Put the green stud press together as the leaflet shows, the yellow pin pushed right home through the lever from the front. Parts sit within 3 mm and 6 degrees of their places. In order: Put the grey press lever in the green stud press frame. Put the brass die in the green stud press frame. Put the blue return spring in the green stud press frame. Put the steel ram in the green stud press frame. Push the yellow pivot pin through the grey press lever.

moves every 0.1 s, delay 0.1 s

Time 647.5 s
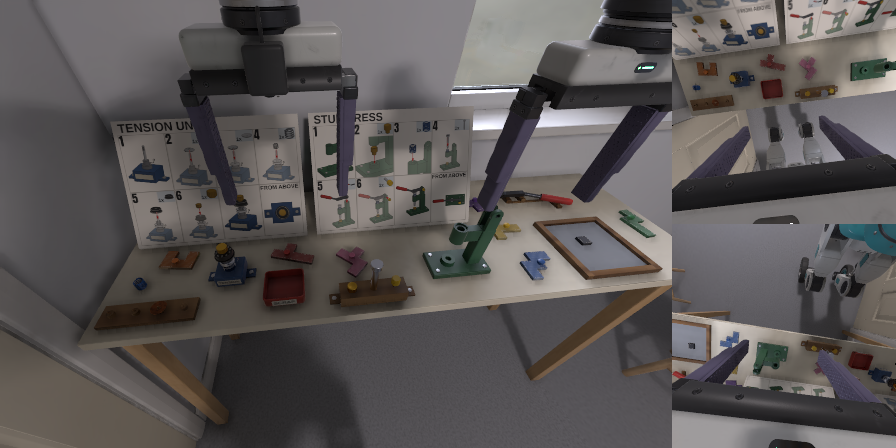C542 R566554319500600500401500487128e613489261 L484551318500600500599500513128e423496277 E492542

hold
B499500496
B495500486
B491500472
B486500459
R502500499 L502499499 B482501448
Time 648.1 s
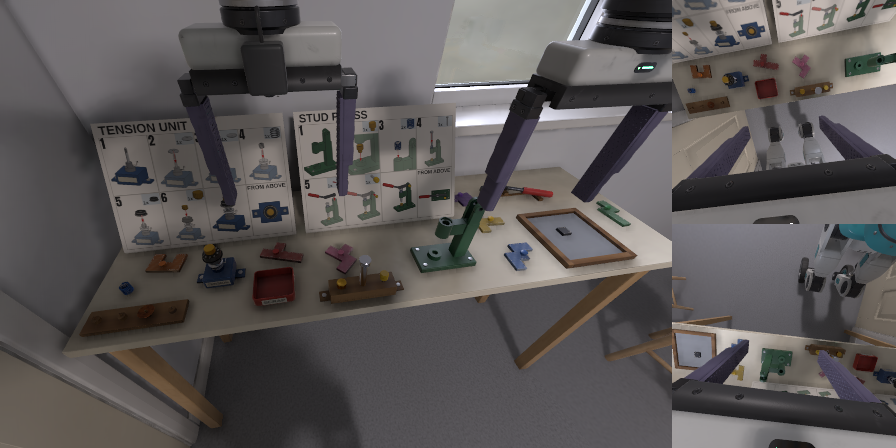C542 R566554319500600500401500487128e612489263 L484551318500600500599500513128e421496277 E492542

B480501440
B478502433
B476502429
R500499499 L500500500 B476502428
B477501430
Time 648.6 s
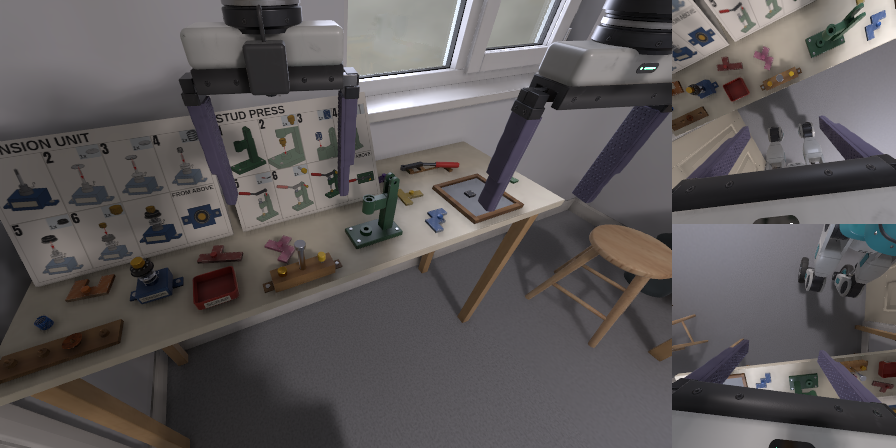C542 R566554319500600500401500487128e612490265 L485551318500600500599500513128e421496276 E492542

B478501435
B481501442
B484501451
B488501463
R499501501 L499501501 B492500476
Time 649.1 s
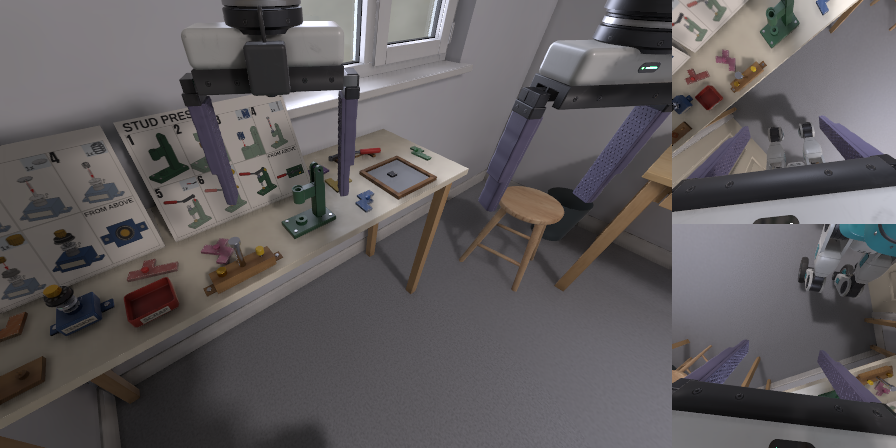C542 R566554319500600500401500487128e612490263 L485551318500600500599500513128e422496277 E492542

B496500489
R498500501 L498501501
hold
hold
R501500500
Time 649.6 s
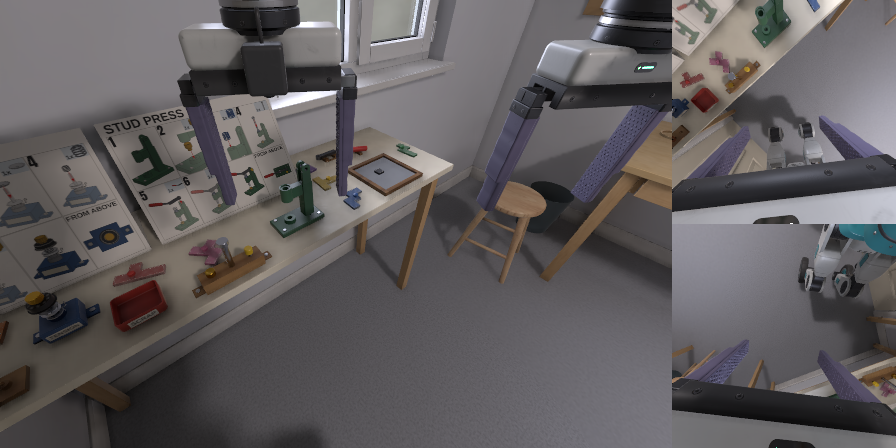C542 R566554319500600500401500487128e613489260 L484551318500600500599500513128e423496277 E492542

L501499499
hold
L500500500
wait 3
R503500501501502501500
R508499503502507502500
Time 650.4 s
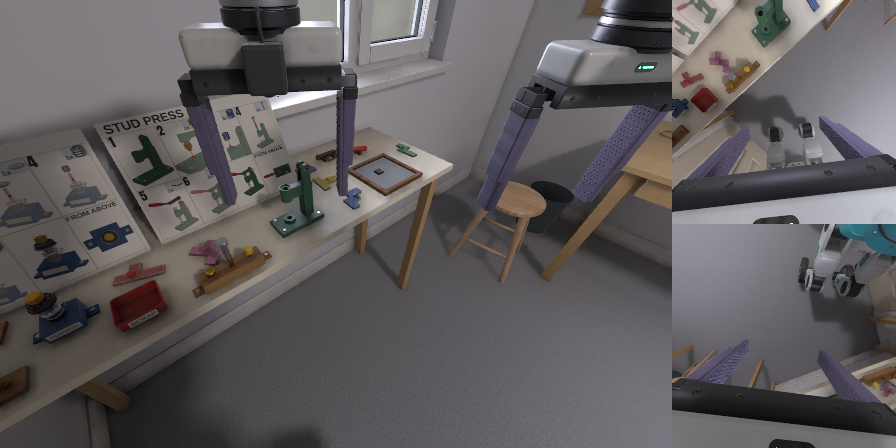C542 R566554319500600500401500487128e613489261 L484551318500600500599500513128e423496277 E492542

R514499506502512504500
R520500508503517506500e514509487
R525502510504522507500e517512482
R529503511505526509500e521518480
R531506511504529512500e523524479
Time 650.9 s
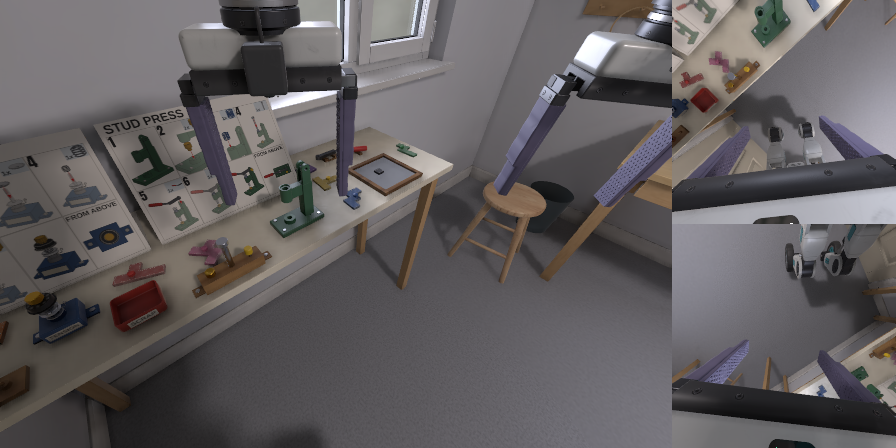C542 R575554322492599507401491514128e620494254 L484551318500600500599500513128e423496277 E492542

R531511511503531514500e524531479
R529517512502533516500e523537481
R523523514500533519500e520541485
R514528515498532521500e517547490
R504533517496530522500e513552496
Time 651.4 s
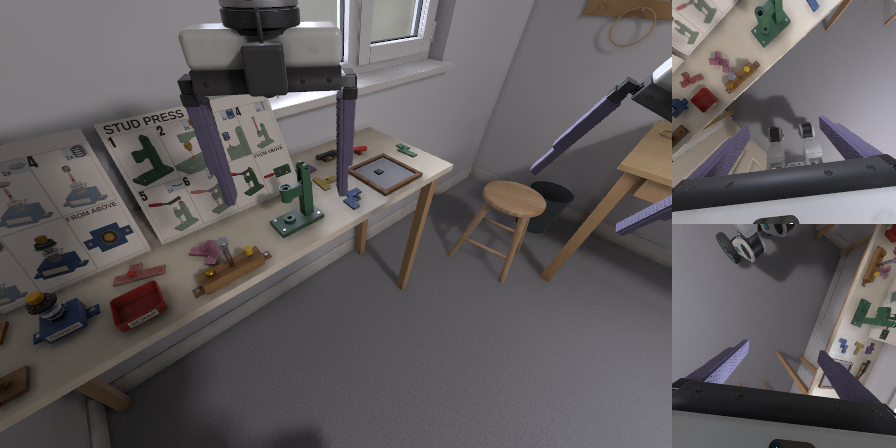C542 R590562329471593522434464565128e632513244 L484551318500600500599500513128e422496277 E492542

R491536520493527524500e508553502
R478537521491524524500e502552510 Le501500500
R465537523490520523500e497550516
R452533524489516523500e491547523
R443528522488512521500e486541528
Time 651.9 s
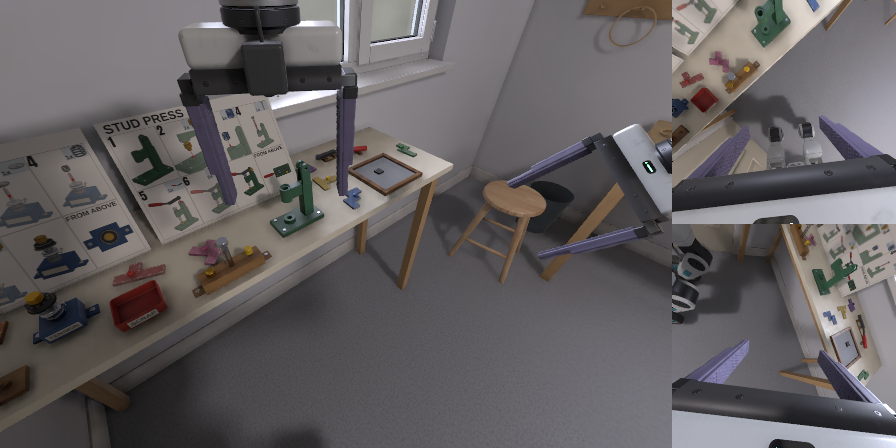C542 R585579339447579531488457590128e635542247 L484551318500600500599500513128e422496277 E492542

R437523519488509518500e483534529
R433518516489506516500e480528531
R434513513489504513500e478522531
R437508509490503510500e478517529
R442505504491501508500e480511526
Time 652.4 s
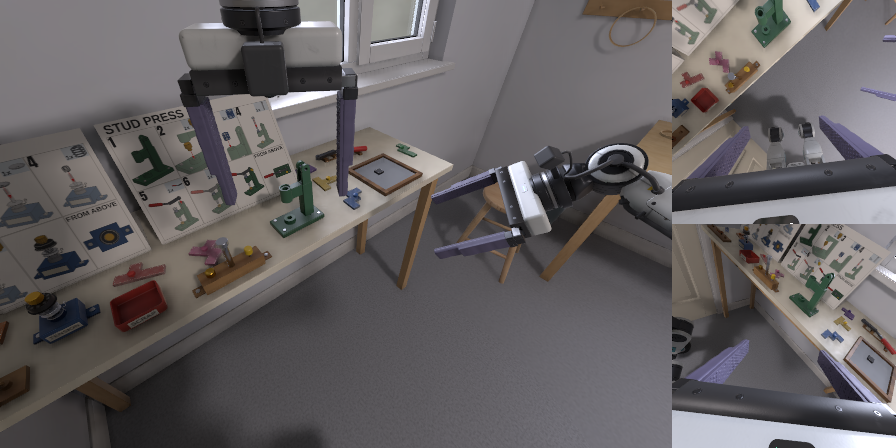C542 R547593350425562524518483597128e625561265 L484551318500600500599500513128e423496277 E492542

R450503502493500506500e482507522
R459501501495500504500e484504518
R468501499496500503500e487503514
R478500498497500502500e491502509
R489500499e496501504
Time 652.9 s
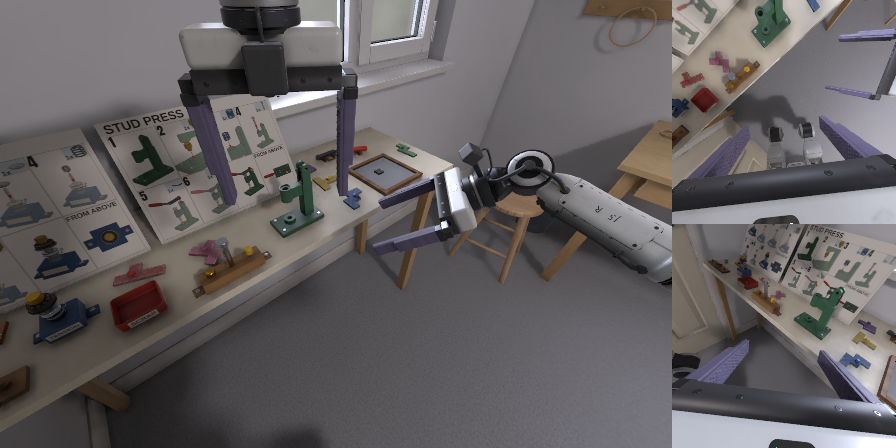C542 R521595352419556517519498598128e615565277 L484551318500600500599500513128e423496277 E492542

Re499499502
R500500500
hold
hold
L493508502504499501460
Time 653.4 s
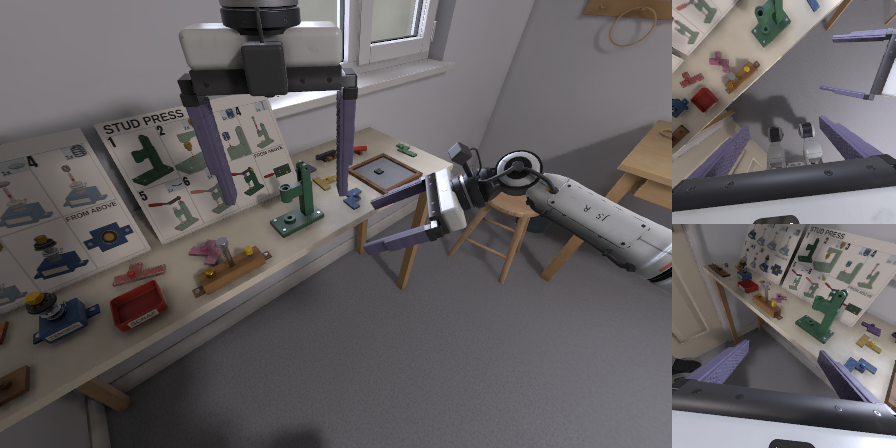C542 R518595351419556516519500598128e614565278 L484551318500600500599500513128e423496277 E492542

L485517505509497503460
L477524508513495504460
L472528510515494505460
L470531510516494506460
L470531510517494506460
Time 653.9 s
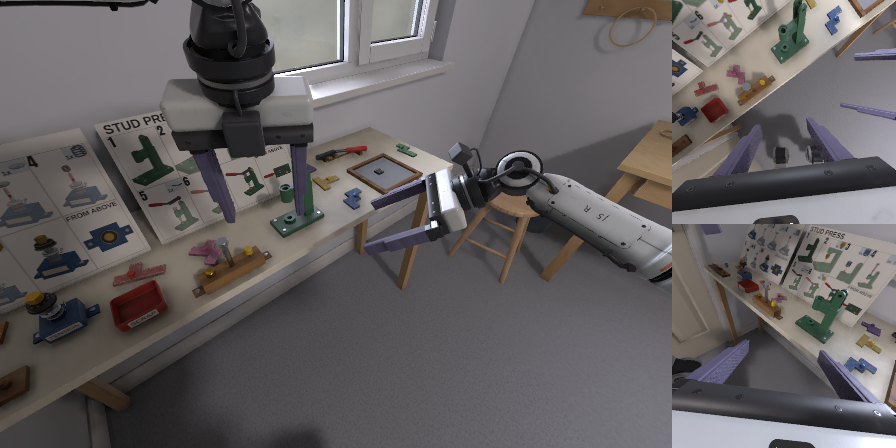C542 R518595351419556516519500598128e614565278 L473563322492597521598503522073e413497274 E492542

L470530510517494506472
L470530510517494506500
L470530509516494505500
L470530509516494505500e494506500
L469529509517494506500
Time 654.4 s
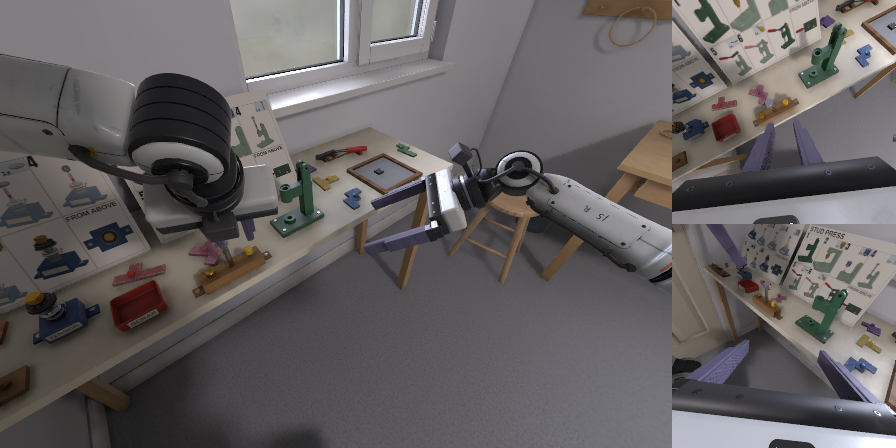C542 R518595351419556516519500598128e614565278 L456580327478584549594504534034e404499271 E492542

L470528509517495506500
L470528509517494506500
L471528508517494506500
L474526508515495505500
L478524508512496504500
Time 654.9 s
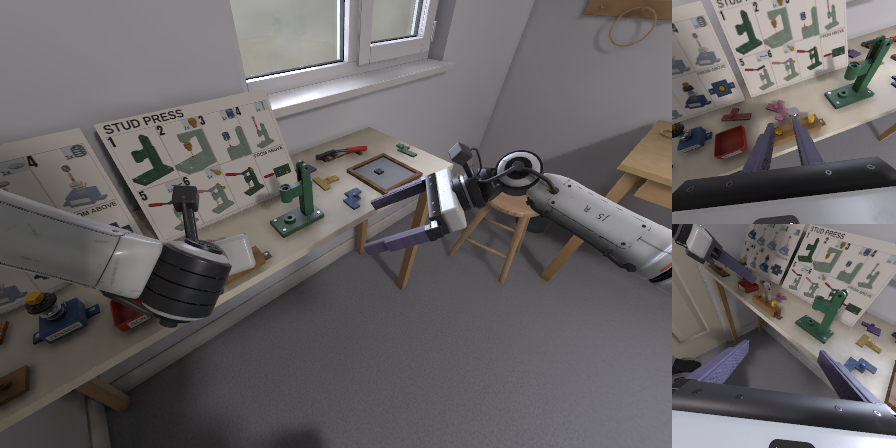C542 R518595351419556516519500598128e614565278 L440596332463562570589502545034e404508276 E492542

L485518506508497503500
L492512504
L497506503501500501500
L499503501501500500500
hold
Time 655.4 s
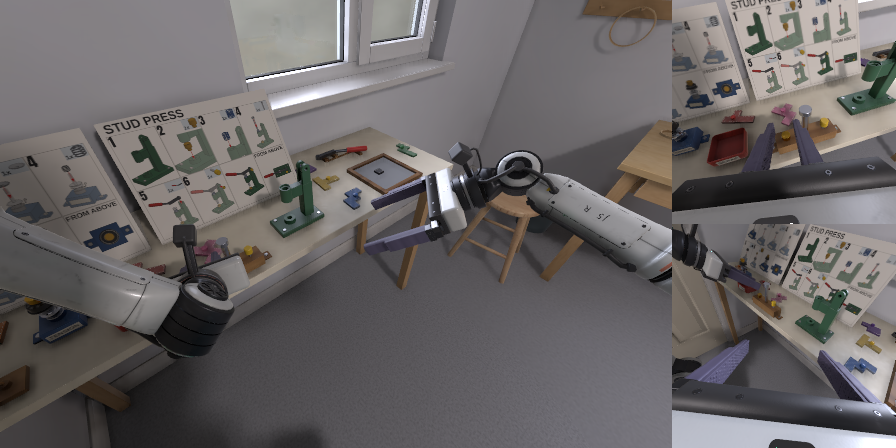C542 R518595351419556516519499598128e614565278 L434603335459553574588500548034e406517281 E492542

hold
hold
L498506503
L496513507
L495518508
L496520507
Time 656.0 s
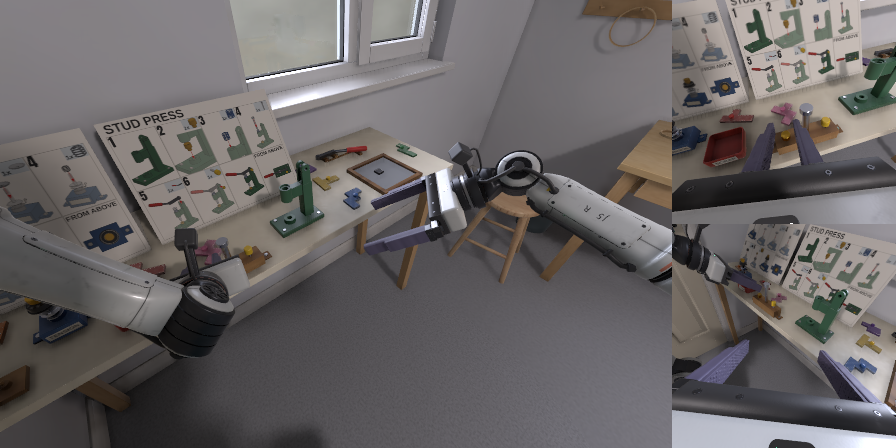C542 R518595351419556516519500598128e614565278 L433606336459553574587500549034e406520281 E492542

L497516506
L498512504
L499507501
hold
hold
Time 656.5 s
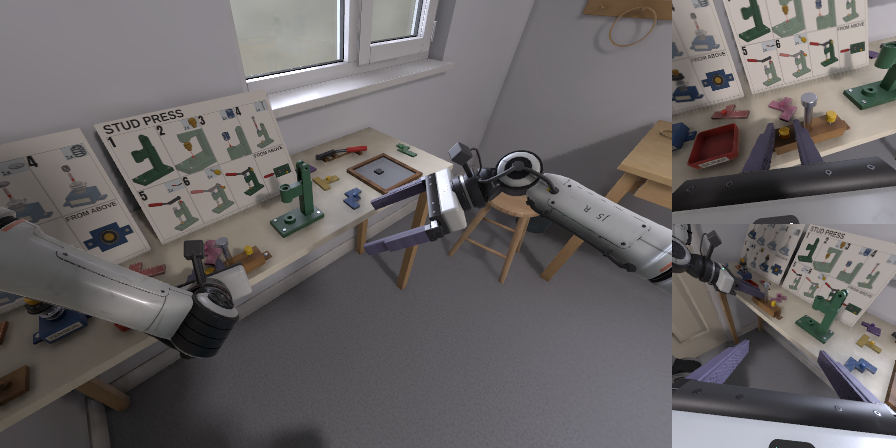C542 R518595351419556516519500598128e614565278 L432614339459553574587500548034e407525283 E492542

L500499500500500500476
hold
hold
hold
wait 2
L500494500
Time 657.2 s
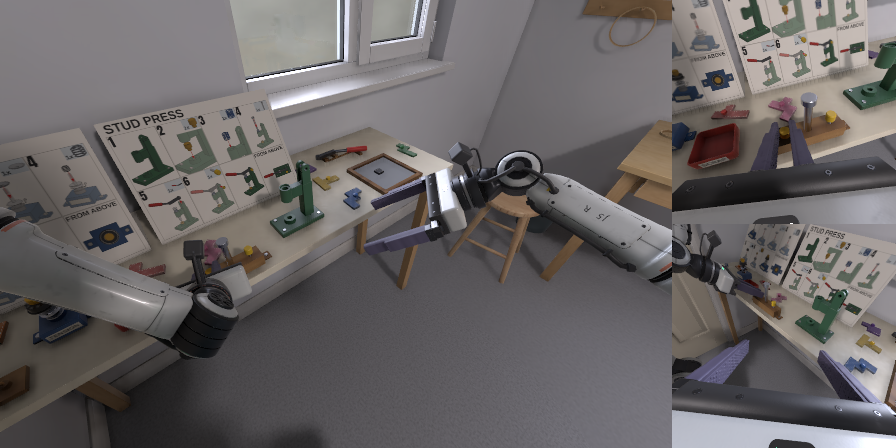C542 R518595351419556516519500598128e614565278 L432614339459553574588500548019e407525283 E492542

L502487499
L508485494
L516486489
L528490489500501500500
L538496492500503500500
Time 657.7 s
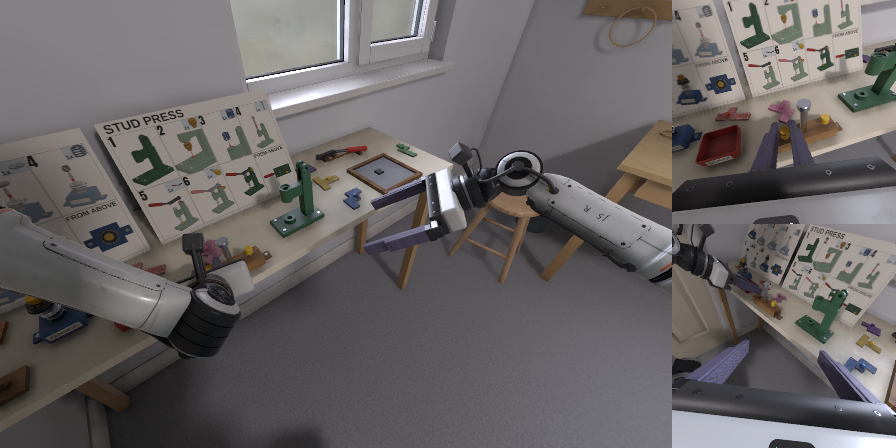C542 R518595351419556516519500598128e614565278 L436608336459553574588499548020e408521283 E492542

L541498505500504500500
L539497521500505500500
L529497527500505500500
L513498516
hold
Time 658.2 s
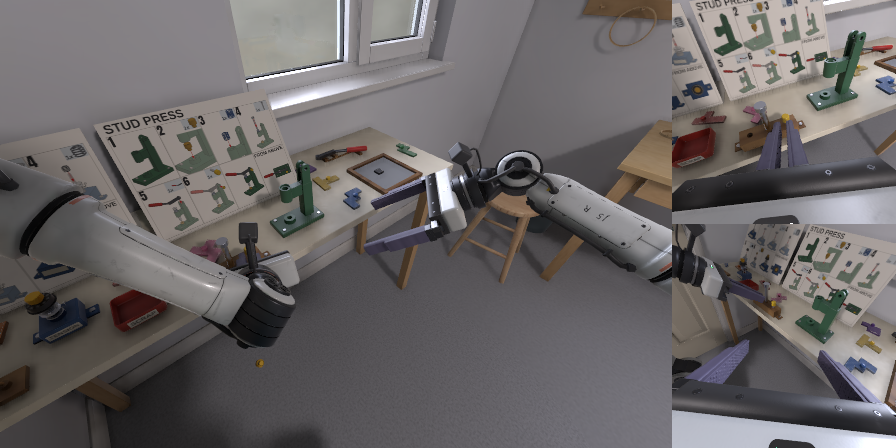C542 R518595351419556516519500598128e614565278 L455606342464553577591500542010e421523288 E492542

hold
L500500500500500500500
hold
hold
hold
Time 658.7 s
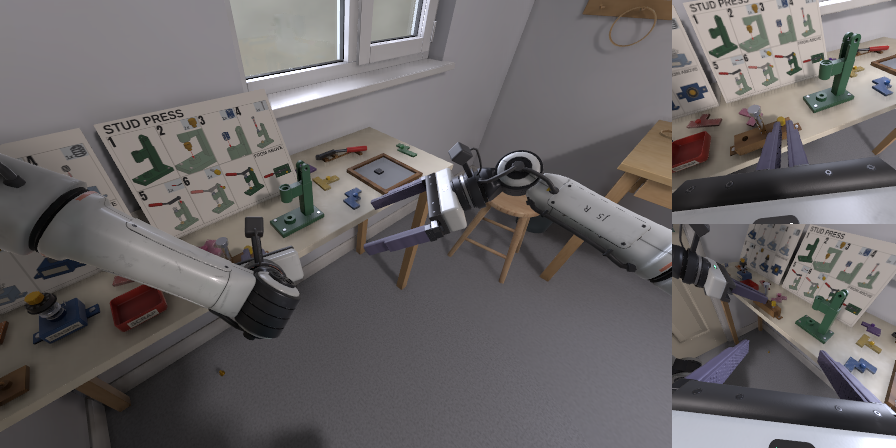C542 R518595351419556516519500598128e614565278 L456606343465553577591500541010e421522288 E492542

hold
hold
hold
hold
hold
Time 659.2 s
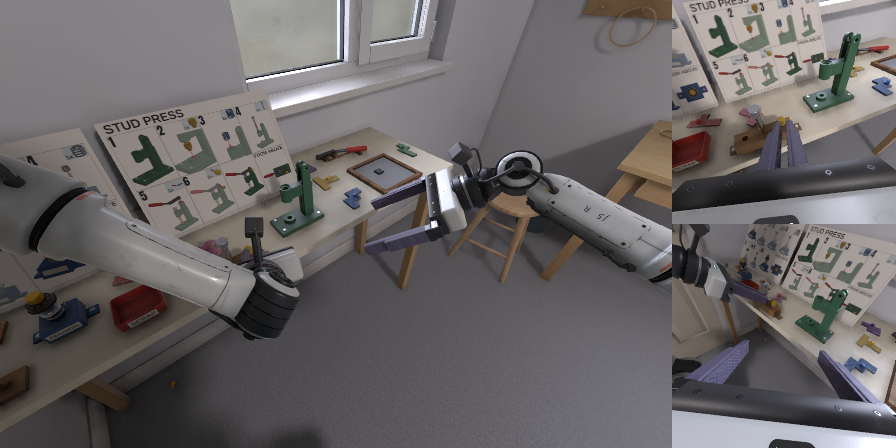C542 R518595351419556516519500598128e614565278 L456606343465553577591500541010e421522288 E492542

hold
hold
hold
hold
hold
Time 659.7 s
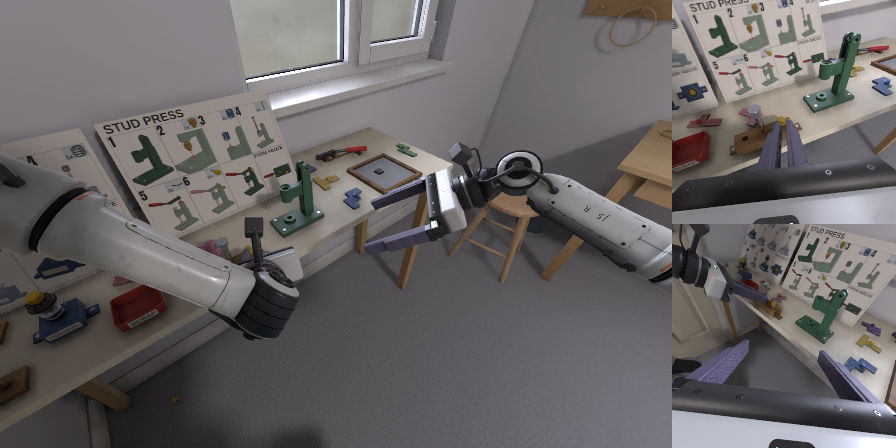C542 R518595351419556516519500598128e614565278 L456606343465553577591500541010e421522288 E492542

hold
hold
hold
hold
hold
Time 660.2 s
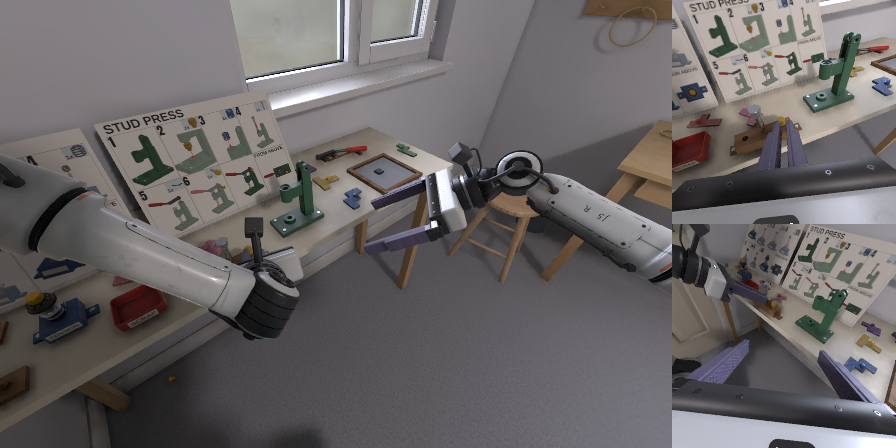C542 R518595351419556516519500598128e614565278 L456606343465553577591500541010e421522288 E492542

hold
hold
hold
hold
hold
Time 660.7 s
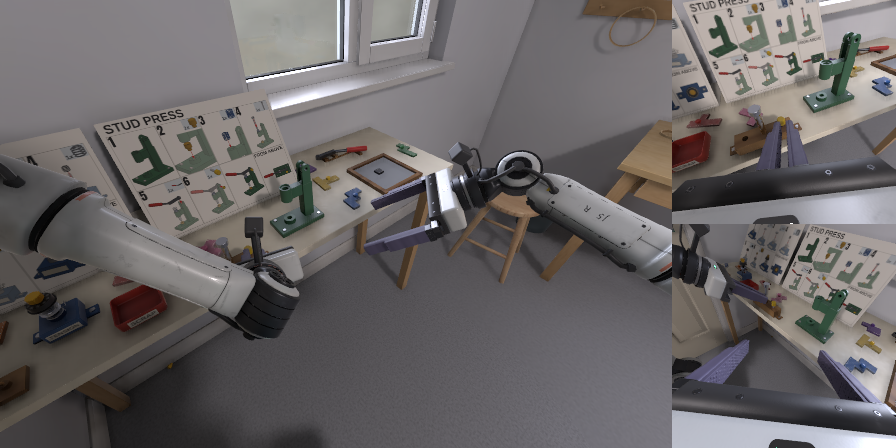C542 R518595351419556516519500598128e614565278 L456606343465553577591500541010e421522288 E492542

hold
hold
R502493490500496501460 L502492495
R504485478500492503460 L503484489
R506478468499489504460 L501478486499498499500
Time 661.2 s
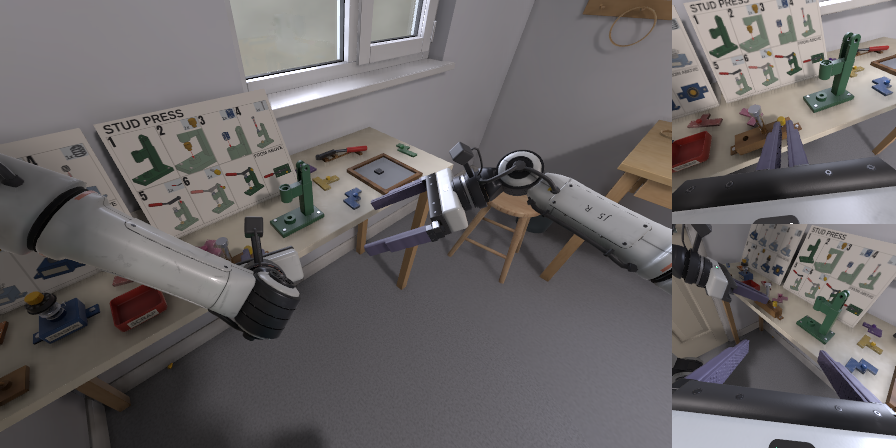C542 R518594350418556514517500599128e614564277 L456604342465553577591500541010e421522287 E492542

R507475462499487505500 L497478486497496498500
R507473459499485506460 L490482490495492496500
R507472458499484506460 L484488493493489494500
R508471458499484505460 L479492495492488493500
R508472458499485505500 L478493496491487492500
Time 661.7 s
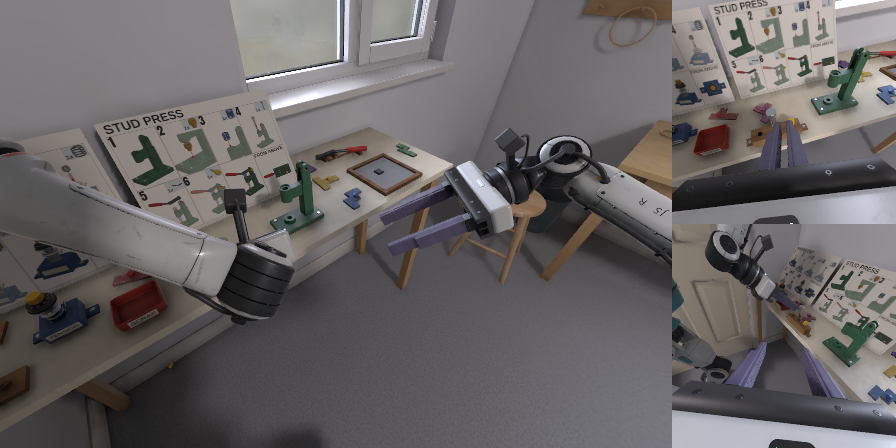C542 R522580329412548493492501600055e620561272 L453594336460561569586498551010e415514284 E492542

R508472458499485506500 L478493496491486492500
R509473460499485506500 L478493496491486493500
R508477466499487504500 L478493496491486493500
R506483474499490503500 L478493496491486492500
R503490486499494502500 L479493496492487492500
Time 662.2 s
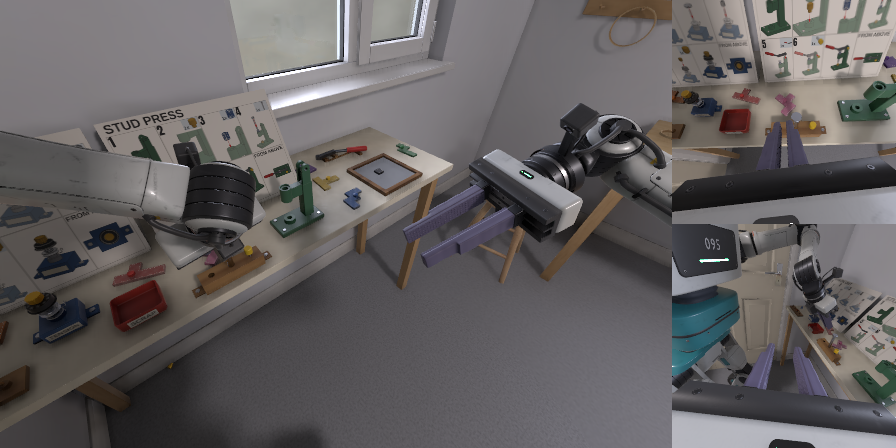C542 R526565308413540469467500594036e624558267 L440590333456577546569497572010e404512278 E492542

L482493496493486493526
L485494496496485494500
R500500500 L488494496499484494500
L491495495501484495500
L493495495503483496500
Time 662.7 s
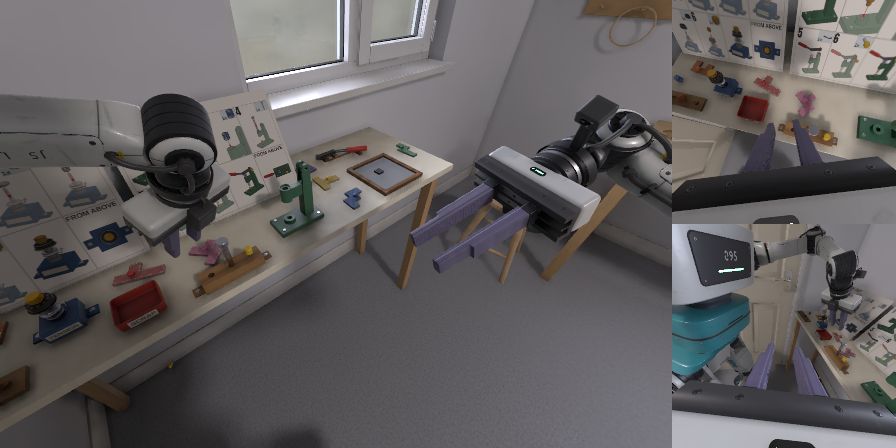C542 R527563304414538465462500592036e625558267 L431587331458587525546497589036e398512274 E492542

L494496496504483496500
L494496496504483496500
L494496495504483496500
L495495495504483496500
L495495496504483496500
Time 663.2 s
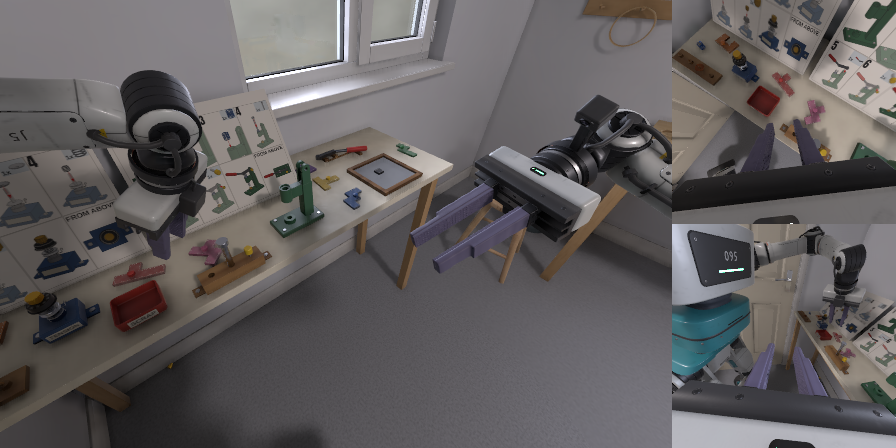C542 R527563304415538465462500592036e625558267 L427584328458589517514488598036e396512273 E492542

L495496496503483496500e498496497
L494496496503483496500
L495495496504483496500
L495495496504483496500
L495496496503484496500
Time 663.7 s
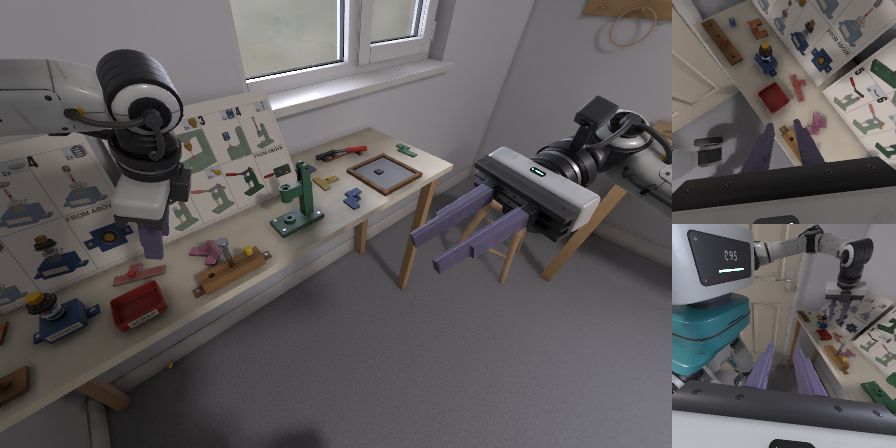C542 R527563304414538465462500592036e625558267 L425582326461591510480481596036e394511271 E492542

L497498497502490497500
hold
L500500500
hold
L499500500500499500500
L498498498501493498500
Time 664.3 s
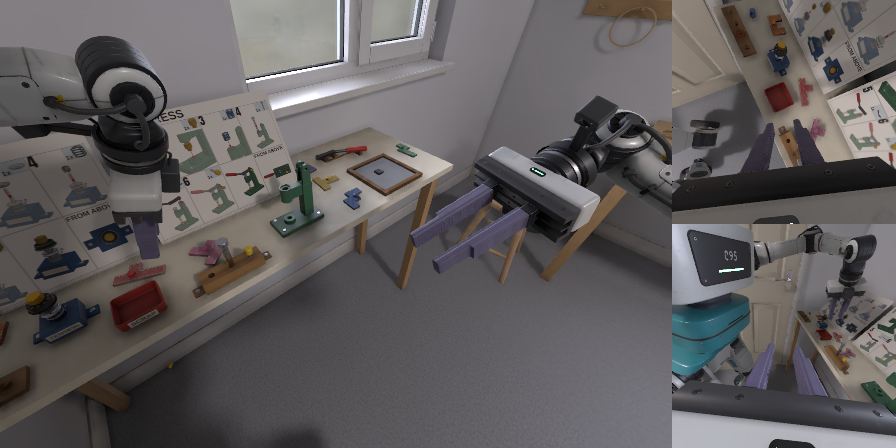C542 R527563304414538465462500592036e625558267 L423581325464593507464479591036e393511269 E492542

L496496497503486497500
L495495496504483496500
L495496496504482496500
L495496496504483496500
L495495496504483496500
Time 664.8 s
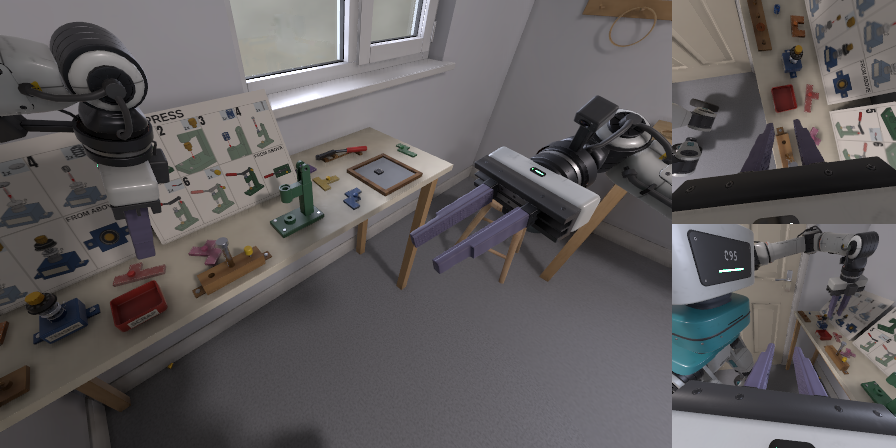C542 R527563304414538465462500592036e625558267 L421579323468595503442477578036e390512267 E492542

L495495496503483495500
L495496496503483495500
L495496497504483496500
L496495497504483496500
L495495497503483496500e494497491
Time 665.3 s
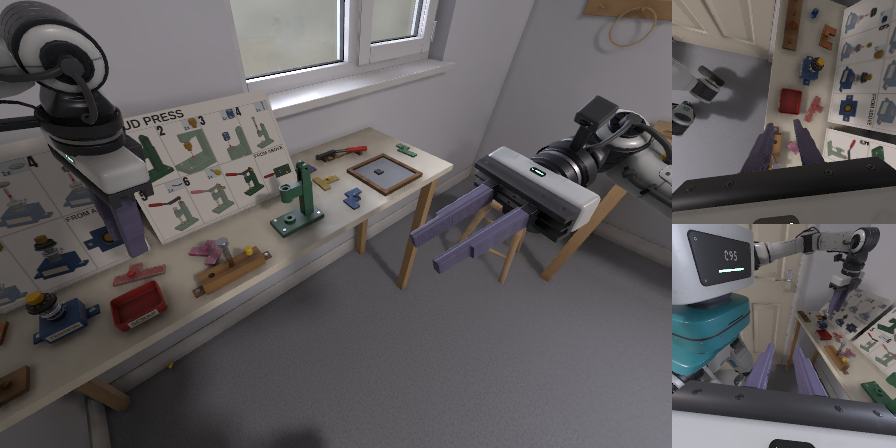C542 R527563304414538465462500592036e625558267 L419577321475597501420479556036e386512263 E492542

L495495497503483496500
L495496496504483496500
L495496497504483496500
L496496497503483496500
L496495497503483496500
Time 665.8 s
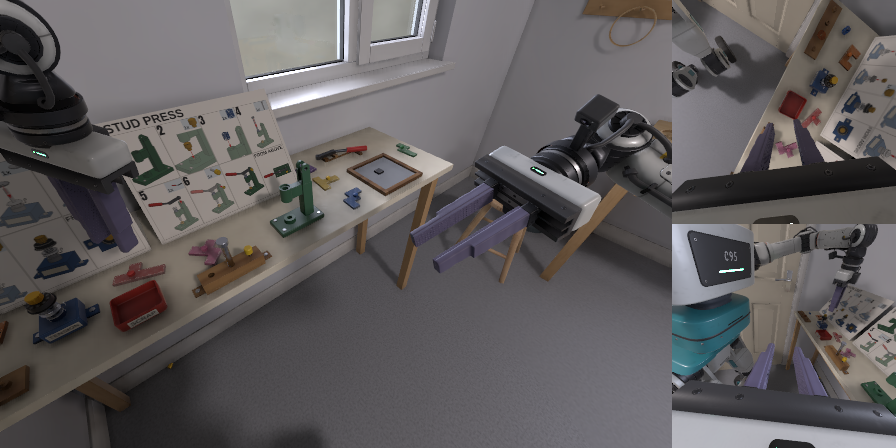C542 R527563304414538465462500592036e625558267 L416574319482598501405483524036e382511258 E492542

L495495497504483496500
L495495497504483495500
L495495497504483495500
L495495497504483496500
L495495498503483496500
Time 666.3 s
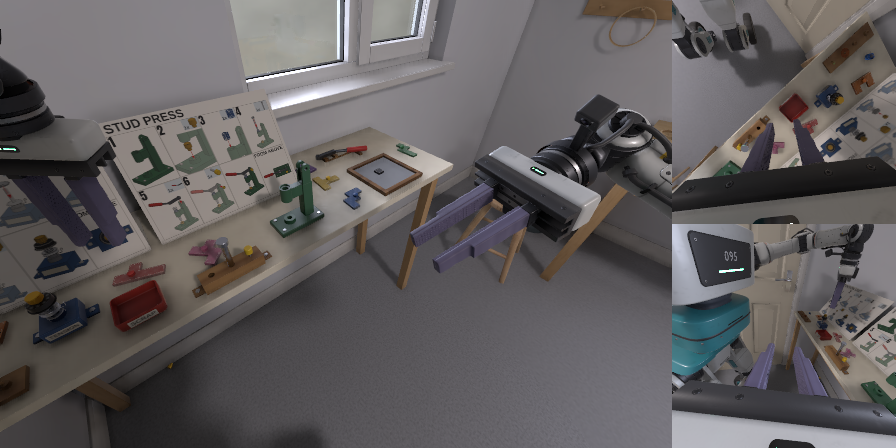C542 R527563304414538465462500592036e625558267 L413571318491599503401491491036e378513253 E492542

L496496498503484496500
L496497498503487497500
L497497498502491498500
L499498499501495499500
L500499500500498499500
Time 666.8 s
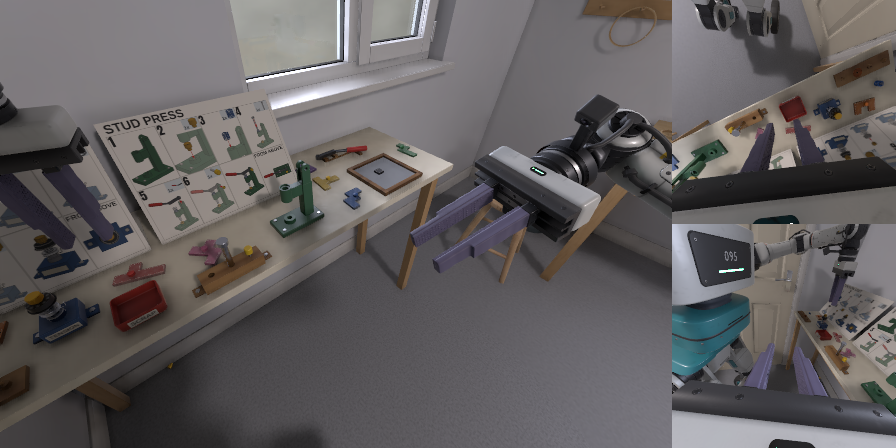C542 R527563304414538465462500592036e625558267 L411569316496600508408499461036e375514248 E492542

L499500500500499500500
Le501496499
L500500500
hold
hold
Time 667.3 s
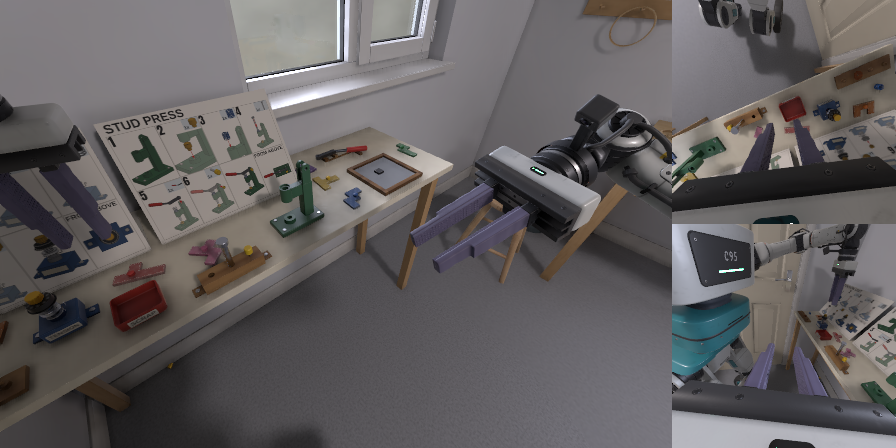C542 R527563304414538465462500592036e624558267 L411568316496600508409500459036e375513247 E492542

B501500495
B503500485
B505500474
L501500501 B507500465
L501500501 B509500456
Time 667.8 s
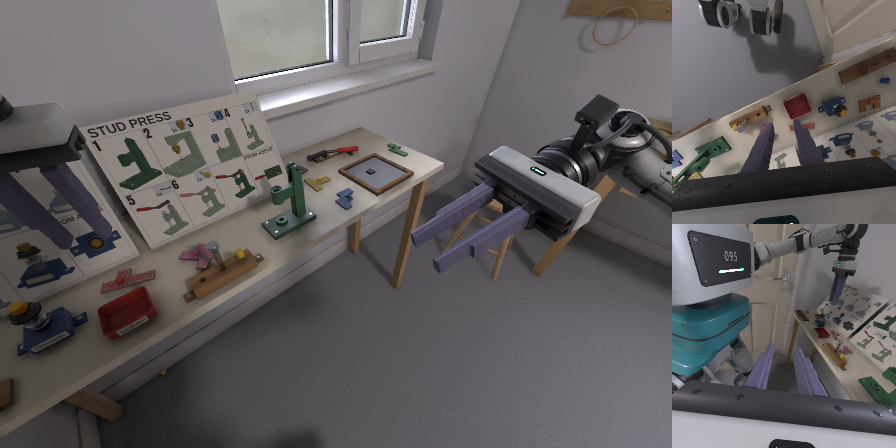C542 R527563304415538465462500592036e625558267 L411568316496600508409500459036e375513247 E492542

B510499447
R501501500 B511499440
L501500500 B513499434
B514499429
R500500500 B514499425
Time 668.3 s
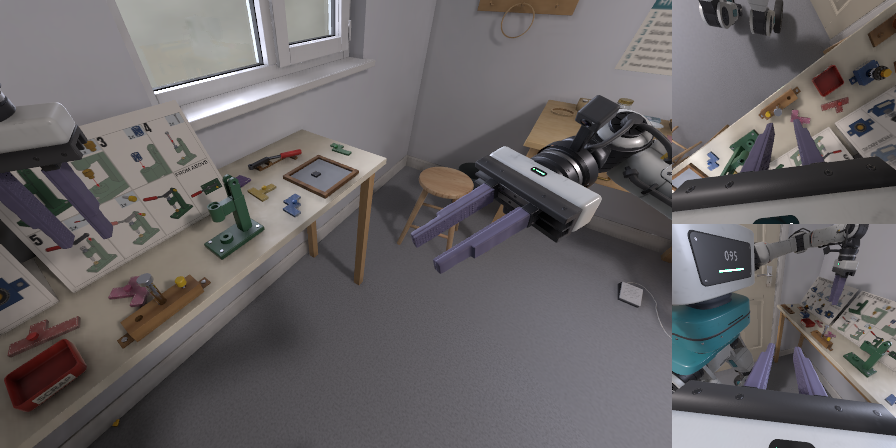C542 R527563304414538465462500592036e625558267 L411568317496600508409500459036e375513248 E492542

L501500501 B514499423
B515499422
B515499423
L500500500 B514499426
B514499429
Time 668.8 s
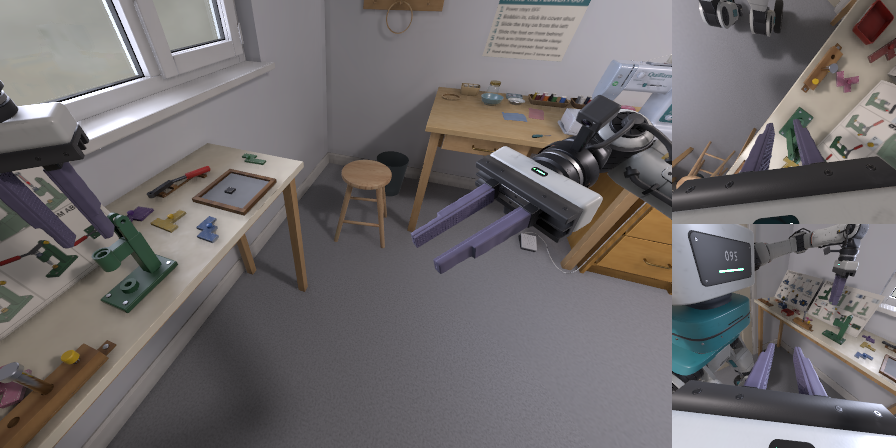C542 R527563304414538465462500592036e625558267 L411568317496600508409500459036e375512248 E492542

B513499434
B511500440
B510500447
L499500499 B509500455
L499500499 B507499464
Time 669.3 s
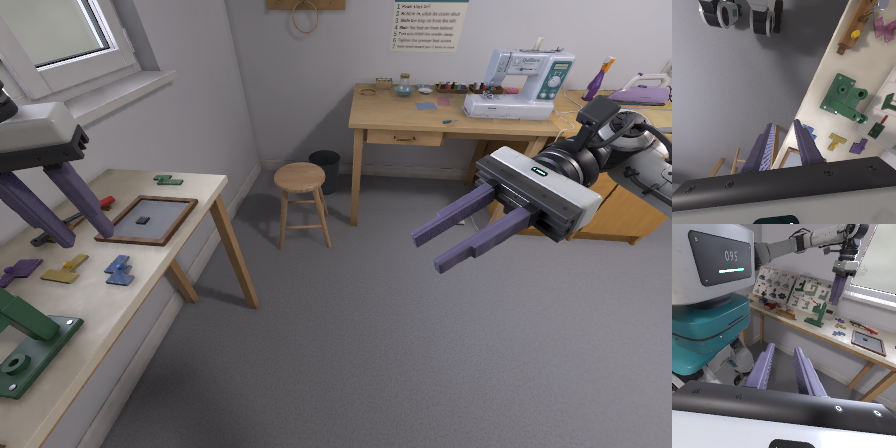C542 R527563304414538465462500592036e625558267 L411568317496600508409500459036e375512248 E492542

R499500500 B505499474
B503500485
L499500499
B505500499
B512500500
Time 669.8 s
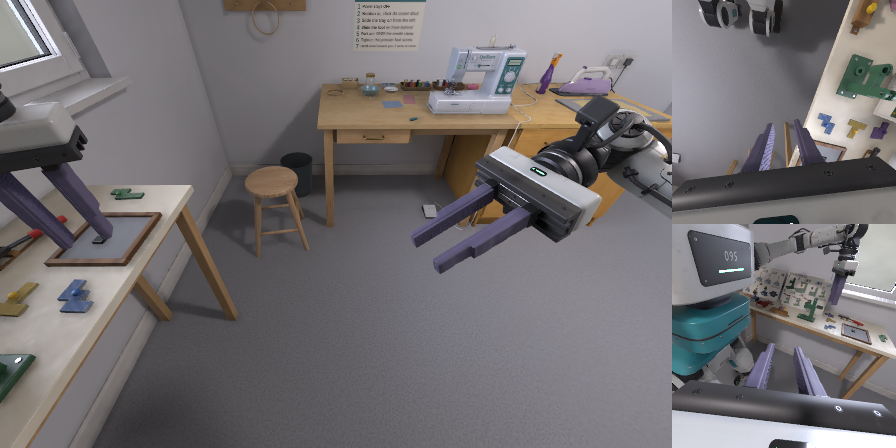C542 R527563304414538465462500592036e625558267 L411568316496600508409500459036e375513247 E492542

B521500499
B530500498
R499500501 B538500497
B544500497
B550500497
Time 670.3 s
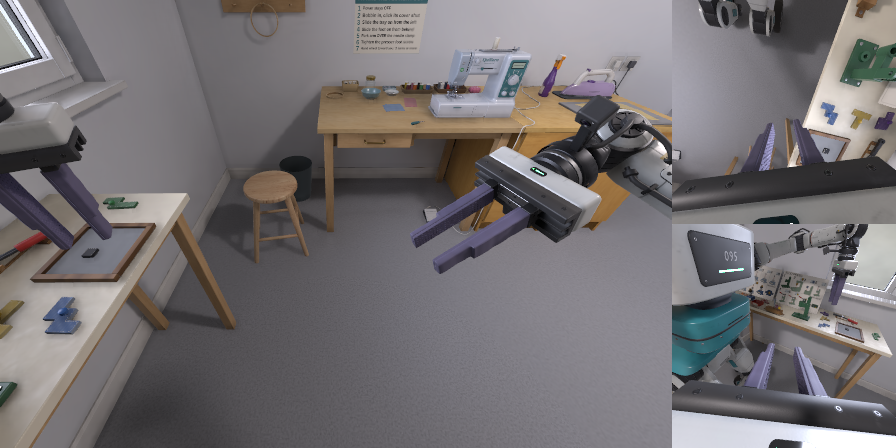C542 R527563304414538465462500592036e625558267 L411568316496600508409500459036e375513248 E492542

B555500497
B560500496
B563500496
B566500496
B568499496
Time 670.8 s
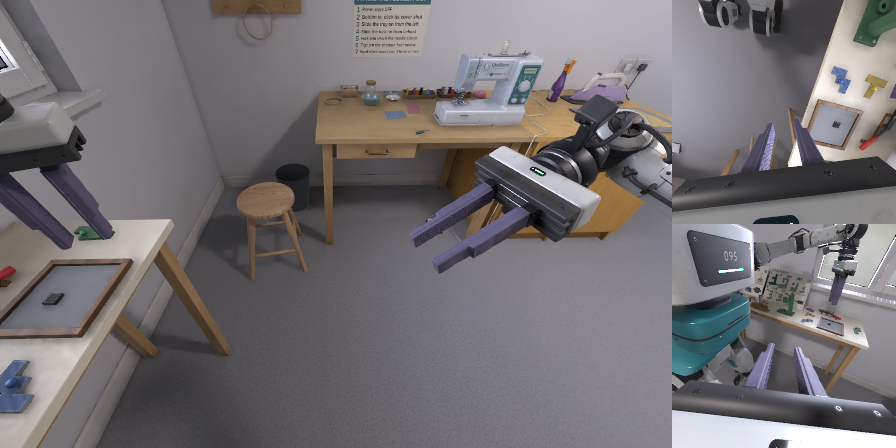C542 R527563304414538465462500592036e624558267 L411568316496600508409500459036e375513247 E492542

B569499496
B568500496
B567500496
B564500496
B561500497
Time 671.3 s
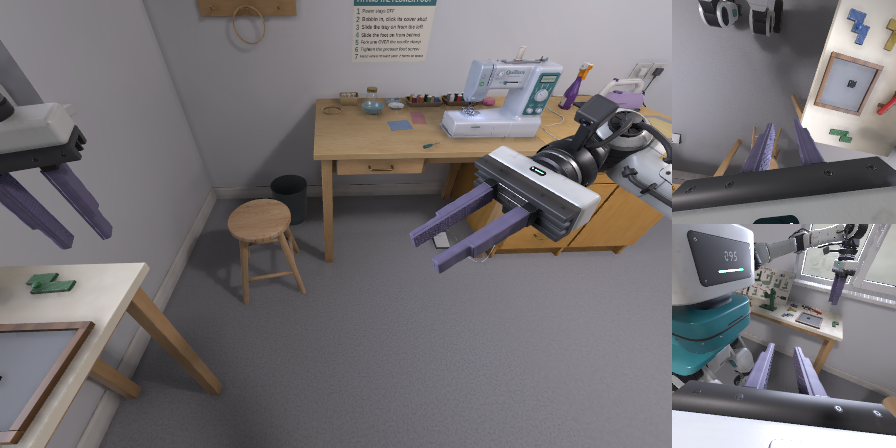C542 R527563304415538465462500592036e624558271 L411568316496600508409500459036e374513251 E492542

B556500497
B551500497
B545500497
B539500497
B532500498
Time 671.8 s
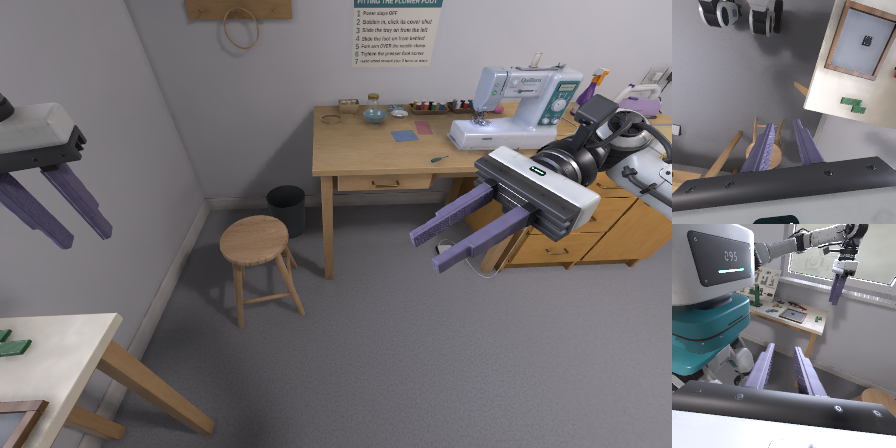C542 R527563304415538465462500592036e624558267 L411568316496600508409500459036e375513247 E492542

B524500499
B516500499
B507500499
hold
hold
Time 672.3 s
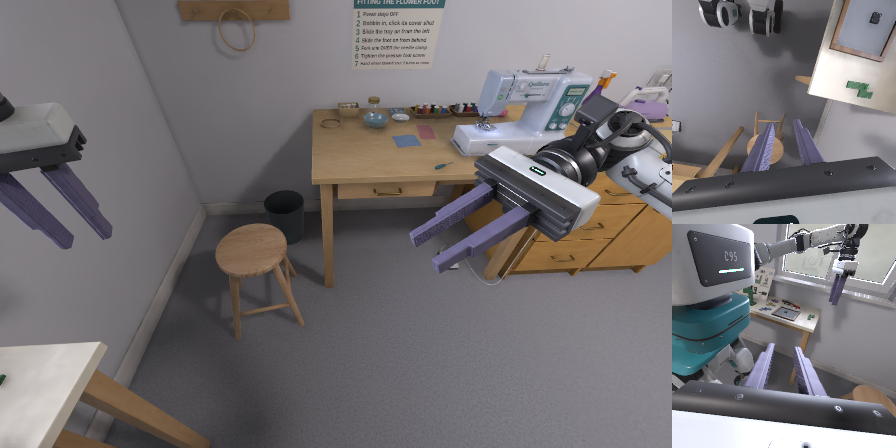C542 R527563304415538464462500592036e624558267 L411568316496600508409500459036e375513247 E492542

hold
hold
hold
hold
L498500499500496502500
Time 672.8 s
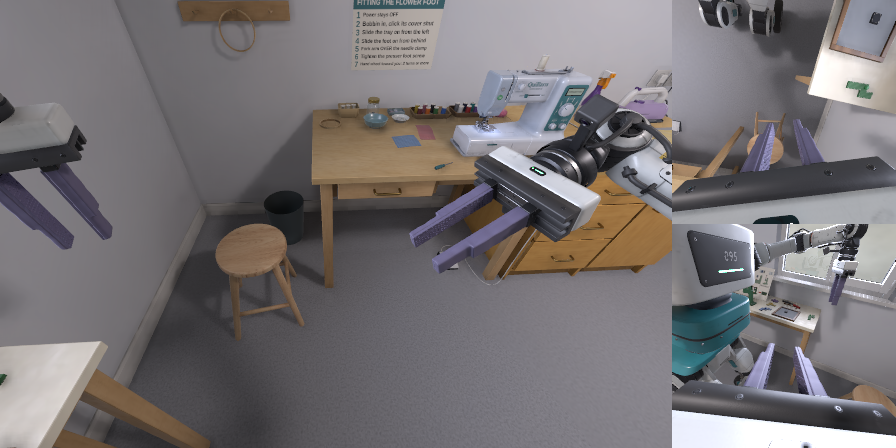C542 R527563304415538465462500592036e624558267 L411568316496600508409500459036e375513247 E492542

L497501498500491504500
L495503496500488506500
L492504495500485508500
L489505494500484509500
L486507493500483509500
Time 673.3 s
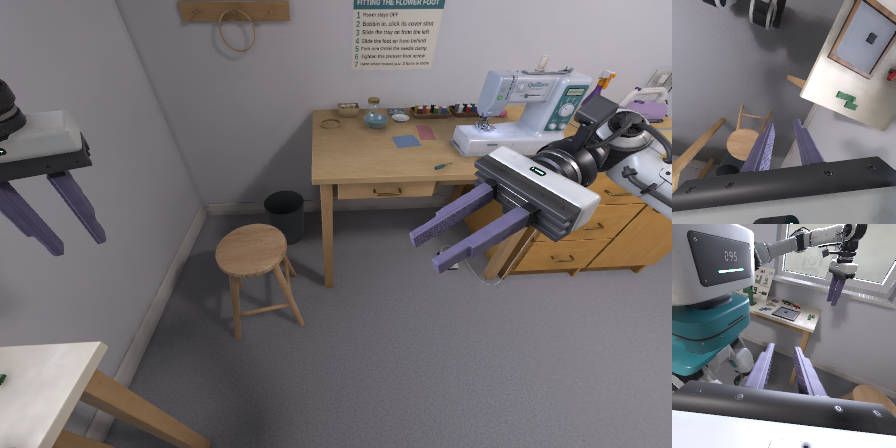C542 R527563304415538465462500592036e624558267 L408570314484599506420491441036e376511249 E492542

L483510491500483508500
L480512490500484508500
L476514489500484508500
L474515487500483509500
L472517486499483509500e497502496
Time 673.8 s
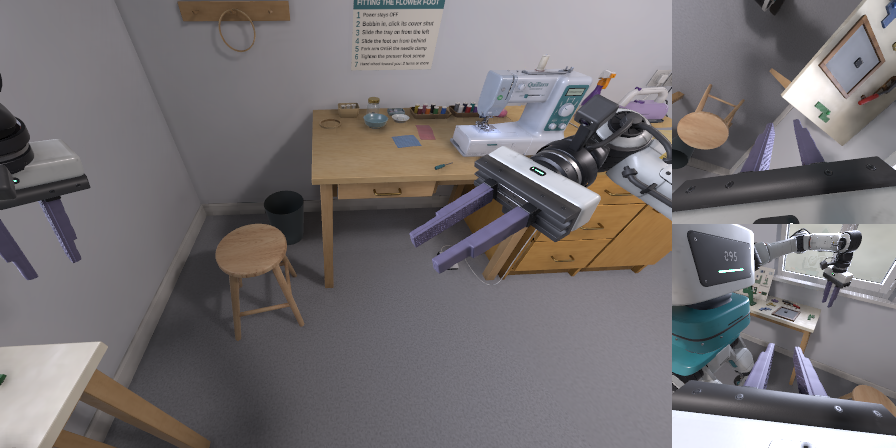C542 R527563304414538465462500592036e624558267 L396576309468595498446480418036e375512249 E492542

L469518485499483508500
L466519484500483508500
L465521482500484509500
L463522481500484509500
L462522481500484509500
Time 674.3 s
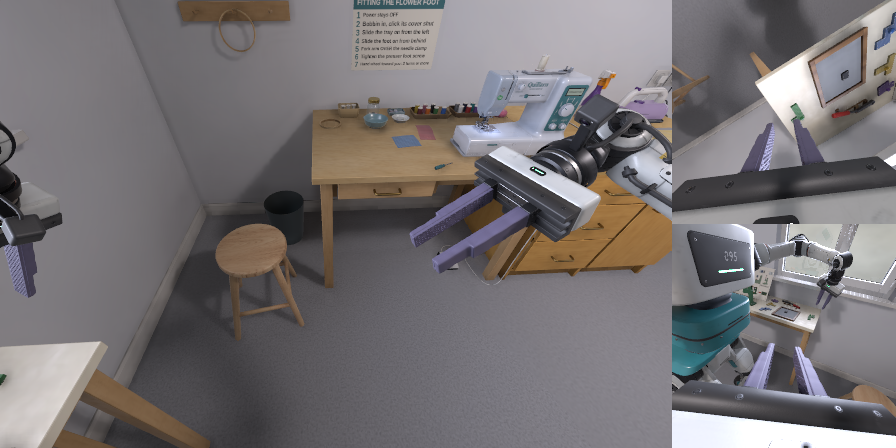C542 R527563304414538465462500592036e625558267 L378587300455588485478473406036e373516245 E492542

L462522480500484509500
L462522479500483508500
L462521478500483508500
L464520478500484509500e497506495
L466518478500484509500e498506497
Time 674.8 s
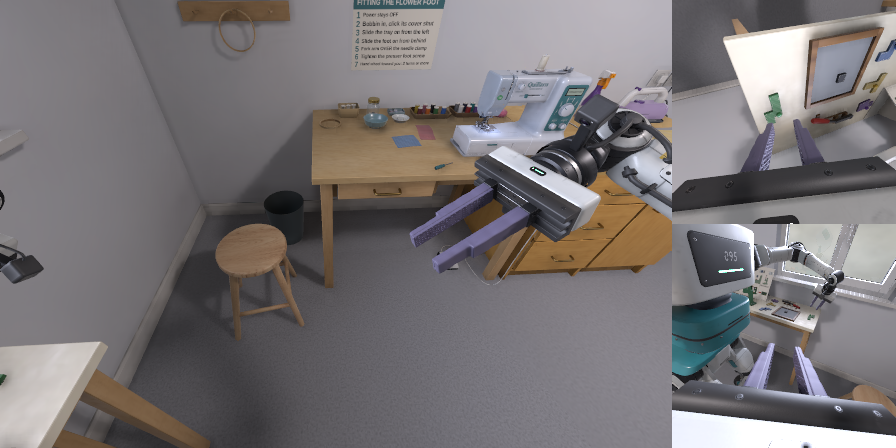C542 R527563304414538465462500592036e625558267 L357599288449580469514472405036e369524241 E492542

L467515479500484509500
L469515478500484509500
L471513479500484509500e498513500
L474510479500484509500e498513499
L477509479500484508500
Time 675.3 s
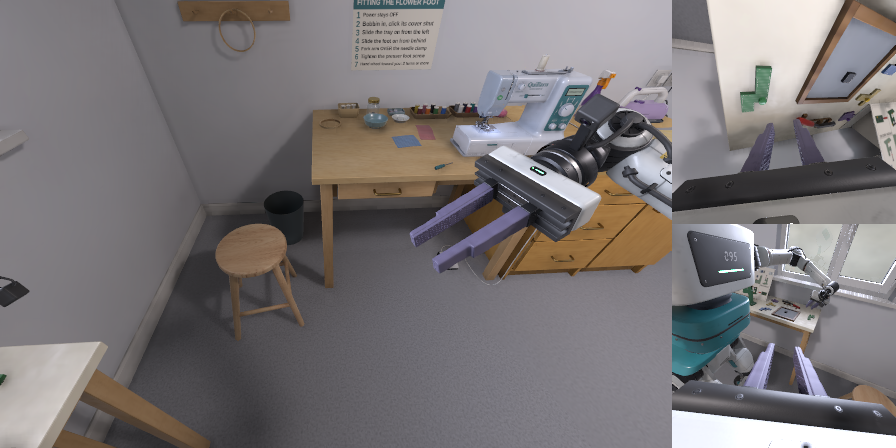C542 R527562304414538465462500592036e625558267 L341607277448572454545477414036e368529240 E492542

L479507480500484508500
L481504481500484509500
L484502481500484509500
L487501482500484509500
L490499483500484509500
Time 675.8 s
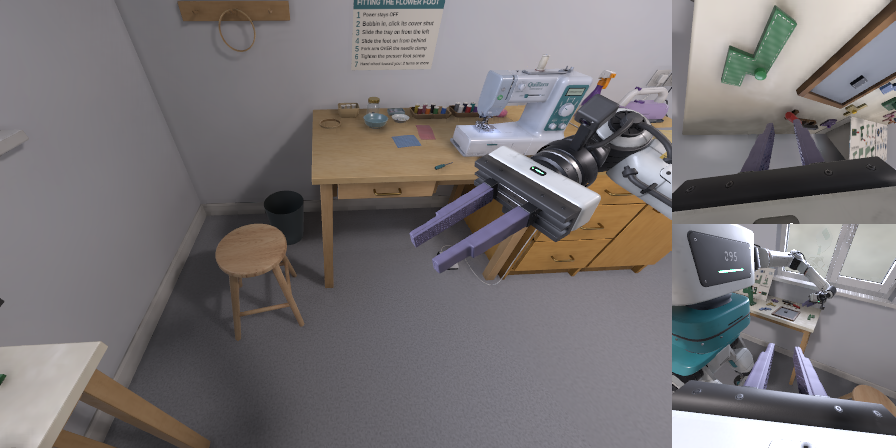C542 R527563304414538465462500592036e625558267 L329610265456564437575488435036e368533241 E492542

L491498484500484508500
L493499484500486507500
L495501486500488506500
L496503490499493504500
L498505494499497502500
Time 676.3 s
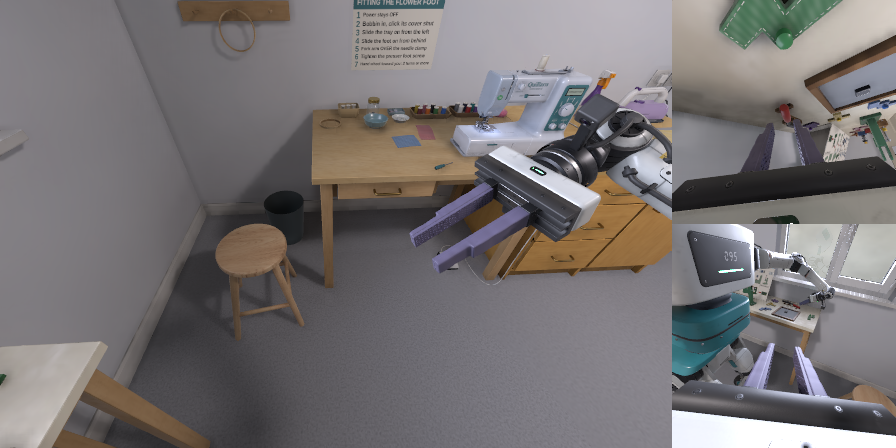C542 R527563304414538465462500592036e624558267 L324610256466558426590499457036e368536243 E492542

L499504496500499501500
hold
hold
hold
L499506496500499500500
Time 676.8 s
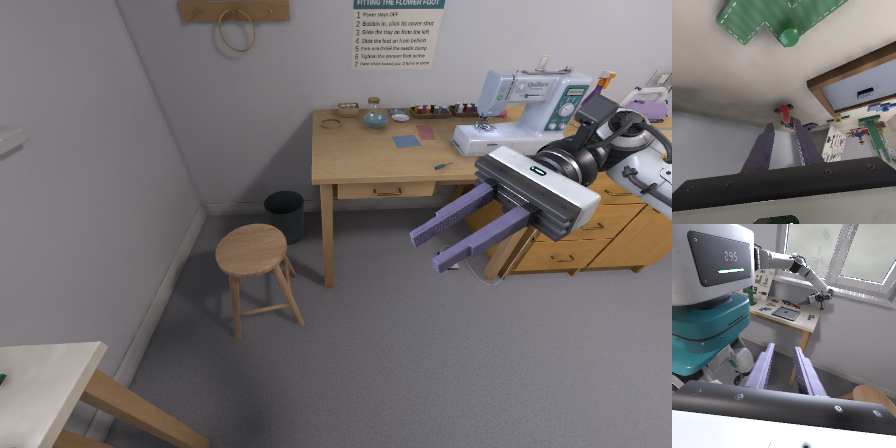C542 R527563304415538465462500592036e624558267 L324611255466557425591500459036e368537243 E492542

L498513491
L497517488500499500500
L497518489500499500500
L497516492
L498512495
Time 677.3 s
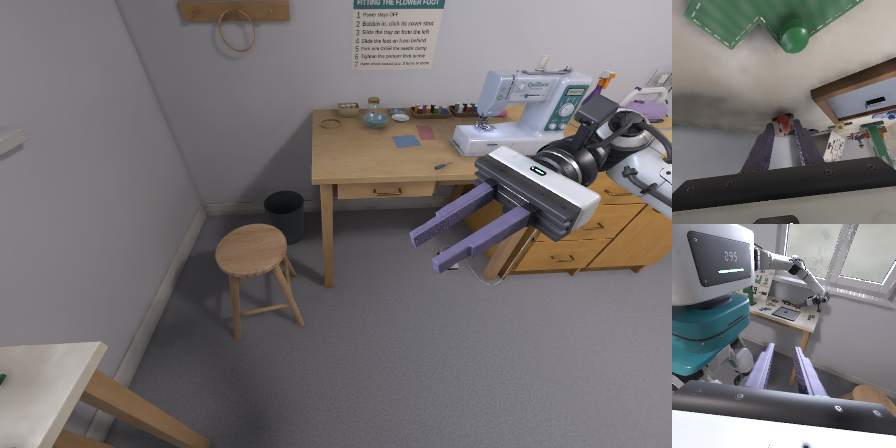C542 R527563304414538465462500592036e624558267 L323618251468557425592500460036e368540242 E492542

L500506498
hold
hold
L500500500500500500473
hold
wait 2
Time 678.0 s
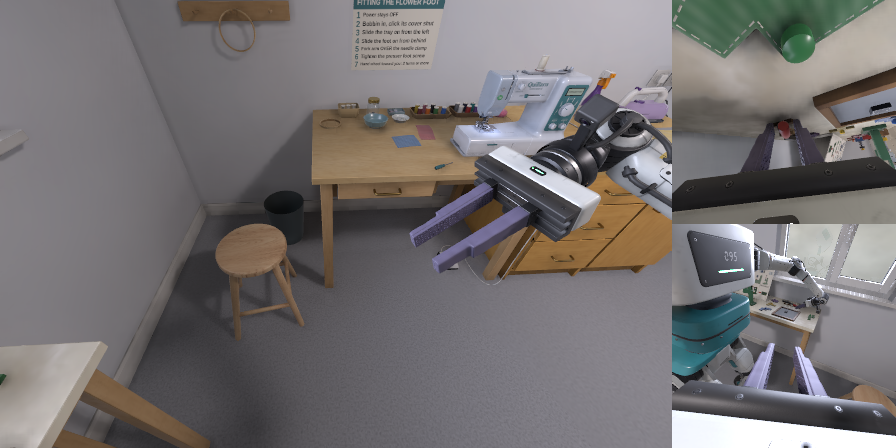C542 R527563304415538465462500592036e624558267 L322621249468557425592500460036e368541242 E492542

hold
hold
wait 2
L500496500
L500491500
L501485500
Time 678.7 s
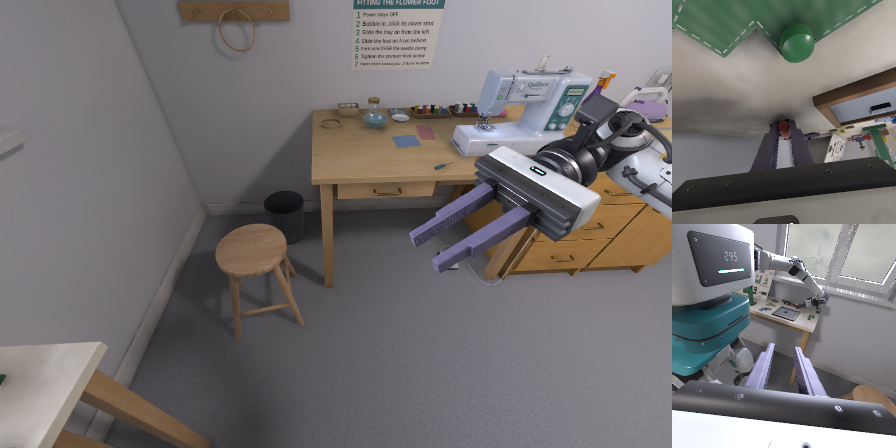C542 R527563304415538465462500592036e625558267 L323621249468557425592500460019e368541242 E492542

L504481500
L507478501
L509477500
L509480500
L508485500
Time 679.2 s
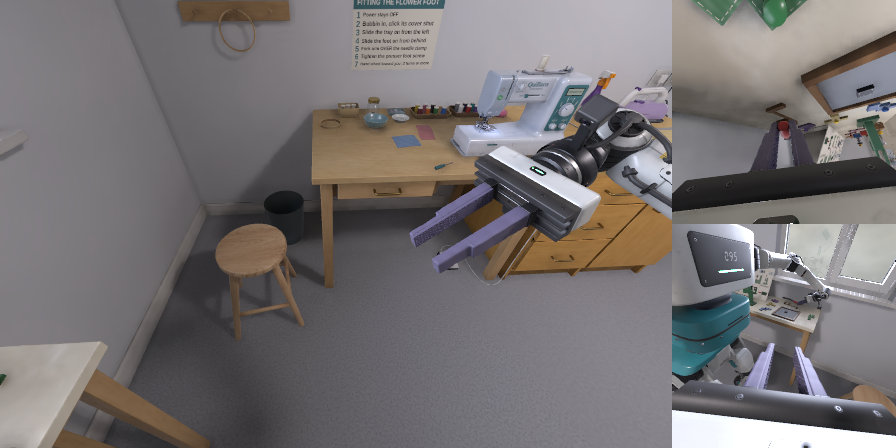C542 R527563304415538465462500592036e625558267 L325612250467558425592500460019e366536237 E492542

L505491500
hold
L500499500
hold
hold
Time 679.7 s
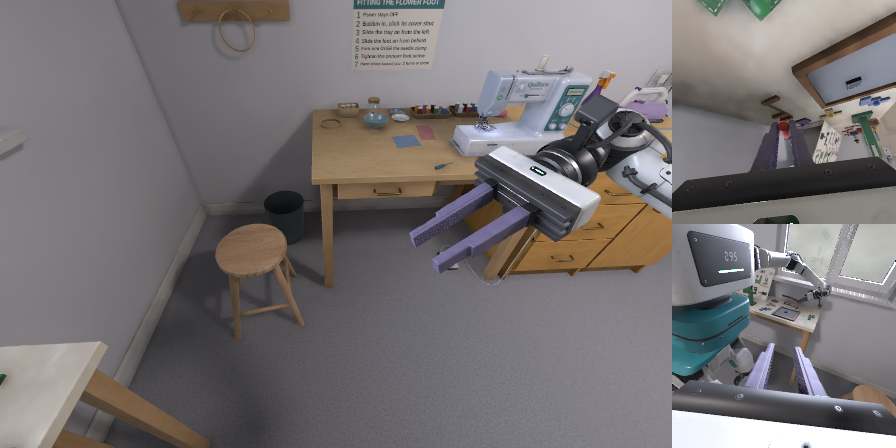C542 R527563304415538465462500592036e625558267 L327607250468558425592500461019e366535235 E492542

hold
L510498507500501499500
L522496514501503498500
L532493521501504497500
L538493525501504495500
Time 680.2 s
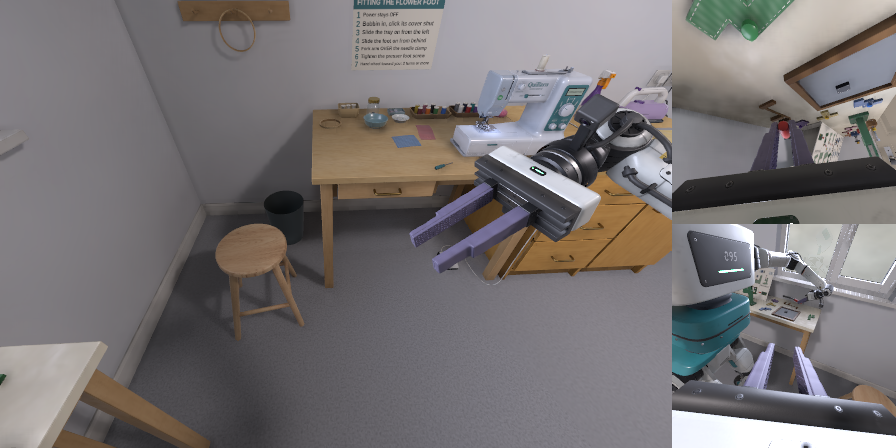C542 R527563304415538465462500592036e625558267 L332606253467559426591499458019e366534235 E492542

L541493527502504495500
L542493528502504495500e508489519
L543492528502505495500e509487520
L543492528502505495500e510490521
L542493527502505494500e511493522
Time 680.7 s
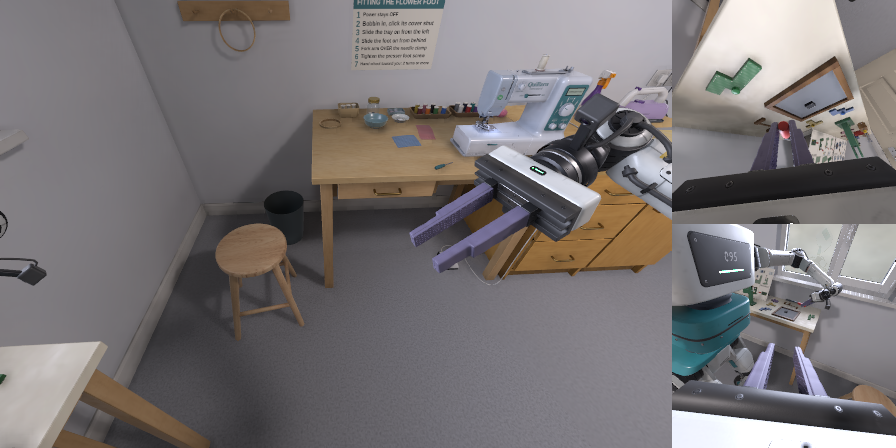C542 R527562304415538465462500592036e624558267 L355602268466565432586493450019e369530244 E492542

L542494528502505494500e513493523
L542494528503504495500e514493523
L542494528503504495500e518486525
L542494528502505494500e520486525
L543494528502505494500e521489524
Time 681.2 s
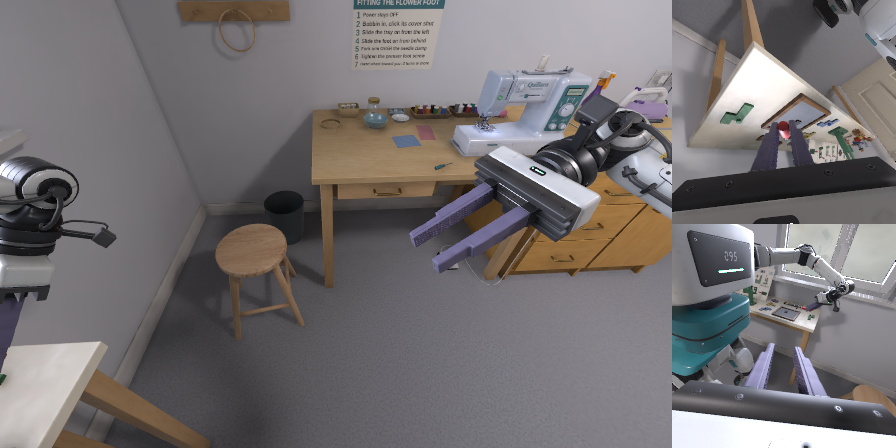C542 R527563304415538465462500592036e625558267 L378599283467572439580487442019e377525257 E492542

L543496528503505494500e523489524
L542496528504505494500e523490522
L542497529504506494500
L543499529504506494500e525495520
L543503529505506494500e527493519
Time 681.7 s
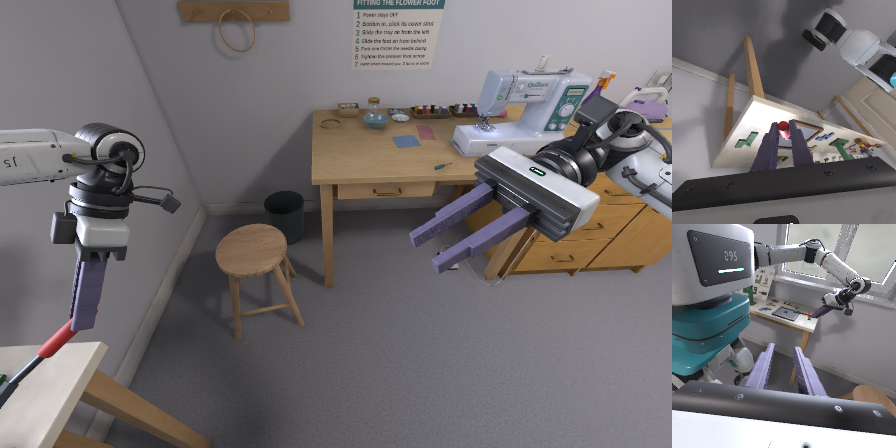C542 R527563304415538465462500592036e625558267 L405597300471580448571482432019e390521270 E492542

L541506529506507493500e525496517
L538514529508508493500
L533523527509508493500
L524533524510508493500
L515541520512509493500
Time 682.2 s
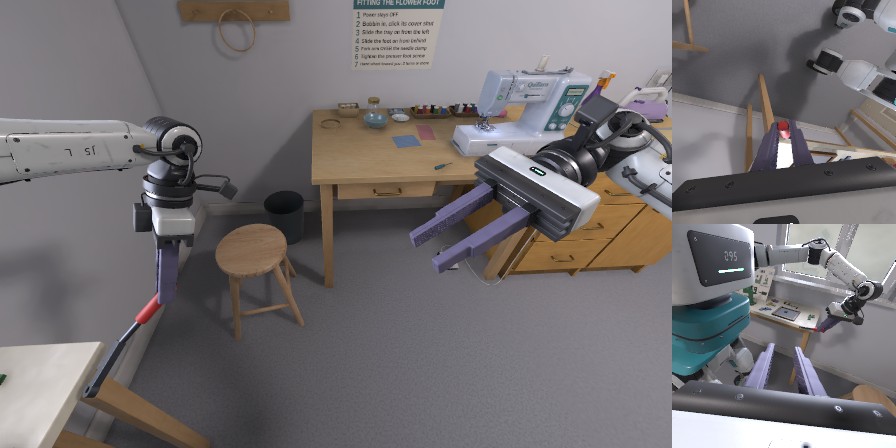C542 R527563304415538465462500592036e624558267 L425605316476590465558484420019e402521279 E492542

L508546516513509494500
L502546513512508496500
L500539510510506497500
L500529508507505498500
L500515504504503499500
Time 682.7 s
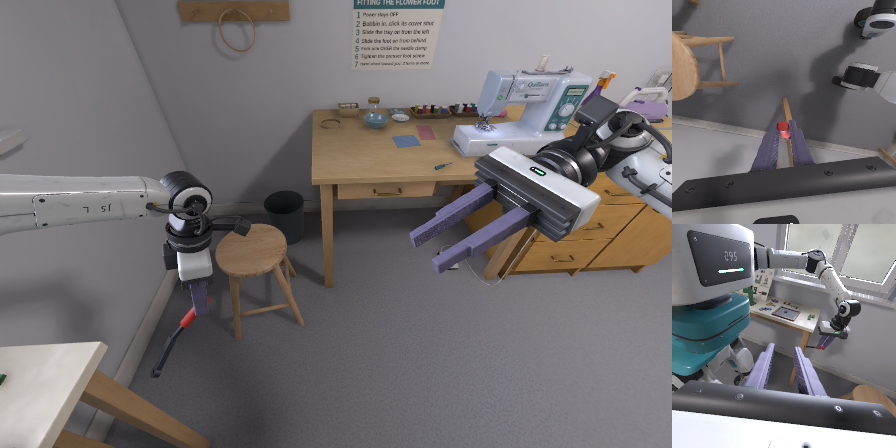C542 R527563304415538465462500592036e625558267 L429628324481598489544498410019e399530279 E492542

L499505501
hold
hold
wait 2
L500499500500500501500
L501499499
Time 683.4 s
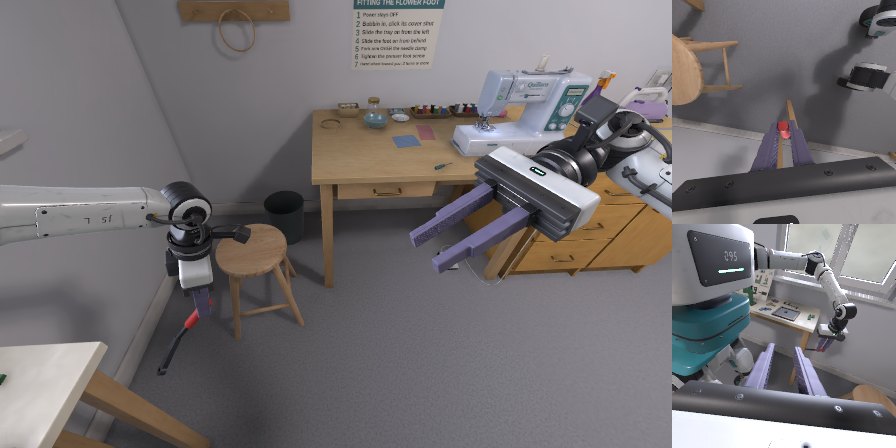C542 R527563304415538465462500592036e625558267 L429631325482598491543500409019e398532279 E492542

hold
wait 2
E507501
E526502
E556505
E588508
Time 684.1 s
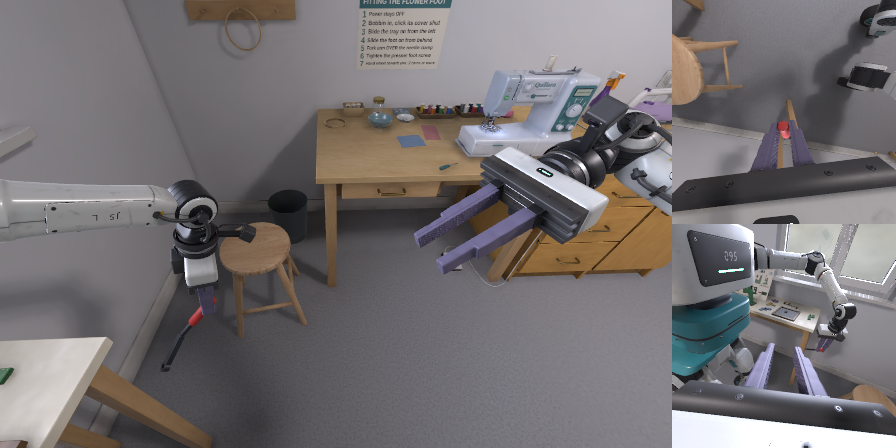C542 R530563303413538468465500594036e626558263 L432631327481598492539500408019e400532282 E494542

E616510
E636512
E647513
E647513
E637512
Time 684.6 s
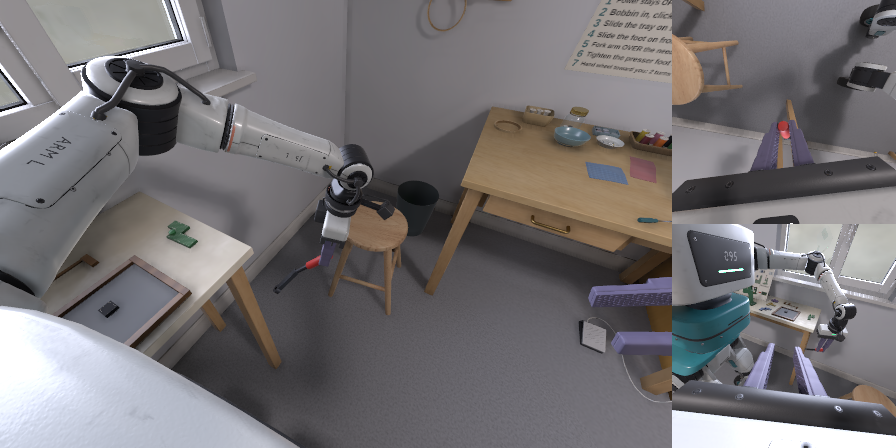C545 R568561272411538524526500597036e623556183 L503630348480598504478500402019e451530330 E530546

E616510
E586507
E552504
hold
hold
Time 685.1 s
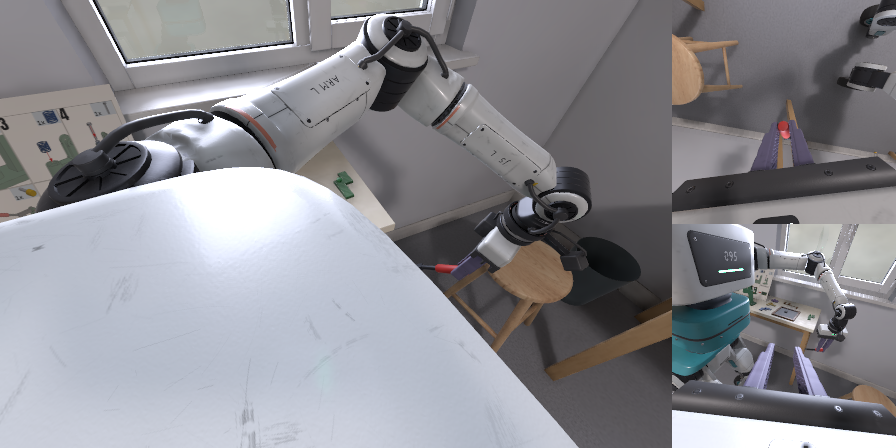C548 R581560226440538570576500565036e577555122 L570629326486598515427500431019e517529341 E564549

hold
hold
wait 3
B497500500
B491500499
B484500498
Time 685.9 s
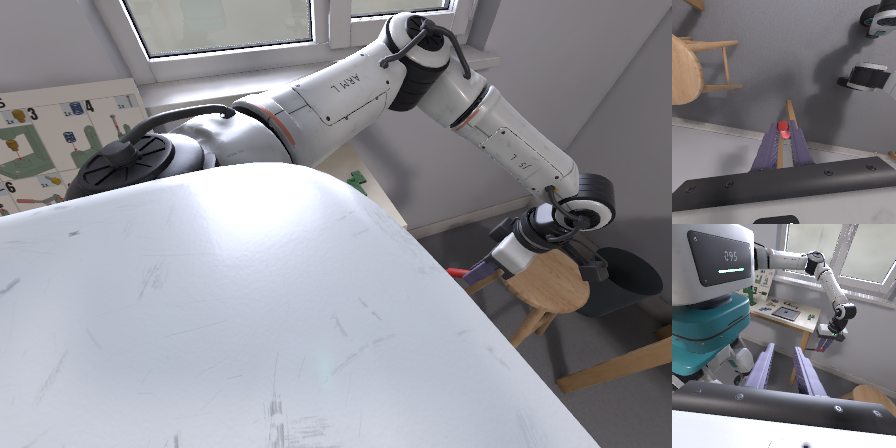C548 R581560223442538572578500563036e573555119 L573629323486598515425500434019e521529340 E566549

B477500497
B470500496
B464500495
B459500494
B454500494
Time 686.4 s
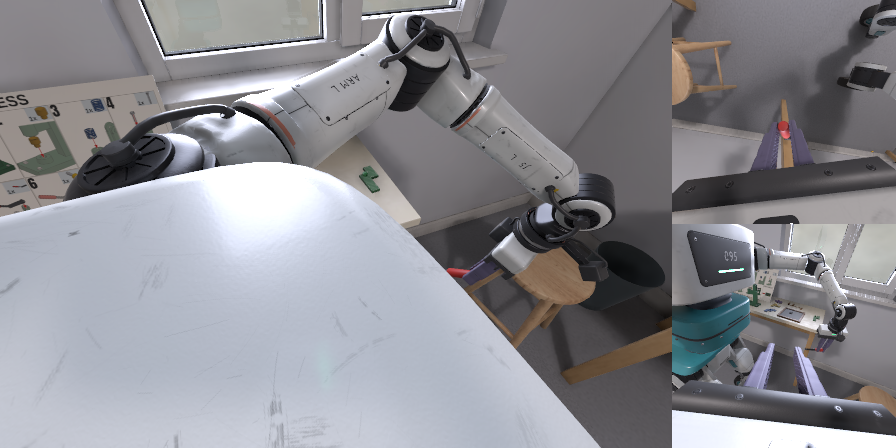C548 R581560223442538572578500563036e574555119 L573629323486598515425500434019e521529340 E566549

B449501493
B444501493
B440500492
B437500492
L500499500 B435501491
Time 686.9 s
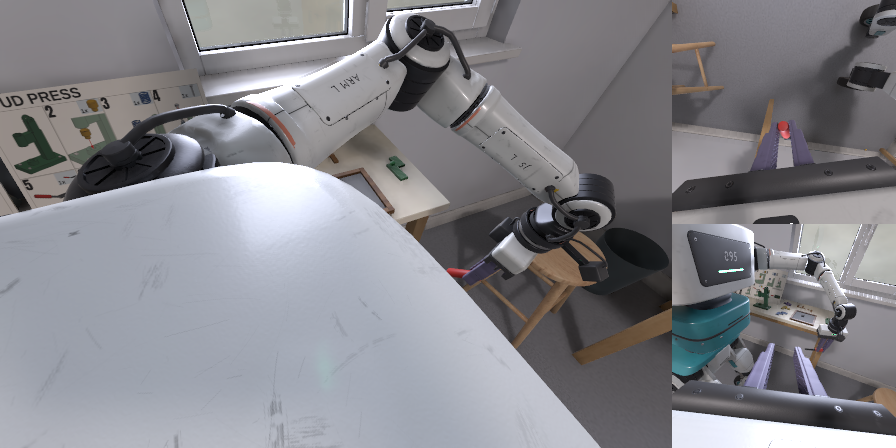C548 R581560223442538572578500563036e574555119 L574629323486598515425500434019e521529340 E566549

B432501491
B431501491
B430500491
B429500490
B430501490
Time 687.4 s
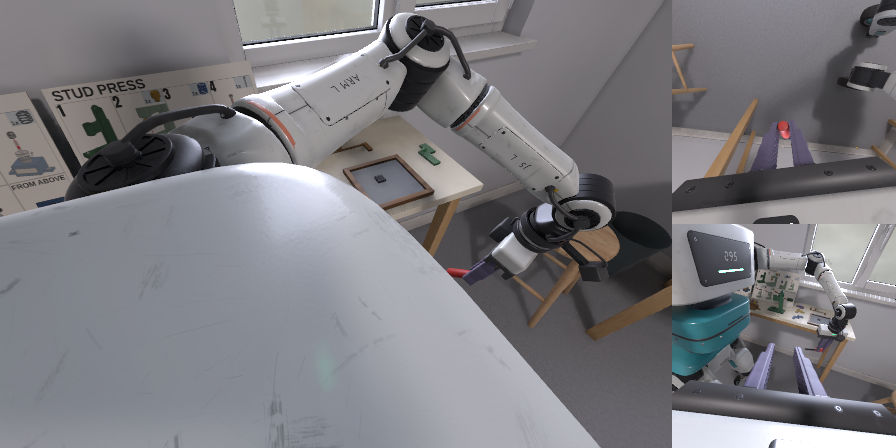C548 R581560223442538572578500563036e574555119 L574629323486598515425500434019e521529340 E566549

B431501491
B433500492
B435500492
B438501491
B442501492
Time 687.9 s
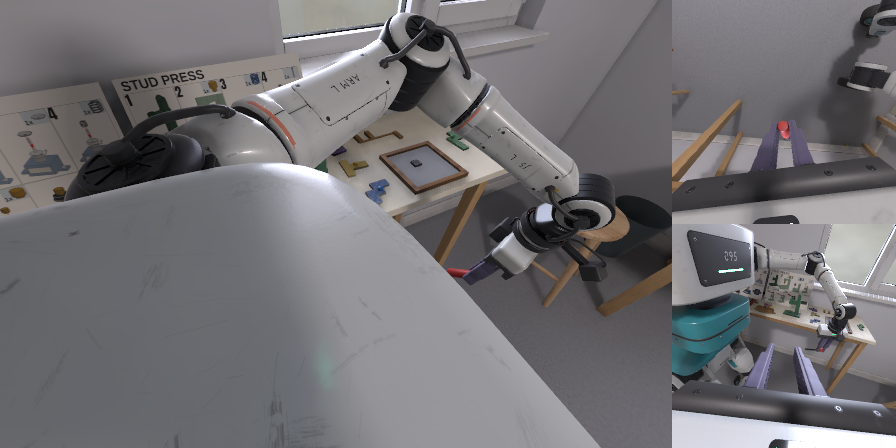C548 R581560223442538572578500563036e574555120 L574628323486598515425500434019e521529340 E566549

B446500493
B451500494
B456500494
B461500495
B467500495
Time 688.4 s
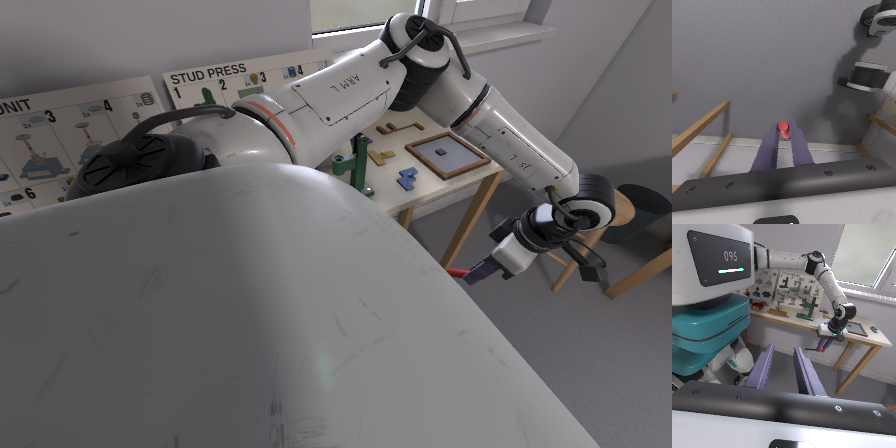C548 R581560223442538572578500563036e574555120 L574628323486598515425500434019e521529340 E566549

B474500496
B480500497
B487500499
B493500499
hold
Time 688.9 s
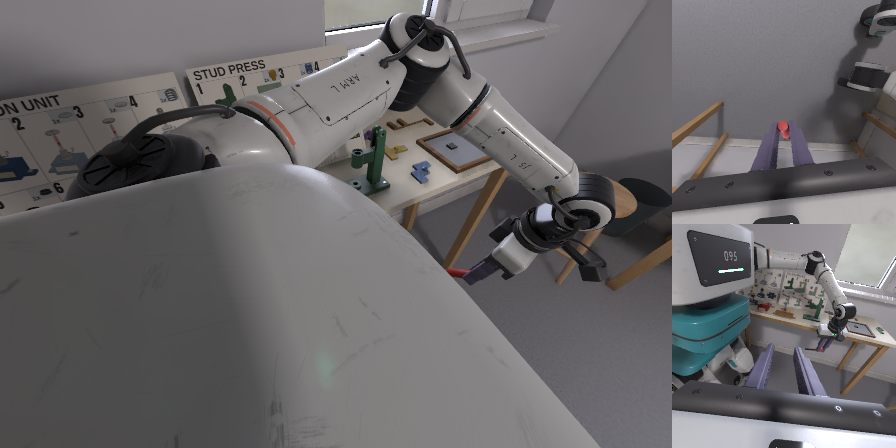C548 R581560223442538572578500563036e573555119 L574628323486598515425500434019e521529340 E566549

hold
hold
hold
L501501500
L507509501498497498500
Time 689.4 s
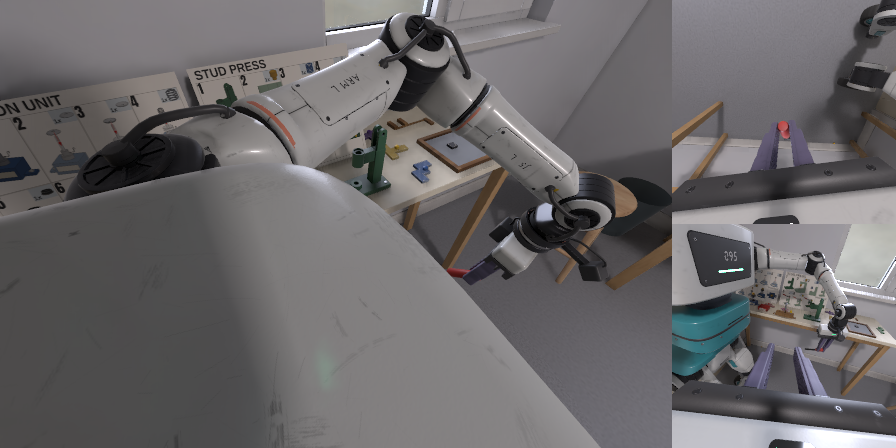C548 R581560223442538572578500563036e574555119 L574629323486598515425500434019e521529340 E566549

L515519502496494495500
L521529504494492492500
L526536505493490490500
L525539507492489489500
L523541507492489489500
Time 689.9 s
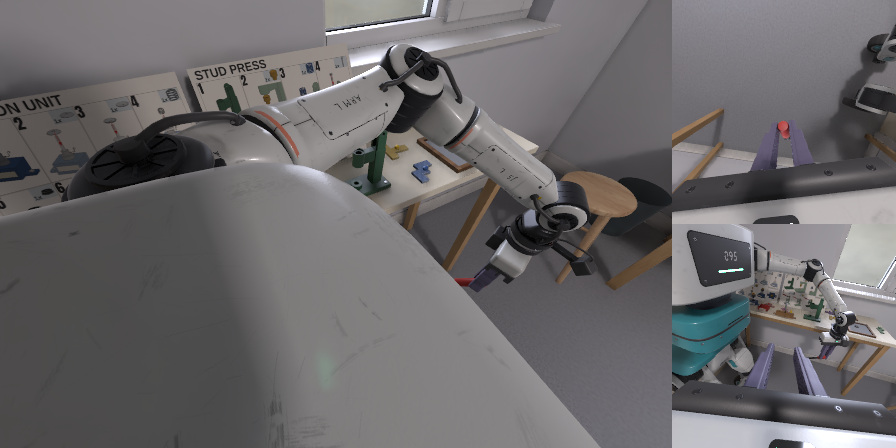C548 R581560223442538572578500563036e574555120 L583641325496600505434501425019e521539340 E566549

L520542508492488489500
L517543508492489489500
L512544507492489489500
L507545506491489489500
L502545504491490489500
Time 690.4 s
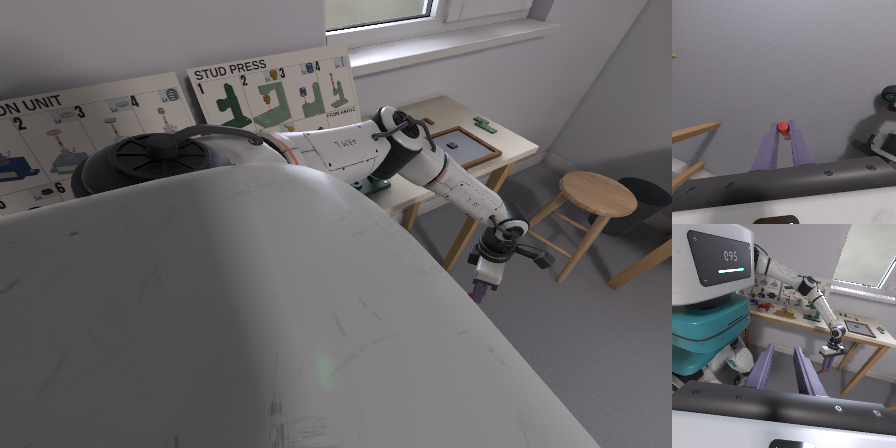C548 R581560223442538572578500563036e574555119 L593665329517598489451499413019e518558338 E566549

L498544502492490489500
L495543498492489489500
L492541496492488488500
L489538494493488488500
L487534493494487489500
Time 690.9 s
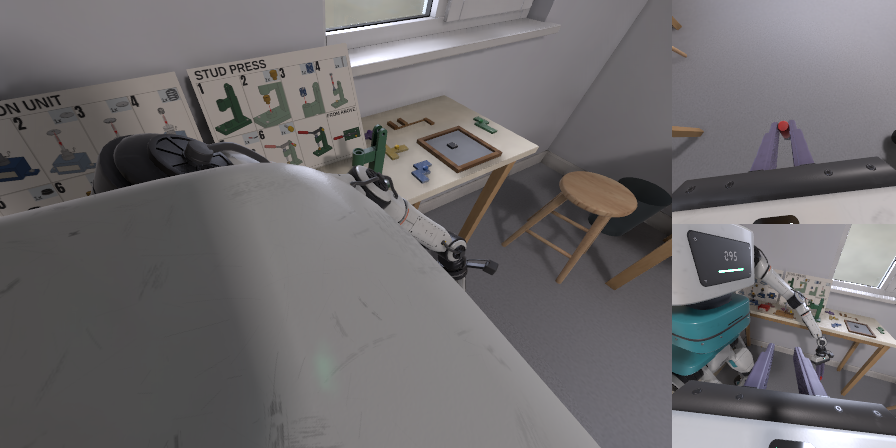C548 R581560223442538572578500563036e574555119 L591690329540589479469492405019e509580331 E566549

L487529493496486489500
L487524495497485489500
L487519498498485491500
L487515502499484492500
L487511506500483493500
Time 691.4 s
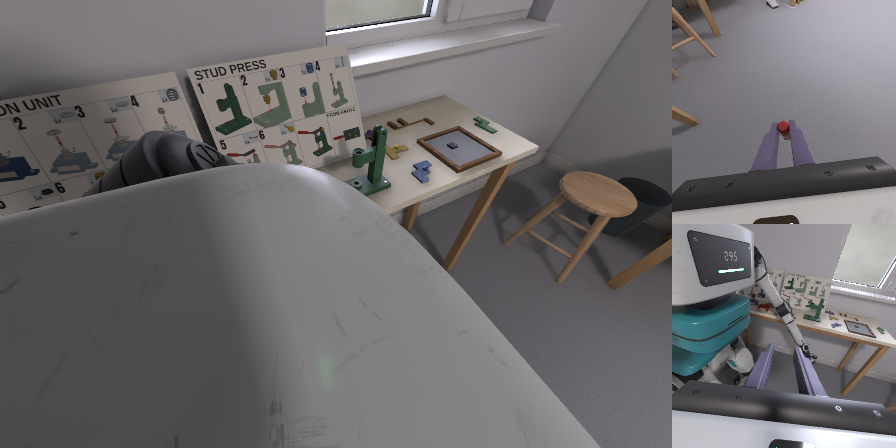C548 R581560223442538572578500563036e574555119 L584704326561578485491488401019e494596321 E566549

L486508508501484495500
L491504507501490497500
hold
hold
hold
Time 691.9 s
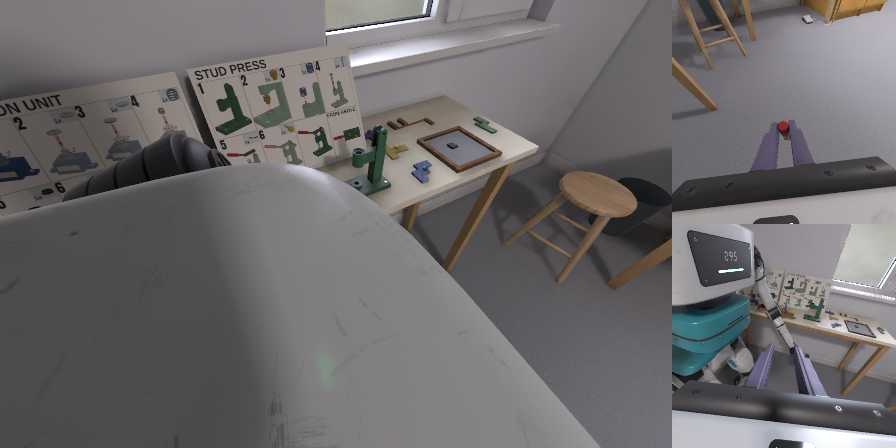C548 R581560223442538572578500563036e574555120 L578709329570572503515489402019e485604314 E566549

hold
hold
L501499500
hold
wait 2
L494501507501493498500
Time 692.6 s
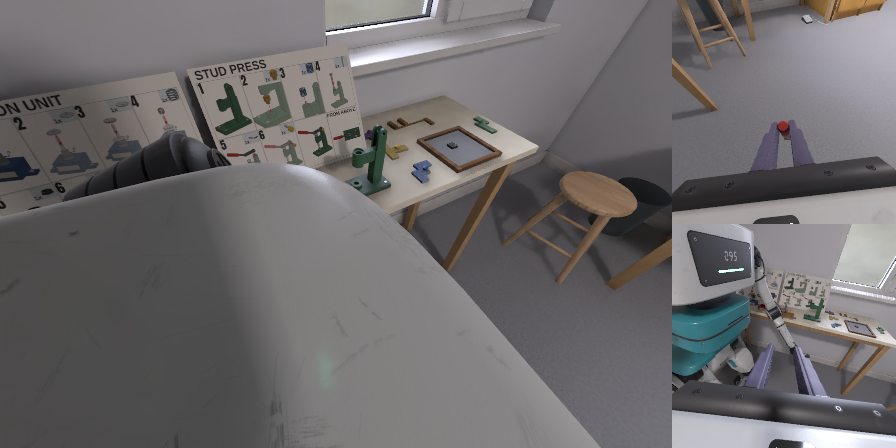C548 R581560223442538572578500563036e574555119 L579709329570572502514489402019e485603314 E566549

L486501514502485497500
L481500519502482497500
L481497522502482498500
L478496524503482499500
L476493526503481499500
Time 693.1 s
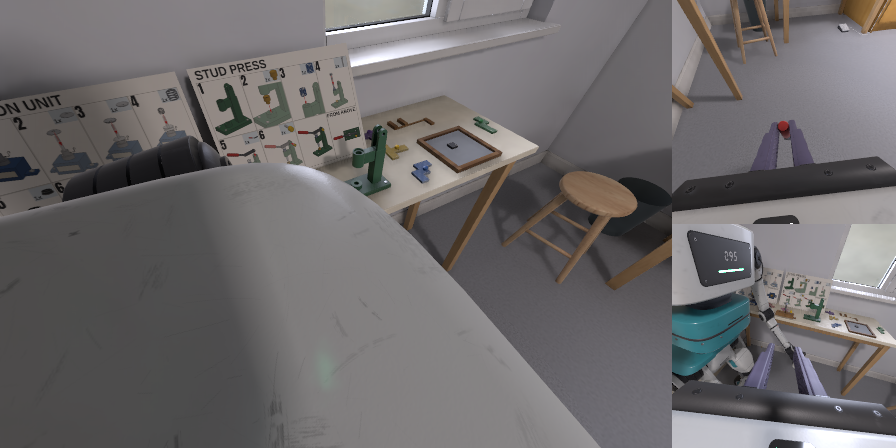C548 R581560223442538572578500563036e574555119 L570709339568569525541492409019e476608306 E566549

L474491526503481500500
L473489527503482500500
L472487527502482500500
L470486527502482500500
L469483527502482500500e483500494
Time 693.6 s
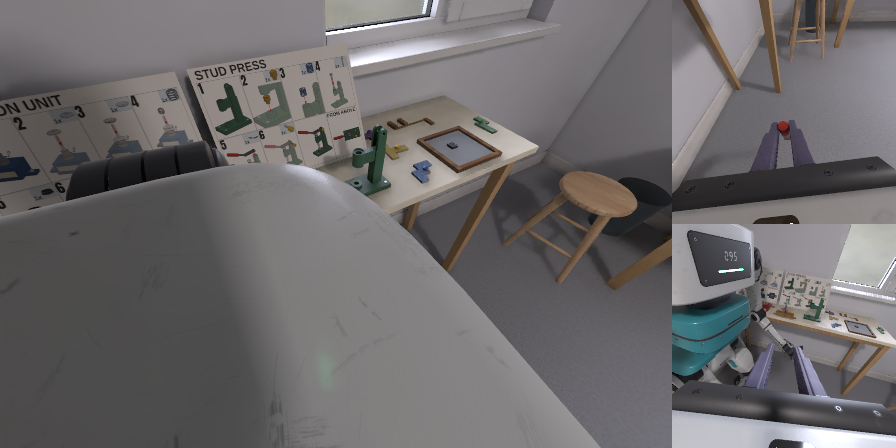C548 R581560223442538572578500563036e574555119 L555703354554567550571496429019e466610297 E566549

L467481525503482500500e483499495
L466479525503482500500e484499493
L466479523502483500500
L472482518502486500500
L479486514502489500500
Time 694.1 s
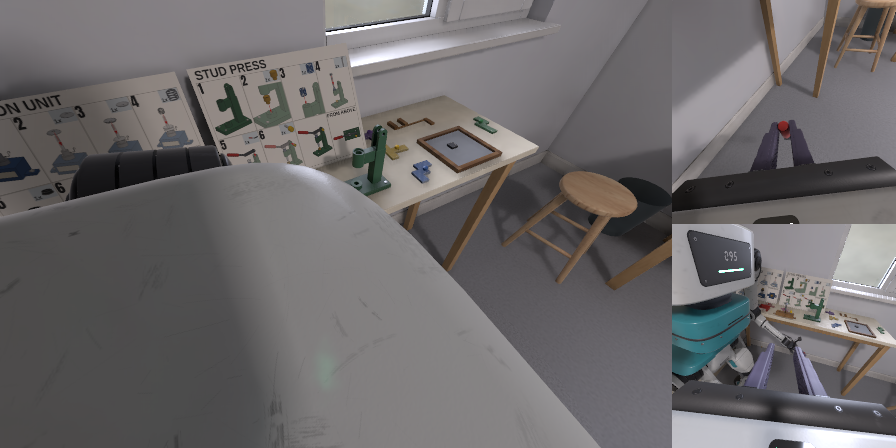C548 R581560223442538572578500563036e574555120 L537693367533566567590499456019e457610294 E566549

L489491507502494499500
L496496502
L500499500500500500500
hold
hold
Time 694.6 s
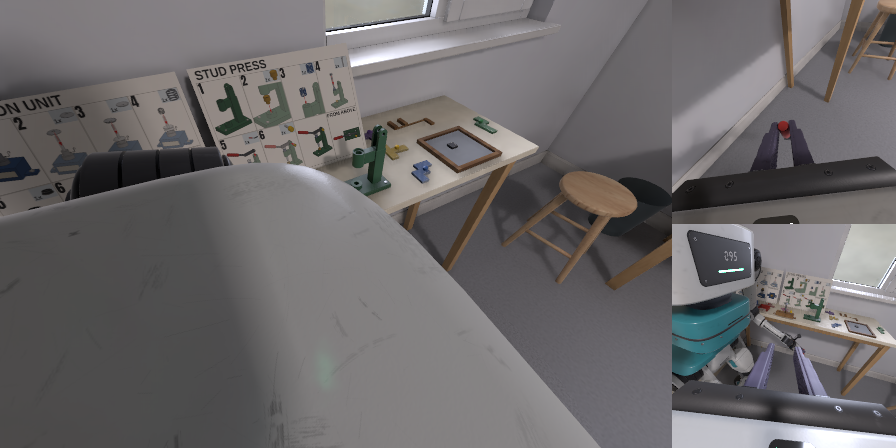C548 R581560223442538572578500563036e574555119 L532690370528565571593499463019e455610292 E566549

L500500500501500500500
hold
hold
hold
R500502500 L500501500
R500506500e500506500 L500505500e499506501
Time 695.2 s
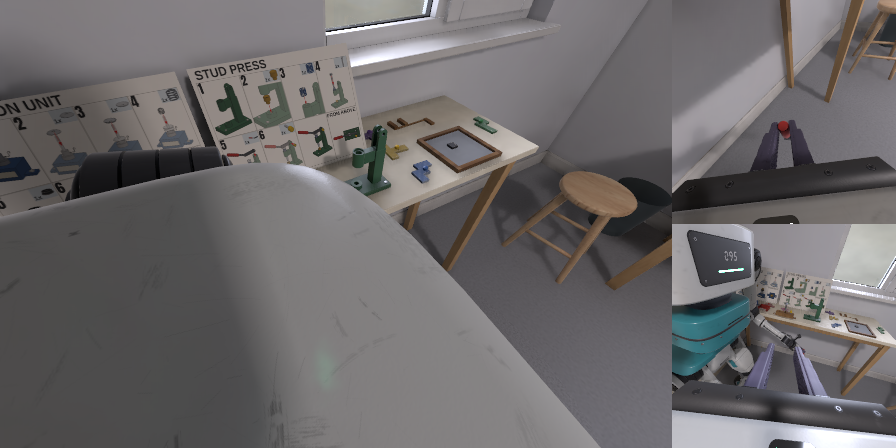C548 R581560223442538572578500563036e574555119 L532690370528564571593500463019e455610292 E566549

R500511500e500511500 L500510500e499511501
R500514500e500515500 L500513500e499515500
R500517500e500518500 L500516500e499518500
R500521500e500521500 L500521500e500521499
R500524500e499522500 L500524500e502522499
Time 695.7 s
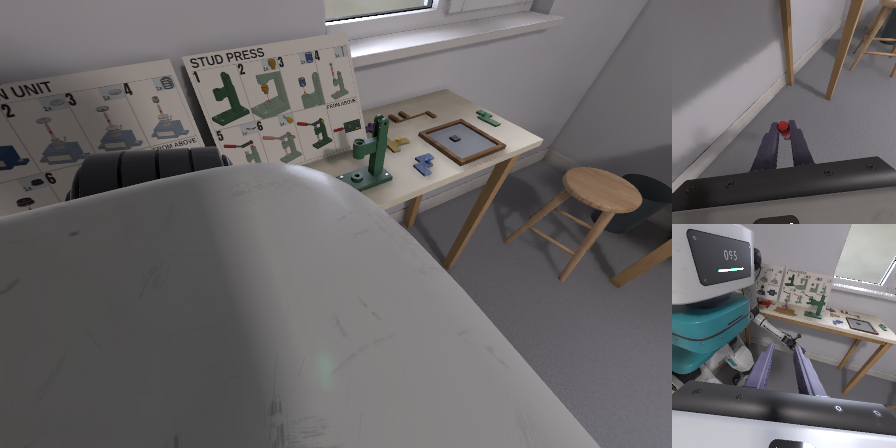C548 R581561223442538572578500563036e574554119 L532690370528564571593500463019e455608292 E566549

R500526500e499522499 L500525500e503521499
R500523500e499521500 L500522500e501520500
R500520499e500520500 L500519500e500520500
R500519499e500520500 L500519500e499520500
R500520500e500520500 L500520500e499520500
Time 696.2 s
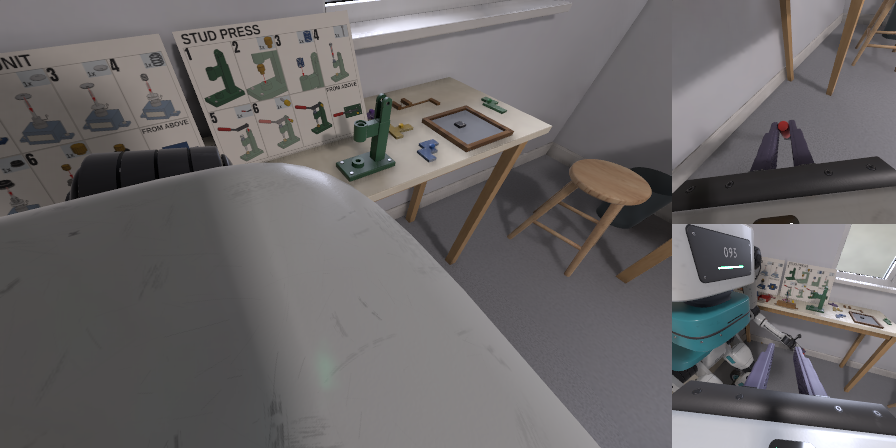C548 R581562223442538572578500563036e573555119 L532692370528564571593500463019e456609292 E566549

R500520500e500520500 L500520500e500520499
R500519500e500520500 L500519500e499520499
R500520500e500520500 L500520499e499520499
R500520500e500520500 L500519500e499520500
R500519500e500520500 L500518500e499520500
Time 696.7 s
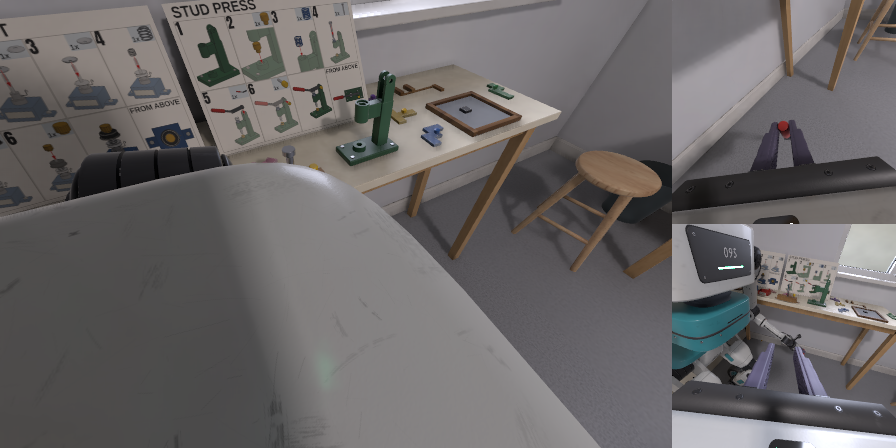C548 R581562223442538572578500563036e573555119 L532692370528564571593500463019e456609292 E566549

R500520500e500520500 L500519500e499520500
R500520500e500520500 L499520500e499520499
R500521500e500520500 L500520500e500520499
R500519500e500520500 L500519500e499520500
R500520500e500521500 L500519500e499520500
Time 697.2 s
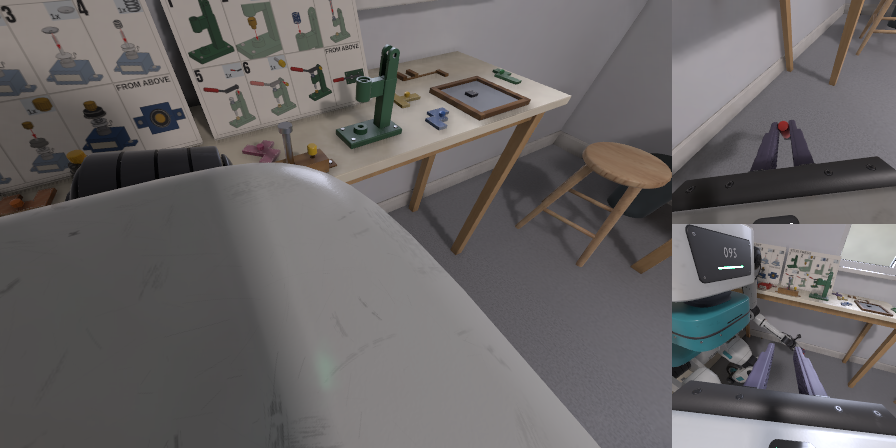C548 R581562223442538572578500563036e573555119 L532692370528564571593500463019e456609292 E566549

R500521500e500521500 L500520500e500520499
R499520500e500520500 L500519500e499520499
R500520500e500520500 L500520500e500520500
R500520499e500520500 L500520500e500520500
R500519500e500520500 L500518500e499520499
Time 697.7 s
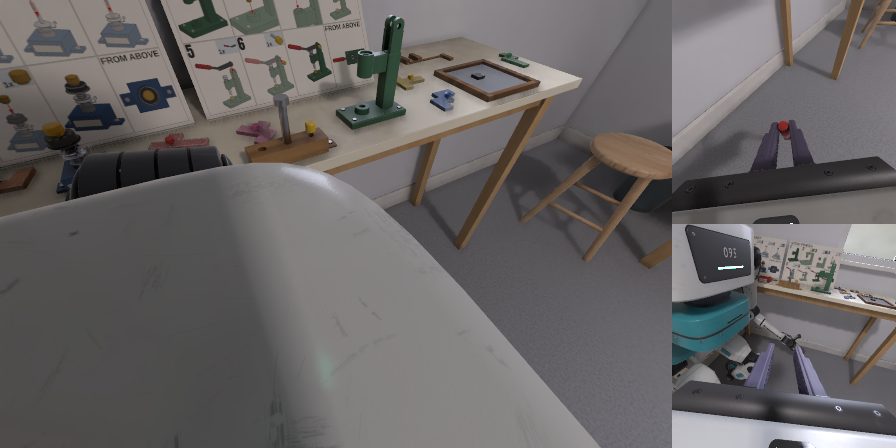C548 R581562223442538572578500563036e573555119 L532692370528564571593500463019e456609292 E566549

R500519500e500520500 L500518500e499520499
R500520500e500520500 L500520500e500520500
R500521500e500520500 L500520500e500520500
R500520500e500520500 L500519500e499520500
R500518500e500520500 L500518500e498520500
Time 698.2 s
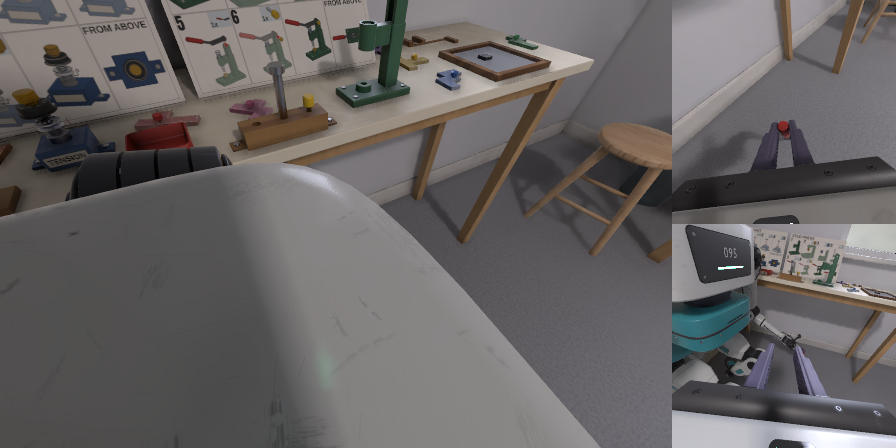C548 R581562223442538572578500563036e573556119 L532692370528564571593500463019e456610292 E566549

R500515500e501519500 L500515500e497520500
R500512500e501516500 L500511500e496517500
R500509500e500510500 L500507500e498510500
Re500504500 L500503500e500504499
hold
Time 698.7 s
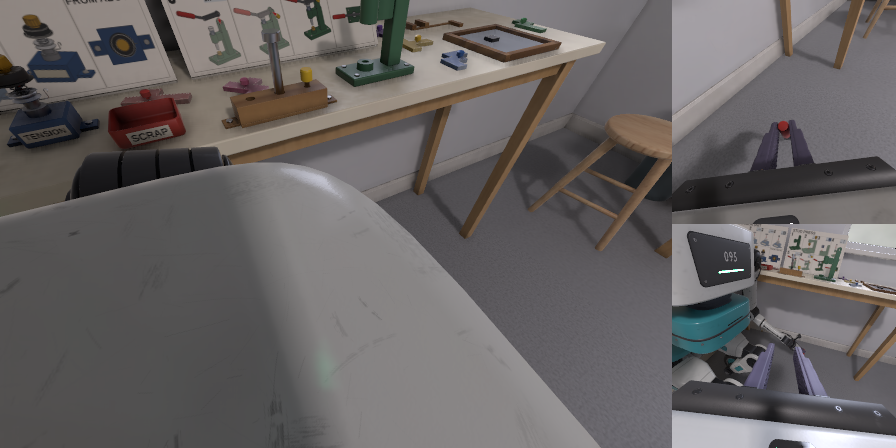C548 R581560223442538572578500563036e574555119 L532690370528564571593500463019e455609293 E566549

hold
hold
B500500504
B500500512
B501500523
B501500533
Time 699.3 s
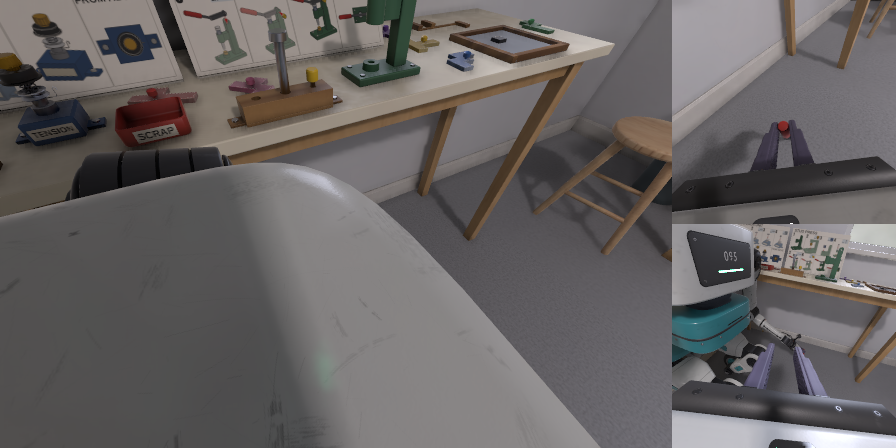C548 R581560223442538572578500563036e573555119 L532690370528564571593500463019e456610293 E566549

L499500500 B500500543
L499500500 B500500552
B501500559
R500500501 B501500565
L499500500 B500500571
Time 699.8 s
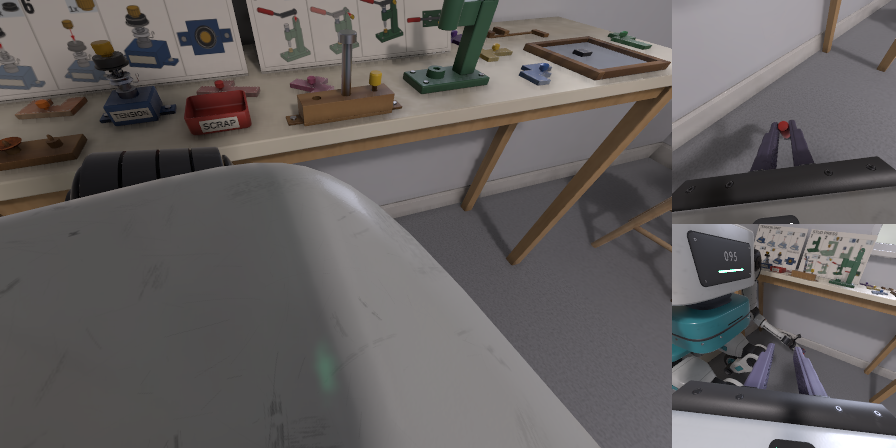C548 R581560223442538572578500563036e571555117 L532690370528564571593500463019e456610293 E566549

B500500575
B501500576
B501500576
B501500576
L500499500 B501500573
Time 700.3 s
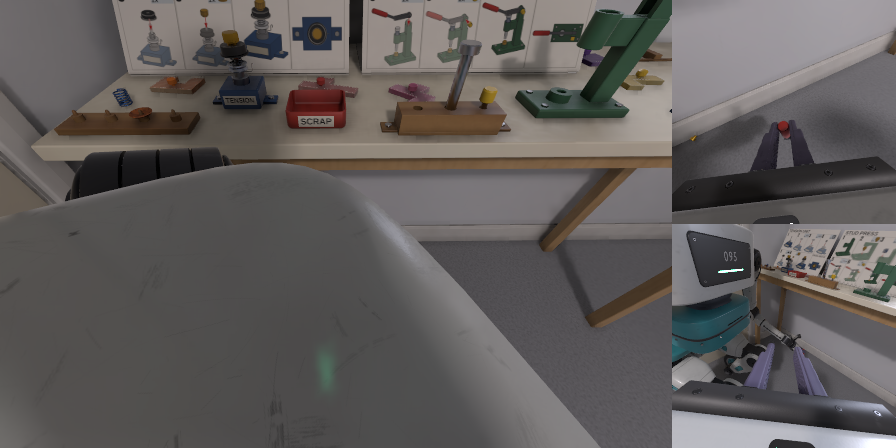C548 R581560224442538572578500563036e571555117 L532690370528564571593500463019e457610293 E566549

B500500569
B500500563
B500500557
B501500549
L501499500 B501500539
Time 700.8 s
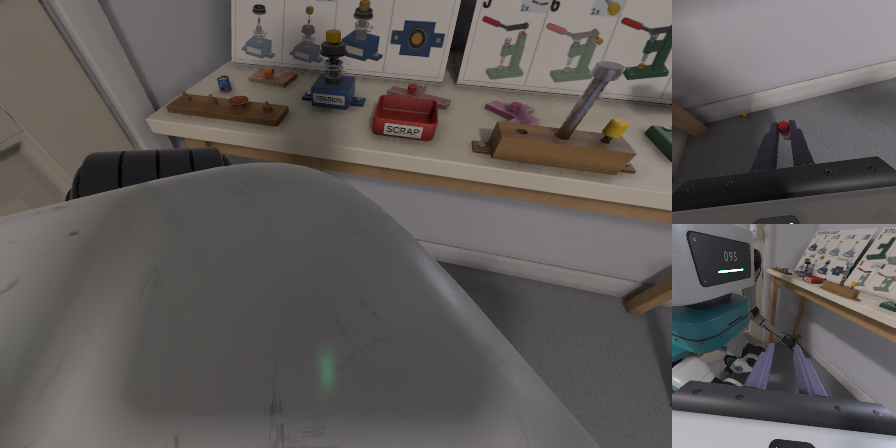C548 R581560224442538572578500563036e574555120 L532690370528564571593500463019e454609292 E566549

R500501499 B500500529
B500500519
L501500500 B501500509
B507500503
R500500499 L501499500 B521500502
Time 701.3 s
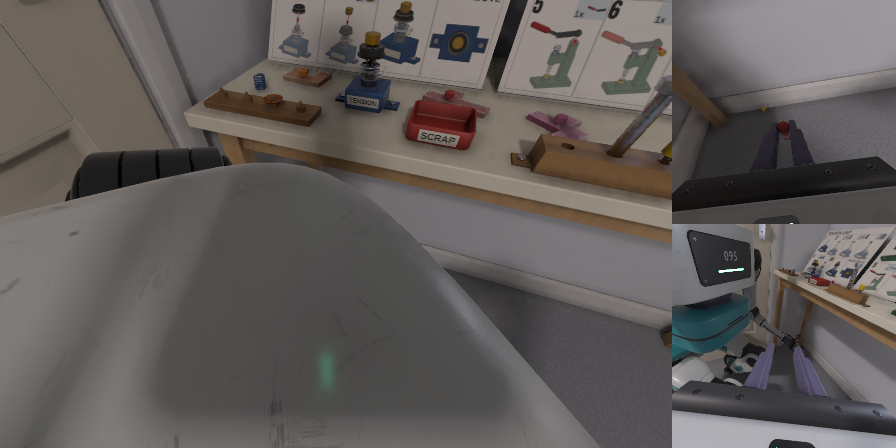C548 R581560223442538572578500563036e574555119 L532690370528564571593500463019e455610292 E566549

B537500503
B547500505
B548501505
B541501504
B528500503
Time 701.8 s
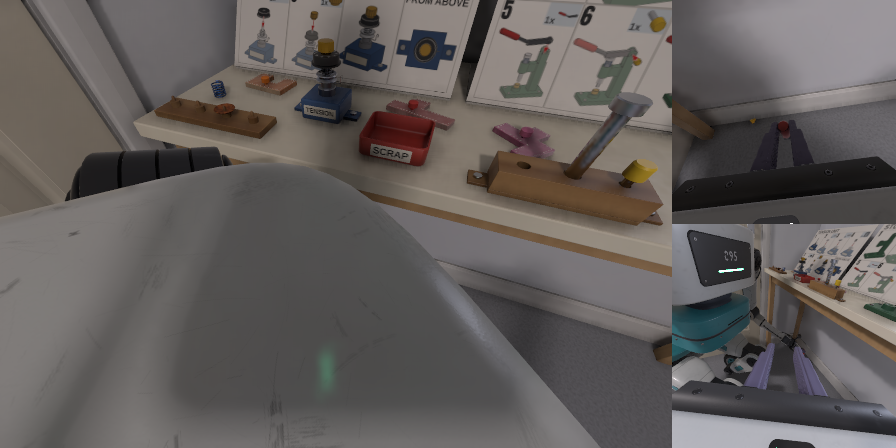C548 R581560223442538572578500563036e571555118 L532690370528564571593500463019e453610291 E566549

hold
hold
hold
hold
hold
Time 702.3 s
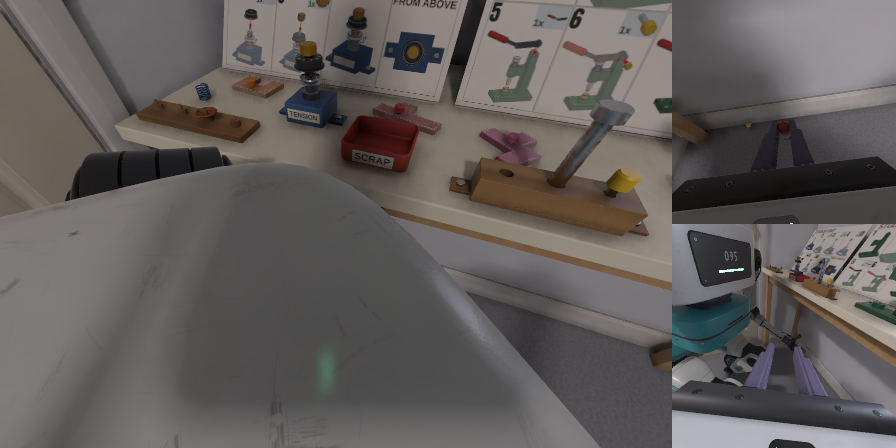C548 R581560223442538572578500563036e574555119 L532690370528564571593500463019e455610292 E566549

hold
L492499508500499500500
L483499517500497500500
L476500524500496500500
L472500528501495500500
L469500531501494500500
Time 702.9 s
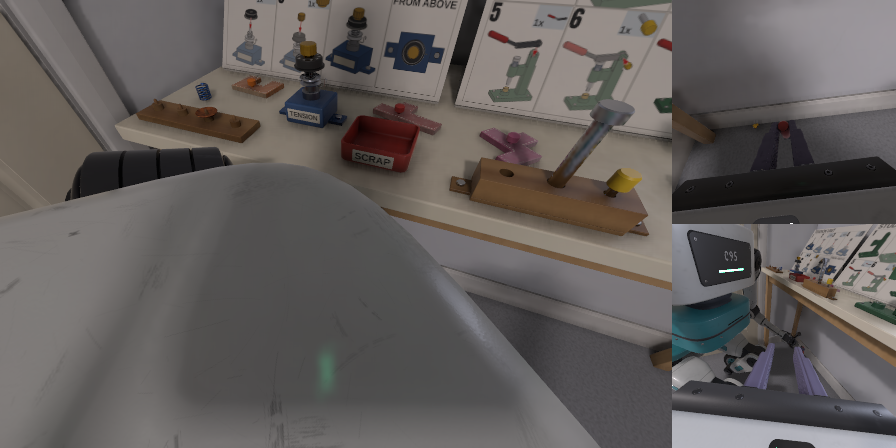C548 R581560223442538572578500563036e574555119 L526690377526565572594500467019e453609295 E566549

L468499531500494500500
L469499531500494500500e492494517
L471499530501495501500e495494517
L475500527500495501500
L479501524500495500500
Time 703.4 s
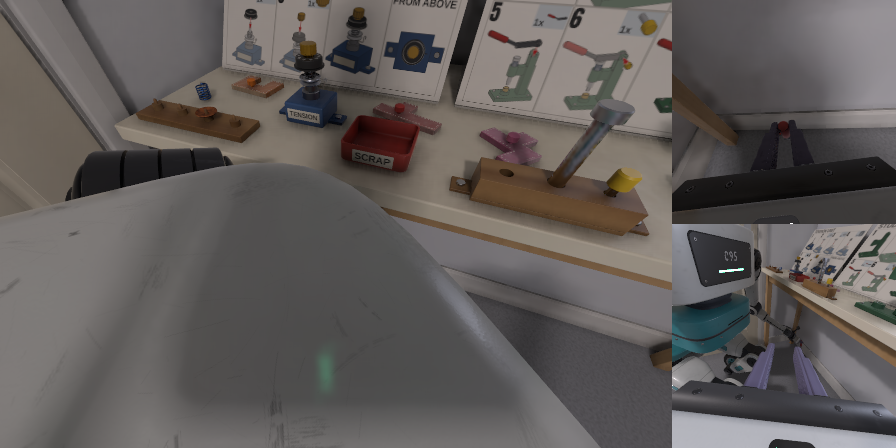C548 R581560223442538572578500563036e574555119 L510690392518564574597500476019e449606303 E566549

L484501520500495500500
L487501516500496500500
L491501513501497500500
L494501509501497500500
L497500505
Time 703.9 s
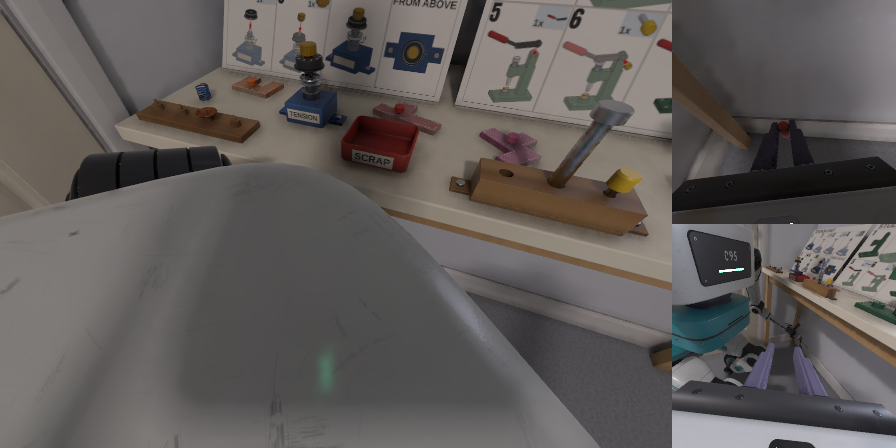C548 R581560223442538572578500563036e574555119 L500691405512564576599500485019e451605308 E566549

hold
hold
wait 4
L499500500
hold
hold
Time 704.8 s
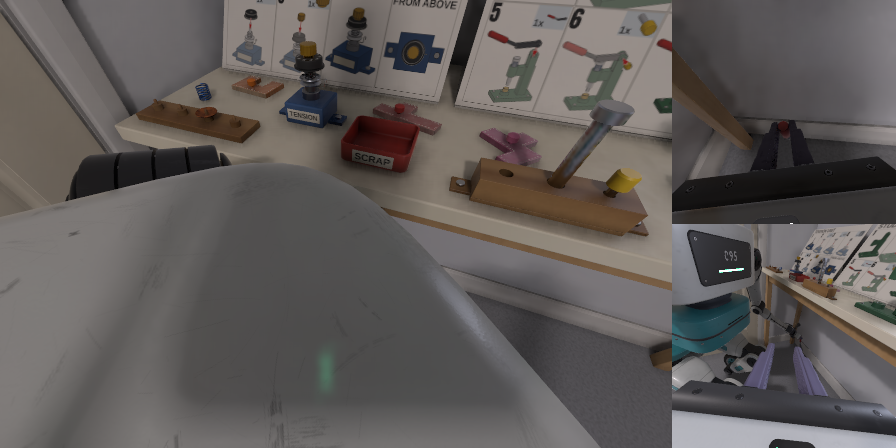C548 R581560223442538572578500563036e574555119 L499692406510564576599500486019e452605308 E566549

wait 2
L499501502
L498502505
L498501505
L499501505
L499502505
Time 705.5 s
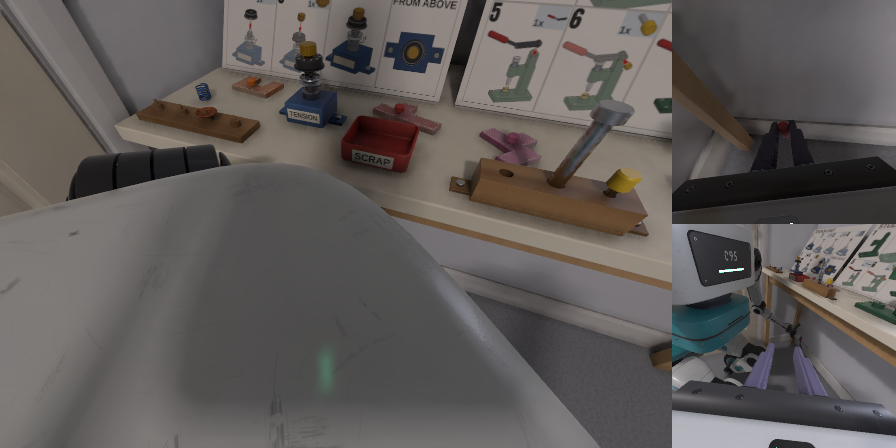C548 R581560223442538572578500563036e574555119 L499693407510564576599500486019e453605309 E566549

L498502505
L498502504
L499501504500500500500
L499500504
L499500503
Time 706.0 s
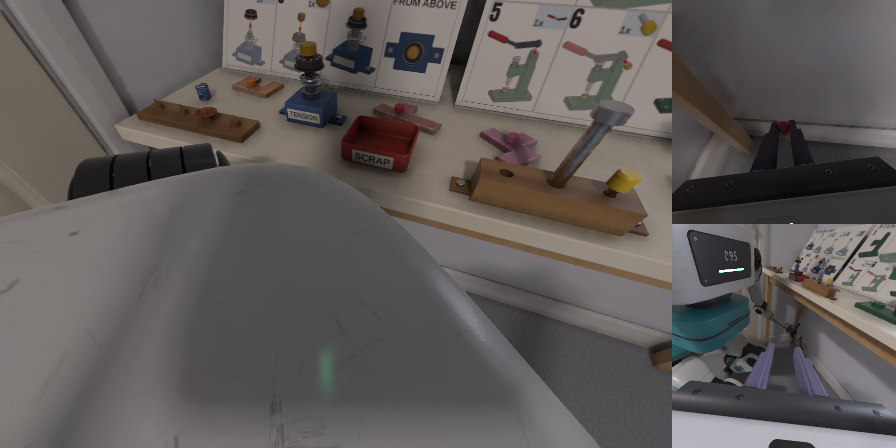C548 R581560223442538572578500563036e574555119 L498694410510564576599500487019e455605311 E566549

L500501501
L500502500
L500502500
L500501500
L500501500
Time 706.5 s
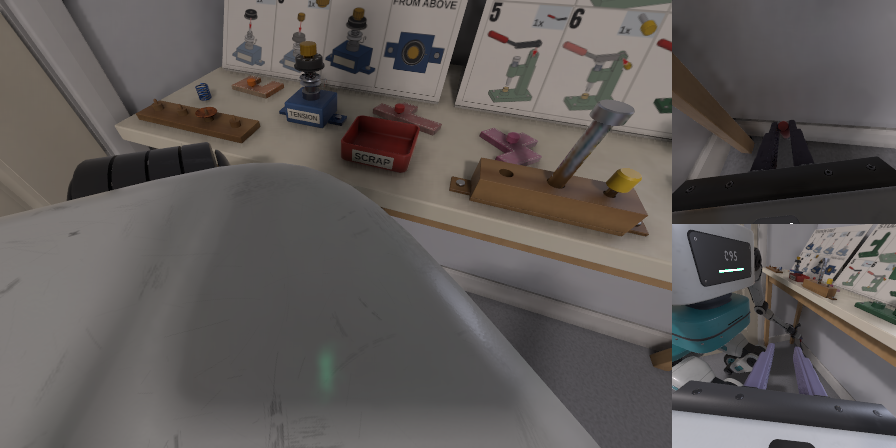C548 R581560223442538572578500563036e574555119 L498695411510564576599500486019e457605311 E566549

L500502500
L500502500
L500502500
L500501500
L500501500
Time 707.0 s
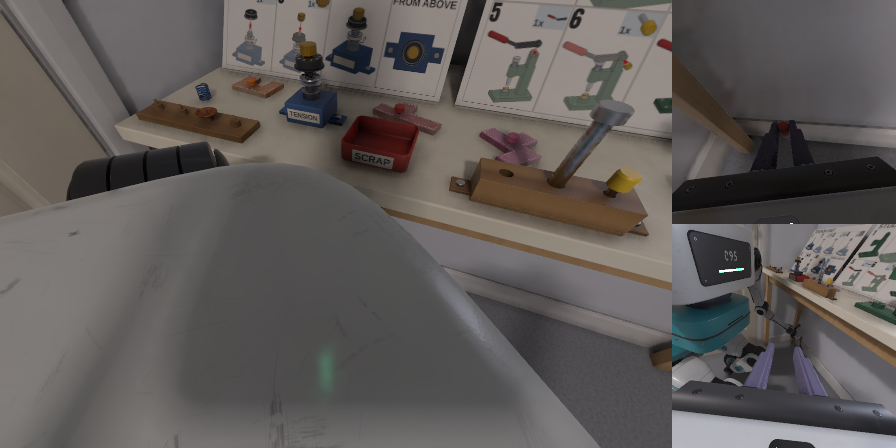C548 R581560223442538572578500563036e574555119 L498696411510564576599500486019e458605311 E566549

L500502500
L500503500
L500500500
L500500499
hold
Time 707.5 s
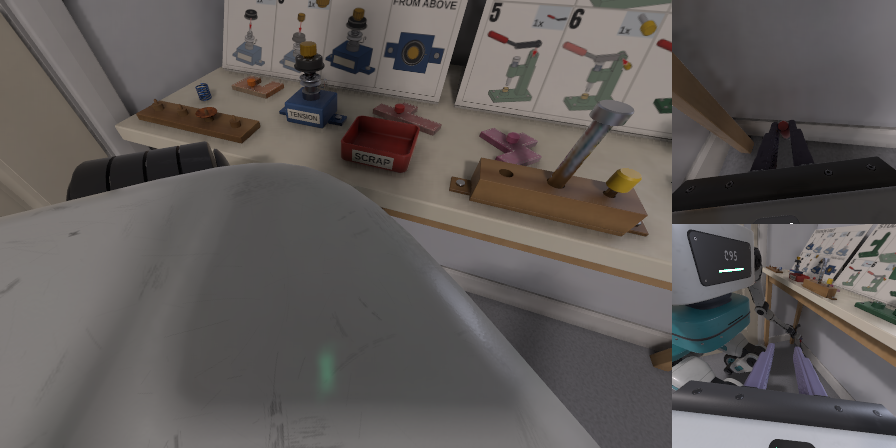C548 R581560223442538572578500563036e574555119 L498696411510564576599500486019e459605311 E566549

hold
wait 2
L500500498
L500500496
L500500494
L501501494
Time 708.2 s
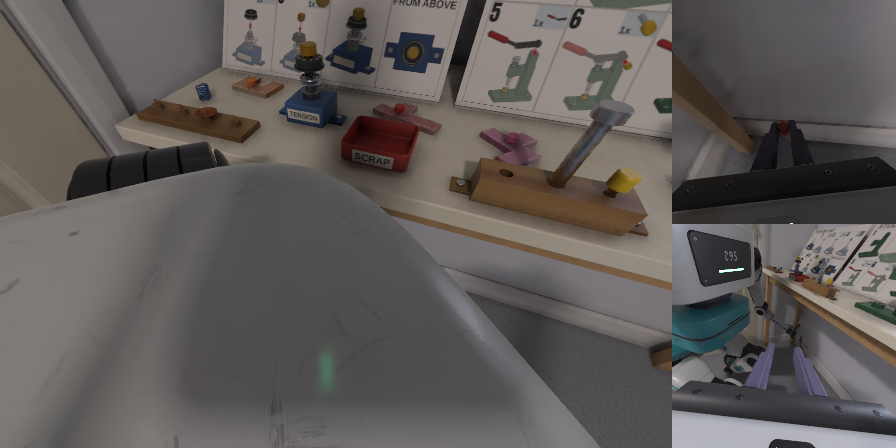C548 R581560223442538572578500563036e574555119 L498696410510564576599500487019e458605310 E566549

L501501494
L501501494
L501502494
L501502494
L501502494
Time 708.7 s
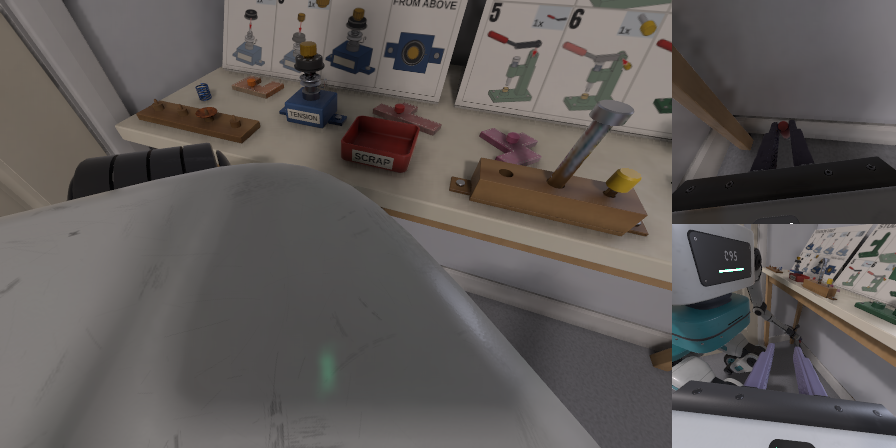C548 R581560223442538572578500563036e574555119 L498696407510563577599500487019e457606308 E566549

L501502494
L501503494
L501502494
L501502494
L501502495
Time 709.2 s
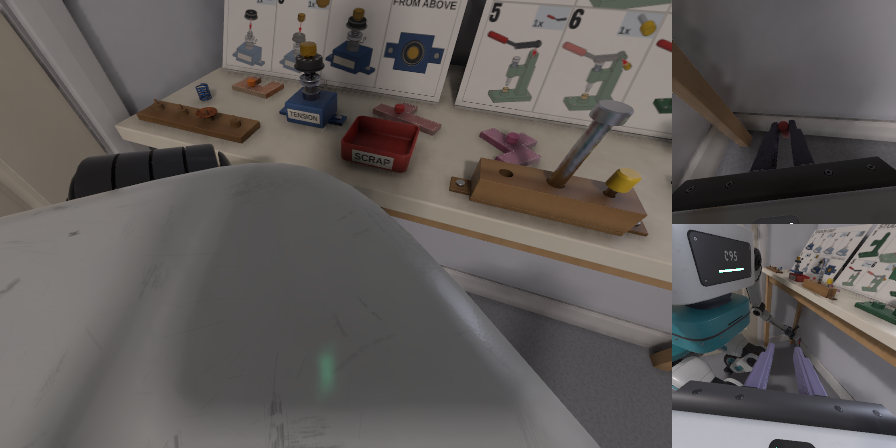C548 R581560223442538572578500563036e574555119 L499696404511564576599500486019e455606306 E566549

L501501495
L501501495
hold
hold
L500500500
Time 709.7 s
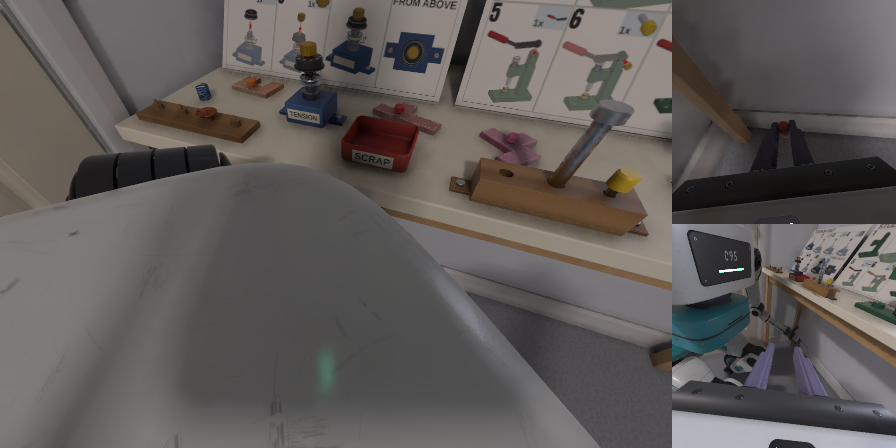C548 R581560223442538572578500563036e574555119 L499696401510564576599500487019e454607304 E566549

hold
hold
L500498501
L500495502
L500492504
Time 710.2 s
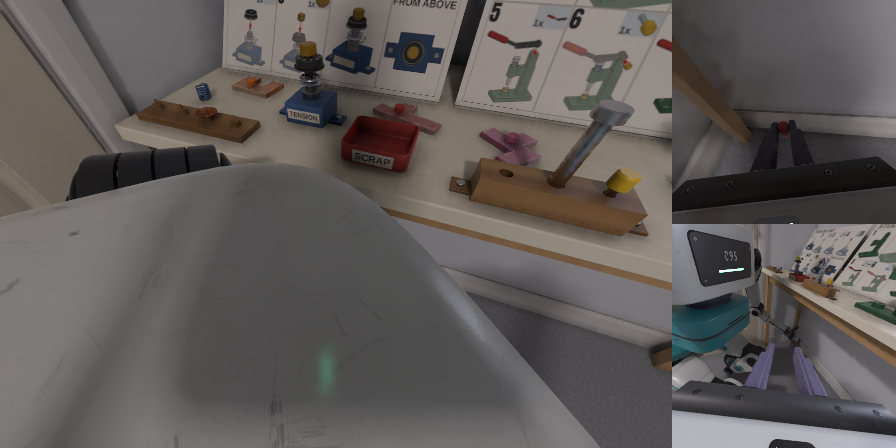C548 R581560223442538572578500563036e574555119 L499696401510564576599500487019e454607304 E566549

L499492506
L499495509
L500497511
L500498512
L499498512
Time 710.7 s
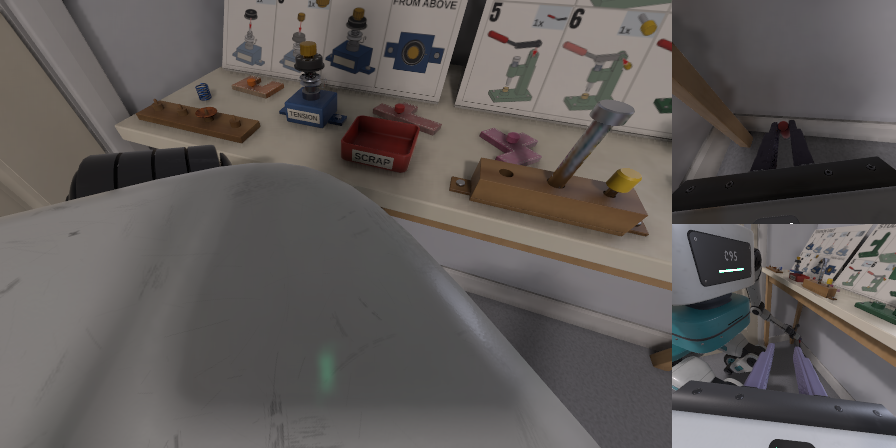C548 R581560223442538572578500563036e574555119 L499693405510564576599500486019e453606307 E566549

L500498510
L500499507
hold
L500500501
hold
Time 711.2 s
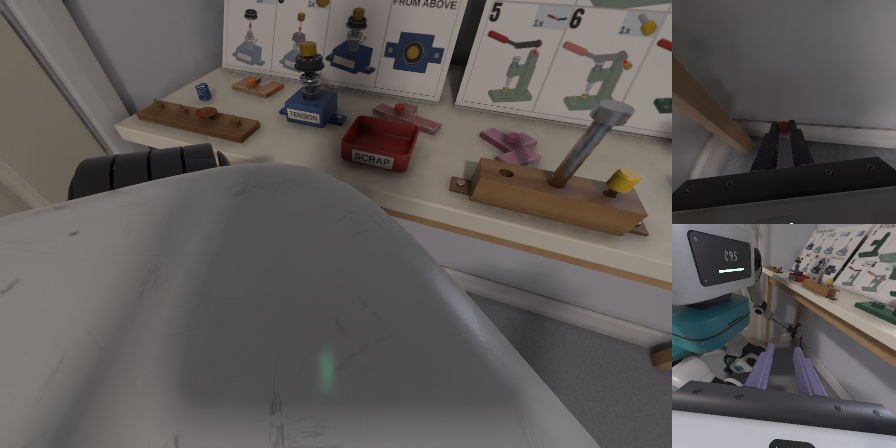C548 R581560223442538572578500563036e574555119 L499693410510564576599500486019e455605310 E566549

L500499500
hold
hold
L501501500500498500500
L503504498500495500500
L504506497500493500500
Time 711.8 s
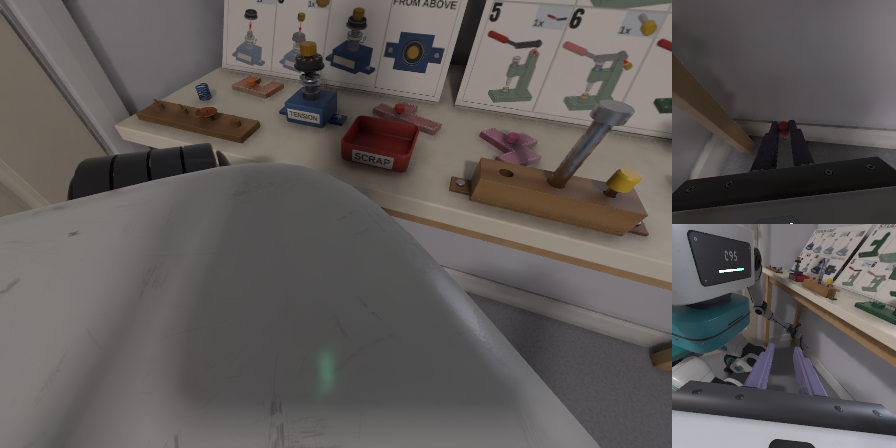C548 R581560223442538572578500563036e574555119 L499693410509564576599500488019e456605310 E566549

L505506497500492500500
L503506498500494500500
L502507498500497500500
L501507499
L501506499500499499500
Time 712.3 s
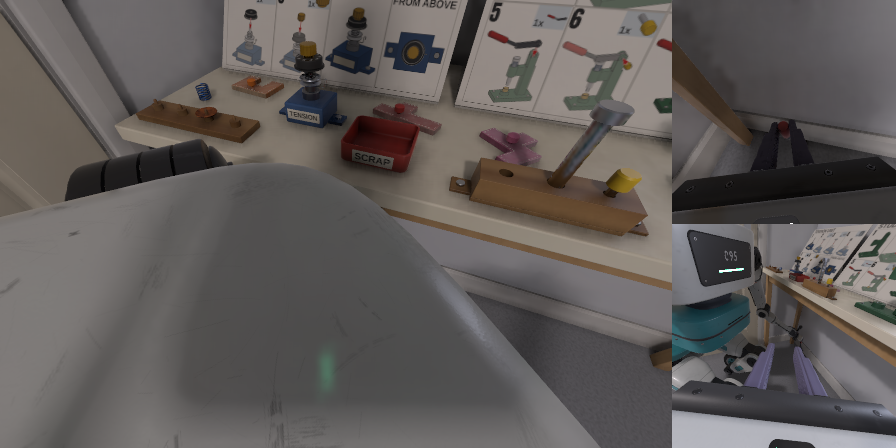C548 R581560223442538572578500563036e574555119 L501697408501565576600500499019e466607309 E566549

L501505498
L502504497500499500500
L502502496
L501500495501499500500
L501499495
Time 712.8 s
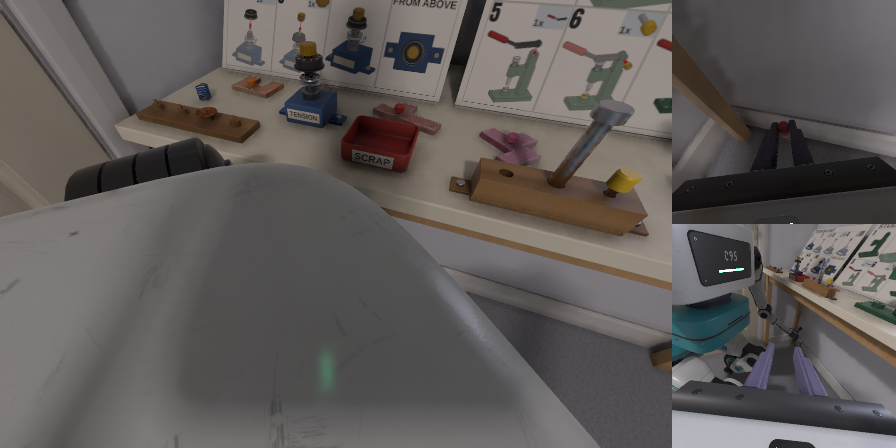C548 R581560223442538572578500563036e574555119 L501700407500565576600500500019e469607309 E566549

L502499495500499500500
L502499494
L503500493499499500500
L503499493
L503499492500499500500
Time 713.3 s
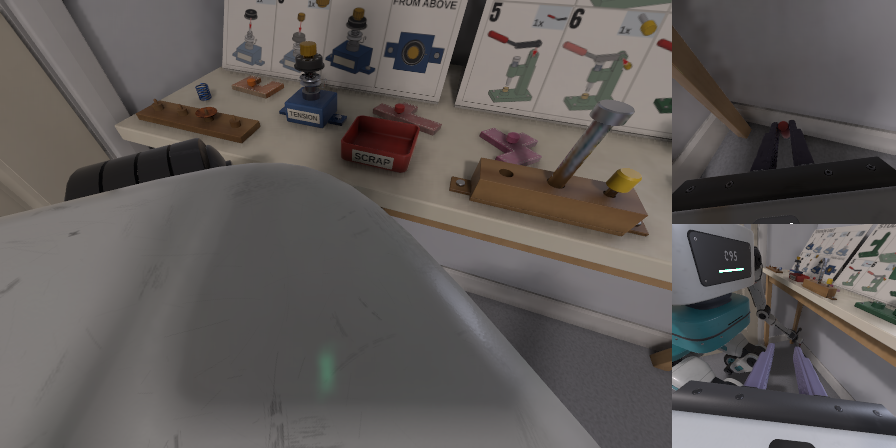C548 R581560223442538572578500563036e574555119 L502700404499565576600500502019e468608307 E566549

L503499491500499500500
L503499491499499500500
L504499490499499500500
L504499489500499500500
L504499489500499500500
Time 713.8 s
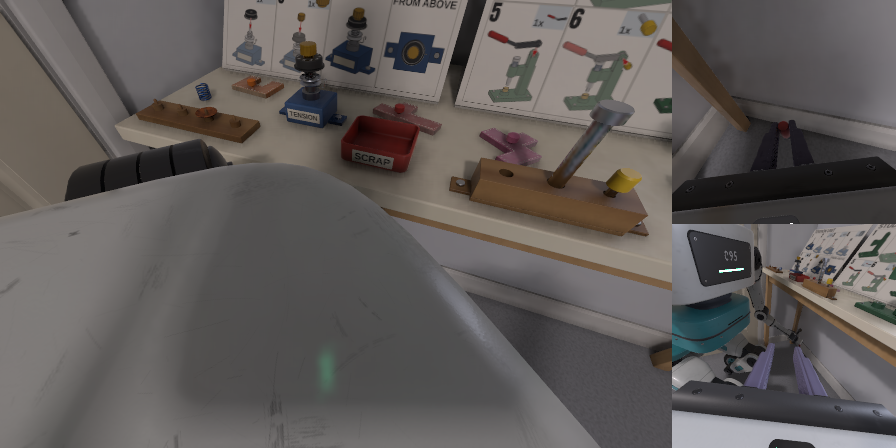C548 R581560223442538572578500563036e574555119 L504700399497566575600500504019e468609303 E566549

L504499489499499500500
L503499490499498500500
L504499490
L504499489499499500500
L505499489499499500500
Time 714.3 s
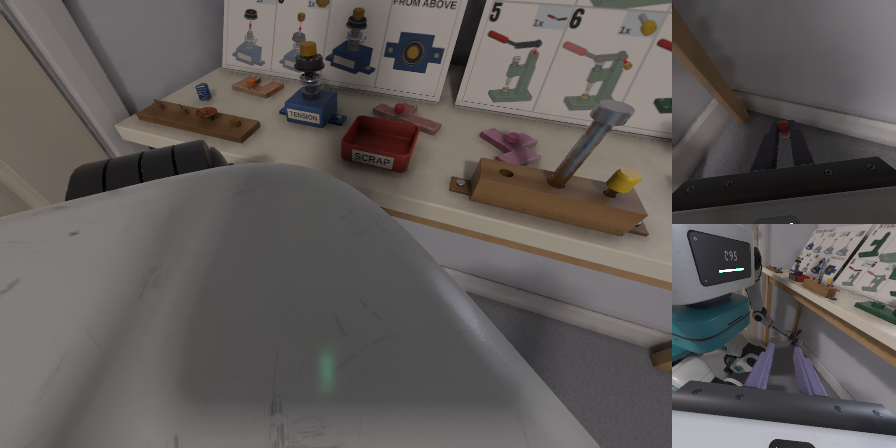C548 R581560223442538572578500563036e574555119 L506699393495567574600500507019e468610299 E566549

L504499489500499500500
L505499489500499499500
L504499489499498500500e499501496
L503499490
L503500492499499500500
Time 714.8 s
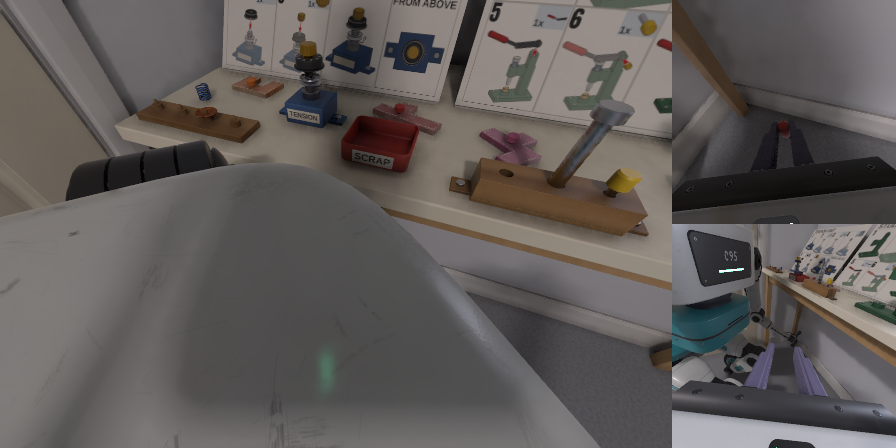C548 R581560223442538572578500563036e574555119 L509699387494569572600500509019e468611295 E566549

L503500494
L502499497
hold
L500500499
hold
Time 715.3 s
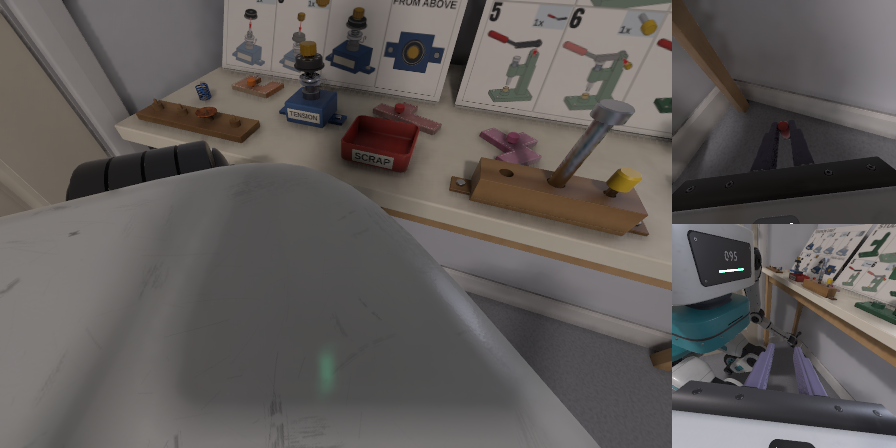C548 R581560223442538572578500563036e574555119 L510699384492570571599500511019e468611294 E566549

hold
hold
hold
hold
hold
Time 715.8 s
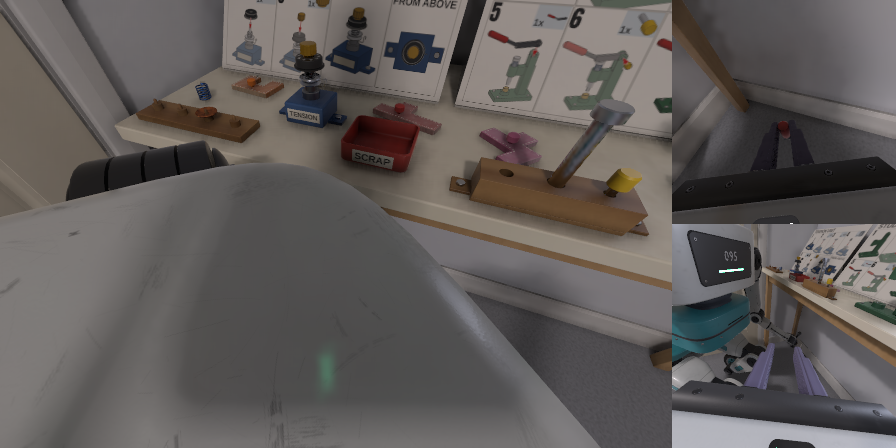C548 R581560223442538572578500563036e574555119 L510699383492570571599500510019e468611294 E566549

L499499498500500499500
L498499496499500499500
L498499495498500499500
L499499494498500498500
L499500492498500498500
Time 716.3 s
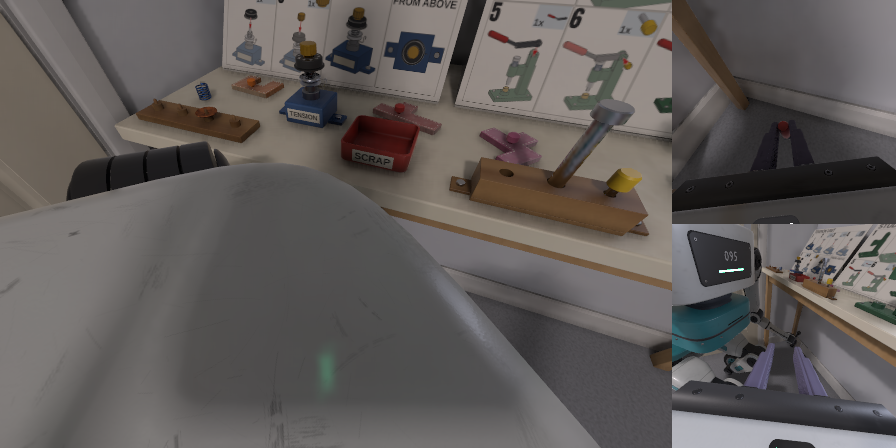C548 R581560223442538572578500563036e574555119 L509699382493571570599499510019e466611293 E566549

L501499491497499497500
L501499490496499497500
L500500489496500497500
L500500489496500497500
L500500488496500496500
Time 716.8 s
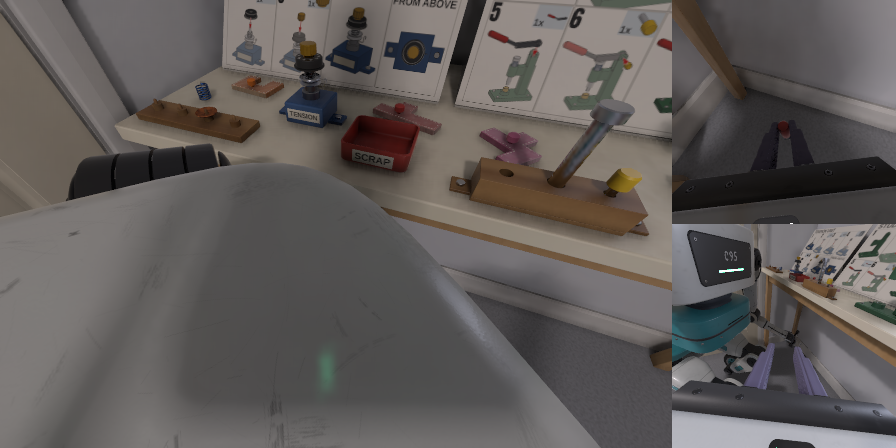C548 R581560223442538572578500563036e574555119 L509699376497577564599494511019e462611290 E566549

L500501488496500496500
L499501488496500496500
L500501488496500496500
L500501487496500497500
L501501487495500497500
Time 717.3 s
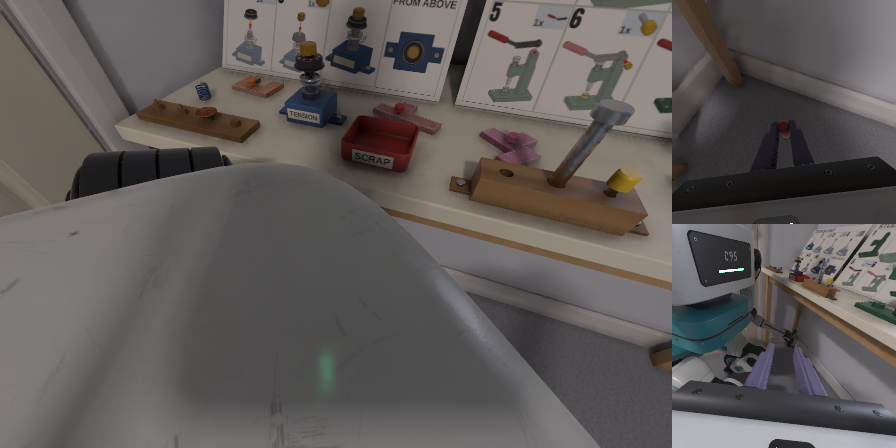C548 R581560223442538572578500563036e574555119 L509700369503582557599488512019e457611287 E566549

L500501488495501496500
L500501489496501496500
L501502488496500496500
L501502487495500496500
L500502487495501496500
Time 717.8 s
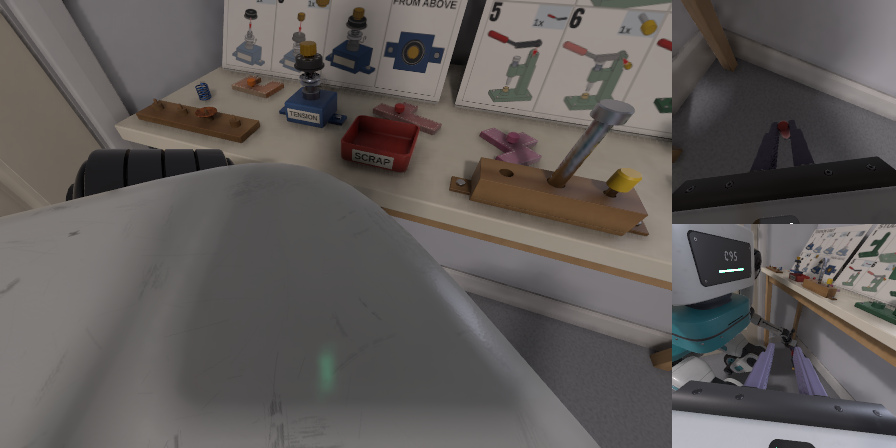C548 R581560223442538572578500563036e574555119 L509701362509586549597482513019e452610285 E566549

L500502488496501496500
L500503489496501496500
L500503491496501497500
L500501494497500498500
L501500497
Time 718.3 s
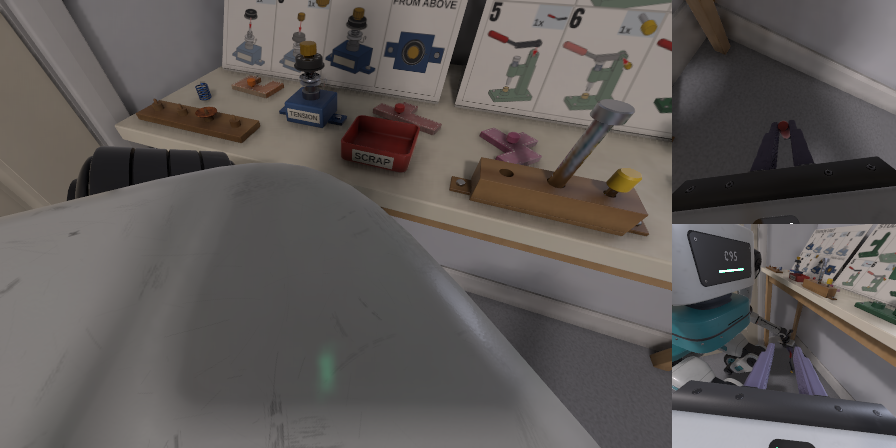C548 R581560223442538572578500563036e574555119 L509702356516589542596477513019e448608284 E566549

L500500498
hold
L500499500
hold
hold
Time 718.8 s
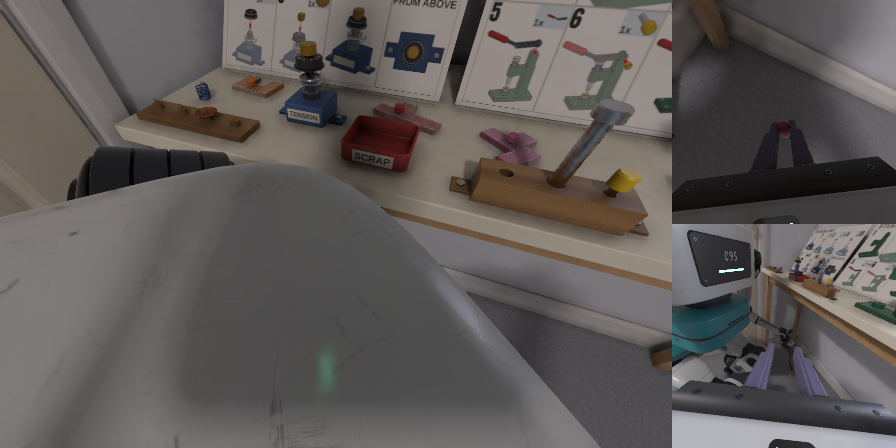C548 R581560223442538572578500563036e574555119 L509702355516590541596476514019e447608284 E566549

hold
hold
hold
hold
hold
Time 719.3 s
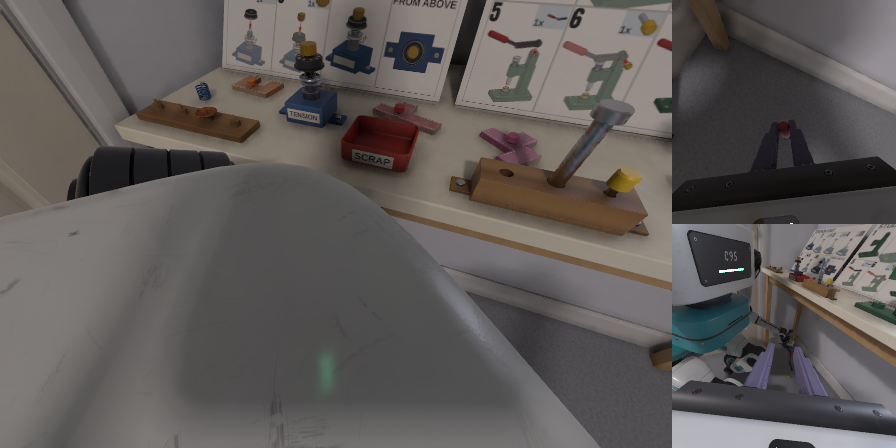C548 R581560223442538572578500563036e574555119 L509702356516590541596476514019e447608284 E566549

hold
hold
hold
hold
hold
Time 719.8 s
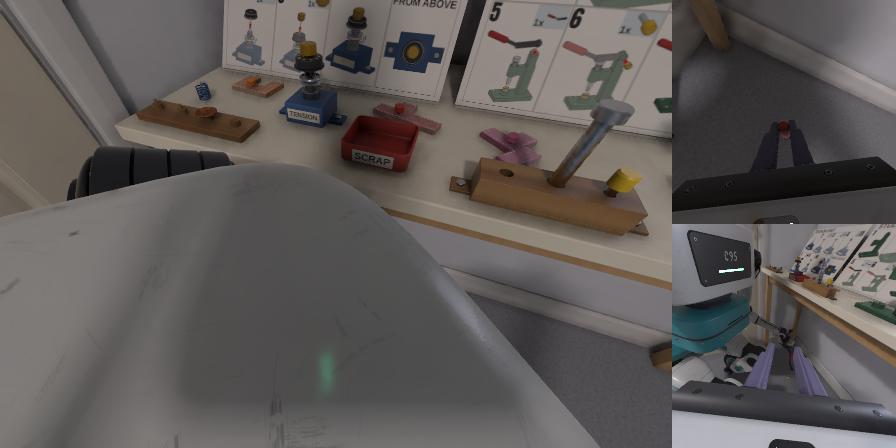C548 R581560223442538572578500563036e574555119 L509702356516590541596476514019e447608284 E566549

hold
hold
L503499497498501500500
L506499494497501501500
L509499491496501503500
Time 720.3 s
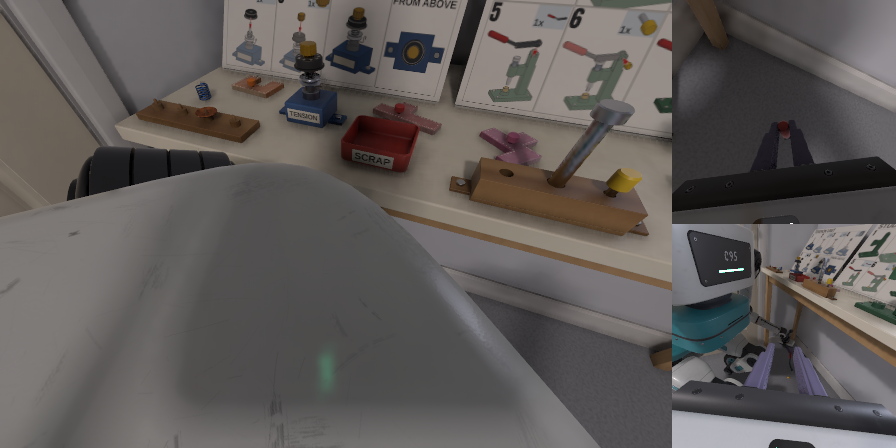C548 R581560223442538572578500563036e574555119 L510702355516590540596477513019e447608284 E566549

L511499488495501503500
L511499487494501503500
L511500487494501503500
L510500488495500503500
L509500490496500502500
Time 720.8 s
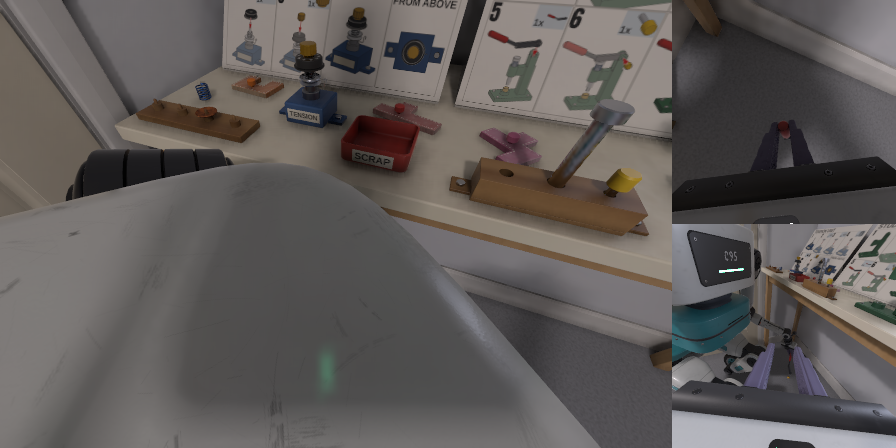C548 R581560223442538572578500563036e574555119 L516702348511595530598485514019e452610286 E566549

L507500491496501502500
L507500491496501502500
L508500491496500502500
L510501489495500503500
L511502487494501503500
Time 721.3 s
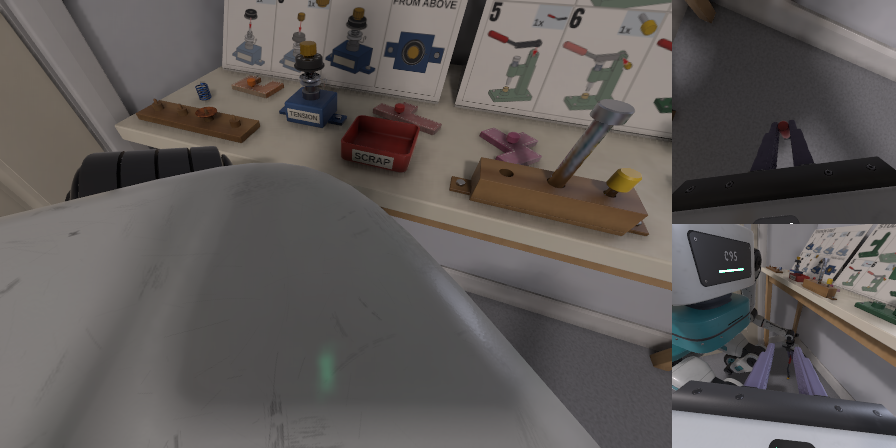C548 R581560223442538572578500563036e574555119 L520703343506597523599490514019e458611287 E566549

L511502485493501502500
L511504483491502501500
L512505482490503500500
L511506482490503500500
L511507481490503499500
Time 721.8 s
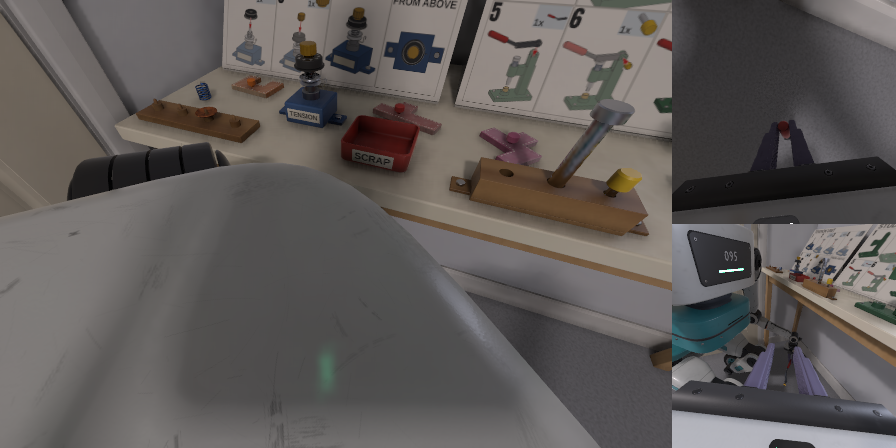C548 R581560223442538572578500563036e574555119 L526705335504600508599495512019e465611289 E566549

L512508480490503499500
L512508480490503499500
L511507483492503500500
L508505487494502500500
L505503492496501500500
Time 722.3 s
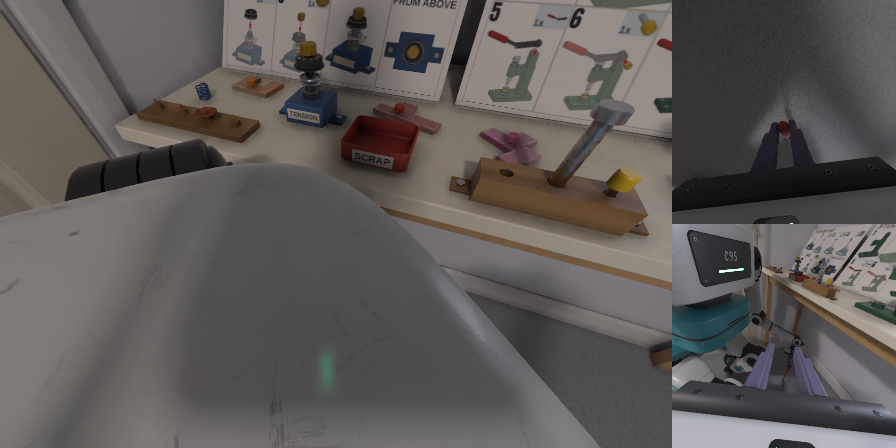C548 R581560223442538572578500563036e574555119 L533710324504599489600497506019e473611292 E566549

hold
hold
hold
hold
hold
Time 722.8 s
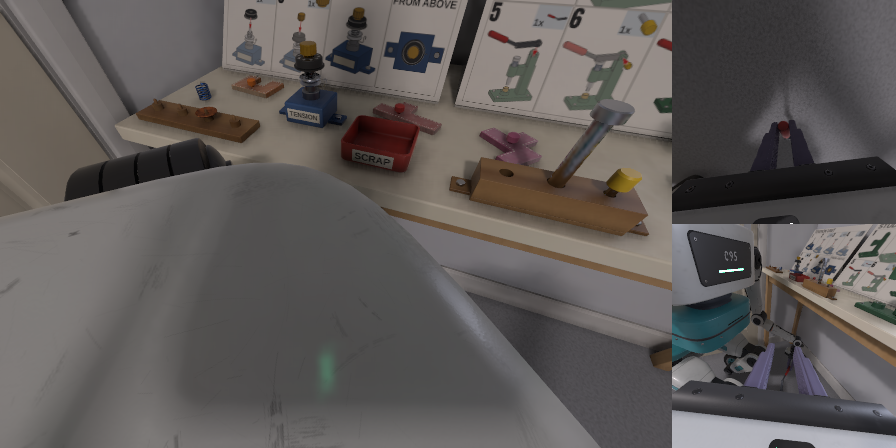C548 R581560223442538572578500563036e574555119 L534710322504599487600497506019e475611292 E566549

hold
hold
hold
hold
hold
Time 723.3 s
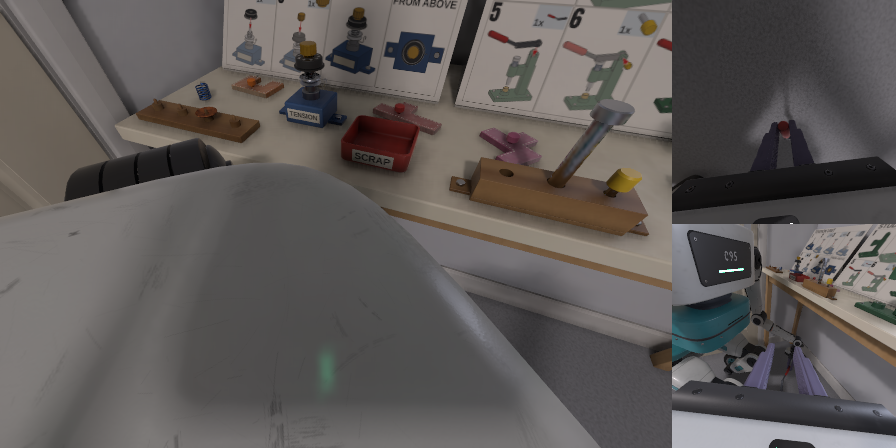C548 R581560223442538572578500563036e574555119 L533710322504599487600497506019e475611292 E566549

hold
hold
hold
hold
hold
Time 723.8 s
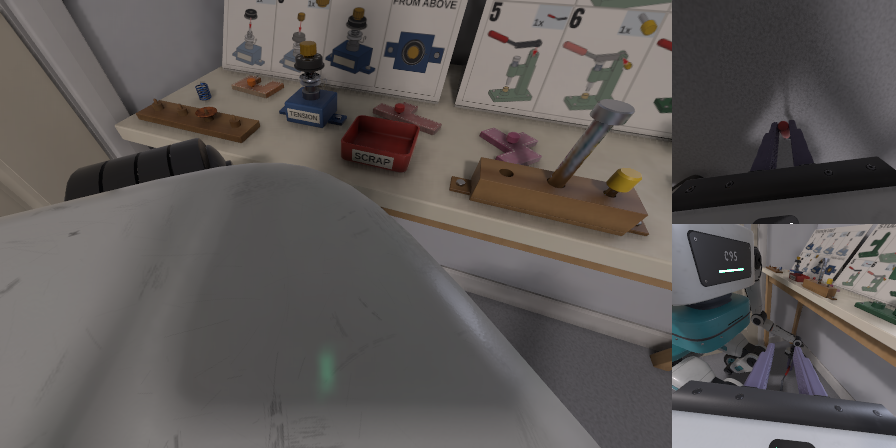C548 R581560223442538572578500563036e574555119 L533710322504599487600497506019e475611292 E566549

hold
hold
hold
hold
hold
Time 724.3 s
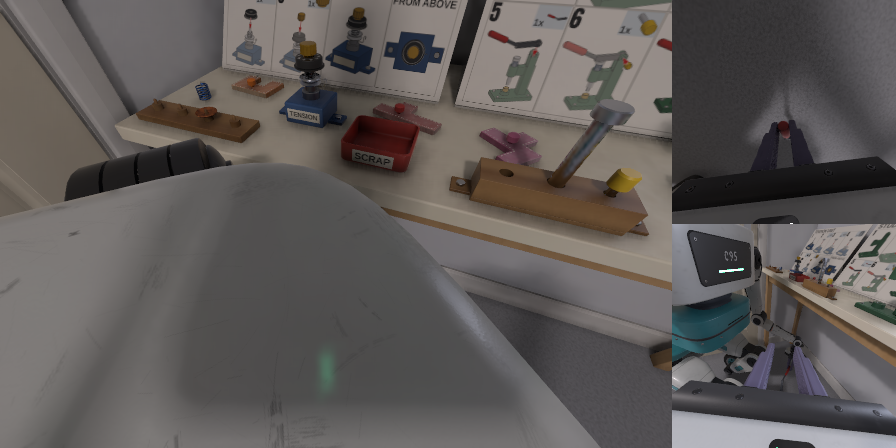C548 R581560223442538572578500563036e574555119 L533710322504599487600497506019e475611292 E566549

hold
hold
hold
hold
hold
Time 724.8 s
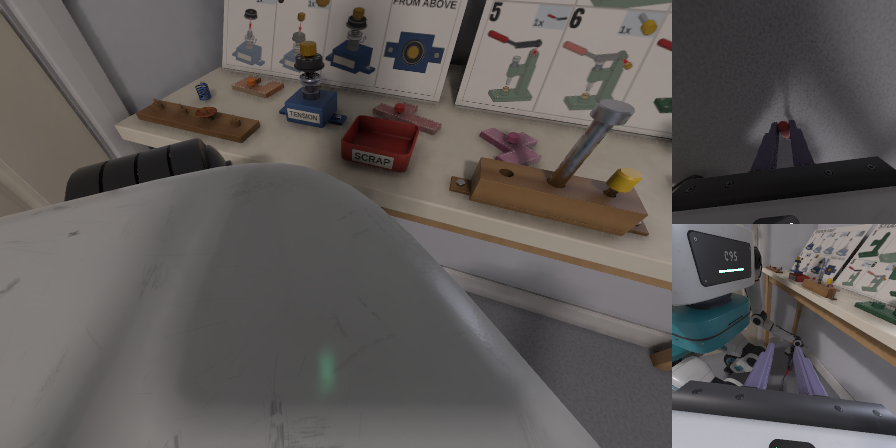C548 R581560223442538572578500563036e574555119 L533710322504599487600497506019e475611292 E566549

hold
hold
hold
hold
hold
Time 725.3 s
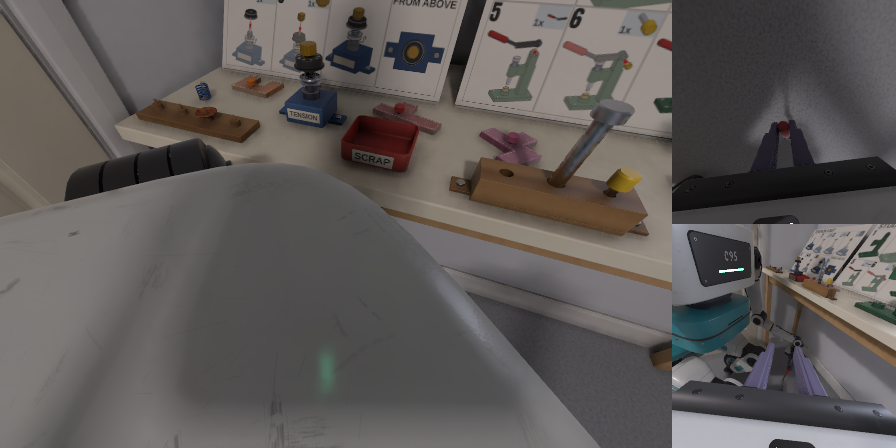C548 R581560223442538572578500563036e574555119 L533710322504599487600497506019e475611292 E566549

hold
hold
R504511502499504502497 L501494500
R508523504499508504500 L503488501
R511533506499511506500 L504484501499500500500e496499503
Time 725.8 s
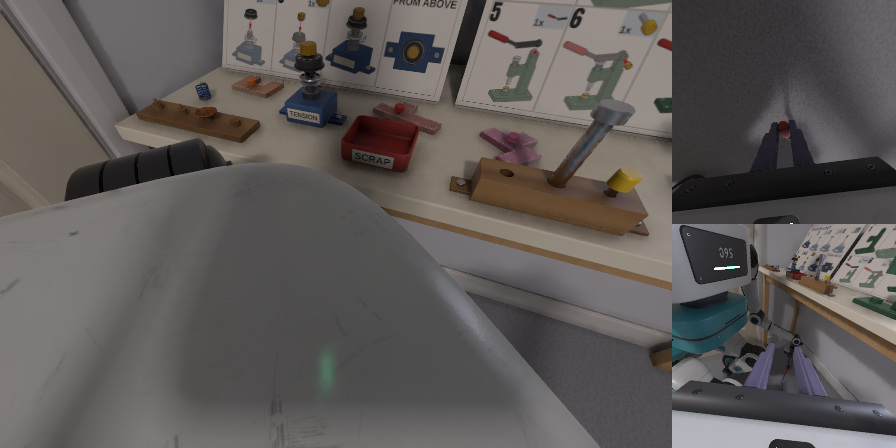C548 R582564224444537574580502559036e573555119 L534708323504599487600497506019e475611292 E566549

R513540506497514507500 L504482501
R513545505497515507500 L503484502
R512546502497515507500 L503487502
R510546500496515507500 L502493501
R508546498496515507500 L501497500
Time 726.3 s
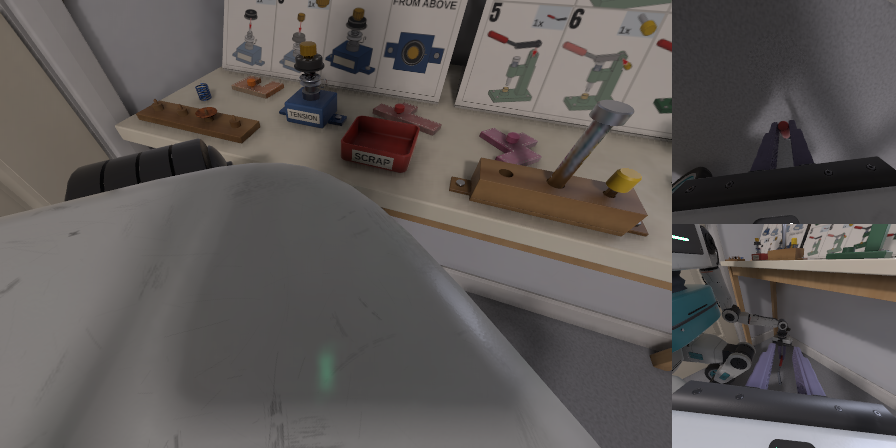C548 R589587226460534585592517536033e566559114 L536701323504599487600497506019e473611293 E566549

R506547495496515507500
R504546493496514507500 L500499500
R502546491496514507500
R500546489496515507500
R499545486495515507500
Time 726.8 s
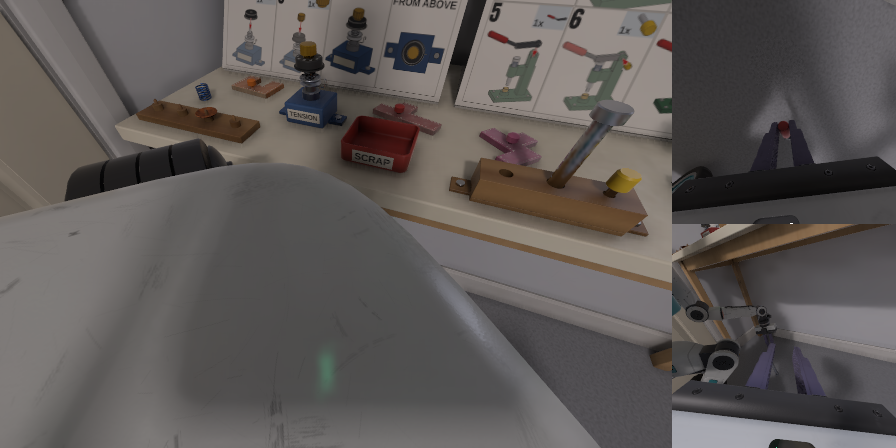C548 R591613223480536591594532508033e559561110 L536700323504599487600497506019e473611293 E566549

R498545485495514508500
R496544483495514508500
R494543482495515507500e488503495
R494542480495515507500e487504495
R493542478495515508500e485507496
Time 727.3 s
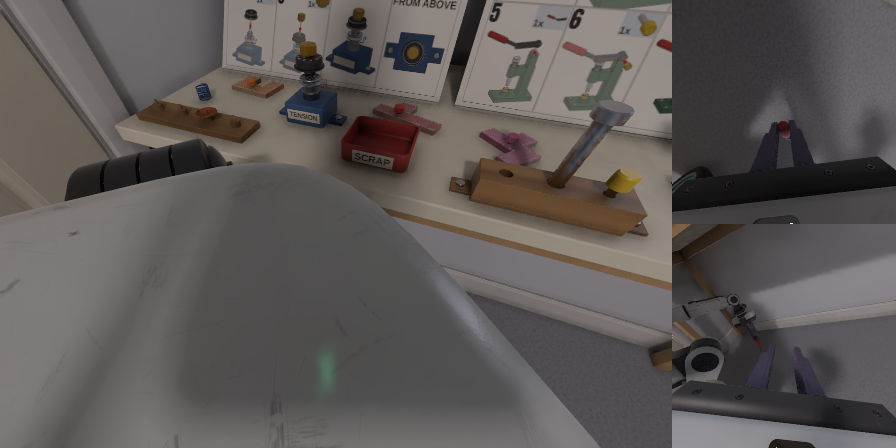C548 R589638213500543590587545479033e552563106 L536700323504599487600497506019e473611293 E566549

R492540478495516508500
R492539477494516507500
R492538475494515507500
R491537475494515507500
R491535476494516507500
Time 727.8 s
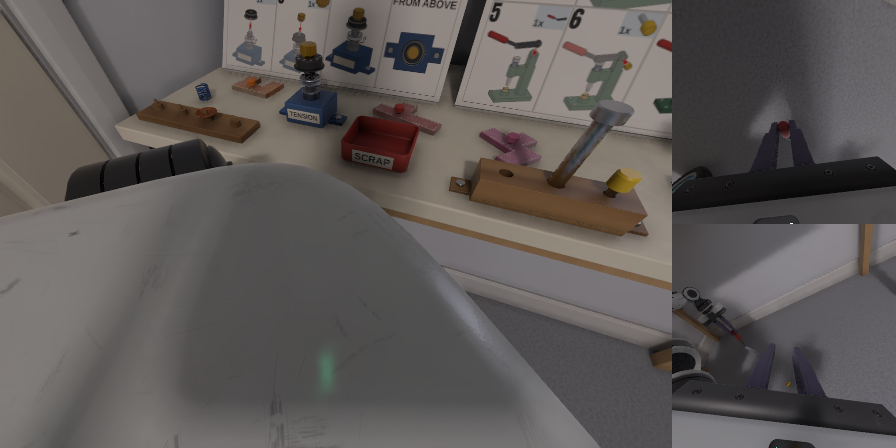C548 R585660200519553583569553450033e542568105 L536700323504599487600497506019e473611293 E566549

R491534475494516507500
R490533474494515507500
R490533473493515507500
R490531474493515507500
R489530474493515507500
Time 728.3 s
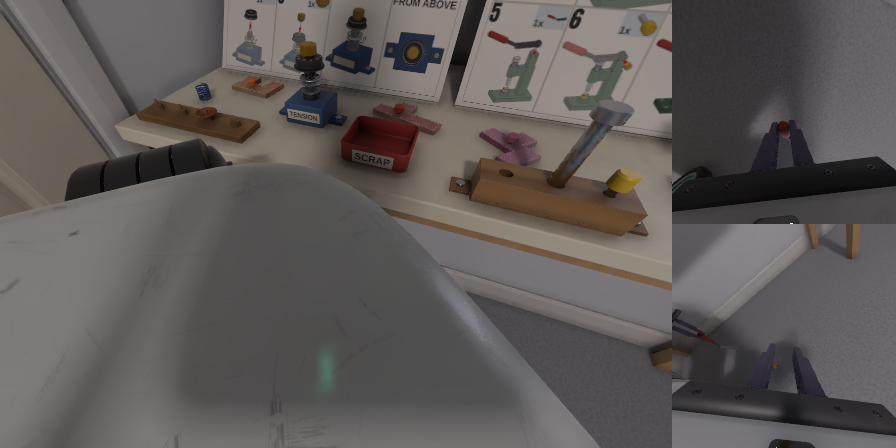C548 R579679186533566568543553427033e528574105 L536700323504599487600497506019e473611293 E566549

R489529475492515506500
R489528476492516506500
R489527476493516507500
R489525477493515507500
R489524479492514507500
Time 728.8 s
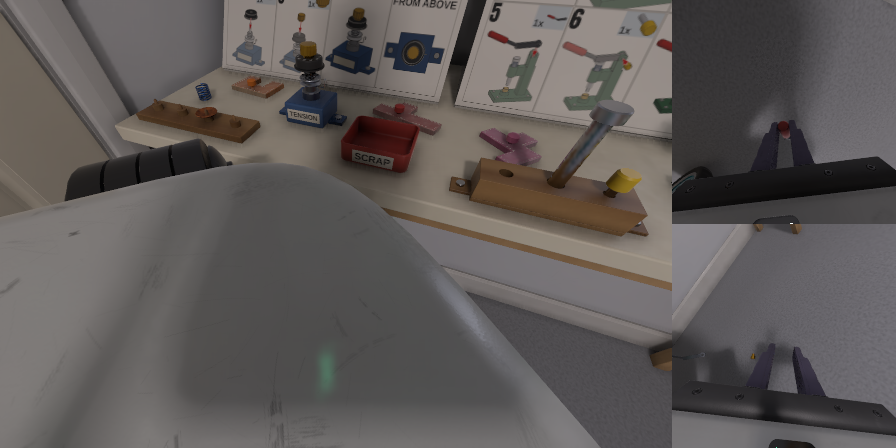C548 R573694172541578547512546412033e516580108 L536700323504599487600497506019e473611293 E566549

R489523480492515507500
R489522481493515507500
R488520483493515508500
R490518485493515508500e490511512
R490516487493514508500e491512513
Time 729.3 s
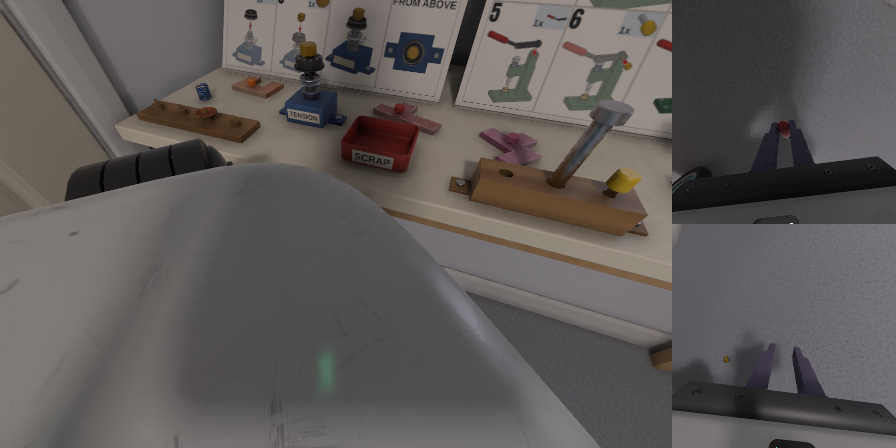C548 R567705162539588526484534408033e509585113 L536700323504599487600497506019e473611293 E566549

R491514489493514508500e495511512
R492512490493515508500e498511511
R492509490493515508500
R494506491493515508500
R494503492494514508500
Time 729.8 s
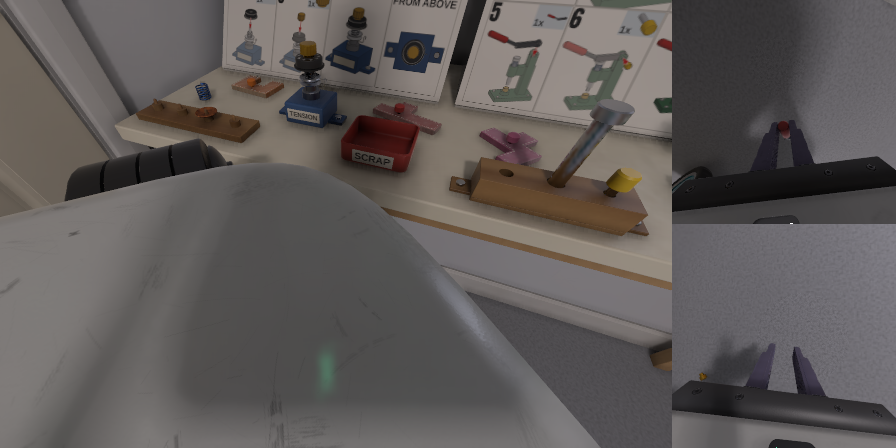C548 R562713155528596502451516414033e507591120 L536700323504599487600497506019e473611293 E566549

R495501492494514508500
R496500493495512507500
R498499495496508505500
R498499497498504503500
R499499499499502501500
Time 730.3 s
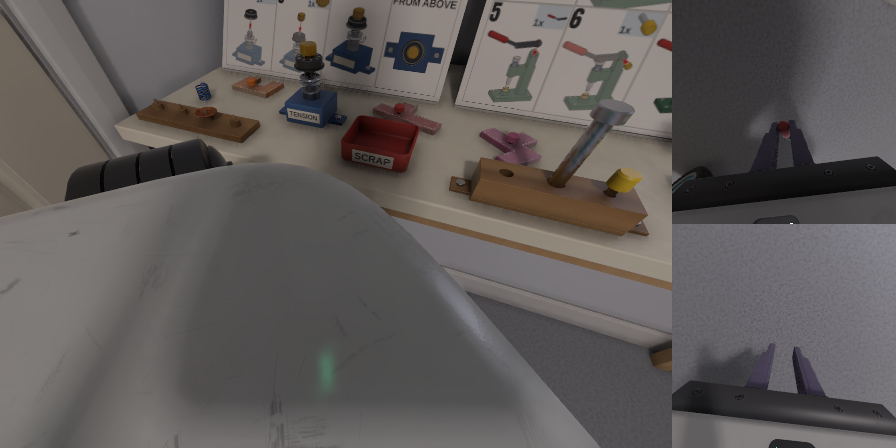C548 R559713152515598489433501426033e508595124 L536700323504599487600497506019e473611293 E566549

hold
hold
hold
Le493498511
Le488496522
Le488494526
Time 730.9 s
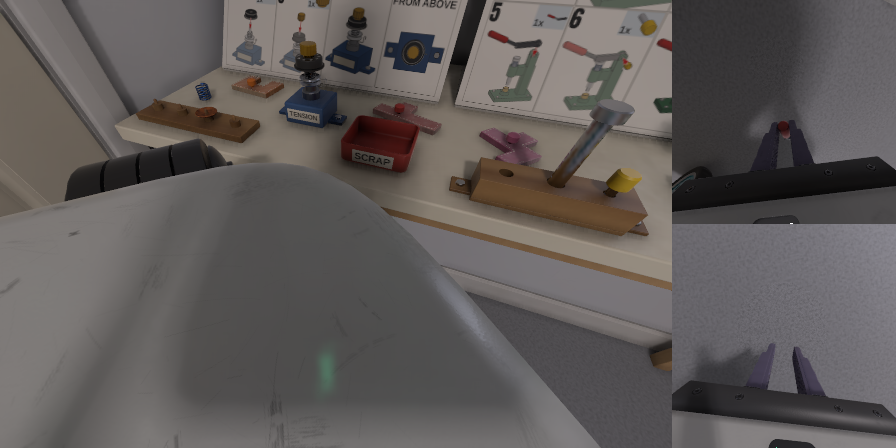C548 R559713152514598488432501427033e508595124 L536700323504599487600497506019e472611295 E566549

Le490493526
Le491491526
L501499500e493490527
Le495489526
Le497489526
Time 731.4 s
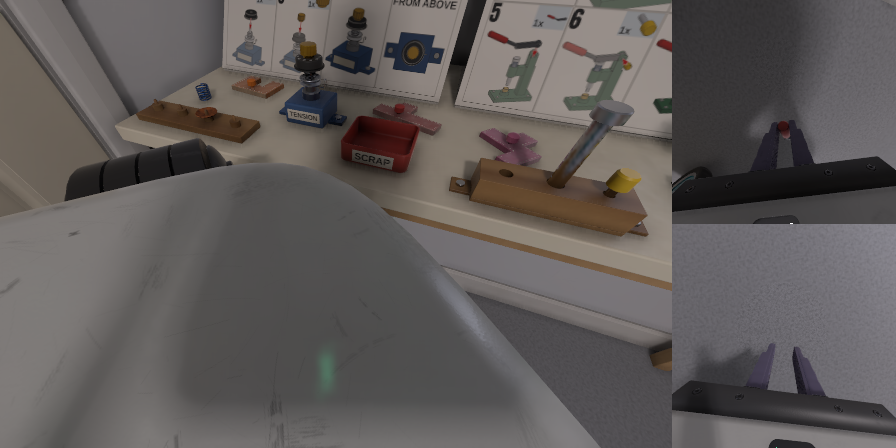C548 R559713152514598488432501426033e508595124 L536700323504599487600497506019e467607309 E566549

L502498497e498490521
L506494490498499499500e500495508
L512489482497498499500e502501498
L517486474496497499500e505504493
L521484469496496498500e507505491
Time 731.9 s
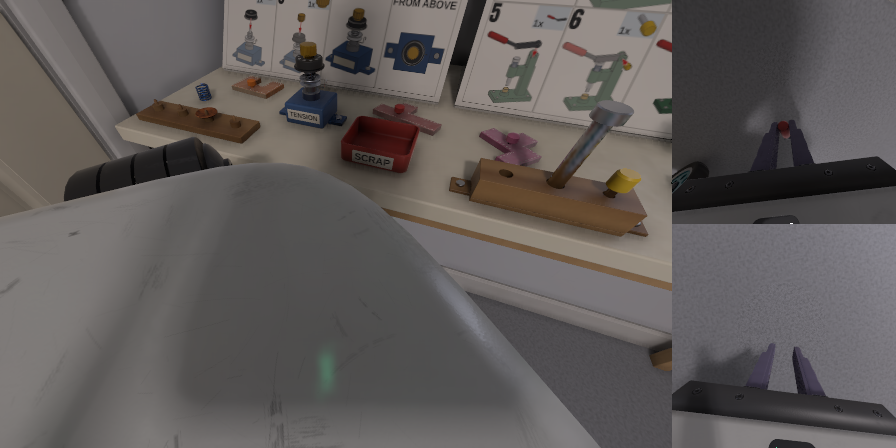C548 R559713152514598488432501426033e508595124 L538699320505599485600496507019e467604317 E566549

L522483468496496498500
L521483468496496499500
L521483467495496499500
L522483467495496498500
L522483468495496498500
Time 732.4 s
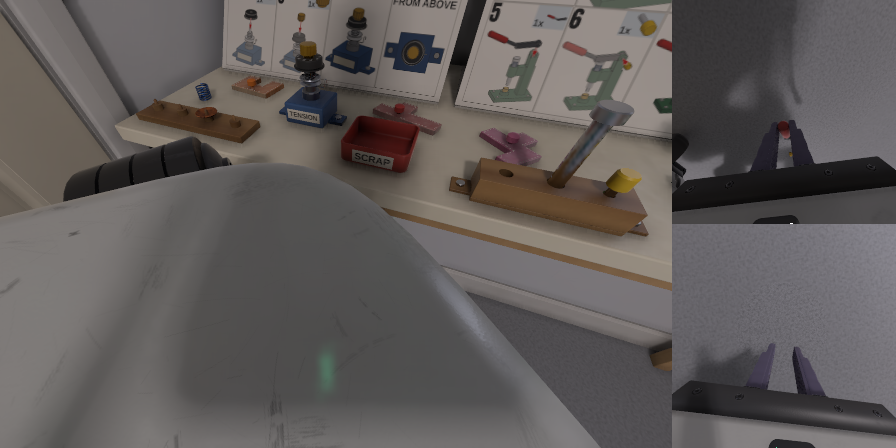C548 R559713152514598488432501426033e508595124 L550689301509597478599495515019e471606311 E566549

L522483468495496498500
L522483468496495498500
L521483468496495498500
L521483468495496498500
L520484470495497498500
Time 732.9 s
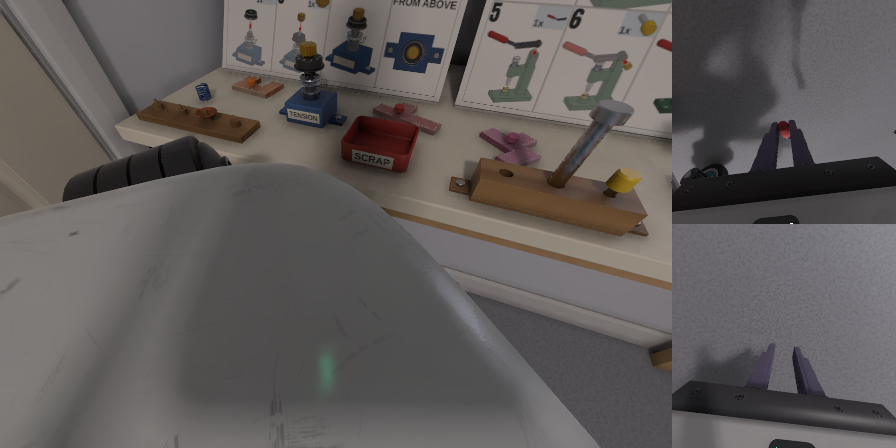C548 R559713152514598488432501426033e508595124 L562680283514595472597493525019e478609302 E566549

L516487476497497499500e512500494
L511491484498498499500e508498501
L506495492498499499500e504499502
hold
hold
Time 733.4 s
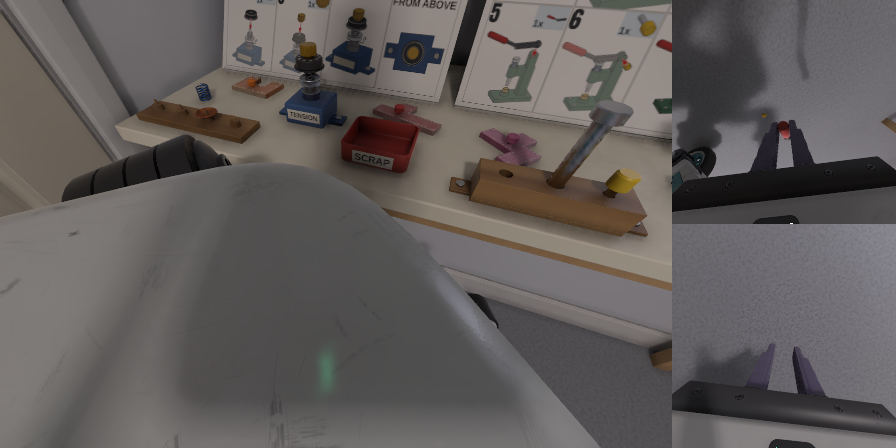C548 R559713152514598488432501426033e508595124 L570674272517593468595492529019e483609299 E566549

hold
hold
Le501498508
Le501497511
hold
hold
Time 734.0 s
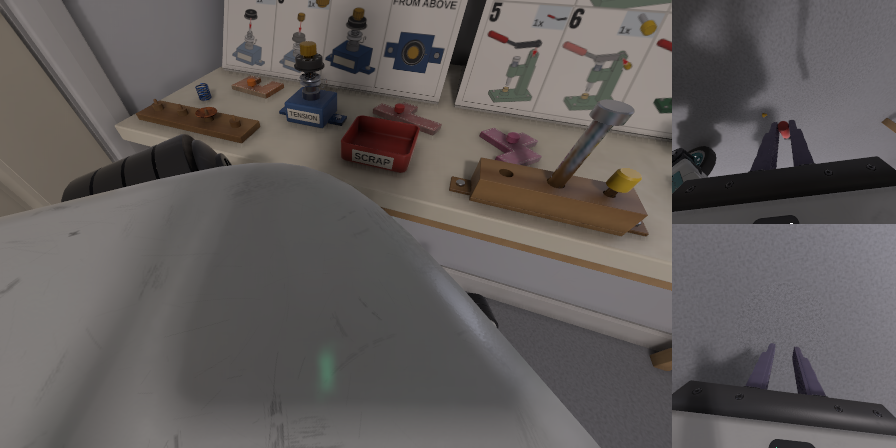C548 R559713152514598488432501426033e508595124 L570674272517593468595493529019e483608302 E566549

B500500501
B499500507
B497500517
B496500528
R501500500 B495500539
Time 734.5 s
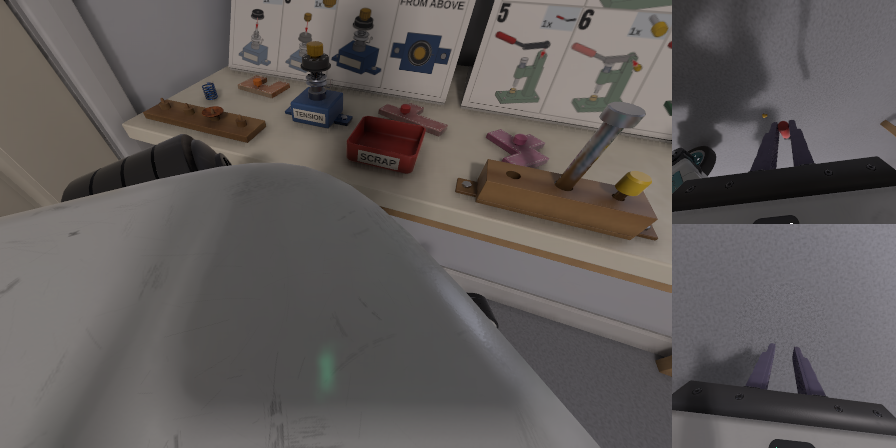C548 R559713152514598488432501426033e508595124 L570674272517593468595493529019e484608302 E566549

B493500548
L500500501 B492499556
R500500501 B491499562
B490499568
L499499500 B490500573
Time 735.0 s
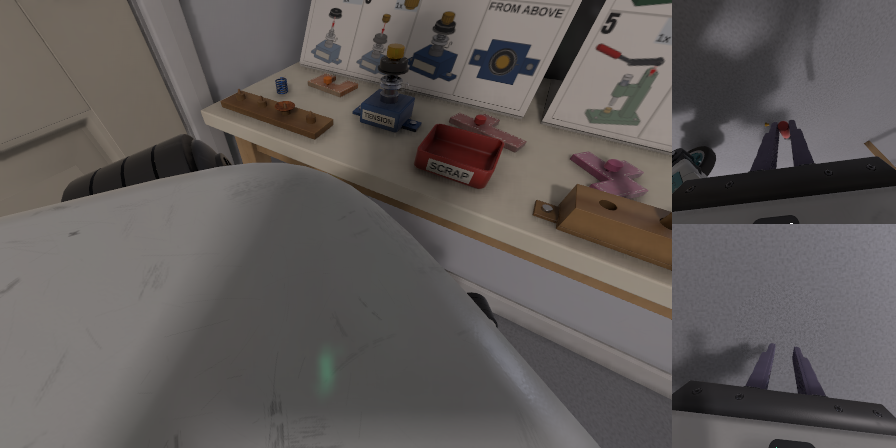C548 R559713152514598488432501426033e509595124 L570674272517593468595492529019e483608302 E566549

R500500500 B489500576
B489499577
B489499576
B490499575
B490499572
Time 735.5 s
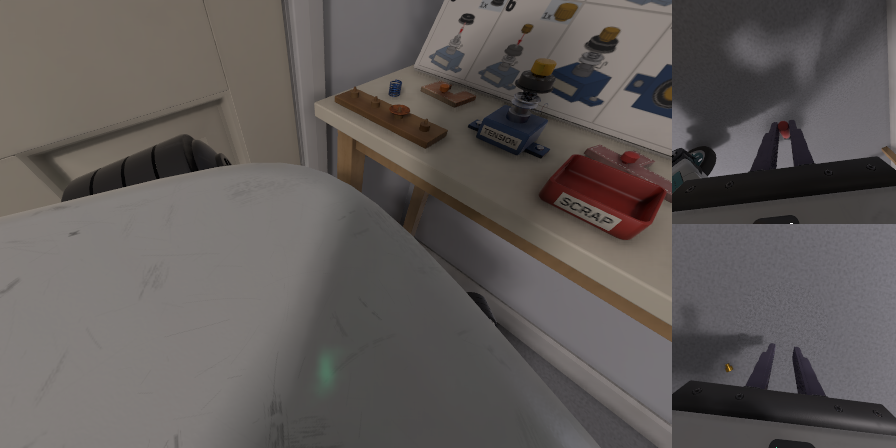C548 R560713152514598488432501426033e511596125 L570674273517593468595492529019e480608302 E566549

B490499567
B491500560
B493500553
B494500545
B495500536
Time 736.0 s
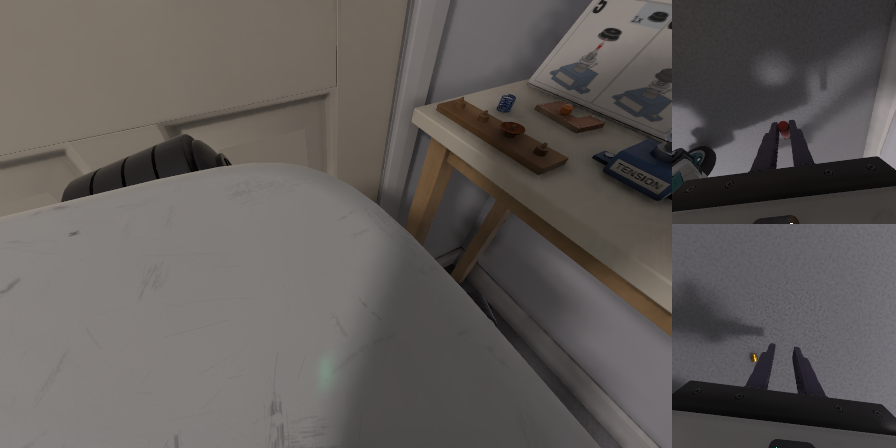C548 R560713152514598488432501426033e509596124 L570674272517593468595492529019e483608302 E566549

R500500499 L501499499 B496500526
B498500515
R499500499 B498500507
B491500513
B480499530
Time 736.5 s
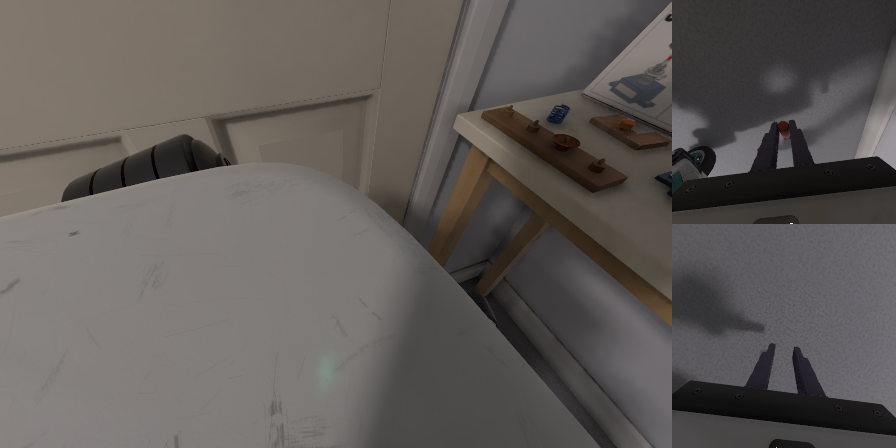C548 R559713152514598488432501426033e508595124 L570674272517593468595493529019e483608302 E566549

R501499501 B469499547
R501500501 B463498557
B461498559
B464498554
B472499543
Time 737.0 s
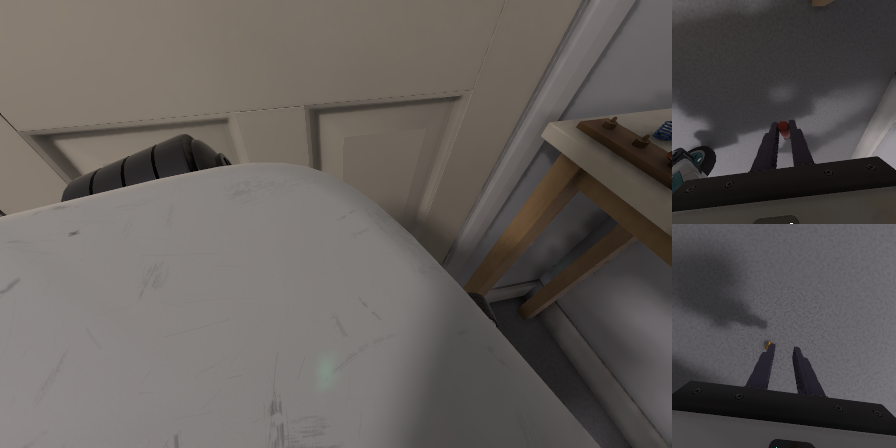C548 R560713152514598488432501426033e509595124 L570674272517593468595492529019e483608302 E566549

L500500500 B484499526
hold
R499500499
hold
hold
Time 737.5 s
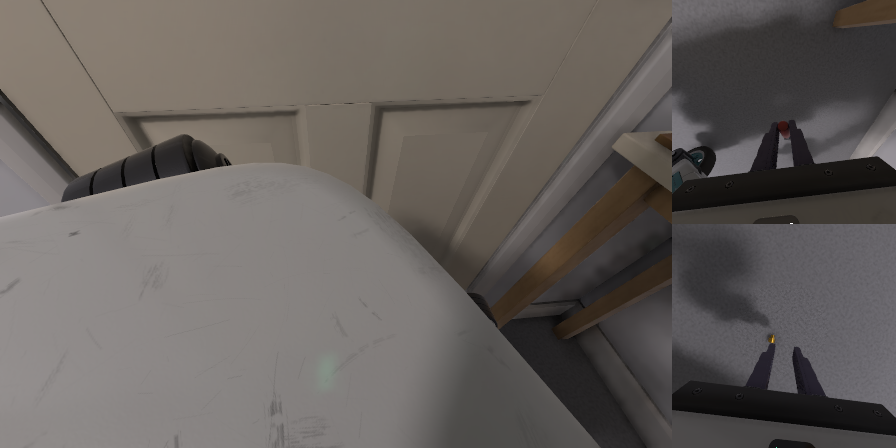C548 R559713152514598488432501426033e508595124 L570674272517593468595492529019e483608302 E566549

hold
R502506504500501500500
R504513508500503500500
R506518512500505501500
R507521513500505501500
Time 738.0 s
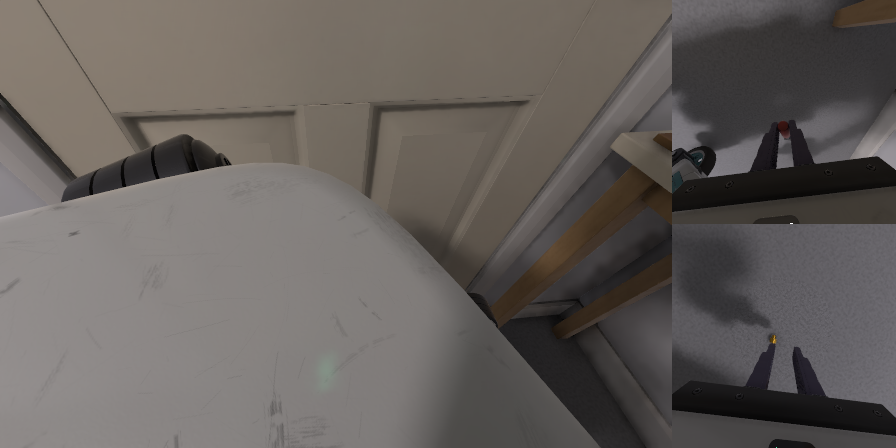C548 R560716153514598488431501428033e509598127 L570674272517593468595492529019e483608302 E566549

R506522513500505500500
R505522511500504500500
R504520508500503500500
R502517504
R500512501
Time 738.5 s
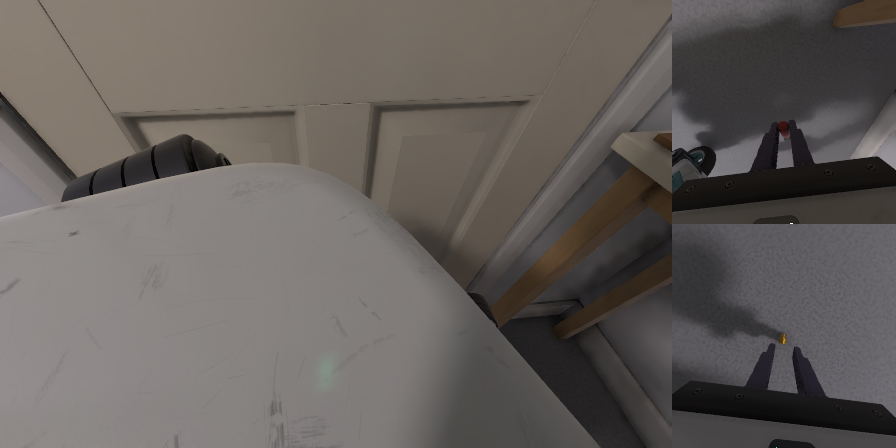C548 R563728160512598486425500434033e515605140 L570674272517593468595492529019e483608302 E566549

R500509500
R501505500
R500502500
hold
hold
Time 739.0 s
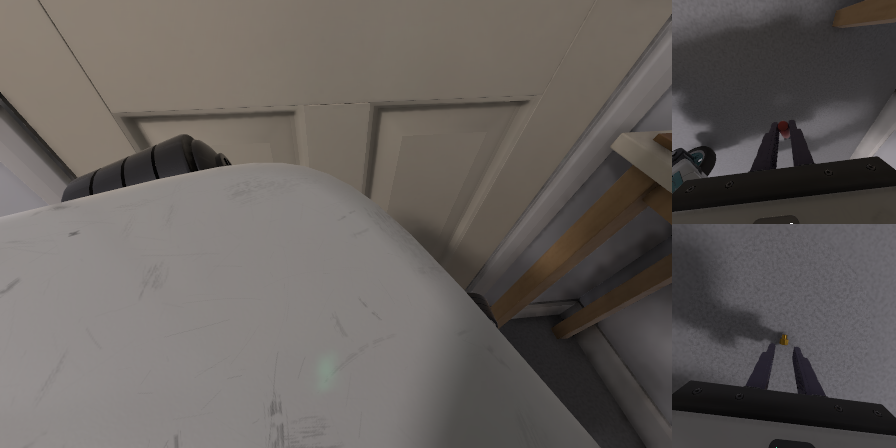C548 R564732160512598486425500434033e517607143 L570674272517593468595492529019e483608302 E566549

R500507499
R501515498
R502519499
R502520498500499500500
R502517499
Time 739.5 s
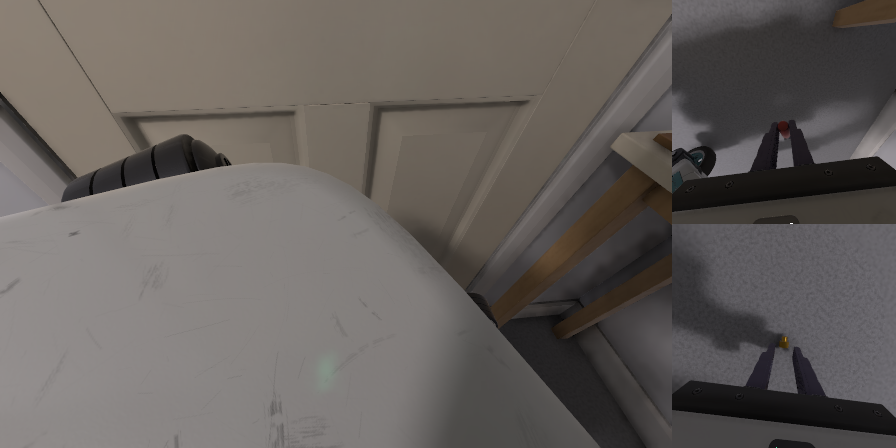C548 R564739159512598487425500434033e521609148 L570674272517593468595492529019e483608302 E566549

R501511499
R500505500
hold
hold
R500500500500500500477
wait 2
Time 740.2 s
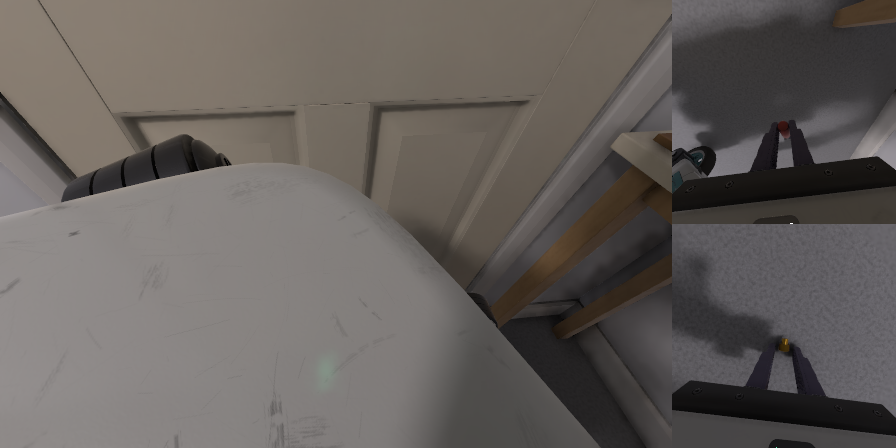C548 R564744159512598487425500434033e526610154 L570674272517593468595492529019e483608302 E566549

hold
hold
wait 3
R500499500 L500499500
R500496500e500497501 L500496500e500496500
R500493500e501492502 L500491500e500492500
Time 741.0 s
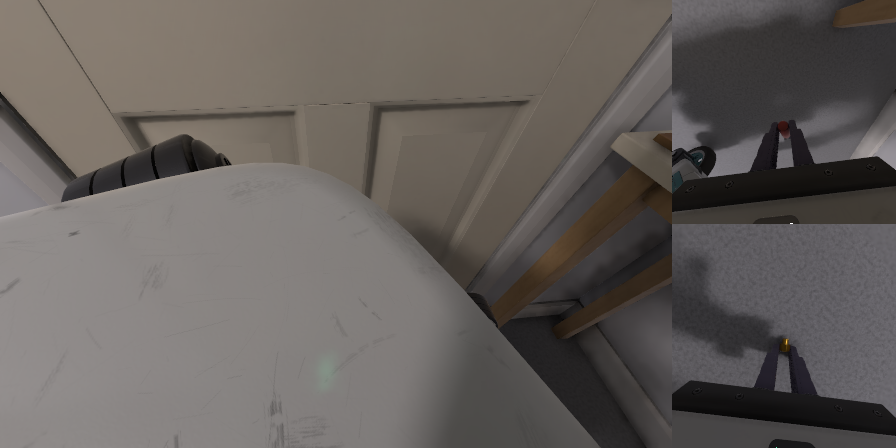C548 R564743159512598487425500434019e526610154 L570674272517593468595493529019e483608302 E566549

R500489500e501488502 L500488500e500488500
R501485500e500485500 L500485500e500485500
R500481500e499482499 L500481500e500482500
R500477500e497480496 L500477500e500480501
R500474500e495478493 L500474500e500479501
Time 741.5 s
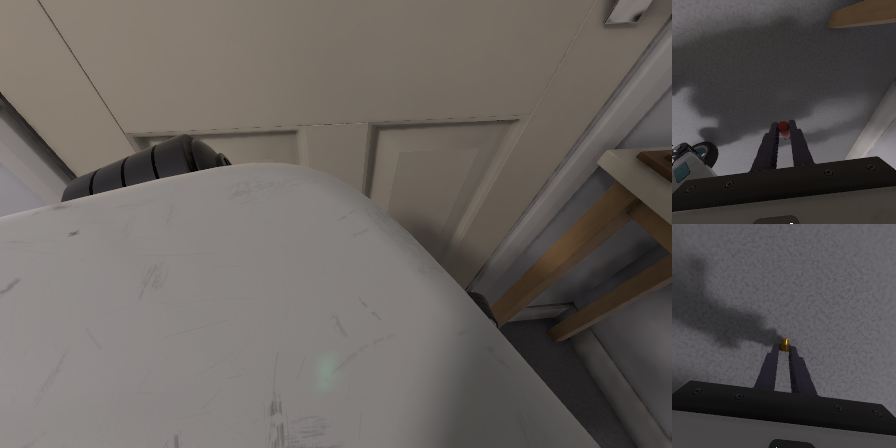C548 R564743159512598487425500434019e525611154 L570674272517593468595493529019e483609302 E566549

R499476499e497479496 L500476500e500479501
R500479500e499479499 L500478500e500479500
R500480500e500480500 L500479500e500480500
R500480500e500480500 L500479500e500480500
R500480500e500480500 L500479500e500480500
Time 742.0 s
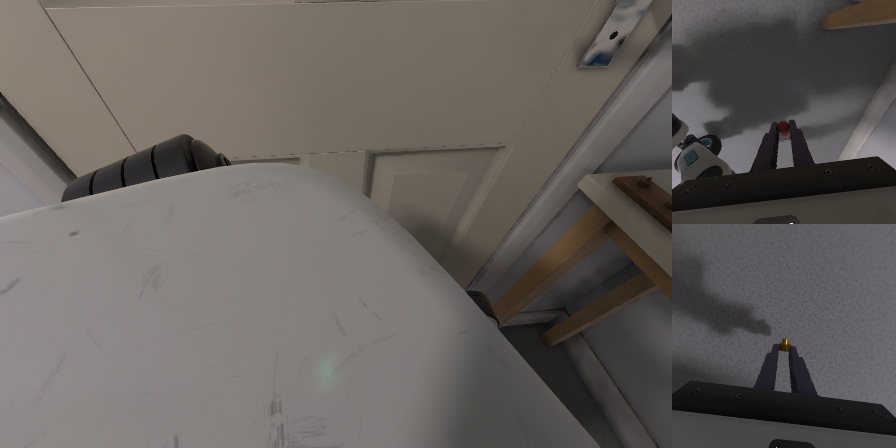C548 R564742159512598487425500434019e524609152 L570672272517593468595493529019e483608302 E566549

R500481500e501480501 L500480500e500480500
R500480500e500480500 L500480499e500480500
R500480500e500480501 L500480499e500480500
R500480500e500480500 L500479500e500480500
R500480501e500480500 L500480500e500480500
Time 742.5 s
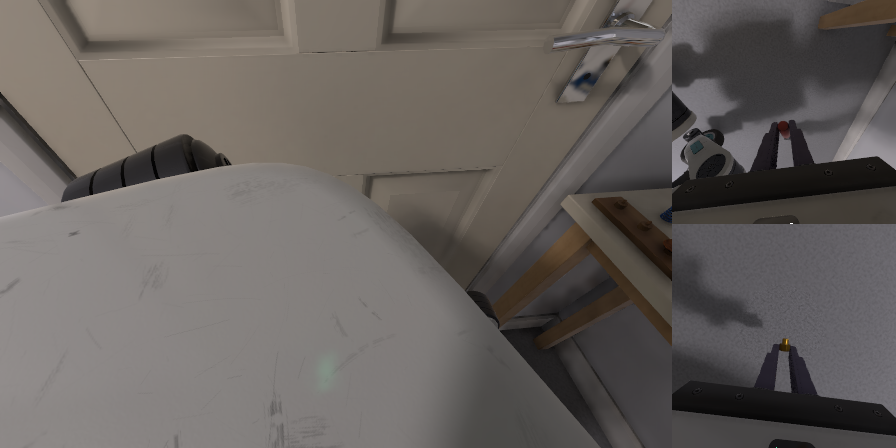C548 R564742159512598487425500434019e524609152 L570672272517593468595492529019e483608302 E566549

R500481500e501480501 L500480500e500480500
R500480500e500480500 L500479500e500480500
R500479500e500480500 L500479500e500480500
R500479499e500479499 L500479500e500479500
R500480500e501480501 L500480500e500479500
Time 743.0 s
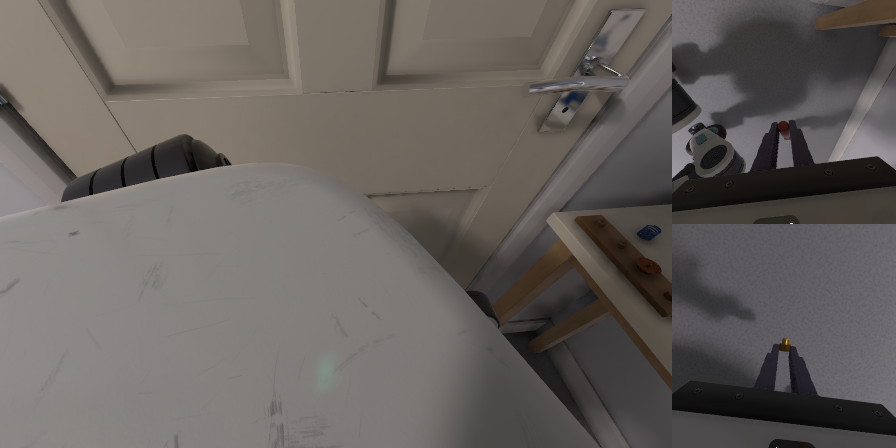C548 R564742159512598487425500434019e524611152 L570672272517593468595493529019e483609302 E566549

R500480500e500480501 L500479500e500479501
R500479500e499480500 L500478500e500480501
R500480500e501480501 L500480500e500480500
R500479500e501479500 L500479500e500480500
R500479501e500479500 L500479500e500479500
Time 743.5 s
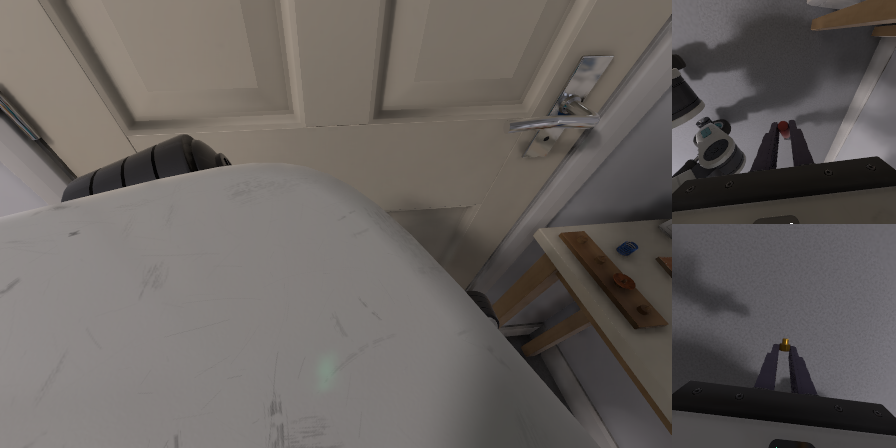C548 R564742159512598487425500434019e524611152 L570673272517593468595493529019e483609302 E566549

R500479500e500480500 L500478500e500479500
R500480500e500480500 L500479500e500480500
R500480500e500480500 L500480500e500480500
R500480500e500480501 L500480500e500480500
R500480500e501480501 L500479499e500480500
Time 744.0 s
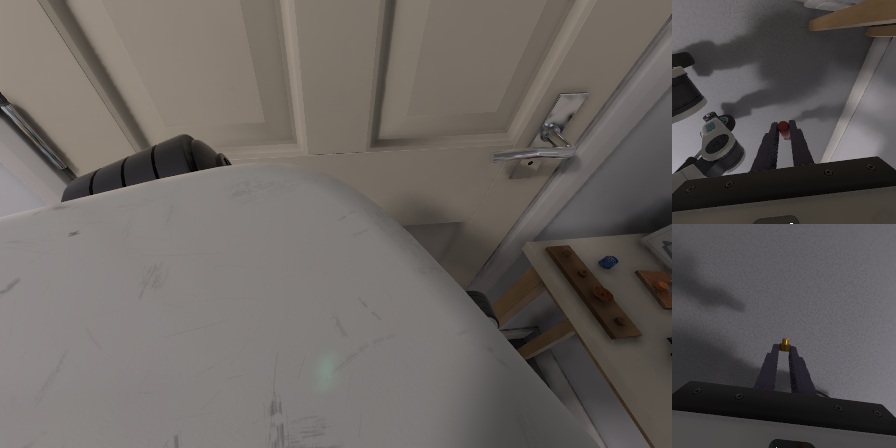C548 R564742159512598487425500434019e524611152 L570673272517593468595493529019e483609302 E566549

R500481500e501480501 L500479499e500480500
R501482500e502481503 L500482500e500480500
R501485500e506481508 L500486500e500480500
R500490500e505486506 L500489500e500485500
R499494500e501493502 L500493500e500493500
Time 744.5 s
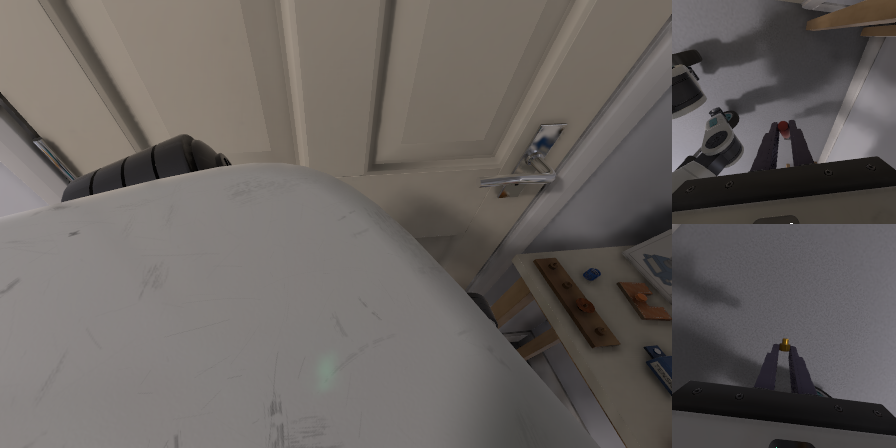C548 R565744159512598487425500434019e525611154 L570674272517593468595493529019e483609302 E566549

hold
hold
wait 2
E497500
E481498
E452496
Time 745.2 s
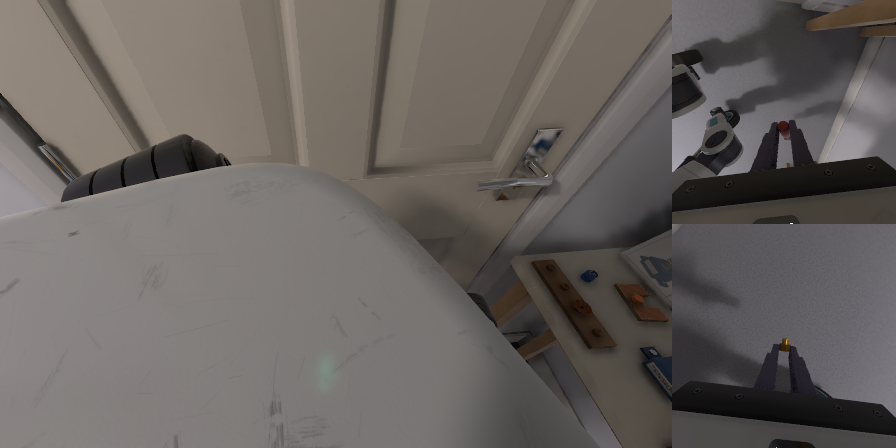C548 R565744159512598487425500433019e526610154 L569674272517593468595493530019e483608302 E566549

E418493
E388490
E370488
E365487
E375488
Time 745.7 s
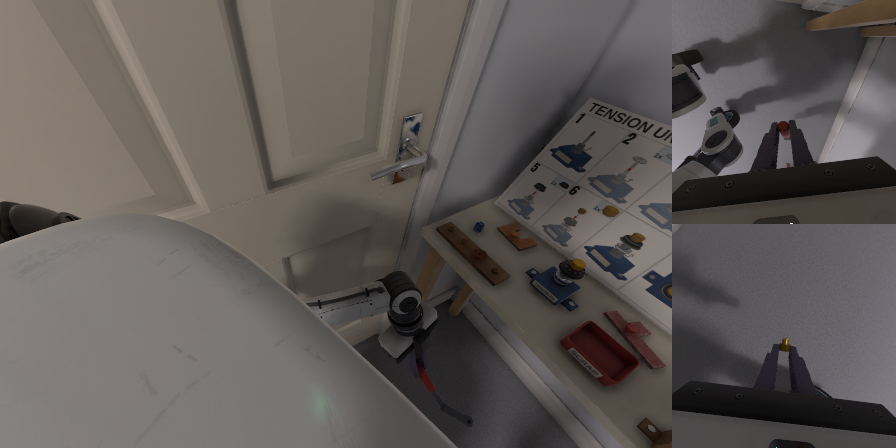C546 R585744187516598492455500411019e551611168 L549675294528593476578493562019e457609290 E544547

E398490
E432494
hold
hold
hold
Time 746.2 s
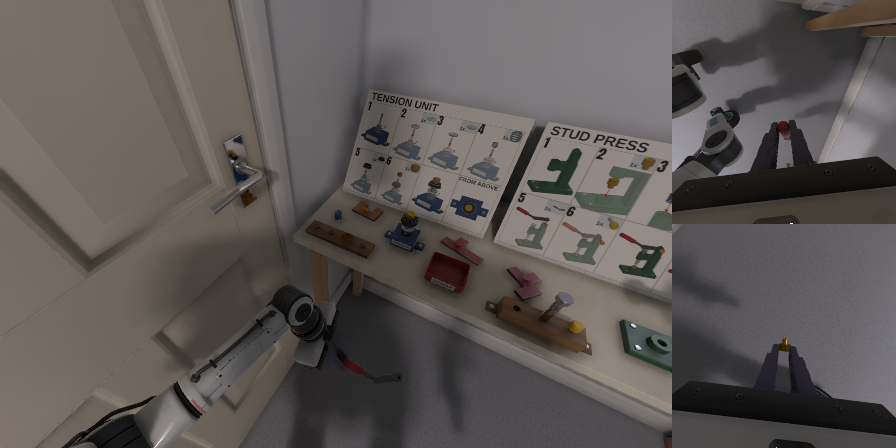C543 R593746241518598502512500401019e575612206 L503676310536593496530493595019e430610255 E511544

hold
hold
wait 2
B495500501
B483500503
B467500505
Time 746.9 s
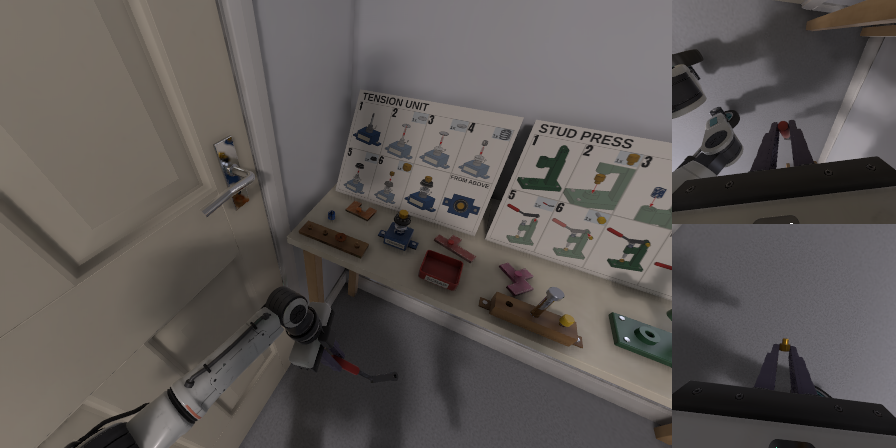C543 R593746242518598502514500401019e575612207 L502676309536593496528493596019e429610254 E510544

B455500507
B450500508
B453499507
B463499506
B478500504
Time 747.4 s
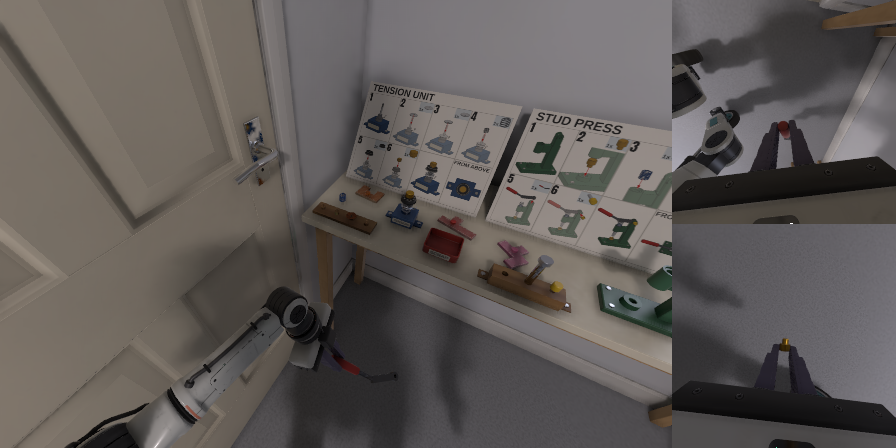C543 R593746243518598503514500401019e576612208 L502676310537593497528492596019e429610255 E510544

B493500500
B501500491
B502500480
L501499500 B501500469
R500500499 B499500459
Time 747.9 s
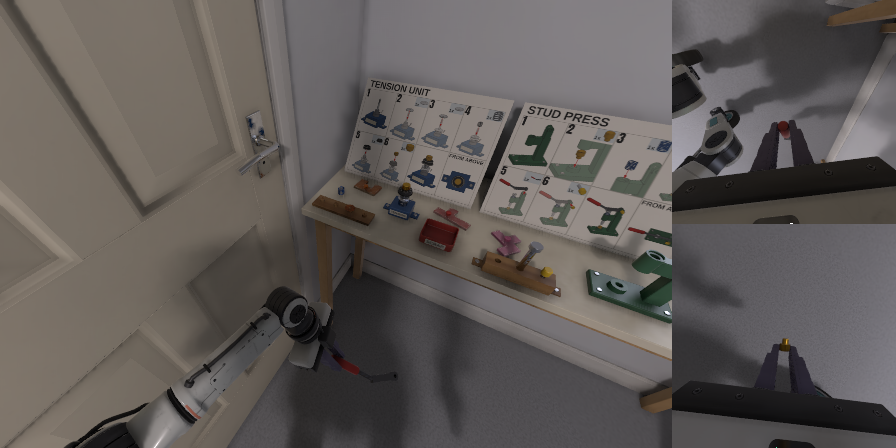C543 R593746242518598502514500401019e575612208 L502676310536593496528493596019e429610254 E510544

B499500449
R501500499 B499500441
B499500435
L501499500 B498500430
B498500426
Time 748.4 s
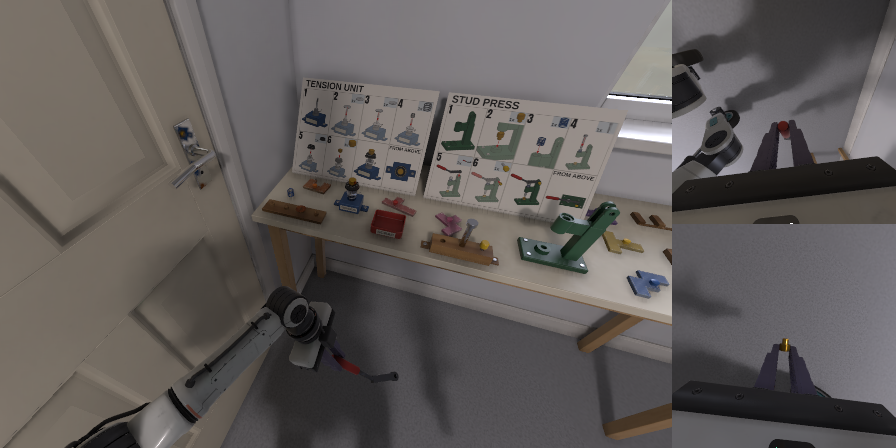C543 R593746242518598503514500401019e576612207 L502676310536593496528493596019e429610254 E510544

B499500424
B499500424
B499500426
B499500429
B499500434
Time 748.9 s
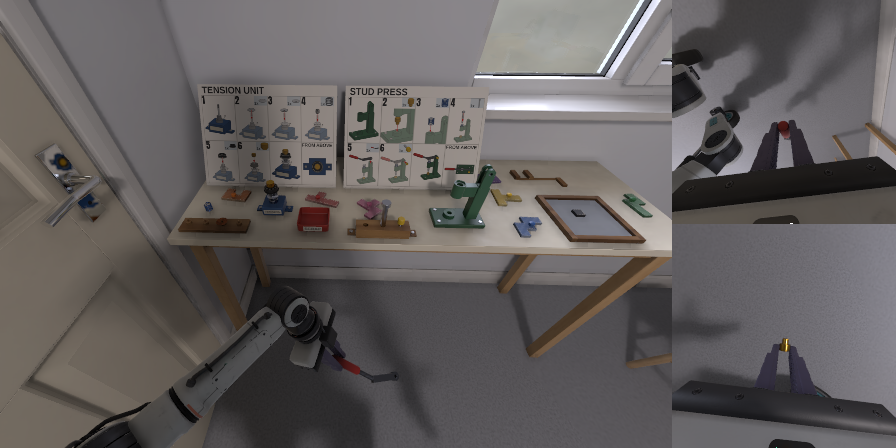C543 R593746242518598503514500401019e576612207 L502676310536593496529493596019e429610255 E510544

B499500441
B500500450
B500500459
L499499500 B500500469
L499499500 B499500479
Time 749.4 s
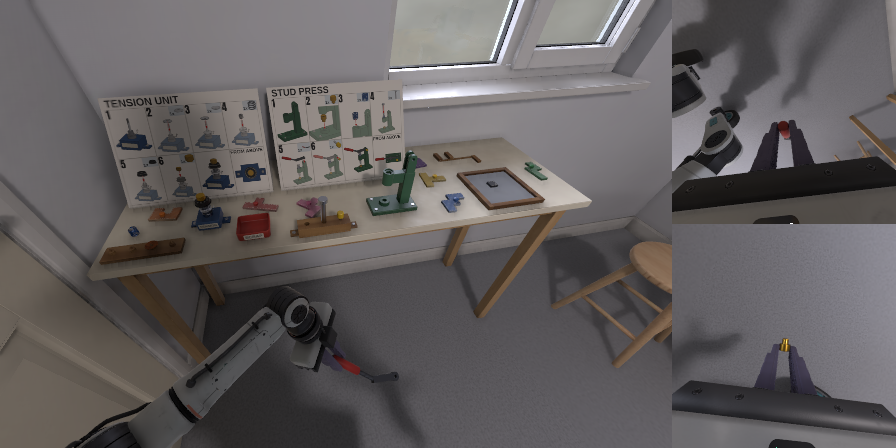C543 R593746242518598503514500401019e576612207 L502676310536593496528493596019e429610254 E510544

R499500501 B500500491
L499500500
hold
hold
hold
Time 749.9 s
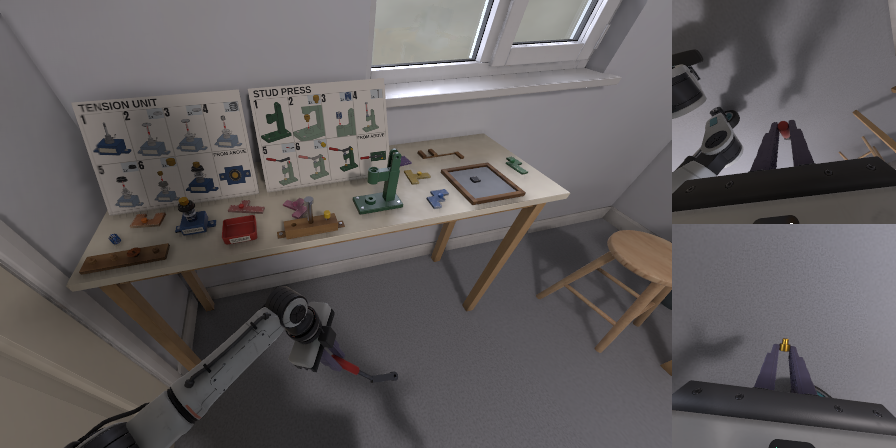C543 R593746242518598503514500401019e575612208 L502676310537593496528492596019e429610254 E510544

R511497501500502496500 L496490506500498497500
R523493502501504492500 L492480512501495493500
R533488507503506488500 L489472517501493490500
R538485512505507486500 L488466520501492490500
R538482521509507486500 L488462522501492490500
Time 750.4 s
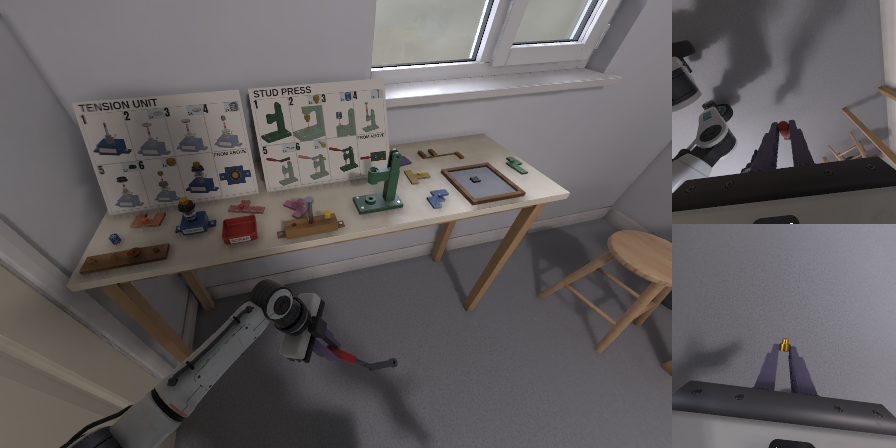C543 R602743244528596503508501400019e576612207 L499669314545589500521489597019e425610253 E510544

R535479529511507488500 L489462522500492490500
R531478534513506490500 L489461522499492490500
R527477538515505492500 L488461523499491490500
R521476540516504494500 L488461523499491491500
R516475542516504495500 L488462522498492492500
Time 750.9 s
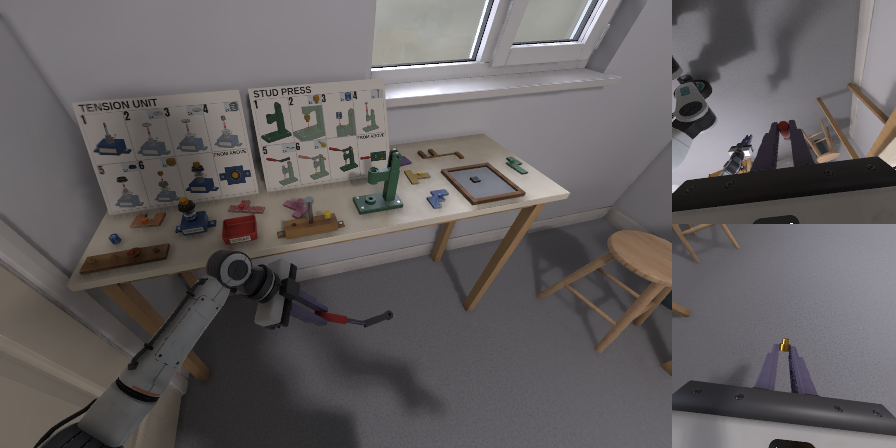C543 R620732260548586518498522402019e577611207 L492647327560579508503487599019e420608255 E510544

R512475543516504497500 L488462523498493492500
R509474544517503500500 L488462523498493492500
R505473544517503501500 L488462523498493493500
R502473543516502502500 L489462524498494494500
R498472543516502503500 L489462523498495494500
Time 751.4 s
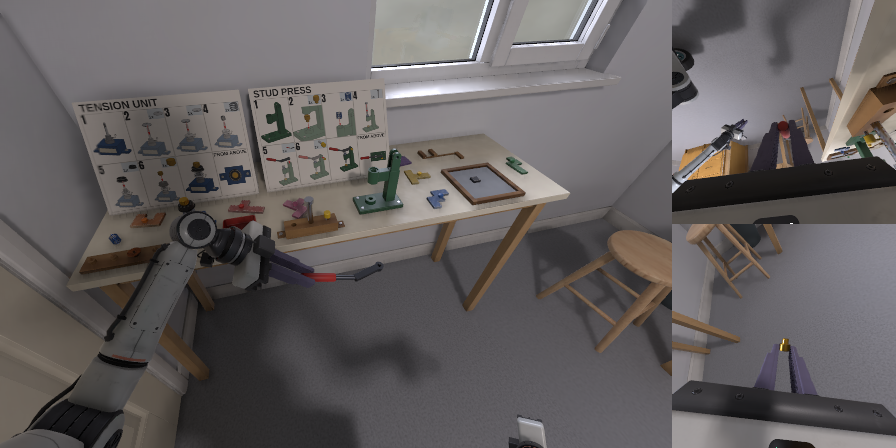C543 R627717284553575540492551414019e578611208 L485626340569571515487492599019e418605262 E510544

R496471542516502505500 L489462523499495494500
R492471541516501506500 L489462523499495495500
R490471541516500507500 L489462523499495496500
R487470539515500508500 L489461522499495496500
R484469538514500509500 L489461521499495497500
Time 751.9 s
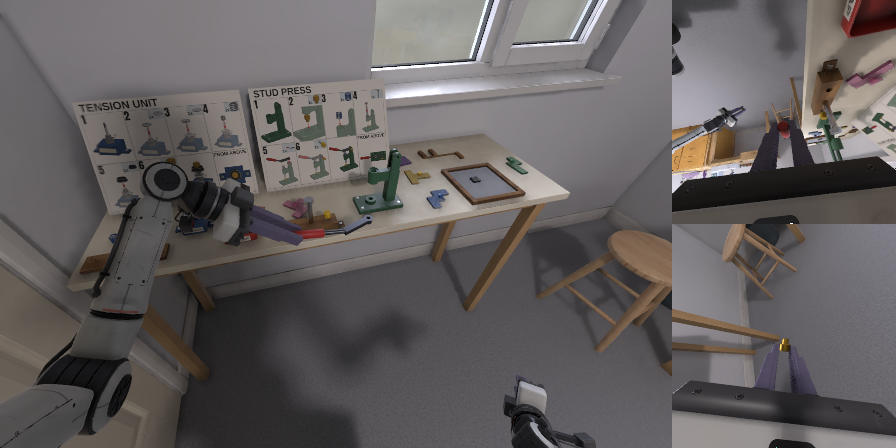C543 R624702307548565559483573434019e578611210 L479605353574565519478497597019e418598275 E510544

R482468536514499509500 L489461520500496497500
R479468535514499510500 L489462519500496497500
R477469532513499511500 L490469516500497498500
R475468531512499512500 L492476512501497499500
R473468528511498513500 L496487506
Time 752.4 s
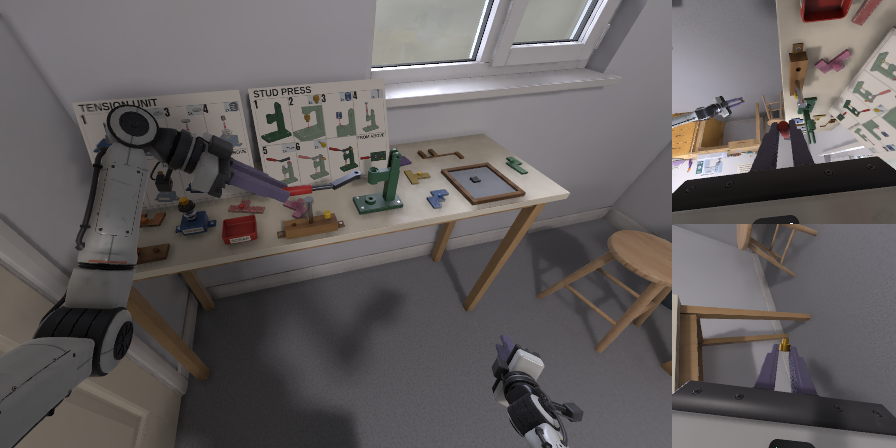C543 R613684327536555576468583455019e578611211 L473585363575562523470500596019e417587287 E510544

R471468526510497513500 L499495502
R469468524510497513500
R467467522510498514500
R465468520509497515500
R464468517508497515500
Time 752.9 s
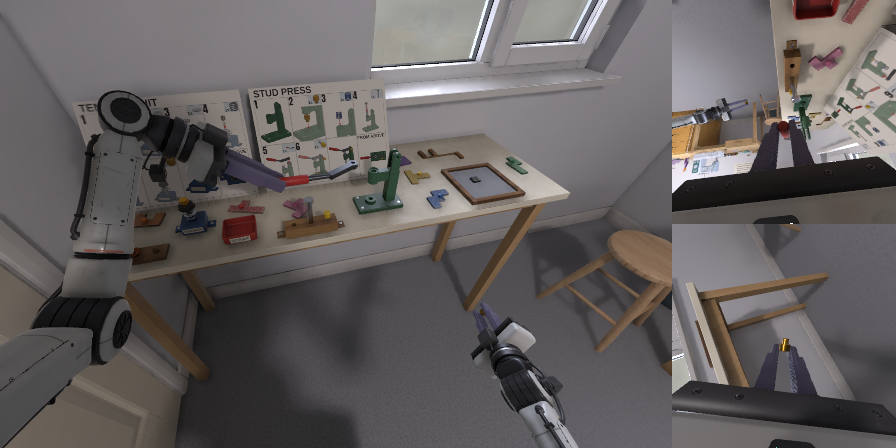C543 R597666342520546587448580470019e581610212 L472581365575562525469499595019e417585288 E510544

R463468514507496515500
R463468512506496515500
R462469510506496515500 L500499500
R461469508505496515500
R460469505505496515500
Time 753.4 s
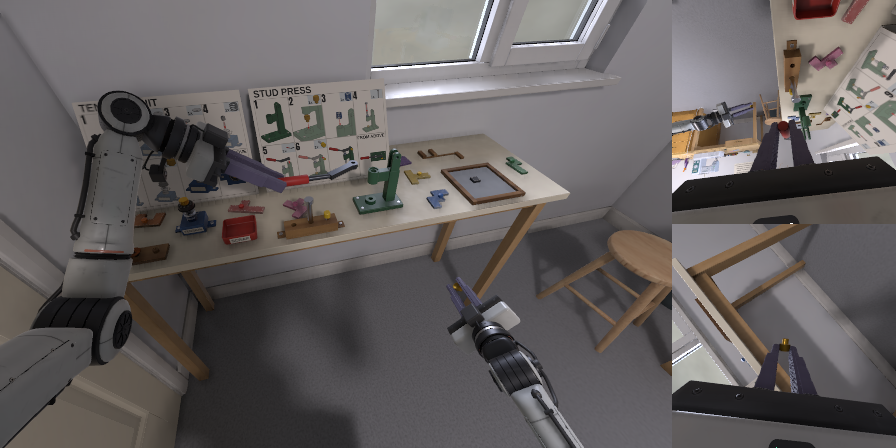C543 R578650349504538592430567475019e584610213 L472581365575562525469499595019e417585288 E510544

R460469503504496516500
R459470500503496516500
R459470499503495516500
R459471496502495516500
R459471494501495516500
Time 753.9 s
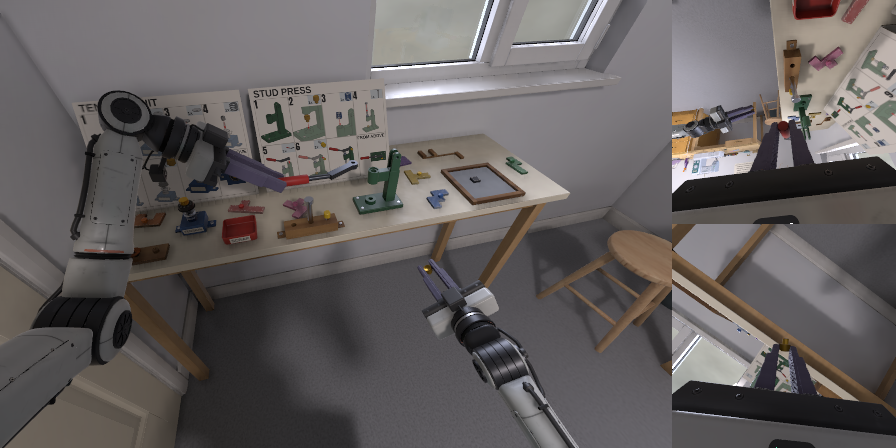C543 R553631351485529595414543473019e583610214 L472581365575562525469499595019e417585288 E510544

R459472492500495516500
R459472490500495516500
R460472488499495516500
R462473487499495516500
R469478489499495513500
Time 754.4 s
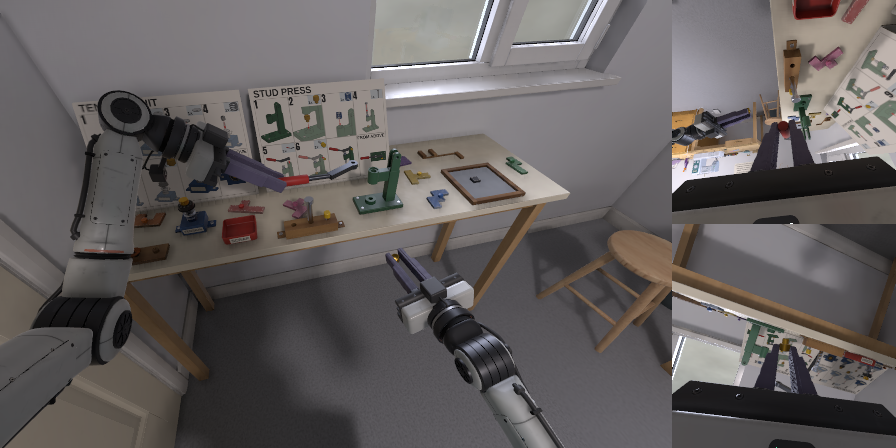C543 R530615346469522592407515465019e578611214 L472581365575562525469499595019e417585288 E510544

R477484491499496509500
R487491495499498505500
R495497498500499502500
hold
hold
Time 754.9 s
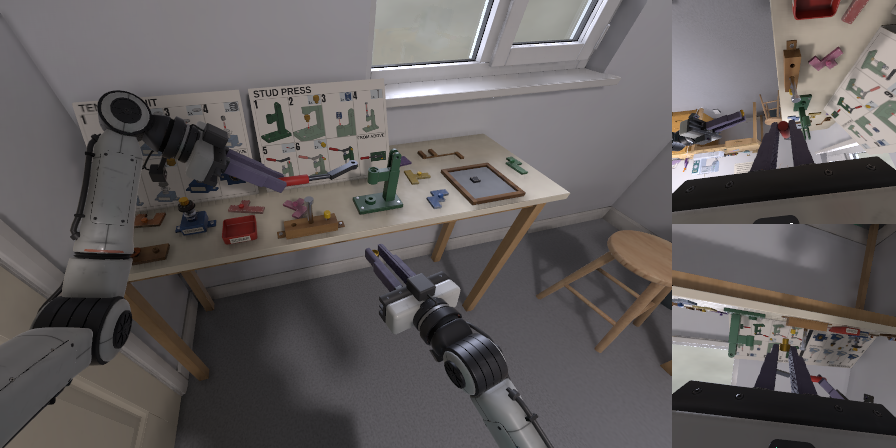C543 R520608342461518590408500460019e576612214 L472581365575562525469499595019e417585288 E510544

hold
B504500500
B515500501
B529500501
L500501502499501499500 B542500501
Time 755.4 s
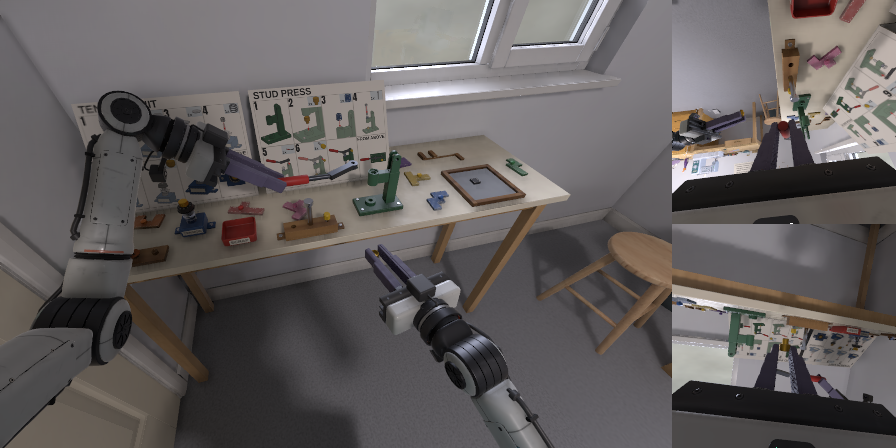C543 R520608342460517590408500460019e576612214 L472581365575561525469499595019e417586289 E510543

B552500501
B556500501
B555500501
B549500501
L500499499 B539500501
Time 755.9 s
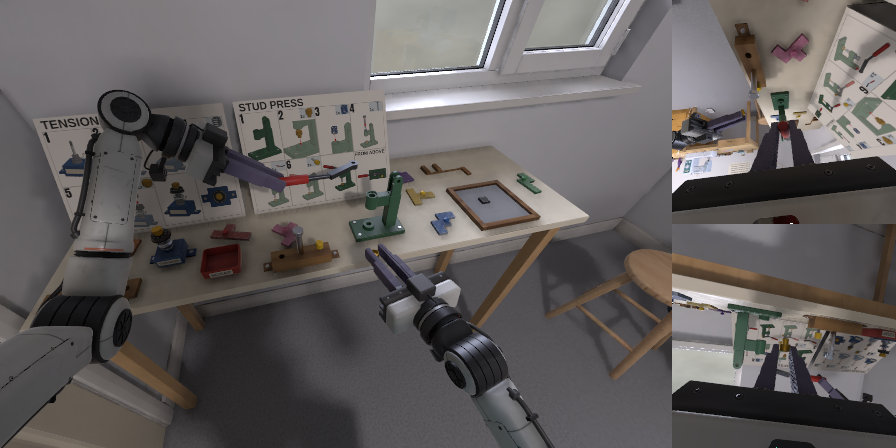C543 R520608342460518590408500460019e577612217 L472581365575561524469500595019e418585291 E510544

B526500501
B511500500
hold
L500498498501499500500
hold
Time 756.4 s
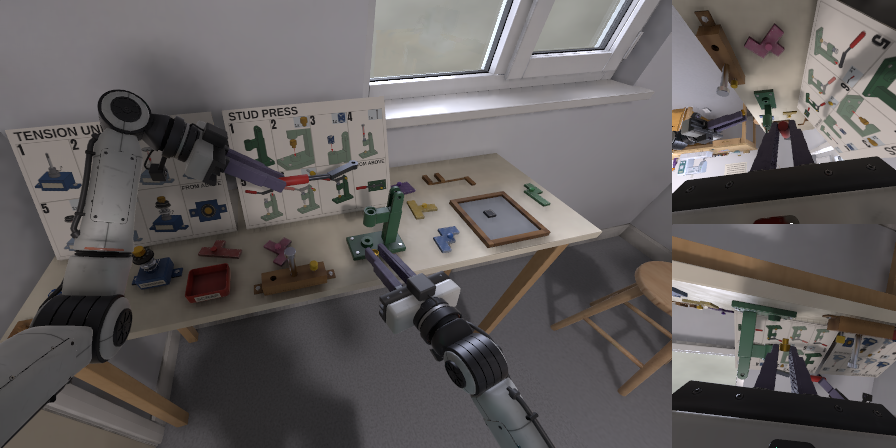C543 R520608342460518590408500460019e576612213 L472582365575561524470500595019e417585288 E510544

L500500501
hold
hold
R502505512 L502509500
R504510525 L505520501
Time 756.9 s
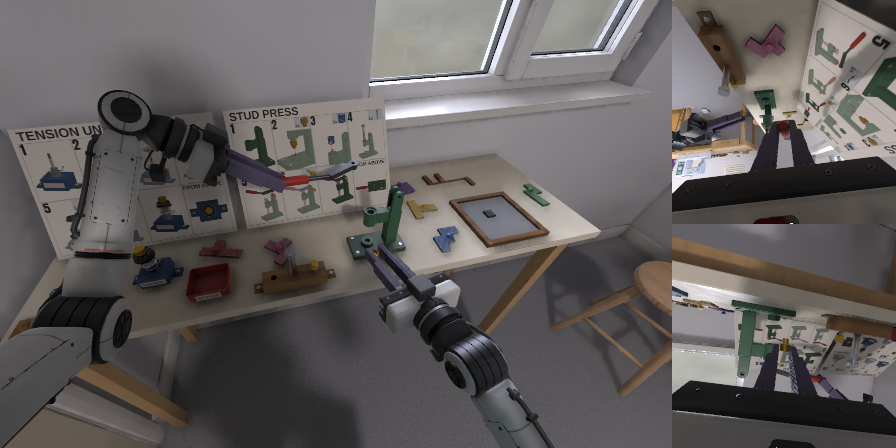C543 R520608342460518590408500460019e576612214 L472581365575562525469500595019e417585288 E510544

R504513533499499500500 L508531503
R503513535 L510535503
R500510531 L510538502
R496506524 L510538502
R495503516 L509537502
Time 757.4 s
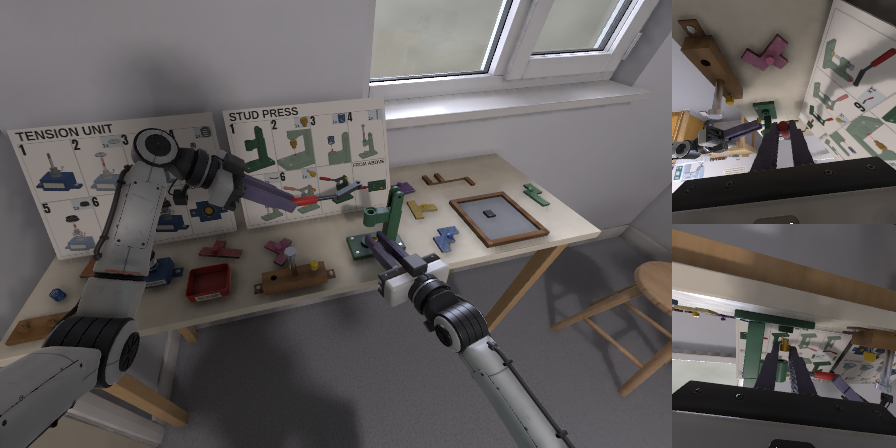C543 R521614359460518590409500459019e578609229 L476598366575562525469500595019e420592283 E510544

R495501510 L508535503
R497500505 L507532502
R499500502 L506528501
L504524500
L503520501
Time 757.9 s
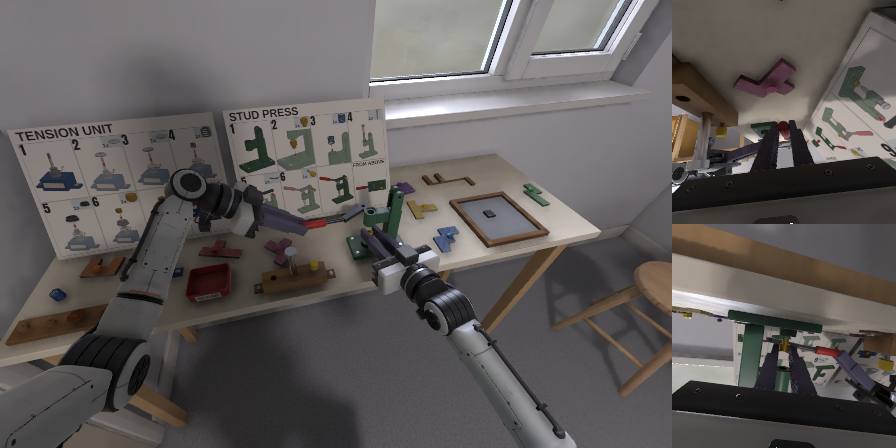C543 R519615364460519590409500459019e576608235 L481617367575562525469500595019e423596279 E510544

L502516501
L501512500
L500507499
L500504500
hold
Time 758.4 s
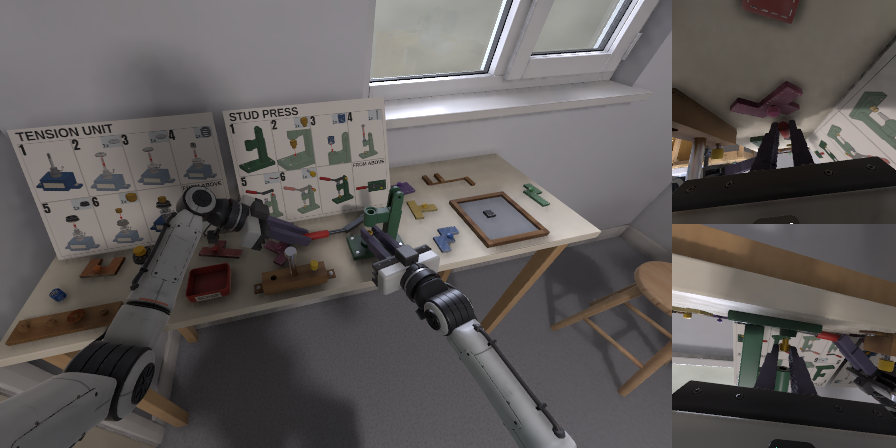C543 R519615364460519590409500459019e576608235 L482626367575562525469500595019e425598277 E510544

hold
L500500500
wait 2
R499501500 L500500500500500500513
R498503500
R498506500
R499507500
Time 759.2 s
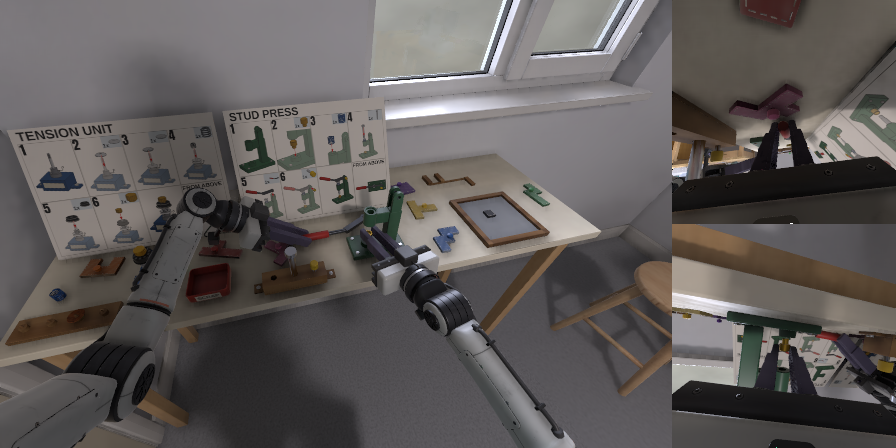C543 R519616364460519590409500459019e576608235 L482626368575561525469499595019e425598277 E510544

R500507499
R500509500 L500501500
hold
hold
hold
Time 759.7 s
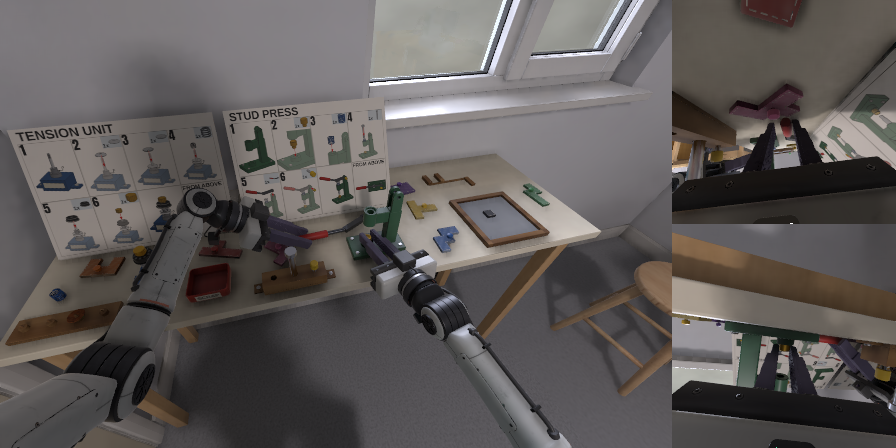C543 R519619364460518590409500459019e575609234 L482626368575561525469499595032e425598277 E510544

R500501500500500500516
hold
hold
hold
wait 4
R502496495 L498494500500500500508
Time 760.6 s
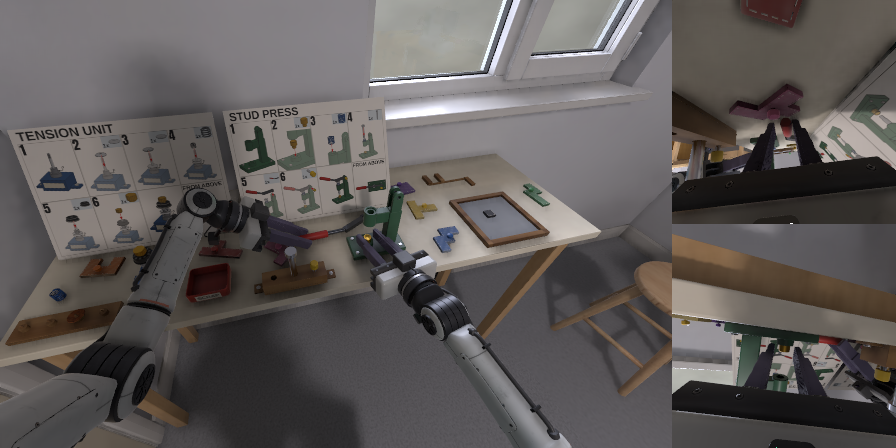C543 R519619364460518590409500459035e575609234 L482626368575561525469499595032e425598277 E510544

R505493489 L495486500
R508491482499499499500 L492479499
R509488478498497498500 L490474499500500501500
R509486474497494496500 L486469498502502502500
R507485472495491494500 L482465498505504503500
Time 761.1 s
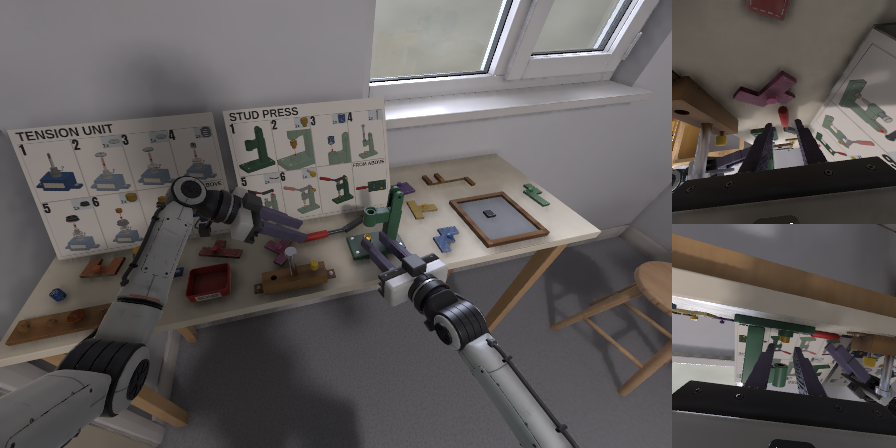C543 R522615357458521589409501457035e581609229 L478618367575562525469499595040e422597278 E510544

R506485471493489493500 L476463499508506505500
R506485470492487492500 L472463499510507507500
R506485470492486492500 L471463498511508508500
R507485469492486492500 L470463496512508509500
R507485469492486492500 L469464494512508509500
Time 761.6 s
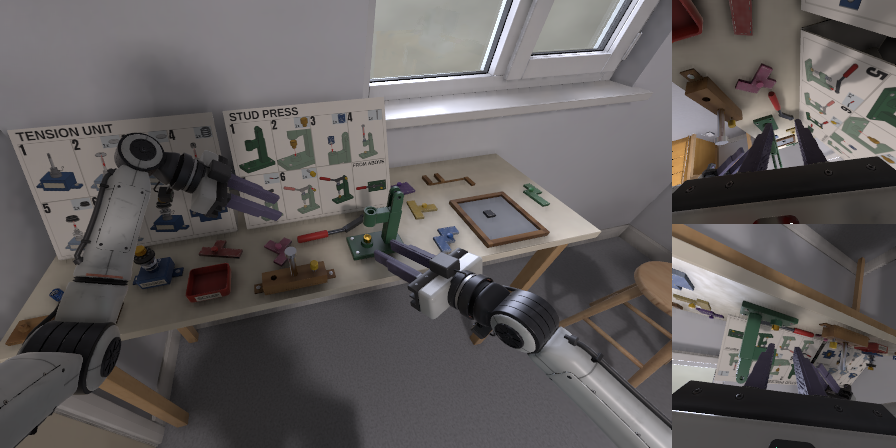C543 R526607340445537575421506439035e606595230 L465598367570565527480481596040e413590282 E510544

R507485469492486492500 L469466492512508509500
R507484469492486491500e523469505 L469468491513508509500
R508484469492486491500 L469470489514508509500e471484494
R508484469492486492500 L470472487514508509500e466482489
R508484469492487492500 L471475486513508509500e470484487
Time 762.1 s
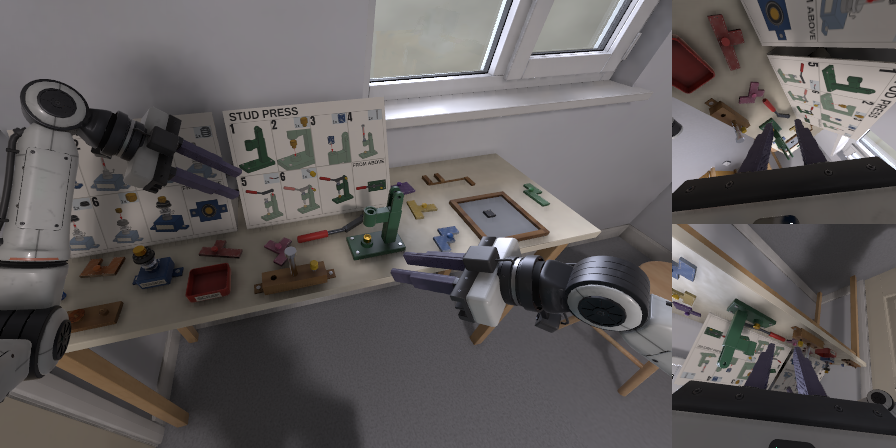C543 R530598323437557553440507421035e621576232 L447578362563569535500455589040e400581282 E510544

R508484469492487492500 L472478485513507509500e470484482
R509484470492487492500 L473481484513507510500e471486479
R507486475493489493500 L474484483514507510500
R506490483495492495500 L475487484514507510500
R503494491497495498500 L475490484513506511500
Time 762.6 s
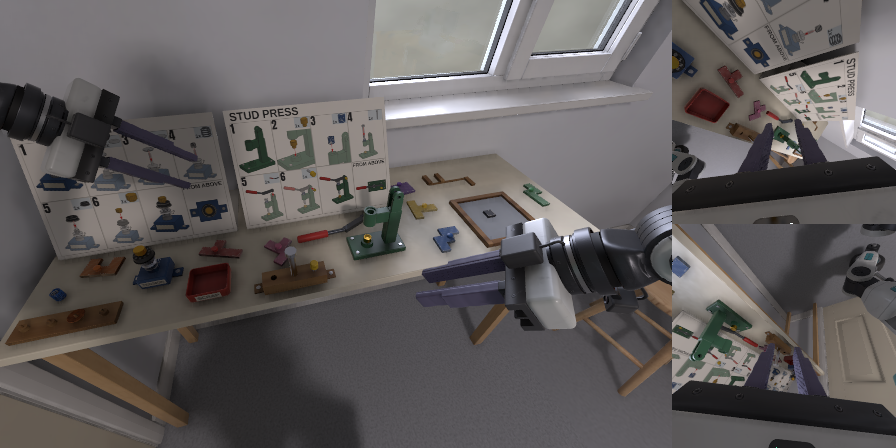C543 R534590306437572529460502408035e626565235 L432567353555570546522435573040e384574272 E510544

L476493483513505511500
R500499499 L477496484512505511500
R500500500 L478499484512505512500
L478502484512504513500
L478506485511503514500
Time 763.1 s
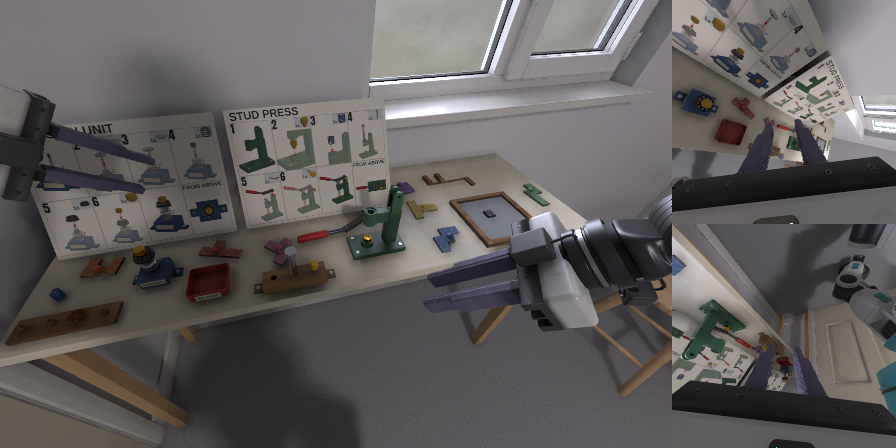C543 R535588304437574524464500407035e626564236 L419563344546567558544426551040e379577259 E510544

L476509486510503514500
L475511486509502515500
L473515487508500516500
L470518488506498517500
L466521489503497517500
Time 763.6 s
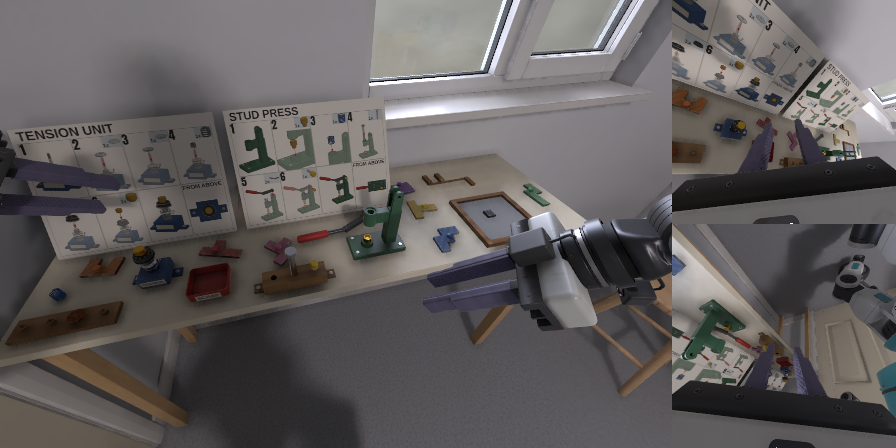C543 R535589304437574524464500407035e626564236 L405568336530565570566433534040e382587247 E510544

L464524489501496517500
L461528491499495517500
L460530492496493516500
L459532493493492514500
L460533494492492512500
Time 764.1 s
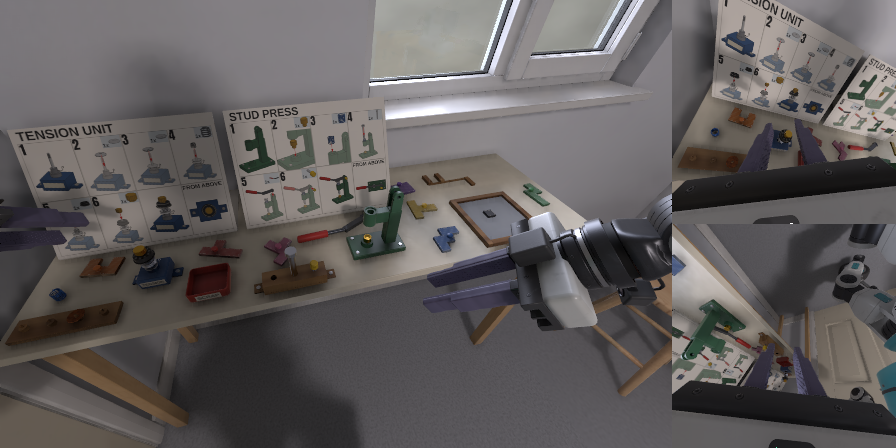C543 R535589304437574524464500407035e626564236 L386581331505569573580454538040e386592233 E510544

L461534494491491511500
L463535494489490511500
L464534495488489510500
L467533495488489509500
L472530495489491507500
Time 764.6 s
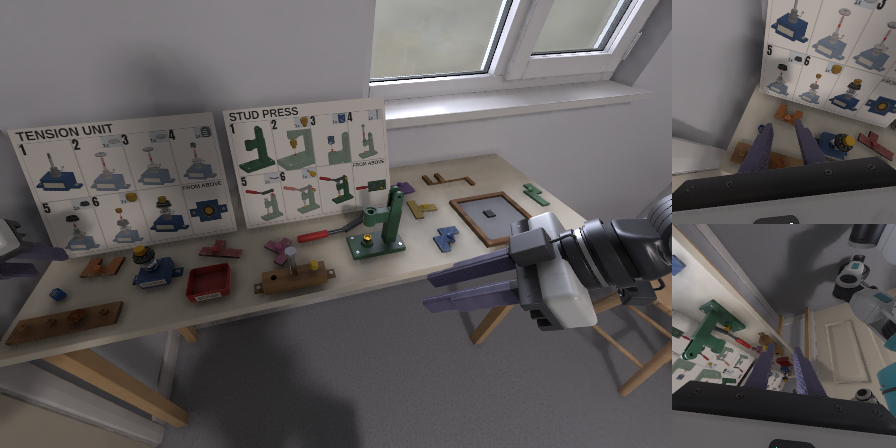C543 R535589304437574524464500407035e626564236 L365600328478578558580481557040e383590228 E510544

L478526496492493506500
L487520498495495504500
L494513500497497502500
L497506501
hold
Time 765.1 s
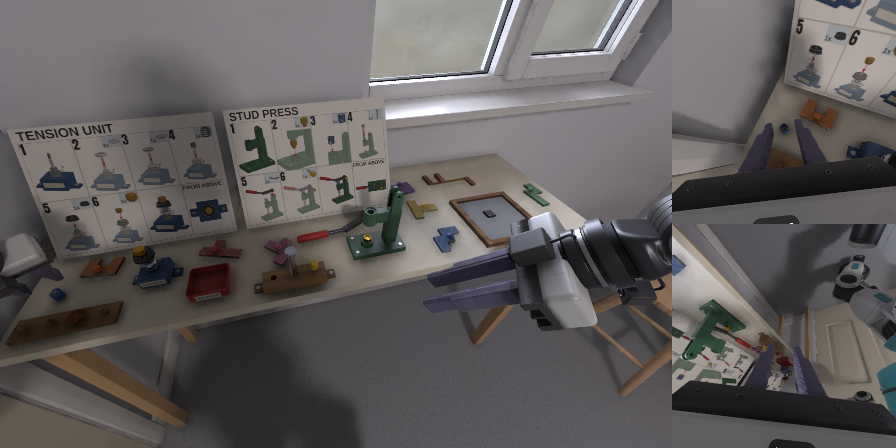C543 R535589304437574524464500407035e626564236 L352614326461583540572500569040e382588230 E510544

hold
hold
L499507501
L497514501
L496518501
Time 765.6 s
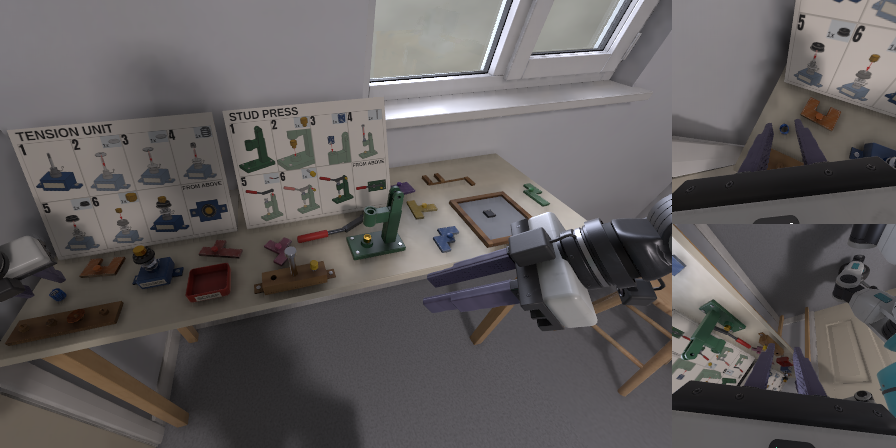C543 R535589304437574524464500407035e626564236 L352617326461583540572500569040e382589230 E510544

L496520502
L498517502
L499511501
L500505500
L500502500
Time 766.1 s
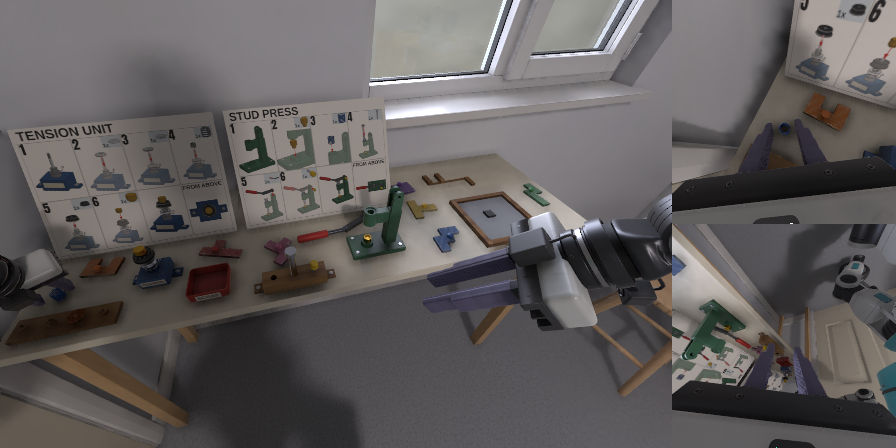C543 R535589304437574524464500407035e626564236 L350625327461583540572500570040e384591229 E510544

hold
L500500500500500500472
hold
hold
hold
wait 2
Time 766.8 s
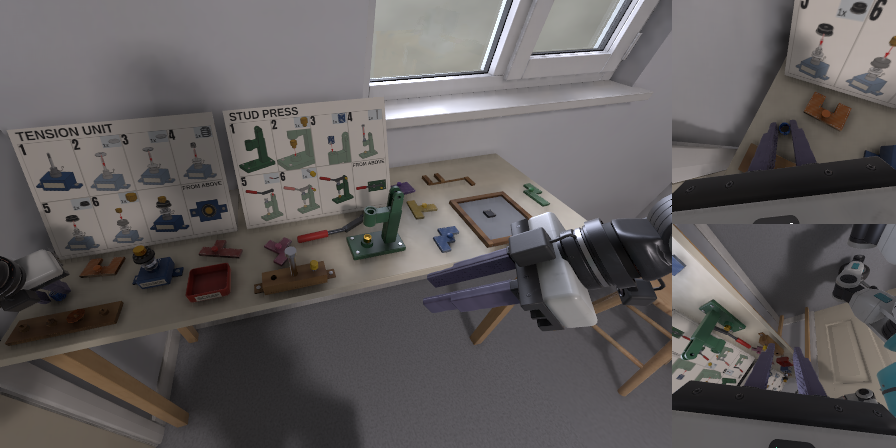C543 R535589304437574524464500407035e626564236 L350625327461583540572500569020e384591229 E510544

hold
hold
R491501505 L500494500
R482502511 L501487500500500500490
R475504517 L503480501500501499500
R471505519 L507474503501502498500e492491505
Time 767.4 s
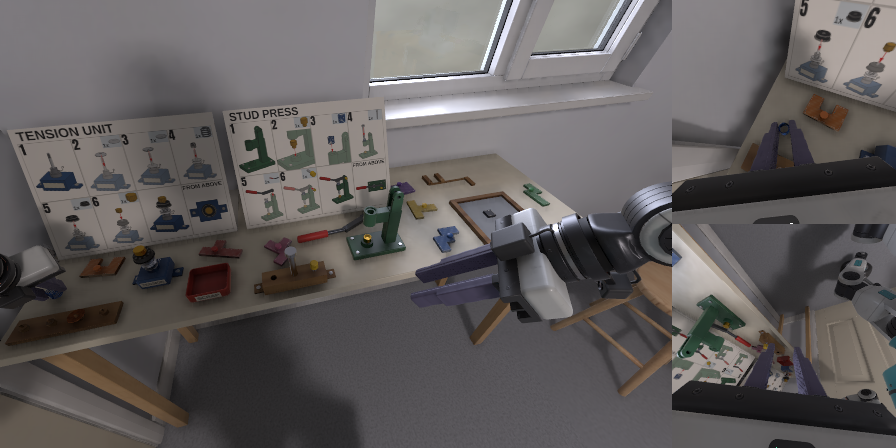C543 R530589307437574524464500407035e624566241 L351622327462583540572500569020e384590229 E510544

R473503517 L517470506502505496500
R480503513 L527468508503508495500
R490502507 L535468510505511493500
R497500502500500500500 L541470512506512492500
L544471514506513492500
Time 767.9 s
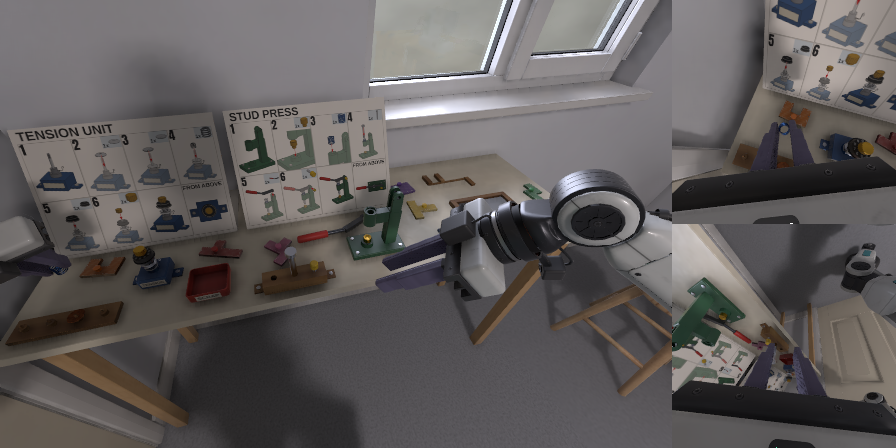C543 R519591314437574524464500407035e615570253 L364605331476583550581488558019e381588233 E510544

R500500500 L546473515506513493500
L547475515506513493500
R500500500 L547476515506514494500
L548479515507514495500
L549482516507514496500
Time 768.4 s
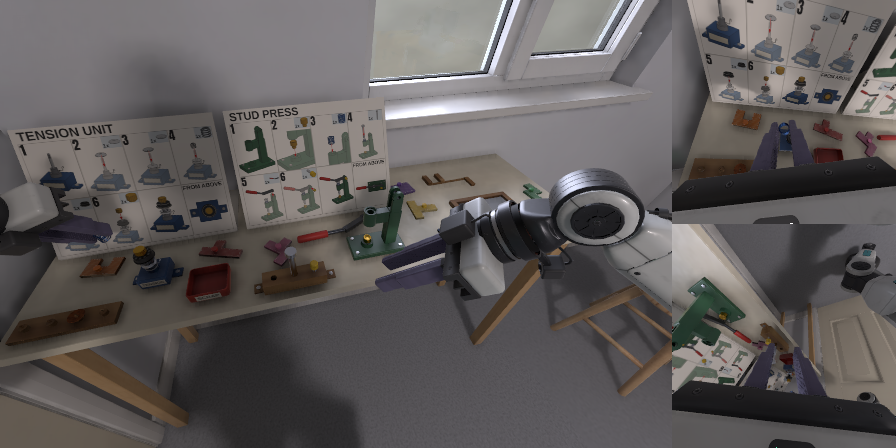C543 R519591314437574524464500407035e615570253 L390590339500578562590473534019e381587240 E510544

L549484516507514496500
L550485516507514497500
L550488515506514498500
L550490515506514499500
L551492515506514500500
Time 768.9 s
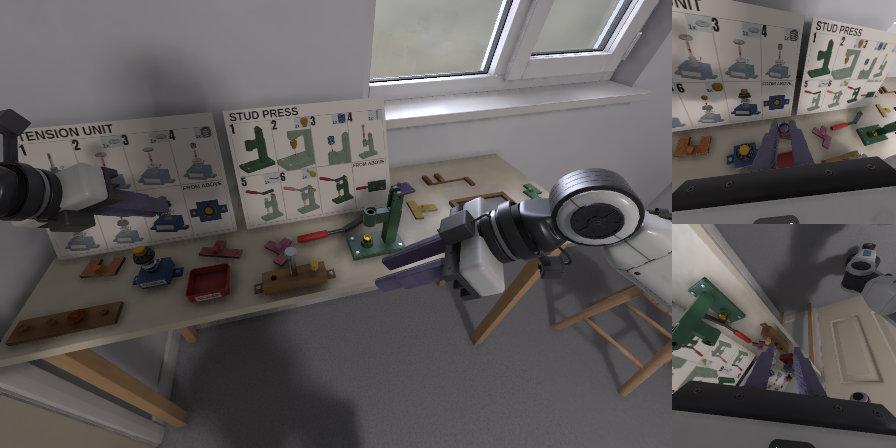C543 R519591314437574524464500407035e615570253 L415583347519571568594466509019e382586250 E510544

L551494515506513501500
L551496514505513502500
L551498513505513502500
L551500513504513503500
L551502512504513504500
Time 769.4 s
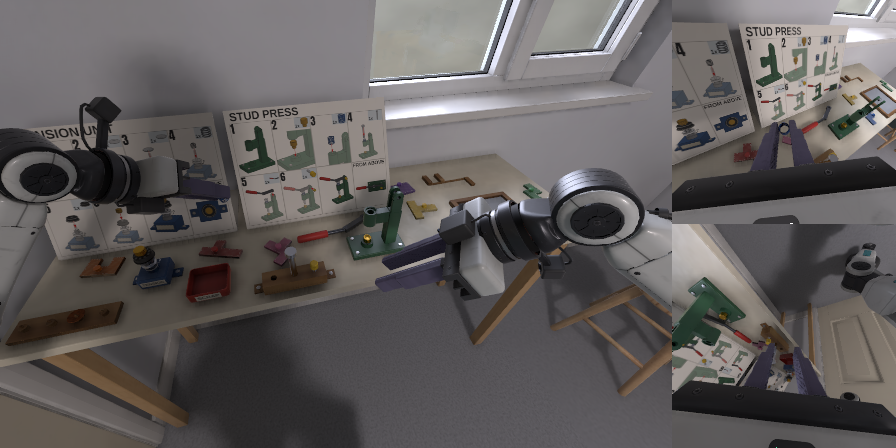C543 R519591314437574524464500407035e615570253 L447580355536565568593470479019e387585263 E510544

L550503512503513505500
L550504511502512506500
L551505509502512506500
L551506508501512507500
L550506507500512507500
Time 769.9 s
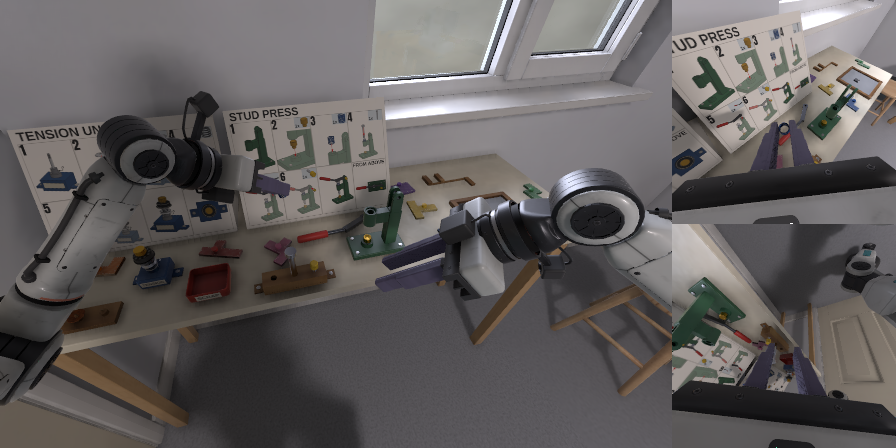C543 R519591314437574524464500407035e614570253 L475582361544566561588482456019e400584279 E510544

L550506506499512508500
L550506505499512509500
L550506504498511509500
L550506502497511509500
L548506501497511509500
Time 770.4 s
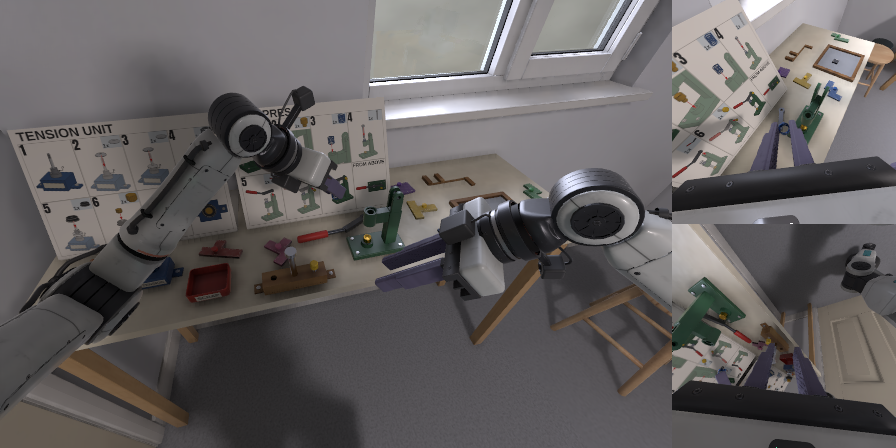C543 R519591314437574524464500407035e615570253 L503586364544576548578494438019e420579295 E510544

L540508500497509508500
L531509500497506506500
L518509500498503504500
L507509500
L502506500500501500500
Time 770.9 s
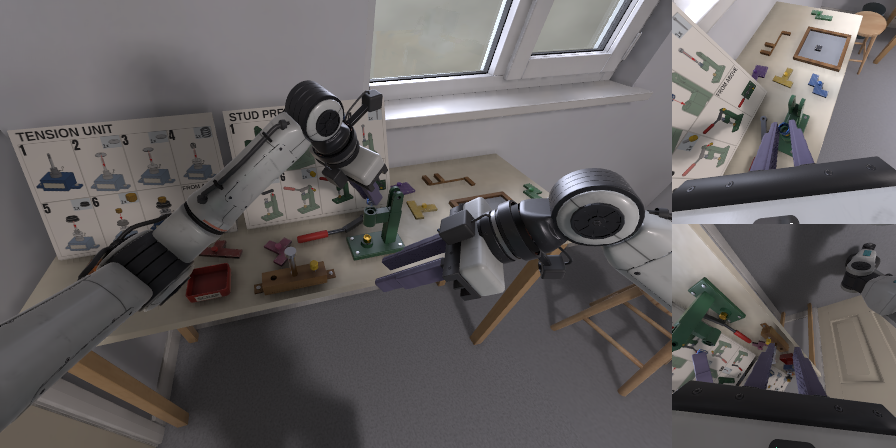C543 R519591314437574524464500407035e614570253 L520590364540583539570500428019e438571302 E510544

hold
hold
hold
L500502499
L500505498
L499506498
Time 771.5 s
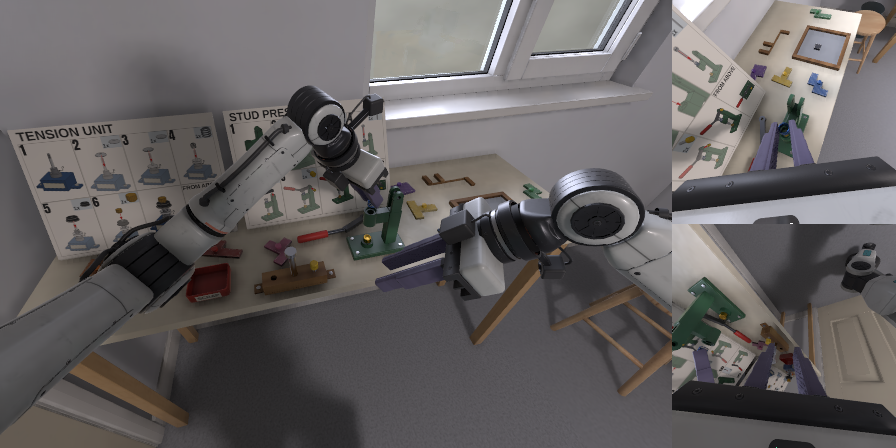C543 R519591314437574524464500407035e615570253 L520592364540583538569500428019e438572301 E510544

L499507499
L500507499
L500507499
L500505499
L500504500
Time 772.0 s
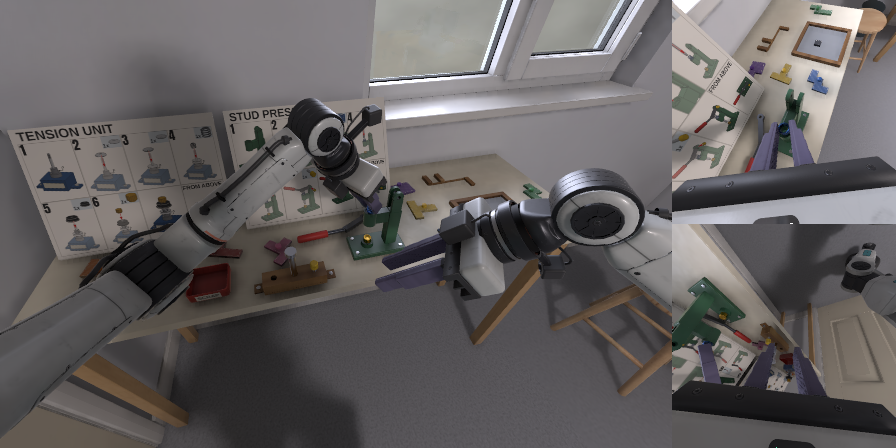C543 R519591314437574524464500407035e615570253 L520595363540583539569500428019e437574300 E510544

hold
hold
hold
L500502500
hold
L500501500
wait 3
L500503500
hold
hold
L500504500
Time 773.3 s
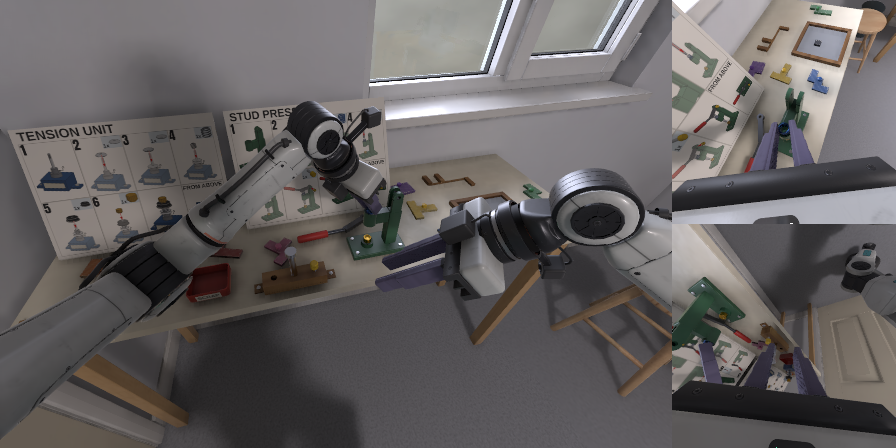C543 R519591314437574524464500407035e615570253 L520596363541583539569500428019e437574300 E510544

hold
hold
L500504501
L501504500
hold
L500504499
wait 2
L499504500
L498504500
L499504500
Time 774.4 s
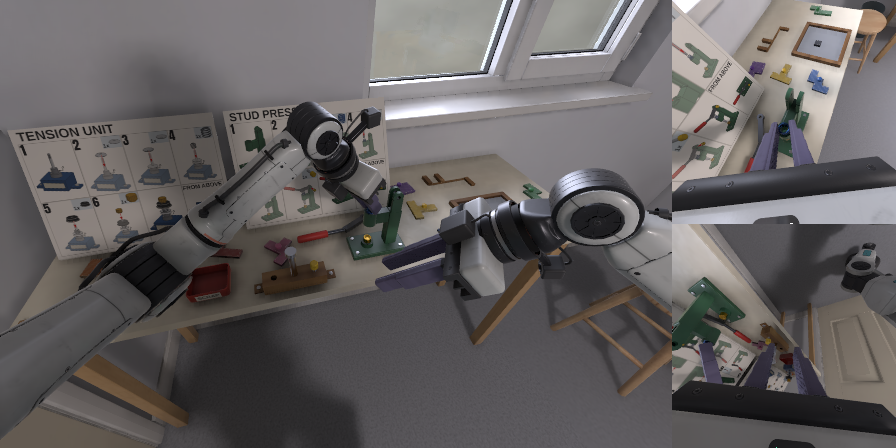C543 R519591314437574524464500407035e614570253 L520596363541583539569500428019e437575300 E510544

L499505501
L499504502
L500504502
hold
L501504502
L502504501
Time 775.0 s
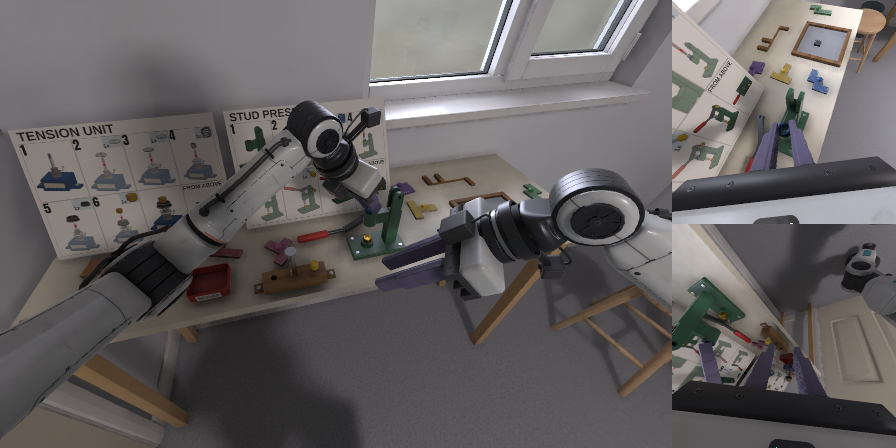C543 R519591314437574524464500407035e615570253 L520596363541583538569499428019e437574300 E510544

L502504500
L502504499
L502504498
L502504497
L502504496
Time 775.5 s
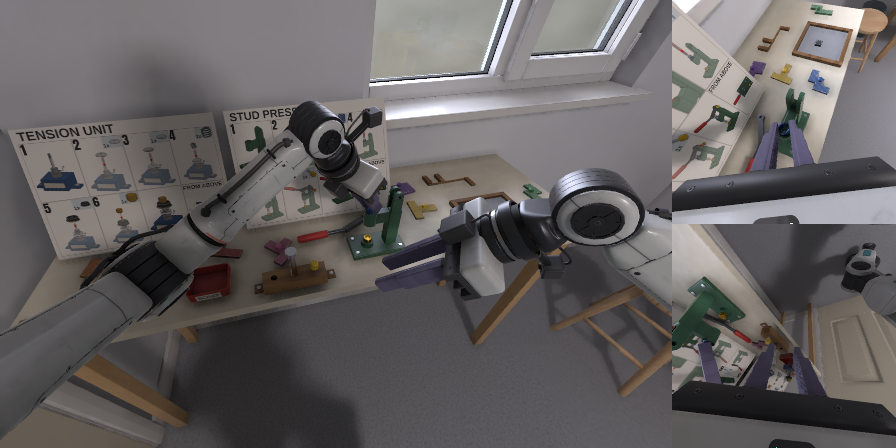C543 R519591314437574524464500407035e615570253 L520596363540583539570500428019e438574300 E510544

L501504496
L501505495
hold
L500504495
L499505495
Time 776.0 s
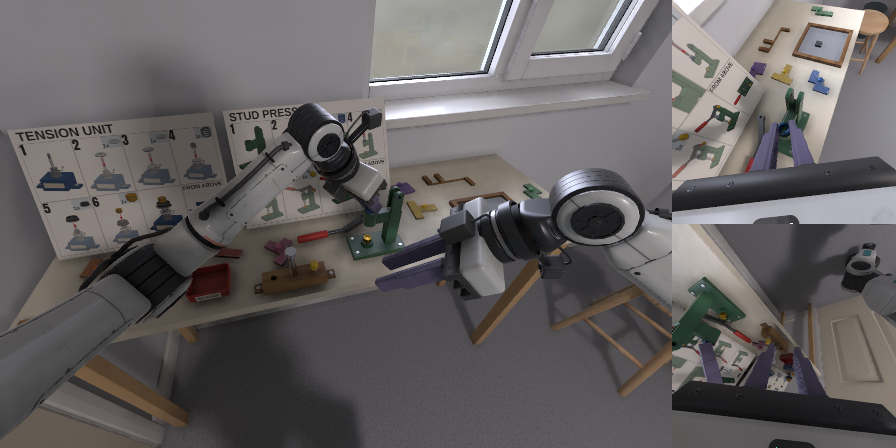C543 R519591314437574524464500407035e615570253 L520595363540582540570501429019e437575300 E510544

hold
L498505495
L498505497498500501500
L499505498
L499505499498499501500
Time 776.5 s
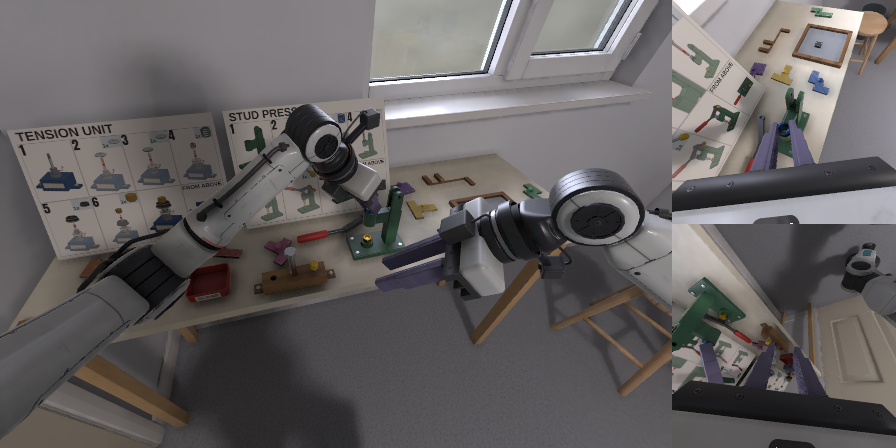C543 R519591314437574524464500407035e614570253 L520595363541582541570500428019e436575299 E510544

L499505500
L500505501
L500505502
hold
L500504502
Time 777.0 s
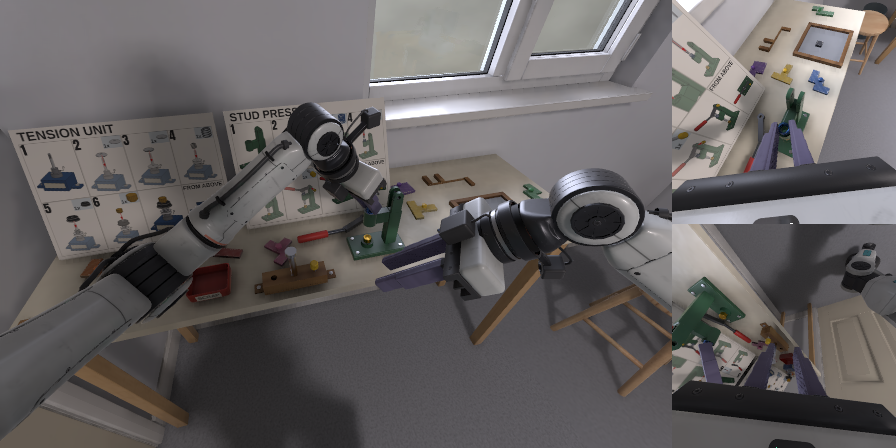C543 R519591314437574524464500407035e615570253 L520596363540582540570500429019e437575300 E510544

hold
L499504502
L499504502
L499504503
L500504503
L500504503
L501504503500499501500
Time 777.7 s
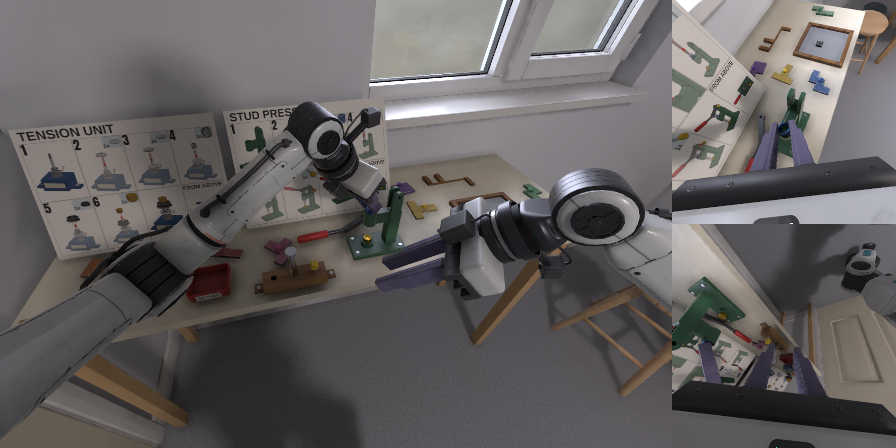C543 R519591314437574524464500407035e615570253 L520596364540583539570500429019e438575300 E510544

L501504504
L502504504
L503504505
L500501501500500500500
hold
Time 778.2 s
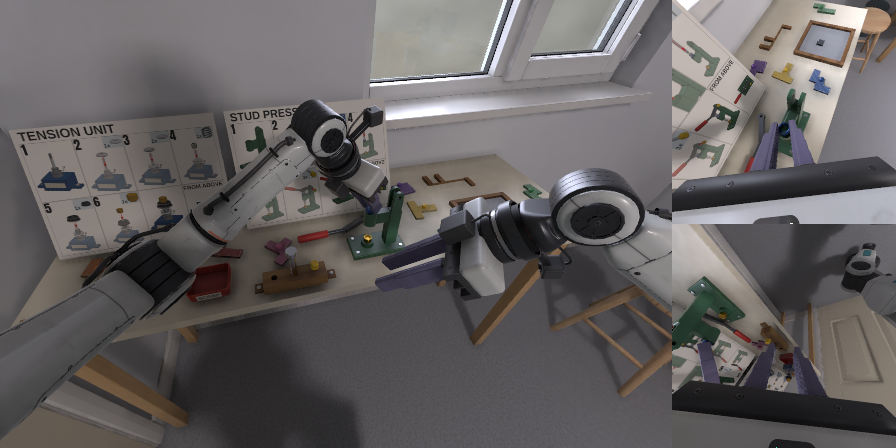C543 R519591314437574524464500407035e615570253 L520596364539583539571500429019e439574301 E510544

hold
hold
hold
L501501501500500500516
hold
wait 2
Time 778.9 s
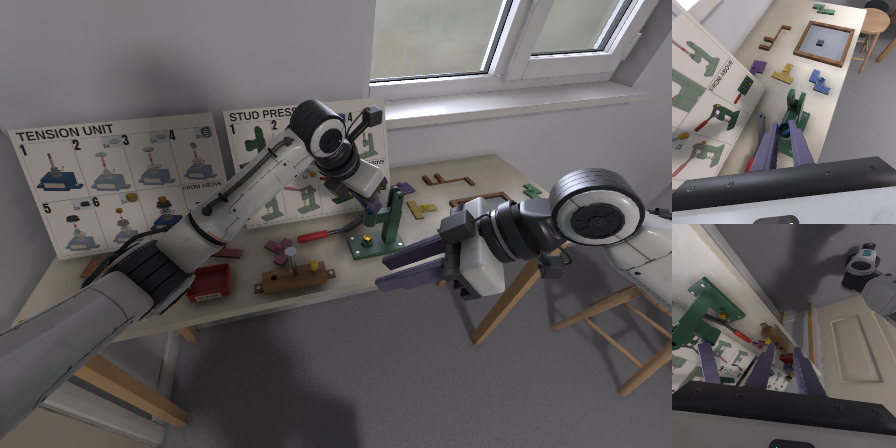C543 R519591314437574524464500407035e615570253 L520596364539583539571500429028e438574300 E510544

hold
hold
L497494497
L493488494
L486484490500502500500
L480484485500505500507
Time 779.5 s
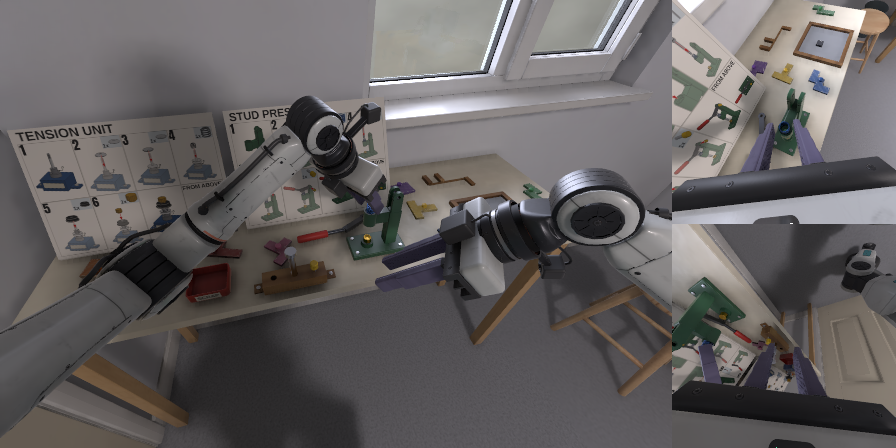C543 R519591314437574524464500407035e614570253 L519593362539583539571500429035e437574300 E510544

L470490480500509500500
L462496476499513500500
L457500475499516500500
L455503474500518500500
L454504473500519500500
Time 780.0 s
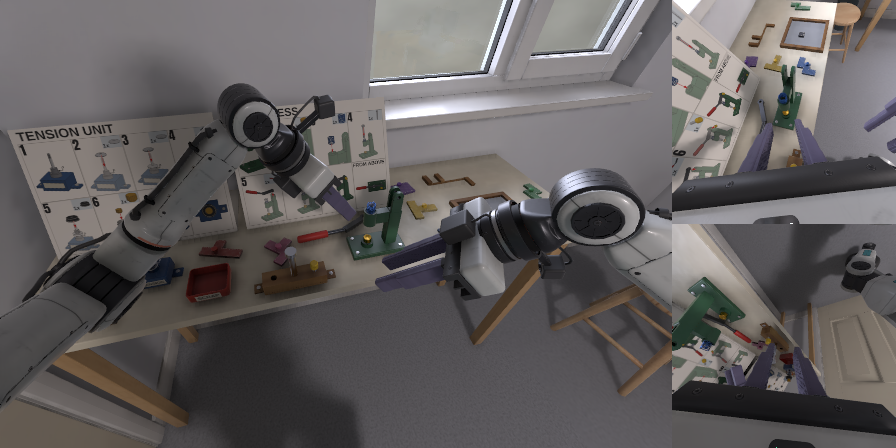C543 R519591314437574524464500407035e615570253 L501588351546583531556500417042e419576296 E510544

L455504473499518500500
L461506477499516500500
L468508481500513500500
L480509488500509500500
L491508494
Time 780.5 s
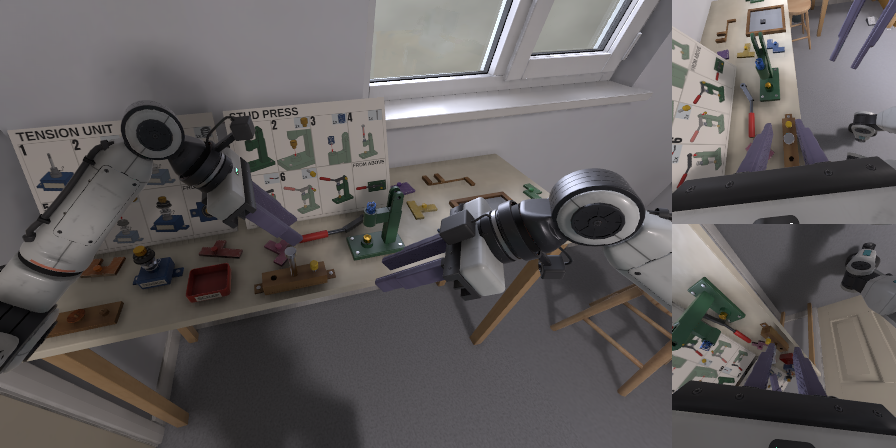C543 R519591314437574524464500407035e615570253 L480591339554583517530500405042e397577283 E510544

L497506498499501501500
L499503499499501501500
L500501500
hold
hold
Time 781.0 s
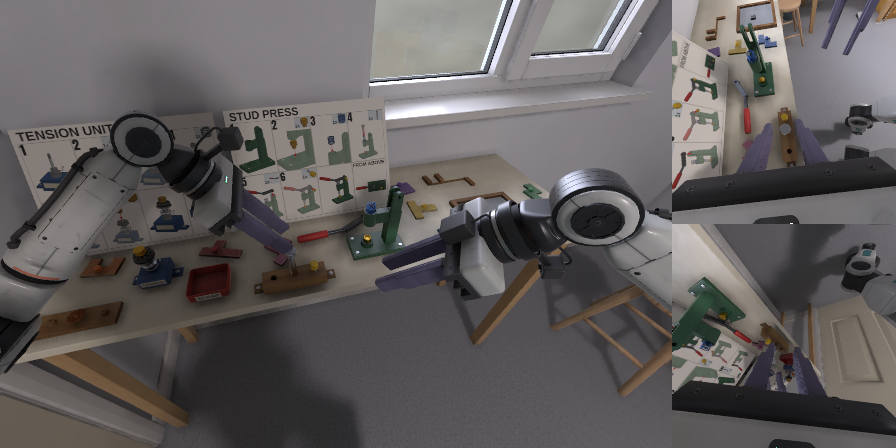C543 R519591314437574524464500407035e615570253 L476594337554583513524500403042e395577282 E510544

hold
L502506500
L503513501
L503518501
L503519501
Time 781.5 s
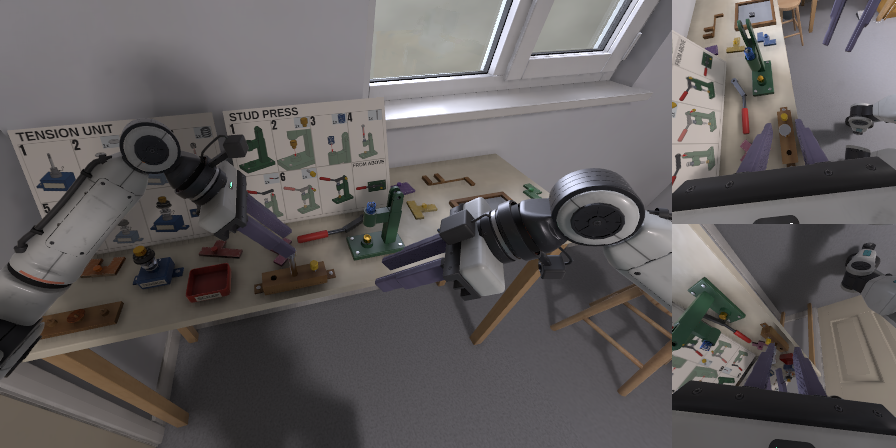C543 R519591314437574524464500407035e614570253 L477598337554583513524500403042e396578281 E510544

L502516500499500500500
L502512500
L501506501
L500502500
hold
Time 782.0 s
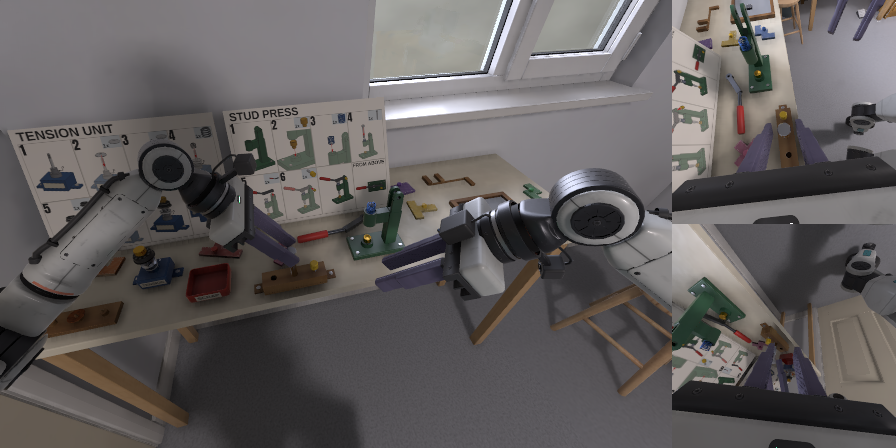C543 R519591314437574524464500407035e615570253 L478604337554583512524499403042e396581279 E510544

L500500500501500500471
hold
L500500500500500500500
hold
hold
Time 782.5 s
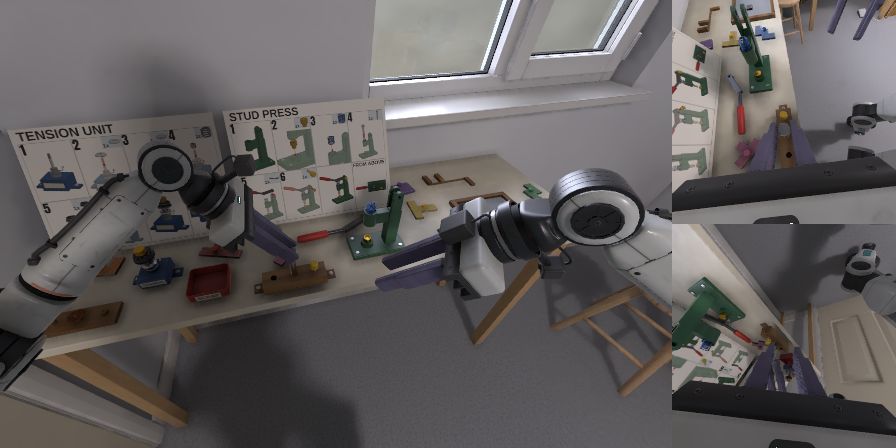C543 R519591314437574524464500407035e615570253 L478604337554583513524499403023e396581279 E510544

hold
L500494500
L500488500
L500481500
L501476501500499500500
L506473505500497500500
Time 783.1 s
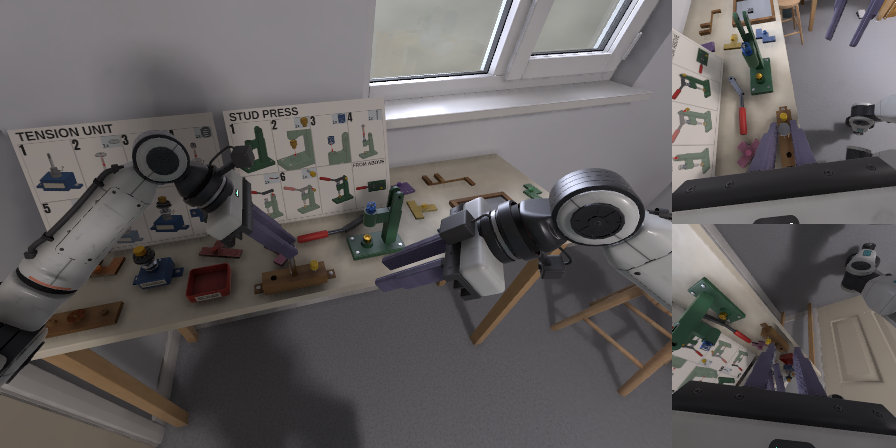C543 R519591314437574524464500407035e615570253 L478599337554583513524499403023e396579281 E510544

L514472509500495500500
L523473514499492500500
L530474518500489500500
L535475521501488500500
L536476522501488499500
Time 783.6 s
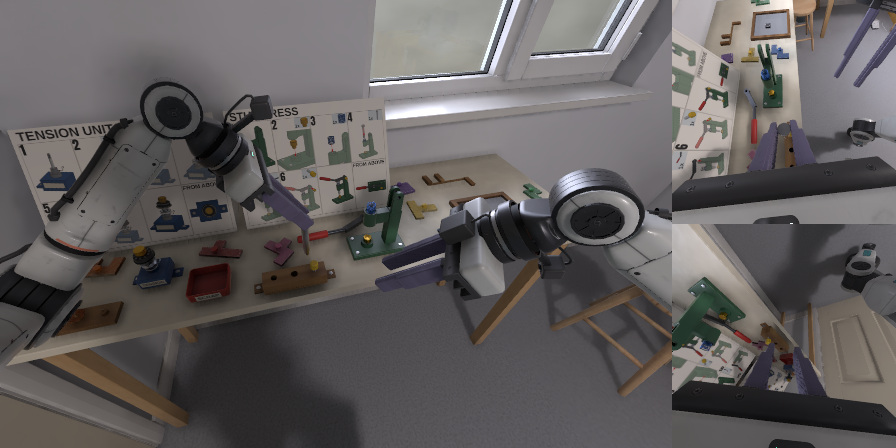C543 R519591314437574524464500407035e615570253 L488585343552584519536499407023e407573292 E510544

L536477523501487499500
L536478523501487500500
L536478523501488500500
L535478523501488499500
L532481520501488499500
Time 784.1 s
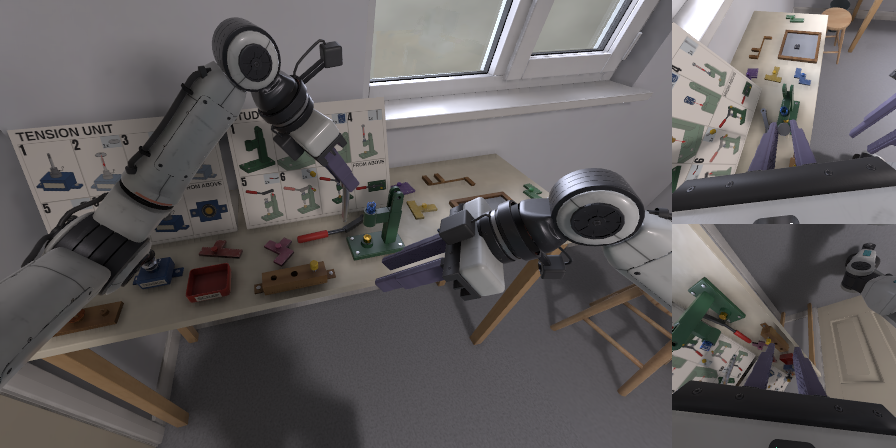C543 R519591314437574524464500407035e614570253 L508572356545584531557500418023e428563304 E510544

L527486517501490499500
L518494512501494499500
L509500507501497499500
hold
L501501500500499500500
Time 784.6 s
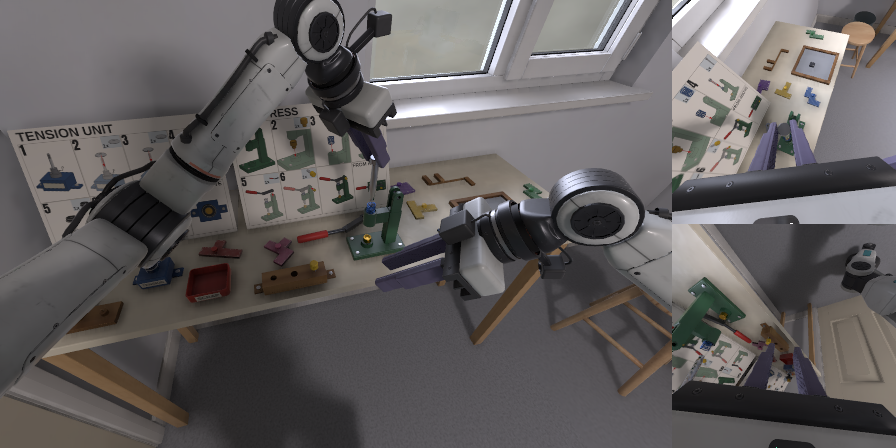C543 R519591314437574524464500407035e614570253 L520566363541583538569500427023e441556307 E510544

L500500500
hold
hold
hold
L500503500
L499506499501500499500
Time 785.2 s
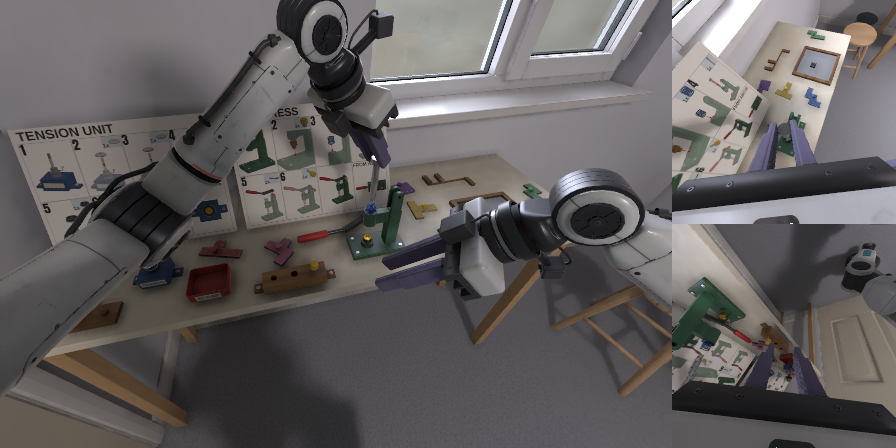C543 R519591314437574524464500407035e615570253 L521567364540583539569500428023e442556307 E510544

L499510499
L499512499
L500515500
L500517500
L500520500
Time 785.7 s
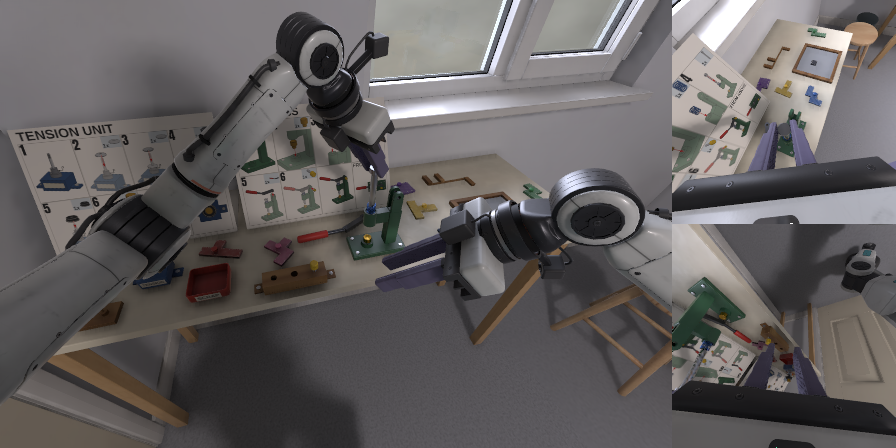C543 R519591314437574524464500407035e615570253 L520573363541582539569500428023e439560306 E510544

L500523500
L500525500
L500526500
L500523500
L499519500
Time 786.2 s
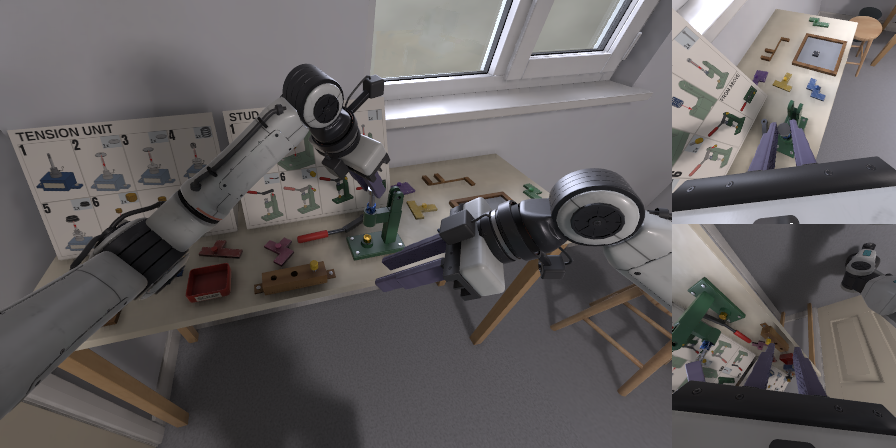C543 R519591314437574524464500407035e615570253 L520584363541582539569500428023e437568303 E510544

L499514499
L500509499
L500504500
hold
hold
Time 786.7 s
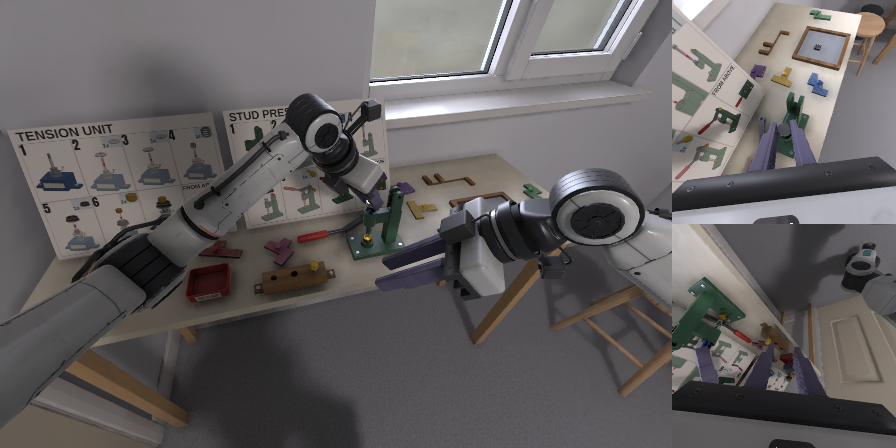C543 R519591314437574524464500407035e615570253 L520593363541582539569500428023e436572301 E510544

L500500500500500500515
hold
hold
hold
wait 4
L497494497
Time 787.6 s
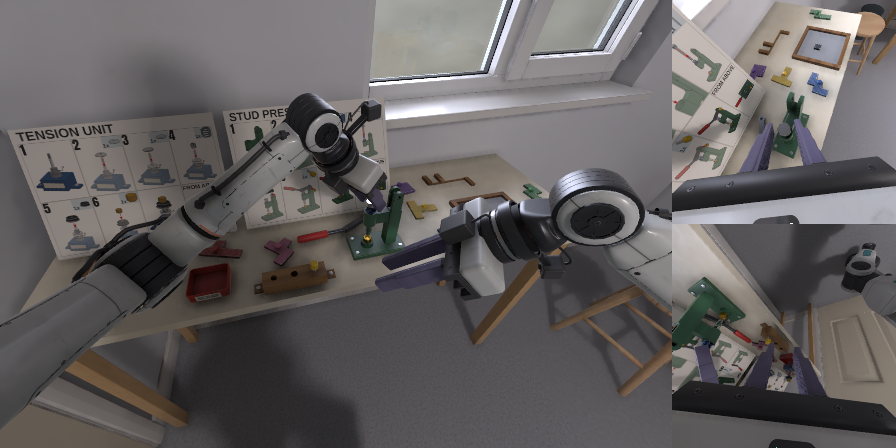C543 R519591314437574524464500407035e615570253 L520593363541582539569500428038e436572301 E510544

L494489494
L491485493499499499500
L490484492498496499494
L490488495496492498500
L492494497494489497500
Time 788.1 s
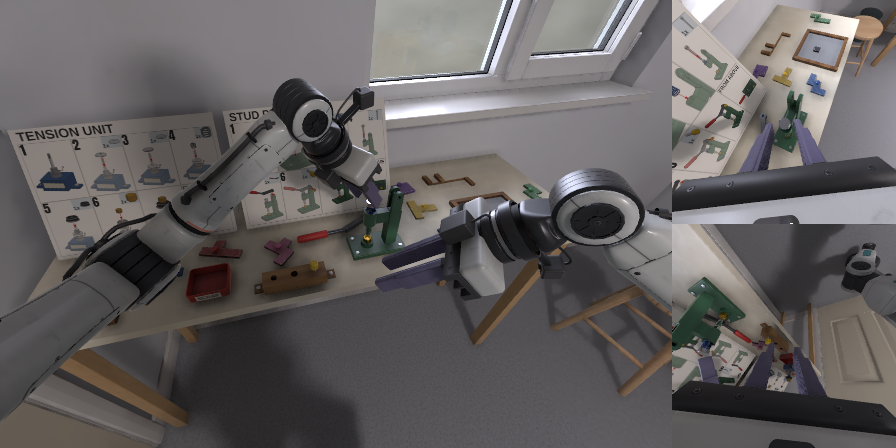C543 R519591314437574524464500407035e615570253 L517588361541582539570498429038e434571302 E510544

L493499499493487496500
L493502501493485495500
L493504502492484495500
L493505501492484496500
L493505501492485496500
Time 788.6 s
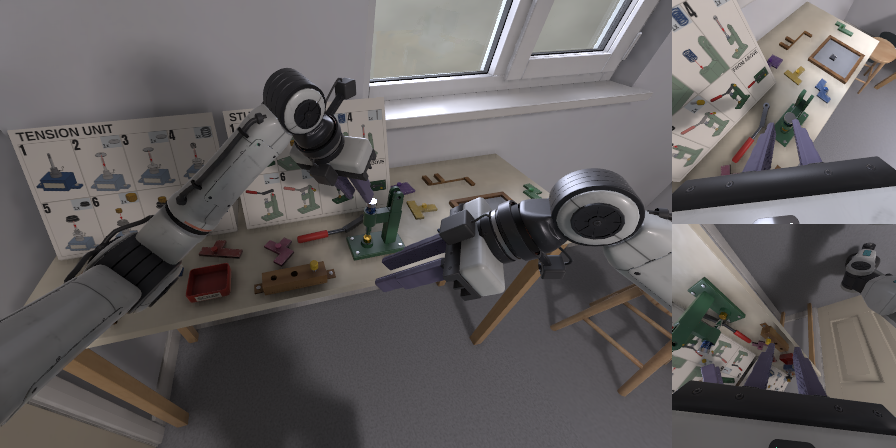C543 R519591314437574524464500407035e615570253 L512586360538584539586484452032e434572301 E510544

L493505502493485495500
L492505502493485495500
L492506502492485496500
L492506502492484496500
R499501501 L492507502492484495500
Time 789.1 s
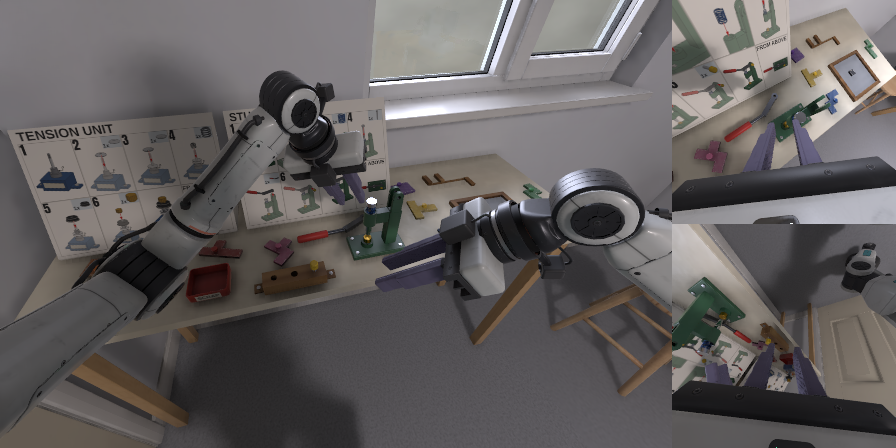C543 R519591314437574524464500407035e615570253 L508589361534587536594471482032e436574300 E510544

R492503506 L493507503493485495500
R483506513 L492508503493485496500
R476509520 L492509503492485496500
R471511525 L492508503492485495500
R468512526 L492508504492485495500
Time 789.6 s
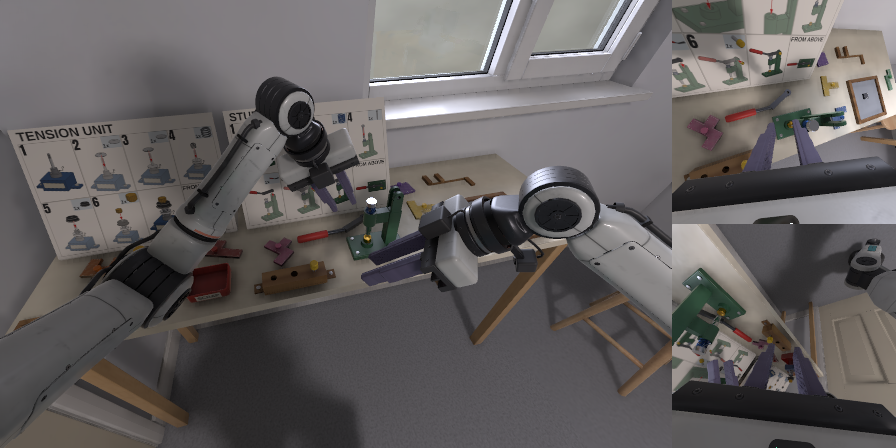C543 R513594319437574524464500407035e608572259 L504593362531589533591462516032e438576299 E510544

R467512527 L492509504492484496500
R468512527 L492510503493484496500
R469513526 L492510503493485495500
R473513522 L492509504493485495500
R479513517 L493509504492485496500
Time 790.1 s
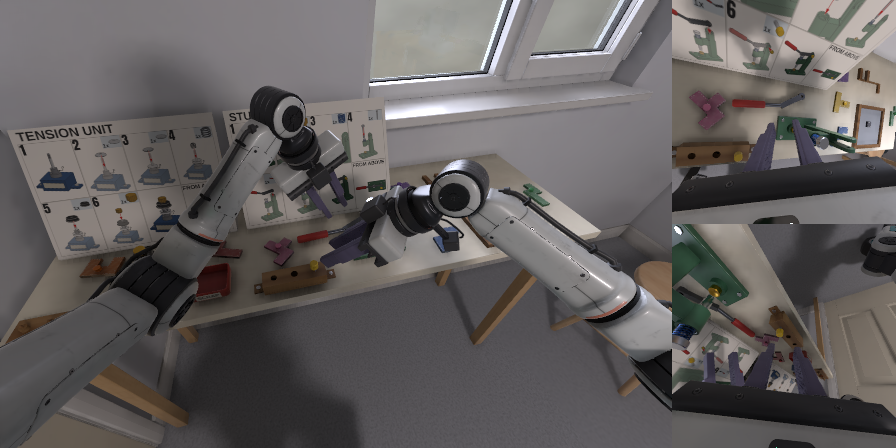C543 R495601334437574523465499406035e591574271 L499598364531591528578459547032e439579297 E510544

R487510511 L493510504492485496500
R494508505 L493510504493484496500
R498505501 L494509503493484495500
R499502500 L494509503492485495500
L493509504492485496500
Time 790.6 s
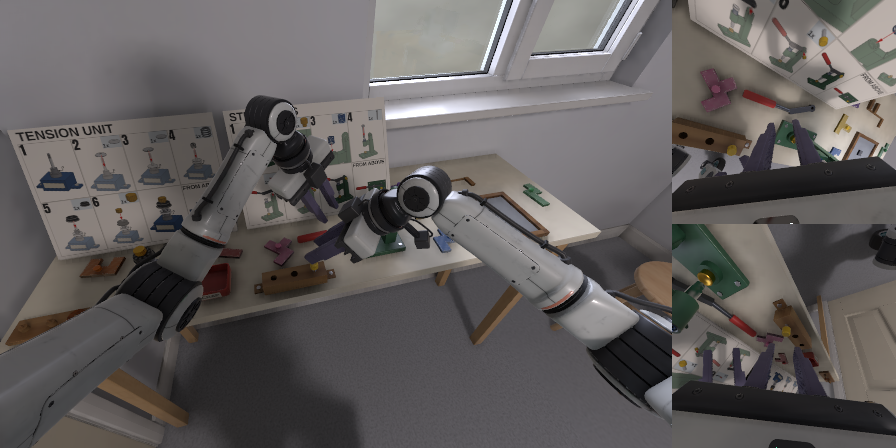C543 R488606339437574524464500407035e584575274 L496603366530592524558462572032e441581296 E510544

L494509504493485496500
L495508503493485496500
L495508503493484496500
L495507503492484495500
L495507503492485495500
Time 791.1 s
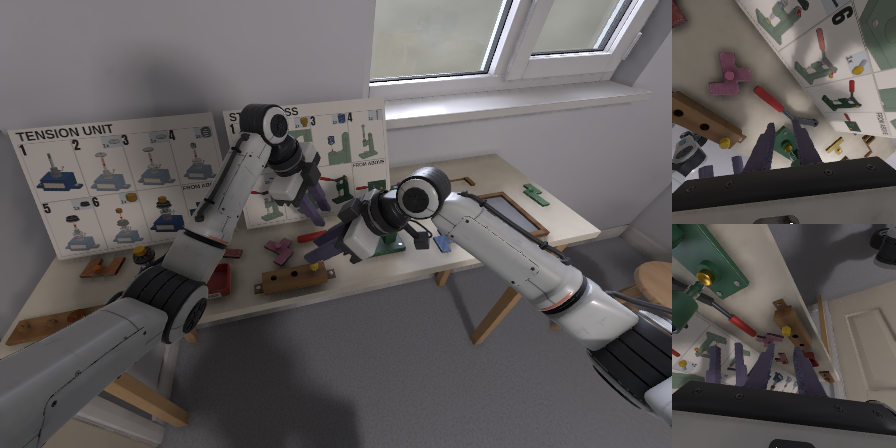C543 R488606339437574524464500407035e584575274 L492608368532593519528471592032e443581295 E510544

L495507503493485496500
L496506503493484496500
L496506502493484496500e500500500
L496505502493485496500
L496505502492485496500
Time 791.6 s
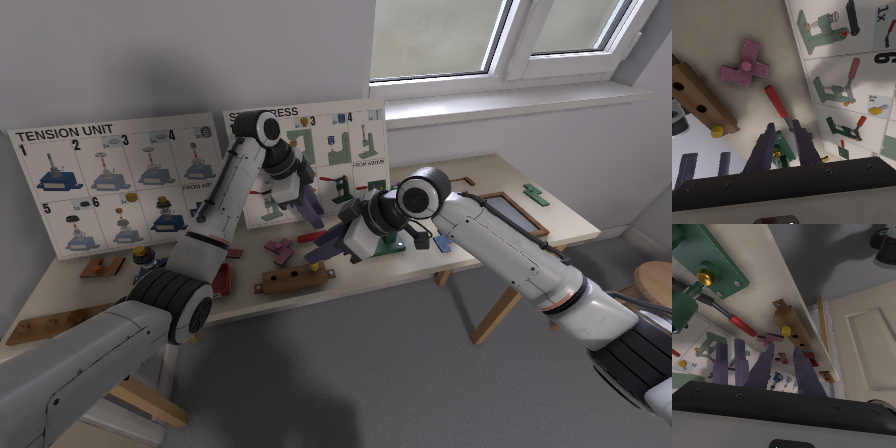C543 R488606339437574524464500407035e584575274 L490612370535592516497485599032e444582295 E510544

L498505502493485496500
L498503502495488496500
L498503500496492497500
L499501500497495499500
hold
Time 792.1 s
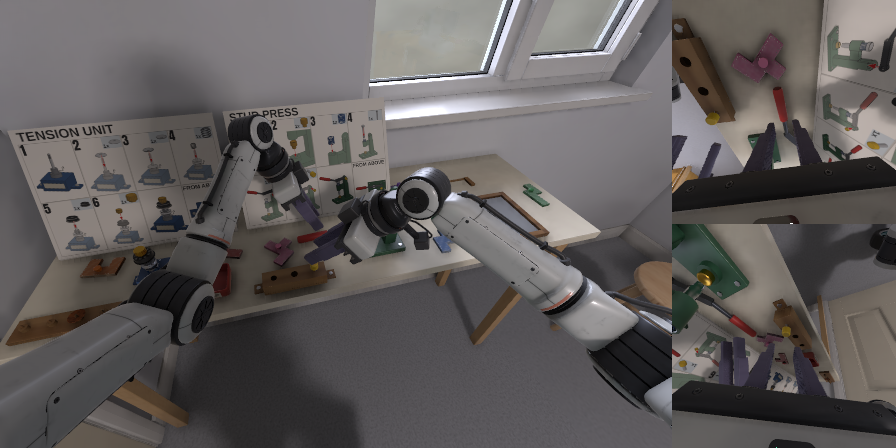C543 R488606339437574524464500407035e584575274 L488615371538591513472498596032e445582295 E510544

hold
hold
R498507501
R497514501500500501500
R497519501
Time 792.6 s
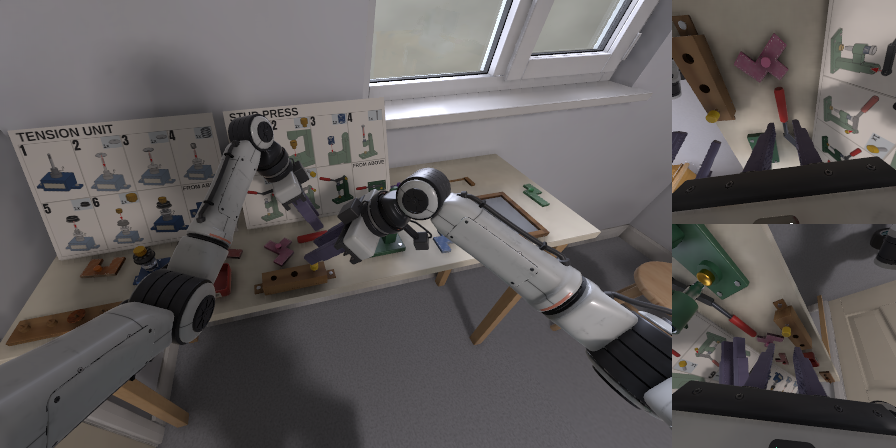C543 R488607340437574524464500407035e583576274 L488615371538592513470499595032e445582295 E510544

R497520502501500501500
R497517501
R498511500
R499506500
R500502500
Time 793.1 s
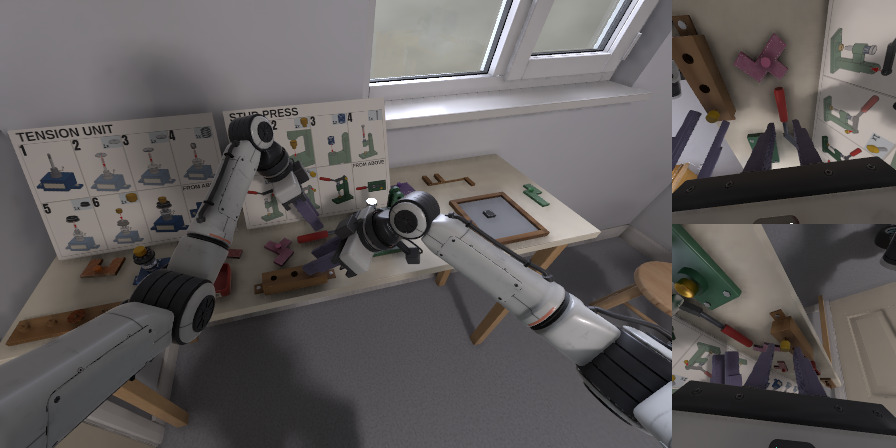C543 R486616340436573524464500407035e582580271 L488615371538592513470499596032e445582295 E510544

hold
R501500500500500500474
hold
hold
hold
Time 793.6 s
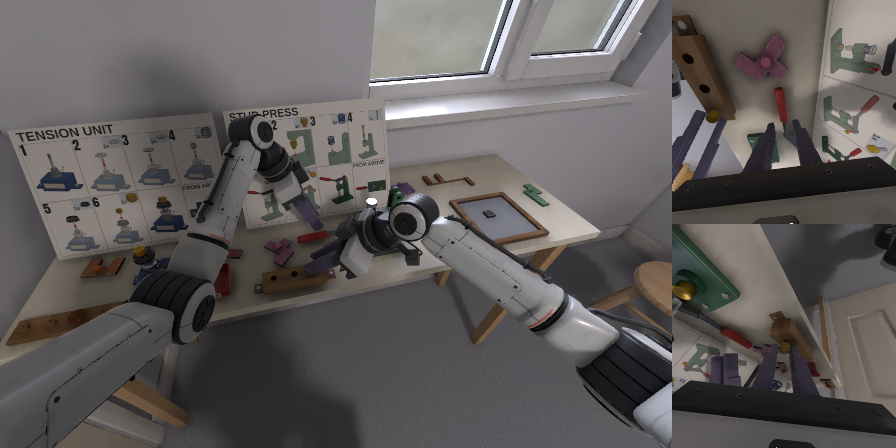C543 R486617340436573524464500407017e582580271 L488615371538592513470499596032e445582295 E510544

hold
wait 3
R500494500 L502506501
R500487500 L504513502
R501480500 L505517501
R503477500501499499500 L505518502
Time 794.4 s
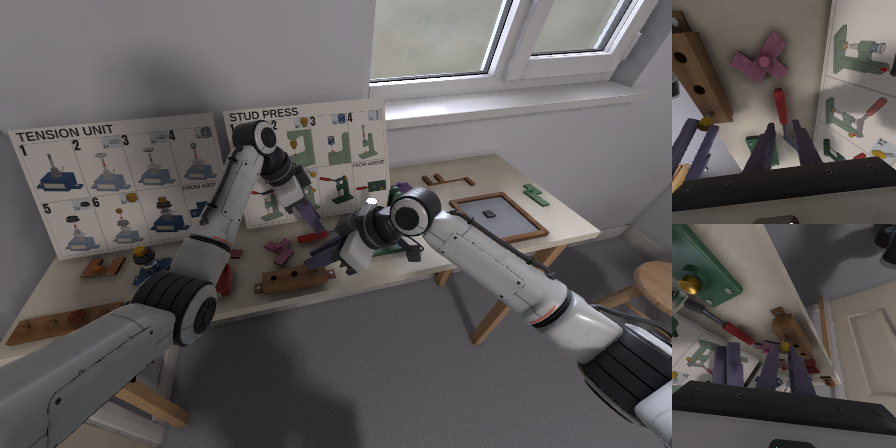C543 R486613340436573524464500407017e582579272 L489618371538592513470499596032e446582295 E510544

R509477502504497498500 L504518502
R517481503507495496500 L503516501
R524486504510493495500 L502513500
R529490505513491494500 L501509500501500499477
R531492505514490494500 L501505500
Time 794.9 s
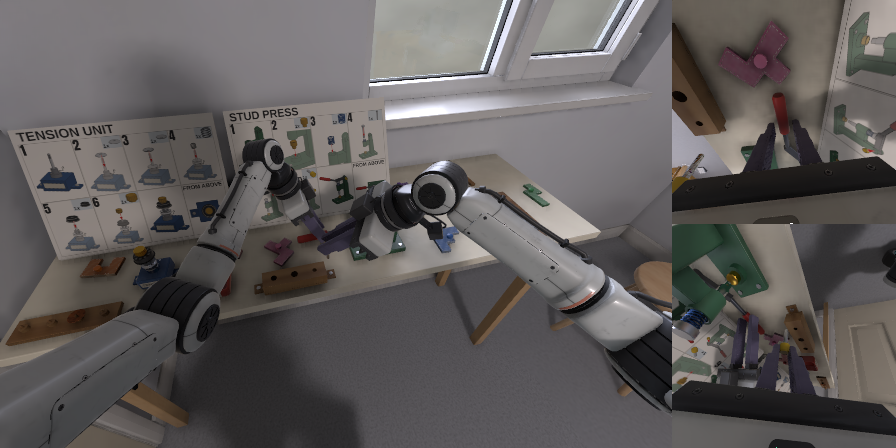C543 R495603341439574529473515405017e588574273 L491627372538592513471499596032e447584293 E510544

R531492505513490493500 L500501501500500500500
R531492506513490493500
R531492506514490493500
R531492506514490493500
R531492505514491494500
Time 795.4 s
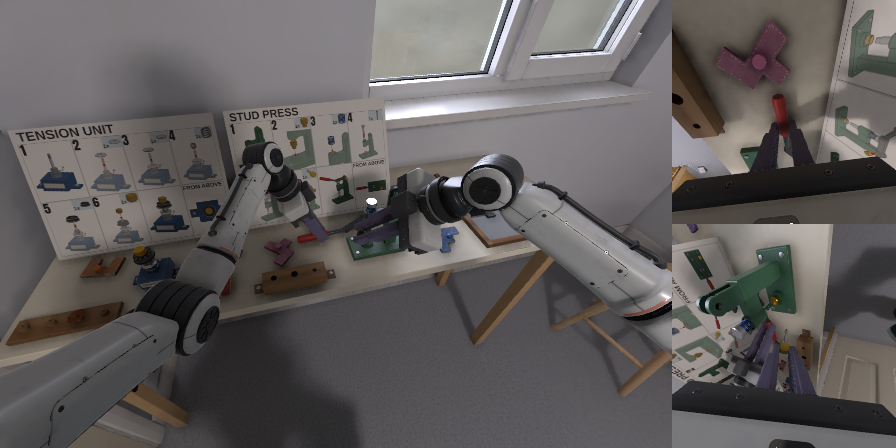C543 R513598344442573537496542409017e600570268 L491628372539591513471499596019e447585293 E510544

R531492505513491494500
R531492505513490493500e520491487
R530491506514490493500
R529492506513491494500
R524494504511493495500
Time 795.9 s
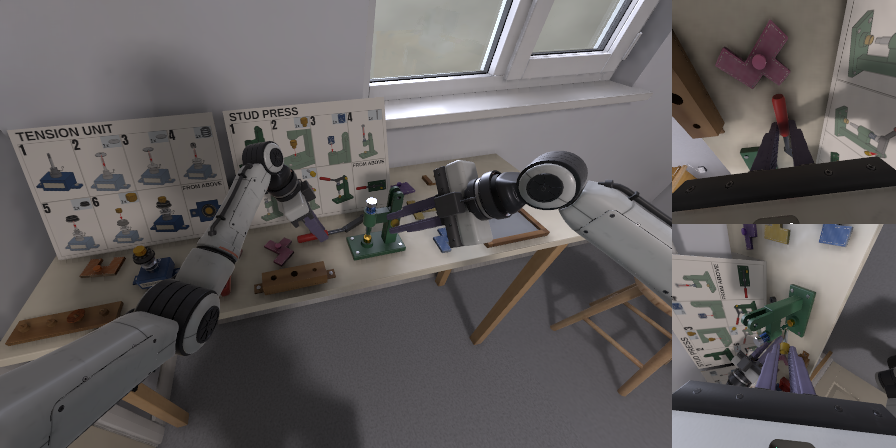C543 R530593347444569545518564425017e611566260 L491627372539591513471499596019e447585293 E510544

R518496503508494496500
R510497502505497498500
R504499501502499499500
hold
hold
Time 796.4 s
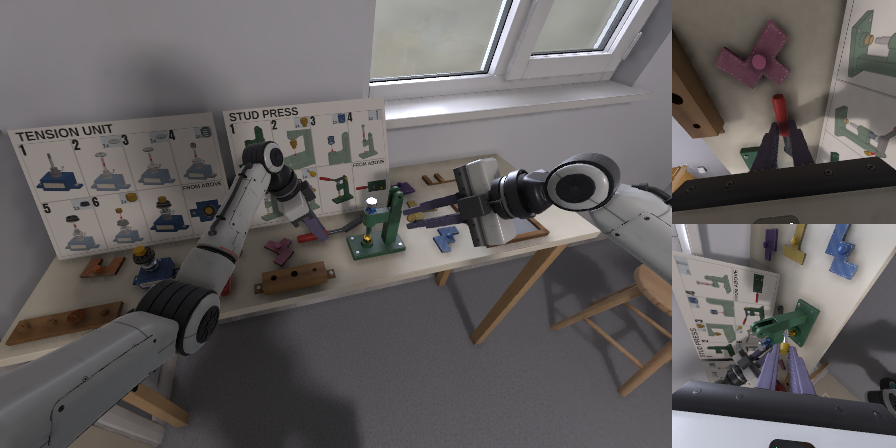C543 R537592349444567549526570434017e615565255 L491627372539591513471499596019e447585293 E510544

R503499501502497498500 L500494500
R505498502506494496500 L499487501
R508497502509491495500 L500479502
R510498502511489493500 L499475502501500500500
R510497503512489493500 L498475502504501502500
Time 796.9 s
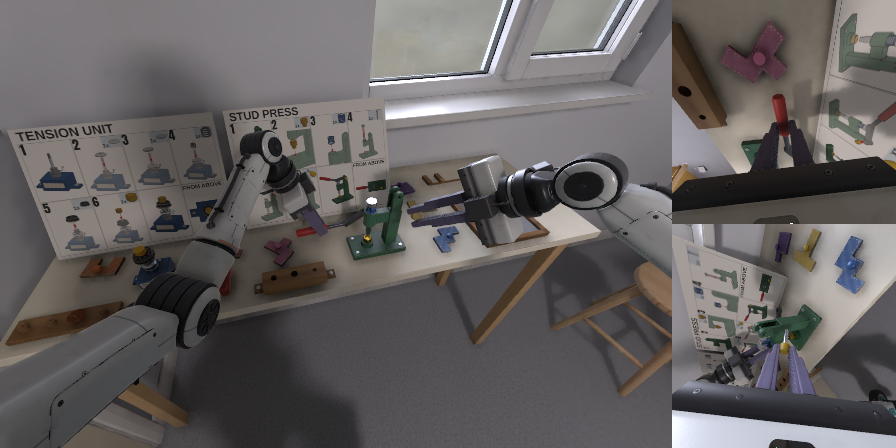C543 R539591349443566549538574445017e616565255 L491621372538591513471499596019e447583294 E510544

R510497503512489493500 L497478502507502503500
R511497503512488493500 L496484501510503505500
R510497503512488493500 L495489501514504507500
R510497503512489492500 L496490500515505508500e489514489
R510497503512489492500 L496489500515505508500
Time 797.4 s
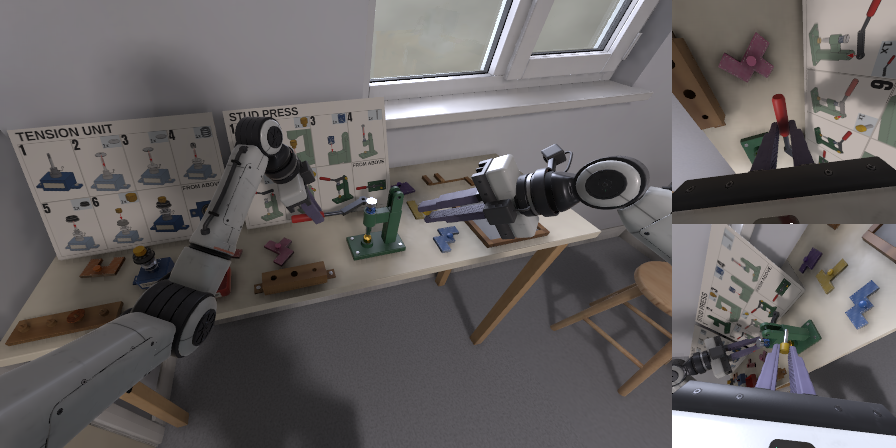C543 R544589351441563551556577471017e618564252 L489612373531591527476481595019e445585292 E510544

R510496502511488493500 L496489500515504507500
R510497502511489493500 L497489499515504507500
R508498502510491494500 L496488499516505508500
R505498502507493496500 L497487499516505508500
R503498501504496498500 L498487499515504508500
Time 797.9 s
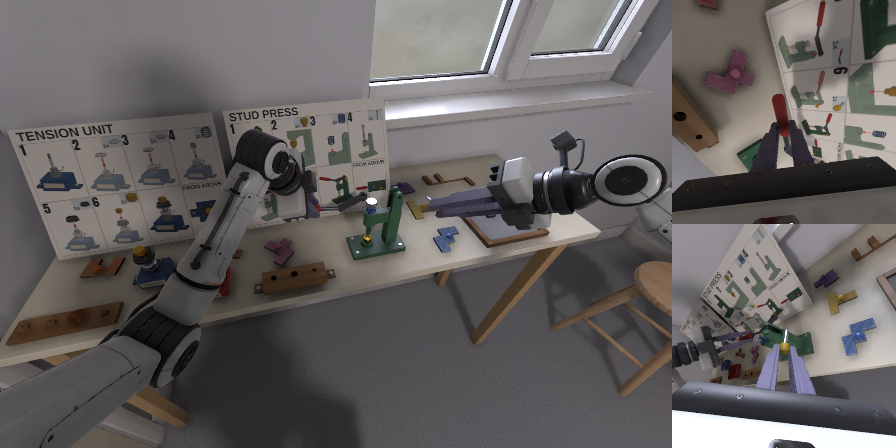C543 R550588352438560551570571502017e619564250 L487605373520582554491447584019e439592286 E510544

R501499500 L498486499515504508500
L498484498515505508500
R500500500500500499500 L499483497515505508500
L501482496516504508500e485505492
L502481496516504507500
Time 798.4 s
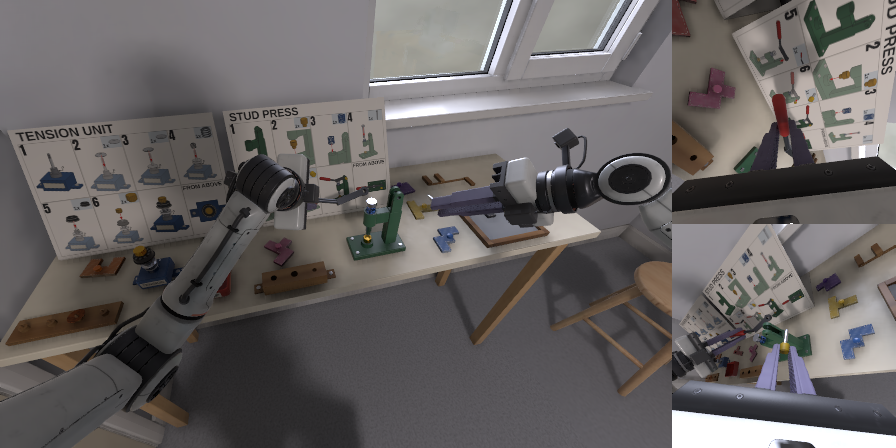C543 R551588353438560551572570505017e620564250 L486597372514566574508425565019e433596281 E510544

L503478495515505507500
L506475493515505508500
L510472490516504508500
L515470488516504508500e498499500
L519470487516505508500e500498503
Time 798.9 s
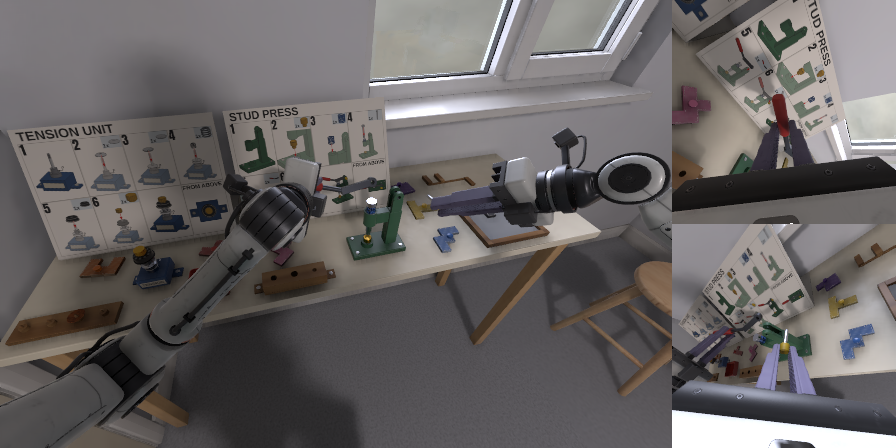C543 R551588352438560551572570505017e620564250 L490583367513542590525411538019e427598278 E510544

L521472486515505508500e503499502
L520479486515505508500e501501498
L517487489516504507500e495502495
L512496492514504506500
L508501495511504506500
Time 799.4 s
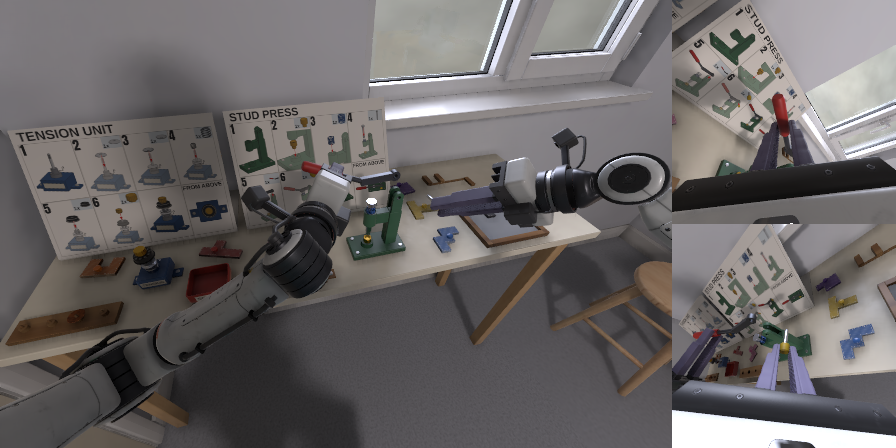C543 R551588353438560551572570505017e619564250 L500572361516516597541409509019e427598278 E510544

L504504497507503504500
L502506498503501502500
L501504499
L500502500501500500500
hold
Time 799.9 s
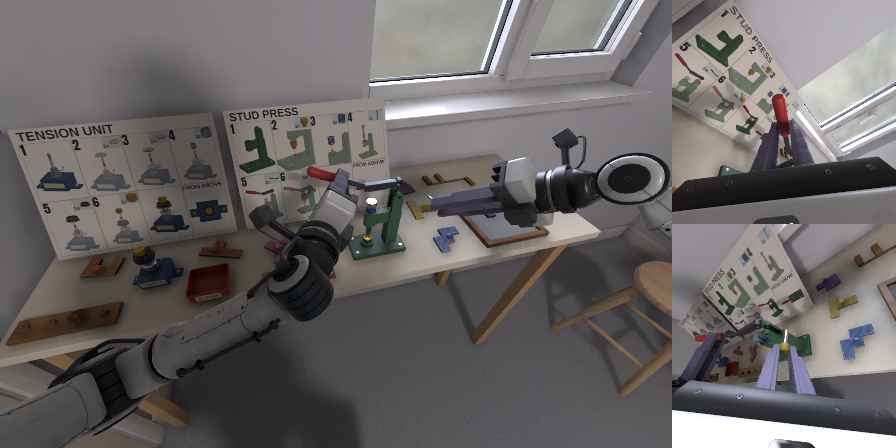C543 R551588352438560551572570505017e619564250 L502574359518508598546411499019e423599275 E510544

L500500500
hold
hold
R490502495504500501500 L500500499
R479504490508500502500 L500501498
R472506489510500503500 L500502497
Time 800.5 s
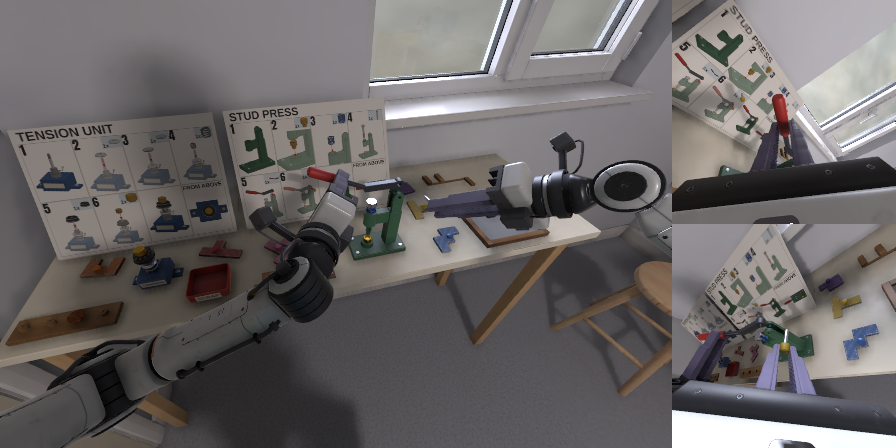C543 R547588351438557554571570508017e620565249 L502575359518508598546411499019e423600274 E510544

R471505491510500503500 L500503498500500500500
R478504496507500502500 L500503501
R487502501503500501500 L500502503
R494501502 L499501503
R498500501501500500500 L499500503
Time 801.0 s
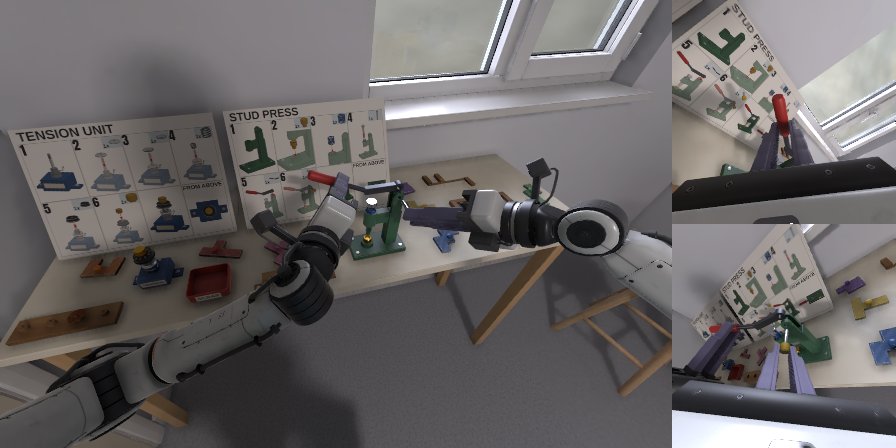C543 R536591349436548560569571516016e619571245 L502576359518508598546411499019e423600274 E510544

R499500500 L499500502
L499501501500499500500
L499502500
L500503500
hold
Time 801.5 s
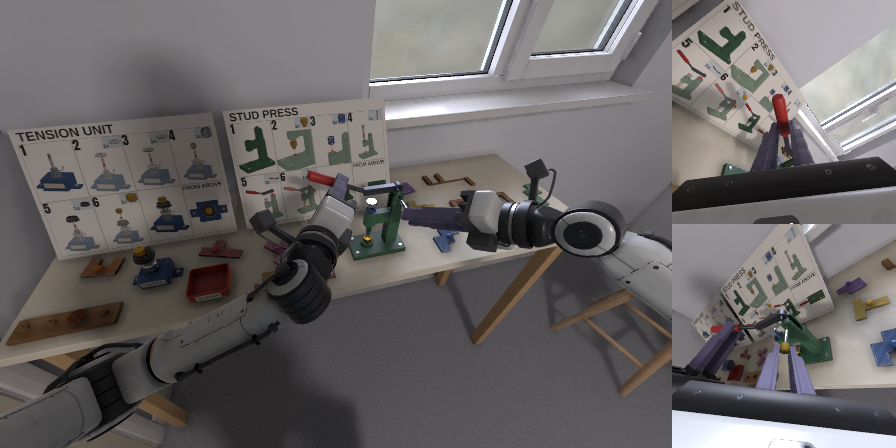C543 R536591349436547561569571517016e619571245 L502577360519509598546411499019e422600274 E510544

L500500500
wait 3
R500500501 L500501500
R500499502 L500502500
R499499502 L500504500
R499500502 L500504500
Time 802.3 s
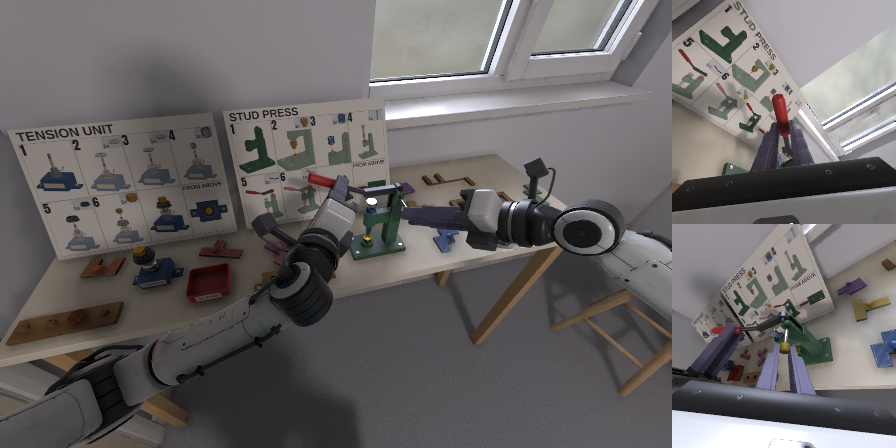C543 R536590349436547561569571517016e618571246 L502578359519509598546411499019e423600273 E510544

R500500502 L499504500
R500500503 L499504500
R499500503 L500504500
R499500504 L500503500
R499500504 L500502500501499500500e499499501
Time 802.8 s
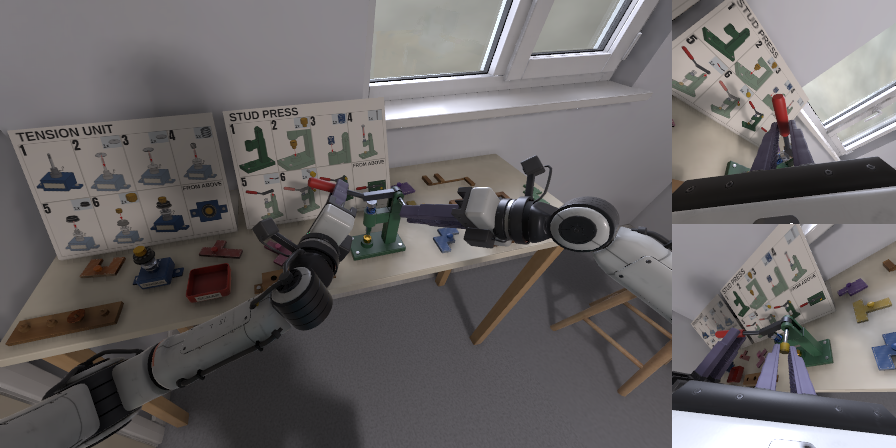C543 R535590351436548561569571517016e618572247 L502581359519509598546411499019e422601272 E510544

R499500504 L500501500e499499502
R499500505
R499499505 L500500500
R499499505
R499500505
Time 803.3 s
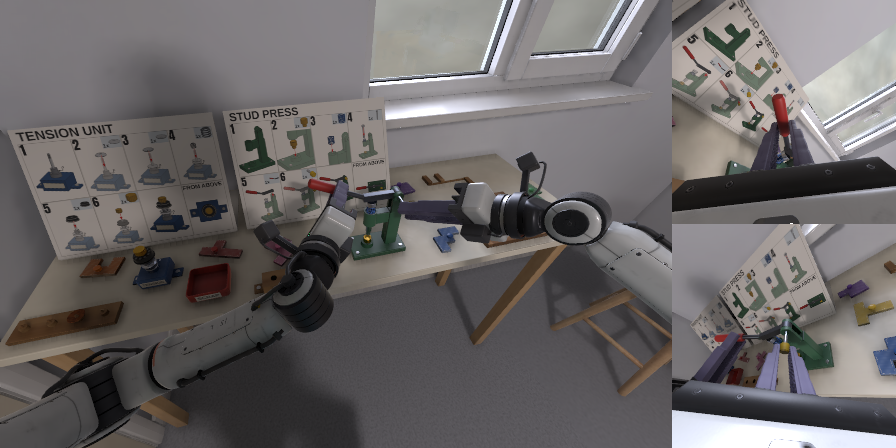C543 R535590354436548561569571517016e616572249 L502581359518508598546411499019e422601272 E510544

R499500505
R499500505
R499500505
R499500505
R499500505
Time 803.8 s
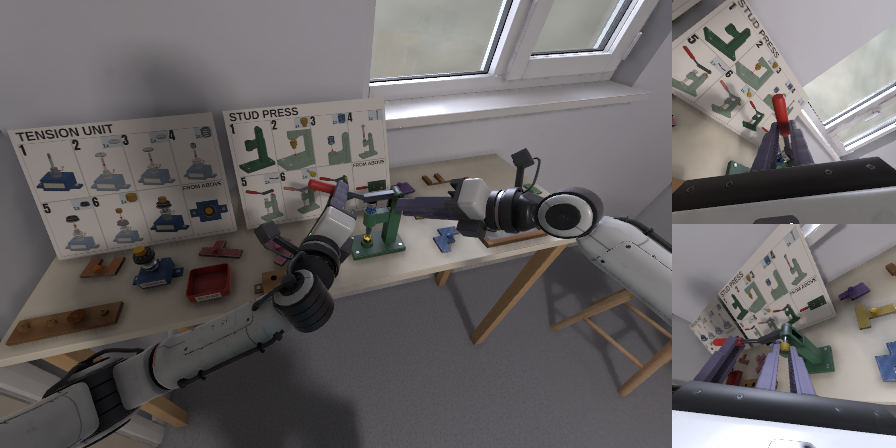C543 R534590356436547561569571517016e614572251 L502581359518508598546411499019e422601272 E510544

R499500505
R499500505
R499500504
R499500504
R499500504
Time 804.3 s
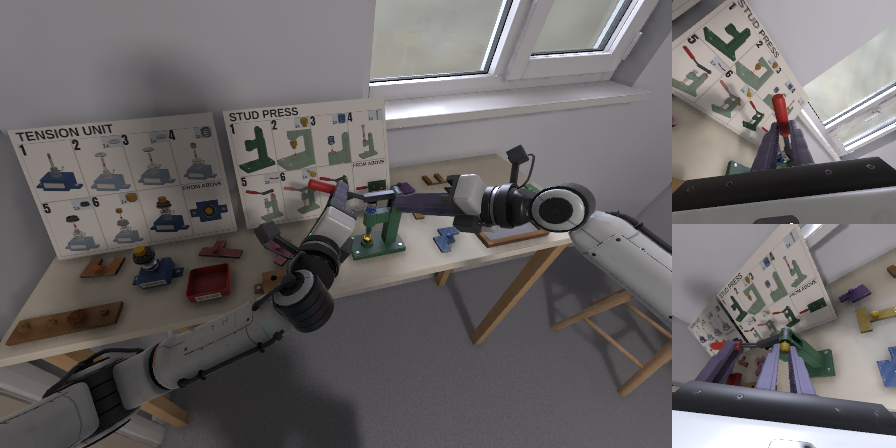C543 R534590359436548561569571517016e613572253 L502581359518508598546411499019e422601272 E510544

R499500504
hold
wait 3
L499499501
hold
hold
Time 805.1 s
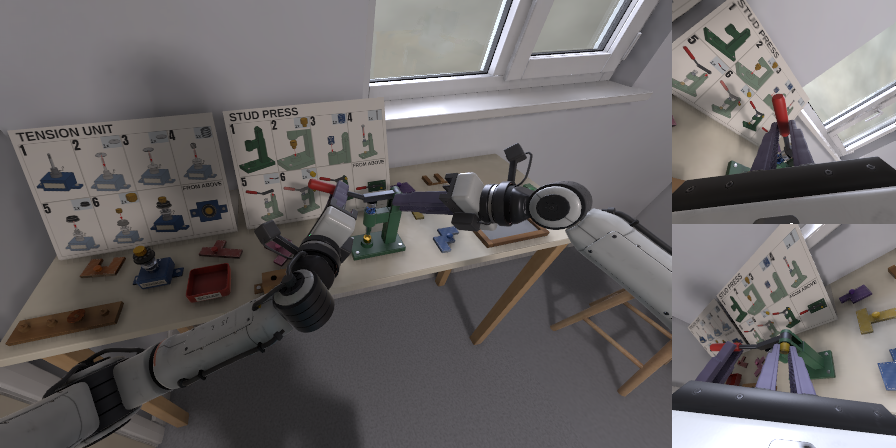C543 R533590360436548560569571517016e612572255 L502581359518509598546411499019e422601272 E510544

hold
R500500502500500500516 L499500501500500500515
hold
hold
hold
hold
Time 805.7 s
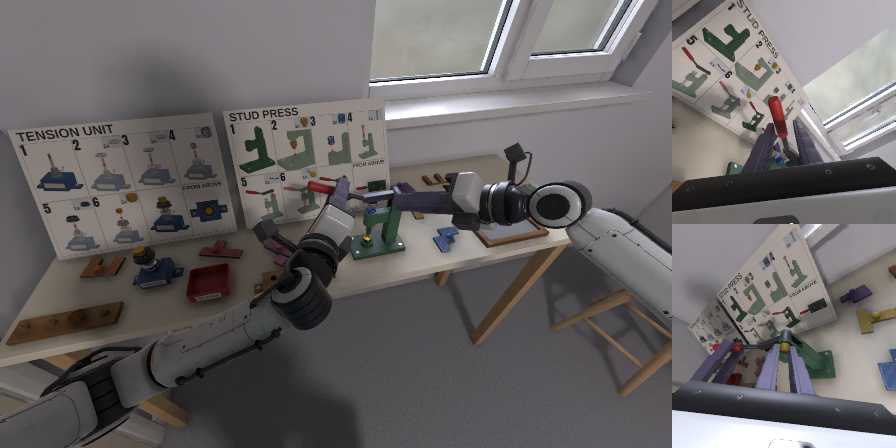C543 R533590360436548560569571517016e612572255 L501581360518509598547412499034e421600273 E510544

R499500500
hold
hold
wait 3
L501500499
hold
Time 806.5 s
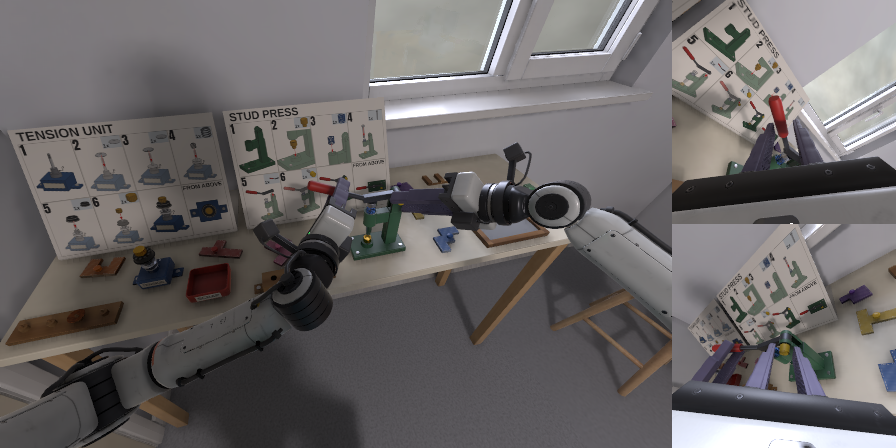C543 R533590360436548560569571517032e612572255 L502581360518509598546411499034e422601272 E510544

hold
hold
R503498494e506496495 L499500495
R508496487e512495489 L497499489
R514493481e516494483 L496498483
R519491477 L494498479
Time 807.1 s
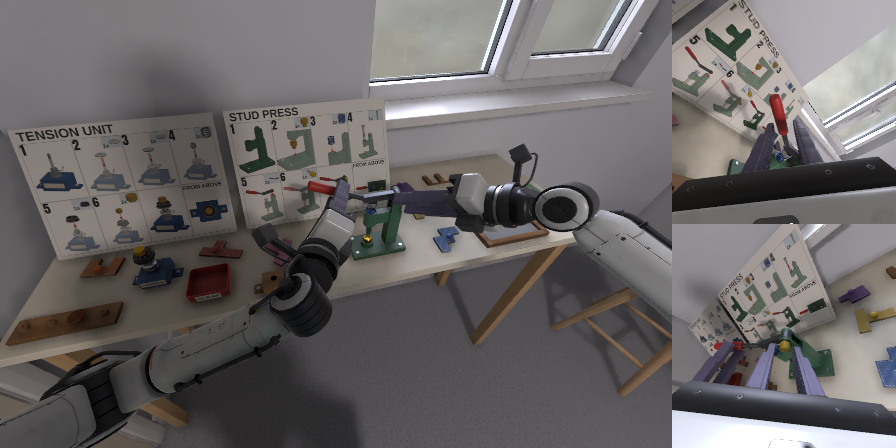C543 R535589358436548561569570517032e615571252 L501581357518509598546411499034e421601271 E510544

R525488475 L491496475
R528487476 L488495473
R525489481 L485494472e485502487
R519491486 L483494474e483500488
R511495493 L485495479e486500489
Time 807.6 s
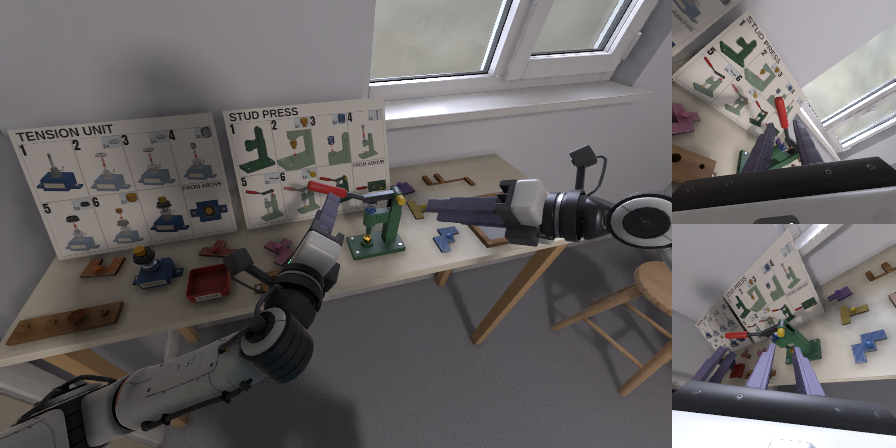C543 R548583345436548561569571517032e625565239 L495579343519509598546411499034e415603264 E510544

R504498498 L489496484e491500492
L494498492
L497499498
hold
L500500500
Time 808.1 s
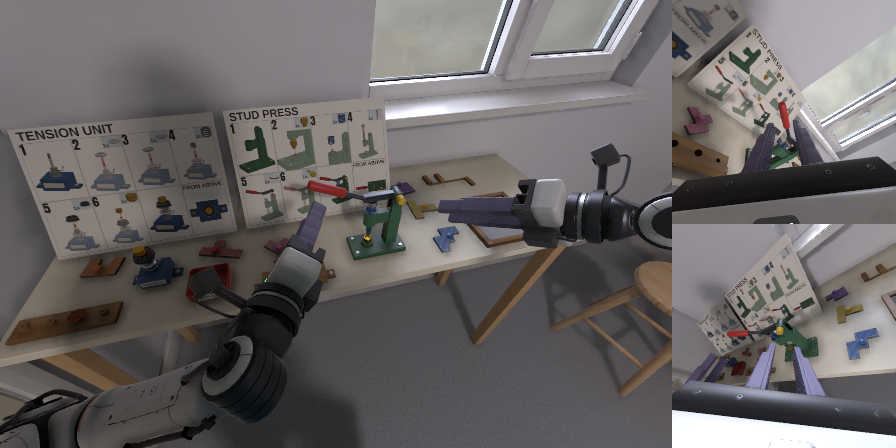C543 R551582343436548560569571517032e626564236 L490577336518509598546411499034e410603261 E510544

hold
hold
hold
hold
hold
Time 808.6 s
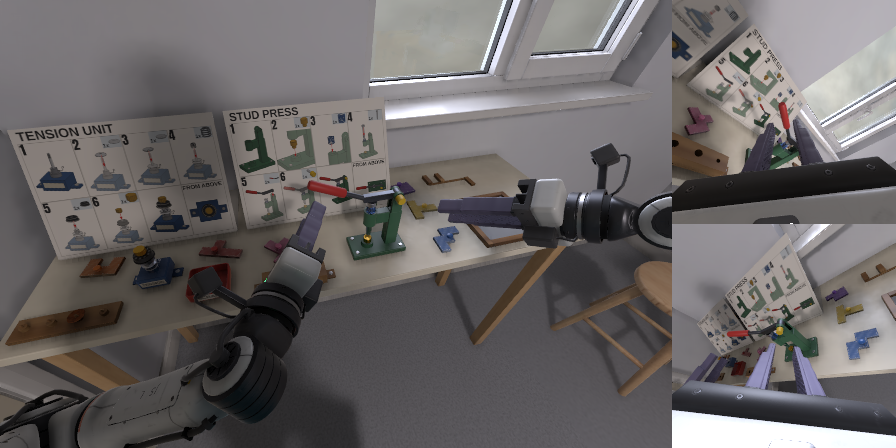C543 R551582343436548560569571517032e626564236 L490577336518509598547411499034e410603260 E510544

hold
hold
hold
hold
hold
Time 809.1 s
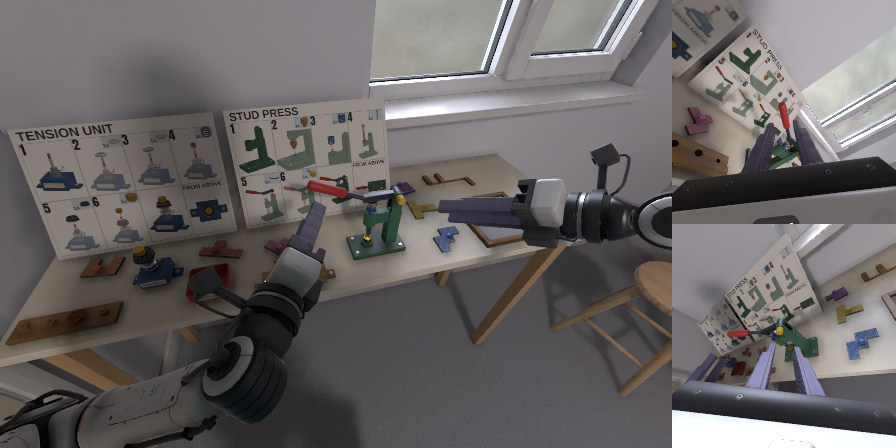C543 R551582343436548560569571517032e626564236 L490577336518509598547411499034e410603260 E510544

done
